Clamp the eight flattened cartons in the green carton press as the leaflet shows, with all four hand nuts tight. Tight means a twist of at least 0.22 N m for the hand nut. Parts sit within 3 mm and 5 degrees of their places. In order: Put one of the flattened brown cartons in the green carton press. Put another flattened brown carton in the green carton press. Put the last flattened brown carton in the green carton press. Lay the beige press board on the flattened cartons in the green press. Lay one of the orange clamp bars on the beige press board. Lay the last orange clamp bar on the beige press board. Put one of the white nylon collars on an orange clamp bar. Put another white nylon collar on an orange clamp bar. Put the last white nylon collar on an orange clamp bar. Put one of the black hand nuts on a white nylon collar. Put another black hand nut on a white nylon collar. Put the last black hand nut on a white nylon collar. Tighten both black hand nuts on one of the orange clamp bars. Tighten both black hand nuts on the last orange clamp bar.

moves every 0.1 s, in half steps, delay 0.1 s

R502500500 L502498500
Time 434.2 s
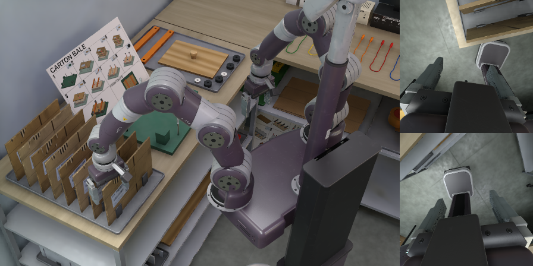C545 R546812587500600500579500561094e578700558 L431818499501600500579500561094e476708492

R502510509500498500500 L509496508502504500500
R502526523500494500460 L519492518504512503500
R499552547500488502460 L535486541507524505500
R499578569500482502472 L554478567511538506500
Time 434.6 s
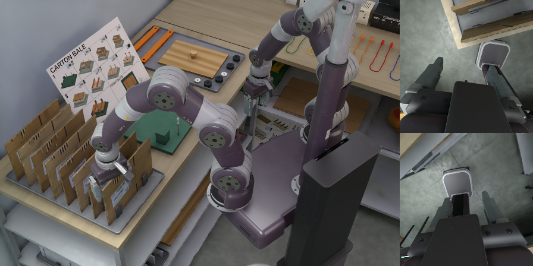C545 R546816591500600499577501564054e576701561 L433817502499600502583500556094e478707492

R498596585502478500500 L571474585513548507500
R499602591504476501500 L580472595515552505500
R499600589504476503500 L582470595518554503500
R498598585504476503500 L584470593518556501500
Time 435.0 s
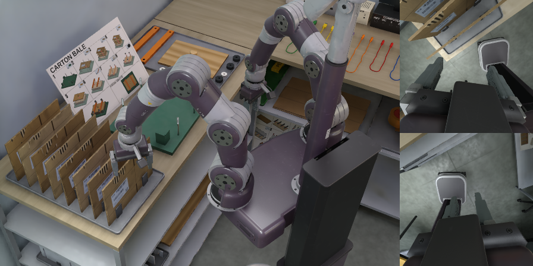C545 R545838609500600499565501576036e565715581 L448812521497599512597501523094e490702496

R499580571504480501500 L586470594519556497500
R499556551504486501500 L586470594519556495500
R499530528504492501500 L588468596522556494500
R500510510 L588468594522556492500
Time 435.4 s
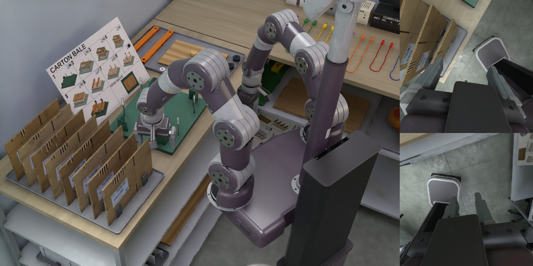C545 R544854623499600499555501584036e561732596 L466806542504597524598500481094e501699498

L590468592520558490500
L590470592521558488500
L587472590521554486500
L580474582519552485500
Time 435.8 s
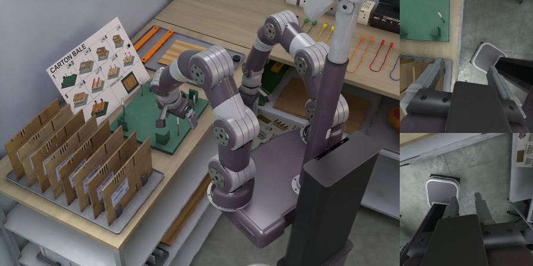C545 R544854623499600500554500584036e561734597 L485800563523592531581500442094e504700503

L565478563515542487500
L543484541510528488500
L525490519507516493500
L509494506505506497500
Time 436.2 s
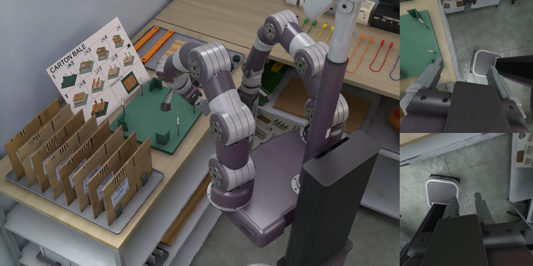C545 R544855624499600500554500584036e561734597 L497796576538587530562500422094e503702511

hold
hold
hold
hold
hold
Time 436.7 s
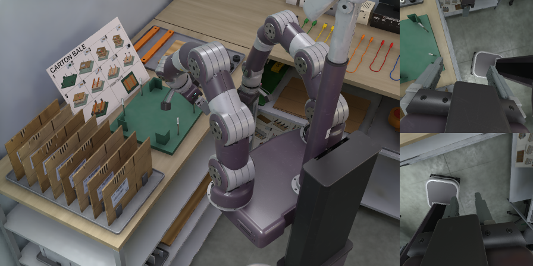C545 R544855624499600500554500584036e561734597 L497796576540586531561500421094e503703511

R501496496 L501498496
hold
hold
hold
L502496498
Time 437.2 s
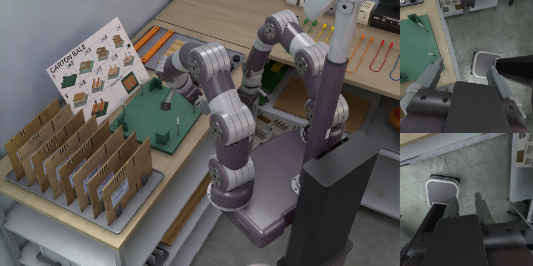C545 R544854623499600500554500584036e561733597 L497796576540586531561500421094e503703511

R502490498e500492502 L503490496e500490502
R502478498e500480502 L501478496e498478502
R500464498e500468502 L500466498e497466504
R500456498e500458500 L500456498e500458502
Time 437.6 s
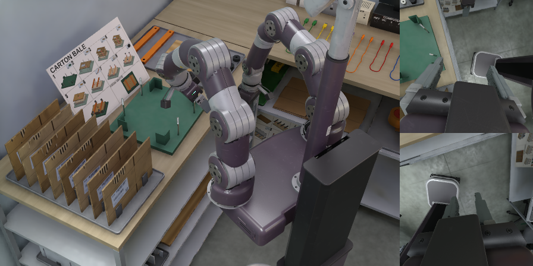C545 R544851623499600500554500584036e561731597 L497792576540586531561500421094e503700511

R500446498e502450498 L500446498e500452498
R500442498e503446496 L500442498e503452496
R500448498e500452498 L501450496e500454500
R500454498e500456500 L503454496e500456502
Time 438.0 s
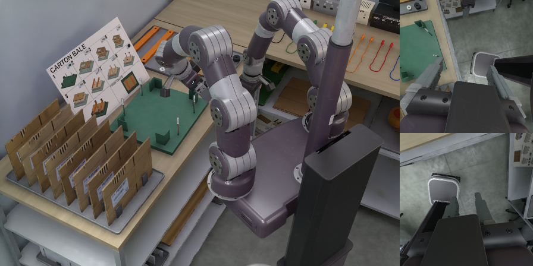C545 R544839623499600500554500584036e561720597 L497781576540586531561500421094e503690510

R500456498e500460502 L502456498e500458502
R500456498e500458500 L500456498e500458502
R502456498e500458500 L500456498e498458502
R502456498e500458502 L501458496e498458502
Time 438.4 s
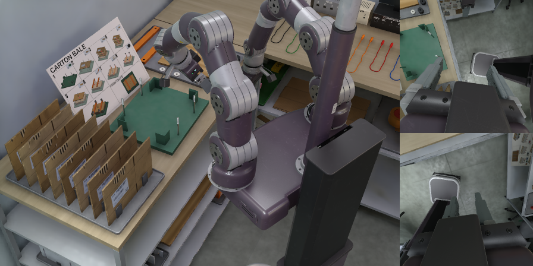C545 R544830623499600500554500584036e561711596 L497771576540586531561500421094e503680510

R500456498e500458502 L501456496e500458502
R500458498e500460502 L500458498e500458502
R500464498e497464504 L500464498e497460506
R500476498e497476506 L502476498e497470507
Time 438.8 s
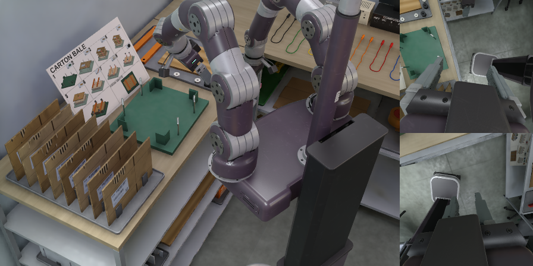C545 R544821624499600500554500584036e561701597 L497762576540586531561500421094e503671511

hold
hold
hold
L501496496
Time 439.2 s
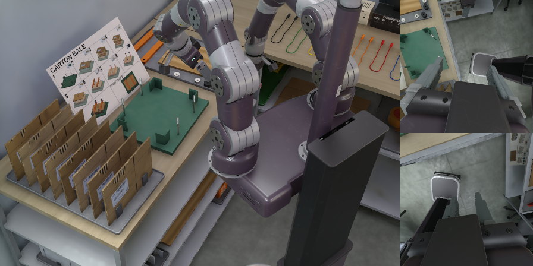C545 R544819624499600500554500584036e561698597 L497760576540586531561500421094e503667511

hold
hold
B500499503
B501497509
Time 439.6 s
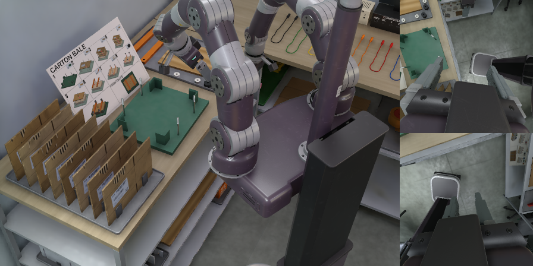C545 R544819623499600500554500584036e561698597 L497760576540586531561500421094e503667511

B501496516
R502498498 B501494522
B502492528
B503490535
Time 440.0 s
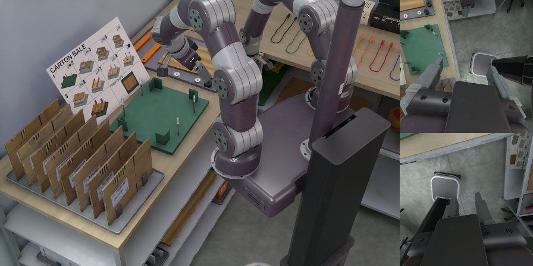C545 R539819624499600500549500587036e558698598 L495760573538586533566500425094e504667510

B503489541
B503487546
B503485551
B504484556
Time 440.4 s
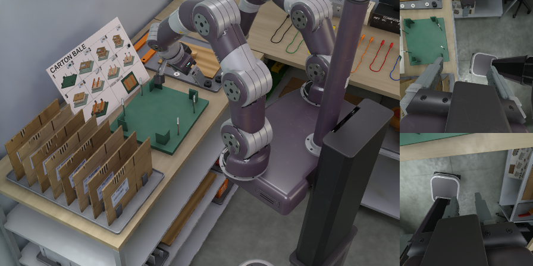C545 R526819624499600500538500593036e549698601 L489760568533586538575500434094e506667506

B505483561
B505482566
B505481569
B506479573
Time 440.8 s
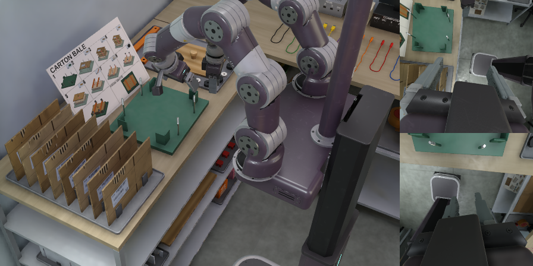C545 R508819620499600500519500598036e536698602 L483760559525586543586500450094e511667502

B506478576
B506478578
B507478580
B507478581
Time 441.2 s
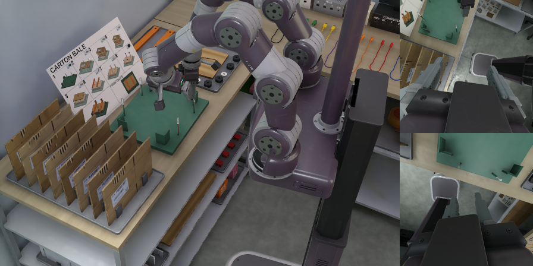C545 R488819612499600500496500600036e519698601 L477760546514586548596500471094e518667497

B507477583
B507477584
B507477583
B506477582
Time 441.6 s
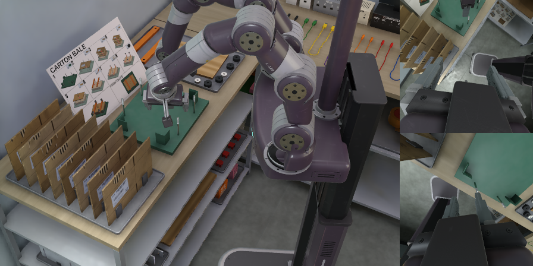C545 R468819597499600499470500595036e501698595 L474760531502586550600500497094e526667494

B506477582
B506477581
B506478579
B506479576
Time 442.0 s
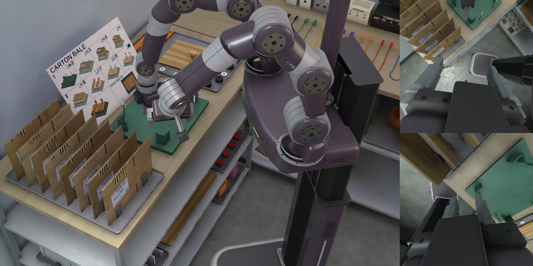C545 R453819579499600499447500585036e486698585 L476760516489586549598500522094e535667493

B506480573
B506480569
B505482565
B505483561
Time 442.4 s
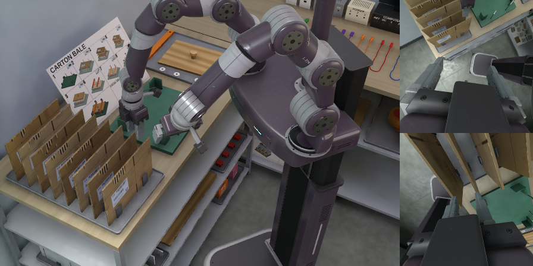C545 R444819560500600499430500571036e474698572 L480760504479586546591500542094e543667495

B504484557
B504486551
B503487546
B503488540
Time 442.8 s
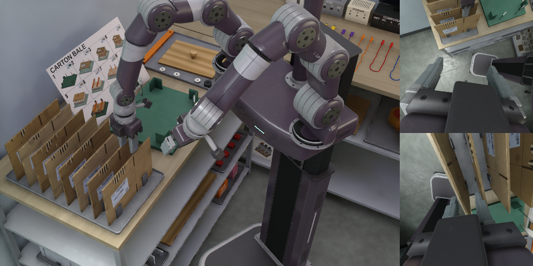C545 R440819544500600499419500559036e468698561 L485760495471586541582500557094e549667497

B503490534
B502492528
B501494522
B501496516
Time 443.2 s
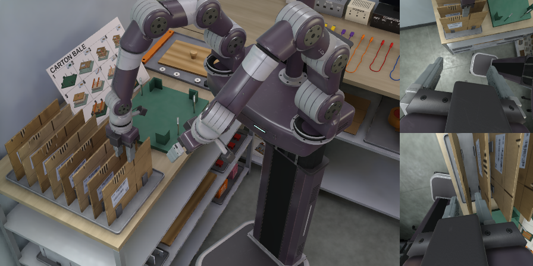C545 R439819535500600499414500550036e464698554 L488760491467586538576500565094e553667499

B501498509
hold
hold
hold
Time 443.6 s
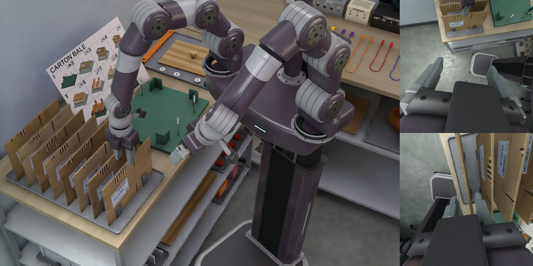C545 R439819533500600499412500548036e464698551 L490760489466586537574500567094e554667499

R502510509
R503524515
R503532515
R504534513
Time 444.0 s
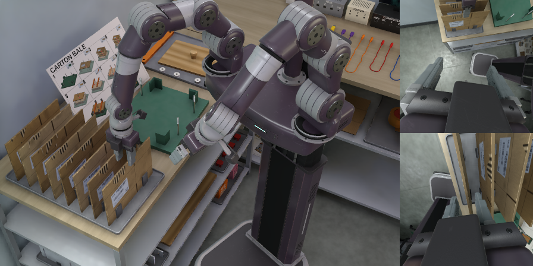C545 R439822535500600499412500548036e463700552 L490760489466586537574500567094e554667499

R504532509
R504526503500500500464
R502512500
R502502500
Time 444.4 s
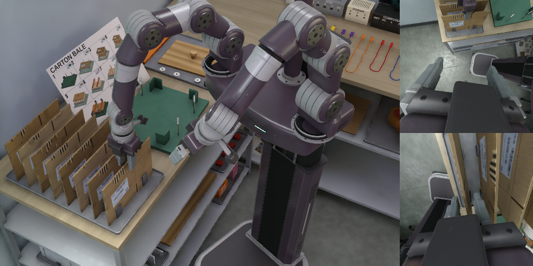C545 R439829536500600499412501548016e460706551 L489760489466586537574500567094e554667499

hold
R502494500
R502478500
R502456502
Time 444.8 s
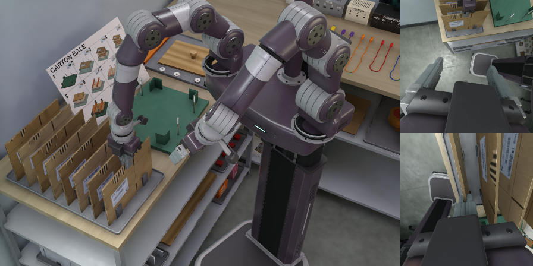C545 R439828536500600499412501548004e460706551 L490760489466586537575500567094e554667499

R502428502
R505412505
R510424520
R517446542500496498500
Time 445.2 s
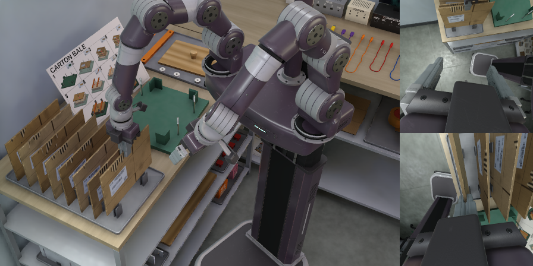C545 R439813537500600499412500548004e465694554 L490760489467586538575500567094e554667499

R527458574500494498500
R537464605500492498500
R543468618499492494500
R546472621500492492500
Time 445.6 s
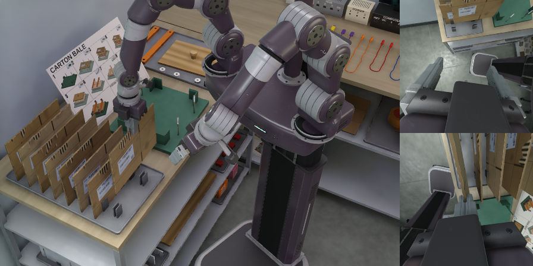C545 R445804555501600497410502544004e470683566 L489760489467586538575500567094e553667499

R546476623500492492500
R544480624500492492500
R542486624498494489500
R539492626498494487500
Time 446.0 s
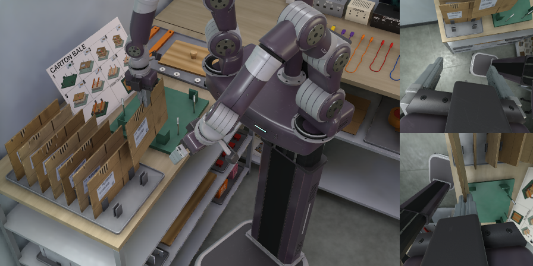C545 R453799581507600495408509538004e475677584 L490760490466586538575500567094e553667499

R535500629499496485500
R530508630499500484500
R524518629499502484500
R521528626497504483500
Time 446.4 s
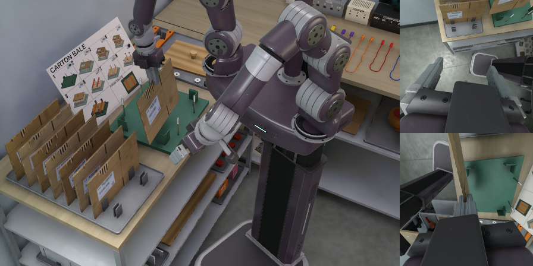C545 R459800609518598490409520537004e475678602 L490760490466586538575500567094e553667499

R520540620495506481500
R520546608495506481500
R520540579497506485500
R515528548500504490500
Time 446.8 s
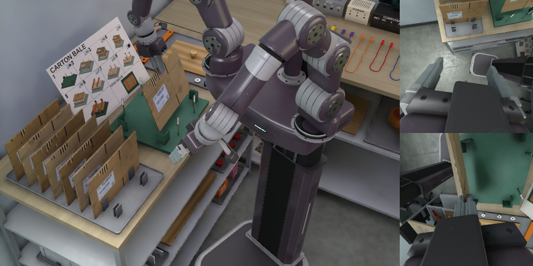C545 R462809633530594484414534539004e470690622 L489760490466586537574500567094e553667499

R508512522501502494500
R505502505
hold
hold
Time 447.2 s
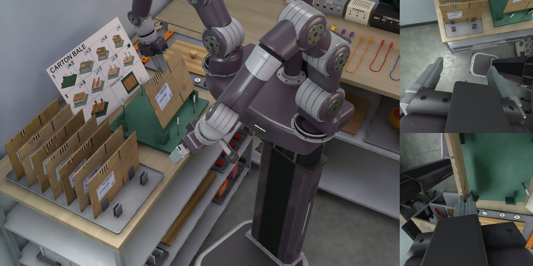C545 R464812638533593483416537540004e469695628 L490760490466586537574500567094e553667499

R499512496
R496530491498500500500
R498548491
R501560496
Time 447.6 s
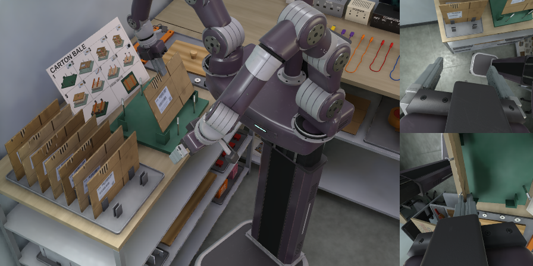C545 R463817637534592482417538540004e467698628 L490760490466586537574500567094e553667499

R502554498
R504540499
R509522498
R509510496502500502514
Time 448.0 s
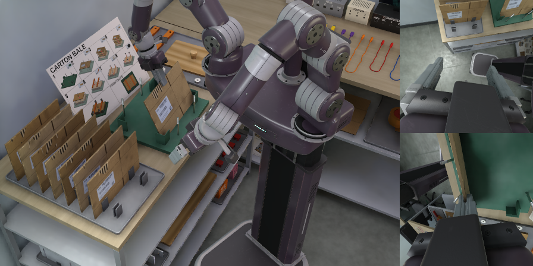C545 R463828636534592482417538540004e463708631 L489760490466586537575500567094e553667499

R507502495500500500512
R504500499500500500500
hold
R500500500500500500540
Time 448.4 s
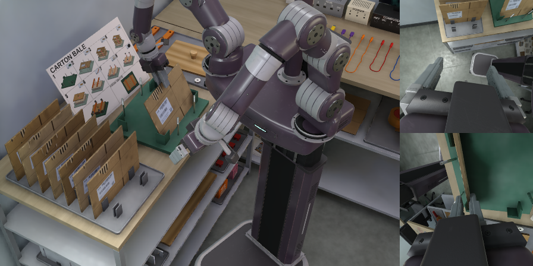C545 R464829636534593483416538540016e463709631 L490760490466586537574500567094e553667499

R487512506500500500540
R473530513500500500540
R457552522500500500524
R445572530
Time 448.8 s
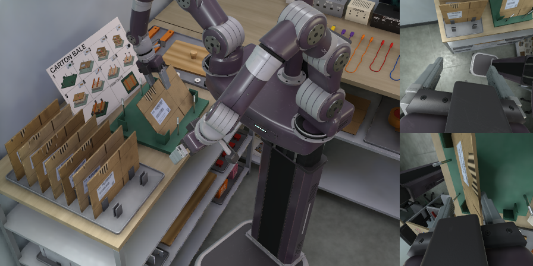C545 R460834638534592482417538540071e461713632 L490760490466586537574500567094e553667499

R448580527
R457584522
R471576515
R482566509
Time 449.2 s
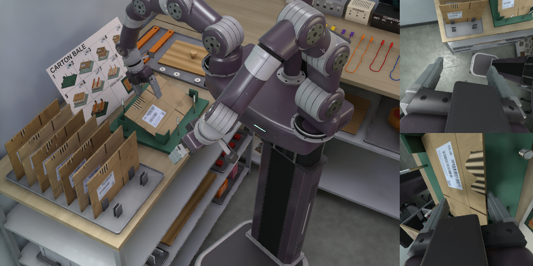C545 R449852643535592482417539540079e456734634 L489760490466586537574500567094e553667499

R487554506
R486542508
R482520511
R475496512
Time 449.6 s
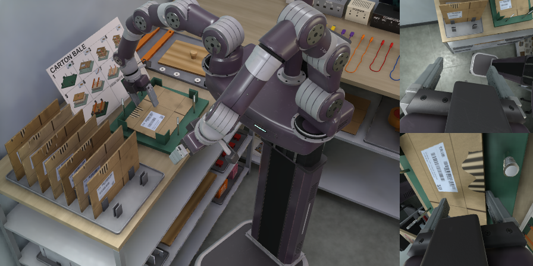C545 R445863645534592482417539540079e455749634 L490760490466586537574500567094e553667499

R471468511502500502500
R473446503503500505500
R483436472506502509500
R493434440508502514500
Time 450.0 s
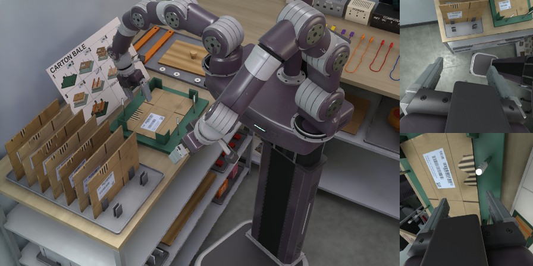C545 R439855646531594484416535541079e454746633 L489760490467587537574500567094e553667499

R498430414507502518500
R499426396506502520460
R497426387507502518460
R493430387507502516460
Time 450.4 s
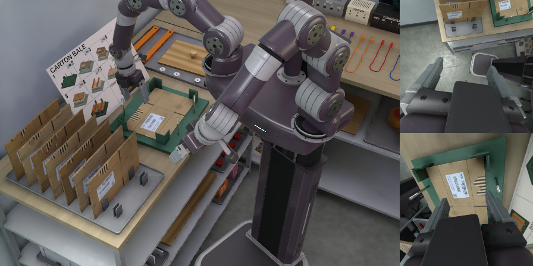C545 R438840626518598490413520544062e452721623 L490760490467587537575500567094e553667499

R487436386506502513490
R484440383502502511500
R480448380500502508500
R477454375501502506500
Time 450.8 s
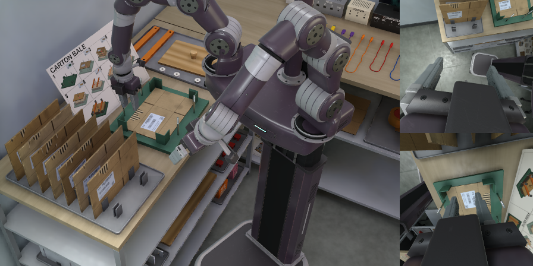C545 R435826602508600495412509546036e453704603 L489760490467587537575500567094e553667499

R475464373501502504500
R475472373499502504500
R478482372499500504500
R482492370499500504500
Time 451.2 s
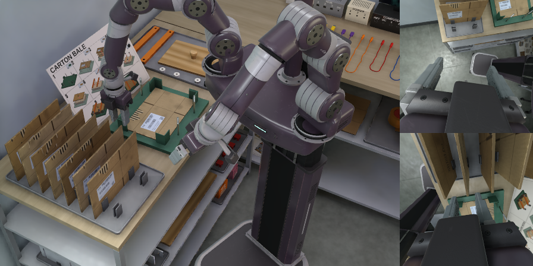C545 R430819574504600498412505548036e455697582 L489760489467587537574500567094e553667499

R484502371501502504500
R489512378501502504500
R493518407499500504500
R499520443499500504500
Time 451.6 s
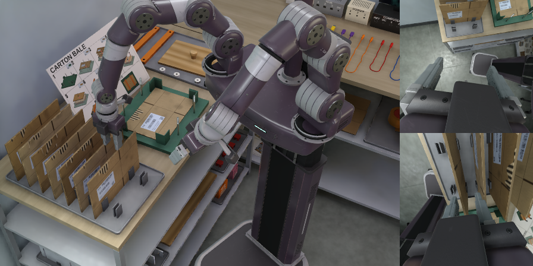C545 R427821548501600500412501548036e456700563 L489760489466587537574500567094e553667499

R501514472
R501504492
hold
hold
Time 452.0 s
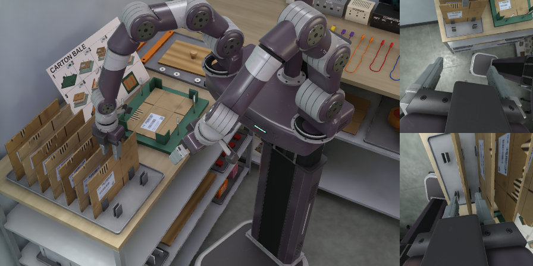C545 R427823542500600500412500548036e456703558 L490760490466586537575500567094e554667499

R502512500498500500500
R502524500
R502526500498500500500
R502524500498500500464
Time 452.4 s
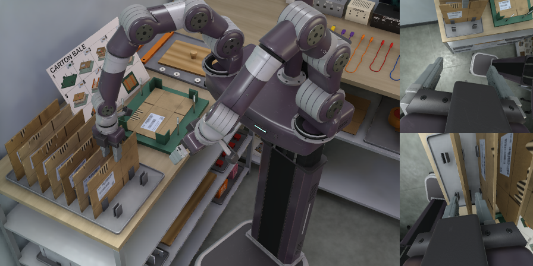C545 R427827542500600499412501548036e455706558 L490760489466586537574500567094e554667499

R502514500
hold
hold
R502494500
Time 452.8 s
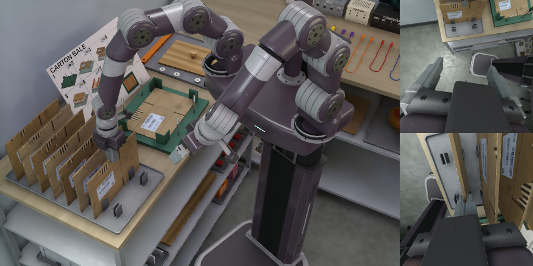C545 R427830542501600498412501548004e454709558 L489760490466586537574500567094e554667499

R502478500
R502458500
R504432501
R505416505
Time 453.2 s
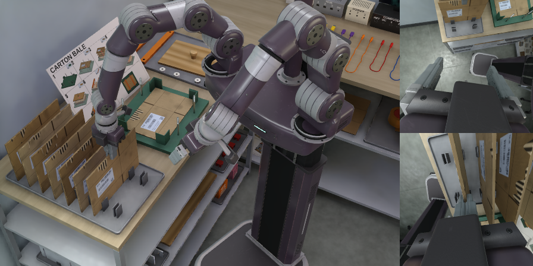C545 R426823542500600498412501548004e455705558 L489760489467586537575500567094e554667499

R509428516
R514452531500500498500
R523468561499498494500
R533478594498496491500
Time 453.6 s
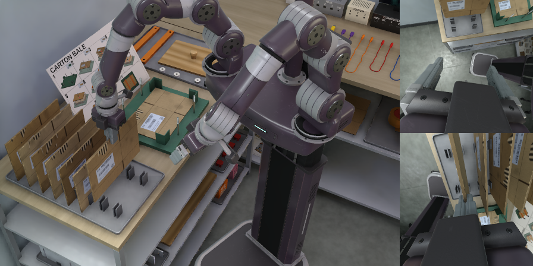C545 R428810547501600498412502548004e461693563 L490760489466586538575500567094e554667499

R540484611496498491500
R543486616496498491500
R545488616498498491500
R547492617498498489500
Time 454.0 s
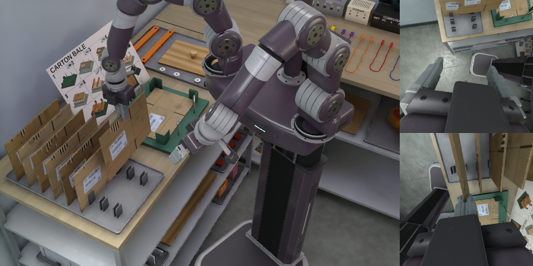C545 R436806571507600493412509546004e463687578 L489760490467586538575500567094e554667499

R549496617496498489500
R549498615496498487500
R549498615497498485500
R553500618495498485500
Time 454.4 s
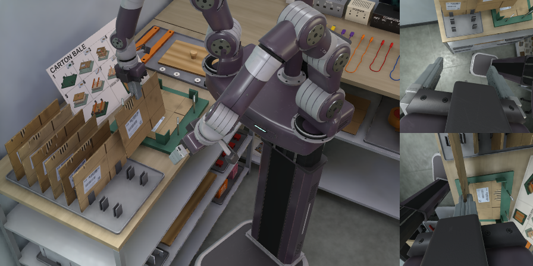C545 R445805597516598489412519544004e465685596 L489760490466586538575500567094e553667499

R555504616495498485500
R556508614495498483500
R555516608497498483500
R552522599497498485500
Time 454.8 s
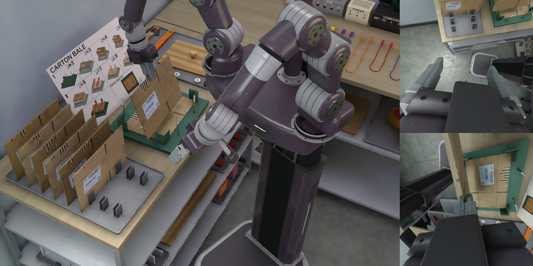C545 R456807622527595483415532541004e467688614 L489760490466586537575500567094e553667499

R541522575498498489500
R528518544
R516510521
hold
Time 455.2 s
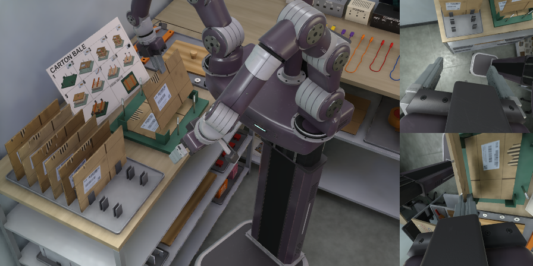C545 R463812636533593482416538540004e468695626 L489760490466586537575500567094e553667499

hold
R500498498500500498500
hold
hold
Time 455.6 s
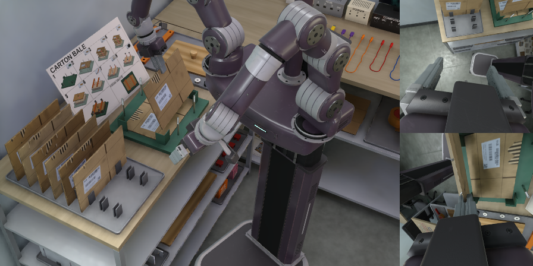C545 R463812636534593482417538540004e468696627 L490760490466586537574500567094e553667499

R502514498
R504532499
R504548499
R503556496500500502500
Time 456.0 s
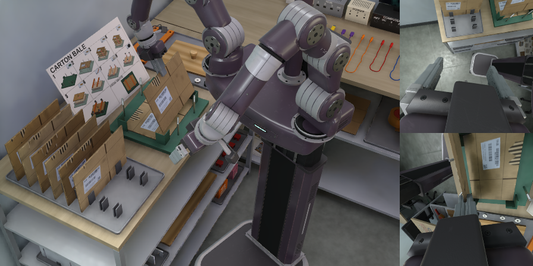C545 R463817636534592482417538540004e467699628 L490760490466586537575500567094e553667499

R503548496
R504532499
R507518497
R509508496502502500515
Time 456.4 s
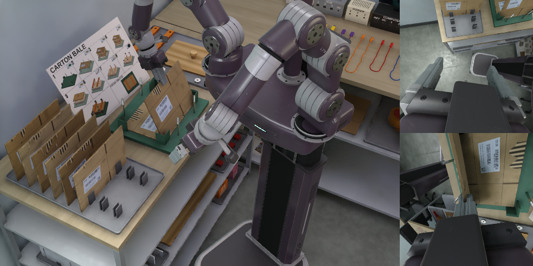C545 R463826636533593482416538540004e464707631 L489760490466586537575500567094e553667499

R507502495500500500512
hold
R502498500500500500500
R500502502500500500540
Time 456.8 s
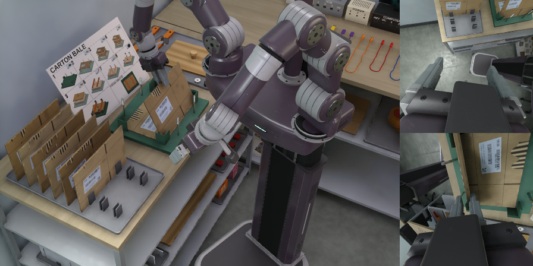C545 R464827635533593482417538540016e464708631 L490760490466586537574500567094e553667499

R489514506500500500540
R475528514500500500540
R457550522500500500523
R444568528
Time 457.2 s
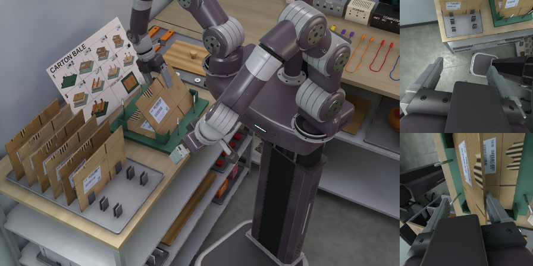C545 R460832638534592482417538540079e462712632 L490760490466586537574500567094e553667499

R448580527502500502500
R457582522
R471574515
R482566509
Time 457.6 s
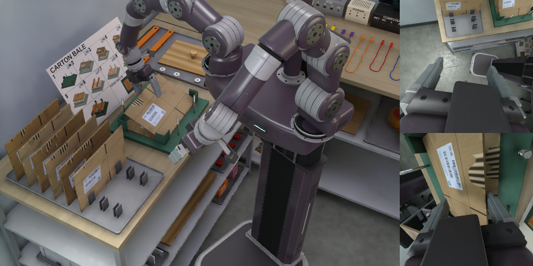C545 R449850643534592481417539540079e456732634 L489760490466586537574500567094e553667499

R487556506
R489546506
R484528509
R477506512
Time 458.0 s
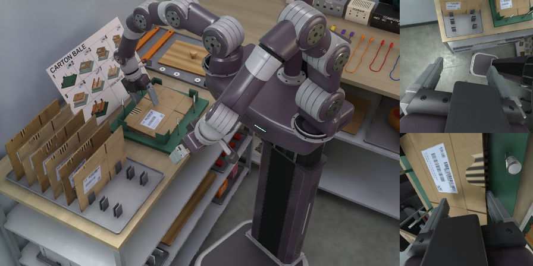C545 R446862644534592482417539540079e455747634 L490760490466586537574500567094e553667499

R471474513
R470448509502500502500
R479436484505500507500
R488432455508502514500
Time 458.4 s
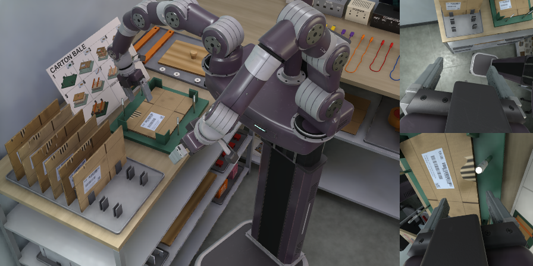C545 R439855646532593483416536540079e454746633 L489760490466587537574500567094e553667499

R491426427509502518500
R492422405508502520460
R488422394508502520460
R484426393507502518461
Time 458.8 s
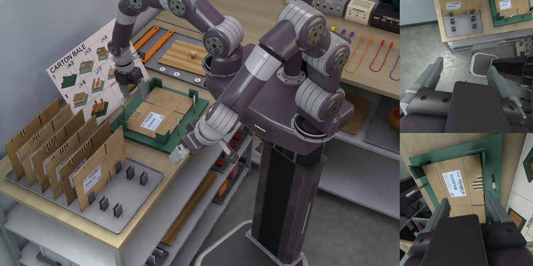C545 R437839629518598490413521544059e453722624 L490760490467587537575500567094e553667499

R476432392506502513500
R468438390504502511500
R462446387502502509500
R456456386500502508500
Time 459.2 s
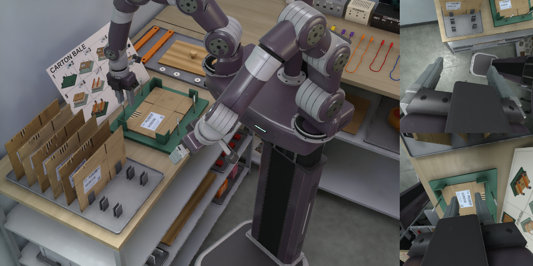C545 R431825606508600496412509546036e453704605 L489760490467587537575500567094e553667499

R455466382501502506500
R458474380501502504500
R458486376499502504500
R463496375499502504500
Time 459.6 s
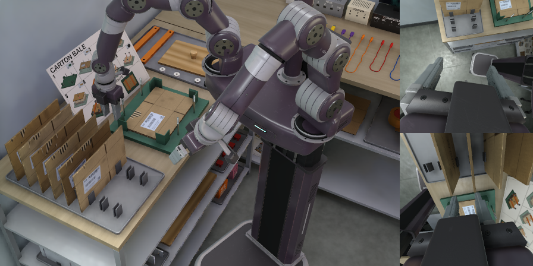C545 R421818580503600498412504547036e453699586 L489760490467587537574500567094e553667499

R467506376499502504500
R473514383499500504500
R484520412499500504500
R492520444499500504500
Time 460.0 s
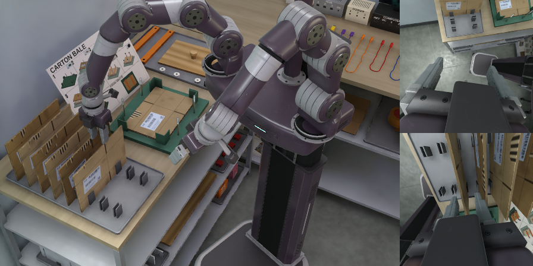C545 R415821554501600499412501548036e451704569 L489760489466587537574500567094e554667499

R499512473
hold
hold
hold
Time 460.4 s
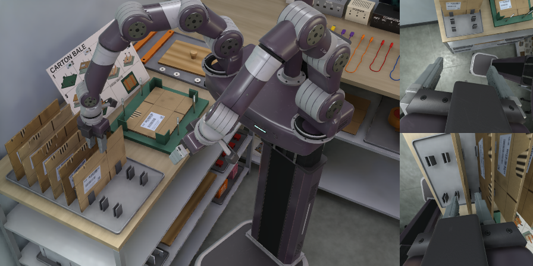C545 R414823549500600499412500548036e451707564 L490760490466586537575500567094e554667499

R502512500
R502524500498502500500
R502528500
R502524500500500500464
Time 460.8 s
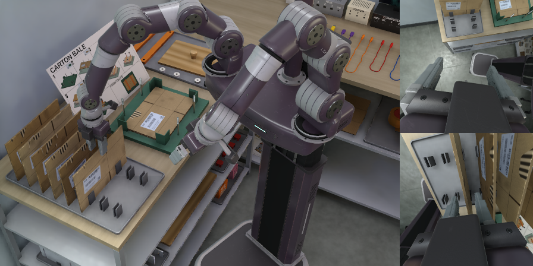C545 R414827549500600498413501549036e450710564 L489760489466586537574500567094e554667499

R504514501
hold
hold
R502496500
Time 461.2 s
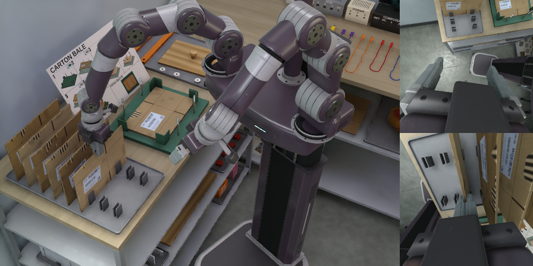C545 R414829549500600499413501549004e449712564 L490760490466586537574500567094e554667499

R502480500
R502458500
R504432501
R506418503
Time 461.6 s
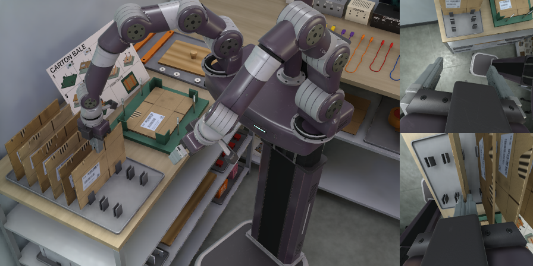C545 R414823549500600498413501549004e450709564 L489760490467586537575500567094e554667499

R510430512
R518456526498500498500
R532474555497498493500
R546484582496498491500
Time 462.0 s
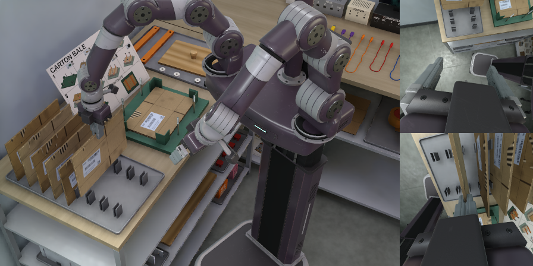C545 R417811553501600497412502548004e455697567 L490760489466586538575500567094e554667499

R557488598496498489500
R563490608496498489500
R565492610496496489500
R565492608496496487500
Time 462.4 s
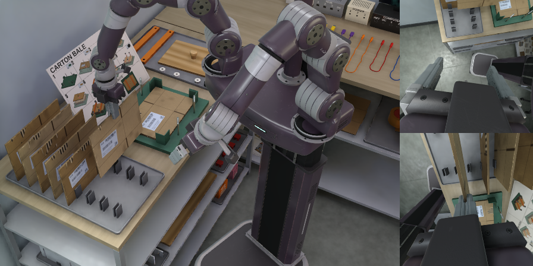C545 R428808575508599493412510546004e458691581 L489760490467586538575500567094e554667499

R567492606495498485500
R565492606495498485500
R565494606495498485500
R569494609495498485500
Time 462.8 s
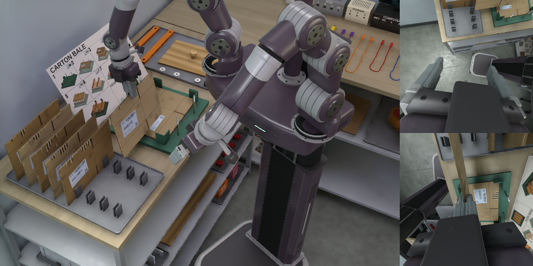C545 R441807599518598488413522544004e462689597 L489760490466586538575500567094e553667499

R569496609497498485500
R567502606497498485500
R566512602496498487500
R561518595498498489500
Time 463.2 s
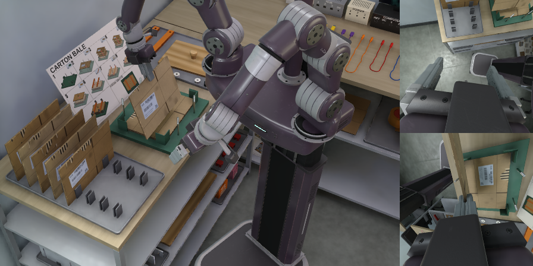C545 R454807622528594483415533541004e466690614 L489760490466586537575500567094e553667499

R547520572500498492500
R530516544
R516508521
hold
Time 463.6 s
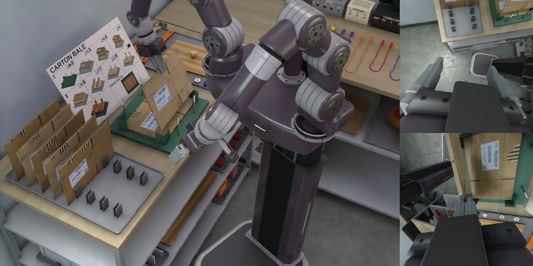C545 R463812636532593482416537540004e469695626 L490760490466586537575500567094e553667499

R502498498500500498500
hold
hold
R502514500
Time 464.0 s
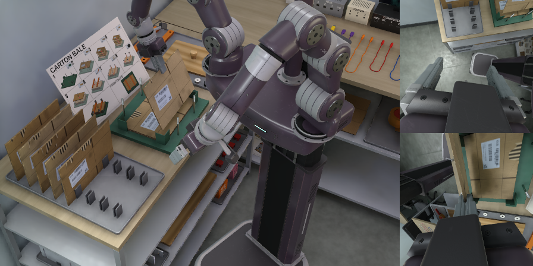C545 R463812636533593482417538540004e469696627 L490760490466586537574500567094e553667499

R502530500
R502542498
R504548499
R504542499
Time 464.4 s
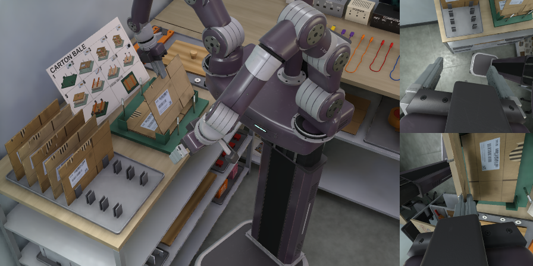C545 R463819636534592482417538540004e466701628 L490760490466586537575500567094e553667499

R505528497
R507516497
R509506496500500502514
R507502497500500502512
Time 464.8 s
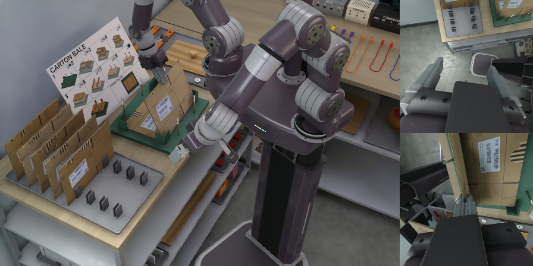C545 R464825636533593482417538540005e465707630 L489760490466586537575500567094e553667499

hold
R502498498
R500500500500500500540
R489512504500500500540
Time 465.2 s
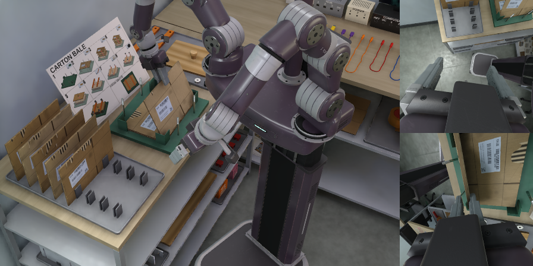C545 R464826636533593482416537540021e465707630 L490760490466586537574500567094e553667499

R475530512500500500540
R459550523500500500523
R446566528
R446578526
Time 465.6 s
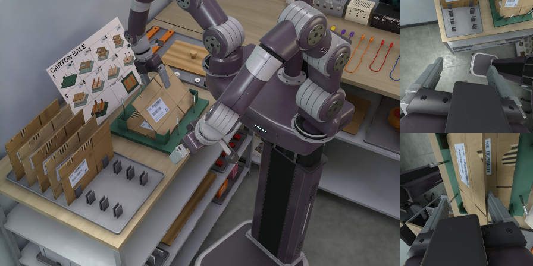C545 R457834639533592481417538540079e461715632 L490760490466586537574500567094e553667499

R457582522
R471576515
R480566510
R486558508
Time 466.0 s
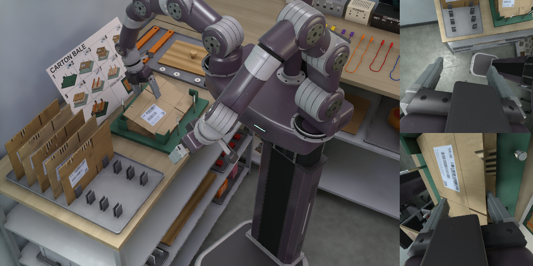C545 R448852643534592481417539540079e456735634 L489760490466586537574500567094e553667499

R489548506
R484530507
R477510512
R473478513
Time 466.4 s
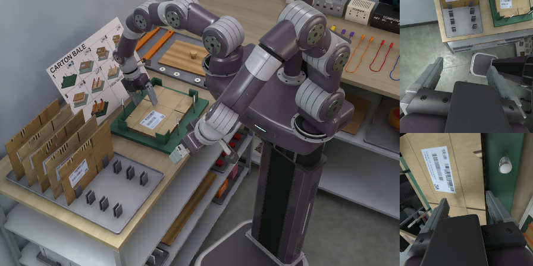C545 R445861645534592481417538540079e456748634 L490760490466586537574500567094e553667499

R472452509504500503500
R478442488505500507500
R487440463504500511500
R488434433506498513500
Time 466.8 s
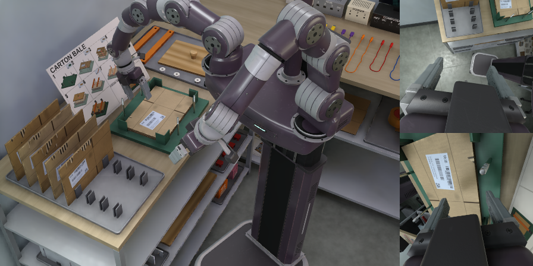C545 R439851644530594484415534541079e454741632 L489760490467587537575500567094e553667499

R487426410507498516460
R481424399507500516460
R475428394504500511465
R468436392502500509500
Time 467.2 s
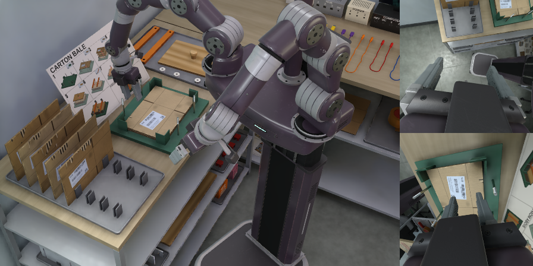C545 R435836625519598490412521542039e452719620 L490760490467586537575500567094e553667499

R459442393500500508500
R451450393501500506500
R445458394499502504500
R441466391499502504500
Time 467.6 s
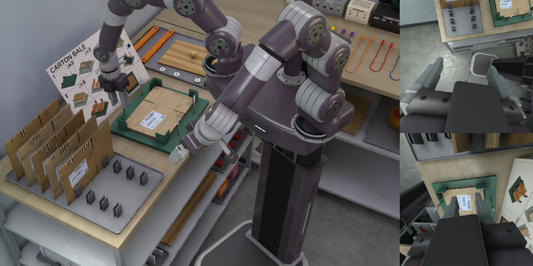C545 R425824602513599493411515542036e451706602 L489760490467587537574500567094e553667499

R438474388501502504500
R438484386501504506500
R438492386502506511500
R442500389504506513500
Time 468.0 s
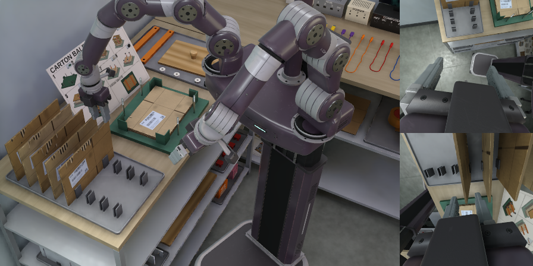C545 R412820577509599495411511545036e448705586 L489760490467587537574500567094e553667499

R451508395506504513500
R464516420504504511500
R479518449502502509500
R492510476501502506500
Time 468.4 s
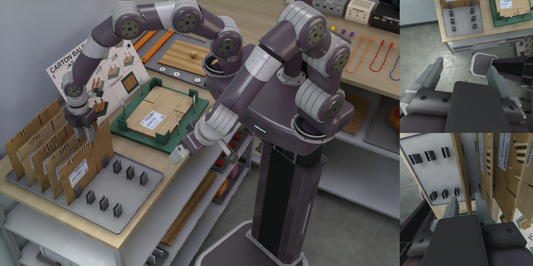C545 R402822558502600499412502548036e446711571 L489760489466586537574500567094e554667499

hold
hold
hold
R504512499498498500500
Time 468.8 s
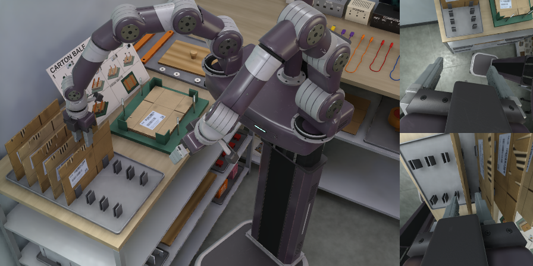C545 R402823556500600499413500549036e446713569 L490760490466586537575500567094e554667499

R504524499
R502528500
R504526501500500500464
R504514501
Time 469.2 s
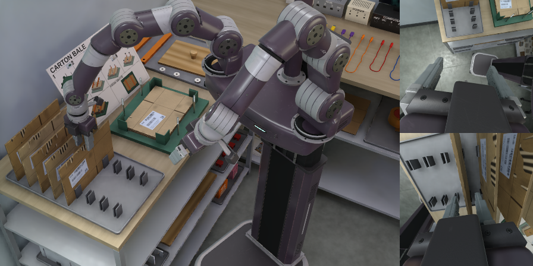C545 R402829556500600498412501548036e445716569 L489760489466586537574500567094e554667499

hold
hold
R502494500
R502478500
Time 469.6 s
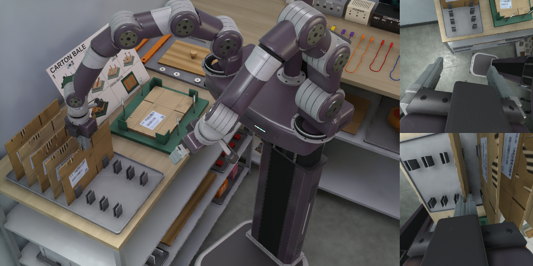C545 R402830556500600499412501548004e445718569 L489760490466586537575500567094e554667499

R502458500
R504432501
R506416503500500500500
R512430510
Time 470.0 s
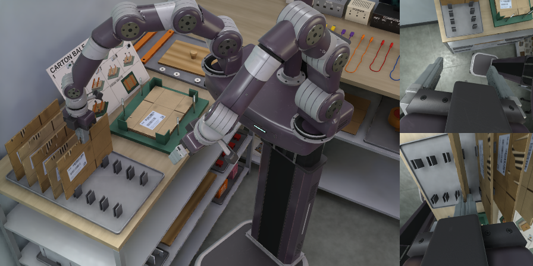C545 R402819556500600498412501548004e447711570 L489760490467586537575500567094e554667499

R522454523499500496500
R539474550496498491500
R559486576494498491500
R572490593494498489500
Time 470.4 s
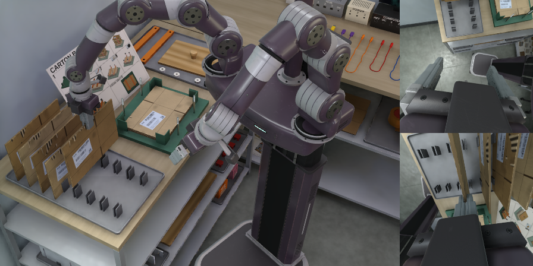C545 R408810564504600496412505547004e451701574 L489760489467586538575500567094e554667499

R577490598496496487500
R579492600496496489500
R579492598496498489500
R581492599496498487500
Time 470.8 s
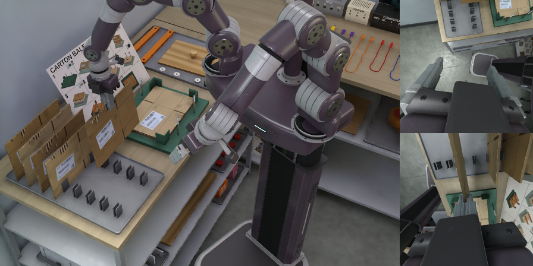C545 R423809586511599491412514545004e455694588 L489760490467586537575500567094e553667499

R581492597496496487500
R579492598495496485500
R581494599495498485500
R583496599495498485500
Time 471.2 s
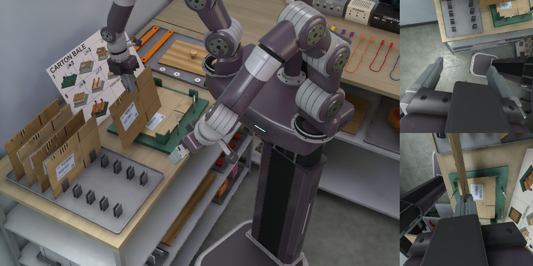C545 R439807608521597487413524542004e461691603 L489760490466586538575500567094e553667499

R585500598495498483500
R583510591497498485500
R576518584498498489500
R559520564500500492500
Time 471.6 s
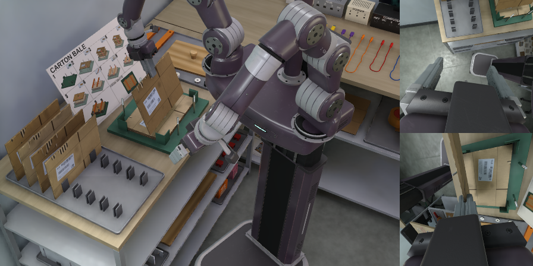C545 R456809629530594482415535540004e466692619 L489760490466586537575500567094e553667499

R539516540
R519508518
hold
R502498498
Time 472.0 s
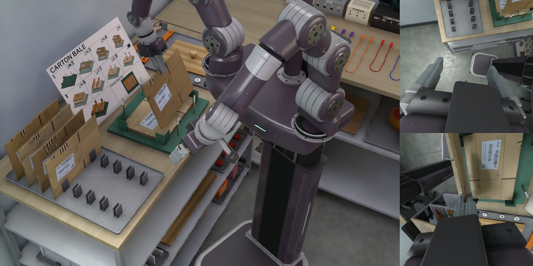C545 R463812636533593482416537540004e469696626 L490760490466586537575500567094e553667499

hold
R502502500498500500500
R504520501
R504542499
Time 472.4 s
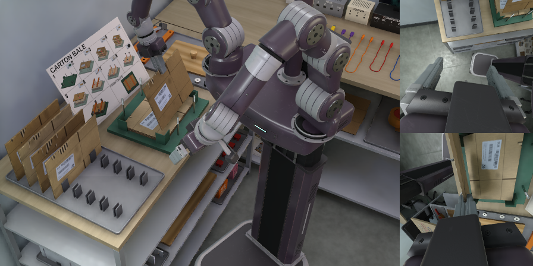C545 R463813636533593482416538540004e469696627 L490760490466586537575500567094e553667499

R504550499
R504548499
R507532497502502500500
R509516496502502500515
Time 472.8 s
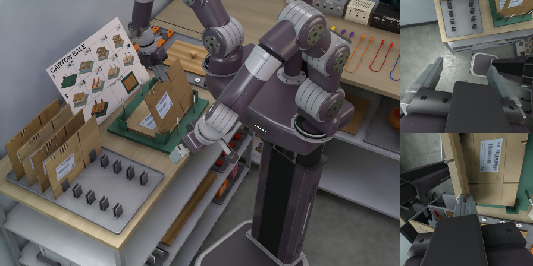C545 R464823636534592482417538540004e466705630 L489760490466586537575500567094e553667499

R507504495502500502512
hold
R502498500500500500500
R500502502500500500540
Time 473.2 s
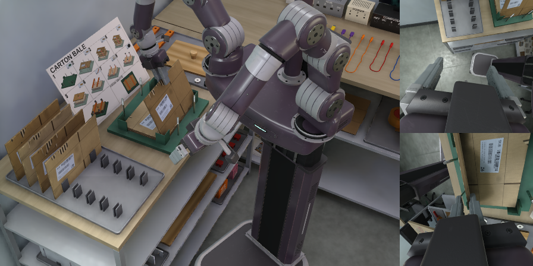C545 R465825636533593482416537540016e465706630 L490760490466586537574500567094e553667499

R489512506500500500540
R475526512500500500540
R459546521500500500530
R448562527
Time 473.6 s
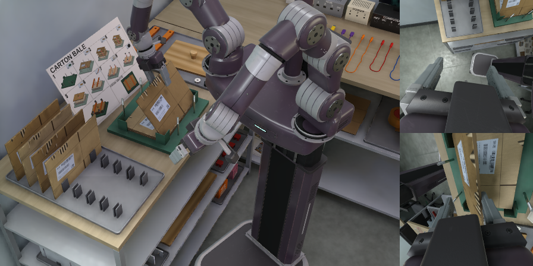C545 R460829638533592482417538540072e463710631 L490760490466586537574500567094e553667499

R450574525
R457580520
R471574515
R482566511
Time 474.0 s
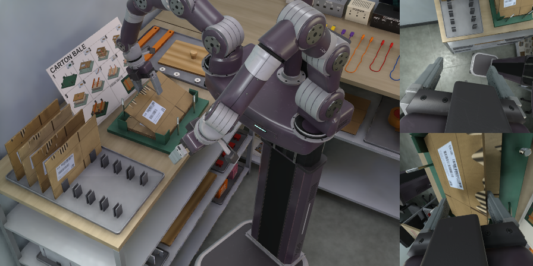C545 R450846643534592481417539540079e457729633 L489760490466586537574500567094e553667499

R488558508
R489550506
R486534508
R480514510
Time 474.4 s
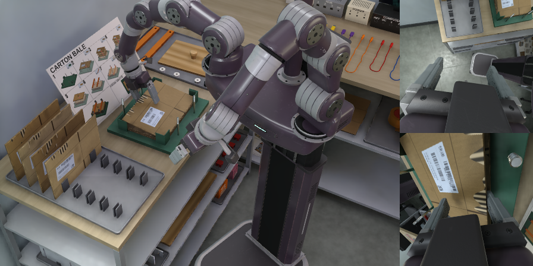C545 R446858644534592482417538540079e456744634 L490760490466586537574500567094e553667499

R473486513
R469462512502500502500
R469444504506504509500
R465434489509510518460
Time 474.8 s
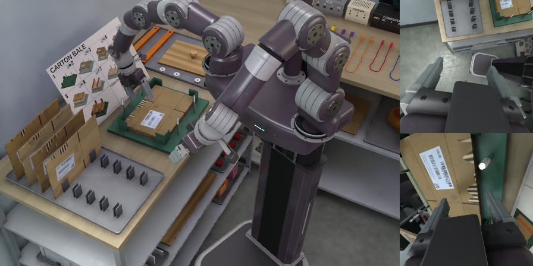C545 R440854647532593483416536541079e455745633 L489760490466586537574500567094e553667499

R460424466514520525460
R456418441517526530462
R453420424516528523500
R451424415511528516500
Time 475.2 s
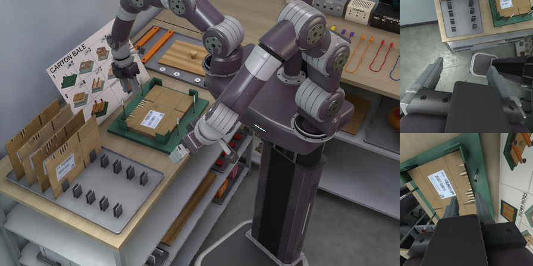C545 R430838638511599491419515557036e454723627 L490760490467587537575500567094e553667499

R449430413510526512500
R454438420510524512500
R469456439506518509500
R483470460501512504500
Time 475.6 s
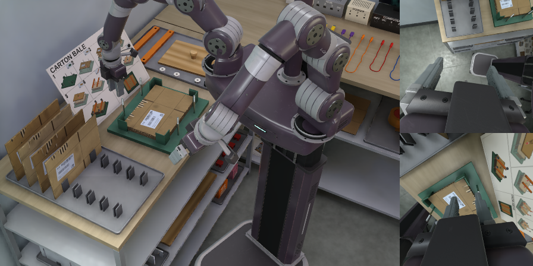C545 R420824620500600499431501572036e453706611 L489760490467587537575500567094e553667499

R493484482
R499494496498502500500
hold
R502498498500500500500
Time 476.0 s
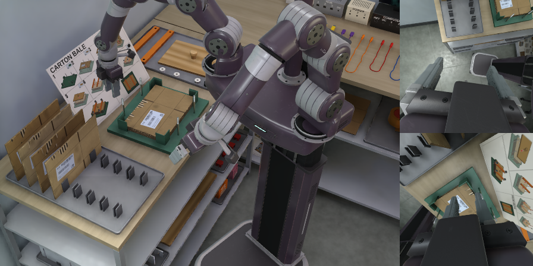C545 R418821617499600499434501575036e453703607 L489760490466586537575500567094e553667499

hold
hold
hold
hold
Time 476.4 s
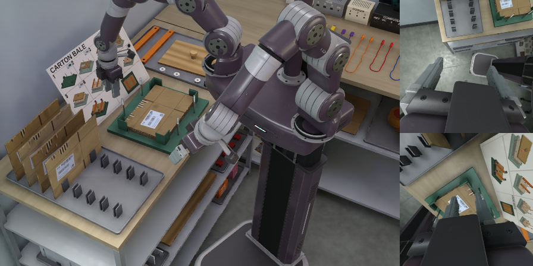C545 R418821617500600499434501575036e453703607 L489760490466586537575500567094e553667499

R504498501
hold
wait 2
B501499505
B505496517
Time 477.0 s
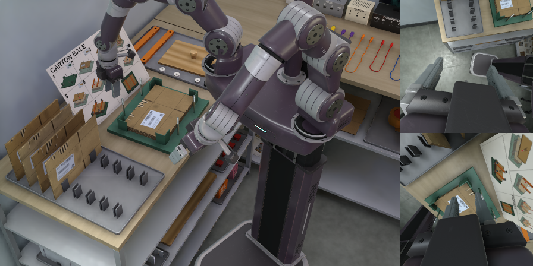C545 R418821617500600499433501575036e453703607 L489760490466586537574500567094e553667499

B511491533
B516488548
B519486558
B521484563
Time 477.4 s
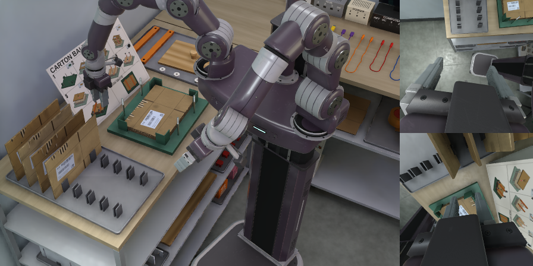C545 R407821600499600498425501566036e444703597 L492760482462586533566500575094e554667499

B521484563
B519486558
B515489546
B510493531
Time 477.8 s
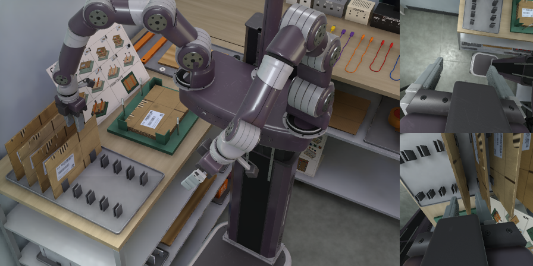C545 R391822570500600499414501552036e429703573 L496760469457587526552500586094e555667497

B504497514
hold
hold
hold
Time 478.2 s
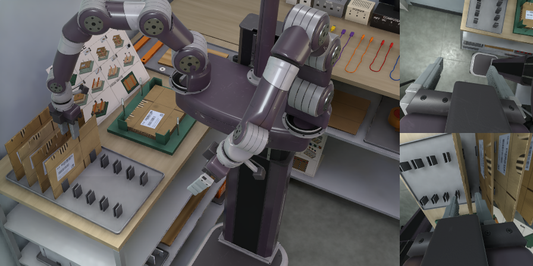C545 R389821563500600499412501548036e425703566 L499760467456586524548500588094e556667498

hold
hold
hold
hold
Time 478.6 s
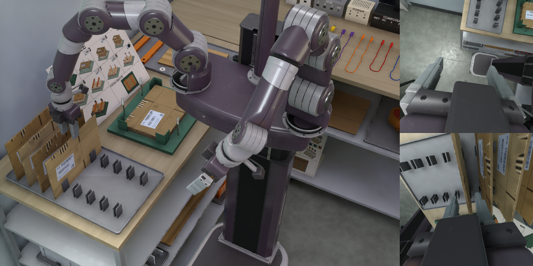C545 R389821563500600499413501548036e425703566 L498760467456587524548500588094e555667497

hold
hold
R502514500
R502530498502500498500
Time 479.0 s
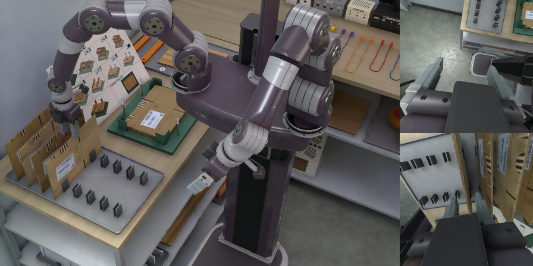C545 R389822563500600499413501548036e425703566 L498760467456586524548500588094e556667497

R502536498
R502532498500500500464
R504518501
hold
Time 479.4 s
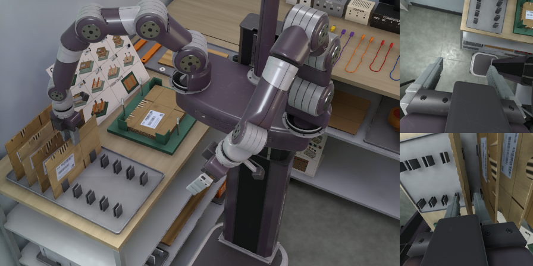C545 R389829563501600499413501548016e422710565 L498760467456587524548500588094e555667497

hold
R504494501
R502478500
R502456498
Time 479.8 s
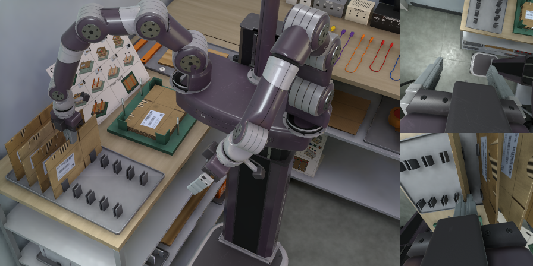C545 R389829563501600499413501549004e422710565 L498760467456586524548500588094e556667497

R504430501
R506416503
R516430511498500498500
R528454524497500493500
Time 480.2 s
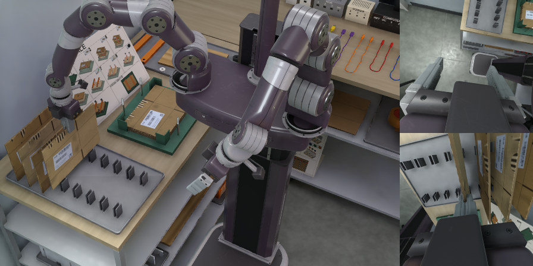C545 R389814563500600499412501548004e427699566 L498760467456586524548500588094e555667497

R550474548496498489500
R574484571492498486500
R588486582492498486500
R595488587493498484500
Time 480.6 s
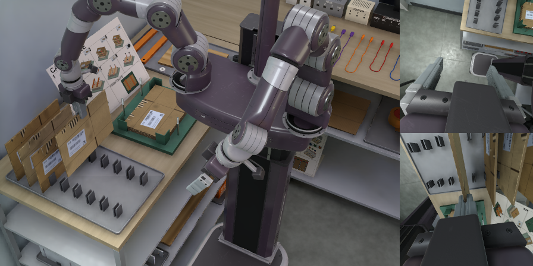C545 R401809575508600494412510547004e433692573 L498760467456586524548500588094e555667497

R597492590493498484500
R595496591494498487500
R593496591496498487500
R595496591495498485500
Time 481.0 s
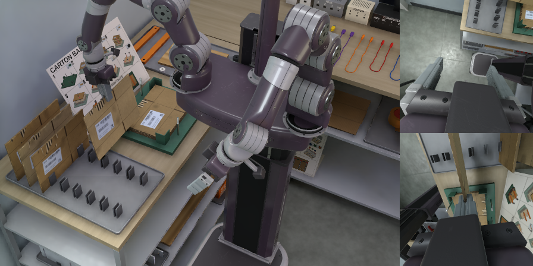C545 R421807595517598489413521545004e440689588 L498760467456586524548500588094e555667497

R593496591495498485500
R593498591495496485500
R595500591495496483500
R595504589495498483500
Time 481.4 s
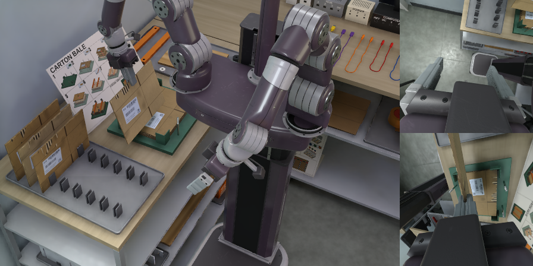C545 R440807615528595484415532542004e447689603 L498760467456586524548500588094e555667497

R591512587496498487500
R585520579498498491500
R566520559
R544516537503498496500
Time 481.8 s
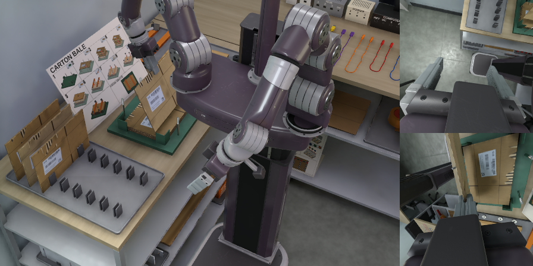C545 R458810634535592480417540540004e456695617 L498760467456586524548500588094e555667497

R521508516
hold
hold
hold
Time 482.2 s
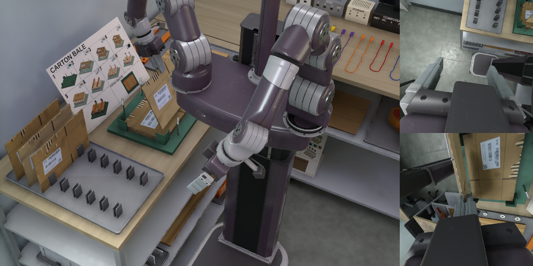C545 R462812637536592482417540539004e458697620 L498760467456586524548500588094e555667497

hold
R504498501
R504510501
R502530498
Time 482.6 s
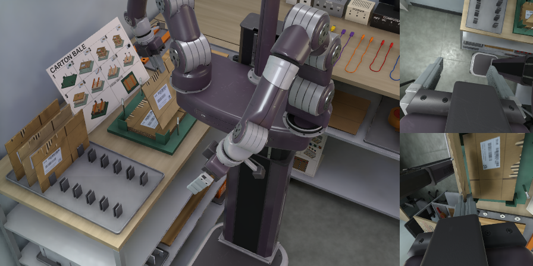C545 R462812637536592482417540539004e458697621 L498760467456586524548500588094e555667497

R503542496500500498500
R503546496
R503538496
R507520495
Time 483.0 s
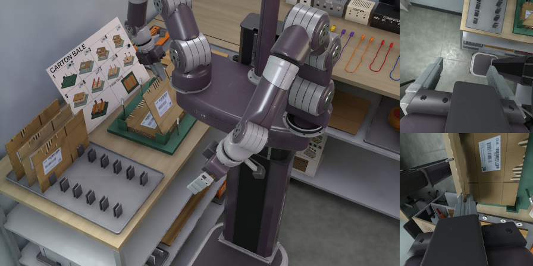C545 R462822637537591481418541539004e456704624 L498760467456586524548500588094e555667497

R509508496500500500514
R507500495500500500512
R503498496
hold
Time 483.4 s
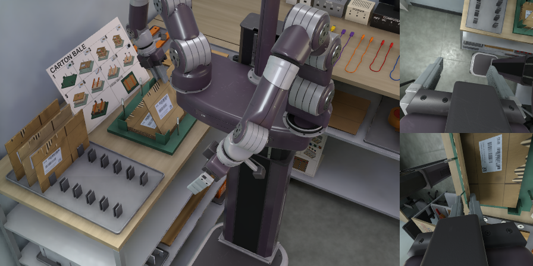C545 R463824636537591481418541540016e456707624 L499760467456586524548500588094e555667497

R493506503500500500540
R482520509500500500540
R466538516500500500540
R451558523502500500523
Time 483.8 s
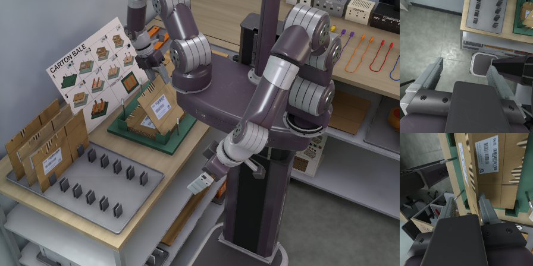C545 R460827638537591481418542539058e455709625 L499760467456586524548500588094e555667497

R448572527
R453580524
R464578518
R477570512502500502500
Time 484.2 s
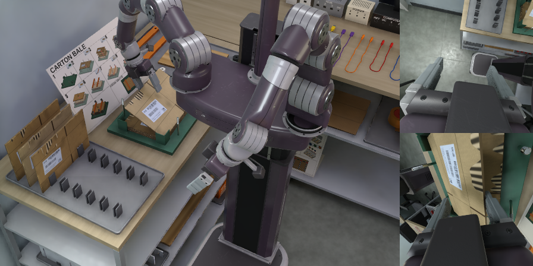C545 R449844643538591481418542540072e448726628 L498760467456586524548500588094e555667497

R484560507
R489552504
R487538506
R480522508
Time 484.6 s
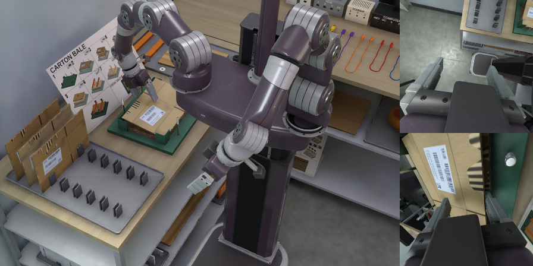C545 R446857645537591481418542540072e445742628 L499760467456586524548500588094e556667497

R473496513
R469468512
R460444505503500505500
R454428487504502511500
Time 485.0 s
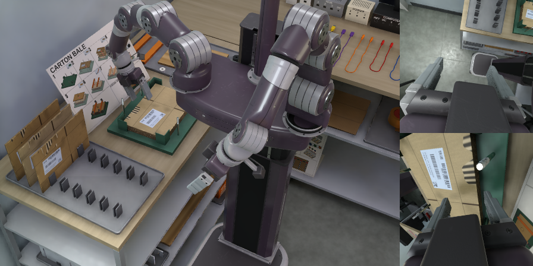C545 R439854647537591482418541540072e443745628 L498760467456586524548500588094e555667497

R445420467507502518500
R437416445510502520500
R432418430510502520464
R430426420506502520500
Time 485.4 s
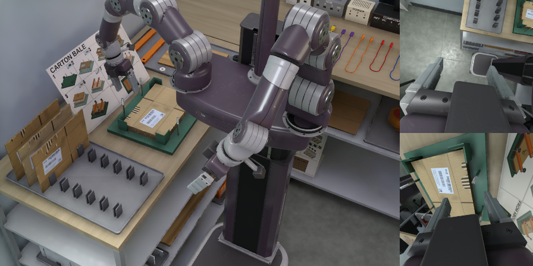C545 R426837639524596488414527543067e439724622 L499760467456587524548500588094e556667497

R429436415505502517500
R427444411505502515500
R426454407504502511500
R427464403502502509500
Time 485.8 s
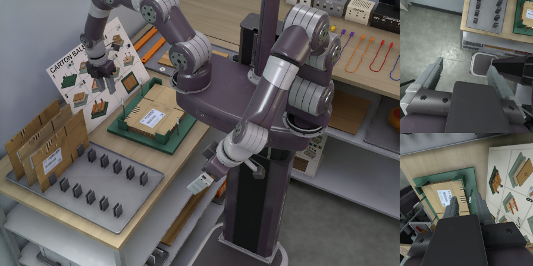C545 R410823620512599494412513546036e435707607 L498760467456587524548500588094e555667497

R425474400500502508500
R426484398499502506500
R428494397499502506500
R430500395501502506500
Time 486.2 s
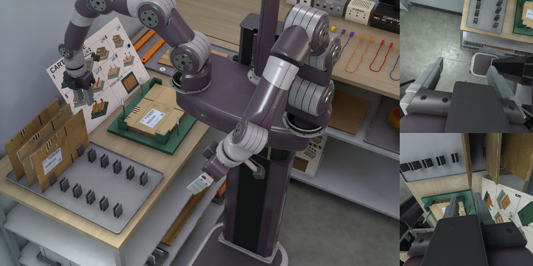C545 R394819598508600496412509547036e429703591 L498760467456587524548500588094e555667497

R432506396503502507500
R436512396502502509500
R447516413502502509500
R467516439500502508500
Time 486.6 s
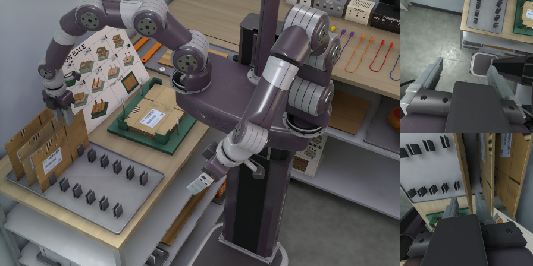C545 R380821576503600498413503548036e422707576 L498760467456587524548500588094e556667497

R484512466
R494504489499500504500
hold
hold
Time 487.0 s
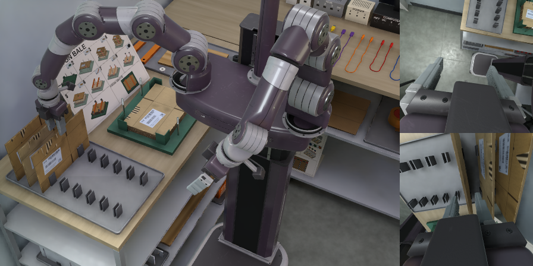C545 R376823570500600499413501549036e420711570 L498760467456586524548500588094e556667497

hold
R502510498
R502522498500498498500
R502526498
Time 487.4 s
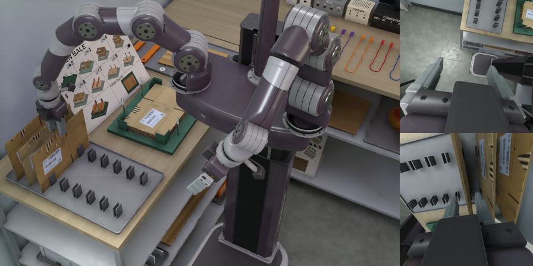C545 R377825569500600499413501549036e420712570 L498760467456586524548500588094e555667497

R502524500500500500464
R502514502
hold
R504496501
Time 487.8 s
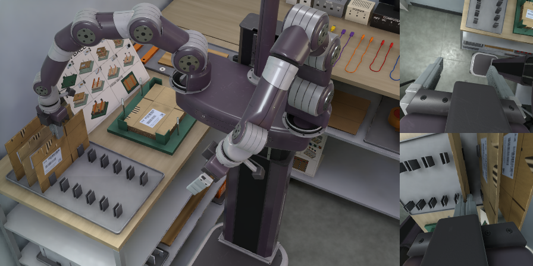C545 R376830569501600499412501548004e418716570 L498760467456586524548500588094e556667497

R504494499
R502476500
R502454500
R504428501
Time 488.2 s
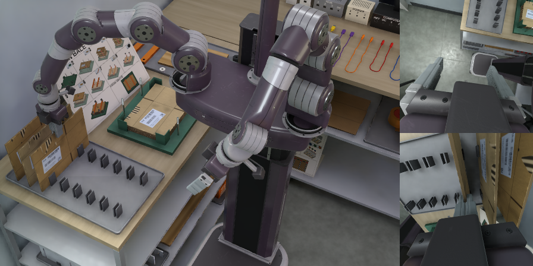C545 R376827569501600499412501548004e419714570 L498760467456586524548500588094e555667497

R507412503
R520426512498500498500
R536452525497500493500
R562470546496498489500
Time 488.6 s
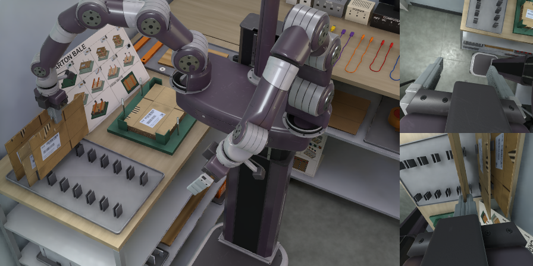C545 R379811571501600498412502548004e424702570 L498760467456586524548500588094e555667497

R589478568494498487500
R603482579492498486500
R609486582492498486500
R611490580493498484500
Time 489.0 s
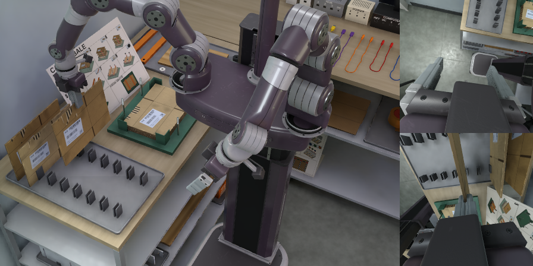C545 R397807586510599493412512546004e431694580 L498760467456586524548500588094e555667497

R611494580493498484500
R609498580493498484500
R607500579493498482500
R607502579493498482500
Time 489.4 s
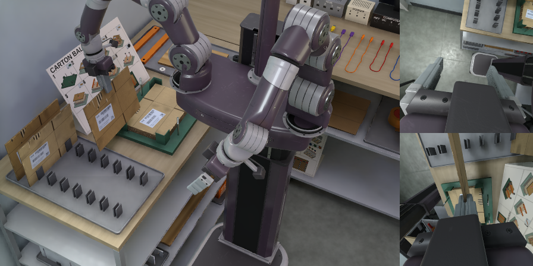C545 R420806604520597487413524544004e440690593 L498760467456586524548500588094e555667497

R609502580493498482500
R611504580495498483500
R607508579495496485500
R606516577496496487500
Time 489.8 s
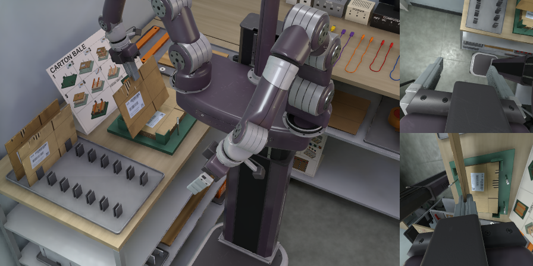C545 R442807622531593482416536541004e448691607 L498760467456586524548500588094e555667497

R598522572500498492500
R575520553
R547516533
R524510515
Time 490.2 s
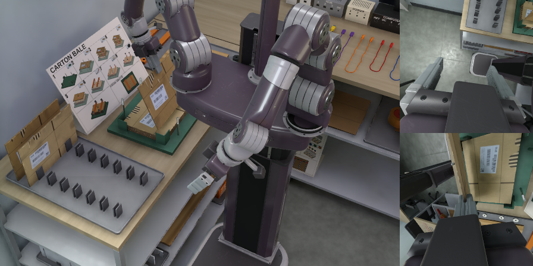C545 R460811636535592481417540540004e457696619 L499760467456586524548500588094e555667497

hold
R502498498500500498500
hold
hold
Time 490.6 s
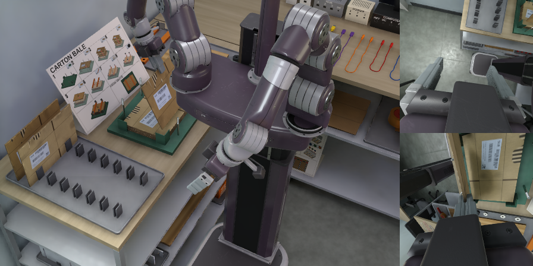C545 R462812637536591481418541540004e458697621 L498760467456586524548500588094e555667497

hold
hold
hold
R501500496
hold
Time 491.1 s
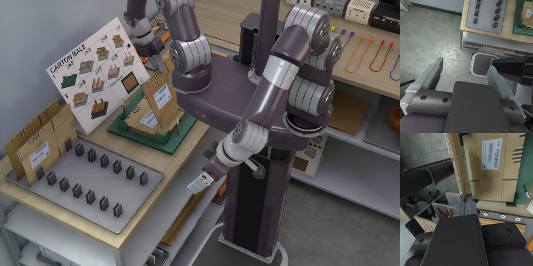C545 R462812637536591481418541540004e458697621 L498760467456586524548500588094e555667497

hold
hold
R503516496
R505534497
R503540496
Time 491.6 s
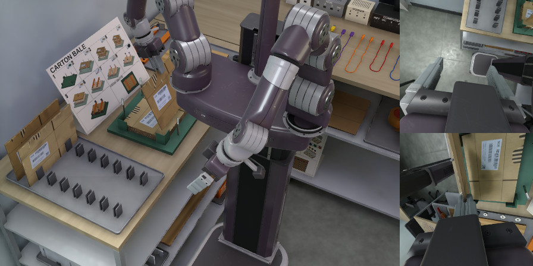C545 R462814637536591481418541540004e458699621 L498760467456586524548500588094e555667497

R503538496
R507524497
R509512496502500500514
R507504495502500500512
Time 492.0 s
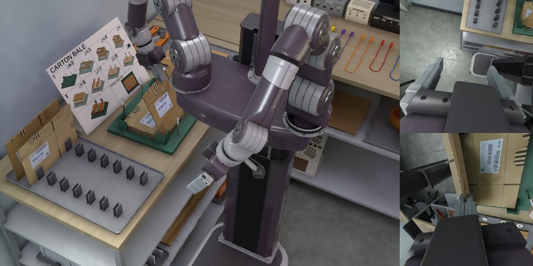C545 R462822636536591481418541540004e456705624 L498760467456587524548500588094e555667497

hold
hold
R498500500500500500540
R487512506500500500540
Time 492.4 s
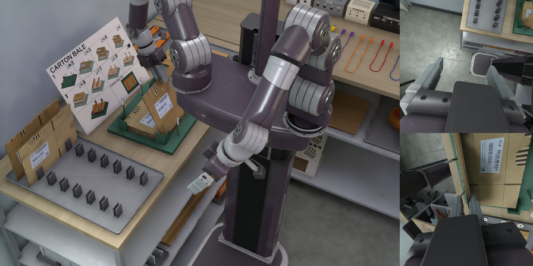C545 R463823636536591482418541540016e456705624 L499760467456586524548500588094e555667497

R473526511500500500538
R459548521
R448566527
R450578525
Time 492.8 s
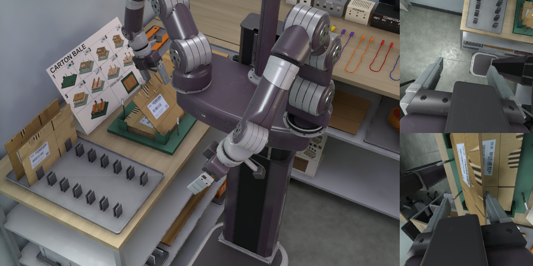C545 R457829639537591481418541540072e452713626 L499760467456586524548500588094e555667497

R457582520
R471576515
R480564508
R487554506
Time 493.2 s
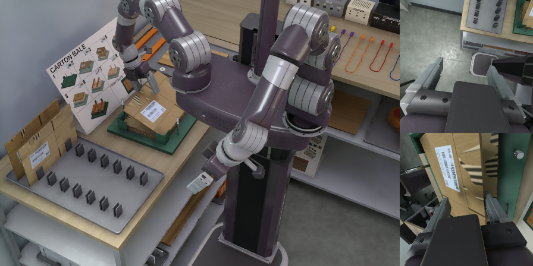C545 R448847643537591481418542540072e446732628 L498760467456587524548500588094e555667497

R489546504
R484528507
R477506512
R469476514
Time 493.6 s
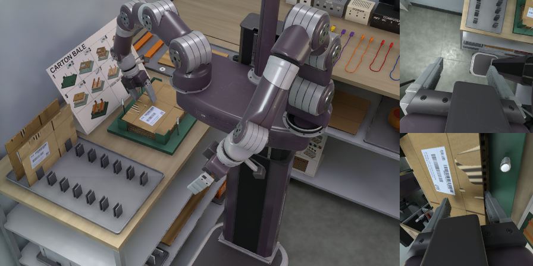C545 R444857645537591481418542540072e445744628 L499760467456586524548500588094e556667497

R464450509502500502500
R454432493505500507500
R449424470506500511500
R439420448505502515500
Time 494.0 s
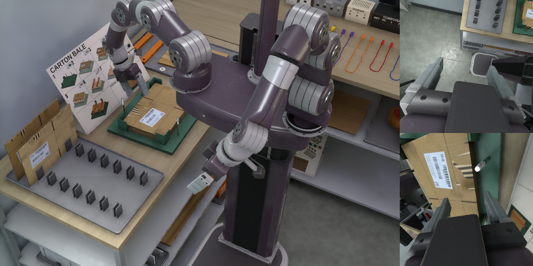C545 R436848646534592483417538540072e442737626 L498760467456587524548500588094e556667497

R431420432507502518464
R425426423507502516500
R422436420506502513500
R418448417504502513500
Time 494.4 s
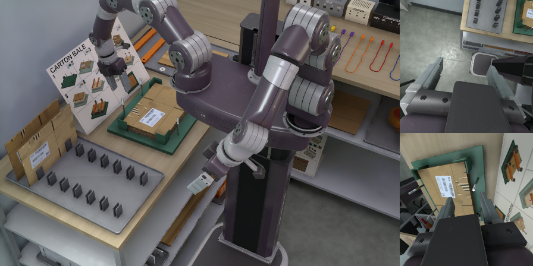C545 R421831633523597489414526543039e436716615 L499760467456586524548500588094e555667497

R412456416502502511500
R410464416502502511500
R409472413502502511500
R409480413502504509500
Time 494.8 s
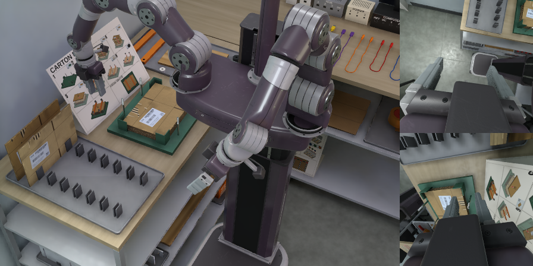C545 R402821614515599492412517545036e430707600 L498760467456587524548500588094e555667497

R409486411502504509500
R409492413502502511500
R411498412504502511500
R413508412504502511500
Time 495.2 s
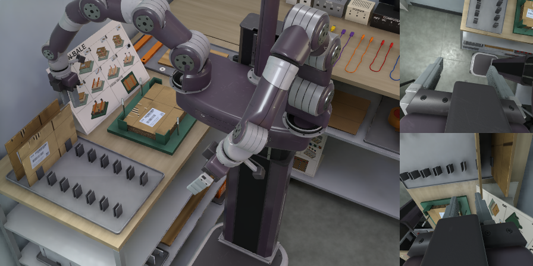C545 R382818595509599495412510547036e423709587 L498760467456586524548500588094e556667497

R422516420504500513500
R446522441502500511500
R468522463502502509500
R487514485
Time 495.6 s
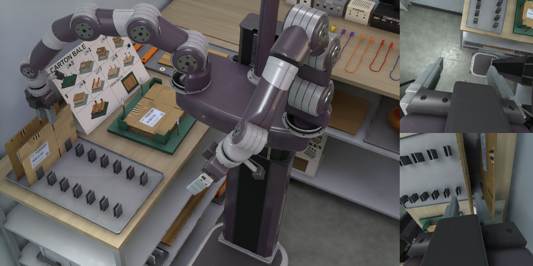C545 R366822578502600498412502548036e417717575 L498760467456586524548500588094e556667497

hold
R502498500
hold
hold
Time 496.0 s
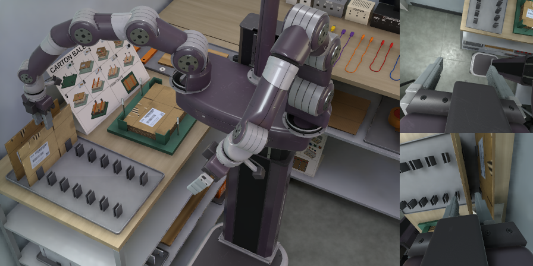C545 R364824576500600499413500549036e416719574 L498760467456586524548500588094e556667497

hold
hold
R504498503
hold
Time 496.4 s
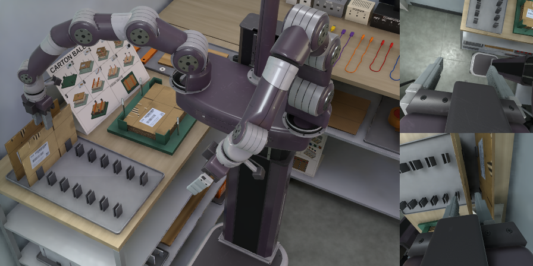C545 R364824576500600499413500549036e416719574 L498760467456586524548500588094e556667497

hold
hold
R502508500500498498500
R502520498
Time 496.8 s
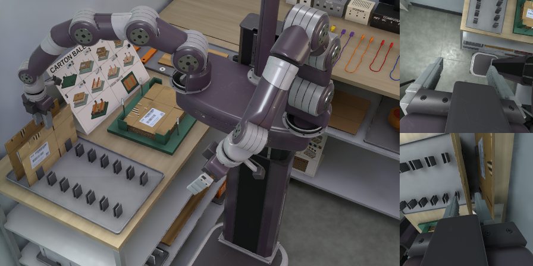C545 R364824576500600499413500549036e416719574 L498760467456586524548500588094e556667497

R502526498
R502524500500500500464
R502514500
hold
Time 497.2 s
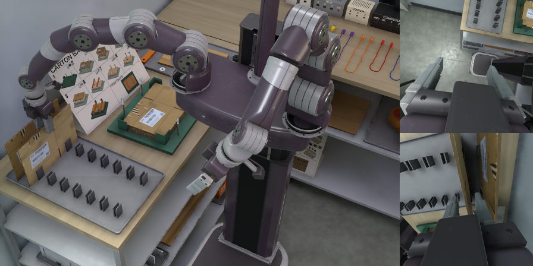C545 R364829576501600499412501548034e415724574 L498760467456586524548500588094e555667497

hold
R504494501
R504474501
R504450501
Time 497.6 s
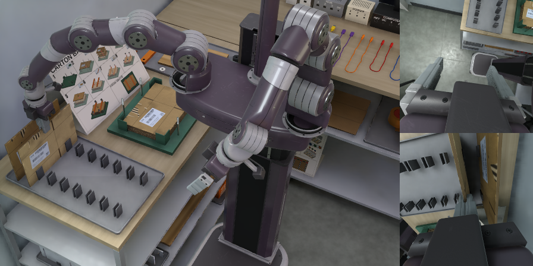C545 R363830576501600499412501548004e415724573 L498760467456586524548500588094e556667497

R504426501
R507412503
R524426515498500498500
R548452527497500493500
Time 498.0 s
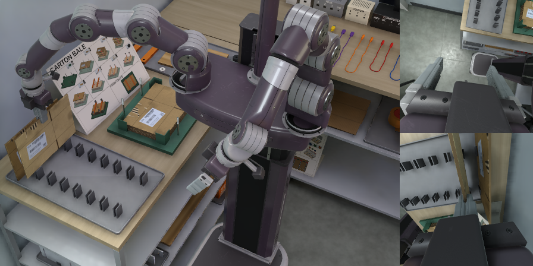C545 R364815576500600499412501548004e418713573 L498760467456586524548500588094e556667497

R577470547496498491500
R602478564494498489500
R617484571492498486500
R623488572493498484500
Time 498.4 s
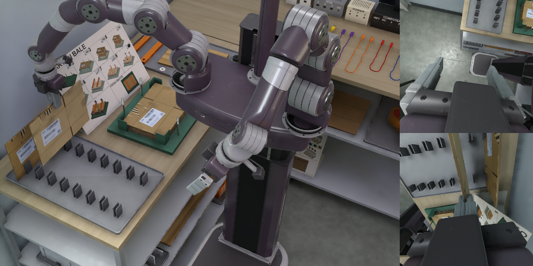C545 R378808586505600496412506547004e425701580 L498760467456587524548500588094e555667497

R623490572493498482500
R623492570493498482500
R621496570491498482500
R621498570491496482500
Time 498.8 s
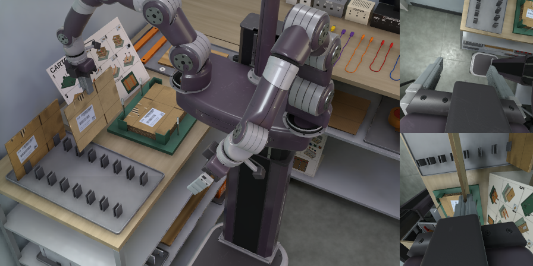C545 R404806602516598490413519545004e435694592 L498760467456586524548500588094e555667497

R623498570493496482500
R623498570493498482500
R621504570493498484500
R621508570495498485500
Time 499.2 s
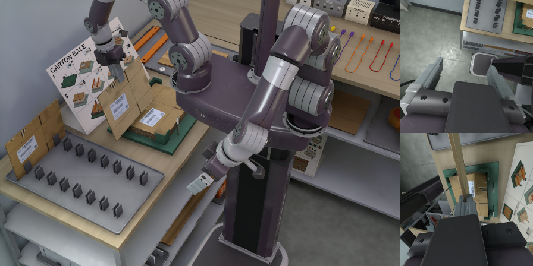C545 R430806618528595484415532542004e444692604 L498760467456586524548500588094e555667497

R620516565496498487500
R611522560498498491500
R585522547
R558518529
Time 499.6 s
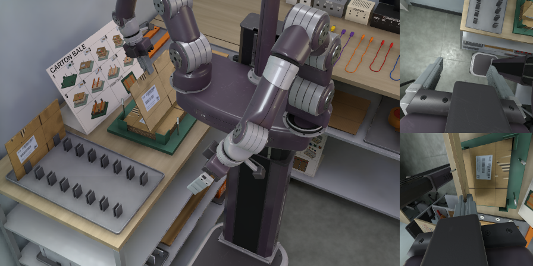C545 R454809633535592480417540540004e455695617 L498760467456586524548500588094e555667497

R528508513
R507500503502498498500
R502498498
hold
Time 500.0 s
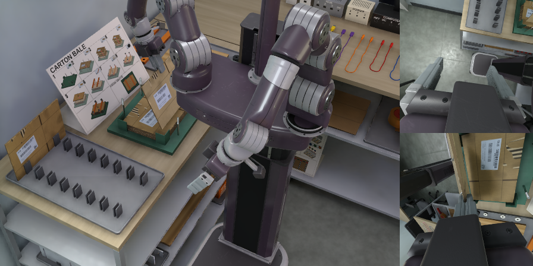C545 R461812637536591481417540539004e458697621 L499760467456586524548500588094e555667497

hold
hold
R503514496
R503532494
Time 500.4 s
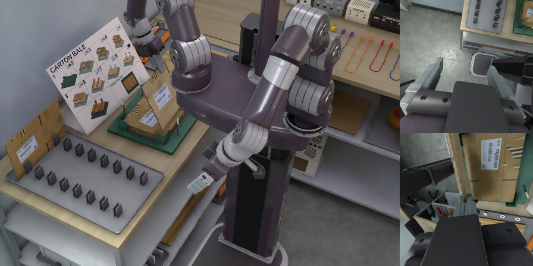C545 R462812637536591481417540539004e458697620 L498760467456586524548500588094e555667497

R503536494
R503532496502500500500
R505522497
R507510495502500500515
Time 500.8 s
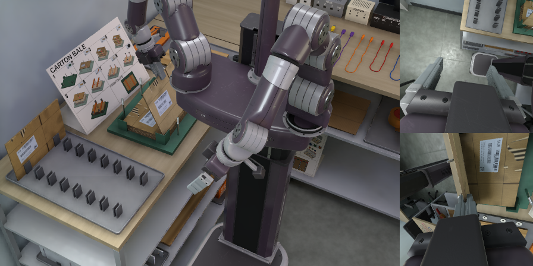C545 R462820636536591482418541540004e457703623 L498760467456586524548500588094e555667497

R507502495500500500512
hold
hold
R500500500500500500540
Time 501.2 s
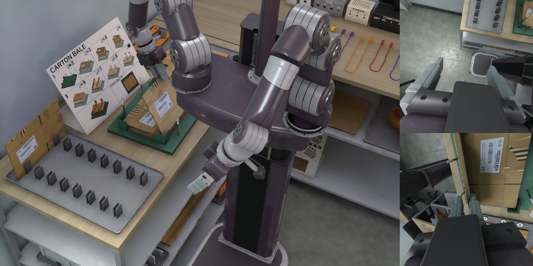C545 R463821636536591482418541540016e457704623 L499760467456586524548500588094e555667497

R489512506500500500540
R473528511500500500538
R457550520
R446568526
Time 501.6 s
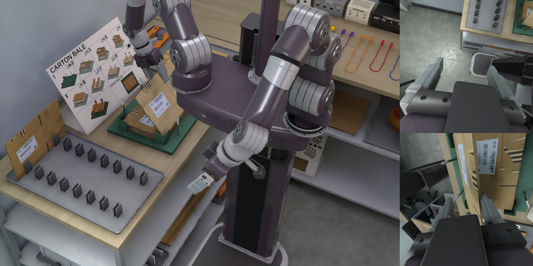C545 R459826638537591481418541540070e454708624 L499760467456586524548500588094e555667497

R448578525
R457582520
R471576515
R482564509
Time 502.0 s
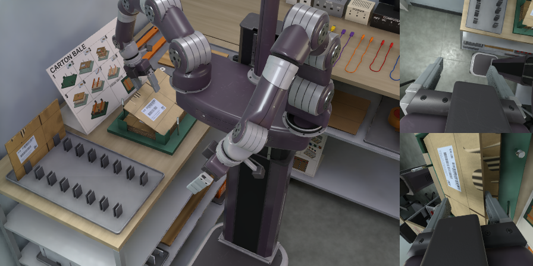C545 R448843643537591481418542539072e447727628 L498760467456587524548500588094e555667497

R487556506
R489546506
R482528509
R476508510
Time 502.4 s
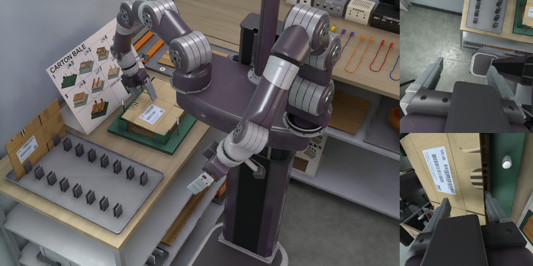C545 R445855644537591481418542539072e445741628 L499760467456586524548500588094e556667497

R469478512
R461452511504500503500
R444436495508500512500
R427432476510500520500
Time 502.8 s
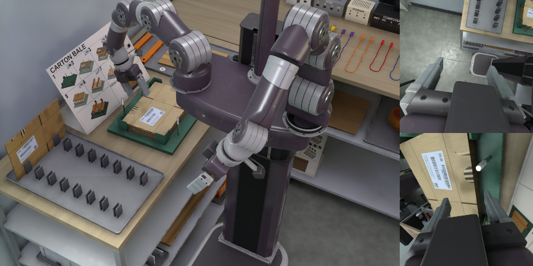C545 R436849647535592483417539540072e442740627 L498760467456587524548500588094e555667497

R415434455511500527500
R408438440512502531464
R405442433512502531500
R404446429511502527500
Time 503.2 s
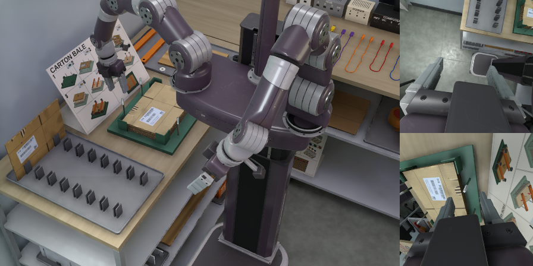C545 R417835636515599493412517544039e437721618 L498760467456587524548500588094e556667497

R404452427508502520500
R404456425505502515500
R405460423502502511500
R403466423500502508500
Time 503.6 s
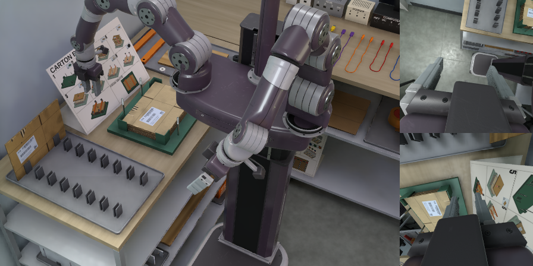C545 R396825620502600499411502545036e431710603 L498760467456587524548500588094e555667497

R403474421501502506500
R401480420501502504500
R401486420499502504500
R402492418501502506500
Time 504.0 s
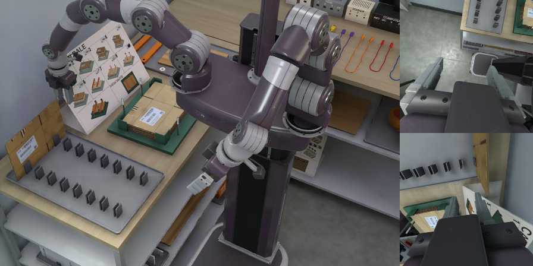C545 R374820603498600501412498547036e423711590 L498760467456586524548500588094e556667497

R405502421503502507500
R410510428502502509500
R435518447502502509500
R461520468501500506500
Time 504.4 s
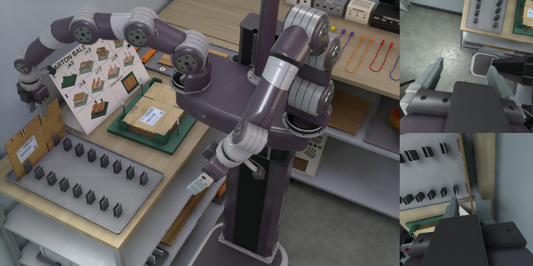C545 R355821586495600503412494548036e415721579 L498760467456586524548500588094e556667497

R482512486
R498504498499500504500
hold
R504498501
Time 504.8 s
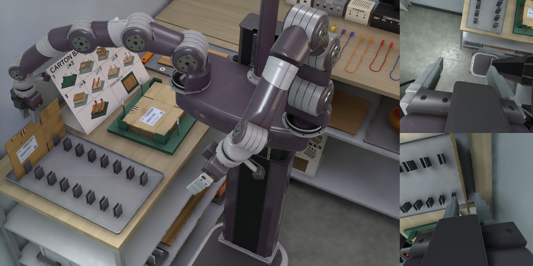C545 R351824583492600503413492548036e413727576 L498760467456586524548500588094e556667497

R502500500500500500500
R500510500498500498500
R500520500499500496500
R502526500
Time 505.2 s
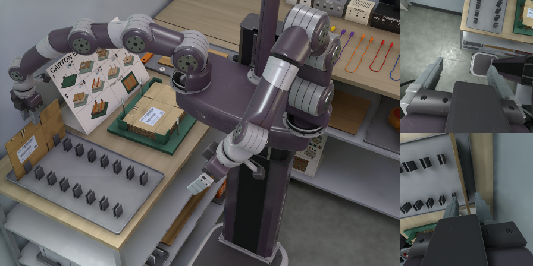C545 R351826583494600502413493548036e413729576 L498760467456586524548500588094e556667497

R504524501500500500464
R504514501
hold
hold
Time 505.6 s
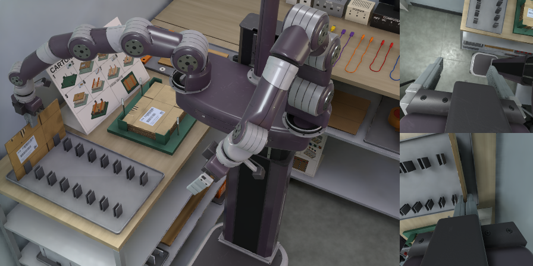C545 R351830583495600502413495548005e412734576 L498760467456586524548500588094e556667497

R499496504
R497478504
R497454504
R499424504
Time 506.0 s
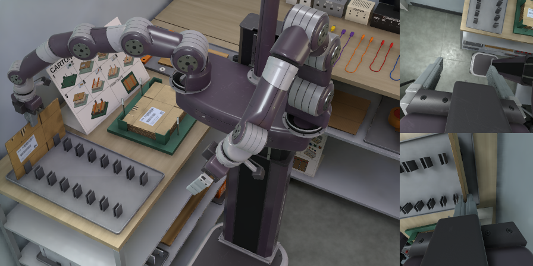C545 R351827582496600501412496548005e412734576 L498760467456587524548500588094e555667497

R504410503
R520426502502500502500
R545450500498500498500
R581468501494500491500
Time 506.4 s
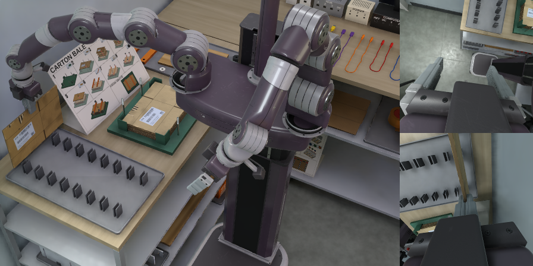C545 R354812583495600502413495548004e415719576 L498760467456586524548500588094e556667497

R615476506492500486500
R632480515491500484500
R637482528491498482500
R635486542491498482500
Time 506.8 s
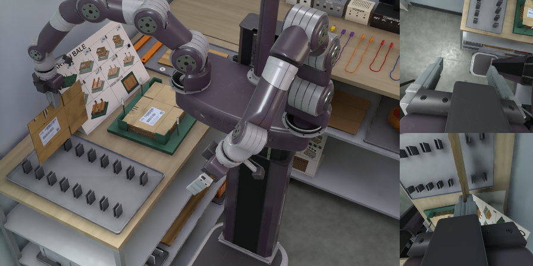C545 R378808585504600496412505548004e424702579 L498760467456587524548500588094e555667497

R628490555491498482500
R620494565491498482500
R614496573493498484500
R611498578493496484500
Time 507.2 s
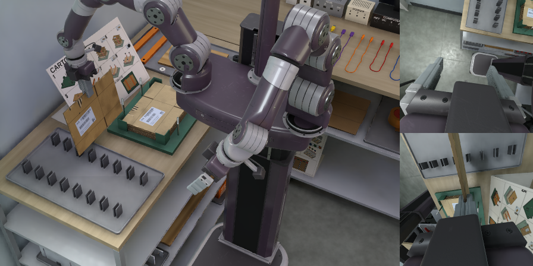C545 R404806598515598490413518546004e433694588 L498760467456586524548500588094e555667497

R611498580493496482500
R613498578493496482500
R614500577493496482500
R616502573495498483500
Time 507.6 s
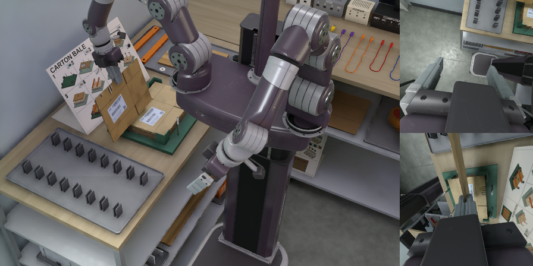C545 R428806616526595484415531542004e442692601 L498760467456586524548500588094e555667497

R617506569495498485500
R616516565496498489500
R609522559500498492500
R583518544
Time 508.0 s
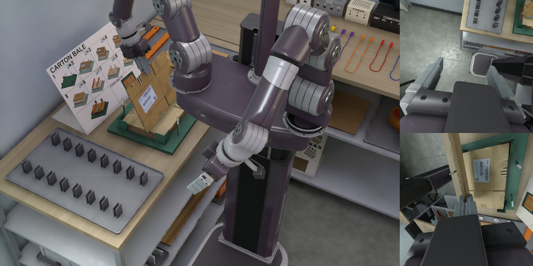C545 R452809631534592481417540540004e452695614 L498760467456586524548500588094e555667497

R554514528
R526508513
hold
R502498498500500500500
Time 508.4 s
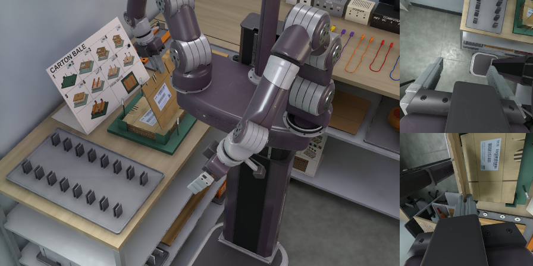C545 R461812637536591481417540539004e458697620 L499760467456586524548500588094e555667497

hold
hold
R503510496
R503524494500500498500
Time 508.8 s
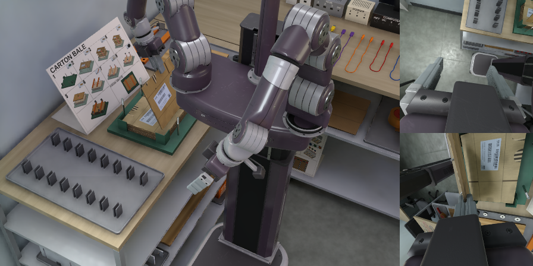C545 R461813637536592481417540539004e458697621 L498760467456586524548500588094e555667497

R503528494
R503526496
R505518497
R507508495502500502514
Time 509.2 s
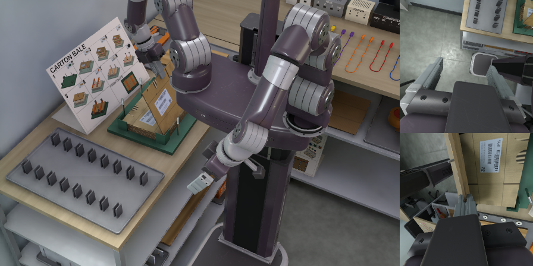C545 R462819636537591481418541539004e457702622 L498760467456586524548500588094e555667497

R507502495500500502512
R505498497500500500500
R502498498
R498502500500500500540
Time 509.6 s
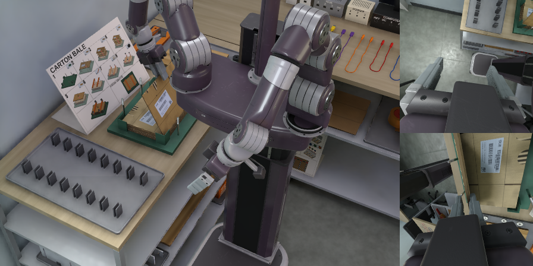C545 R463819636536591482418541539016e457703623 L499760467456586524548500588094e555667497

R487514506500500500540
R473528513500500500540
R457550520500500500517
R446568526
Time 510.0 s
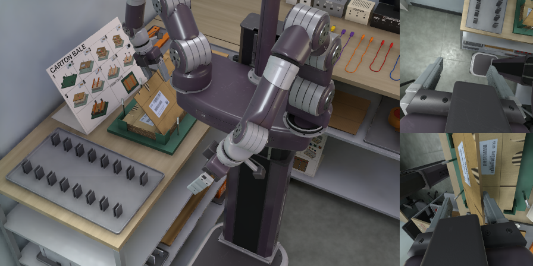C545 R458824638537591481418541539073e454707624 L499760467456586524548500588094e555667497

R448580525
R457584520
R471576515
R482566509
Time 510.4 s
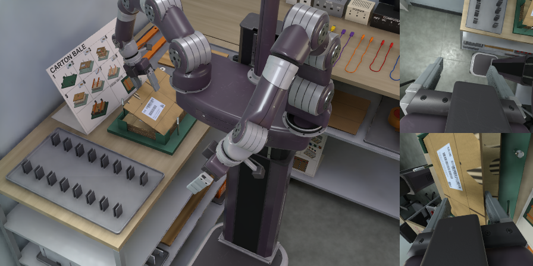C545 R448842643537591480418542539072e447726628 L498760467456587524548500588094e555667497

R489554506
R489544506
R482526509
R476506510
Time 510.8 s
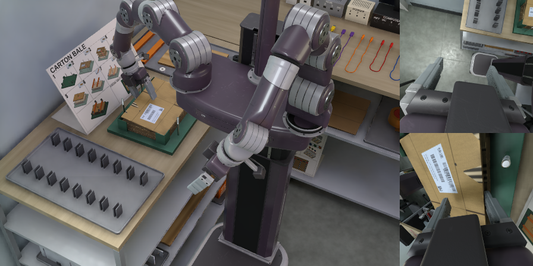C545 R445854644537591481418542539072e445740628 L499760467456586524548500588094e556667497

R469474512504498503500
R464448507504496503500
R462434487504488509500
R463432460505478515500
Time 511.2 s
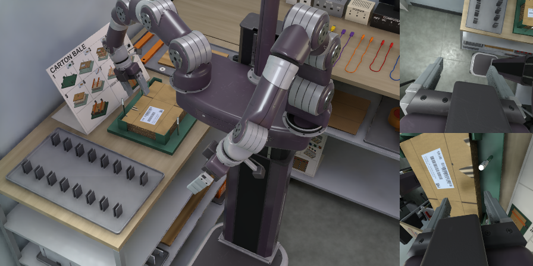C545 R437847646535592484416539538072e442737627 L498760467456587524548500588094e555667497

R460432429505466519500
R459438405504460521474
R460446391502458521500
R461456385500456520500e487432416
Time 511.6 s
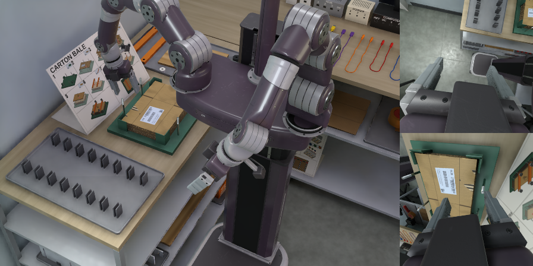C545 R428833630524597496404524516072e438716615 L499760467456587524548500588094e556667497

R462464381497456516500e488448412
R462470379496458511500
R462478379496458509500
R464484377497458506500
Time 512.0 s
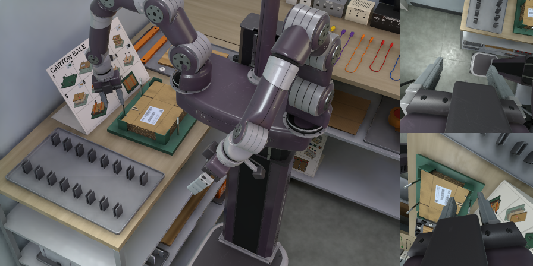C545 R420825604513599502402514483046e435703596 L498760467456587524548500588094e556667497

R464486377495456505500
R465486375495456503500
R467486376495454503500
R469486376493452505500
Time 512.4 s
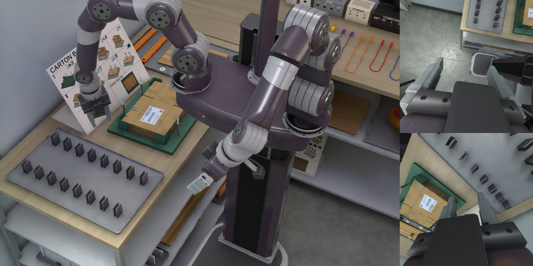C545 R412822577509599505413511452046e431700575 L498760467456587524548500588094e556667497

R473484375491450506500
R475484375491448506500
R476484377491450506500
R479486386491454506500
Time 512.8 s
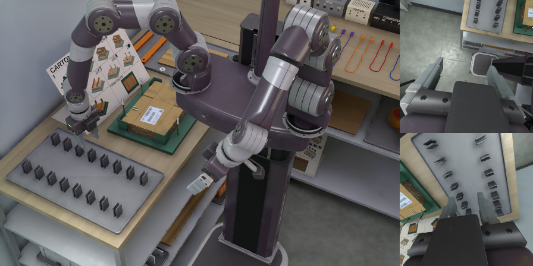C545 R406819550504600504437505422046e432698557 L498760467456587524548500588094e555667497

R486490414491466502500
R492492448494480501500
R495494475496490501500
hold
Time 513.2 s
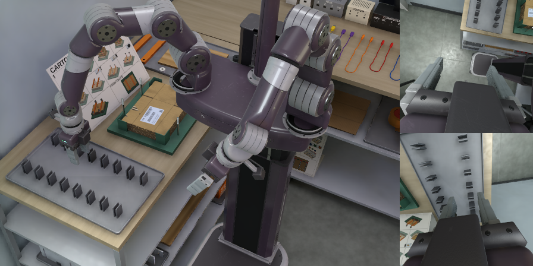C545 R403817533501600500455501410046e433698547 L498760467456586524548500588094e556667497

hold
hold
hold
B496501500
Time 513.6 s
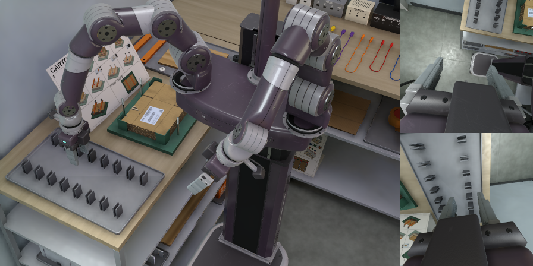C545 R402817533501600499456500410046e433698546 L498760467456586524548500588094e556667497

B489503500
B480504500
B472506500
B465508500
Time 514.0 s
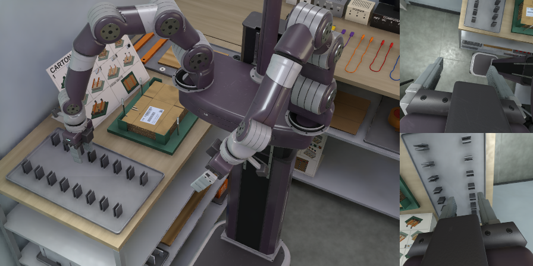C545 R406818537501600500456500410046e436698550 L502760471456586524548500588094e559667501

B458509500
R504498501 B452510500
B447512500
B442513500
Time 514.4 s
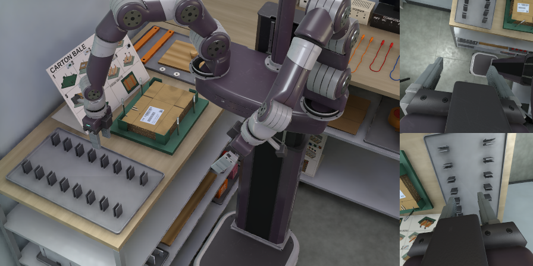C545 R420818553501600499456500410046e448698564 L516760487456586524548500588094e571667515

B439514501
B435515501
B432515500
B432515500
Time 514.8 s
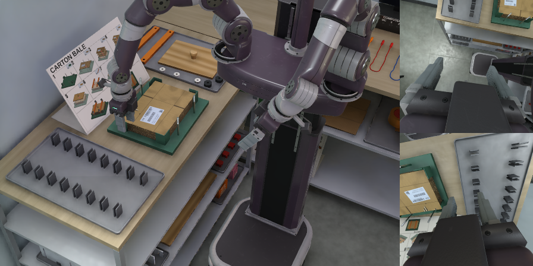C545 R439818574501600500456500410046e467698584 L535760508456586524548500588094e589667536

B432515500
B434514500
B435514500
B438514500
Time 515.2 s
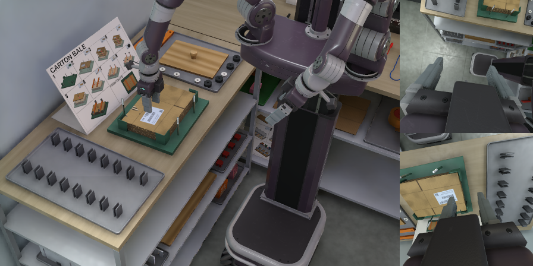C545 R459818597501600499456500410046e487698607 L555760531456586524548500588094e609667559

B442513500
B447512500
B453510501
B459509501
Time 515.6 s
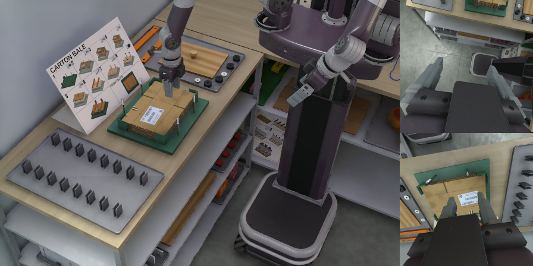C545 R476817617501600499456500410046e504698627 L572760551456586524548500588094e627667579

B466508500
B473506500
B481504500
B490502500
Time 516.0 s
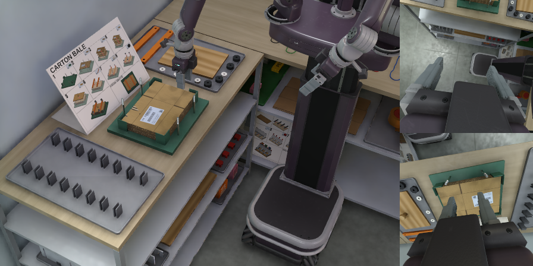C545 R485817628501600499456500410046e515698639 L581760562456586524548500588094e637667591

hold
hold
hold
hold
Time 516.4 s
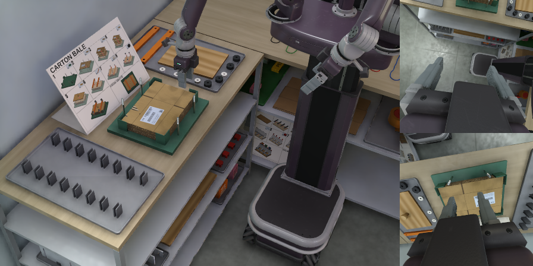C545 R486818628501600499456500410046e516698641 L582760562456586524548500588094e639667593

hold
hold
hold
hold
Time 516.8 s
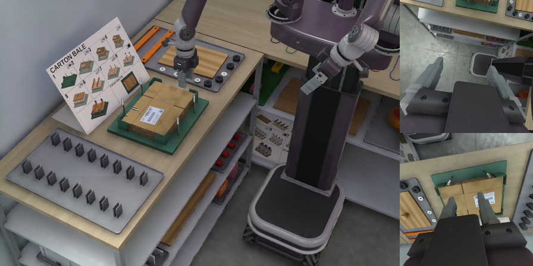C545 R486818628501600499456500410046e516698641 L582760562456586524548500588094e639667593

hold
R502500500 L502500500
R504508503e500510500 L504508503e500510500
R504520503e500524500 L506522503e500524500
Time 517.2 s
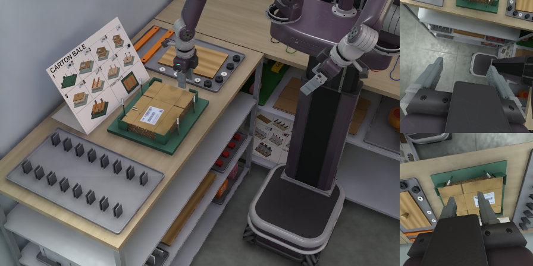C545 R486818628501600500456500410046e516698641 L581761562456586524548500588094e639667593

R504532501e500536500 L504534501e500536500
R502544500e498544498 L504544501e498542498
R502550500e496550497 L502550500e497544495
R502544500e498544500 L502544500e498544498
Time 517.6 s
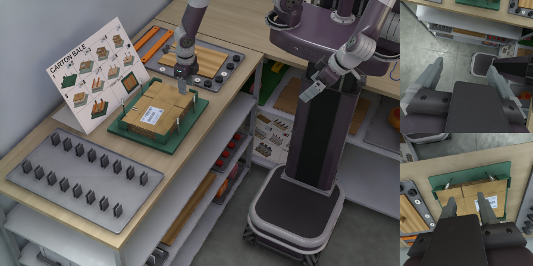C545 R486827628501600500456500410046e516706641 L582769562456586524548500588094e639674592

R502540500e500542500 L504542501e500542500
R504538503e500542500 L506540503e500542500
R504536503e500540500 L504538503e500540500
R502536500e500540500 L504536501e500540500
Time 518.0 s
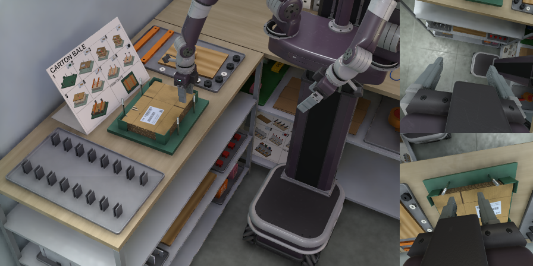C545 R486837628501600499456500410046e516716641 L582779562456586524548500588094e638684592

R502540500e500542498 L502540500e500542500
R502540500e500542500 L502540500e500542500
R502538500e500542500 L504540501e500542500
R502538500e502540500 L504538501e500542500
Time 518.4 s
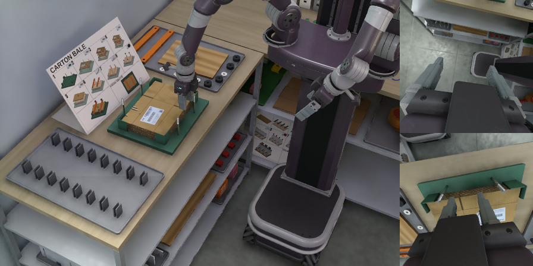C545 R486846628501600499456500410046e515725641 L582788562456586524548500588094e638693592

R504534501e502538500 L504534501e502540502
R504524501e506530501 L504526501e503536505
R502512500 L502512500e501520504
hold
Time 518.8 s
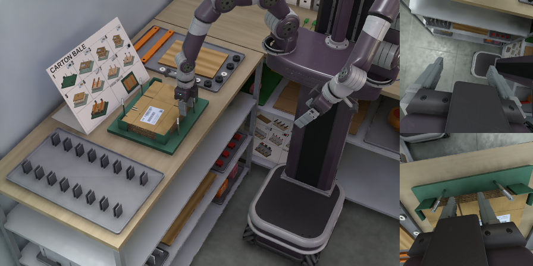C545 R486853628501600499456500410046e516733641 L582795562456586524548500588094e639702593

L504500503
hold
hold
hold
R503504493
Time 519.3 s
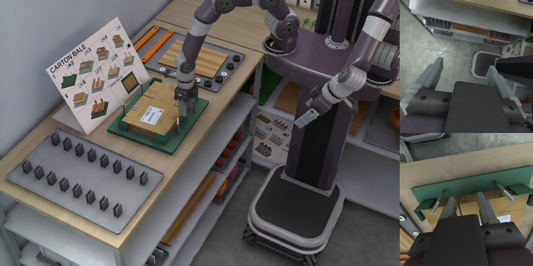C545 R486853628501600499456500410046e516734641 L582795562456586524548500588094e639702593

R503514486
R500532490
R501546496
R502550500
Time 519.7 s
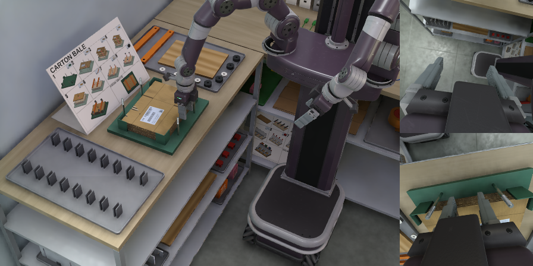C545 R486857626501600500456500410046e515737639 L582795562456586524548500588094e639702593

R502546502
R500532502
R497518504
R497506504
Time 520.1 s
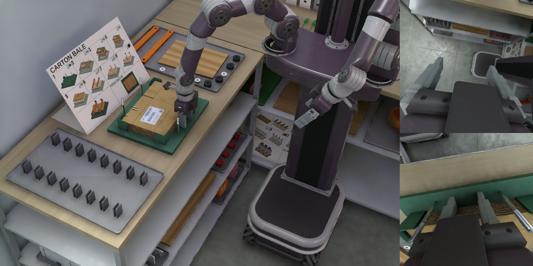C545 R485867626502600500456500410046e511745638 L582795562456586524548500588094e639702593

R495500503
R495496505
R497496504
R500498502
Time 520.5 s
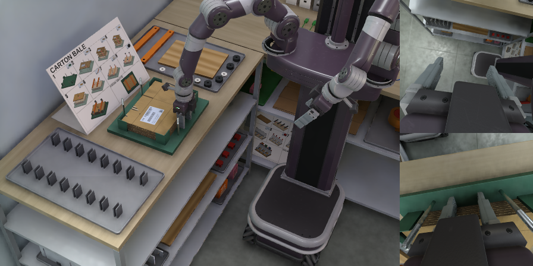C545 R484868627501600500456500410046e511747639 L582795562456586524548500588094e639702593

R502498500
R509488498
R513472496
R511446496
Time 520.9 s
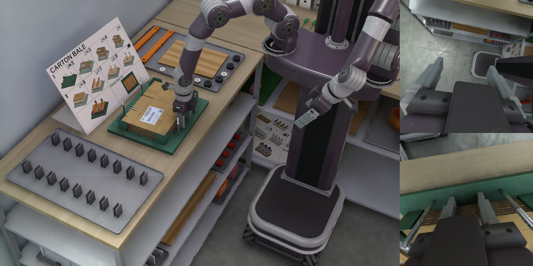C545 R484867627501600500456500410046e511746639 L582795562456586524548500588094e639702593

R509422498500500500504
R508410501
R507410507500502500500
R507426530500508500500
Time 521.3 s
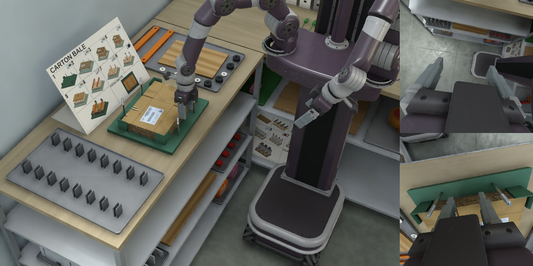C545 R486852626501600499456500410050e517733640 L582795562456586524548500588094e639702593

R506444556500514498500
R506464589500520498500
R507482615500526498500
R510498628500528498500
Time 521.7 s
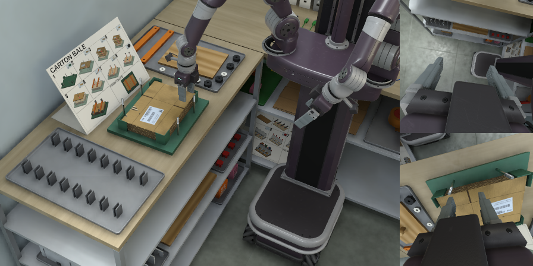C545 R486840638500600499447499415050e522723649 L582795562456586524548500588094e639702593

R510508630502526500500
R512516631502524500500
R514522629502524498500
R515526627502522498500
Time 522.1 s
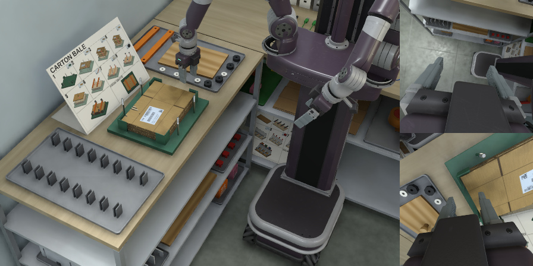C545 R487841666500600498432498427050e522722666 L582795562456586524548500588094e639702593

R514528629502522500500
R514530629502522500500
R515530627502522500500
R515528627504524499500
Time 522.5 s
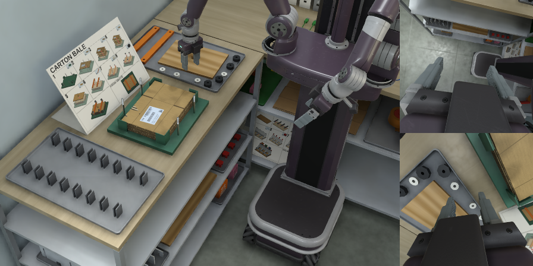C545 R489848694501600497420499439050e520728684 L582795562456586524548500588094e639702593

R515526627504526499500
R513528625504526501500
R513530616502526500500
R510526587502520500500
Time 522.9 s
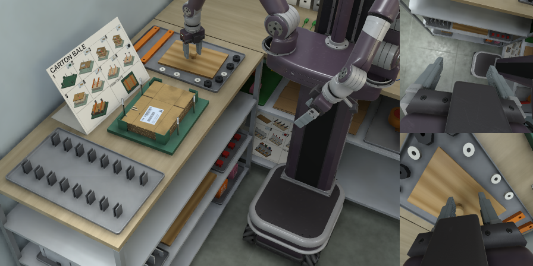C545 R491854721500600497411499455050e521737701 L582795563456586524548500588094e639702593

R506522554504512501500
R503512525504506501500
R503502507
hold
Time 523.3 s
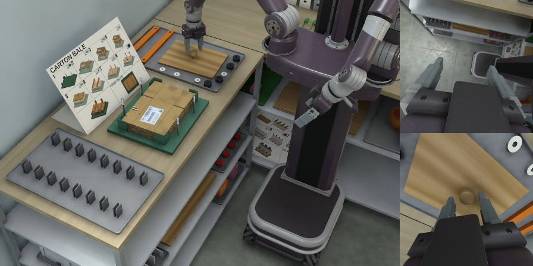C545 R491859734500600498406499465050e522744709 L582795563456586524548500588094e639702593

hold
R500512500
R498526500
R498528500
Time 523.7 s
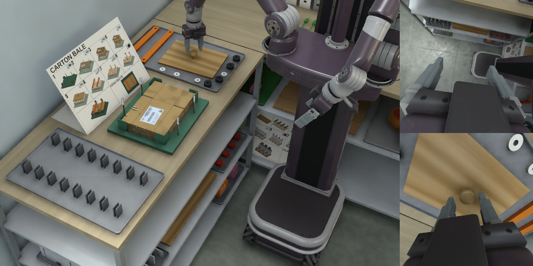C545 R492860734500600499406500465050e522745709 L582795563456586524548500588094e639702593

R500524498
R502514498
R502502498502500500460
R502498498502500500460
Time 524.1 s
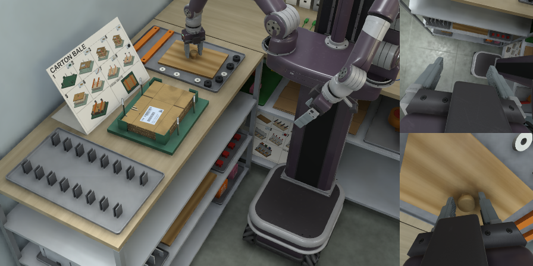C545 R491866734500600498406500465050e521749710 L582795563456586524548500588094e639702593

R502498498500500500460
R502498498500500500490
R502494498500500500490
R502476498500500500490
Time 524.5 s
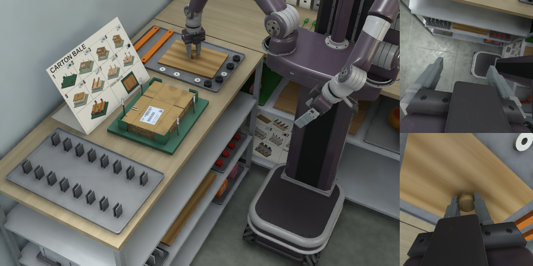C545 R491866734500600499406500465033e521749710 L582795563456586524548500588094e639702593

R500454498500502500500
R494442489500508500500
R485436473500518500500
R471440450500534500500
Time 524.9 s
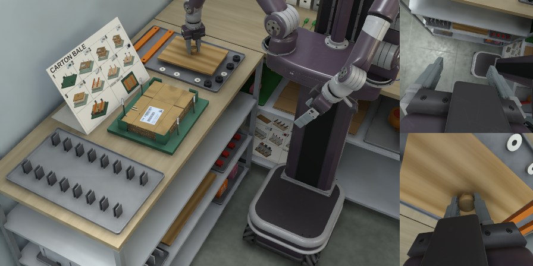C545 R491858733500600499405500468033e522743707 L582795563456587524548500588094e639702593

R460446429500550500500
R458450419500558500500
R461452413498562500500
R467456414498562500500
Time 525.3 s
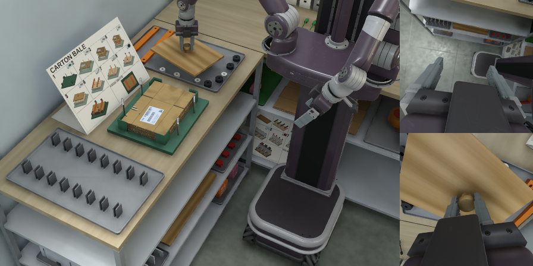C545 R483847719500600500400500503033e520733697 L582795563456587524548500588094e639702593

R472456413500562502500
R472458409500562502500
R474460403498560500500
R473466393498560500500
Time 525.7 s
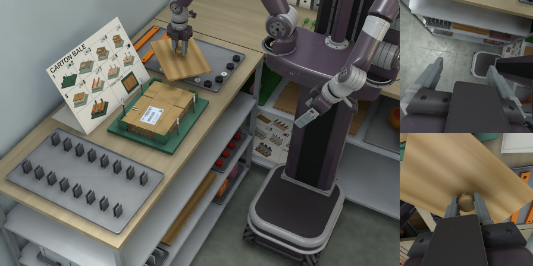C545 R477838700500600500413500550033e519726684 L582795563456587524548500588094e639702593

R473472385498558502500
R471482383498550502500
R468494380498544500500
R463506381500536500500
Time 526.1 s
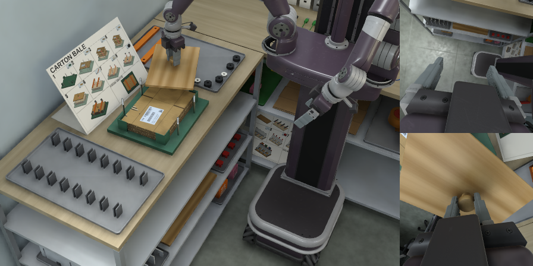C545 R471833675500600499442500582033e518723670 L582795562456587524548500588094e639702593

R461516385500528502500
R460530389498520502500
R460542401498514502500
R471542427498508502500
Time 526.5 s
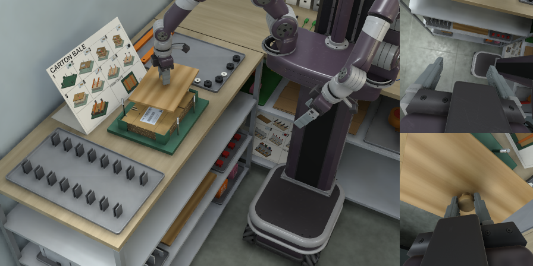C545 R463837650500600500463500593033e512730656 L582795562456587524548500588094e639702593

R484534456498504502500
R492516480
hold
hold
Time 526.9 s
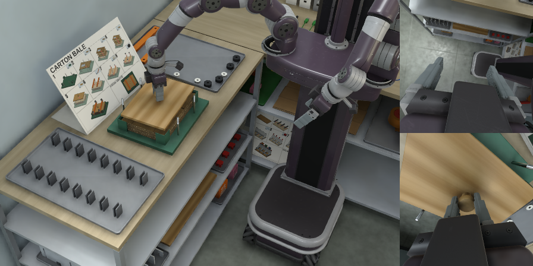C545 R458845639500600499467501594033e507738650 L582796562456587524548500588094e639702593

hold
R502508500500502500500
R504522503500504498500
R504524503500504498500
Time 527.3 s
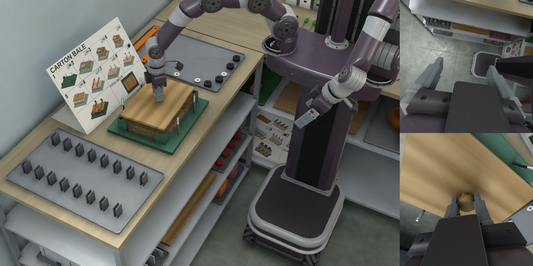C545 R458846639500600499467501595033e507739650 L582795562456586524548500588094e639702593

R504516501498504500500
R504506501 L504498501
R504500503500500500517
hold
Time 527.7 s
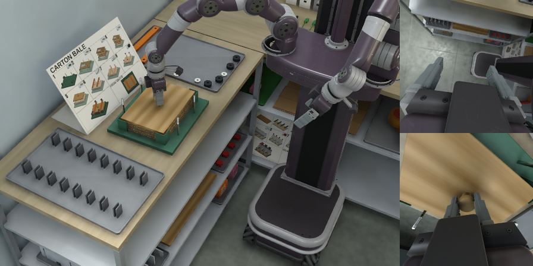C545 R458851639501600498470502595033e505743650 L582795562456586524548500588094e639702593

hold
R502498500
R502494500
R504478501
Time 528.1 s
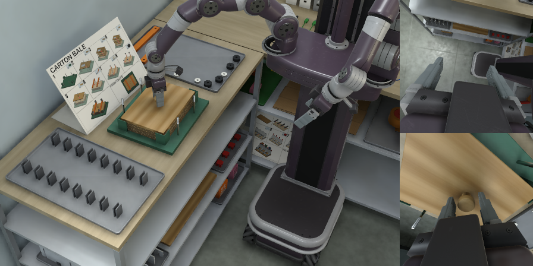C545 R458851639501600499470502595050e505743650 L582795562456586524548500588094e639702593

R504460501
R505450507500498500500
R506450520500496500500
R511466549500488500500
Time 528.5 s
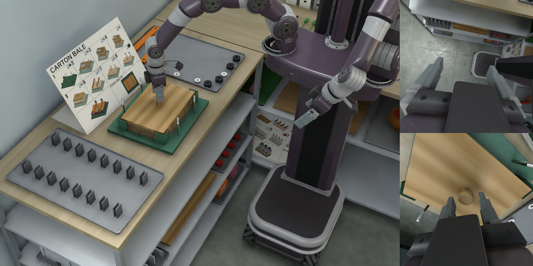C545 R458844640501600498469502595050e507738651 L582795562456586524548500588094e639702593

R516486578500480500500
R521500602500476500500
R523508616502474500492
R524516621502474500500
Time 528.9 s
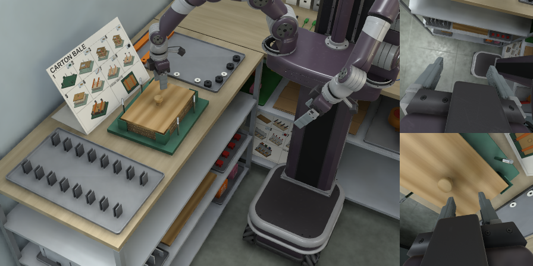C545 R461840655501600498457502590050e509733660 L582795562456586524548500588094e639702593

R524522623502476500500
R524528621502478500500
R524532619502478500500
R524534619502478500500
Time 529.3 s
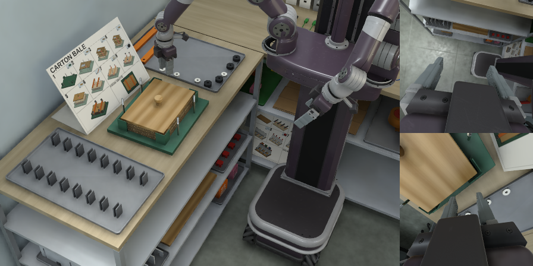C545 R465845682500600498441502581042e510735675 L582795562456586524548500588094e639702593

R522534620502478500500
R522534620502478502500
R522534618502476502500
R522534620502476500500
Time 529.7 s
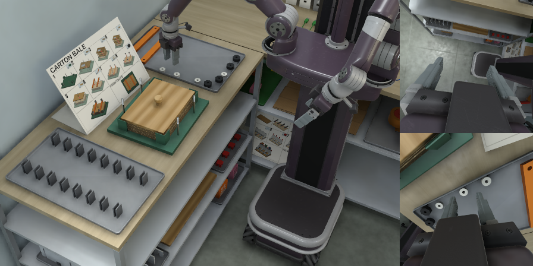C545 R469853708500600498428501569042e511742691 L582795562456586524548500588094e639702593

R522534618504476501500
R521534616504474503500
R519534605502474502500
R516532578502482500500
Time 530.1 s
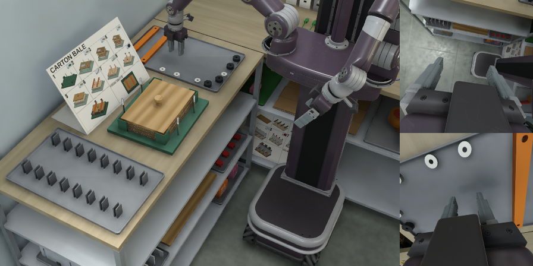C545 R472861734500600498416501554042e513754706 L582795563456586524548500588094e639702593

R509526547502490500500
R505514519502494500500
R501502504
hold
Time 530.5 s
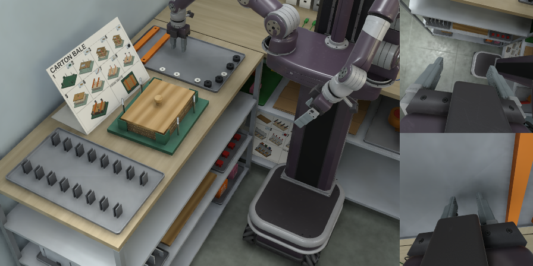C545 R474866745500600498411501545042e515763713 L582795563456586524548500588094e639702593

hold
hold
hold
B500496500
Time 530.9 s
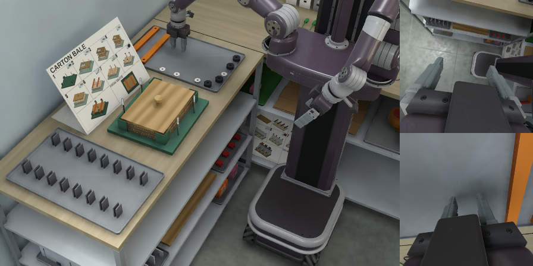C545 R474866745500600499411500545042e515763713 L582795563456586524548500588094e639702593

B501485500
B502471501
B502460501
R491508504 B503455501
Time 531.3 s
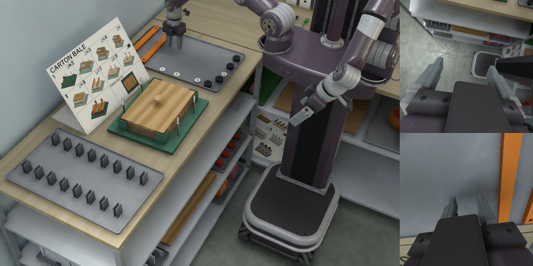C545 R467865748499600499411500545042e509763715 L576795566455586524548500588094e633702596

B503455500
B502462500
B501474501
B501489501
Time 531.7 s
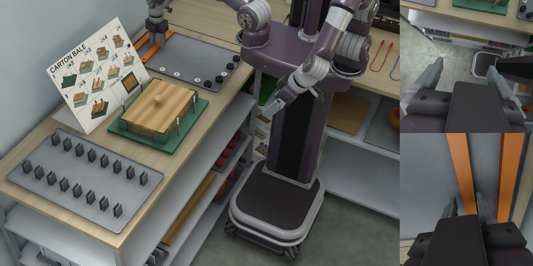C545 R448867757500600498411501545042e492763723 L556795574456587524548500588094e616702603

hold
hold
hold
hold
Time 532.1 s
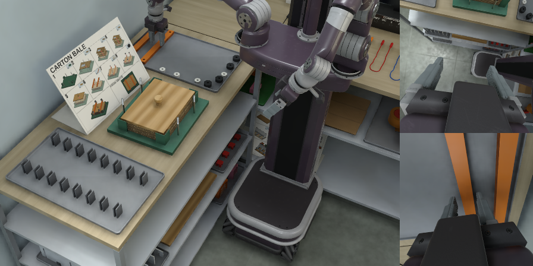C545 R449865756499600499411500545042e490762724 L558795574455586524547500588094e614702604

hold
hold
hold
hold
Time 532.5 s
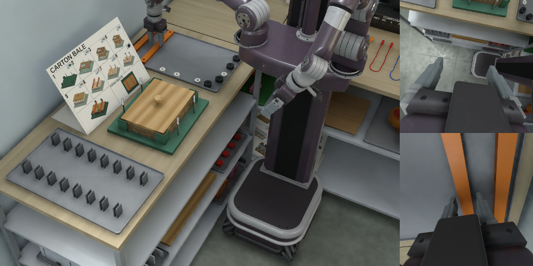C545 R448867757500600499411500545042e489763724 L556795574456587524548500588094e613702605

hold
R502512500
R504524503
R506526501
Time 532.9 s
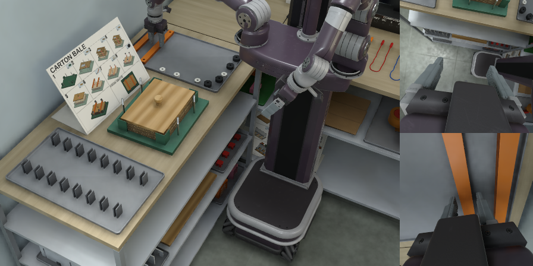C545 R448868757500600499411500545042e489764724 L557795574456586524547500588094e614702605

R504520499
R502510498
R500500498500500502460
R502498498500500502460
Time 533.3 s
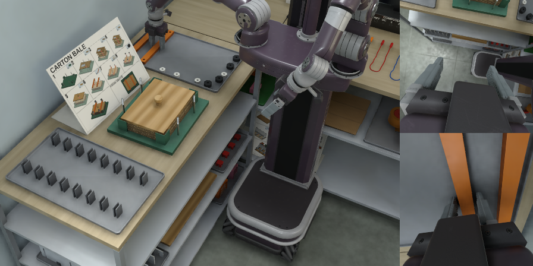C545 R449872757499600499411500545042e489768725 L557795574456586524547500588094e614702605

R502498500500500500466
R502498500
R502496500
R502480500
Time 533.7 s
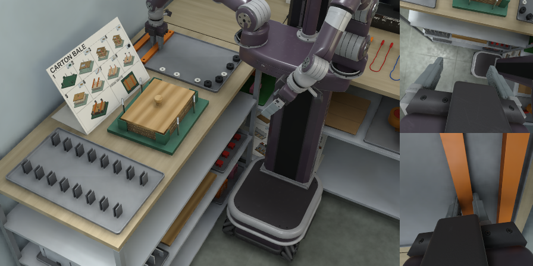C545 R449872757499600498411500545027e489768725 L557795574456586524547500588094e614702605

R502458498
R510438490502504500500
R523426478500510500500
R540424459498518500500
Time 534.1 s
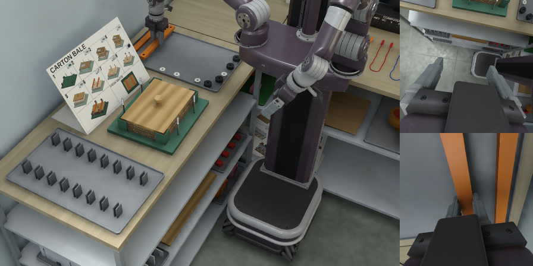C545 R450863756499600499412499547027e490760724 L556795574456587524547500588094e614702605

R559430438498526500500
R564438421498532498500
R562448410498536498500
R553456402498536500500
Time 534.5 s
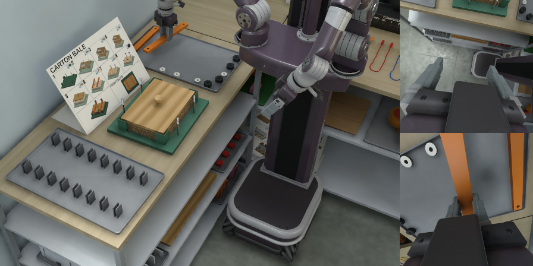C545 R462849742498600500424499565027e497738717 L557795574456586524547500588094e614702605

R542462394498536500500
R529468389496534497500
R516472385496534497500
R502476382498534500500
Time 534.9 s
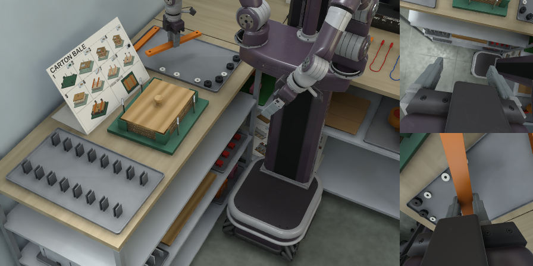C545 R470841719499600500445499583027e502724704 L557795574456587524547500588094e613702605

R492482382498532500500
R481486384498532500500
R473488385496532499500
R469492386496530501500
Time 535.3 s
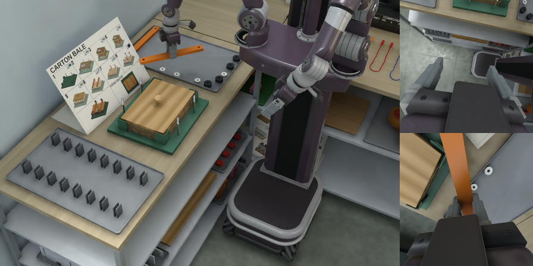C545 R468838694499600501468499595027e502719688 L557795574456587524547500588094e613702605

R464494387498530502500
R464494387498532502500
R464494387498532502500
R466496388498532502500
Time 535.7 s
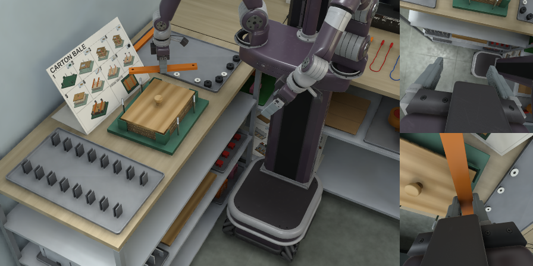C545 R461837669499600500491499600027e498719674 L556795574456587524547500588094e613702605

R467498386498534502500
R471500387498536502500
R473502387498538502500
R478506388498538502500
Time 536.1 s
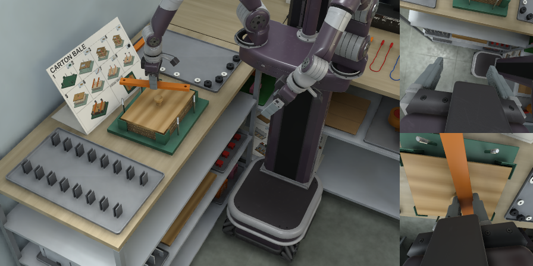C545 R454838645499600501518499598027e495724659 L556795574456587524547500588094e613702605

R485512397498536502500
R490514423498528502500
R495512450498518502500
R499506475
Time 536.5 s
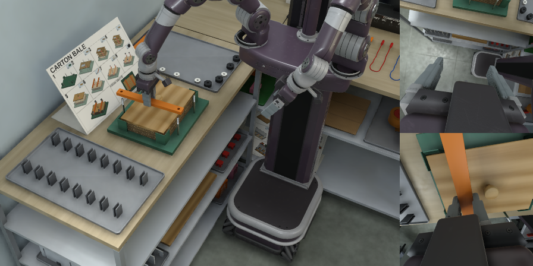C545 R451842625499600501541499591027e492730647 L556796574456586524547500588094e614702605

R501500492498502502500
R504496501
hold
hold
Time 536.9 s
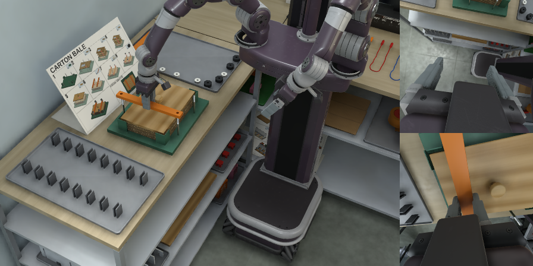C545 R451842623499600500543501590027e492732646 L557795574456586524547500588094e614702605

hold
R502506500500502500500
R502516502
R504518503
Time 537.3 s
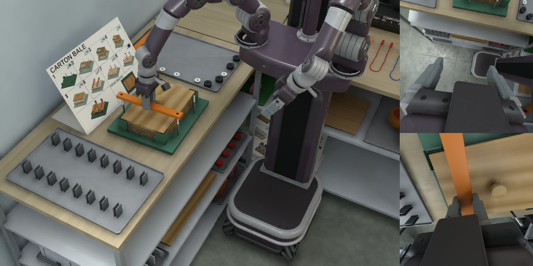C545 R451844623499600500544500590027e492733645 L557795574456586524547500588094e614702605

R504518503
R502526500
R502534500
R504530501
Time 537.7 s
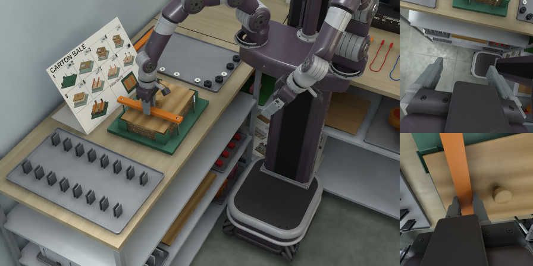C545 R450850624499600500544500590027e490737645 L557795574456586524547500588094e614702605

R502520500
R504508501
R504502501500500502515
hold
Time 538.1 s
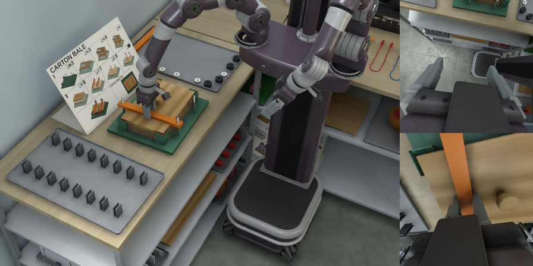C545 R451855624499600500544501590027e488740644 L556795574456586524547500588094e614702605

hold
hold
R502494500
R502476500
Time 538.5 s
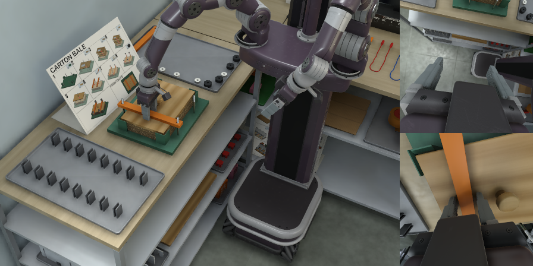C545 R451855624498600500544501590042e488741644 L557795574456586524547500588094e614702605

R501456504
R503442519500494498500
R503436537502486498500
R501444569504476499500
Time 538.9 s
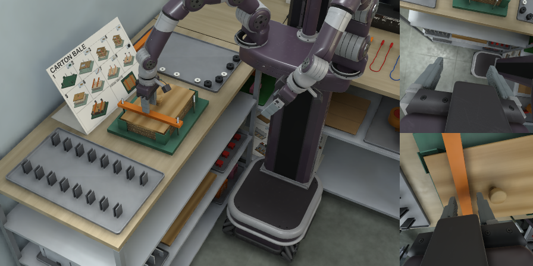C545 R450845626499600500541501591042e490735646 L557795574456586524548500588094e614702605

R501462600507466497500
R504480619507462495500
R504492629509460498500
R503502633511462498500
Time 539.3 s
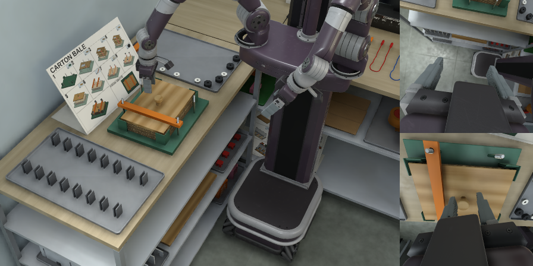C545 R450838648500600503516497599042e492726657 L557795574456586524548500588094e614702605

R503508633511464498500
R502512631510466500500
R503516633510468500500
R501518633508468500500
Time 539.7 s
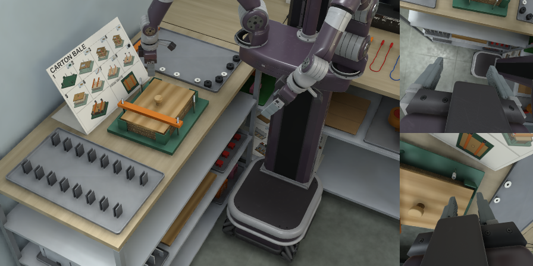C545 R449841677498600509489491599042e491725671 L556795574456586524548500588094e613702605

R497520632508468501500
R494522629508470501500
R490522626508470501500
R484524629506466501500
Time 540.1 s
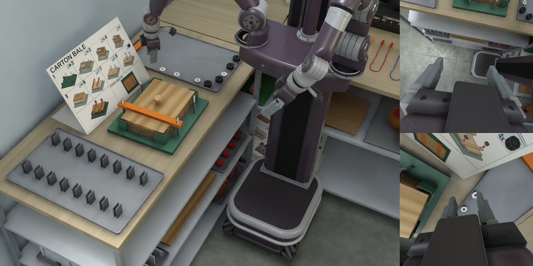C545 R447846705495599512467487593042e489729687 L557795574456586524548500588094e613702605

R480526627506464503500
R476528626504462503500
R473528623504460501500
R469532622502458500500
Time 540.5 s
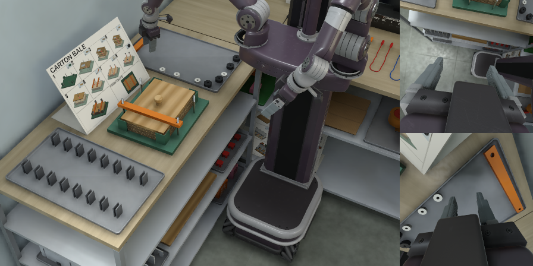C545 R442852732491599511442486580042e487738704 L557795574456586524547500588094e614702605

R467534620502456500500
R467540612502456502500
R467542602502458502500
R476536575502468500500
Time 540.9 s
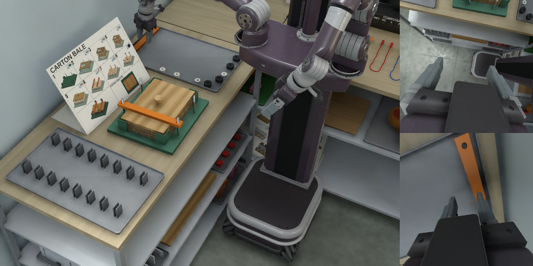C545 R433861757488599507419486557042e485757719 L557795574456586524547500588094e614702605

R488528544502482500500
R494514519502492502500
hold
R500498500
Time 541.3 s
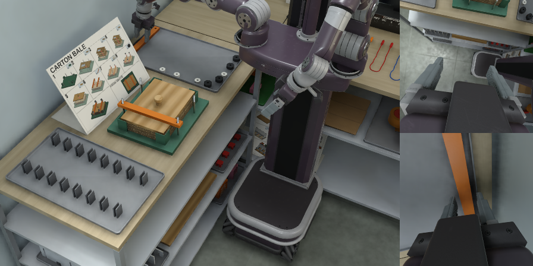C545 R430866765487599505413486547042e486774724 L557795574456586524547500588094e614702605

hold
hold
R505506497502498502500
R509514494
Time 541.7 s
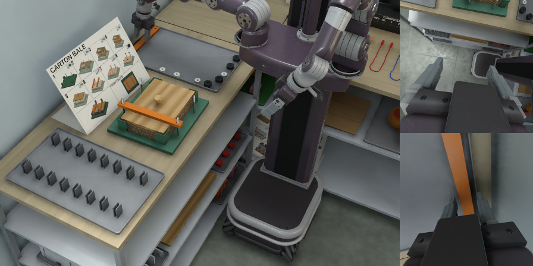C545 R430866765486599506413485546042e486774724 L557795574456586524547500588094e614702605

R507514495502500502500
R505510497
R505504497
R507502497
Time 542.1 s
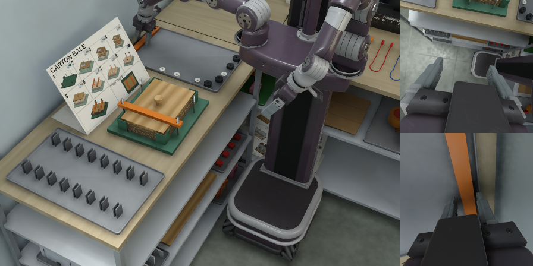C545 R431869764485599507413484546042e486774724 L557795574456586524547500588094e614702605

R504504499
R502506498
R502508498
R502508498
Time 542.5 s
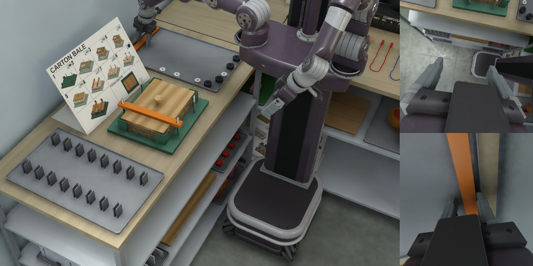C545 R432871764485599507413484546042e486775724 L557795574456586524547500588094e614702605

hold
R502500498500500500460
R502500498500500500460
R505502497500500500468
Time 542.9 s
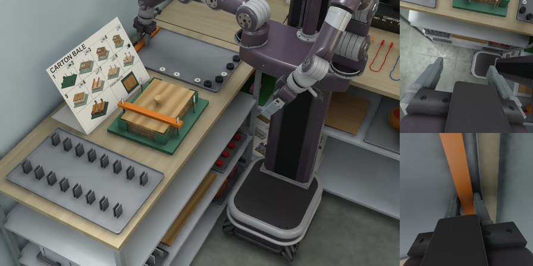C545 R432871764485599507413484546029e486776724 L557795574456586524547500588094e614702605

hold
R502498498
R502482498
R504460499
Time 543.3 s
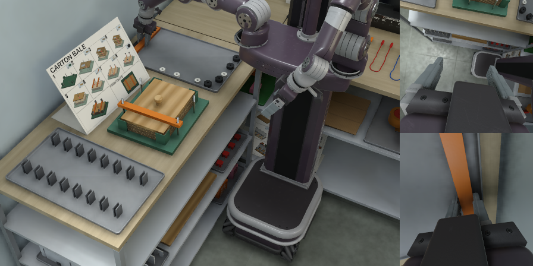C545 R432871764485599507412484546029e486776724 L557795574456586524547500588094e614702605

R514440492500502500500
R530428483498504500500
R555430468498508500500
R577436449498512498500
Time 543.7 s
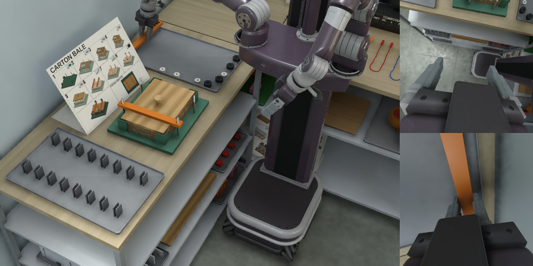C545 R436859762485599507414483548028e488762724 L557795574456587524547500588094e614702605

R588446435498514498500
R587452427497514495500
R583458418495514495500
R576462411495514495500
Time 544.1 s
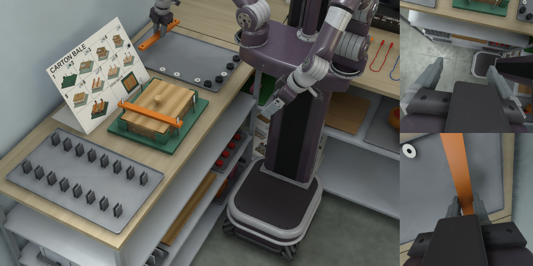C545 R455848748487599508420485557028e495738718 L557795574456586524547500588094e614702605

R564466400495516495500
R551470394495516495500
R536476387495516495500
R522480382495516495500
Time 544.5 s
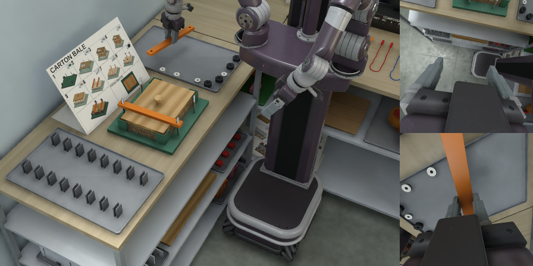C545 R468841726491599507427489567028e502724706 L557795574456587524547500588094e614702605

R510484382495516495500
R500488380494518497500
R492492378494518497500
R489494378493518497500
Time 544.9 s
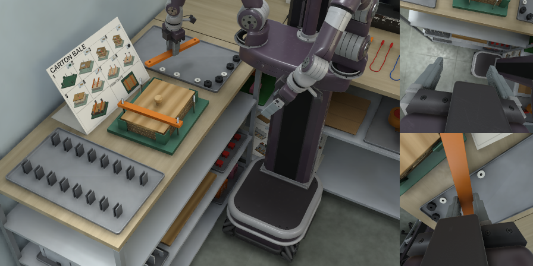C545 R469839700495600506437492577028e502718691 L557795574456587524547500588094e614702605

R486496379492518499500
R486496381494520499500
R486498379494520499500
R488498380494520499500
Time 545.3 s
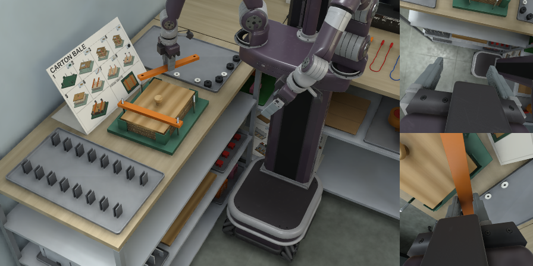C545 R467839674498600503449496586028e500718676 L556795574456587524547500588094e613702605

R490500382494522499500
R493502389494522499500
R496502414496516501500
R500502445496510501500
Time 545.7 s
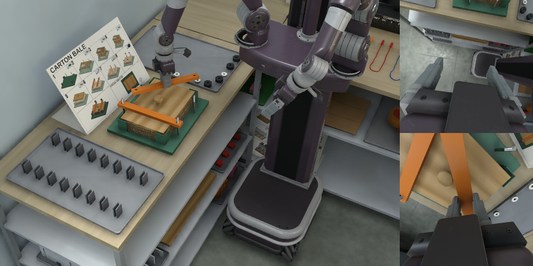C545 R465840650499600501464498593028e498720661 L556796574456587524547500588094e613702605

R501500472
hold
hold
hold
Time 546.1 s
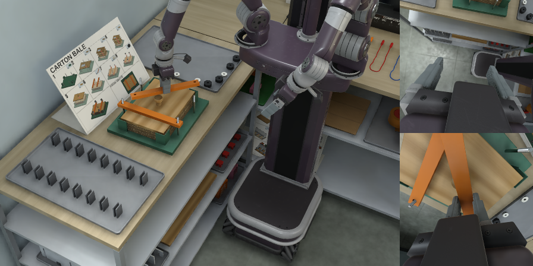C545 R465840645499600500466500594028e498721657 L557795574456586524547500588094e614702605

hold
B504503494
B511508484
B518513473
B526517462
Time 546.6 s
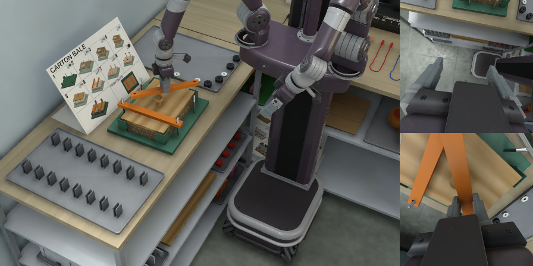C545 R465840646499600499469500595028e498721656 L555795573456587524549500587094e613702602

B533522452
B539526444
B544529436
B548531430
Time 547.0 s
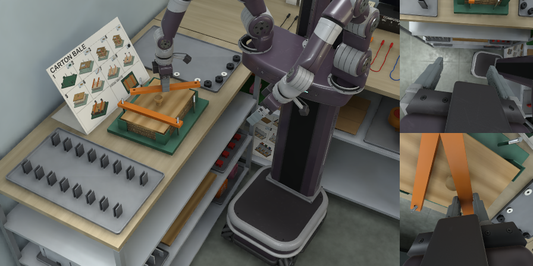C545 R464840647499600500482500598028e499721654 L544795563460586531561500579094e605702583

B551533427
B553534424
B553534423
B553533424
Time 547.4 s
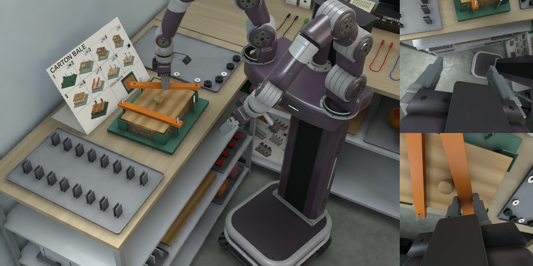C545 R464840650499600500505500600028e500722649 L523795550468586539577500563094e587702557

B551532426
B548531430
B544529436
B539526443
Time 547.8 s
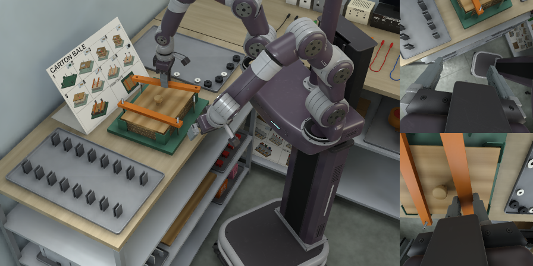C545 R465840654499600501527500596028e499721645 L499796543478586545590500544094e563702536

B533522452
B526518462
B518513473
B511507484
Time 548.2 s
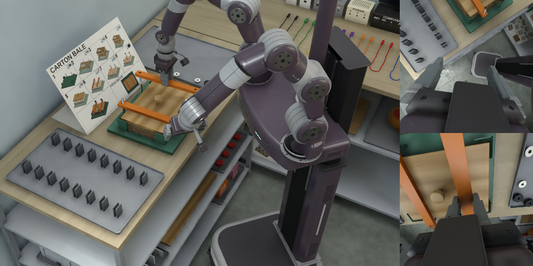C545 R466840655499600501541500591028e499721642 L483796541485586548595500530094e546702524

hold
hold
hold
hold
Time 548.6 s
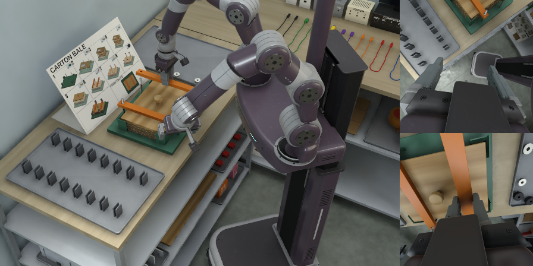C545 R466840657499600501544500590028e498721642 L480795542486586548596500528094e542702522

hold
hold
hold
hold
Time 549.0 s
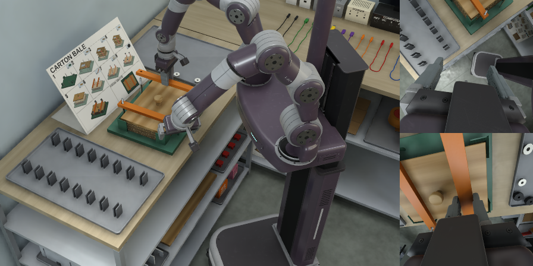C545 R466840656499600501544500590028e498722642 L480796541486586548596500528094e542702522

hold
hold
hold
hold
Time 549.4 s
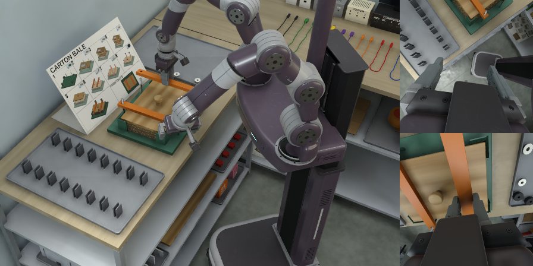C545 R466840657499600501544500590028e498721642 L480795542486586548596500528094e542702522

hold
R502496498
R501498496505500497500
R499498494512500492500
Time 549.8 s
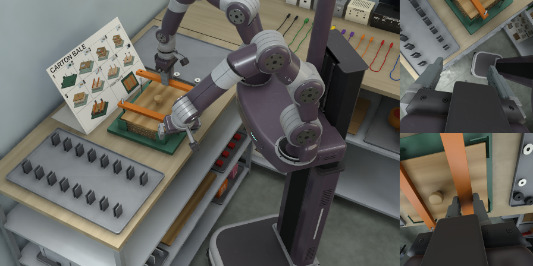C545 R466840657499600501544499590028e498721641 L480795542486586548596500528094e542702522

R498498491514500490500
R498498491512500492500
R499498496507500495500
R502496498
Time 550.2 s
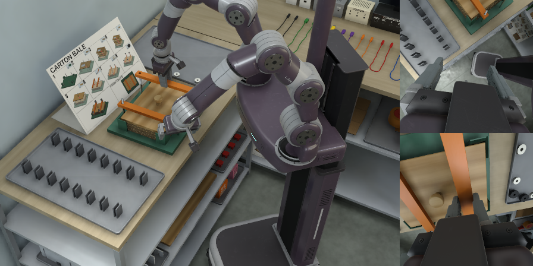C545 R465841655506599510543488589028e495723638 L480796541486586548596500528094e542702522

hold
hold
R502506498502500500500
R502516498
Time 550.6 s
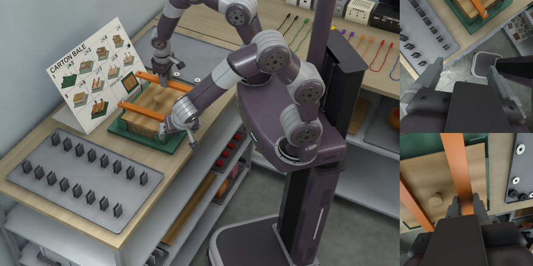C545 R465841655506599511543488589028e495723637 L480795542486586548596500528094e542702522

R502518498
R504520499
R504528499
R502532498
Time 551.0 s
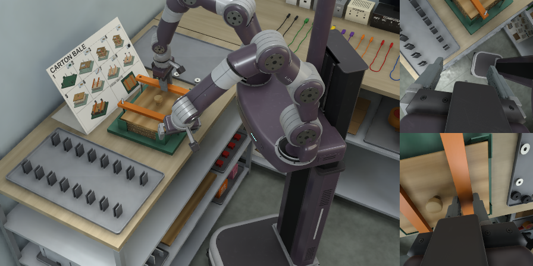C545 R465847655506599511543487589028e493726638 L480795542486586548596500528094e542702522

R502530498
R500520498
R502510498
hold
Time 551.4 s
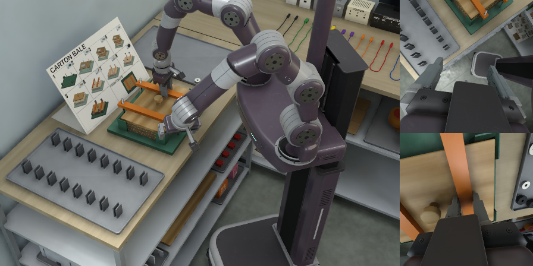C545 R465853655506599511543487589028e490732639 L480795542486586548596500528094e542702522

hold
R502498498502500502514
hold
R502498498500500500500
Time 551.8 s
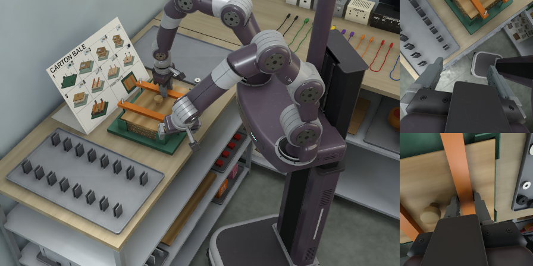C545 R465853655505599511544487589043e490732639 L480795542486586548596500528094e542702522

R502494498
R502480500
R504464501500498500500
R505458505500494500500
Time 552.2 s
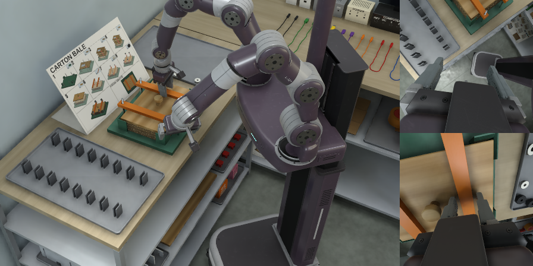C545 R465851655506599511543487589042e490731639 L480796542486586548596500528094e542702522

R505462515498484502500
R507476536496466501500
R512490557496448501503
R515504580494432501500
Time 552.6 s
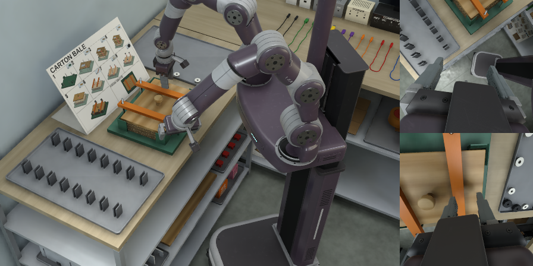C545 R466844661502599510525490596042e495725641 L480795541486586548596500528094e542702522

R519516595492424500496
R521532602492420499500
R521544604492420499500
R521550602494420499500
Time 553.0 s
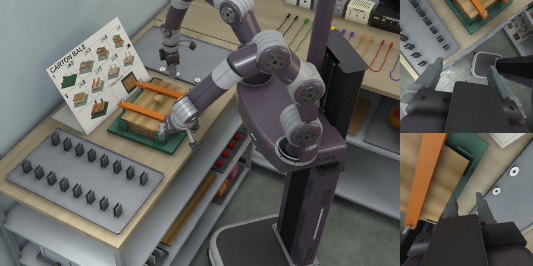C545 R469850682499600503468497595040e497729656 L480795542486586548596500528094e542702522

R521554596498420498500
R517550581500426498500
R516546566500434498500
R512536545502454498500
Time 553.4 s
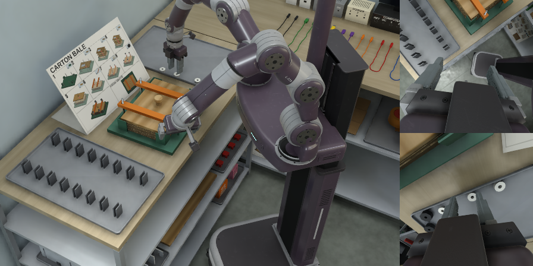C545 R472861702499600499421500562040e499744672 L480795542486586548596500528094e542702522

R508526524502474500500
R504512509502488500500
R502502502
hold
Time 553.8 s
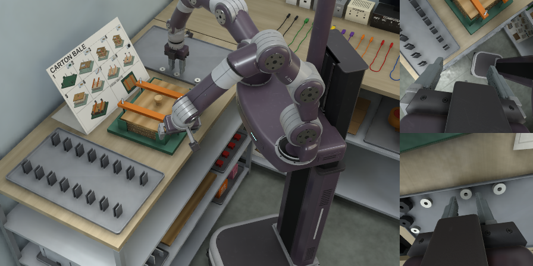C545 R473866707500600499411501546040e500751676 L480795542486586548596500528094e542702522

R502498498
R502500498
R502510498
R502520498
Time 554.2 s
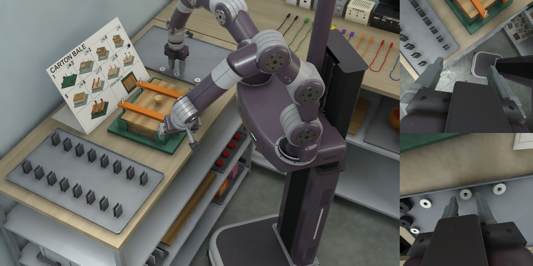C545 R473867707500600499412500547040e499752676 L480795542486586548596500528094e542702522

R502524498
R503522496
R502512498
R502502498500502502460
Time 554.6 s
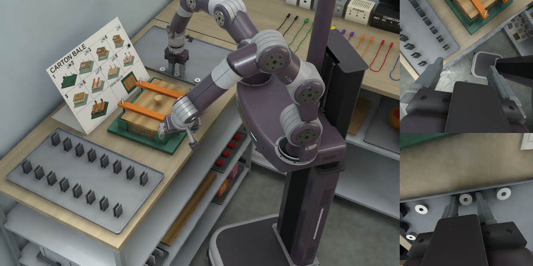C545 R473872707500600499412501547040e499756677 L480795542486586548596500528094e542702522

hold
R502498498500500500500
hold
R502494498
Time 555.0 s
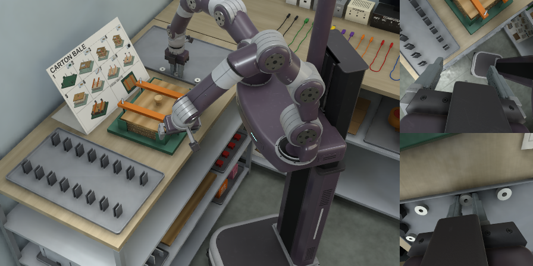C545 R473872707500600499412500547025e499756677 L480795542486586548596500528094e542702522

R502478498
R500460498
R497448493500498500500
R489442484500496500500
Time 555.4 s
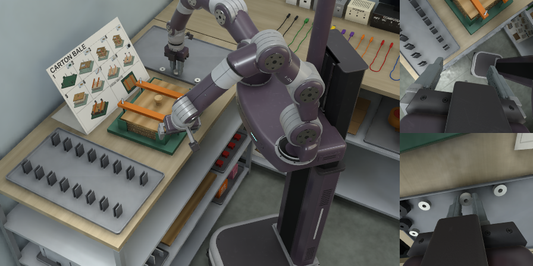C545 R473867706500600499412500547025e499753676 L480795542486586548596500528094e542702522

R466444463500490500500
R444448443500484500500
R431450432498480500500
R426448429498480500500
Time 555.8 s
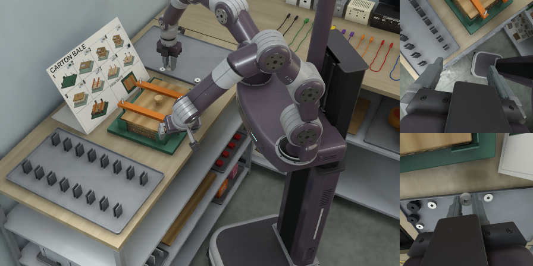C545 R464855697500600500408500539025e496743669 L480795542486587548596500528094e542702522

R424448429498480500500
R426452427498480500500
R429460423500480502500
R433470424500480502500
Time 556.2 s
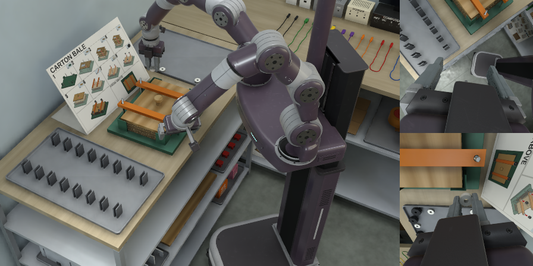C545 R448845681500600500403500524025e489737657 L480795542486587548596500528094e542702522

R448484439498484502500
R467498457498488500500
R486502479
hold
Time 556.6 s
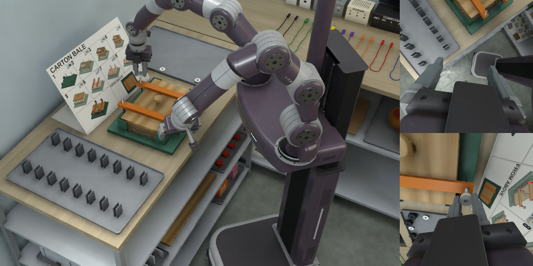C545 R438843669501600499401501513025e484736649 L480795541486586548596500528094e542702522

R502498498500500502500
hold
hold
R502506498
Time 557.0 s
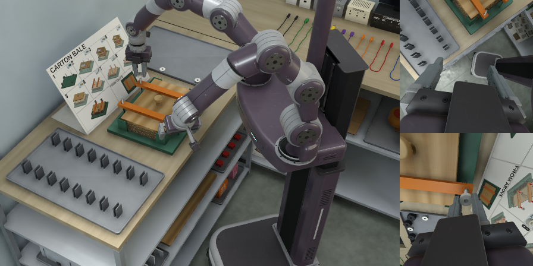C545 R438843669500600499401500513025e484737648 L480795542486586548596500528094e542702522

R502514498
R502516498
R500514498
R500518498
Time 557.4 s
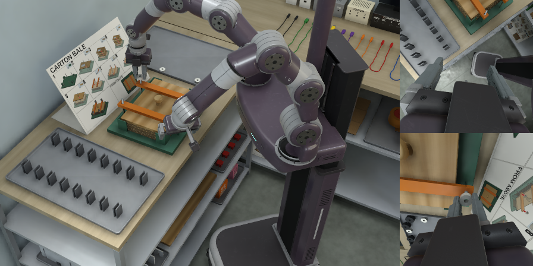C545 R438846669500600499401500513025e483738649 L480795542486586548596500528094e542702522

R502522498
R504522499
R502516498
R502506498
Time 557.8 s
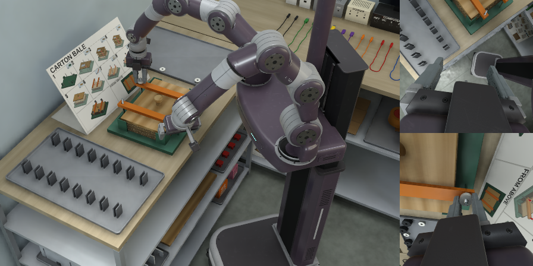C545 R438851669500600499401500513025e482742649 L480795542486586548596500528094e542702522

R502500498500500500515
hold
hold
hold
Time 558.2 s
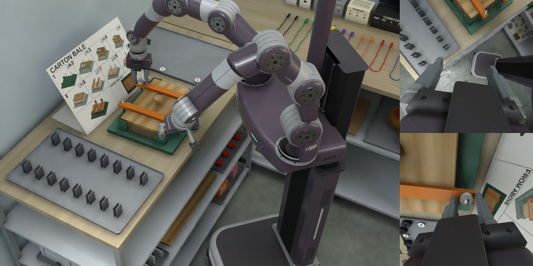C545 R438852669500600499401500513039e481743650 L480795542486586548596500528094e542702522

R502496500
R502480500
R502464500
R505460505500502500500
R511468516500504500500
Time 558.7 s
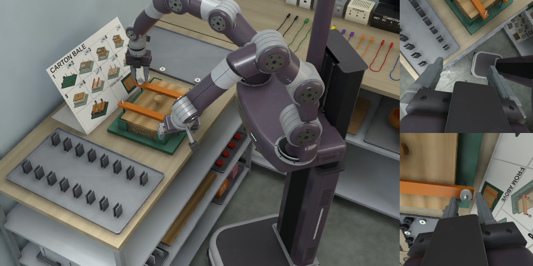C545 R438847670500600499401500514040e482740649 L480795542486587548596500528094e542702522

R520488545500510500500
R531508571500516500500
R548524589500520500500
R561534595500522500500
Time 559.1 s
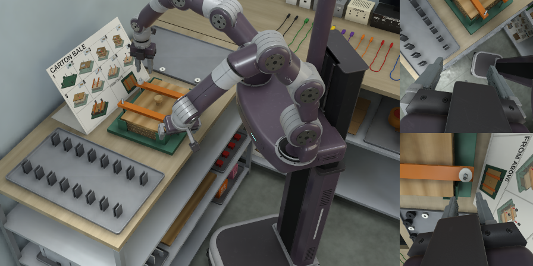C545 R442846681500600499403500523040e485739654 L480795541486586548596500528094e542702522

R563540595502520500500
R559546595502520500500
R545554594502520500500
R528556587502520500500
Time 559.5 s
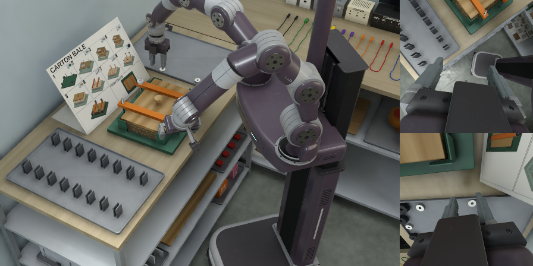C545 R455856703500600498407500538040e491748668 L480795542486586548596500528094e542702522

R517550562502516500500
R508538534502508500500
R503518515
R502504502
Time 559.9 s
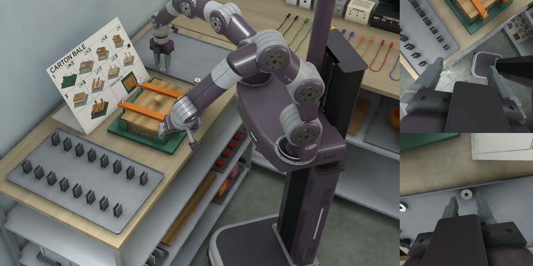C545 R457866715500600498411501546040e494763676 L480795542486586548596500528094e542702522

hold
hold
R502510500502502500500
R502522500
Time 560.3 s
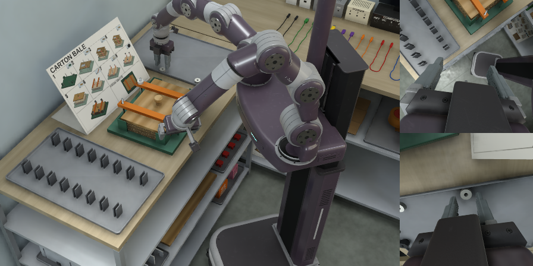C545 R457867715499600499411500547040e494764677 L480795542486586548596500528094e542702522

R502524498
R502520498
R500510498
R502502498500500500460
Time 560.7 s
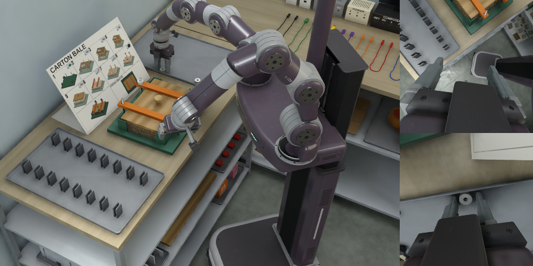C545 R457872715500600499412500547040e493768677 L480795542486586548596500528094e542702522

R502498498
hold
hold
R502494498
R502476498
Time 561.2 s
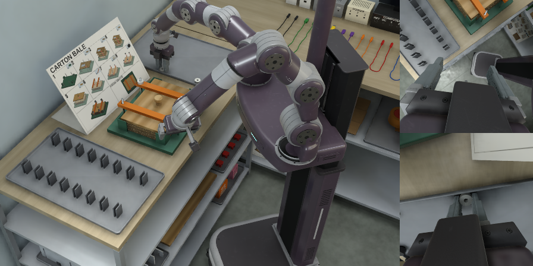C545 R457873715500600499412500547025e493769677 L480795542486586548596500528094e542702522

R501454496
R497436485500496500500
R489426470500492500500
R474426442500486500500
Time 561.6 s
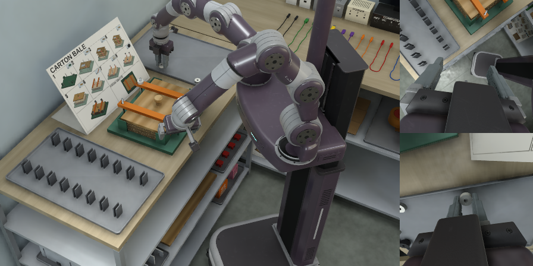C545 R456864714499600499411500546025e493761676 L480795542486587548596500528094e542702522

R459430417498480500500
R453436404498478500500
R452442399498478500500
R452450397498480498500
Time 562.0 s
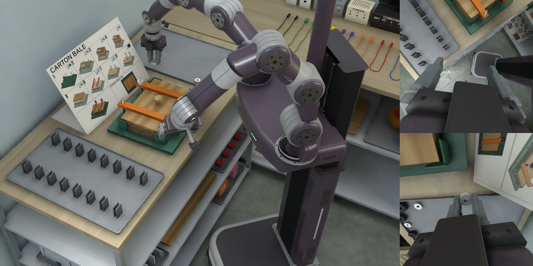C545 R448849698499600500406499534025e490745665 L480795542486587548596500528094e542702522

R451454393498480498500
R451464391498478500500
R450474389498478500500
R451486385498478500500
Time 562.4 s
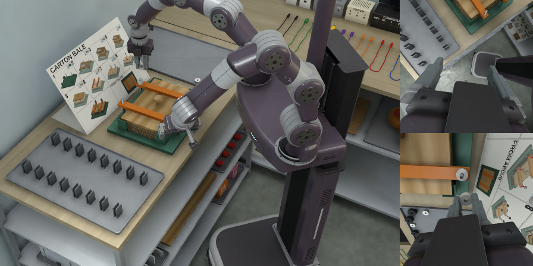C545 R438840675500600500402500519025e485736651 L480795542486587548596500528094e542702522

R453496385498478500500
R454508387498478500500
R457516392498478502500
R467518416500482502500
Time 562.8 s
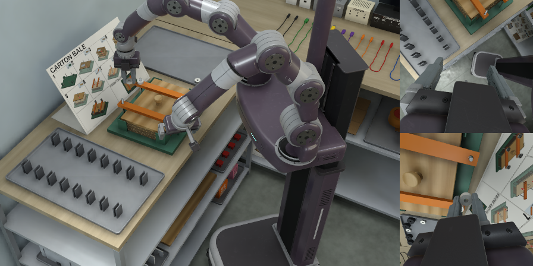C545 R428839651501600500400501503025e479737637 L480795542486587548596500528094e542702522

R480516445500488502500
R493510472
hold
R502498498
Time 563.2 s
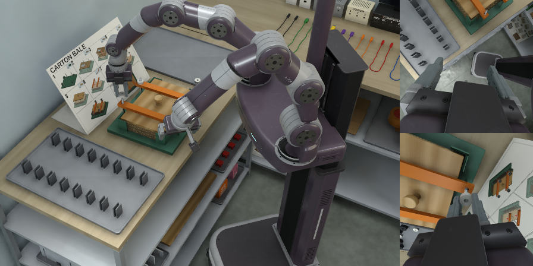C545 R423842638500600500400500493025e476740630 L480795541486586548596500528094e542702523

hold
R502500498
R502506498
R502514498
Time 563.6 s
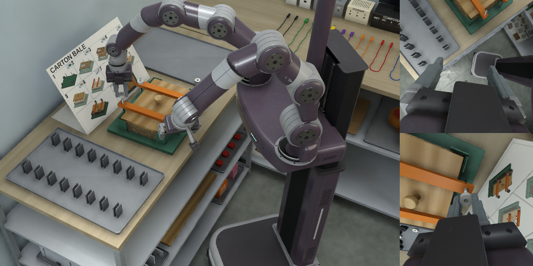C545 R423843638500600499400500493025e476740630 L480795542486586548596500528094e542702522

R502516498
R502514498
R500518498
R502524498
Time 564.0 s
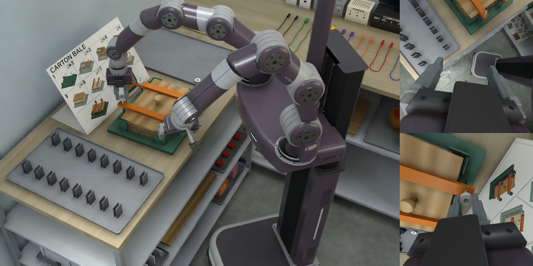C545 R423846638500600499400500493025e475743630 L480795542486586548596500528094e542702522

R502522498
R502516500
hold
R502500498500500500515
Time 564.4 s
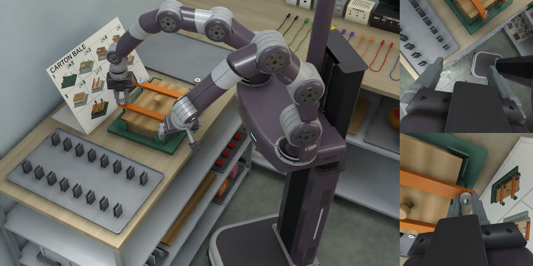C545 R423851638500600499400500493025e474746630 L480795542486586548596500528094e542702522

hold
hold
hold
R502496500
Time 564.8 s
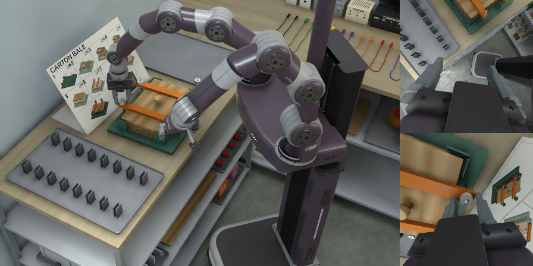C545 R423852638500600499400500493039e474747630 L480795541486586548596500528094e542702522

R502478500
R504458501
R512452510
R523458529500502500500
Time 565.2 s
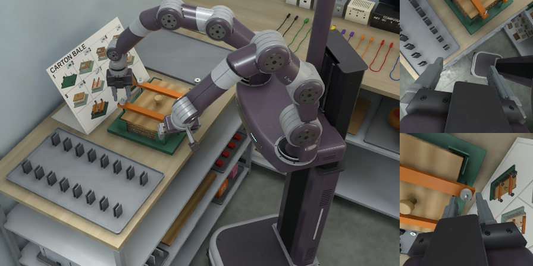C545 R423846638500600499400500493040e475743630 L480795542486586548596500528094e542702522

R546472560498508500500
R567482586498512500500
R579492598500512500500
R581500597500512498500
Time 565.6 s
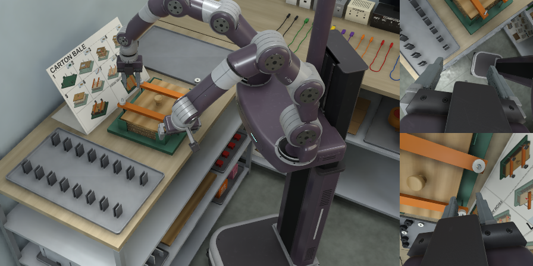C545 R433841653499600498400499500040e481735638 L480795542486586548596500528094e542702522

R565504575500510498500
R544508549
R520504522502502498500
R507500505
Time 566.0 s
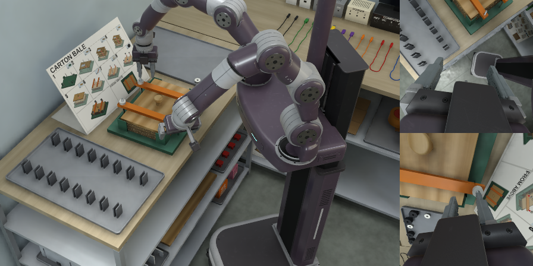C545 R445842668500600498400500505040e487733648 L480795542486586548596500528094e542702522

hold
hold
B500500499
B500502491
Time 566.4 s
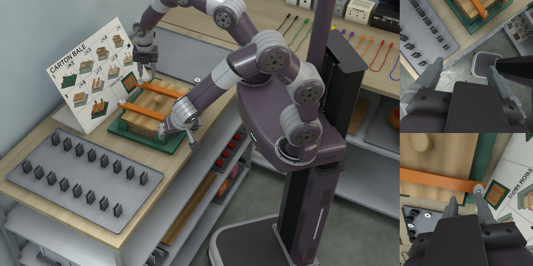C545 R445842668500600499400500506040e487733648 L480795542486586548596500528094e542702522

B500507478
B500512462
B501515449
B501518440
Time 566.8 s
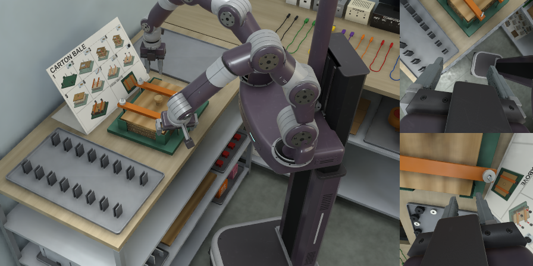C545 R454842676500600499401501514040e493733651 L478795546490587549598500519094e539702522

B501520434
B502520431
B502519434
B501517441
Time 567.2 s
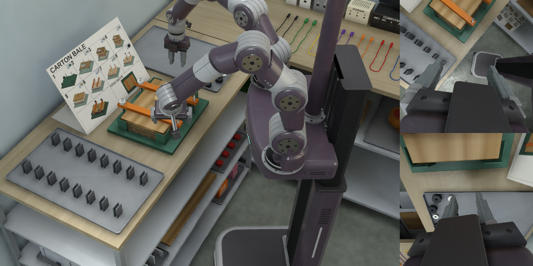C545 R478842689500600499406500534040e510733657 L475795557500586550600500499094e530702521

B500514452
B500510465
B500506481
hold
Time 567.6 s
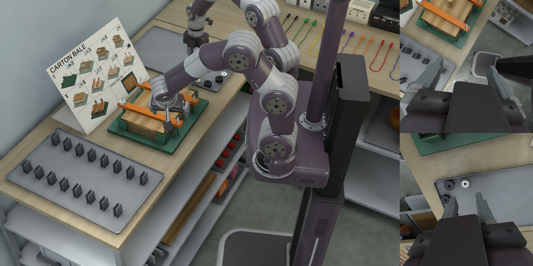C545 R495842695500600499411500546040e524733660 L475795565507586550599500486094e524702523

hold
hold
hold
hold
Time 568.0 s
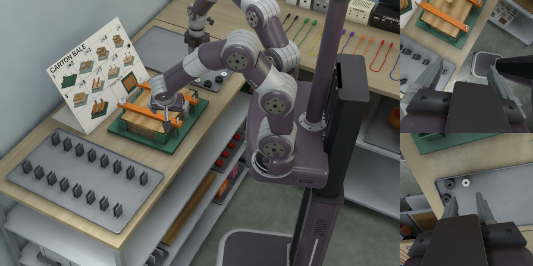C545 R495842695500600499411501546040e525733660 L475796565507587550599500486094e523702522

hold
hold
hold
R502514498
R502532498
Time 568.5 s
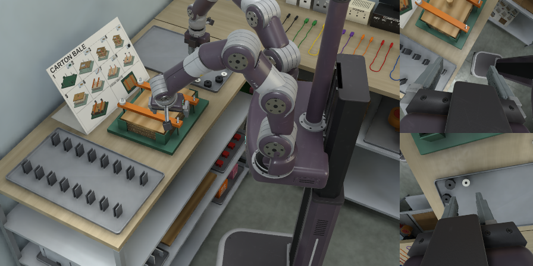C545 R495842695500600499411501546040e525733659 L475795565507586550599500486094e523702522

R500552498
R500568498
R502576498
R502570498
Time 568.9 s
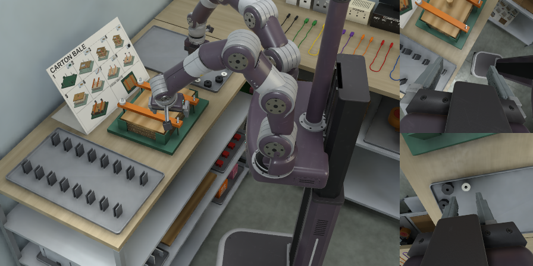C545 R495854695500600498411501546040e523741663 L475795565507586550599500486094e523702522

R503550496
R505530497502502502500
R504512499
R502500498502500500500
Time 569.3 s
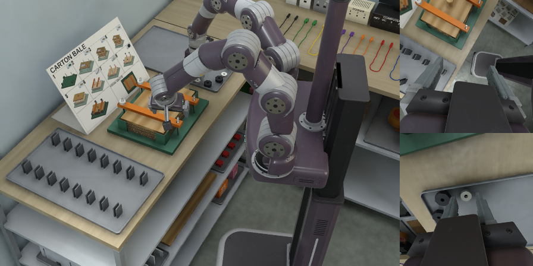C545 R495866695500600498412501547040e521750665 L475795565507586550599500486094e523702522

R502498498
hold
R500500498
R500510498
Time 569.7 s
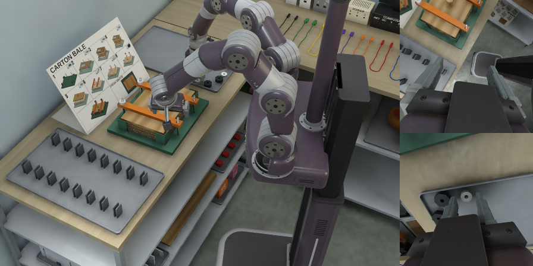C545 R495866695500600499412500547040e521751665 L475795565507586550599500486094e523702522

R502520498
R503524496
R503522496
R502512498
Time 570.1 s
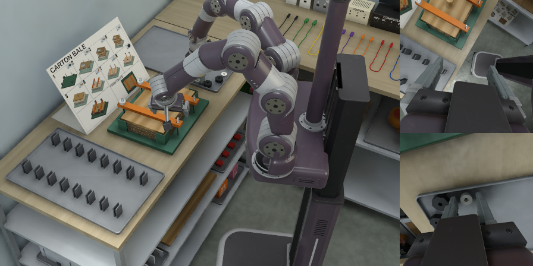C545 R496870695500600499412500547040e520754666 L475795565507586550599500486094e523702522

R500502498500500502460
hold
R502496498
hold
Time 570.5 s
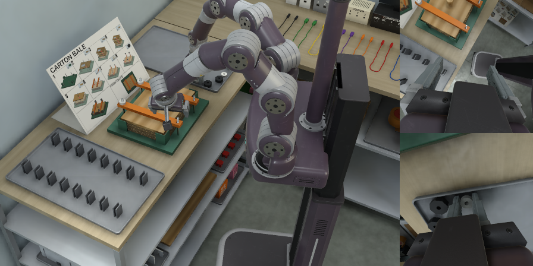C545 R495872695499600499412500547025e520756666 L475795565507586550599500486094e523702522

R502494498
R502476498
R501456496
R497440483
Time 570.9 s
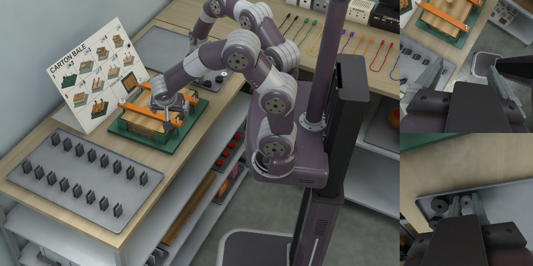C545 R496870695499600499412500547025e521754666 L475795565507586550599500486094e523702522

R492434466
R482438435
R471444407
R466450392498498498500
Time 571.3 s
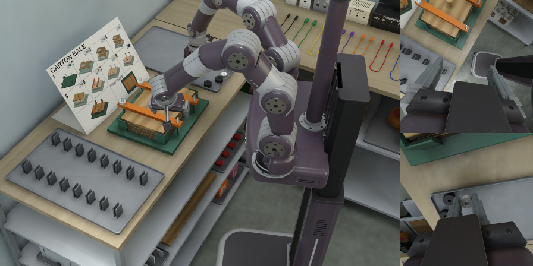C545 R493857688499600499412499547025e520741659 L475795565507587550599500486094e523702522

R463452385
R465458385498498500500
R467462386
R469468382498498502500
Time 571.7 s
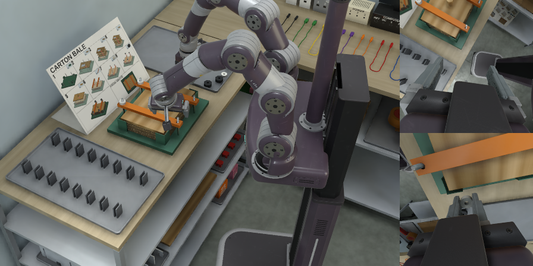C545 R486847664500600500411500546025e516729643 L475795565507586550599500486094e523702522

R472472379
R476478377496498499500
R481486376496498499500
R487494375
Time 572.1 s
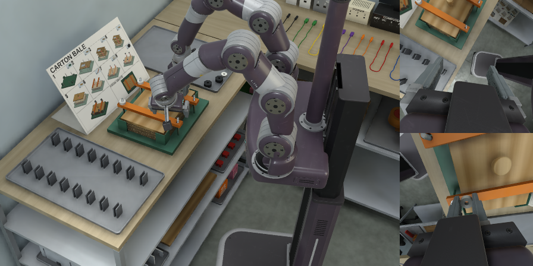C545 R480841638500600500410500545025e514723627 L475795565507587550599500486094e523702522

R490500380498498500500
R496506406
R499510439
R500506469
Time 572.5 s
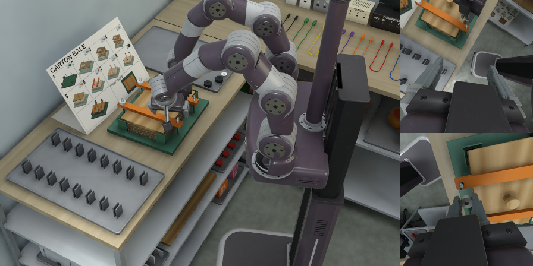C545 R478841614500600500410500543025e512722612 L475795565507586550599500486094e523702522

R500502490
hold
hold
hold
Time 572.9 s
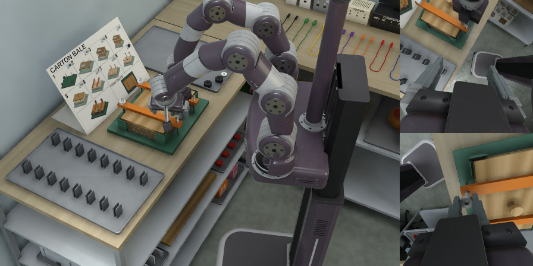C545 R478842610500600499410501543025e511723610 L475795565507586550599500486094e523702522

hold
R502506500500500502500
R502516500
R502518500
R500516500
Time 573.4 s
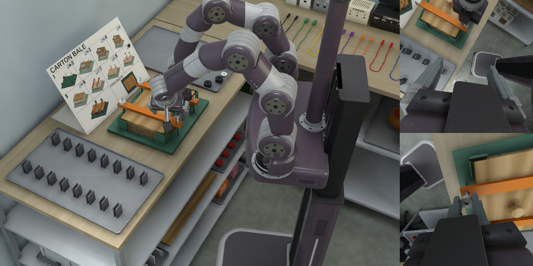C545 R478844610500600499410500543025e510724610 L475795565507586550599500486094e523702522

R500520500
R502524500
R504522501
R502516500
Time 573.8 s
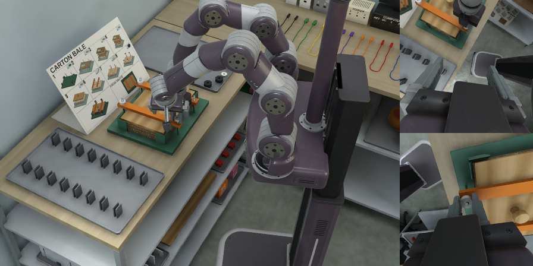C545 R478849610500600499410500543025e508728610 L475795565507586550599500486094e523702522

R502508498
R502502498500500502515
hold
R502500500500500500500
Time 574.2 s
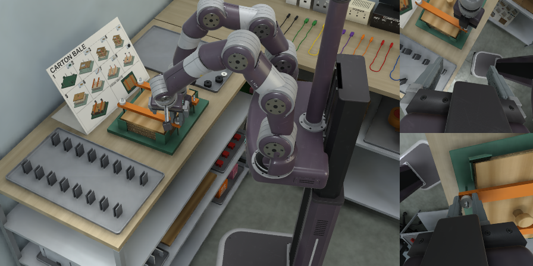C545 R478851610499600499410500543029e507729610 L475795565507586550599500486094e523702522

hold
R502496498
R502480498
R504462503
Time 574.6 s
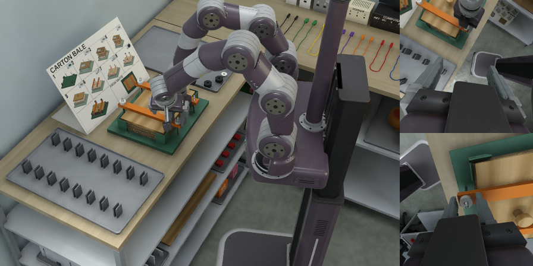C545 R478851610499600499410500543040e507729610 L475795565507586550599500486094e523702522

R510456512500506500500
R516458523500514500500
R531468551500528500500
R546476578498542498500
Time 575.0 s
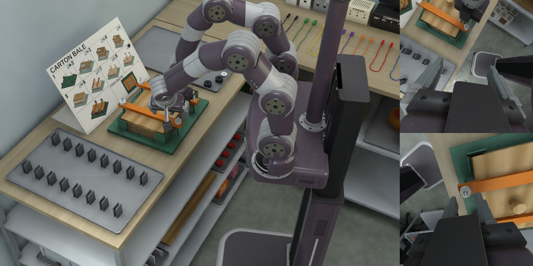C545 R479843613499600499412499548040e512722612 L475795565507586550599500486094e523702522

R555484596498550498500
R560492605500552500494
R563500610502552500500
R563508610502550498500
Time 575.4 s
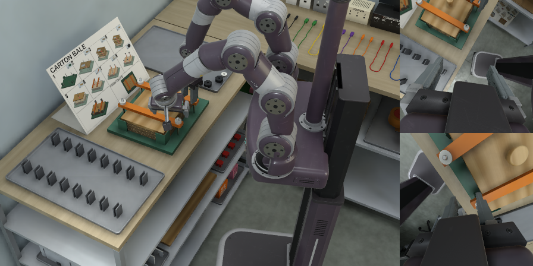C545 R489839633498600498434500575033e520718625 L475795565507586550599500486094e523702522

R559518607500546498500
R559526607500546498500
R559532607502546498500
R555536606502544498500
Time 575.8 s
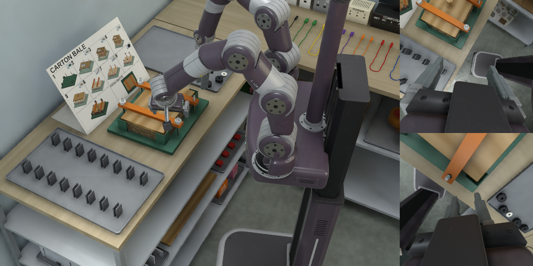C545 R502843657498600497466502594034e526721641 L475795565507586550599500486094e523702522

R553540606502546498500
R554544604502548498500
R556544604502552498500
R553544606504554499500
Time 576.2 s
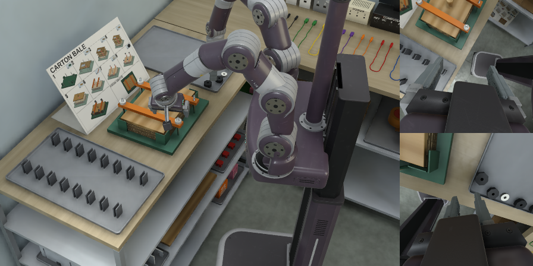C545 R513852680497600497500503600034e532730658 L475795565507586550599500486094e523702522

R551546597502552498500
R545546586502548498500
R532538559504534499500
R518528532504520501500
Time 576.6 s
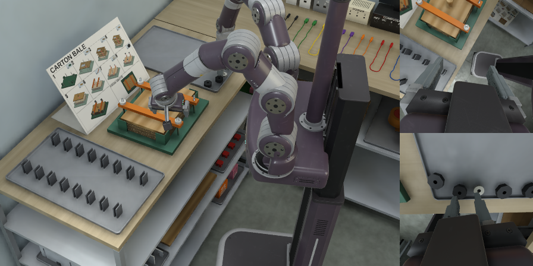C545 R523862702497600498539503592034e539743671 L475795565507586550599500486094e523702522

R510514514502510500500
hold
hold
hold
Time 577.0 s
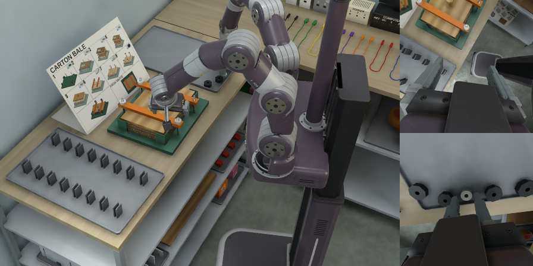C545 R525866706497600499547502588034e540748674 L475795565507586550599500486094e523702522

R500512500502500498500
R500524500503500496500
R500526498
R501520496
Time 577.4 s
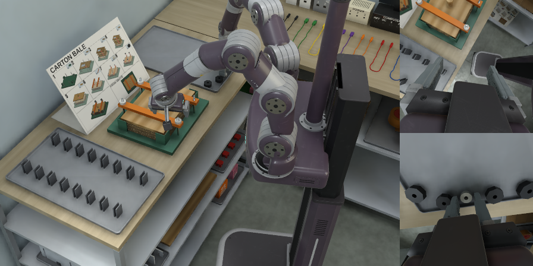C545 R525869707499600500547501588034e539750675 L475795565507586550599500486094e523702522

R501510496
R503502496502500500466
R502498498
R502498498500500500500
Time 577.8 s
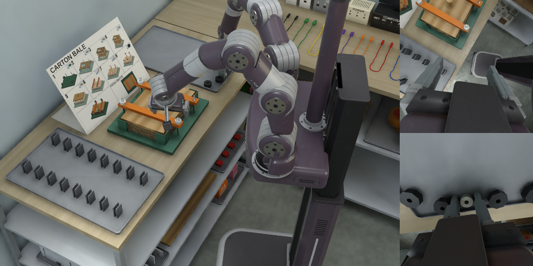C545 R525872706499600501547500588034e539753675 L475795565507586550599500486094e523702522

hold
R500494498
R500476498
R501456496
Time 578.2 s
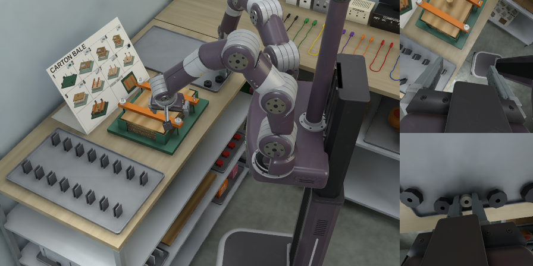C545 R525871706499600501547500588024e539752675 L475795565507586550599500486094e523702522

R495444485500506500500
R488442469500514500500
R470446441500526500500
R455452414498536502500
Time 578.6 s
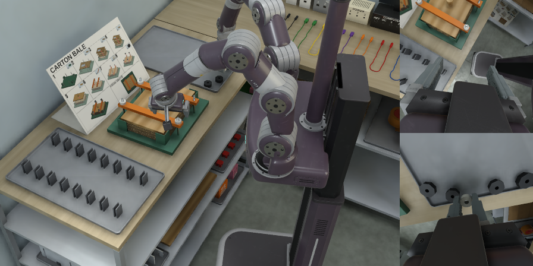C545 R523860702499600502554499584024e539742671 L475795565507587550599500486094e523702522

R448454399498540502500
R447454394498540502500
R445454392498538502500
R447456392498538502500
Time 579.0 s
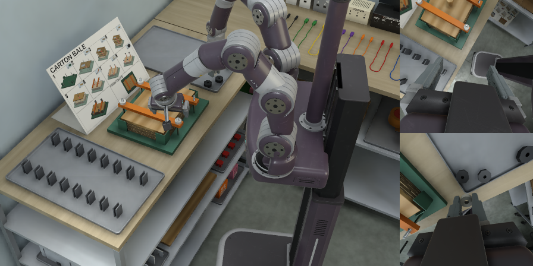C545 R511850680499600502576499565024e532730657 L475796565507587550599500486094e523702522

R447458392498538502500
R445464392496540501500
R446476390496542501500
R449488395498542502500
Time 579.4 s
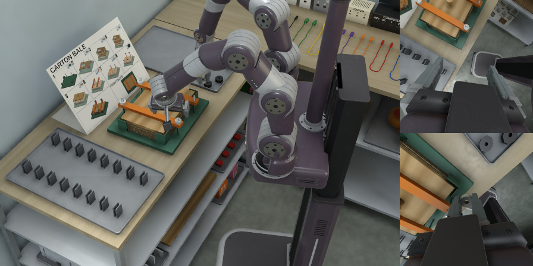C545 R500841657499600502592500539024e525721641 L475795565507587550599500486094e523702522

R462500420498534502500
R479508449498522502500
R490508476
hold
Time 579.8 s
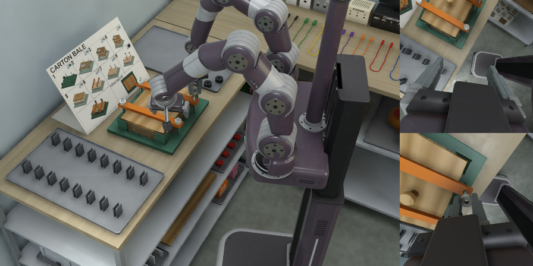C545 R493842642500600502598500518024e520720630 L475795565507586550599500486094e523702522

R500500498
hold
hold
R502506498
R502514498
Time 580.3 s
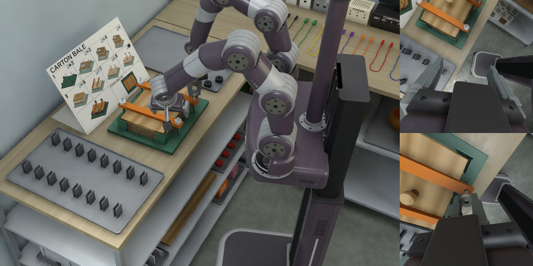C545 R493842641499600501598500518024e519720629 L475795565507586550599500486094e523702522

R502516500
R502514500
R502518498
R502524498
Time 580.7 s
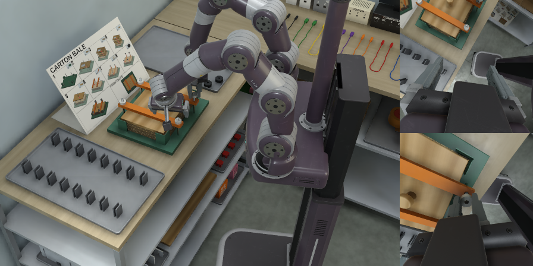C545 R493846641500600501598500518024e517723630 L475795565507586550599500486094e523702522

R500522498
R500516498
R502508498
R502500498500500500516
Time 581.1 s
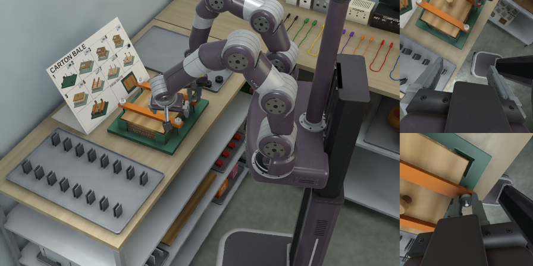C545 R493851641500600501598500518024e515727631 L475795565507586550599500486094e523702522

hold
hold
hold
R502496498
R502476498
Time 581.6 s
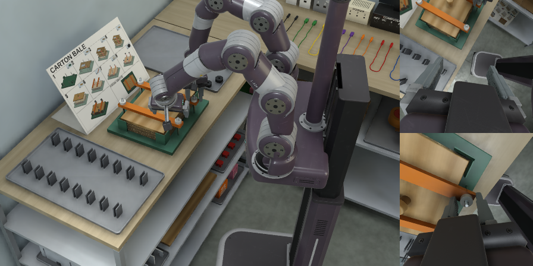C545 R493851641500600501598500518040e515727631 L475795565507586550599500486094e523702522

R502456502500502502507
R505452515
R512460535500504500500
R524484568500508498500
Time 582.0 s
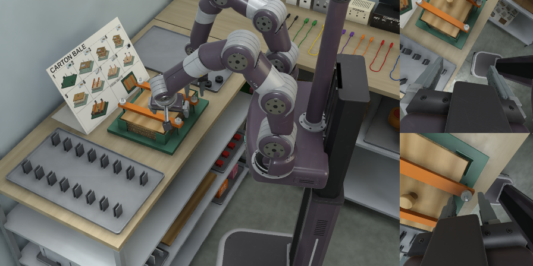C545 R493843643498600501598501517047e519721631 L475795565507586550599500486094e523702522

R536508600500512498500
R550532611500512500500
R560548611500512500500
R566556604500512500500
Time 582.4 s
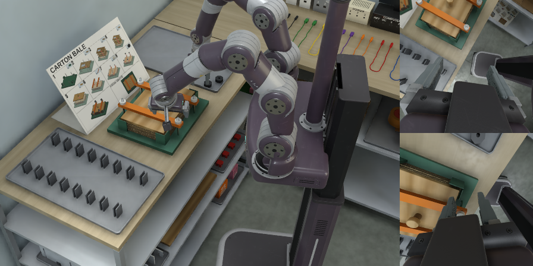C545 R500845662499600500600501510047e524724643 L475795565507586550599500486094e523702522

R568556601502510498500
R567556598502510498500
R561556595502510498500
R543548571504508499500
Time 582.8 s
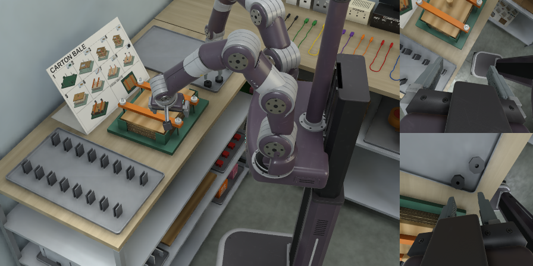C545 R513857685499600499600501502047e531736661 L475795565507586550599500486094e523702522

R527536542
R513518517
hold
R500498498
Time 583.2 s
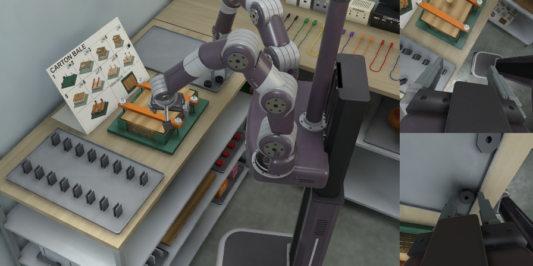C545 R519866696499600500600501498047e535744669 L475795565507586550599500486094e523702522

hold
R500500500
R502506500
R502512500500498500500
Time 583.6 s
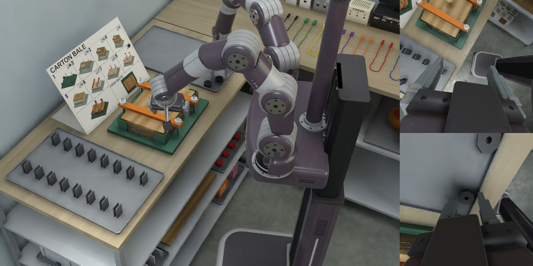C545 R519866696499600501600501498047e534745669 L475795565507586550599500486094e523702522

R500516498
R500516498
R500508498
R503502496500500500460
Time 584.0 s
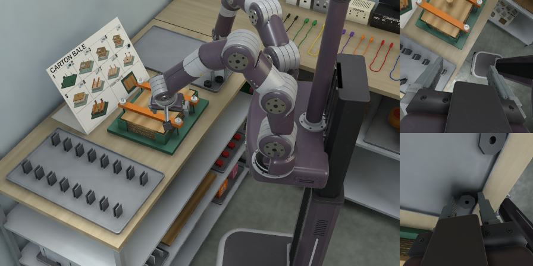C545 R519869697500600501600500499047e534748670 L475795565507586550599500486094e523702522

R503500496500500500460
R503500496500500500468
hold
R500496498
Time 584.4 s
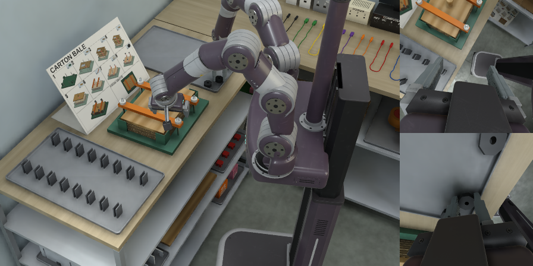C545 R519870697500600501600500499032e534748670 L475795565507586550599500486094e523702522

R500480498
R501458496
R497442485
R489434470
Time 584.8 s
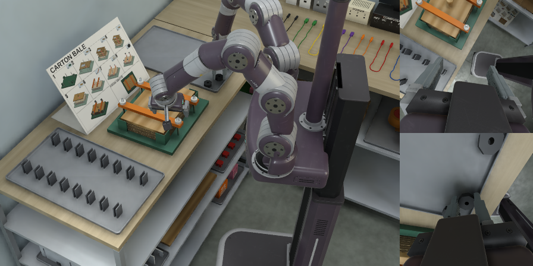C545 R519866696500600501600500499032e534745669 L475795565507587550599500486094e523702522

R474434444
R460440419498498500500
R455448404
R452450397498498502500
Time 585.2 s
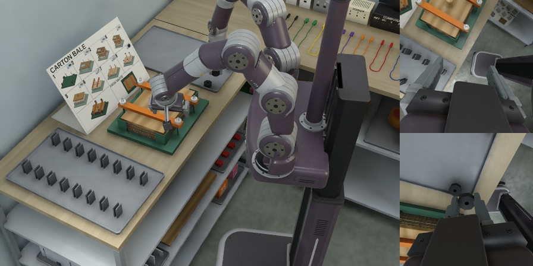C545 R514852685500600501600500500032e532731659 L475795565507587550599500486094e523702522

R452452397498498502500
R453456395
R453460395498498502500
R451464395
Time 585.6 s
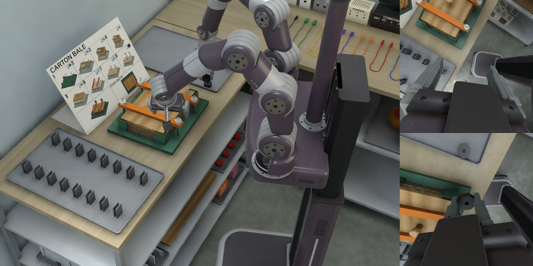C545 R503842663500600501600500501032e527721643 L475795565507587550599500486094e523702522

R449472395498498500500
R447480392496496499500
R448490390
R445500392498498502500
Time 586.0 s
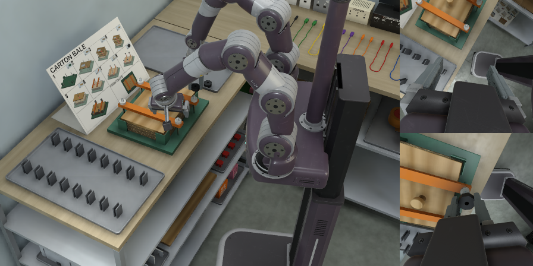C545 R492836640500600501600500503032e523716627 L475795565507587550599500486094e523702522

R447508394
R450514399
R462518422
R477518449498498502500
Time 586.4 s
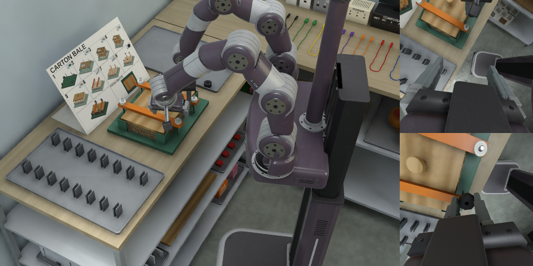C545 R481837617500600501600500504032e516719613 L475795565507586550599500486094e523702522

R490510476
hold
hold
hold
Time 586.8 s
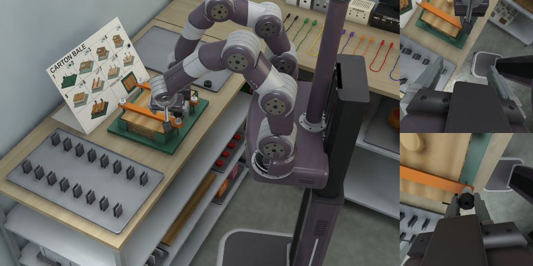C545 R478840610500600501600500505032e513721610 L475795565507586550599500486094e523702522

hold
hold
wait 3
R502506500
R502514502
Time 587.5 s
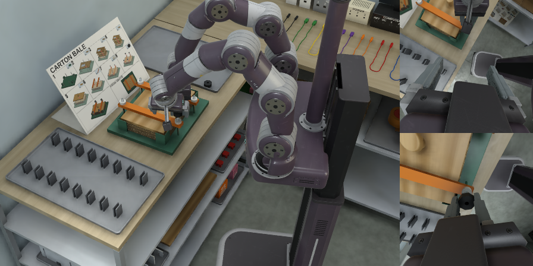C545 R478840610500600500600500505032e513721610 L475795565507586550599500486094e523702522

R502514502498500500500
R500512500
R500512500
R502510500
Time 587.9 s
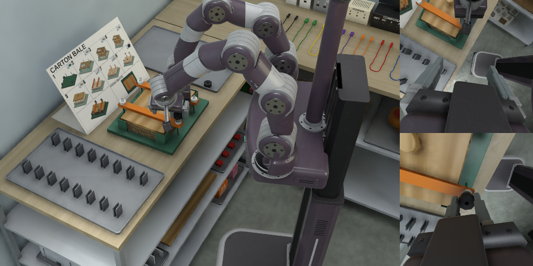C545 R478844611500600500600500505032e511724610 L475795565507586550599500486094e523702522

R502506498
R502502500502500500515
hold
R502500500
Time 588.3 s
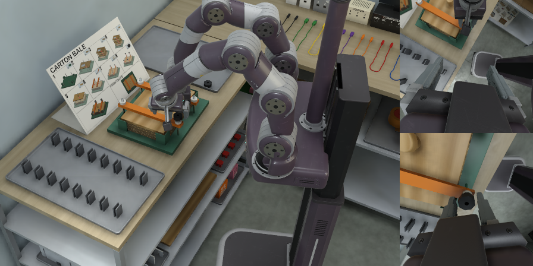C545 R478845611500600500600500504047e510725610 L475795565507586550599500486094e523702522

hold
R502494498
R502478498
R504462503
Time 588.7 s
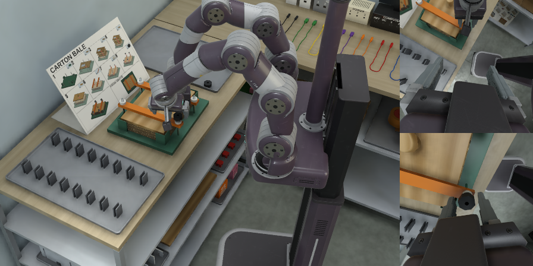C545 R478844611500600500600500505047e510725610 L475795565507586550599500486094e523702522

R508460514
R514466531500502500500
R529480562500506500500
R542494591500508500500
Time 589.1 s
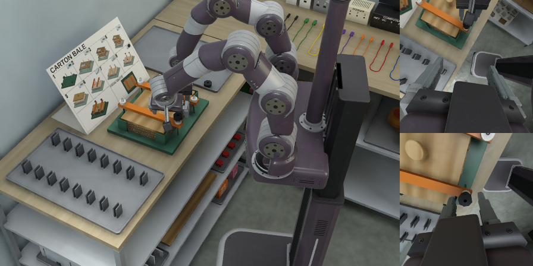C545 R480837616499600500600501503047e515719612 L475795565507586550599500486094e523702522

R549506607500508500500
R552514614500510498500
R549524615502510498500
R549534615502508498500
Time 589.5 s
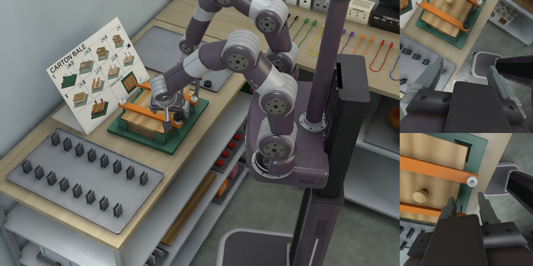C545 R489839640499600499600501496047e520718626 L475795565507586550599500486094e523702522

R548542613502506500500
R546548611
R545550608502502498500
R543554608504502499500
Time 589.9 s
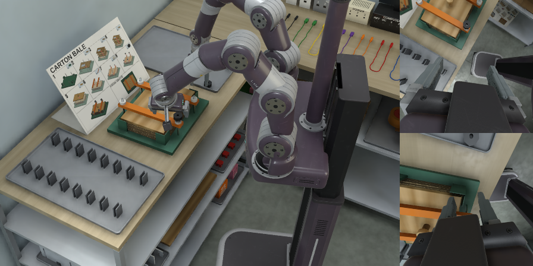C545 R499848664499600498600501493047e522726644 L475795565507586550599500486094e523702522

R540560601
R534560588
R525552564
R516540536502498500500
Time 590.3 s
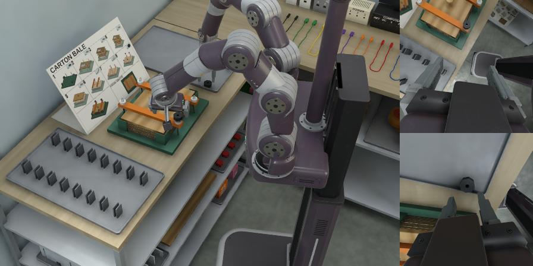C545 R506861685499600499600500492047e525739660 L475795565507586550599500486094e523702522

R508522514
hold
hold
hold
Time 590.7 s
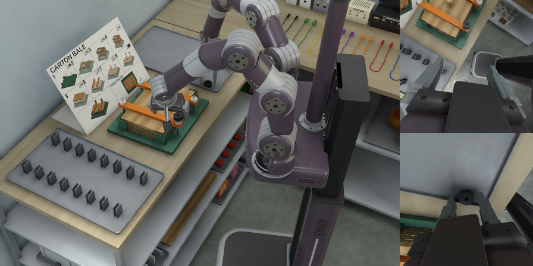C545 R507866688499600499600501493047e526745664 L475795565507586550599500486094e523702522

hold
hold
R502506498502498500500
R500514498502496498500
R500516498
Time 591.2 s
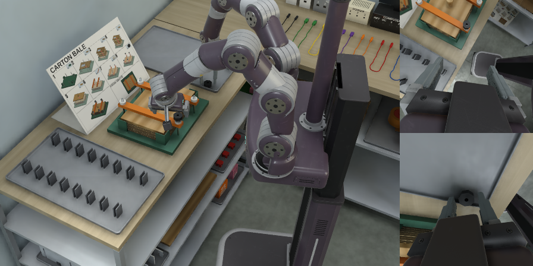C545 R507867688500600500600500494047e526745664 L475795565507586550599500486094e523702522

R500514498
R502508498
hold
hold
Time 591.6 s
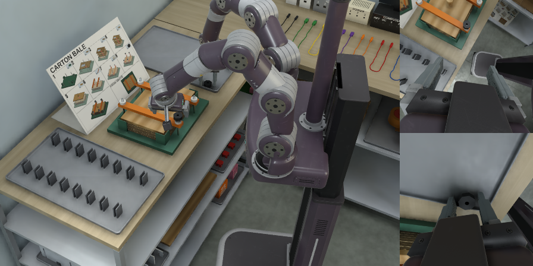C545 R507870689500600501600500495047e525748665 L475795565507586550599500486094e523702522

hold
R500500498500500500460
R500498498500500500460
R503500496500500500467
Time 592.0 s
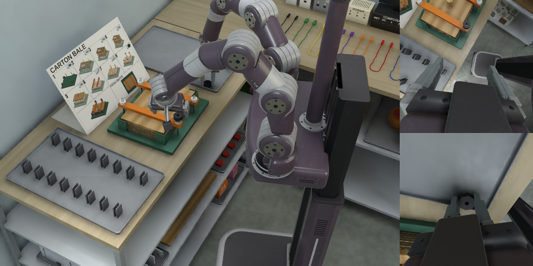C545 R507870689500600500600500495032e525748665 L475795565507586550599500486094e523702522

hold
R503490496
R503474496
R499456494
R498444489
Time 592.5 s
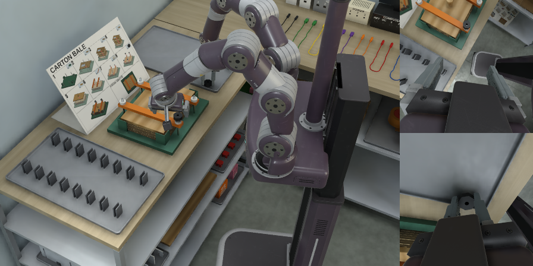C545 R507868688500600500600500495032e526746664 L475795565507587550599500486094e523702522

R491442470
R483446442
R476450420
R472448409
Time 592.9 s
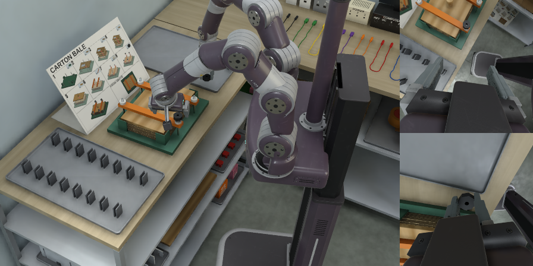C545 R505856682500600501600500495032e526735657 L475795565507587550599500486094e523702522

R470448403
R470450403
R470454403e486456436 Le500502500
R470464401498502502500
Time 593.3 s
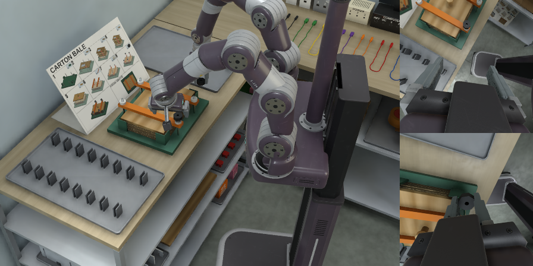C545 R499845662500600501600500495032e523724642 L475795565507586550599500486094e523702522

R476478414
R483492438
R491500464
R497500485
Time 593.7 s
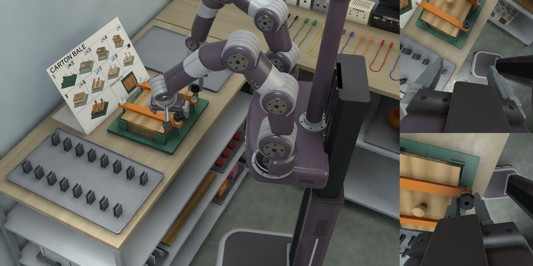C545 R493840644500600501600500494032e521718631 L475795565507586550599500486094e523702522

hold
hold
hold
R500506500
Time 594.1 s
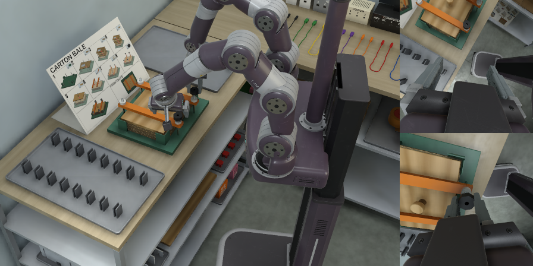C545 R493840642500600500600500494032e520719630 L475795565507586550599500486094e523702522

R502514500
R502516500
R502514500
R500512500
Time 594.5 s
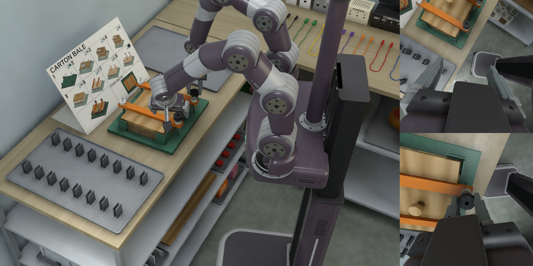C545 R493843642500600500600500494032e519721631 L475795565507586550599500486094e523702522

R502510500
R502506498
R502502498500500500515
hold
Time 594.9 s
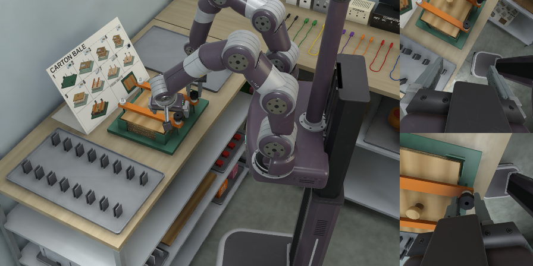C545 R493845642500600500600500494032e517722631 L475795565507586550599500486094e523702522

hold
hold
R502494498
R502482498
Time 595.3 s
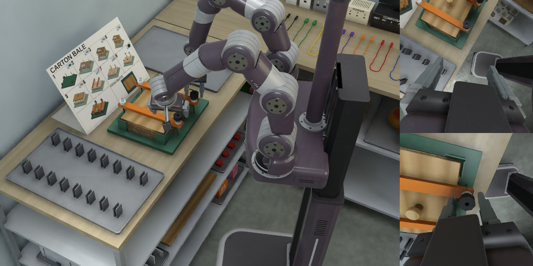C545 R493845642500600500600500494047e517723631 L475796565507586550599500486094e523702522

R502470500
R502466500
R500466498
R502480498
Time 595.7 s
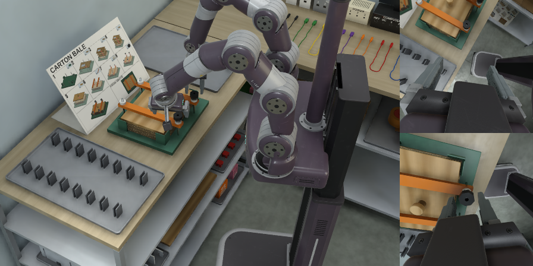C545 R493840642500600500600500494047e520719630 L475795565507586550599500486094e523702522

hold
hold
hold
R502496498 L502498498
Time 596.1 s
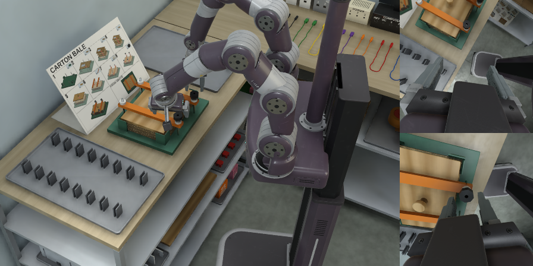C545 R493838642500600500600500494047e521717630 L475795565507586550599500486094e523702522

R502488498e500490500 L502488498e498490500
R500474498e500476500 L502474498e498474500
R500458498e498460500 L502460498e498460500
R502448498e502452500 L502450498e500454500
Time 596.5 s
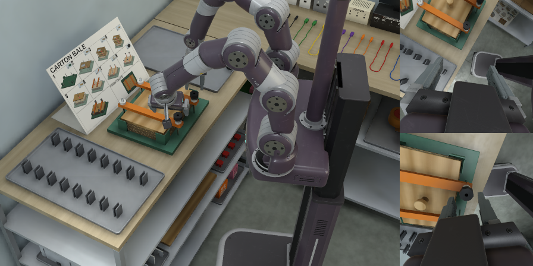C545 R493835642500600500600500494047e522715629 L475793565507586550599500486094e524700522

R502444500e504448499 L502444498e504452499
R502448500e502452498 L504448499e502454498
R502452498e500454500 L502452498e500454500
R500458498e498458502 L502458498e496456501
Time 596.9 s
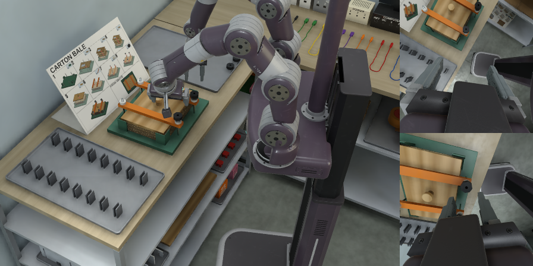C545 R493823642500600500600500494047e522703629 L475781565507586550599500486094e524689522

R500472498e493470503 L502472498e491464502
Re495488503 L502488498
hold
hold
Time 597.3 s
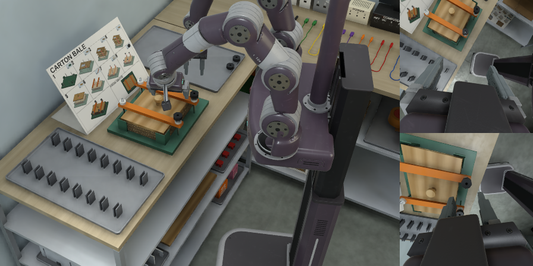C545 R492817642500600500600500494047e521697629 L475775565507586550599500486094e523682522

hold
R504496499
R506498503
R511506516
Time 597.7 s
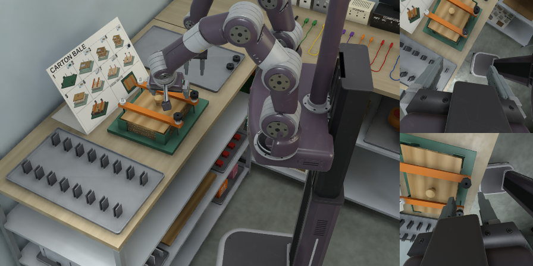C545 R493817642500600500600500494047e522697629 L475775565507586550599500486094e523682522

R522516535500498500500
R539530560500496500500
R552542581
R558546592502496500500
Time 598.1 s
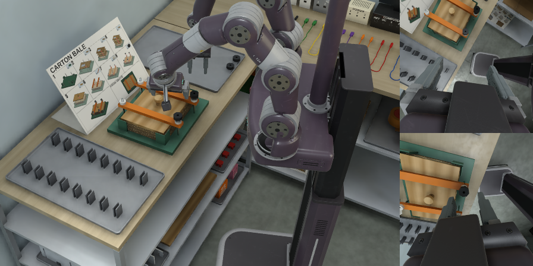C545 R497822650500600500600500496047e522700636 L475775565507586550599500486094e523682522

R561548597502496500500
R561548597502496500500
R561548597502496500500
R561550595504496501500
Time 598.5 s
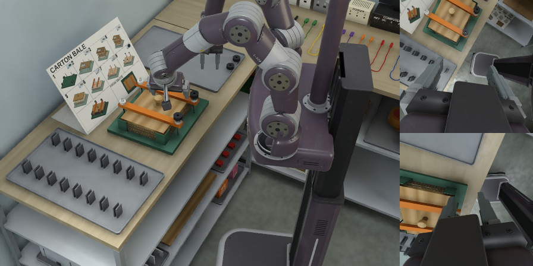C545 R509833671500600499600500498047e527709653 L475775565507586550599500486094e523682522

R561550595504496499500
R561548595502494498500
R561548597
R561548597504496499500
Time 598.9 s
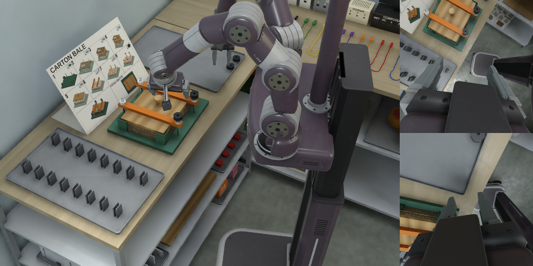C545 R522844693499600499600501502047e536722669 L475775565507586550599500486094e523682522

R561548597504494499500
R558550592
R552552581502496500500
R536544556
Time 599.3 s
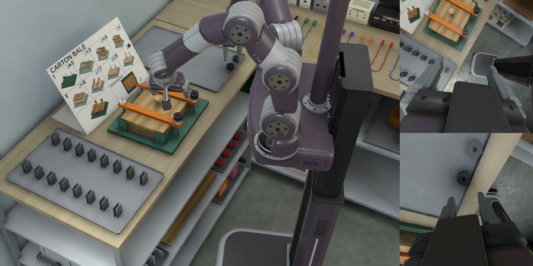C545 R534856714499600499600501505047e546738680 L475775565507586550599500486094e523682522

R521532530504498499500
R510516512
hold
R500496500
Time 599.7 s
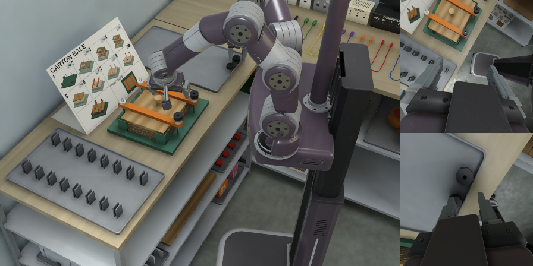C545 R539864723499600499600501508047e550749683 L475775565507586550599500486094e523682522

hold
hold
hold
B505498496
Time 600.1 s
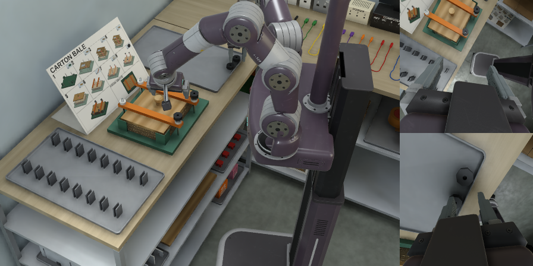C545 R539864723500600500600500507047e549749683 L475775565507586550599500486094e523682522

B517495486
B531491475
B538488469
B535489472
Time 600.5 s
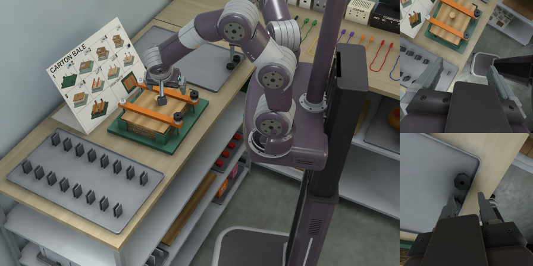C545 R541863727499600501600501503047e548749687 L470774572508586550598501482094e515682528

B523493481
hold
hold
hold
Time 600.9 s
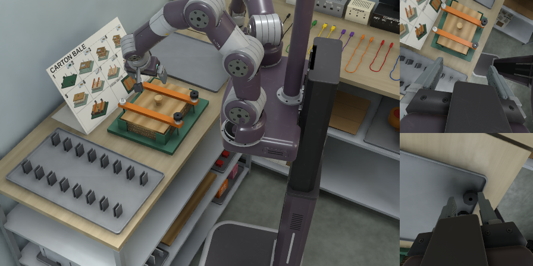C545 R538865735500600500600500497047e546749693 L457776585513587548597499476094e504682536

hold
hold
hold
hold
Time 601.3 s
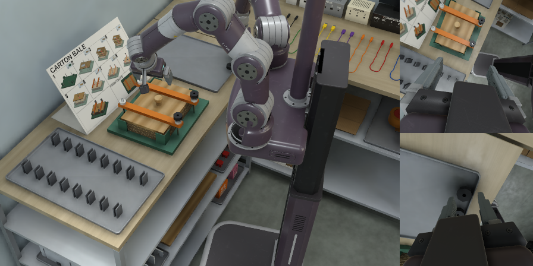C545 R540863733499600500600501497047e546749693 L461775583512586549597500476094e504682536

hold
hold
R503510496500502500500
R500526498500504500500
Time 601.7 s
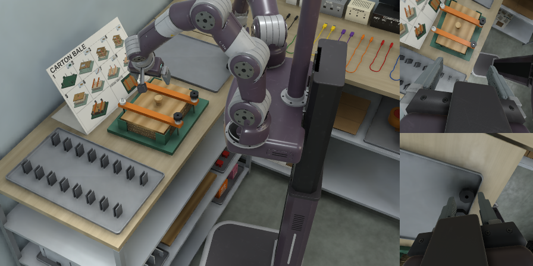C545 R540864734499600500600501498047e546749693 L460775583512586549597500476094e504682536

R500530500
R500526500
R500512498
R501500496502500500460
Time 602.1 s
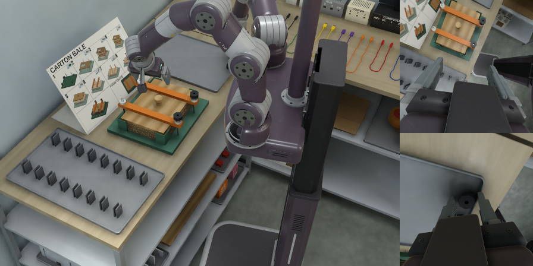C545 R539870734500600500600500496047e546755693 L460775583512587549597500476094e504682536

R503500496500500500460
R500500498500500502463
hold
R500498498
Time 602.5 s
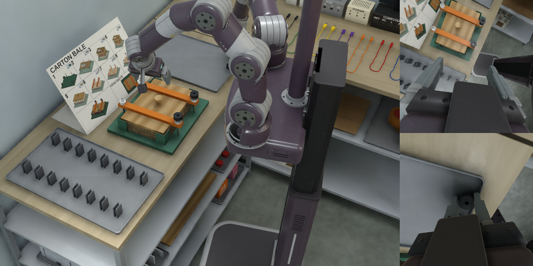C545 R540870734500600500600500496032e546755693 L460775583512586549597500476094e504682536

R500482498
R498462498
R491450492
R479448482
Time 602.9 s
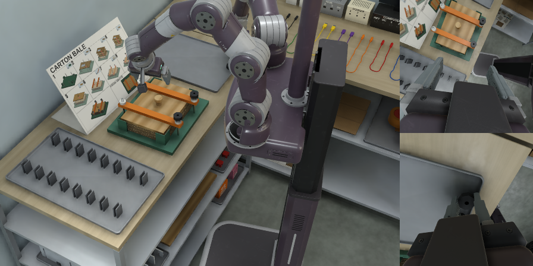C545 R539866734499600501600501496032e546751693 L460775583512587549597500476094e504682536

R451454466
R424466449
R407472442
R404474439
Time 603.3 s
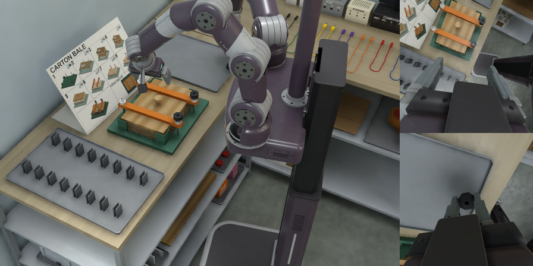C545 R529857727499600501600501496032e539740690 L460775583512587549597500476094e504682536

R402476437
R402476437
R402474437
R402474437
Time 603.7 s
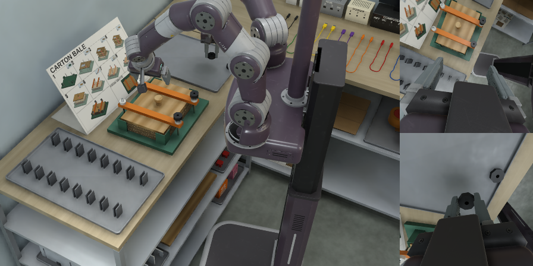C545 R508852714500600501600500496032e524733682 L460775583512587549597500476094e504682536

R402474437
R402474437500502502500
R402474437
R402474437
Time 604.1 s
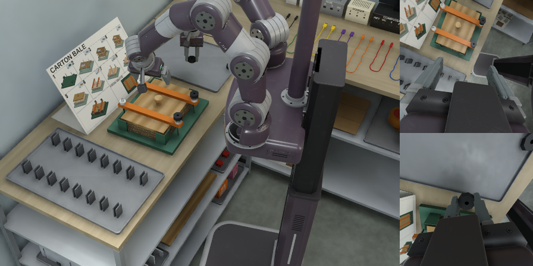C545 R487847700500600501600500495032e510728672 L460775583512587549597500476094e504682536

R400476436
R400478436
R400480436
R402484437
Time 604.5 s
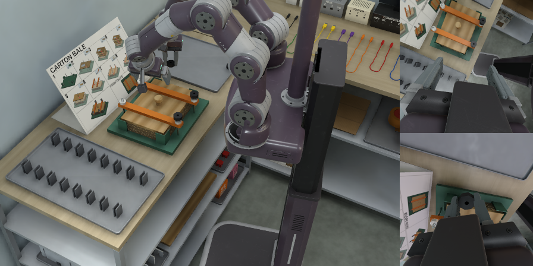C545 R465842686500600501600500495032e499727661 L460775583512587549597500476094e504682536

R402488437
R406492439
R428498452
R455504469
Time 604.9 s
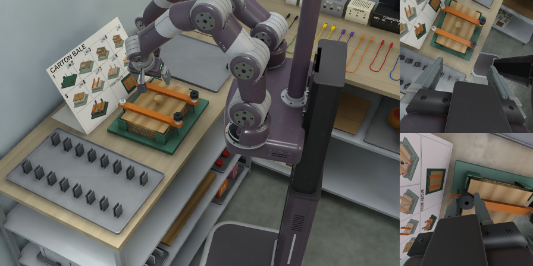C545 R444839672500600500600500495032e489732651 L460775583512587549597500476094e504682536

R479504484
R495500495500500500500
hold
hold
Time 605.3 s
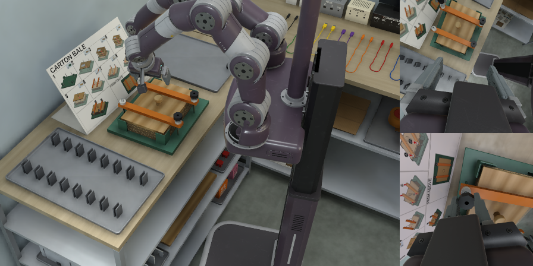C545 R438840668500600500600500495032e486735648 L460775583512586549597500476094e504682536

R500506500
R498512500
R498514500500500502500
R500512500
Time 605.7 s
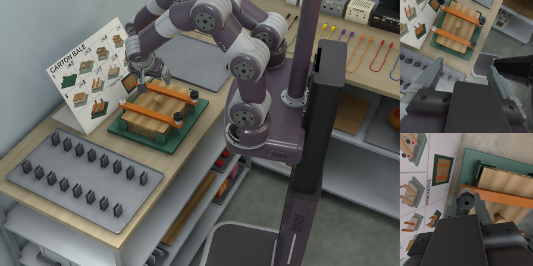C545 R438842668500600500600500495032e485737648 L460775583512586549597500476094e504682536

R502510500
R500510500
R500506498
R500502500500500500515
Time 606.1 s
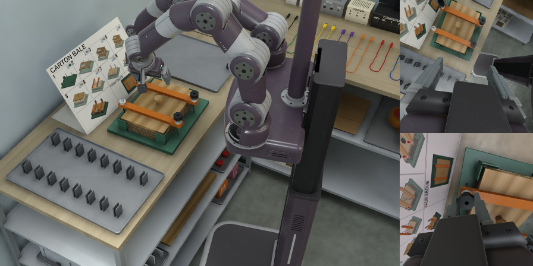C545 R438845668500600500600500495032e485740648 L460775583512586549597500476094e504682536

hold
hold
hold
R502492498
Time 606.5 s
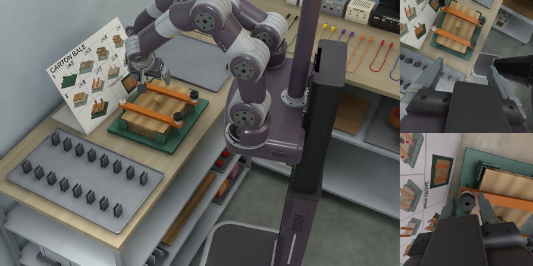C545 R437846668500600499600500495047e485741648 L460775583512586549597500476094e504682536

R504474499
R506458499
R519458506500502500500
R539468518
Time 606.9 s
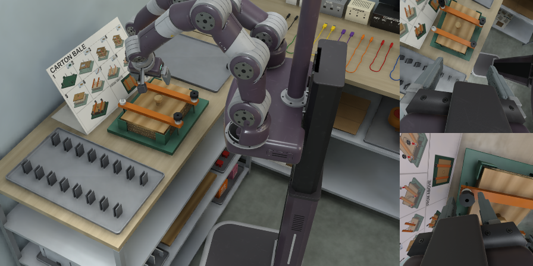C545 R438841669500600500600500495047e486736648 L460775583512586549597500476094e504682536

R571482536500504500500
R598496551500506500500
R614510556500506498500
R619520559500508498500
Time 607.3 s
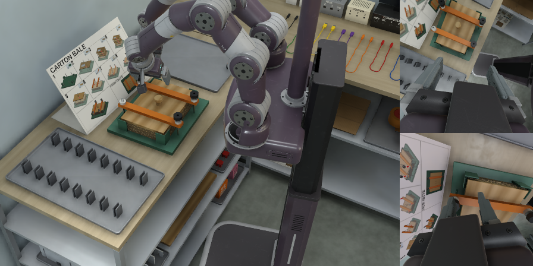C545 R452837676499600500600501492047e493727654 L460775583512586549597500476094e504682536

R619528559500508498500
R617534557500506498500
R615538556500506500500
R616540555500508500500
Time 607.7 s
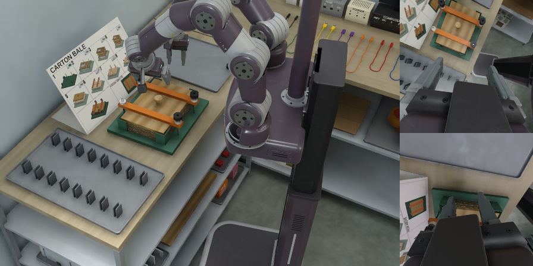C545 R477843690499600500599501486047e505725665 L460775583512586549597500476094e504682536

R618542555502508498500
R616540555502506498500
R615540556502506498500
R614540556502508498500
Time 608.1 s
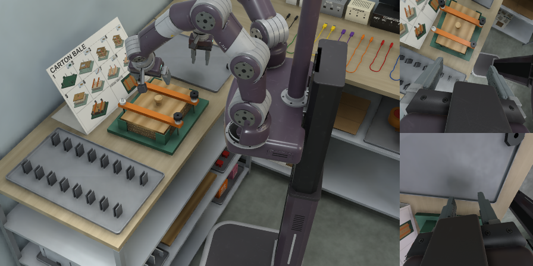C545 R502852703499600500598501481047e519731678 L460775583512586549597500476094e504682536

R614542556500508498500
R606542553500506498500
R580538538502504498500
R550530524
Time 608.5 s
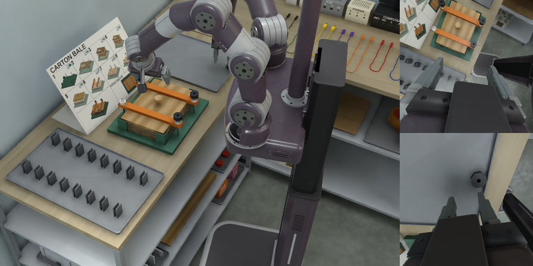C545 R525861716499600499597501476047e535740688 L460775583512586549597500476094e504682536

R524514511
hold
hold
hold
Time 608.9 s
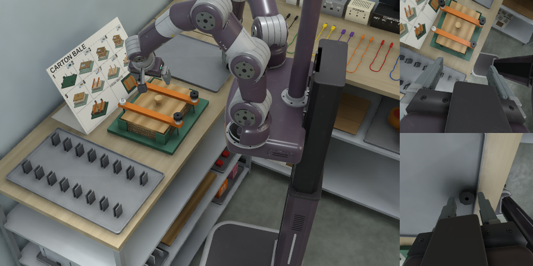C545 R532866719499600500597501475047e540745690 L460775583512586549597500476094e504682536

R502508498500502500500
R502516498500504500500
R502518498502504498500
R500516498
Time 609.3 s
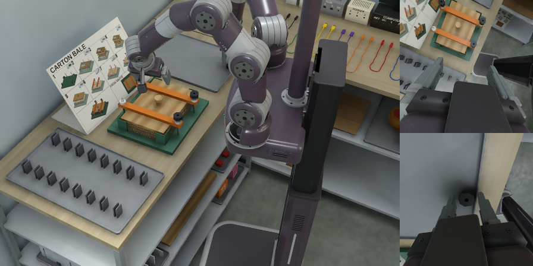C545 R532868719499600500597501474047e540747690 L460775583512586549597500476094e504682536

R501508496
R503500496500500500460
R503500496500500502460
R500500498500500502460
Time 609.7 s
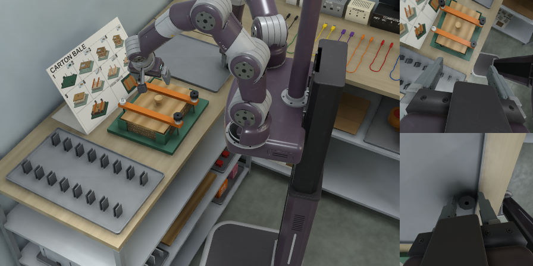C545 R532870719500600501596500473047e539749690 L460775583512586549597500476094e504682536

R500500498500500500490
R500498498500500500490
R500480498500500500490
R498460498
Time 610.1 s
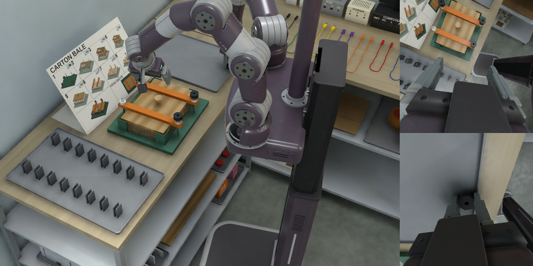C545 R532870719500600500596500473032e539749690 L460775583512586549597500476094e504682536

R490448490
R477446479
R453452460500498500500
R428462441500496500500
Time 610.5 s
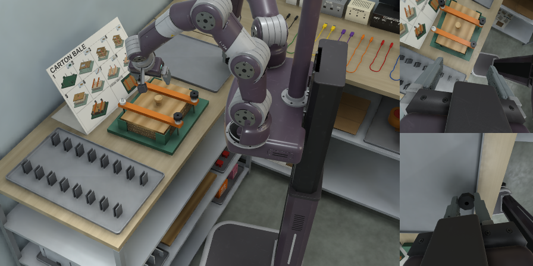C545 R530860717500600501596500473032e537739688 L460775583512586549597500476094e504682536

R411468430500494502500
R408472426498494502500
R408474426498494502500
R409476424498494502500
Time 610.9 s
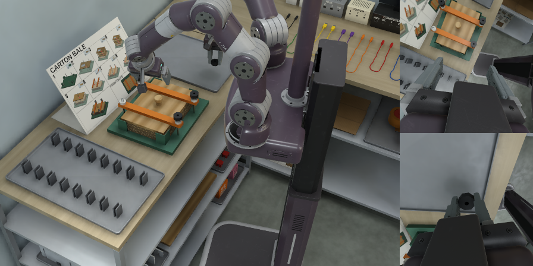C545 R512853703500600501597500477032e524730679 L460775583512587549597500476094e504682536

R409476424498494502500
R408478426
R406478425500494502500
R406478425500494502500
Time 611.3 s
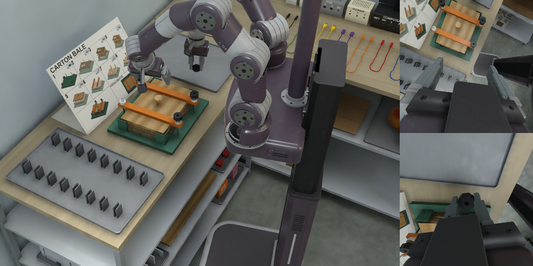C545 R492848687500600501598500480032e510725668 L460775583512587549597500476094e504682536

R404478425498494502500
R404480427498494502500
R406480429498494502500
R404480429500494502500
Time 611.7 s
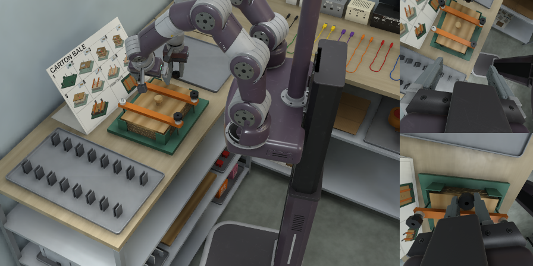C545 R472844671500600501599500485032e498723654 L460775583512587549597500476094e504682536

R404484429500494502500
R403486431498494502500
R401486432498494502500
R399488432
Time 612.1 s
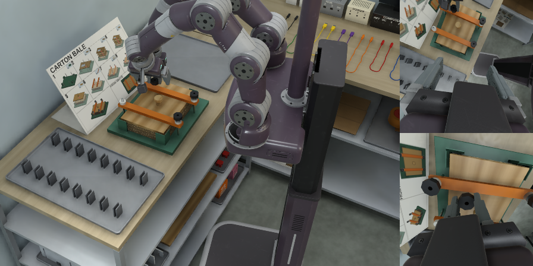C545 R451841655500600500599500489032e489726642 L460775583512586549597500476094e504682536

R400492434500496502500
R406498437500494502500
R428502452
R453506469500498502500
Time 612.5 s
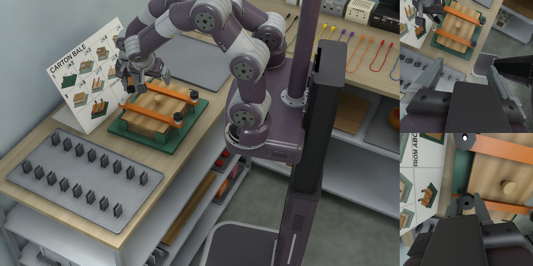C545 R430839641501600500600499493032e481735631 L460775583512586549597500476094e504682536

R476504485
hold
hold
R502498498
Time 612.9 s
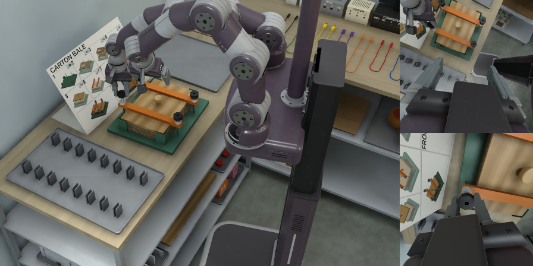C545 R423840636500600500600500494032e479741629 L460775583512586549597500476094e504682536

hold
R500506500
R502514502
R502514502
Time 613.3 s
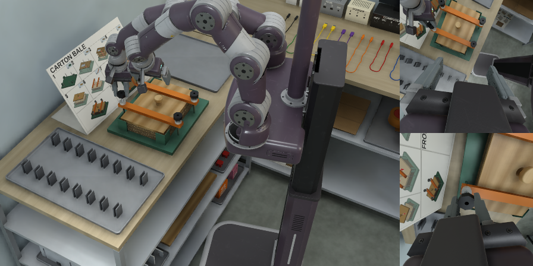C545 R423841636500600500600500494032e479742629 L460775583512586549597500476094e504682536

R502512500
R502512500
R502512498 L502500500500498500500
L502506502494490501500
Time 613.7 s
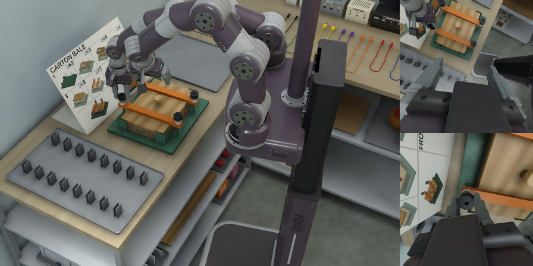C545 R423845637500600500600500494032e478745629 L460775583512586549597500476094e504682536

R502500498500500502514 L503516505485478501500
L506532511475456501500
R502496500500500500500 L510546514467436500500
R502480500 L511550518468424496500
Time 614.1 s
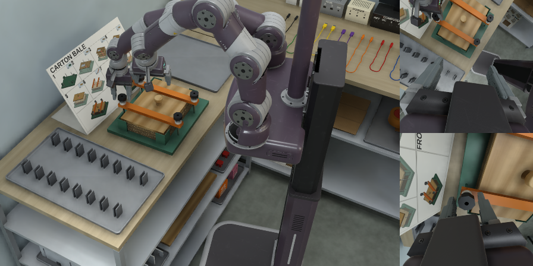C545 R423846636499600500600501494047e478745629 L460780584503591540600499495094e506681538

R502466500 L514550521474420495460
R502466500500490500500 L518554522479414492460
R502470498500474500500 L520560524484406489467
R502482498500450500500 L521562526488400488500
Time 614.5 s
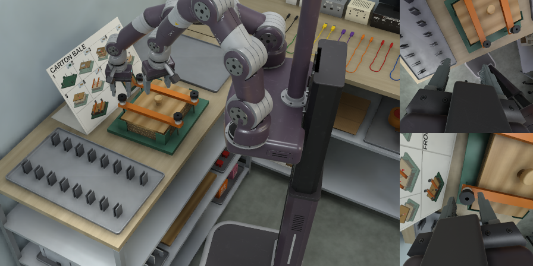C545 R423840637499600500600501497047e479741629 L463792589490598517585499553054e505684549

R500494498500424500500 L523562527490400488500
R502500498500404500500 L525560527494400489500
R502500498500394500500 L527558530498400489500
R502500498500392500500 L527556530502400490500
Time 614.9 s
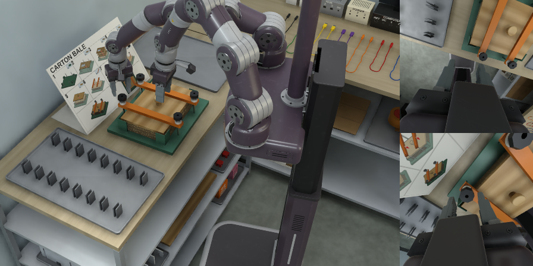C545 R423838637499600499587501549047e479739629 L467806595492600501525501597047e500693563

R502500498500392500500 L527552528503400493500
R502498498500392500500 L525548527503400494500
R503498496500392500500 L525548527503398494500
R503498496500390500500 L523548527505398497500
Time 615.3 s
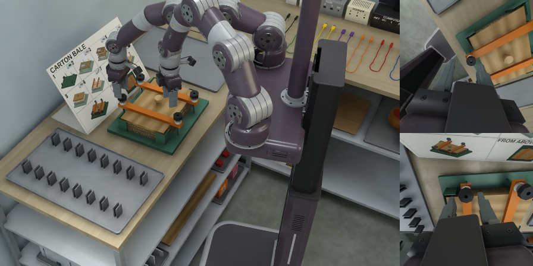C545 R423839637499600498522502598047e479739629 L472818602498600498452501588047e497702572

R502498498500390500500 L521548526504400499500
R502498498500392500500 L520550524502406498500
R503498496500392500500 L519554520502414500500
R503498496500390500500 L513548515502436500500
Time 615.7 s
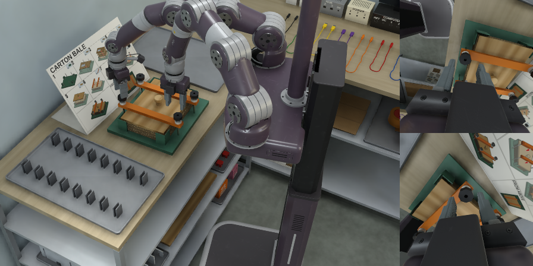C545 R423839636500600498442502582047e479740629 L477829608501600498405501532047e497712579

R502498498500390502500 L509534508502460500500
R500498498500392502500 L504518501502480500500
R503496496502392500500
R503496496502396500500
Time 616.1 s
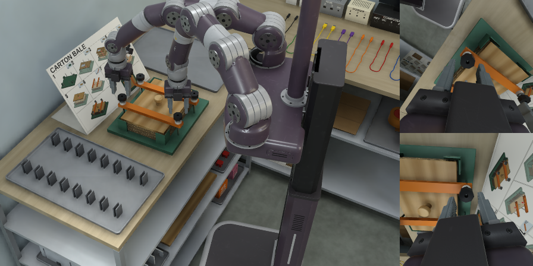C545 R423839636501600497401501511047e479741629 L479838611501600499400501498047e496718583

R503498496500402500500
R503498496500424500500 L502498498
R502498498500450502500
R502498498500474502500
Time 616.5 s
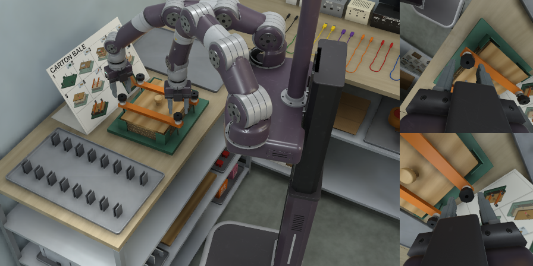C545 R423839636502600499418501443047e479741629 L479838611501600499400501498047e496718583

R502496498500492500500
hold
hold
hold
hold
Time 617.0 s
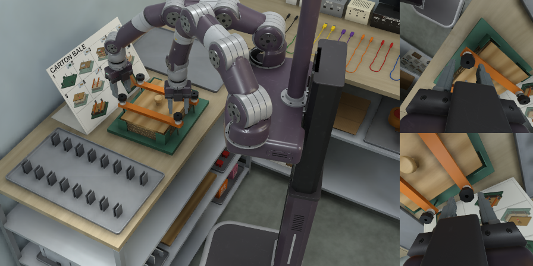C545 R423839636501600499425500434047e479741629 L479838611501600499400501498047e496718583

hold
R503498496
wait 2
R501512496500498500500 L499514496500498500500
R501524496500496502500 L497528493500496502500
R500528498 L497532495
R500524500 L498526498
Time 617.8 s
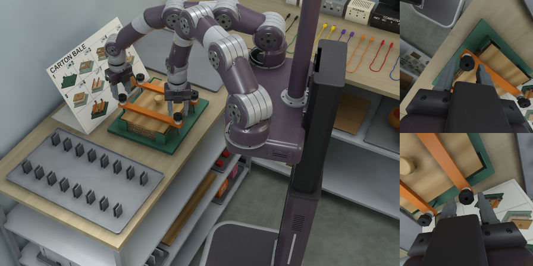C545 R423842636501600499426500433047e478743629 L478841610500600499400500496047e496721584

R502512498 L503514496
R503500496500500500460 L503502496500500500460
R503498496500500500460 L503498496500500500460
R501498496500500500467 L502498498500500500460
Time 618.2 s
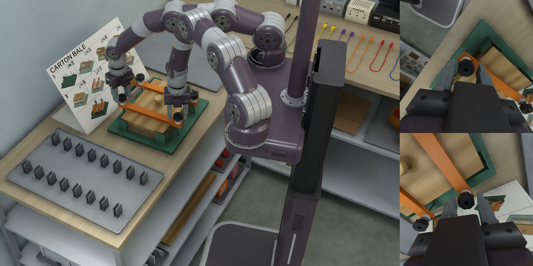C545 R423845636501600498426500433033e478746629 L478845610500600499400500496047e495724585

hold
hold
L503498496500500500490
R501498496502508502500 L501498496500508500490
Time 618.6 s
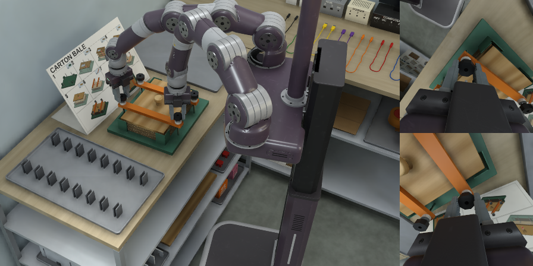C545 R423845636501600498426500433032e478746629 L478845610500600499400500496033e495724585

R501498496502546500500 L501498496500548500490
R501498496500588500500 L501500496500590500500
R501498496500606500500 L503500496500608498500
R501498496500610498500 L503500496500612498500
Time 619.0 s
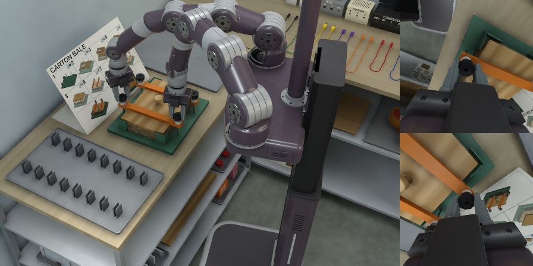C545 R423845636501600498407500462032e478746629 L478845610500600499405500531032e495724585

R501498496500610498500 L503500496500612498500
R501498496500610498500 L503500496500614498500
R503498496500610498500 L503500496498612498500
R503498496500610498500 L503500496498612498500
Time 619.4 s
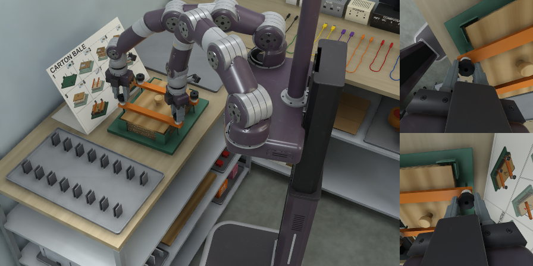C545 R423845636500600498410501544032e478746629 L478845610500600499462500592032e495724585

R503498496500610498500 L503500496498614498500
R503498496498610498500 L503500496498614500500
R503498496498610498500 L503500496498612500500
R503498496498610498500 L503500494498612500500
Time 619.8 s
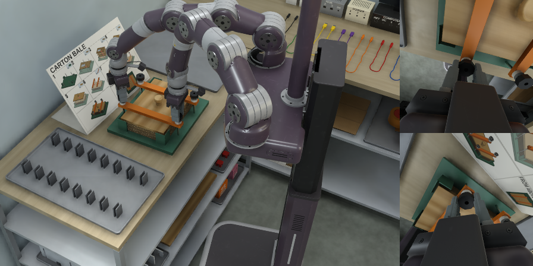C545 R423845636499600499473501596032e478745629 L478845611500600500546500589032e495724585

R503498494498610498500 L501500494498614500500
R503498494498608500500 L501500494498612500500
R503498494498608500500 L501500494498612500500
R501498494498610500500 L501500494498612500500
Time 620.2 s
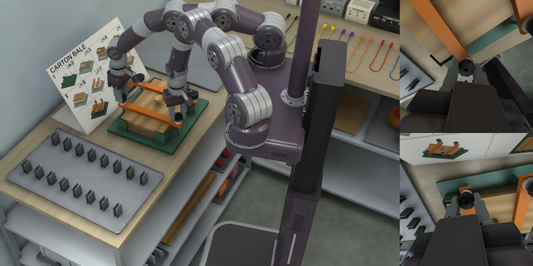C545 R423845636499600499553501585032e478745629 L478845611500600500597500523032e495724585

R501498494498610500500 L501500494498612502500
R501498494498610500500 L501500494498614502500
R501498494498610500500 L501500496498614502500
R501498494498610500500 L501500496498612502500
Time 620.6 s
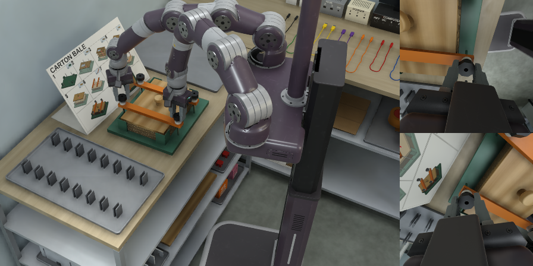C545 R423845636500600500599500516032e478745629 L478845611501600500580499441032e495724585

R501498494498610500500 L501500496498612502500
R501498494498608500500 L501500496500612502500
R501498494500608500500 L501500496500614500500
R501498494500610500500 L501500496500612500500
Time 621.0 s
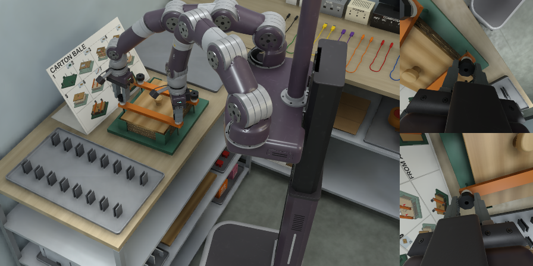C545 R423845636500600500578500437032e478746629 L478845610500600499507499400032e495724585

R501498496500610500500 L501500496500612500500
R501498496500602500500 L501500496500606500500
R501498496500564500500 L501500496500566500500
L501500496500522500500
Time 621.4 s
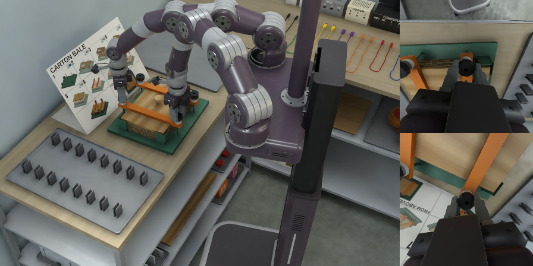C545 R423845636501600499508499400032e478746629 L478845610500600499430500428032e495724585

hold
hold
R501498496500500500515 L501500496500498500514
R501498496500500500509 L501500496500498500509
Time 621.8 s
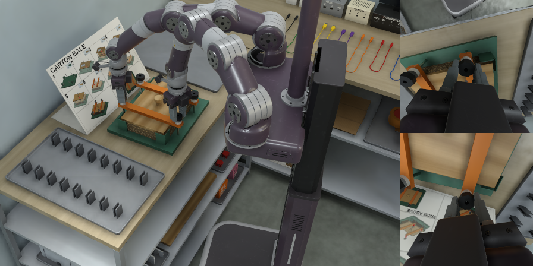C545 R423845636501600499498499400032e478746629 L478845610500600499423500436032e495724585

L500498498
hold
R502498498500492500500 L502496498500492502500
R502498498500452502500 L502498498500452502500
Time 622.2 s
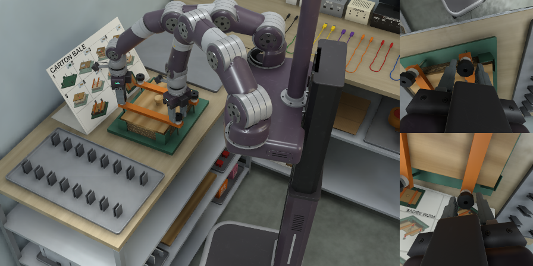C545 R423846636501600499498499400041e478746629 L478845610500600499424500435041e495725585

R502496498500408502500 L502498498500410500500
R502496498500390500500 L500498498500390500500
R500498498500386500500 L500498498500386500500
R500498498500386500500 L500500498500388502500
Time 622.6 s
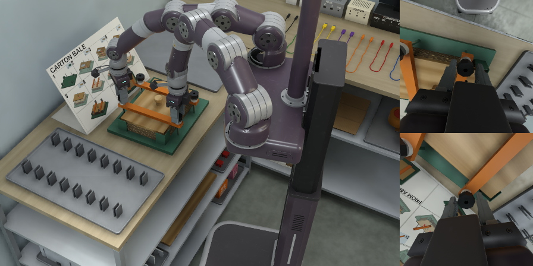C545 R423845636500600499553499415041e478745629 L478845610500600499472499404041e495725585

R502498498500388500500 L500498498500388502500
R503498496500388502500 L502498498502386500500
R503498496500388502500 L502498498502388500500
R502498498500386500500 L502498498500388500500
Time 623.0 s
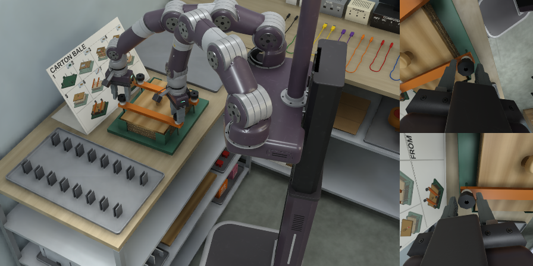C545 R423846636499600499599501486041e478745629 L478845610500600499555499417041e495725585

R502498498500386500500 L502498498500386500500
R502498498500388500500 L502500498500388500500
R502498498500386500500 L500500498500386500500
R503498496500386500500 L501498496500386500500
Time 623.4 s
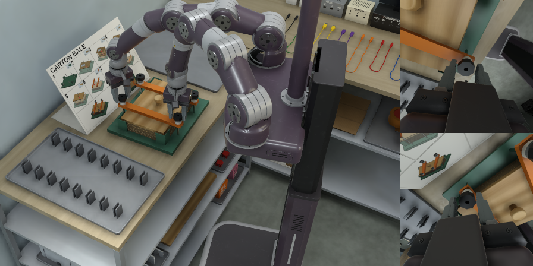C545 R423845636499600498575502567041e478745629 L478845610500600499599500487041e495725585

R502498498500388500500 L503498496500388500500
R502498498500386500500 L502498498500386500500
R502496498500386502500 L502498498500386500500
R502496498500386502500 L502498498500388502500
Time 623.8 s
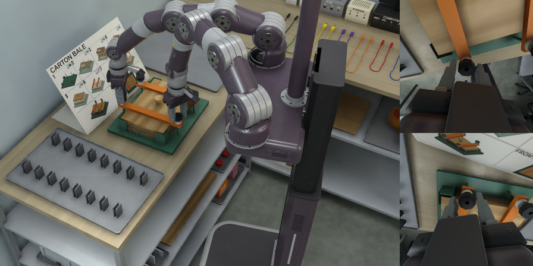C545 R423846636500600498497502600041e478746629 L478845610500600499573500568041e495725584

R502498498502386502500 L502498498500388502500
R502498498502388500500 L500498498500388500500
R503498496500386500500 L500498498502386500500
R501498496500386500500 L500500498502386500500
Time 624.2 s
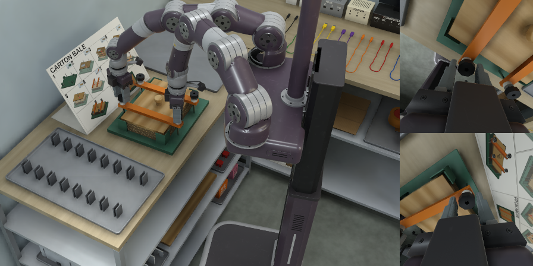C545 R423845636500600498422502562041e478746629 L478845610500600498496502600041e495725585

R502498498500394502460 L502500498500394500460
R502498498500434502500 L503498496500434500500
hold
R500498498502498500500 L503498496500498500500
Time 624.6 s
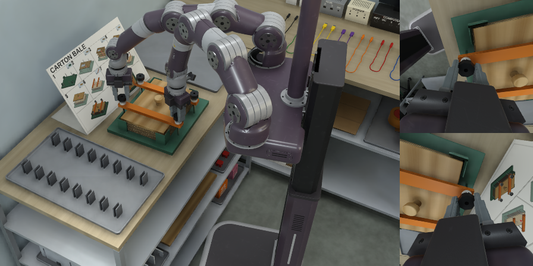C545 R423846636501600498400501495033e478746629 L478845610500600499431501573033e495725584

R500498498502508500500 L503498496500508500500
R500498498500548500500 L503498496500548500500
R500498498500592500500 L503498496500592500500
R502498498500610500500 L503498496500612500500
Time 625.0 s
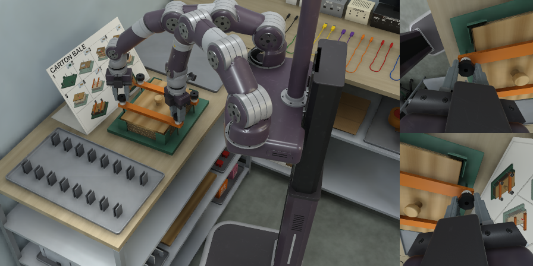C545 R423846636501600498400501509032e478746629 L478845610500600499442501581033e495725584

R502498498500614500500 L503498496500616500500
R502498498500614498500 L503498496500614500500
R503498496500614498500 L503498496500614500500
R503498496500614498500 L503498494500616500500
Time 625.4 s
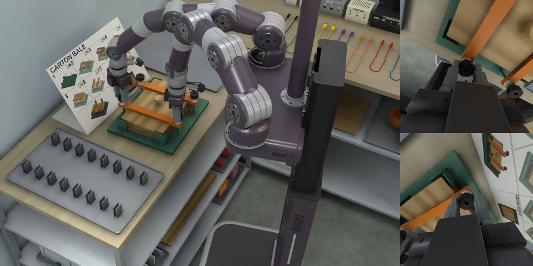C545 R423846636500600498442501581032e478746629 L478845611500600499523501597033e495725584

R503498496500612498500 L503498494498614498500
R505498497498612498500 L503498494498614498500
R503498494498612498500 L503498494500614500500
R503498494498614498500 L503498494498614500500
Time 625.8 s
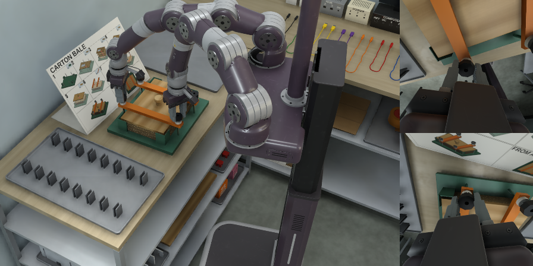C545 R423846636499600499524502597032e478745629 L478845611500600499589501545033e495725584

R503498494498614500500 L501498494498612500500
R503498494498614500500 L501498494498612498500
R503498494498614500500 L501498494498612500500
R503498493498614500500 L501498494498614500500
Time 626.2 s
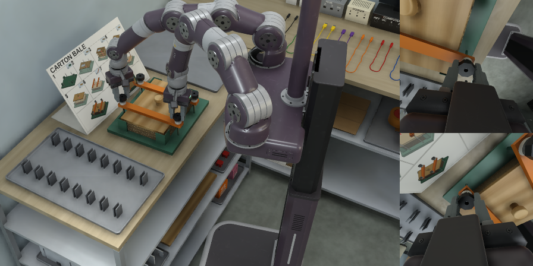C545 R423846637499600499590501544032e478745629 L478845611500600500592500461033e495725584

R501498492498612500500 L501498494498614500500
R501498492498612500500 L501498494498612500500
R501498494498614500500 L501498496498612500500
R499498494498614500500 L501498496498614500500
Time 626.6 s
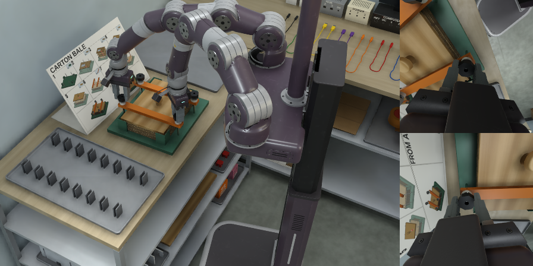C545 R423846637500600500592500460032e478745629 L478845611500600500530500404033e495725584

R499498494498612500500 L501498496498612500500
R499498494498614500500 L501498496498614500500
R499498494500604500500 L501498496498604502500
R499498496500566500500 L501498496498566502500
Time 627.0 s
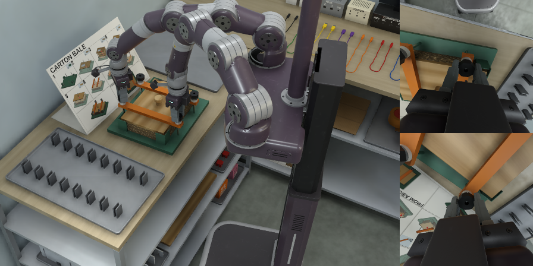C545 R423846636500600500528500404032e478746629 L478845610501600500446500416033e495725584

hold
R499498496
hold
R499498496498500500514 L501498496500500502515
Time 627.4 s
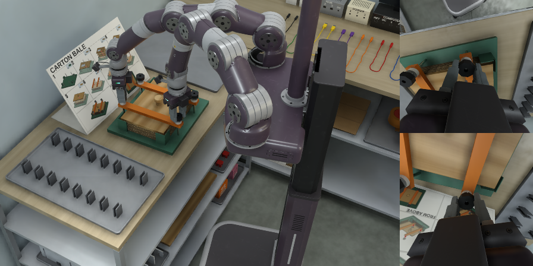C545 R423846636501600500499500400032e478746629 L478845610501600500425500434033e495725584

R499498496498500500509 L501498496500500502509
hold
hold
R502496498500492500500 L502498498500492500500
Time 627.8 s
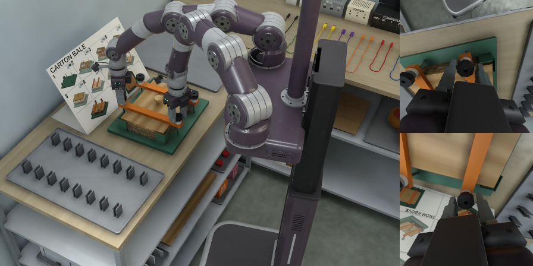C545 R423846636501600499499499400041e478746629 L478845610500600499425500434042e495725584

R502496498500452502500 L502498498500452500500
R502498498500408502500 L500498498500410500500
R502498498500390500500 L500498498500390500500
R501498496500388500500 L500498498500386500500
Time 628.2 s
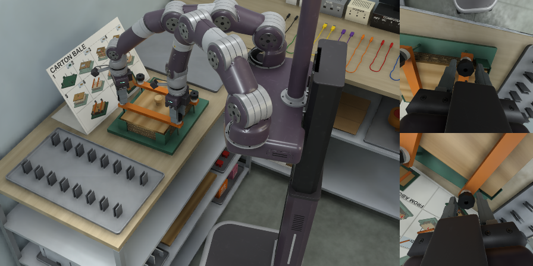C545 R423846636500600499545499411041e478746629 L478845610500600499462500408042e495725584

R501498496500388502500 L502498498500386502500
R502498498500388502500 L502498498500386502500
R502496498500388502500 L502498498500386500500
R502496498500386500500 L500498498500386500500
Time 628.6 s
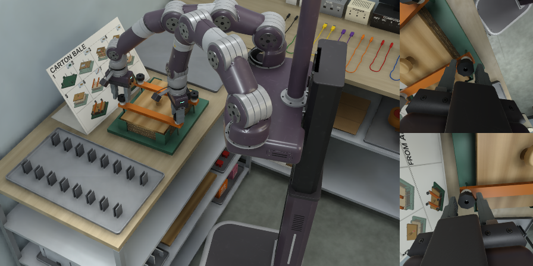C545 R423846636500600499597500476041e478746629 L478845610500600499547499412042e495725584

R502498498500386500500 L500498498500388500500
R502498498500388500500 L502500498500388500500
R502498498500388500500 L502498498500386502500
R502498498500388502500 L502498498500386502500
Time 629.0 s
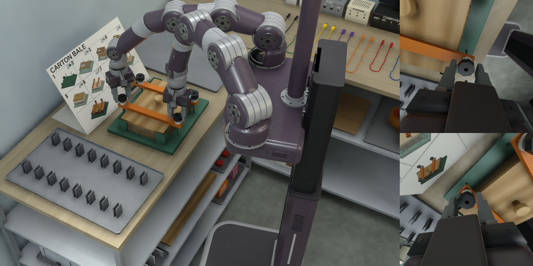C545 R423846636500600499581501559041e478746629 L478845610500600499598500479042e495725584

R502498498500386502500 L502498498502386500500
R502496498500386500500 L500498498502386500500
R503498496500388500500 L501498496500386500500
R501498496500388500500 L503498496500386500500
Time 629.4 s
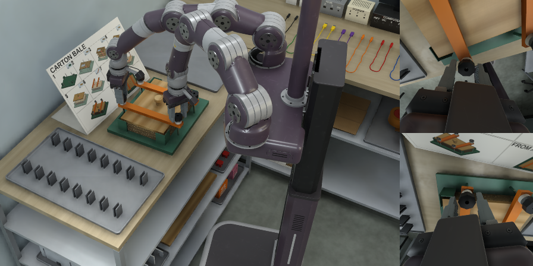C545 R423846636500600498508502600041e478746629 L478845610500600499579501561042e495725584

R502498498502386502500 L502498498500386500500
R502498498502388502500 L502498498500388500500
R502498498500388500500 L502500498502388502500
R502498498500386500500 L500498498502386502500
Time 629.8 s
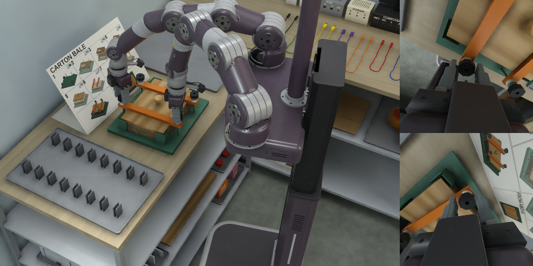C545 R423846636500600498429501570041e478746629 L478845610500600499504501600042e495725584

R502498498500388500500 L500498498500386500500
R502498498500396500460 L502498498500394500460
R502498498500436502500 L502498498502434500500
R502496498500478502500
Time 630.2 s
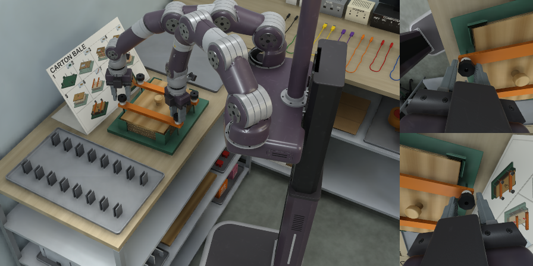C545 R423846636501600498400501499033e478747629 L478845610500600499431501572033e495725584

L503498496500498500500
R500496498502508502500 L503498496500508500500
R500496498502550500500 L503498496500550500500
R501496496500592500500 L503498496500592500500
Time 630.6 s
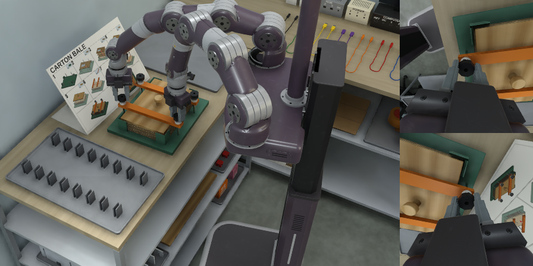C545 R423846636501600498400501502032e478746629 L478845610500600499433501574032e495725584

R501496496500610500500 L503498496500612500500
R503496496500614500500 L503498496500616500500
R503496496500614500500 L503498496500614500500
R503496496500612498500 L503498496500614498500
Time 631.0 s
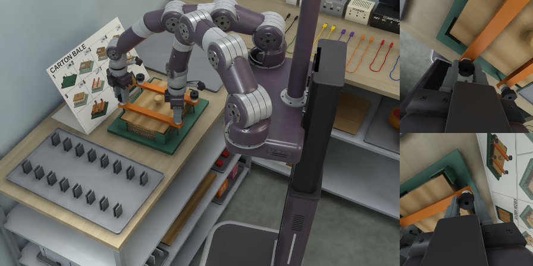C545 R423846636500600498434502575032e478746629 L478845610500600499510501599032e495725584

R503496496500612498500 L503498496498614500500
R503496496500614498500 L503498494498614500500
R503496496500614498500 L503498494498614498500
R503496494500612498500 L503498494498612500500
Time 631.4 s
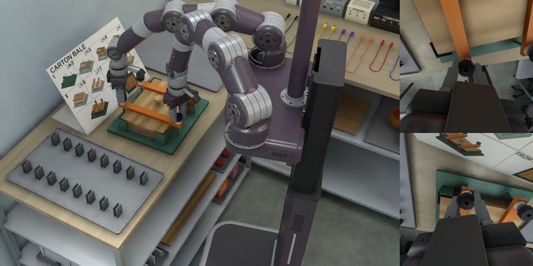C545 R423846636499600498515502599032e478746629 L478845611500600499583501555032e495725584

R503496494500612498500 L503498494498612500500
R503496494498614498500 L501498494498614500500
R503496494498612500500 L501498494498614500500
R503496494500612500500 L501498494498614500500
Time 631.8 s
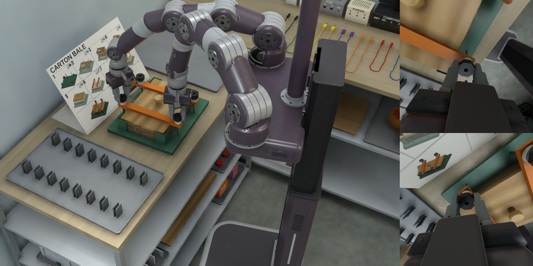C545 R423846636499600499585501553032e478746629 L478845611500600500596500472032e495725584

R501496494500612500500 L501498494498614500500
R501496494498614500500 L501498494498614500500
R501496494498614500500 L501498496498614500500
R501496494498614498500 L501498496498612502500
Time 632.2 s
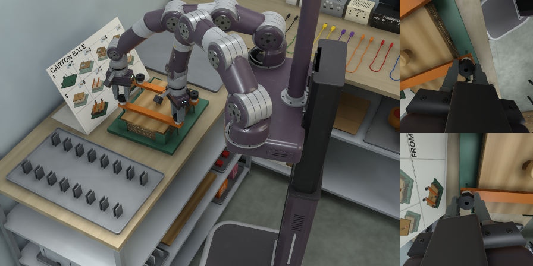C545 R423846636499600499595500470032e478746629 L478845611500600500541500409032e495725584

R501498494498614498500 L501498496498614502500
R501498494498612500500 L501500496498614502500
R499498494498612500500 L501500496498614502500
R499498494498606500500 L501500496498606502500
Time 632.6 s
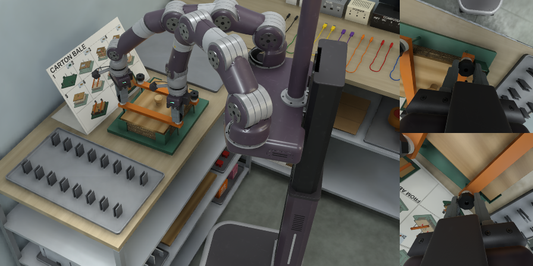C545 R423846636500600500538500408032e478746629 L478845610501600500456500410032e495725584

R499496496498566500500 L501498496498566502500
hold
hold
hold
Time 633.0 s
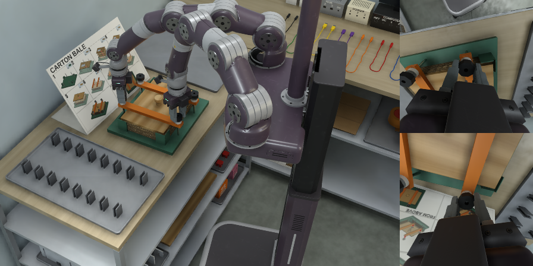C545 R423846636500600500499500400032e478746629 L478845610501600500425500434032e495725584

R499496496498500500514 L501498496500500502514
R499496496498500500509 L501498496500500502509
hold
hold
R504498499500474500500 L502498498500474500500
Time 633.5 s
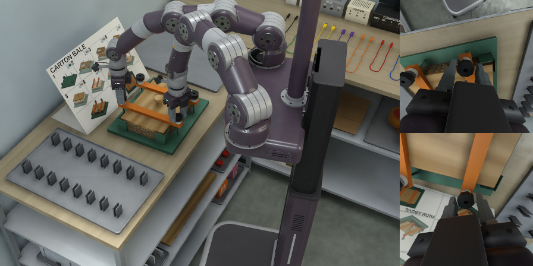C545 R423846636500600499499499400041e478746629 L478846610500600499425500434041e495725584

R504498499500428500500 L502498498500428500500
R503498496500396500500 L500498498500396500500
R501498496500386500500 L500500498500386500500
R500498498500386502500 L500500498500386502500
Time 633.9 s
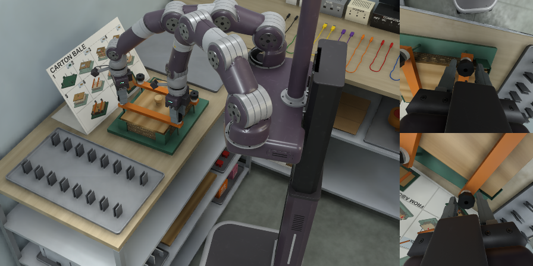C545 R423846636500600499545499410041e478746629 L478845610500600499462499407041e495725584

R502498498500386502500 L502498498500388502500
R502498498500386500500 L502498498500386500500
R502498498500386500500 L502498498500386500500
R502498498500386500500 L500498498500386500500
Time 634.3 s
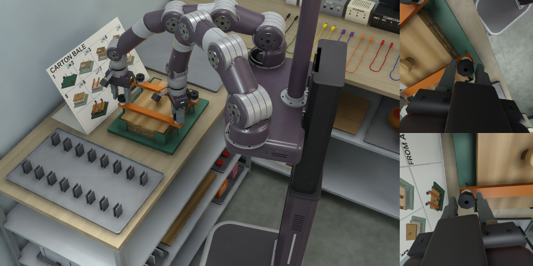C545 R423846636500600499597500477041e478746629 L478846610500600499547499412041e495726584

R502496498500388500500 L500498498500388500500
R503496496500386500500 L502498498500386502500
R503498496500386502500 L502498498500386502500
R502498498500386502500 L502498498502388500500
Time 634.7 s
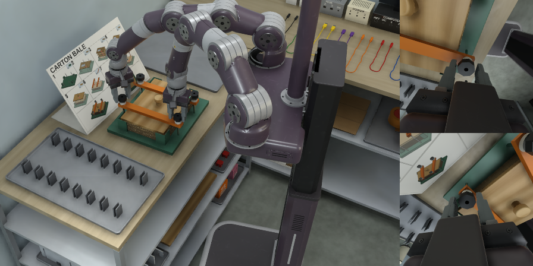C545 R423846636500600499580501560041e478746629 L478846610500600499598500479041e495726584

R502498498500388500500 L500498498502386500500
R502498498500386500500 L500498498500386500500
R502498498500386500500 L500498498500386500500
R502498498502386500500 L502498498500386500500
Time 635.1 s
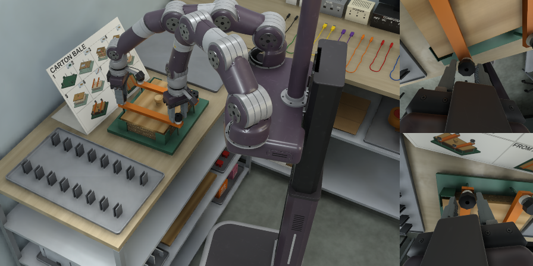C545 R423846636500600498506502600041e478746629 L478846610500600499579501561041e495726584

R502498498502386500500 L502498498500386500500
R502496498500386500500 L502498498500386502500
R503498496500388502500 L502498498500388502500
R502498498500388502500 L502498498502388500500
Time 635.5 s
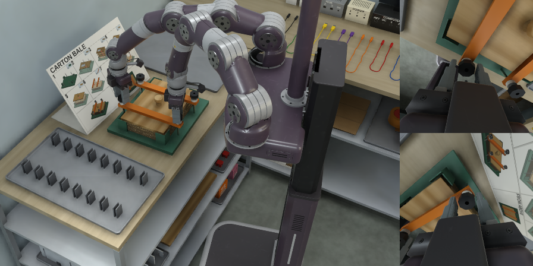C545 R423846636501600498427502568041e478746629 L478846610500600498503502600041e495726584

R502498498500388500500 L501498496502386500500
R502498498500414500460 L501498496500414500460
R503498496500458500500 L502500498500460500500
hold
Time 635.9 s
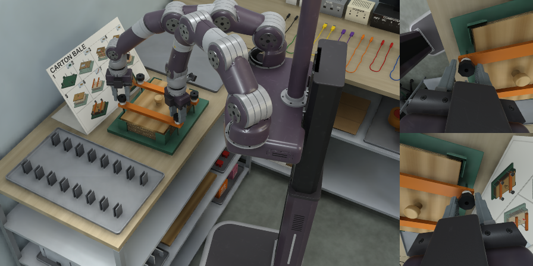C545 R423846636501600498400501497033e478747629 L478845610501600499432501573037e495726584

hold
R500498498500526500500 L503500496500526500500
R500498498500572500500 L503500496500572500500
R500498498502604500500 L503500496500606500500
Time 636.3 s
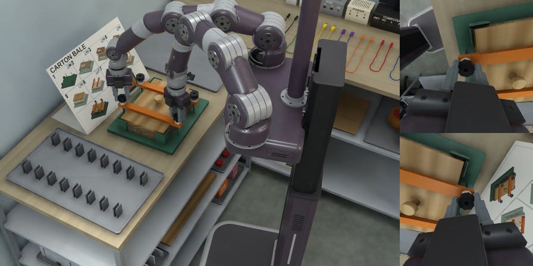C545 R423846636501600498400501500032e478747629 L478845610500600499434501575033e495726584

R502498498502614500500 L503500496500616500500
R503498496500614500500 L503500496500616500500
R503498496500614498500 L503500496500614500500
R503498496500614498500 L503500494500614500500
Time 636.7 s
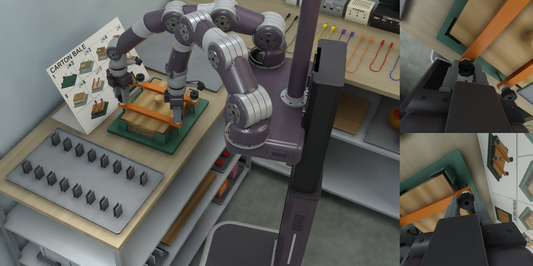C545 R423846636500600498432502574032e478746629 L478845610500600499511501599033e495726584

R503498496500612498500 L503500494500612500500
R503498496500614498500 L503500494500614500500
R503498496500614498500 L503500494498614500500
R503498494498614498500 L503500494498614500500
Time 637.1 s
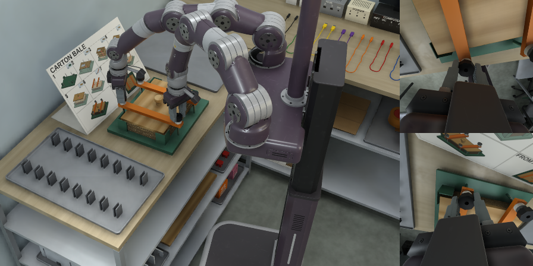C545 R423846636499600498513502599032e478746629 L478846611500600499583501556033e495726584

R503498494498614498500 L503500494498612500500
R503498494498612498500 L501500494498612500500
R503498494498612498500 L501500494498614500500
R503498494498614498500 L501500494498614500500
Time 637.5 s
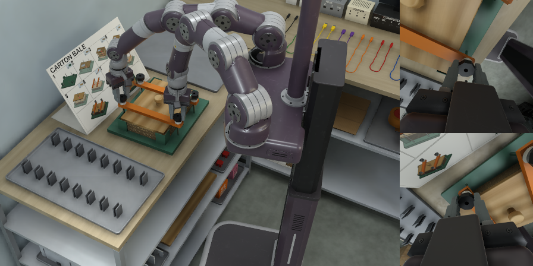C545 R423846636499600499584501554032e478746629 L478846611500600500596500472033e495725584

R501498494498614500500 L501500494498612500500
R501498494498614500500 L501500494498612500500
R501498494498614500500 L499500494498614500500
R501498494498614500500 L499500496498614500500
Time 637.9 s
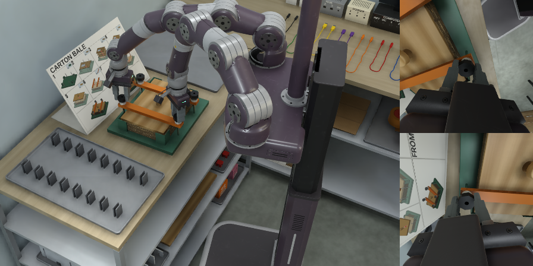C545 R423846636499600500595500470032e478746629 L478846611500600500541500409033e495725584

R501498494498614500500 L499500496498614500500
R499498494498614500500 L499500496498614500500
R499498494498612500500 L499500496498612500500
R499498494498588500500 L499500496498588500500
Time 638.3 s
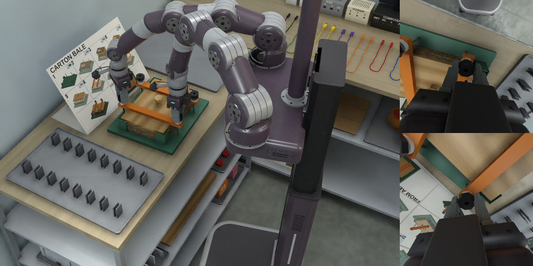C545 R423846636500600500539500408032e478746629 L478846610500600500456500410033e495726584

R499498496498542500500 L500500498498542502500
hold
hold
R499498496498500500514 L500500498498500500514
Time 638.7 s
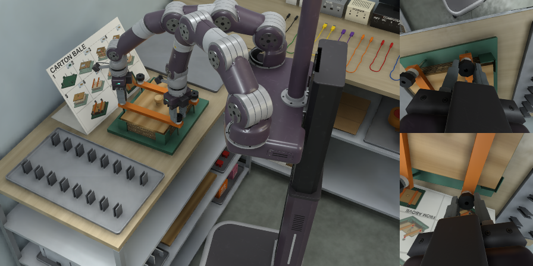C545 R423846636501600500499500400032e478747629 L478846610500600500424500435033e495726584

R499498496498500500509 L500500498498500500509
L498498498500498502500
hold
L502498498
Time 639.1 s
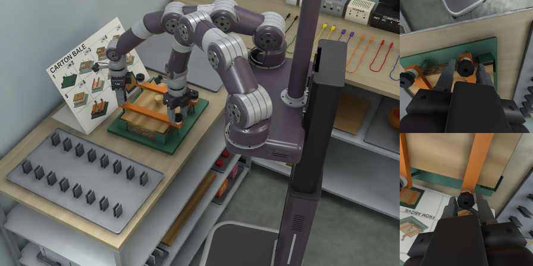C545 R423847636501600499499499400041e478747629 L478846610500600499424500435047e495726584

L504498499500500500505
L502498498
hold
R502498498500490500500 L500498498500492500500
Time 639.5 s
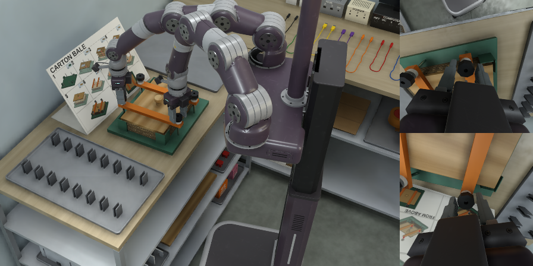C545 R423846636501600499499499400041e478747629 L478846610500600499425500434042e495726584

R502498498500450502500 L500498498500452500500
R502496498500410502500 L502498498500408500500
R503496496502392500500 L502498498500390502500
R501498496502386500500 L502498498500386502500
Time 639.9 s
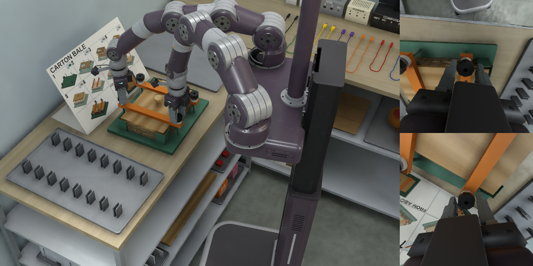C545 R423846636500600499535499406041e478746629 L478846610501600499453499412042e495726584

R500498498500386500500 L500498498500386500500
R502498498498388500500 L500498498500388500500
R502498498498386502500 L500500498500388502500
R502498498500386502500 L502500498500388502500
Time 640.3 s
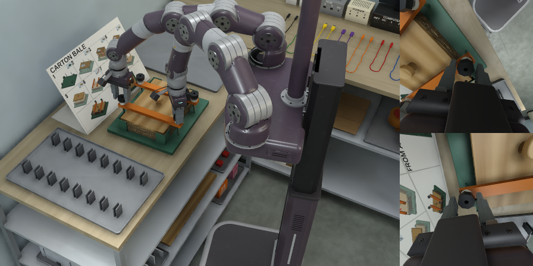C545 R423846636500600499594500467041e478746629 L478846610500600499537499407042e495726584

R502498498500386500500 L502498498500386500500
R503498496500388500500 L503498496502386500500
R500498498500388502500 L503498496500386502500
R502498498500388502500 L502498498500388500500
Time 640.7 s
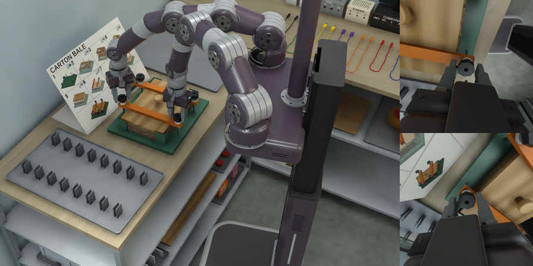C545 R423846636500600498586501551041e478746629 L478846610500600499595500469042e495726584

R502496498500386500500 L502498498500388500500
R502496498502386500500 L500498498500388500500
R502498498502386500500 L500500498500386500500
R503498496500386500500 L503500496500386500500
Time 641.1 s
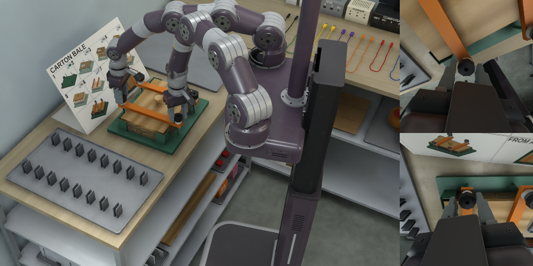C545 R423846636500600498517502599041e478746629 L478846610500600499586501551042e495726584

R503498496500386500500 L503498496502386502500
R502498498500386502500 L502498498502386502500
R502498498500388502500 L502498498500388500500
R502498498500388500500 L500498498500388500500
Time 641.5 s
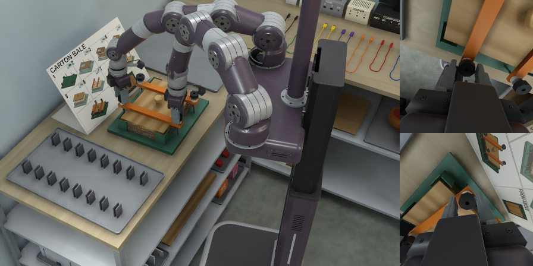C545 R423846636500600498435502576041e478747629 L478846610500600499515501599042e496726584

R502498498500386500500 L500498498500386500500
R502498498500394502460 L502498498502394500460
R502498498502434502500 L502498498502434502500
hold
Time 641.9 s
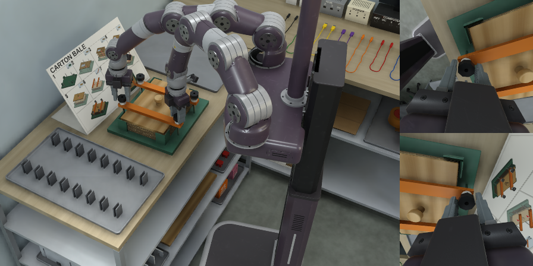C545 R423846636501600498400501502033e478747629 L478846610500600499436501577033e495726584

L503498496500498500500
R500498498500508500500 L503498496500508500500
R500498498500548500500 L503498496500550500500
R500498498502592500500 L503498496500592500500
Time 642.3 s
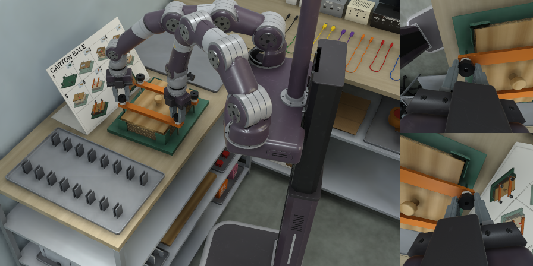C545 R423846636501600498400501495032e478747629 L478846610500600499430501572033e495726584

R502498498502612500500 L503498496500612500500
R502498498500614498500 L503498496500616500500
R502498498500614498500 L503498496498616500500
R503498496500612498500 L503500496498614500500
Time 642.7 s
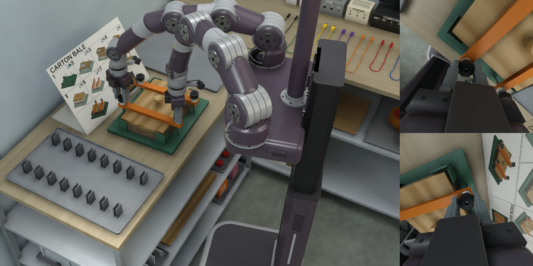C545 R423846636500600498425501566032e478746629 L478846610500600499501501600033e496726584

R503498496500614498500 L503500496498614500500
R503498496500612498500 L503500494498612500500
R503498496500612498500 L503500494498612500500
R503498494498612498500 L503500494498612500500
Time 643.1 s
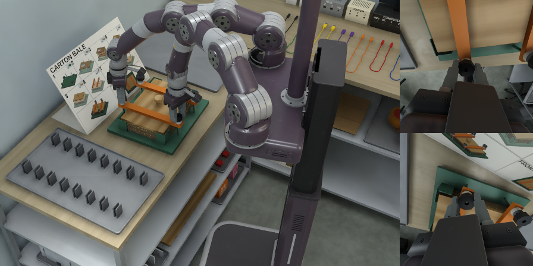C545 R423846636499600498503502600032e478746629 L478846611500600500577500564033e495726584

R503498494498612498500 L503500494498612500500
R503498494498612498500 L501500494498612500500
R503498494498614498500 L501500494498614500500
R503498494498614498500 L501500494498614500500
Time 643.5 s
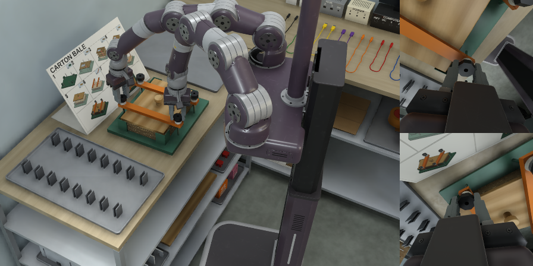C545 R423847636499600499578501563032e478746629 L478846611500600500598500482033e495726584

R503498494498614498500 L501500494498614500500
R501498494498614500500 L501500494498614502500
R501498494498614500500 L501500496498614502500
R501498494498614500500 L501500496498614500500
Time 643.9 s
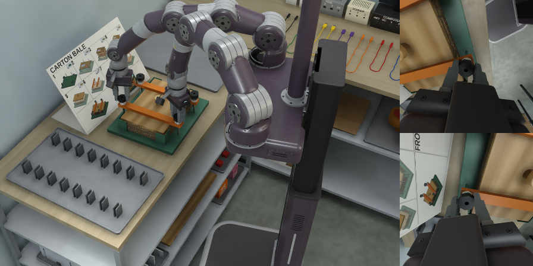C545 R423847637499600500598501481032e478746629 L478846611500600500550500413033e495726584

R499498494498612500500 L501500496498612500500
R499498494498614500500 L501500496498612500500
R499498494498614500500 L501500496498612500500
R499498494498606500500 L501500496500606502500
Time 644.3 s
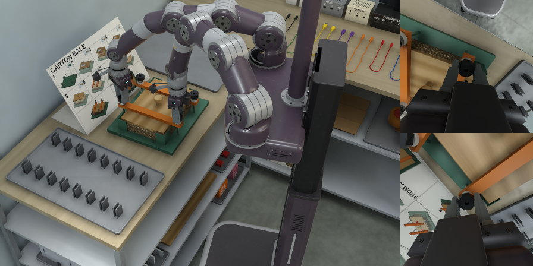C545 R423847636500600500549500413032e478747629 L478846610501600500467500406032e495726584

R499498496498564500500 L501500496500566502500
R499498496498522500500 L501500496500522502500
hold
hold
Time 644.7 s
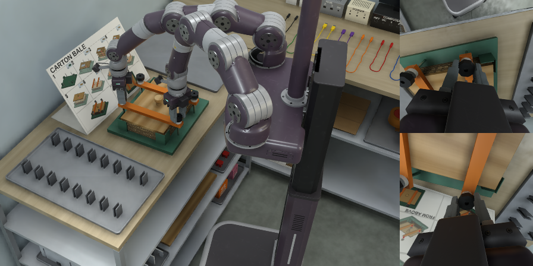C545 R423847636501600500500500400032e478747629 L478846610500600499425500434033e495726584

R499498496498498502514 L501500496500500502515
R499498496498498502509 L501500496500500502509
hold
R502496498500500500500
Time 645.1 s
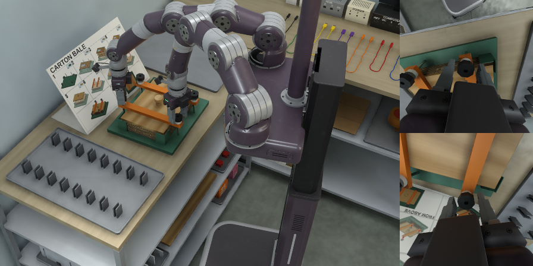C545 R423847636500600499500499400042e478747629 L478846610500600499424500435041e495726584

R502496498500492500500 L502496498500492500500
R503498496500452500500 L502496498500460500500
R503498496500408500500 L500498500500426500500
R502498498500388500500 L500500498500412500500
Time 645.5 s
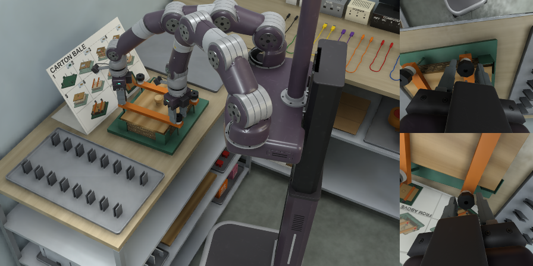C545 R423847636500600499516499401041e478747629 L478846610500600499434499425042e495726584

R500498498500386502500 L500498498500410502500
R500498498500386502500 L502498498500410502500
R502496498500386500500 L502498498500410500500
R502496498500384500500 L502498498500410500500
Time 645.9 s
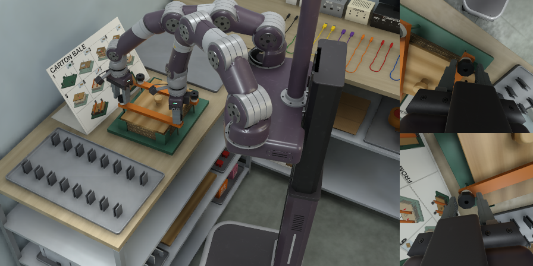C545 R423847636500600499586500448041e478747629 L478846610500600499496499400042e495726584

R502498498500384500500 L500498498500410500500
R502498498500386500500 L500498498500408502500
R503498496500386500500 L502498498500408502500
R503498496500386502500 L502498498502410500500
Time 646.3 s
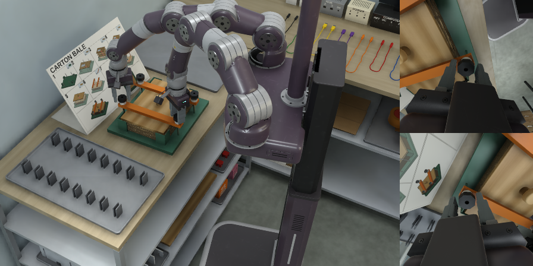C545 R423847636500600499594501533041e478746629 L478846610500600499561499421042e495726584

R502498498500386502500 L503500496502410500500
R502498498500384500500 L501500496500408500500
R502498498500386500500 L500498498500410500500
R502498498500386500500 L500498498500410500500
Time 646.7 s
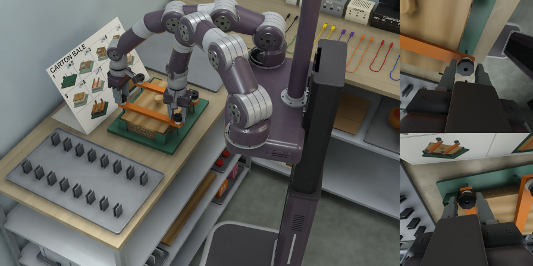C545 R423847636499600498534502594041e478746629 L478846610500600499598500479042e495726584

R502498498500386500500 L502498498500410500500
R502498498502384500500 L502498498500410500500
R502498498502394502500 L502498498500416500500
R503496496500434500500 L502498498500448500500
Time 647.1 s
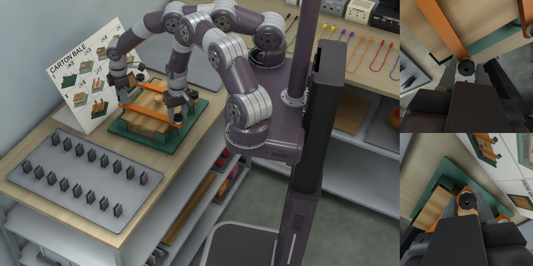C545 R423847636500600498449502586041e478747629 L478846610500600499588500547042e495726584

R503498496500478500460 L502498498500482500460
hold
hold
hold
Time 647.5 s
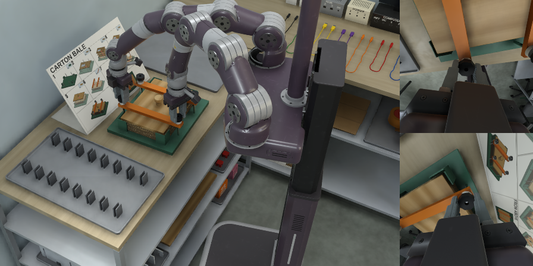C545 R423847636500600498426501568032e478747629 L478846610501600499575500566033e495726584

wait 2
R502498498500508500500 L500498498500508502500
R502498498500542500500 L500498498500540500500
R503498496500580500500 L500498498500572500500
R503498496500598500500 L500498498500586500500
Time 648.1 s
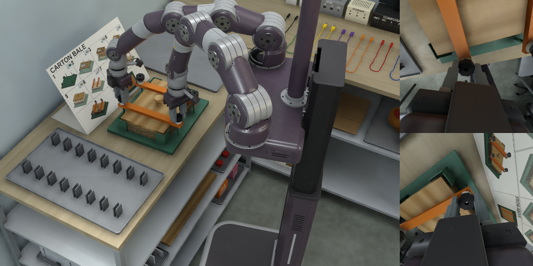C545 R423847636500600498436501577032e478747629 L478846610500600499583500556032e495726584

R505498497500602498500 L500498498500590500500
R505498497500602498500 L500498498500590500500
R505498497500602498500 L500498498500592500500
R505498495500602498500 L502498498500592500500
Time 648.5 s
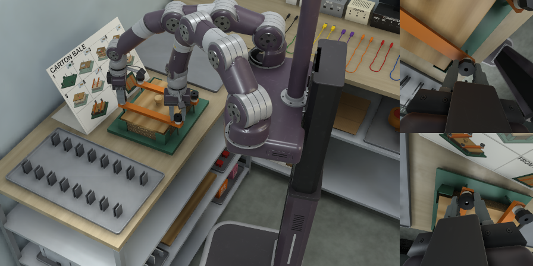C545 R423847636499600498507502600032e478747629 L478846610500600499600500492032e496726584

R503498494498602498500 L502500498500590500500
R503498494498602500500 L502500498500590498500
R503498494500596500500 L502500498500586498500
R503498493500560500500 L503500496500554500500
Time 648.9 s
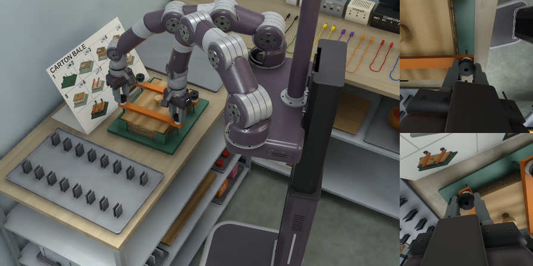C545 R423847636499600499574501567032e478746629 L478846610500600499572500431032e495726584

hold
R501498492498506500500
hold
hold
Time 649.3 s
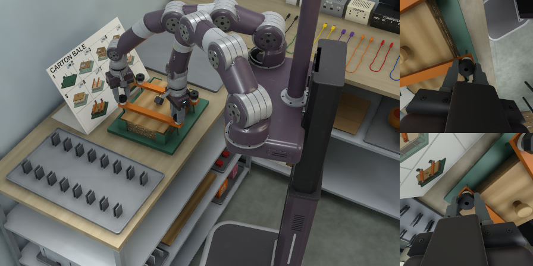C545 R423847637499600499589501547032e478746629 L478846610500600499554500416032e495726584

R503498493498538500500 L503500496500536500500
R503498493498572500500 L503500496498572498500
R501498492498584500500 L503500496498584498500
R501498492500578500500 L503500496498578500500
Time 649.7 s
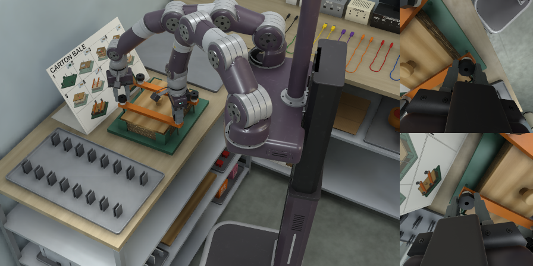C545 R423847637500600499599501515032e478746629 L478846610500600499523499403032e495726584

R501498492500550500500 L503500496498550500500
R501498492498520500500
hold
hold
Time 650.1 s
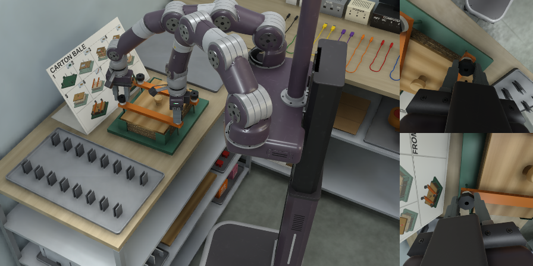C545 R423847637500600500599500486032e478746629 L478846610500600499495499400032e495726584

R501498494498538500500 L503500496498538500500
R501498494498574500500 L503500496498574500500
R501500494498586500500 L503500494498584500500
R499500494500580500500 L503500494498580500500
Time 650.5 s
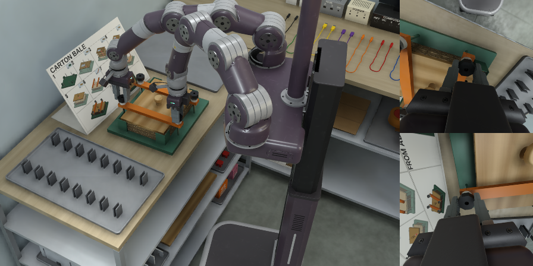C545 R423847636500600499589500454032e478746629 L478846611500600499462499407032e495726584

R499500494500552500500 L503500494498552500500
hold
hold
hold
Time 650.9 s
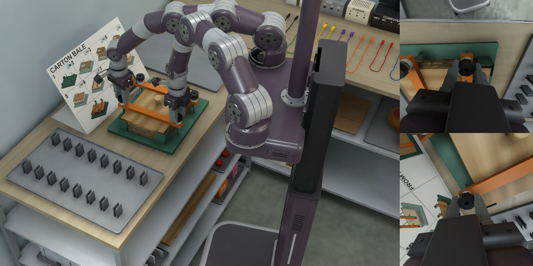C545 R423847636500600500573499431032e478747629 L478846611500600499438499422033e495726584

R499498494500506502515 L503500494500504500514
R499498494500506502509 L503500494500504500509
hold
R502498498
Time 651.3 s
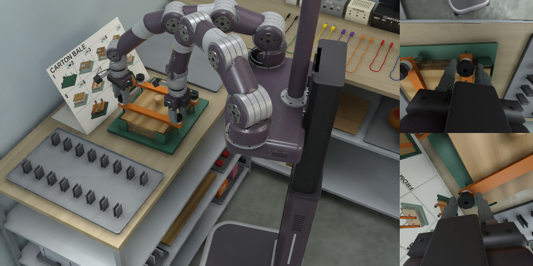C545 R423847636500600500571500430041e478747629 L478847610500600499437500422042e495726584

R502498498500500500500 L502498498500478500500
R502498498 L502498498500436500500
R502498498500498500500 L500498498500406500500
L500498498500398500500
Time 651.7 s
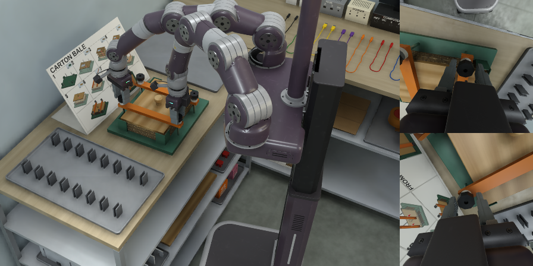C545 R423847636500600499571500430041e478747629 L478846610500600499465499407042e495726584

L502498498500398500500
R502498498500498500500 L502498498500396502500
L502498498500398502500
R502496498500498500500 L502498498500398500500
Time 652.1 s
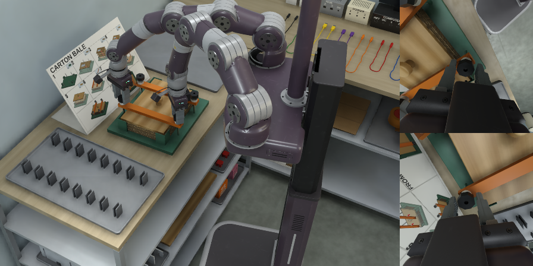C545 R423847636500600499572499431041e478747629 L478846610500600499542499409042e495726584

L500498498500398500500
L500498498500398500500
R500498498500498500500 L500498498500398500500
L502498498500396502500
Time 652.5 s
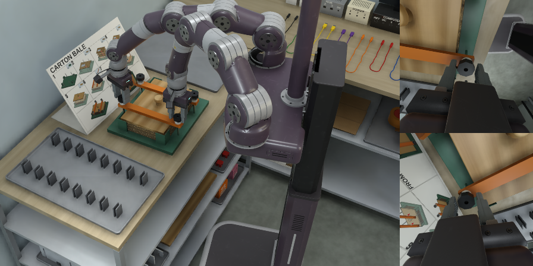C545 R423847636500600499573499431041e478747629 L478846610500600499594499465042e495726584

L502500498500422502500
R503498496 L502500498502464500500
R503498496500500500460 L500498498502490500460
L500498498500500500500
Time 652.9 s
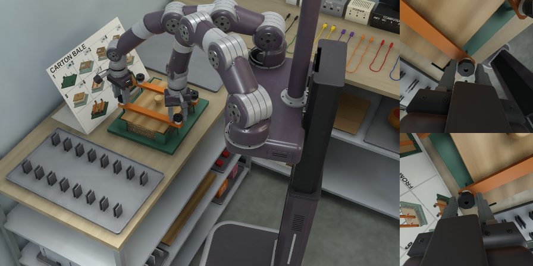C545 R423847636500600499573499432041e478747629 L478846610500600499599500511042e496726584

hold
hold
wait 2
L502498498500526500500
L502498498500572500500
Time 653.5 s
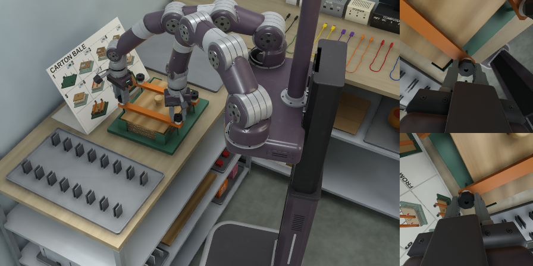C545 R423847636500600499573499432032e478747629 L478846610500600499600500509033e495726584

L502498498500580500500
L502498498500544500500
hold
hold
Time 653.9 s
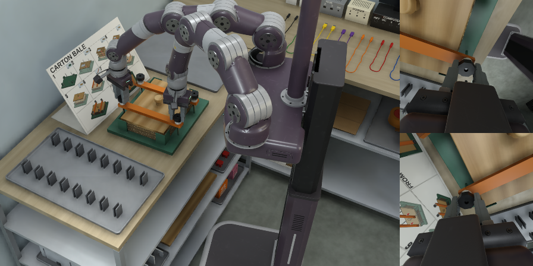C545 R423847636500600499573499432032e478747629 L478846610500600499596500472033e495726584

R502498498500500500515 L503498496500508500514
hold
hold
hold
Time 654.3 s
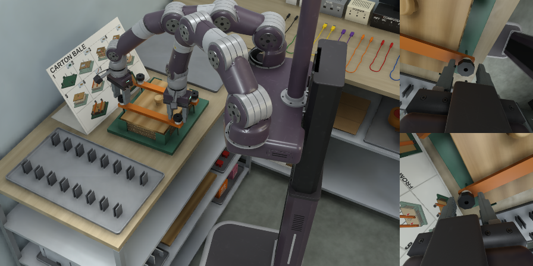C545 R423847636500600499573499432047e478747629 L478846610500600499595500470047e495726584

R502498498500496500500 L500498498500500500500
R502496498500486500500 L500496498500488500500
R502492498500472500500 L500492498500472500500
R502486498502446500500 L502484498500446500500
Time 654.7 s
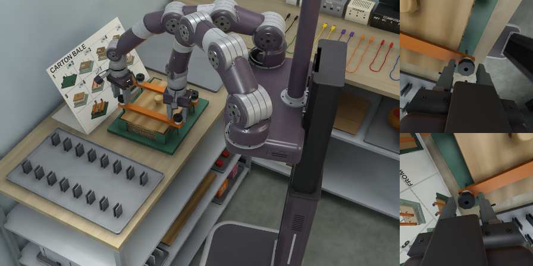C545 R423847636500600499578499438047e478747629 L478846610500600499597500476047e495726584

R502482498502420500500 L502478500502420498500
R500480498500404500500 L502474500502406498500
R500480498500396500500 L500474498500398500500
R502480500500394500500 L500478498500394500500
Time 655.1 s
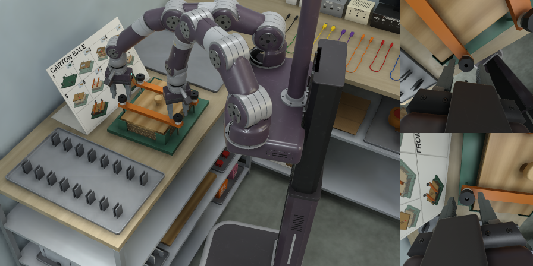C545 R423843636500600500600500496047e478744629 L478841611500600500593500537047e496723582

R502482500500392500500 L500482500500394500500
R502484498500392500500 L500488500500394500500
R502486498500394500500 L502494502500394500500
R500490500500394500500 L502496502500392500500
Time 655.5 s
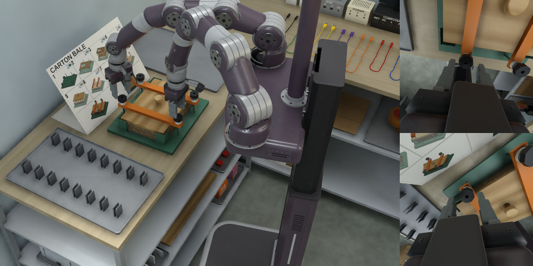C545 R422840636499600499571501571047e479741629 L478838611500600500537500593047e497720582

R502494500500394500500 L500498500500394500500
R502496500500392500500 L502498500500394500500
R502498500500392500500 L502498502500392500500
R502498500500392500500 L502500502500394500500
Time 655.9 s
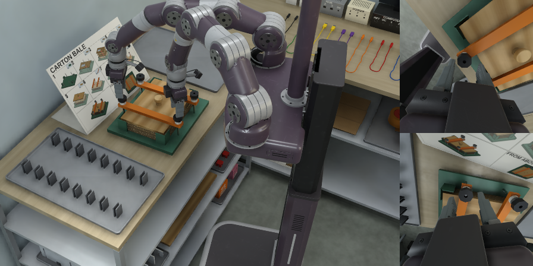C545 R422839637499600498496502600047e479740629 L477838612500600499457501590047e497720582

R502498500500394500500 L502500502500396500500
R502498500500394500500 L502498502500400500500
R502498500500392502500 L502498502500410502500
R502496500500392502500 L502498502500436502500
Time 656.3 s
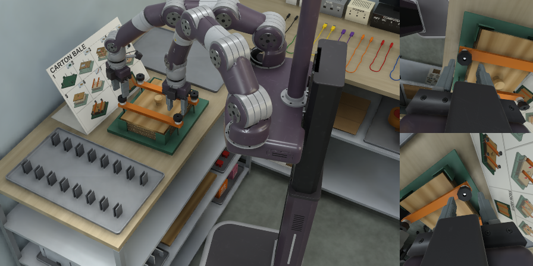C545 R422839637500600497424502565047e479741630 L477838613500600498406501534047e497721582

R502496500502394500500 L502498500502462500500
R502498502502392500500 L502498498502480500500
R502498502500394500500
R502498502500402500500
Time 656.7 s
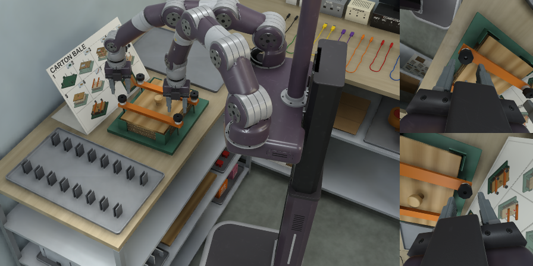C545 R422839638501600498401501488047e479742630 L477838613500600499400500507047e497721583

R502498500500410502500
R502498500500434502500
R502498500500460500500 L502498498
R502498498500482500500
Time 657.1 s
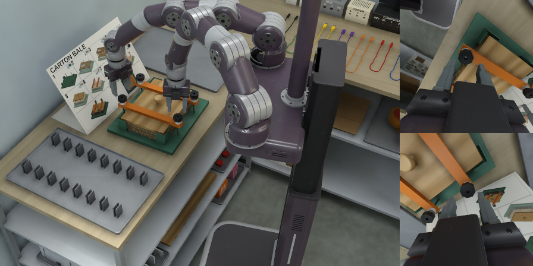C545 R422839639501600498424500435047e479742630 L477838613500600499400500508047e497721583

hold
hold
B500499500
B498491500
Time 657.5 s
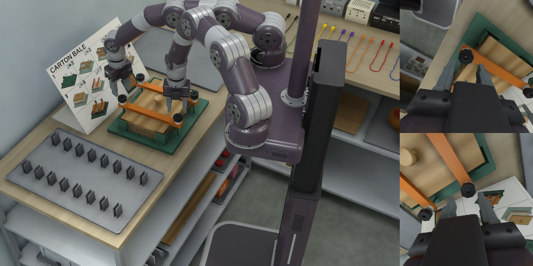C545 R422839639501600498427500432047e479742630 L477838613500600499400500508047e497721583

B494478500
B490464500
B487454500
B486450500
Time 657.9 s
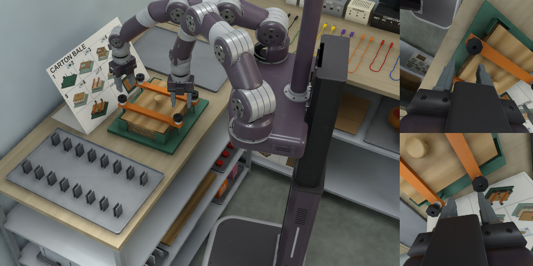C545 R427839648502600499427500432047e483742639 L483838622500600500400500508047e502721591

B487452500
B490460501
B493473501
B497489500
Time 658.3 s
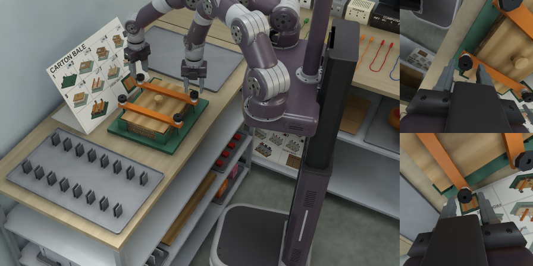C545 R438839668501600498427499432047e493742657 L493838642500600498400500508047e512721609

hold
hold
hold
hold
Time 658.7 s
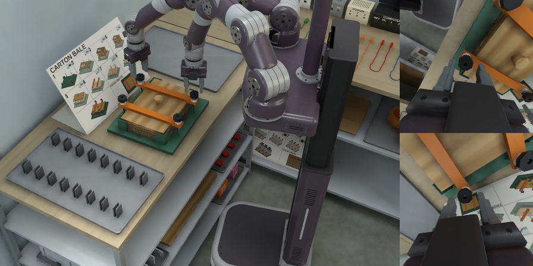C545 R438839667502600499427500432047e494742659 L493838641500600499400500508047e513721611

hold
hold
hold
hold
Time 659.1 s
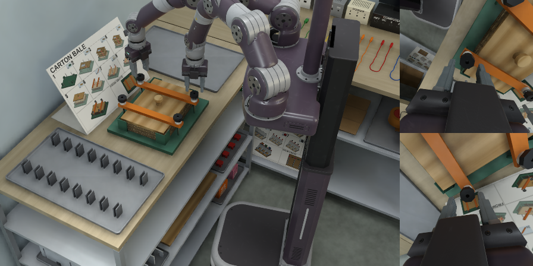C545 R438839668501600498427500432047e495742660 L494838643500600499400500508047e513721612

hold
R503512496 L501512496500498500500
R503526496500502502500 L501526496500496500500
R501528496 L501530496
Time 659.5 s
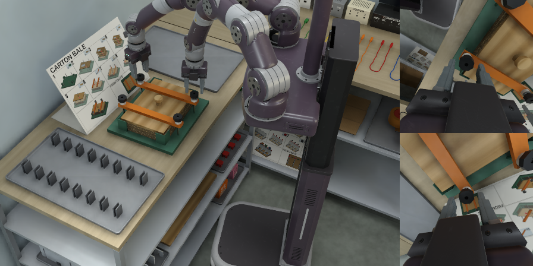C545 R438841667501600498427500432047e494743659 L493840642500600499400500507047e513722612

R501522496 L501524496
R501512496 L501512496
R503502496502500500460 L501504496500500500460
R505496497502500500460 L503498496500500502460
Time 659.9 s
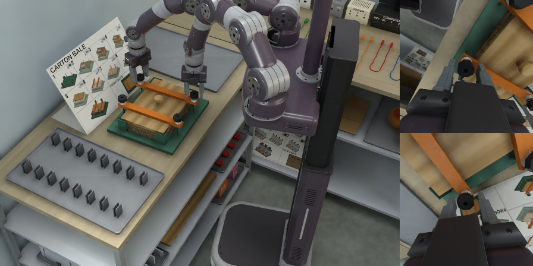C545 R438846667501600498426499432047e494747659 L493845641500600499400501506047e512726613

R502496498500500500460 L502498498500500502460
R501498496500500500490 L502498498502500500490
R499498496500508502490 L502498498502508500490
R499498496500546502490 L502498498500546500490
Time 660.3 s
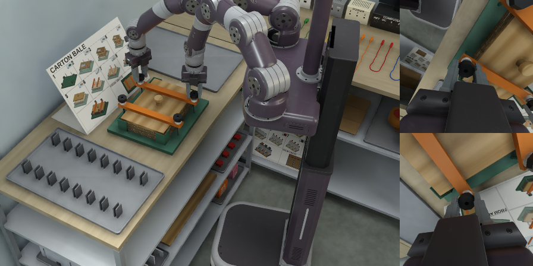C545 R438845667501600499426500433032e494747659 L493845641500600499400500507032e512726613

R499498496500588500500 L502498498500590500500
R499498496500608500500 L502498498500608498500
R501498496500612502500 L502498498500612498500
R501498496500610500500 L504498499500612498500
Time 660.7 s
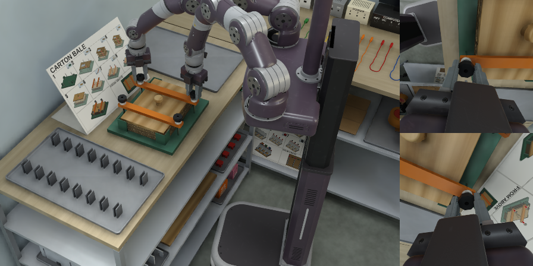C545 R438845667501600498400501492032e494747659 L493845641500600499425500567032e512726613

R501498496500610500500 L505498497498612498500
R501498496500612500500 L505498497498612498500
R501498496500612500500 L505498495498612498500
R503498494500612500500 L505498495498610498500
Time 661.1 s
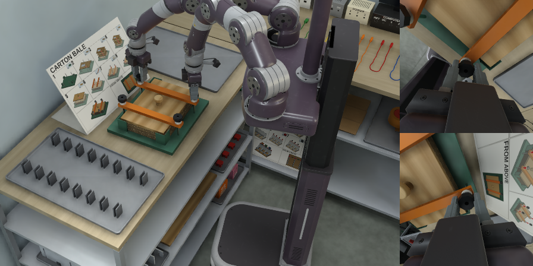C545 R438846667500600498428501569032e494747659 L493845642499600500501501600032e512726613

R503498494500610500500 L505498493498610498500
R503498494500610500500 L505498493496612497500
R503498494500610500500 L506498491496612499500
R503498494500612498500 L506498491496612499500
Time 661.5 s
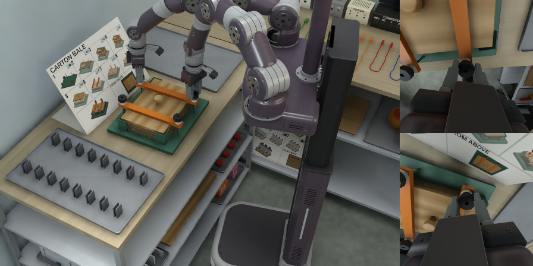C545 R438846668499600499504501600032e494746659 L493845642500600500576500565032e512726613

R503498494500610498500 L504498491496610499500
R503498493500610500500 L504498491496612499500
R503498493500612500500 L502498488496612499500
R503498493498612500500 L502498490498612500500
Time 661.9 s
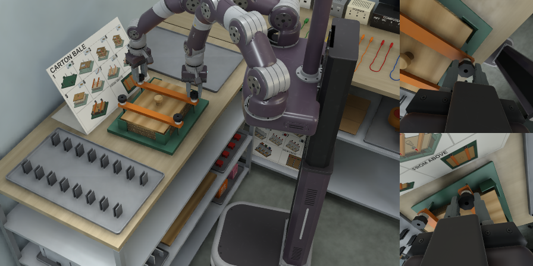C545 R438846668499600499578501563032e494746659 L493845643500600500599500485032e512726613

R501498492498610500500 L500498490498612502500
R501498492498610500500 L500498490498612502500
R501498492498610500500 L498498489498610502500
R501498492498612500500 L498498491498612502500
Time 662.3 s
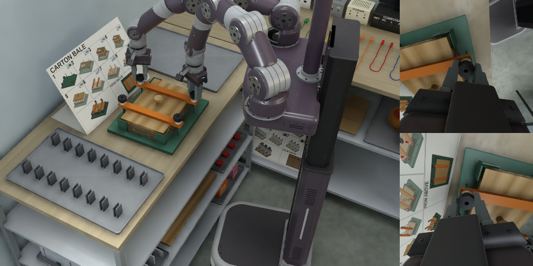C545 R438846668500600500599500484032e494747659 L494845642501600500554499416032e512726613

R501498492498612500500 L498498491498612502500
R500498492498610500500 L497498493498610502500
R500498492498604500500 L497498493498606502500
R500498492498572500500 L497498495500572502500
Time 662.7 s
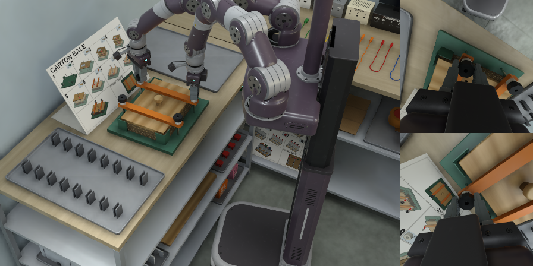C545 R438846668500600500554500416032e494747659 L494845642500600499473499404032e512726613

R500498492498538500500 L497498495500538502500
R499498494498522500500 L497498495500524502500
R499498494498520500500 L497498495500520502500
R499498494500520500500 L497498495500520502500
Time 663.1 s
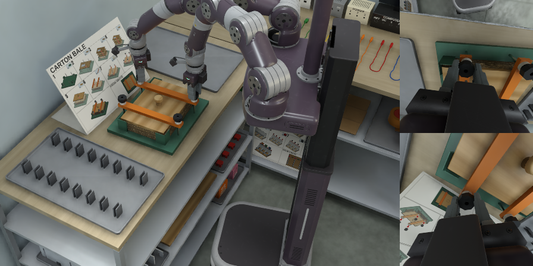C545 R438846668501600500526500403032e494747659 L494845642500600499445499417032e511726613

R499498494500520500500 L497498495500520502500
R499498494498520500500 L496498497500520502500
R499498494498520500500 L496498497500520502500
R499498494500520500500 L498498498500520502500
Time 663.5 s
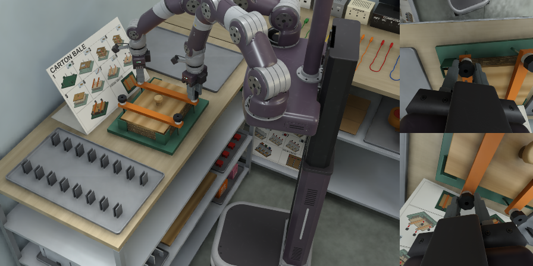C545 R438846668501600500510500401032e494747659 L494845642500600499432500426032e511726613

R497498493498520500500 L498498498500520502500
R499498494498518500500 L498498498500518500500
hold
L498498498500502502500
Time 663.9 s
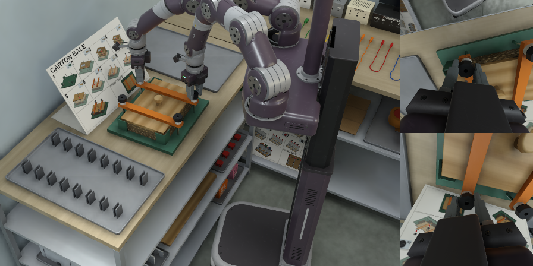C545 R438846668501600500496500400032e494748659 L494845641500600499423500436032e511726613

hold
hold
R499498494498500502515 L498498498500500502514
R499498494498500502509 L498498498500500502509
R501498496
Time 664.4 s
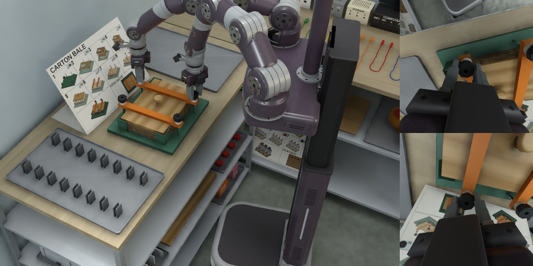C545 R438846667500600499496499400047e494747659 L494845641500600499423500437032e511726613

hold
R504496499500486500500 L502498498500486500500
R502496498502442500500 L502498498500442500500
R502498498500402500500 L502498498500402500500
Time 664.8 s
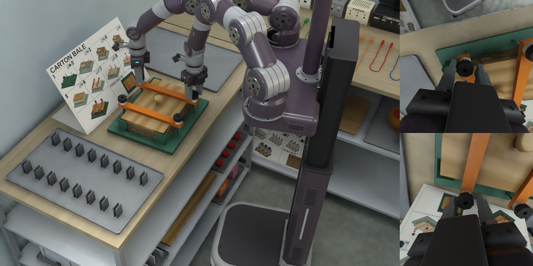C545 R438846667500600499500499400041e494747659 L493845641500600499425499434041e512726613

R501498496500388500500 L503498496500388502500
R500498498500388500500 L501498496500388502500
R502498498500388500500 L500498498500388500500
R502498498500386502500 L502498498500386500500
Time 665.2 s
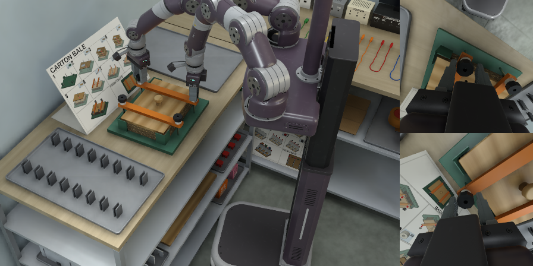C545 R438846667501600499572499430041e494747659 L493845641500600498495498400041e512726614

R502498498500386502500 L502498498500388502500
R502496498500388500500 L502498498500388502500
R503496496500388500500 L502498498500386502500
R503498496500386500500 L501498496500386500500
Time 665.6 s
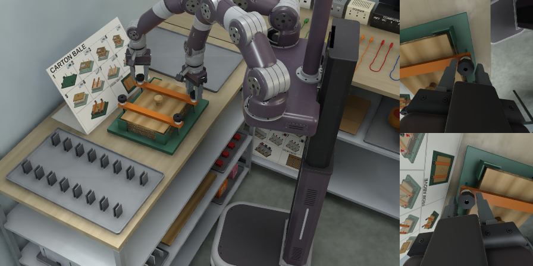C545 R438846667500600499599501510041e494747659 L493845642500600498573499432041e512726614

R502498498500386500500 L500498498502386500500
R502498498500386500500 L500498498502388502500
R502498498500386500500 L502500498500388502500
R502498498500386500500 L502500498500386500500
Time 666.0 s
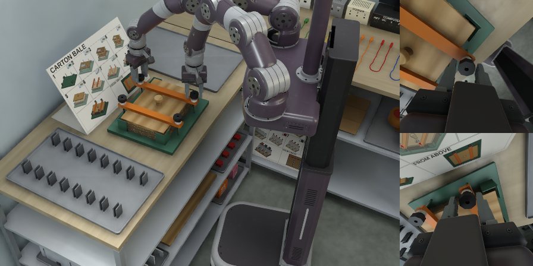C545 R438846667499600499556501583041e494747659 L493845641500600499599500512041e512726613

R502498498500388500500 L502498498500388500500
R503498496500388500500 L503498496500388500500
R503498496502386502500 L502498498502386500500
R502496498502386502500 L500498498502386502500
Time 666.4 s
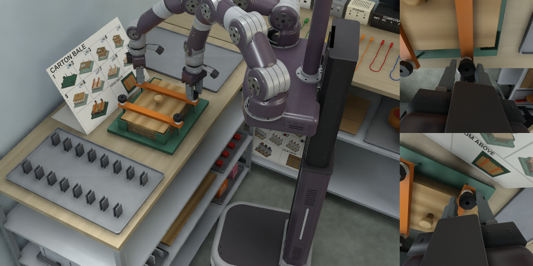C545 R438846667500600498473502596041e494747659 L493845641500600498555501583041e512727613

R502496498500386500500 L501498496500386502500
R502498498500386500500 L502498498500388500500
R502498498500386500500 L502498498502388500500
R500498498500400500460 L500498498502400502460
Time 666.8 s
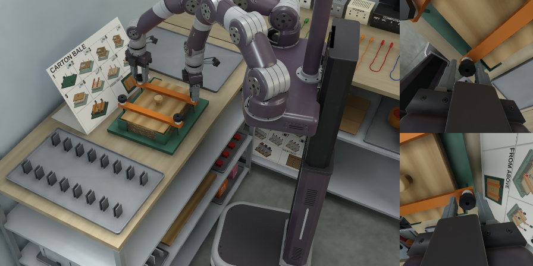C545 R438846667500600498409501541041e494747659 L493845641500600499472501596041e512726613

R501498496500446502500 L500498498500444500500
R503498496500484502500 L502498498500484500500
hold
R501498496502516502500 L503498496500516500500
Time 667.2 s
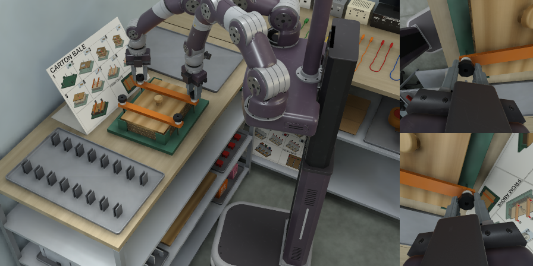C545 R438846667501600498400501496032e494747659 L493845642500600499431501573033e512726613

R501498496502558500500 L503500496500558500500
R501498496500596500500 L503500496500596500500
R503498496500612500500 L503500494498612498500
R503498496500614500500 L505500495498616498500
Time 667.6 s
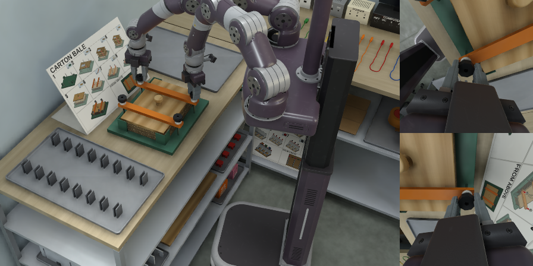C545 R438846667500600498406501535032e494747659 L493845642500600499465501594033e512726613

R503498496500612500500 L505500495498614500500
R503498496500614500500 L505500493498614498500
R505498495500612500500 L503500493498614498500
R505498495500614500500 L503500493498616500500
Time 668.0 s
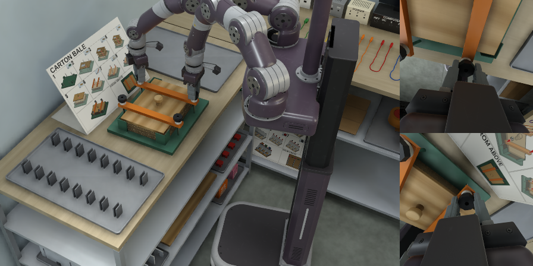C545 R438846668499600498466501594032e494747659 L493845642500600499549500587033e512726613

R505498495500612498500 L503500493498614500500
R505498493500614498500 L503500493498614500500
R505498493500614498500 L502500490498614500500
R503498493500612498500 L502500490498614500500
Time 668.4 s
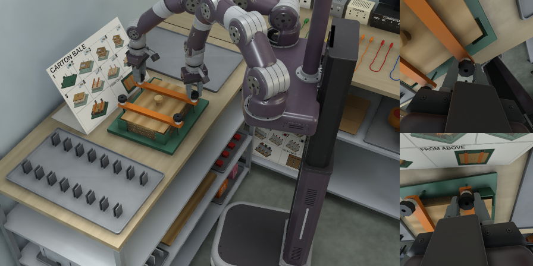C545 R438846668499600499550501586032e494747659 L493845642500600500598500519033e512726613

R503498493498612500500 L502500490498614500500
R504498491498614500500 L501500492498614500500
R504498491498614498500 L500500492498614500500
R502498490498614500500 L500500492498614502500
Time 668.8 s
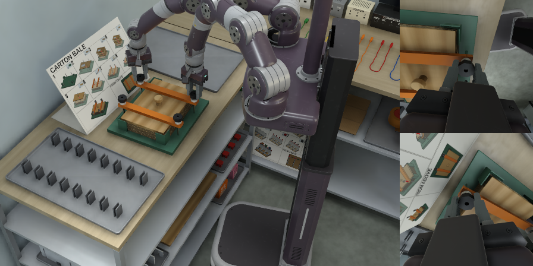C545 R438846668499600500598501518032e494747659 L493845642500600500578499438033e512726613

R502498490498614500500 L500500492498614502500
R502498490498612500500 L499500494498614500500
R500498490498612500500 L499500494498616500500
R500498492498612500500 L499500494498614500500
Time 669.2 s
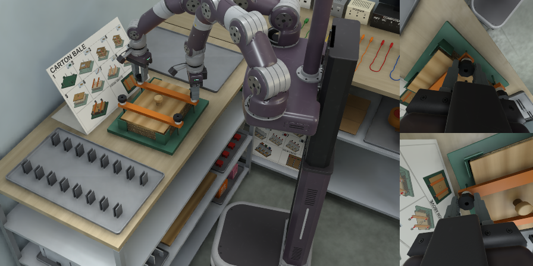C545 R438846668500600500577500436032e494747659 L494845642500600499503499400033e512726613

R500498492498614500500 L499500494498612500500
R498498491498600500500 L499500496498600500500
R497498493498554500500 L499500496498556500500
R497498493 L499500496500518500500
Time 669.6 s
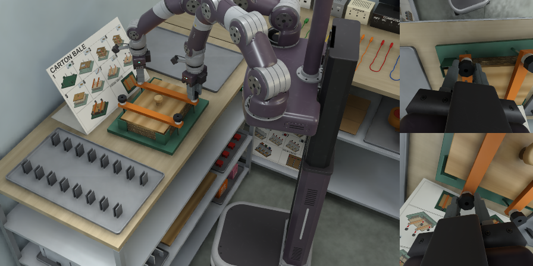C545 R439846668501600500505500400032e494748659 L493845642500600499429499430033e511726613

R497498493498502502500
hold
hold
R497498493498500500514 L499500496498500502514
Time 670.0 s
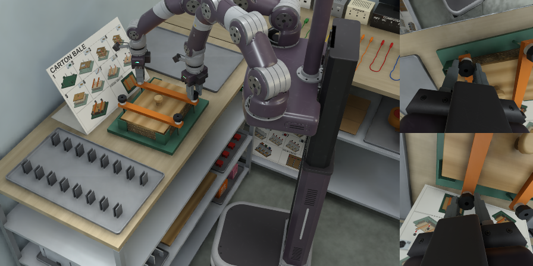C545 R439846668501600500498500400032e494748659 L493845642500600499424500435033e511726613

R497498493498498500509 L499500496498500502509
L499500496500500500500
R502498498500500502500
R504496499500486502500 L504496499500486502500
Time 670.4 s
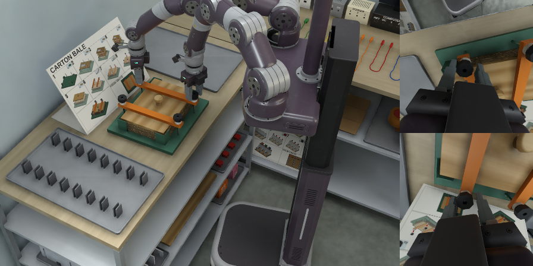C545 R438846667501600499498499400041e494748659 L493846641500600499424500436042e511727613

R504496499500442500500 L504496499500444502500
R502496498500404500500 L502498498500404500500
R500498498500390500500 L500500498500388500500
R500500498500386500500 L500500498500386502500
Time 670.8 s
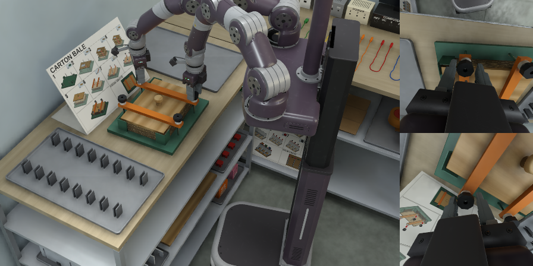C545 R438846667501600499537499407041e494748659 L493845641500600499455499411042e512726613

R502498498500386502500 L500498498500388502500
R504498499500386502500 L502498498500388500500
R502496498500386500500 L502498498500388500500
R503498496500388500500 L503498496500388502500
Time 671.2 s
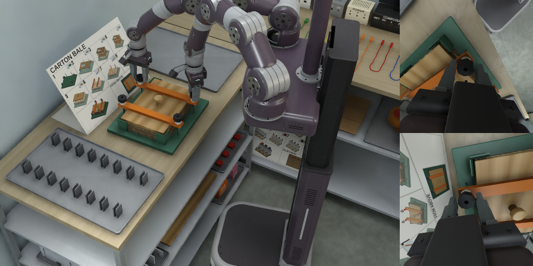C545 R438846667500600499595500469041e494747659 L493845642500600498539498408042e512727613

R503498496500388500500 L501498496500388502500
R502498498500388500500 L502498498502388502500
R500498498500386500500 L502498498502386500500
R502498498500386500500 L502498498500386500500
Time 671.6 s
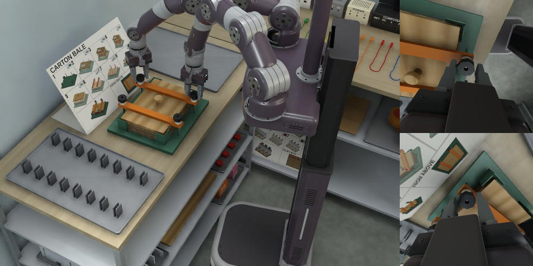C545 R438846667499600499585501552041e494747659 L493845641500600499595500469042e512727613

R502496498500388500500 L500498498500388500500
R502496498500388500500 L500498498500388500500
R503498496500386500500 L502498498500386500500
R503498496500386500500 L502498498500388502500
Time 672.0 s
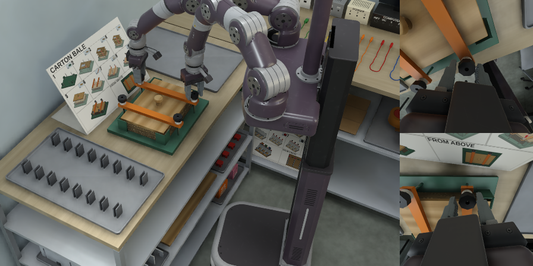C545 R438846667500600498515502599041e494747659 L493845641500600499585500553042e512727613

R502498498500386502500 L503498496500388502500
R502498498500388502500 L503498496502388500500
R502498498502386500500 L500500498502386500500
R501496496502388500500 L500498498500388502500
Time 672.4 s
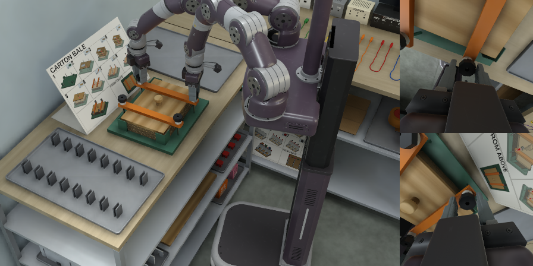C545 R438846667500600498434502575041e494747659 L493845641500600499514501599042e512727613

R501496496500388500500 L500498498500388502500
R502498498500402500460 L502498498502402500460
R504500499500444502500 L502498498502444500500
hold
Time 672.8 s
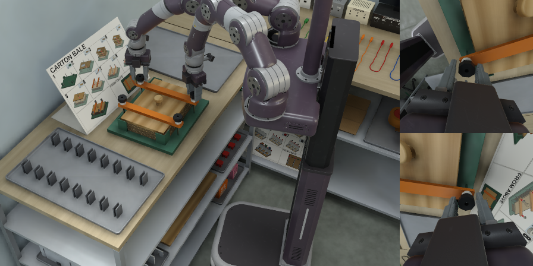C545 R438846667501600498400501502033e494748659 L493845642500600499437500578033e512727613

hold
R500498500502514500500 L503498494498516500500
R500498500502558500500 L503498494498558500500
R500498500502598500500 L503498494498598500500
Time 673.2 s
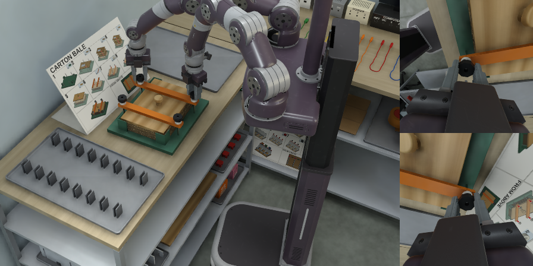C545 R438846667501600498400501498032e494748659 L493845642500600499435501576032e512727613

R502498498500614500500 L503498494498614500500
R502498498502616500500 L503498494498616500500
R504498499502614500500 L503498494498616500500
R505498497500612498500 L503498494498614500500
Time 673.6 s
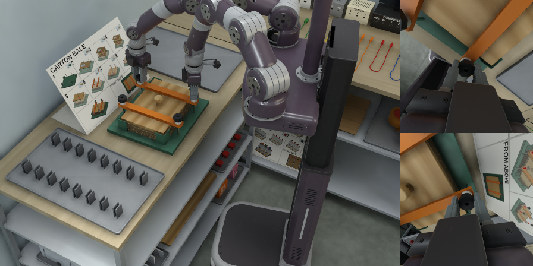C545 R438846667500600498429501571032e494747659 L493845642500600499508501600032e512727613

R507498497500612498500 L503500493498614500500
R507498495500614498500 L503500493498616500500
R507498495500614498500 L503500493498616500500
R507498493500614498500 L501500492498614500500
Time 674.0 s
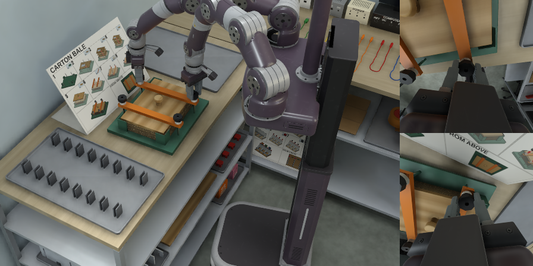C545 R437846668499600499508502600032e494747659 L493845642500600500581500559032e512726613

R507498493500614498500 L501500492498614500500
R506498491498614498500 L501500492498616500500
R506498491498614498500 L501500492498616500500
R504498489498614498500 L501500492498616500500
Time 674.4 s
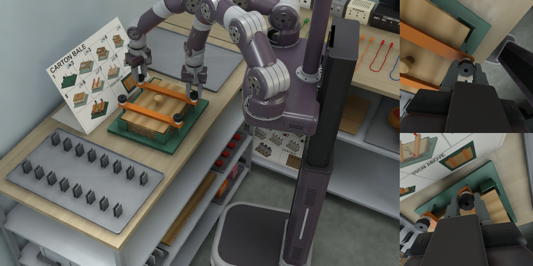C545 R438846668499600500581501558032e494747659 L493845642500600500597500477032e512726613

R504498489498614498500 L501500492498616500500
R502498488498614500500 L500500492498616502500
R502498488498614500500 L499500494498614502500
R500498488498614500500 L499500494498614500500
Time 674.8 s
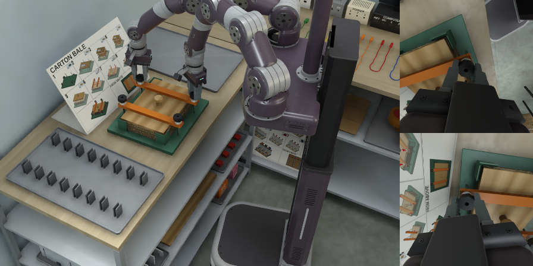C545 R438846668500600500597500475032e494747659 L493845642500600499545499411032e512727613

R498498489498612500500 L499500494498614500500
R498500489498612500500 L499500494498614502500
R498500489498614502500 L499500494498614500500
R496500491498600502500 L499500494498600500500
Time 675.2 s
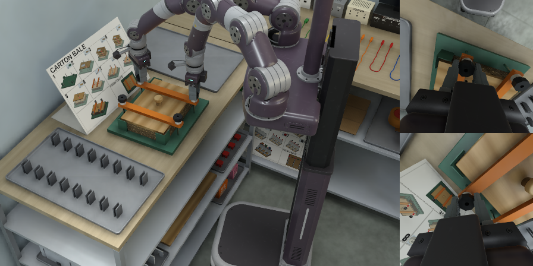C545 R439846668501600500544500410032e494748659 L493846642500600499461499408032e511727613

R495498493498556502500 L499500496500556502500
R495498493 L499500496500518502500
R495498493498502502500
hold
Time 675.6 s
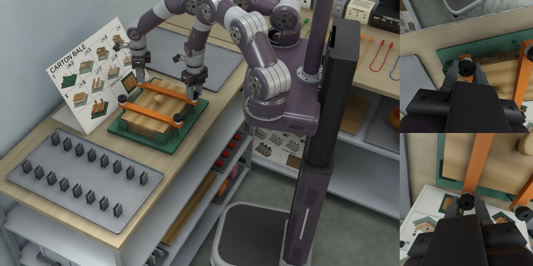C545 R439846668501600500499500400032e494748659 L493846642500600499424500435032e511727613

R495498493498500502515 L499500496500500502514
R495498493498500502509 L499500496500500502509
L501498496
R502498498
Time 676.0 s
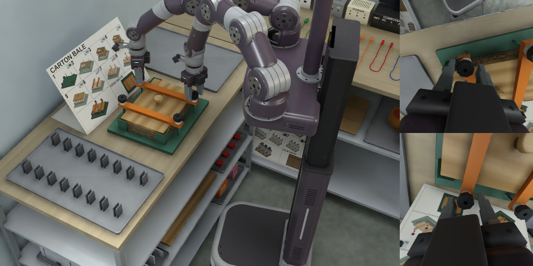C545 R438846667501600499498499400043e494748659 L493846641500600499424499436041e511727613

R504498499500486500500 L504498499500486500500
R504498499500442500500 L502498498500442500500
R502498498500402502500 L500498498500402500500
R500498498500388502500 L500498498500388500500
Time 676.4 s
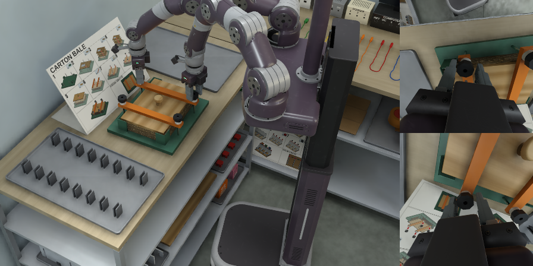C545 R438846667501600499518499402041e494748659 L493846641500600499438499422041e512727613

R500496498500386500500 L500498498500388502500
R503496496500384500500 L502498498500386502500
R503498496500386500500 L502498498500386500500
R502498498500386500500 L502498498500386500500
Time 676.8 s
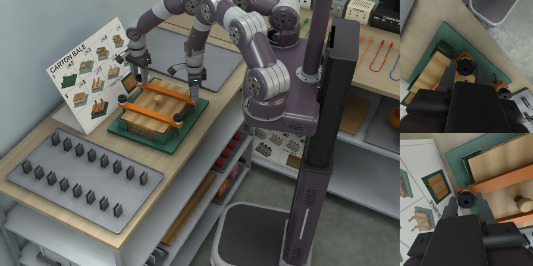C545 R438846667500600499587499450041e494748659 L493846641500600499519499402041e512727613

R502498498500384502500 L501500496500386502500
R502498498500386502500 L503500496500388502500
R502496498500388500500 L502498498500388500500
R502496498500388500500 L502498498500386500500
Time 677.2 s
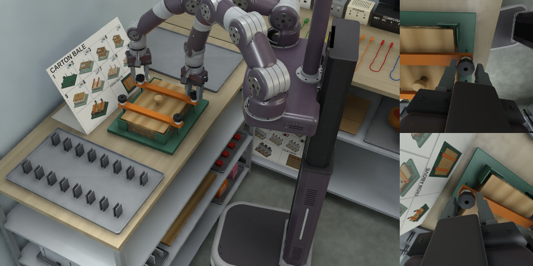C545 R438846667499600499594501535041e494747659 L493846641500600498587499451041e512727613

R502498498500386500500 L500498498500386502500
R502498498500386500500 L500498498500388502500
R501498496500386500500 L502498498502388500500
R501498496502386502500 L503498496502386500500
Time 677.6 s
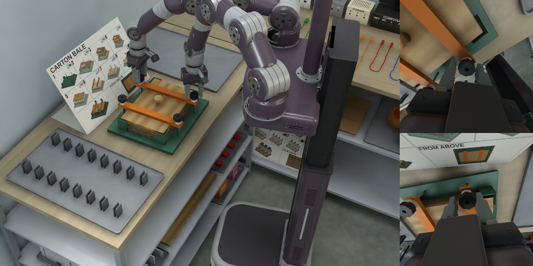C545 R438846667500600498533502594041e494747659 L493846642500600498594501535041e512727613

R502498498502386502500 L503498496500388500500
R502496498500386500500 L502498498500388500500
R502498498500386500500 L500498498500386502500
R502498498500386500500 L500498498500386502500
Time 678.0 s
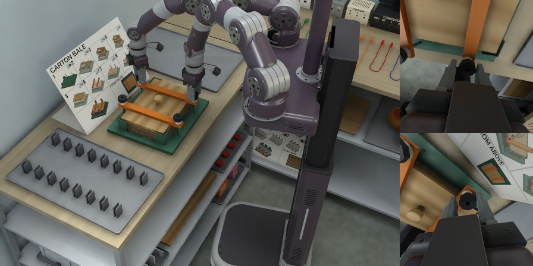C545 R438846667500600498448501586041e494747659 L493846641501600499534501594041e512727613

R502498498500386500500 L502498498502386502500
R502498498502386500500 L502498498502388500500
R505498497502402502460 L502498498502402500460
R503498496500446502500 L500498498500444500500
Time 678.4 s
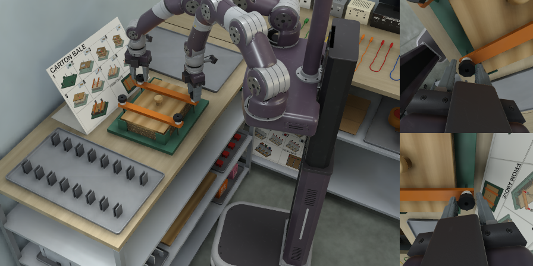C545 R438846667501600498401501515041e494748659 L493846641500600499450501586041e512727613

R500498498500484500500
R500498498500498500500
R500498498500514500500 L503500496500516500500
R500498498500558500500 L503500496500558500500
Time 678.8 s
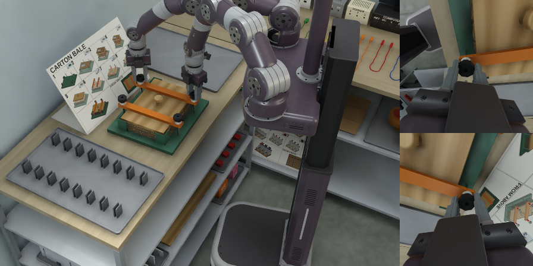C545 R438846667500600498400500490032e494748659 L493846642500600499430501571032e512727613

R500498498500598500500 L503500496498598500500
R502498498500614500500 L503500494498614500500
R502498498500616500500 L503500494498614500500
R503498496500614500500 L503500494498614500500
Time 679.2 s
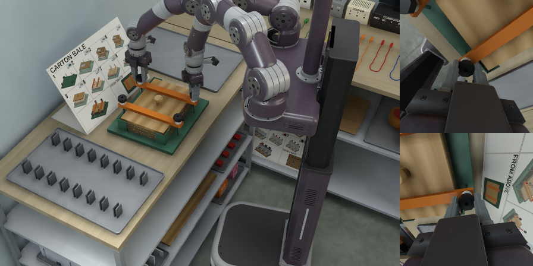C545 R438846667500600498414501551032e494748659 L493846642500600499485501599032e512727613

R505498497500616500500 L503500494498616500500
R505498497500614500500 L503500493498614500500
R505498495500614500500 L503500493498614500500
R505498495500614500500 L503500493498614500500
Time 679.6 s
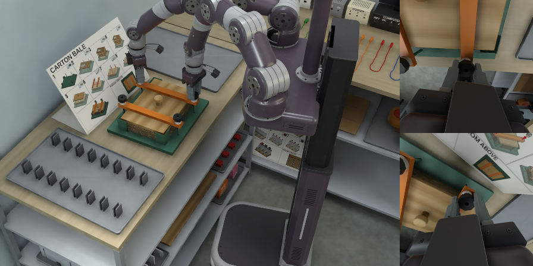C545 R438846668499600499484501599032e494747659 L493846642500600500565500576032e512727613

R505498493500614500500 L501500492498614500500
R505498493500614500500 L501500492498614500500
R505498493498614500500 L501500492498614500500
R504498491498614500500 L501500492498614500500
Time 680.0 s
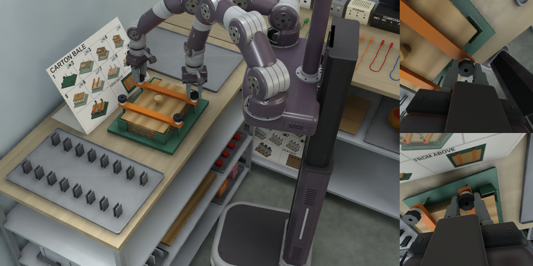C545 R438846668499600499566501576032e494747659 L493846642500600500600500499032e512727613

R504498491498614500500 L501500492498614500500
R504498491498614500500 L500500492498614500500
R502498490498614500500 L500500492498614500500
R502498490498614500500 L499500494498614502500
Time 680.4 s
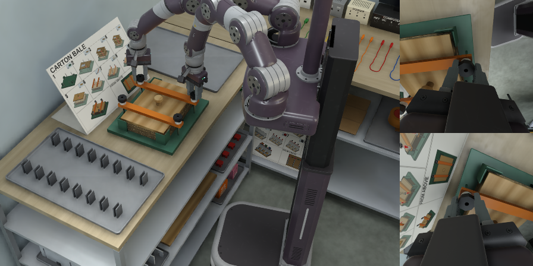C545 R438847668500600500600500498032e494747659 L493846642500600500564499423032e512727613

R500498490498614500500 L499500494498616502500
R500498490498614500500 L499500494498614500500
R498498489498614500500 L499500494498614500500
R498498491498614500500 L499500494498614502500
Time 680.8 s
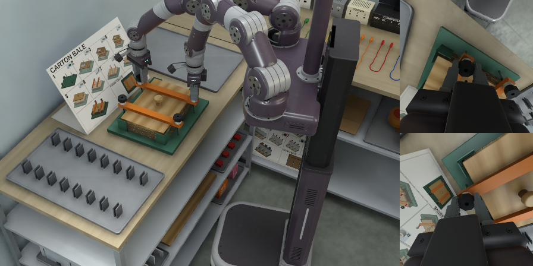C545 R439847668500600500562500421032e494748659 L493846642500600499482499402032e511727613

R498498491500600500500 L499500496498598500500
R497498493500556500500 L499500496498556500500
hold
hold
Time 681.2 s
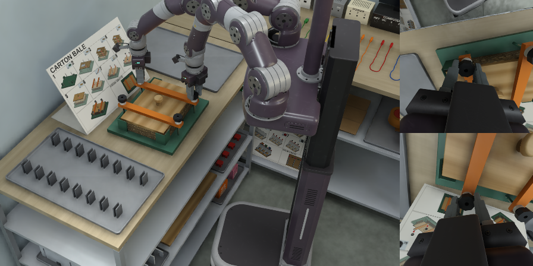C545 R439847668501600500499500400032e494748659 L493846642500600499424500435032e511727613

R497498493500500502514 L499500496500500502514
R497498493500500502509 L499500496500500502509
L501498496
hold
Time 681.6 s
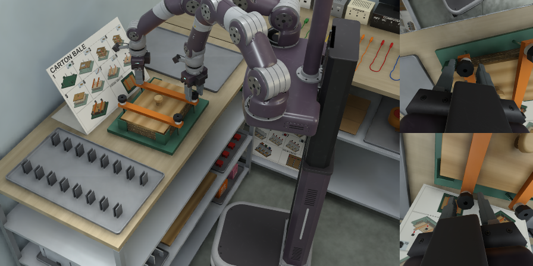C545 R438847667500600499498499400041e494748659 L493846641500600499424499435041e511727613

R504496499500498500500 L504498499498498500500
R504496499500466500500 L504498499500466500500
R502496498500418500500 L502498498500420500500
R500498498500392500500 L500498498500392500500
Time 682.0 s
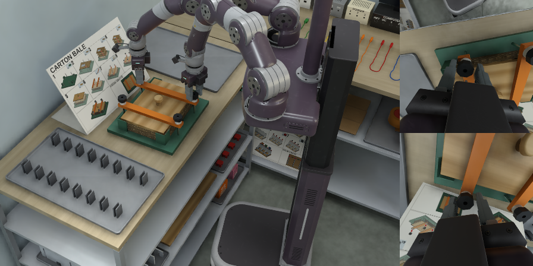C545 R438847667500600499509499400041e494748659 L493846641500600499431499428041e512727613

R500498498500386500500 L500498498500386502500
R502498498500386500500 L500498498500386502500
R502498498500386500500 L502498498500386502500
R502498498500386500500 L503498496500388500500
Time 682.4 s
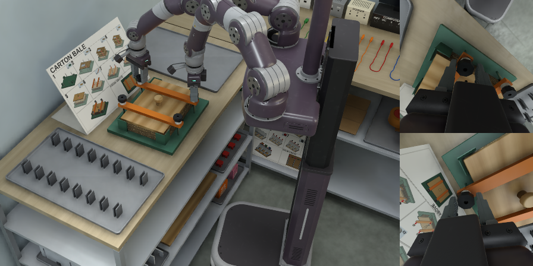C545 R438847667500600499581500441041e494748659 L493846642500600498509498400041e512727614

R503498496500386500500 L503500496502386500500
R503498496500386500500 L500500498500386502500
R500496498500386500500 L500498498500388502500
R500496498500386500500 L502498498500386500500
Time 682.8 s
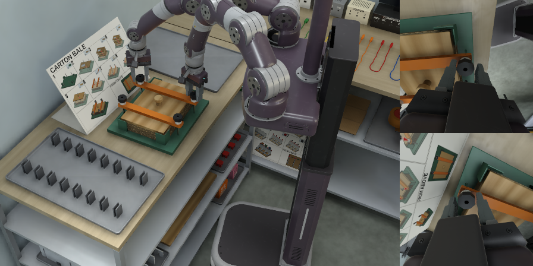C545 R438847667500600499597500524041e494747659 L493846641500600498582499442041e512727613

R502498498500386500500 L502498498500386500500
R502498498500388500500 L500498498500388502500
R502498498500386500500 L502498498500386502500
R503498496500386500500 L502498498502386500500
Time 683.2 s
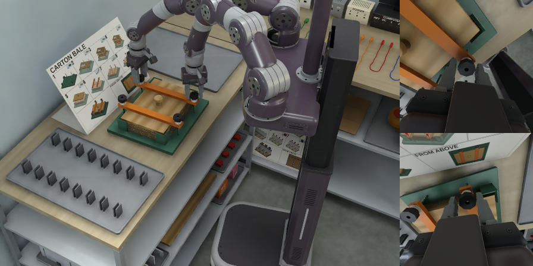C545 R438847667500600499544501590041e494748659 L493846641500600498597500525041e512727613

R503498496500386500500 L502498498502388500500
R502498498500386500500 L501498496500388502500
R502498498500386500500 L500498498500386502500
R502498498500386500500 L502498498502386500500
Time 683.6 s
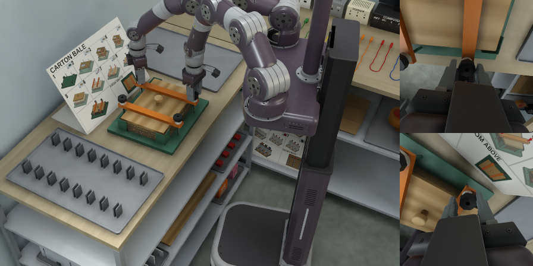C545 R438847667500600498459501591041e494748659 L493846641500600498543501590041e512727613

R502498498500386502500 L502498498502386500500
R502498498500386502500 L500498498500386500500
R503496496500388500460 L502498498500388502460
R503496496502422500500 L502498498500422502500
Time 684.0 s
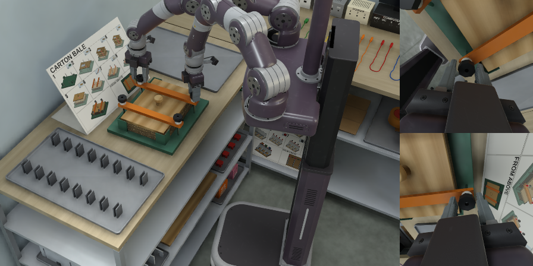C545 R438847667500600498404501527041e494748659 L493846641501600499458501591041e512727613

R502498498502466502500 L502498498502468500500
hold
R500498498500502500500 L503498496500502500500
R500498498500536500500 L503500494500536500500
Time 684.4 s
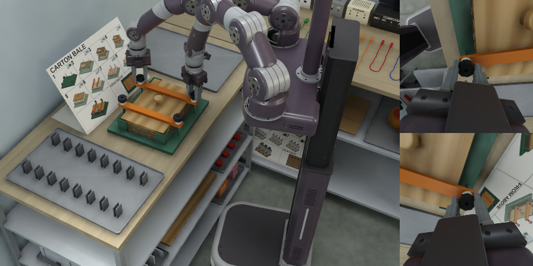C545 R438847667500600499400500491032e494748659 L493846642500600499429501571033e512727613

R500498498500582500500 L503500494500582500500
R500498498500608500500 L503500494500608498500
R502498498500614500500 L503500494500614498500
R502498498500616500500 L503500494498616498500
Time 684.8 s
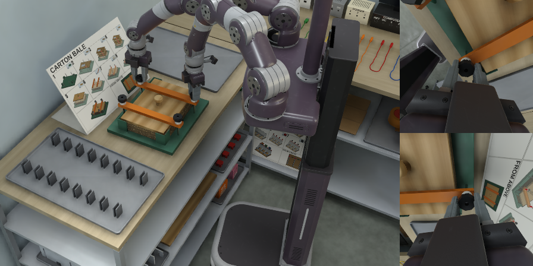C545 R438847667500600498409501541032e494748659 L493846642500600499472501596033e512727613

R505498497500616500500 L503500494498618498500
R505498497500614500500 L503500494498616498500
R505498495500614500500 L503500494498616498500
R505498495500614500500 L503500493498616500500
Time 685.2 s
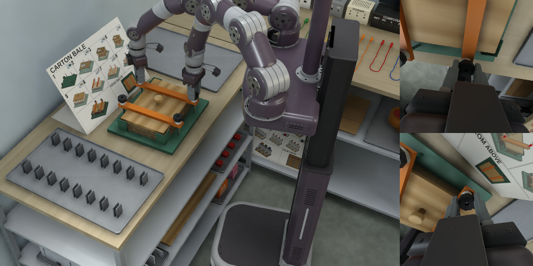C545 R438847668499600499474501597032e494747659 L493846642500600499556501583033e512727613

R505498495500614498500 L501500492498616500500
R505498493498614500500 L501500492498614500500
R505498493498614500500 L501500492498616500500
R506498491498614500500 L501500492498616500500
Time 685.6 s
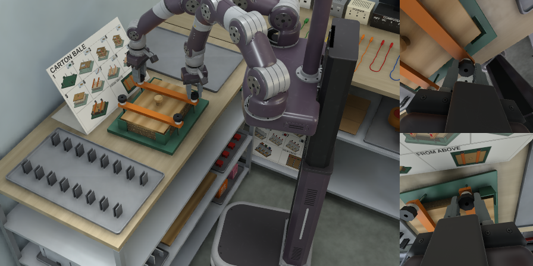C545 R438847668499600499558501582032e494747659 L493846642500600500599500511032e512727613

R504498491498614500500 L501500492498614500500
R504498491498614500500 L501500492498614500500
R502498490498614500500 L501500494496616499500
R502498490498614500500 L499500494498616500500
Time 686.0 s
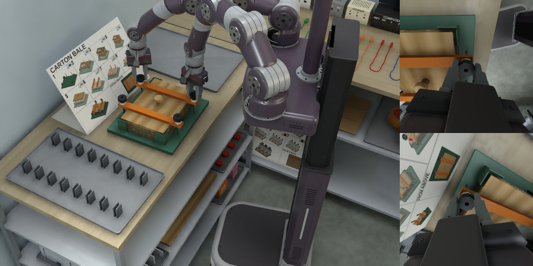C545 R438847668500600500600500508032e494747659 L493846642500600500572500431032e512727613

R500498490498612500500 L499500494498614500500
R500498490498614500500 L499500494498614500500
R500498490498614500500 L499500494498614500500
R498498491498614500500 L499500494498614500500
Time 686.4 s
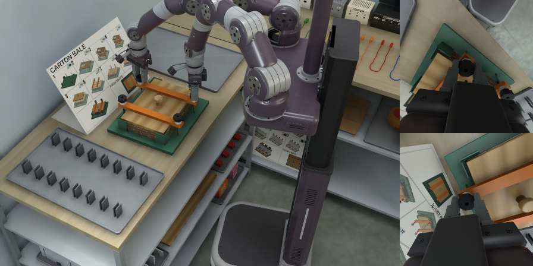C545 R439847668500600500570500429032e494748659 L493846642500600500493500400032e511727613

R498498491498612500500 L499500494498612502500
R498498491500578502500 L499500494498578502500
R497498493500534502500 L501500496498532502500
hold
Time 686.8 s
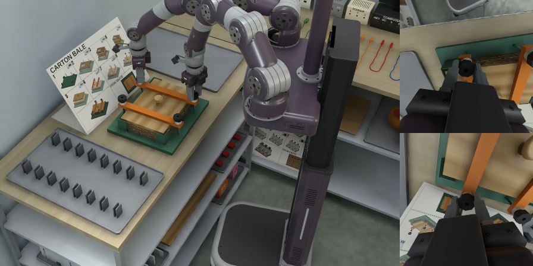C545 R439847668501600499501499400032e494748659 L493846642500600499426500433032e511727613

hold
R497498493500498502514 L501500496498500502515
R497498493500498502509 L499500496498500502509
hold
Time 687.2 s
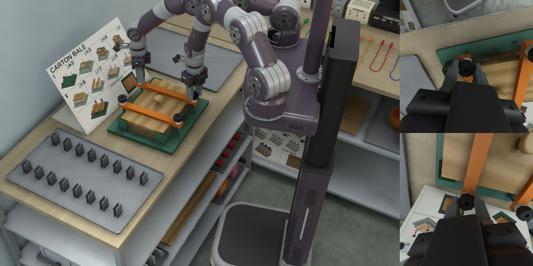C545 R439847668501600499498499400037e494748659 L493846642500600499424500435041e511727613

R500498498500500500500
R502498498500498500500
R504498499500466500500 L504498499500466500500
R502498498500420500500 L503498496502420500500
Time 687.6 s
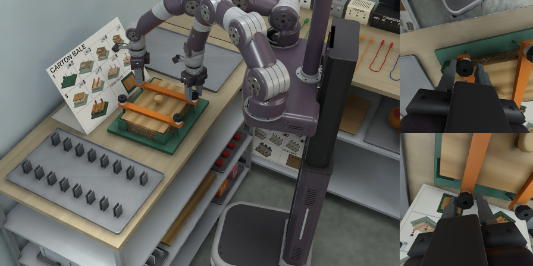C545 R438847667501600499499499400041e494748659 L493846641500600498424499435042e512728614

R500498498500394500500 L501498496502396502500
R501498496500388500500 L500498498500388502500
R503496496500388502500 L502498498500388500500
R502496498500386500500 L502498498500388500500
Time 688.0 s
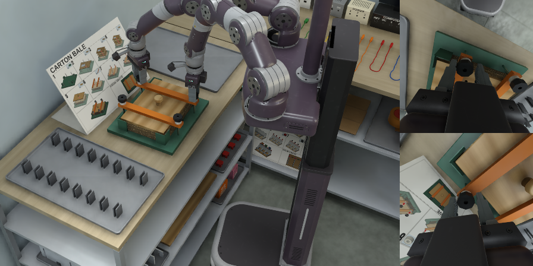C545 R438847667500600500564499424041e494748659 L493846641500600499485498401042e512727613

R502498498500388500500 L502498498500390502500
R502498498500390500500 L500498498500388502500
R502498498500388500500 L500498498502388500500
R500496498500388500500 L502498498502390500500
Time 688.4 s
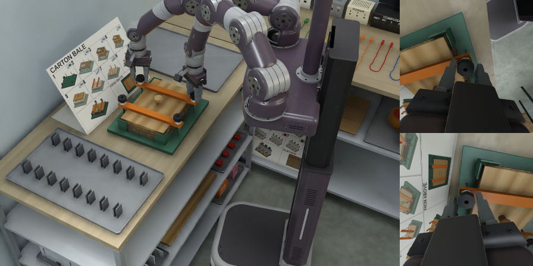C545 R438847667500600500600500500041e494748659 L493846641500600498566499425042e512728613

R502498498500390500500 L502498498500390500500
R502498498500388500500 L502498498500388500500
R502498498500388500500 L500498498500388502500
R503496496500388500500 L501498496500388502500
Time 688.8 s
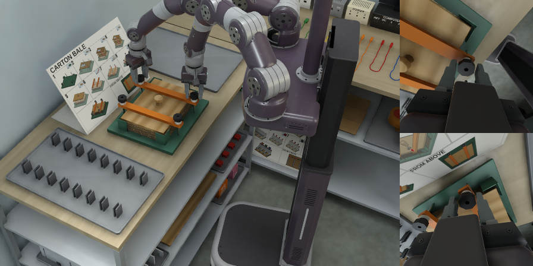C545 R438847667500600499565501576041e494748659 L493846642500600499600500500042e512727613

R503498496500388500500 L503498496500388500500
R502498498500388500500 L502498498500388500500
R502498498500388500500 L502498498500390500500
R502498498500388500500 L502498498502390502500
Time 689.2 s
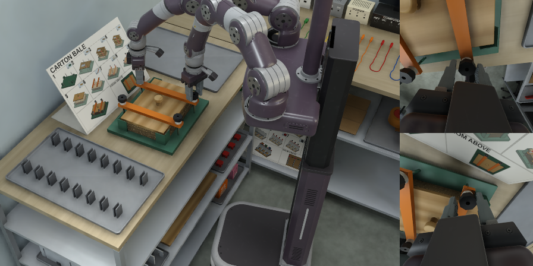C545 R438847667500600498485502599041e494748659 L493846641500600498565501576042e512728613

R502498498500388500500 L500498498502388502500
R503498496500388502500 L500500498500388500500
R503498496500388502500 L502500498500388500500
R502498498502388500500 L502498498502390502500
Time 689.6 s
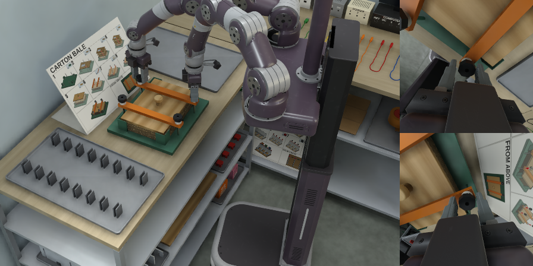C545 R438847667500600498415501553041e494748659 L493846641500600498485502599042e512728613

R502498498502422500500 L502498498502424502500
R502498498500470500460 L503498496500470500460
hold
L503498494500500500500
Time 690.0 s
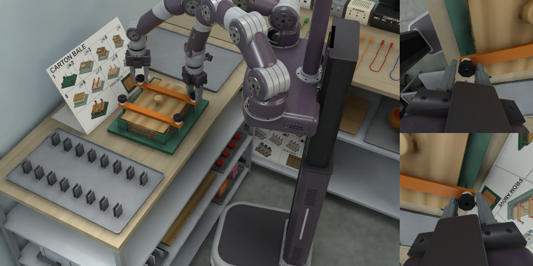C545 R438847667501600498400501499040e494748659 L493846642500600499435501576033e512728613

hold
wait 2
L503498496500502500500
R500496498500534502500 L503498496500534500500
R500496498500580502500 L503498496500580500500
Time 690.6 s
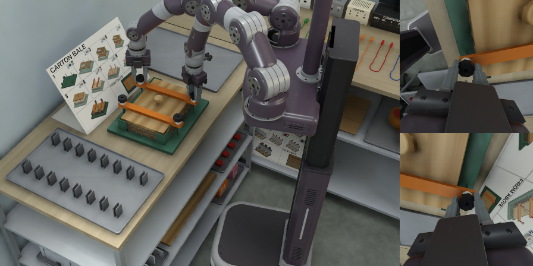C545 R438847667501600498400501503032e494748659 L493846642500600499437501578032e512728613

R500496498500606500500 L503498494500604498500
R503496496502612500500 L503498494498610498500
R503496496502610500500 L503498494498610498500
R503496496500610500500 L503498494498610498500
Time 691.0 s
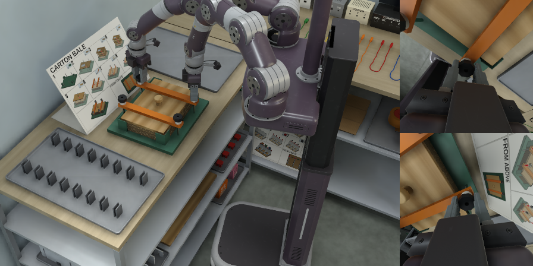C545 R438847667500600498432501573032e494748659 L493846642500600499510501599032e512727613

R503496496500612500500 L503498494498608498500
R505496495500612498500 L503498494498610500500
R505496495500612498500 L503498494498610500500
R505496495500612498500 L501498494498608500500
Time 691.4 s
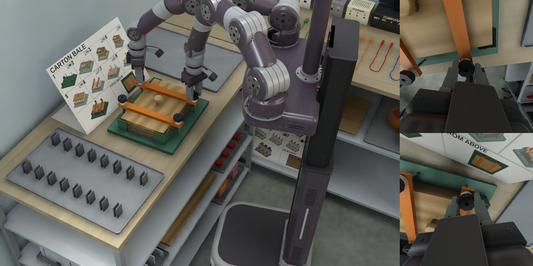C545 R438847668499600498510502599032e494748659 L493846642500600500581500559032e512727613

R505496493500612498500 L501498494496610499500
R503496493500612498500 L501498492496612499500
R503496493500612498500 L501498494498610500500
R503496493498612498500 L501498494498608500500
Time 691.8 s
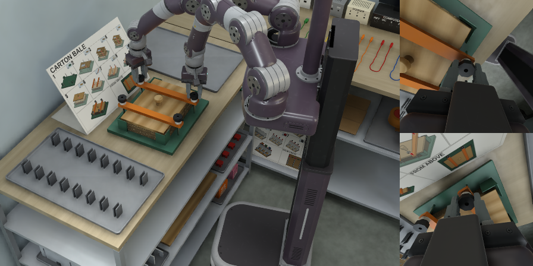C545 R438847668499600499581501559032e494748659 L493846642500600499598500480032e512727613

R504496491498582498500 L501498494498578500500
R502496490500536500500 L501498494498532500500
L501498494498508500500
hold
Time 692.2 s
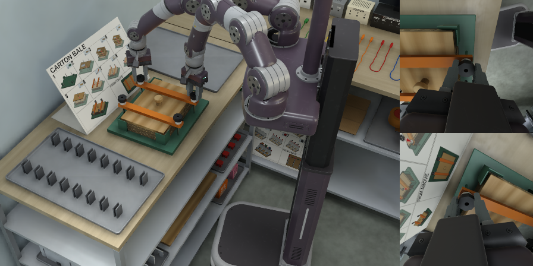C545 R438847668500600500599501517032e494748659 L493846642500600499580500440032e512727613

L501498494498504500500
L501498494498528500500
R502496490498502500500 L501498494498560500500
L499498494498578500500
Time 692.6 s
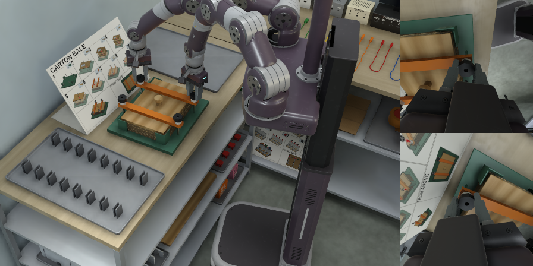C545 R438847668500600500599500516032e494748659 L493846642500600499570500429032e512727613

L499498494498582500500
L499498494498560500500
L499498494498528500500
hold
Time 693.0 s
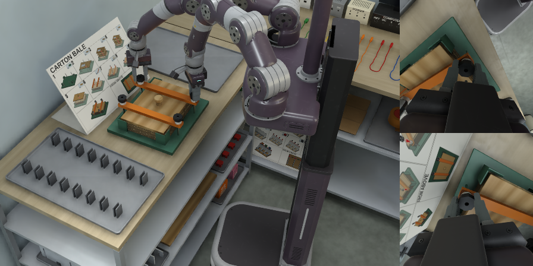C545 R438847668500600500599500516032e494748659 L493846642500600499531499405033e512727613

hold
R502496490498500500515 L499498494498504500515
hold
hold
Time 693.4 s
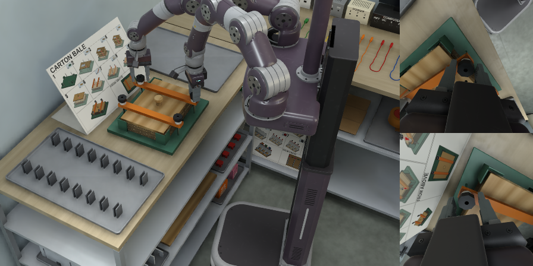C545 R438847667500600499599500516047e494748659 L493846641500600499530499405048e511727613

L502498500500502502500
R502492500500500500523 L504492503500502502523
R504470501 L502474500
R509444496 L505450497
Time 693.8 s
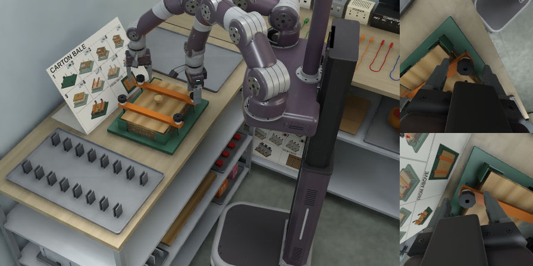C545 R438846667500600499599500516070e494747659 L493845641500600498528498404071e512727613

R525420484 L512426490
R542406473 L521408486
R557400466 L530398483
R562406465 L532404482
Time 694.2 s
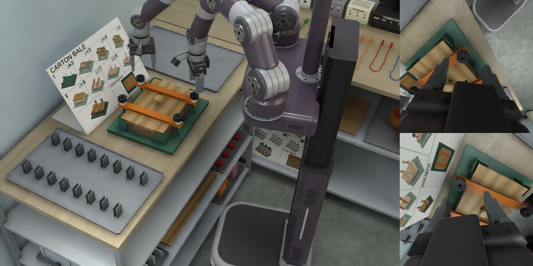C545 R444828664499600499599501516070e498730657 L496828640499600499528499404071e516714609

R550426471 L526426482
R534452480 L516452489
R516478491 L507478495
L502494498
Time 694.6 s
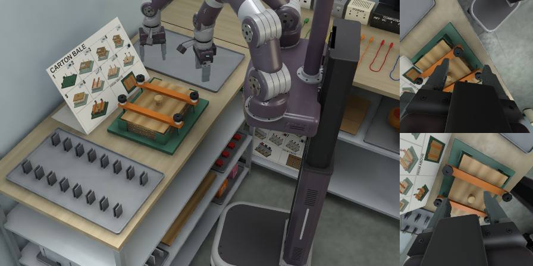C545 R453814659499600500599501516070e506712654 L501814637499600499528499404071e522701602

hold
hold
hold
R503496496
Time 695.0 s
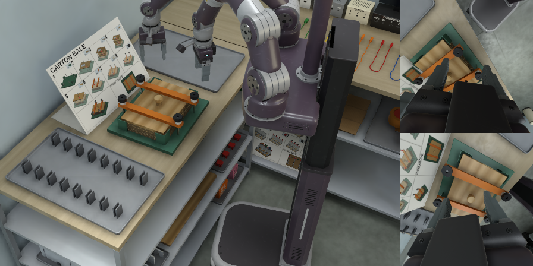C545 R453815659500600499599500516070e507711654 L500814637500600498528498404071e522701601

R503496496 L505498497
hold
hold
hold
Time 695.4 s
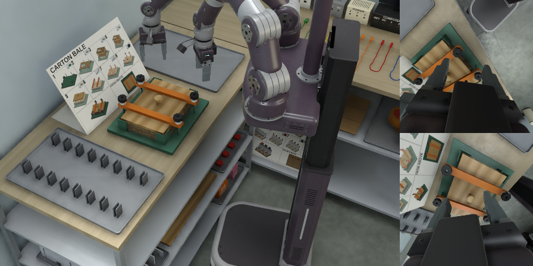C545 R454814659500600499599500516070e507711654 L501814637500600498528498404071e522701601

hold
hold
hold
hold
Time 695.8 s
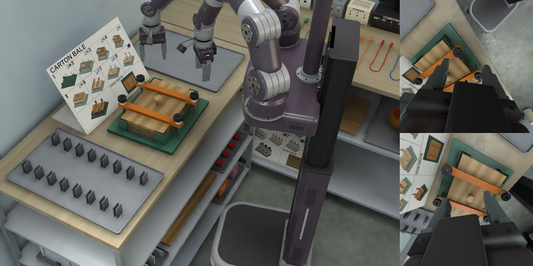C545 R454814659500600499599500516070e507711654 L501814637500600498528498404071e522701601

hold
hold
hold
hold
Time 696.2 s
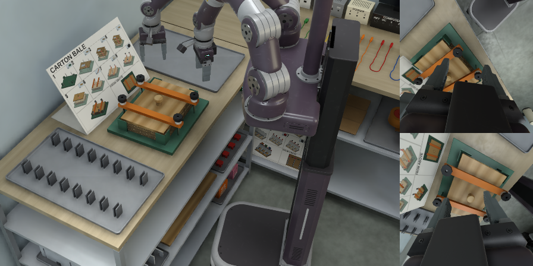C545 R454814659500600499599500516070e507711654 L501814637500600498528498404071e522701601

done
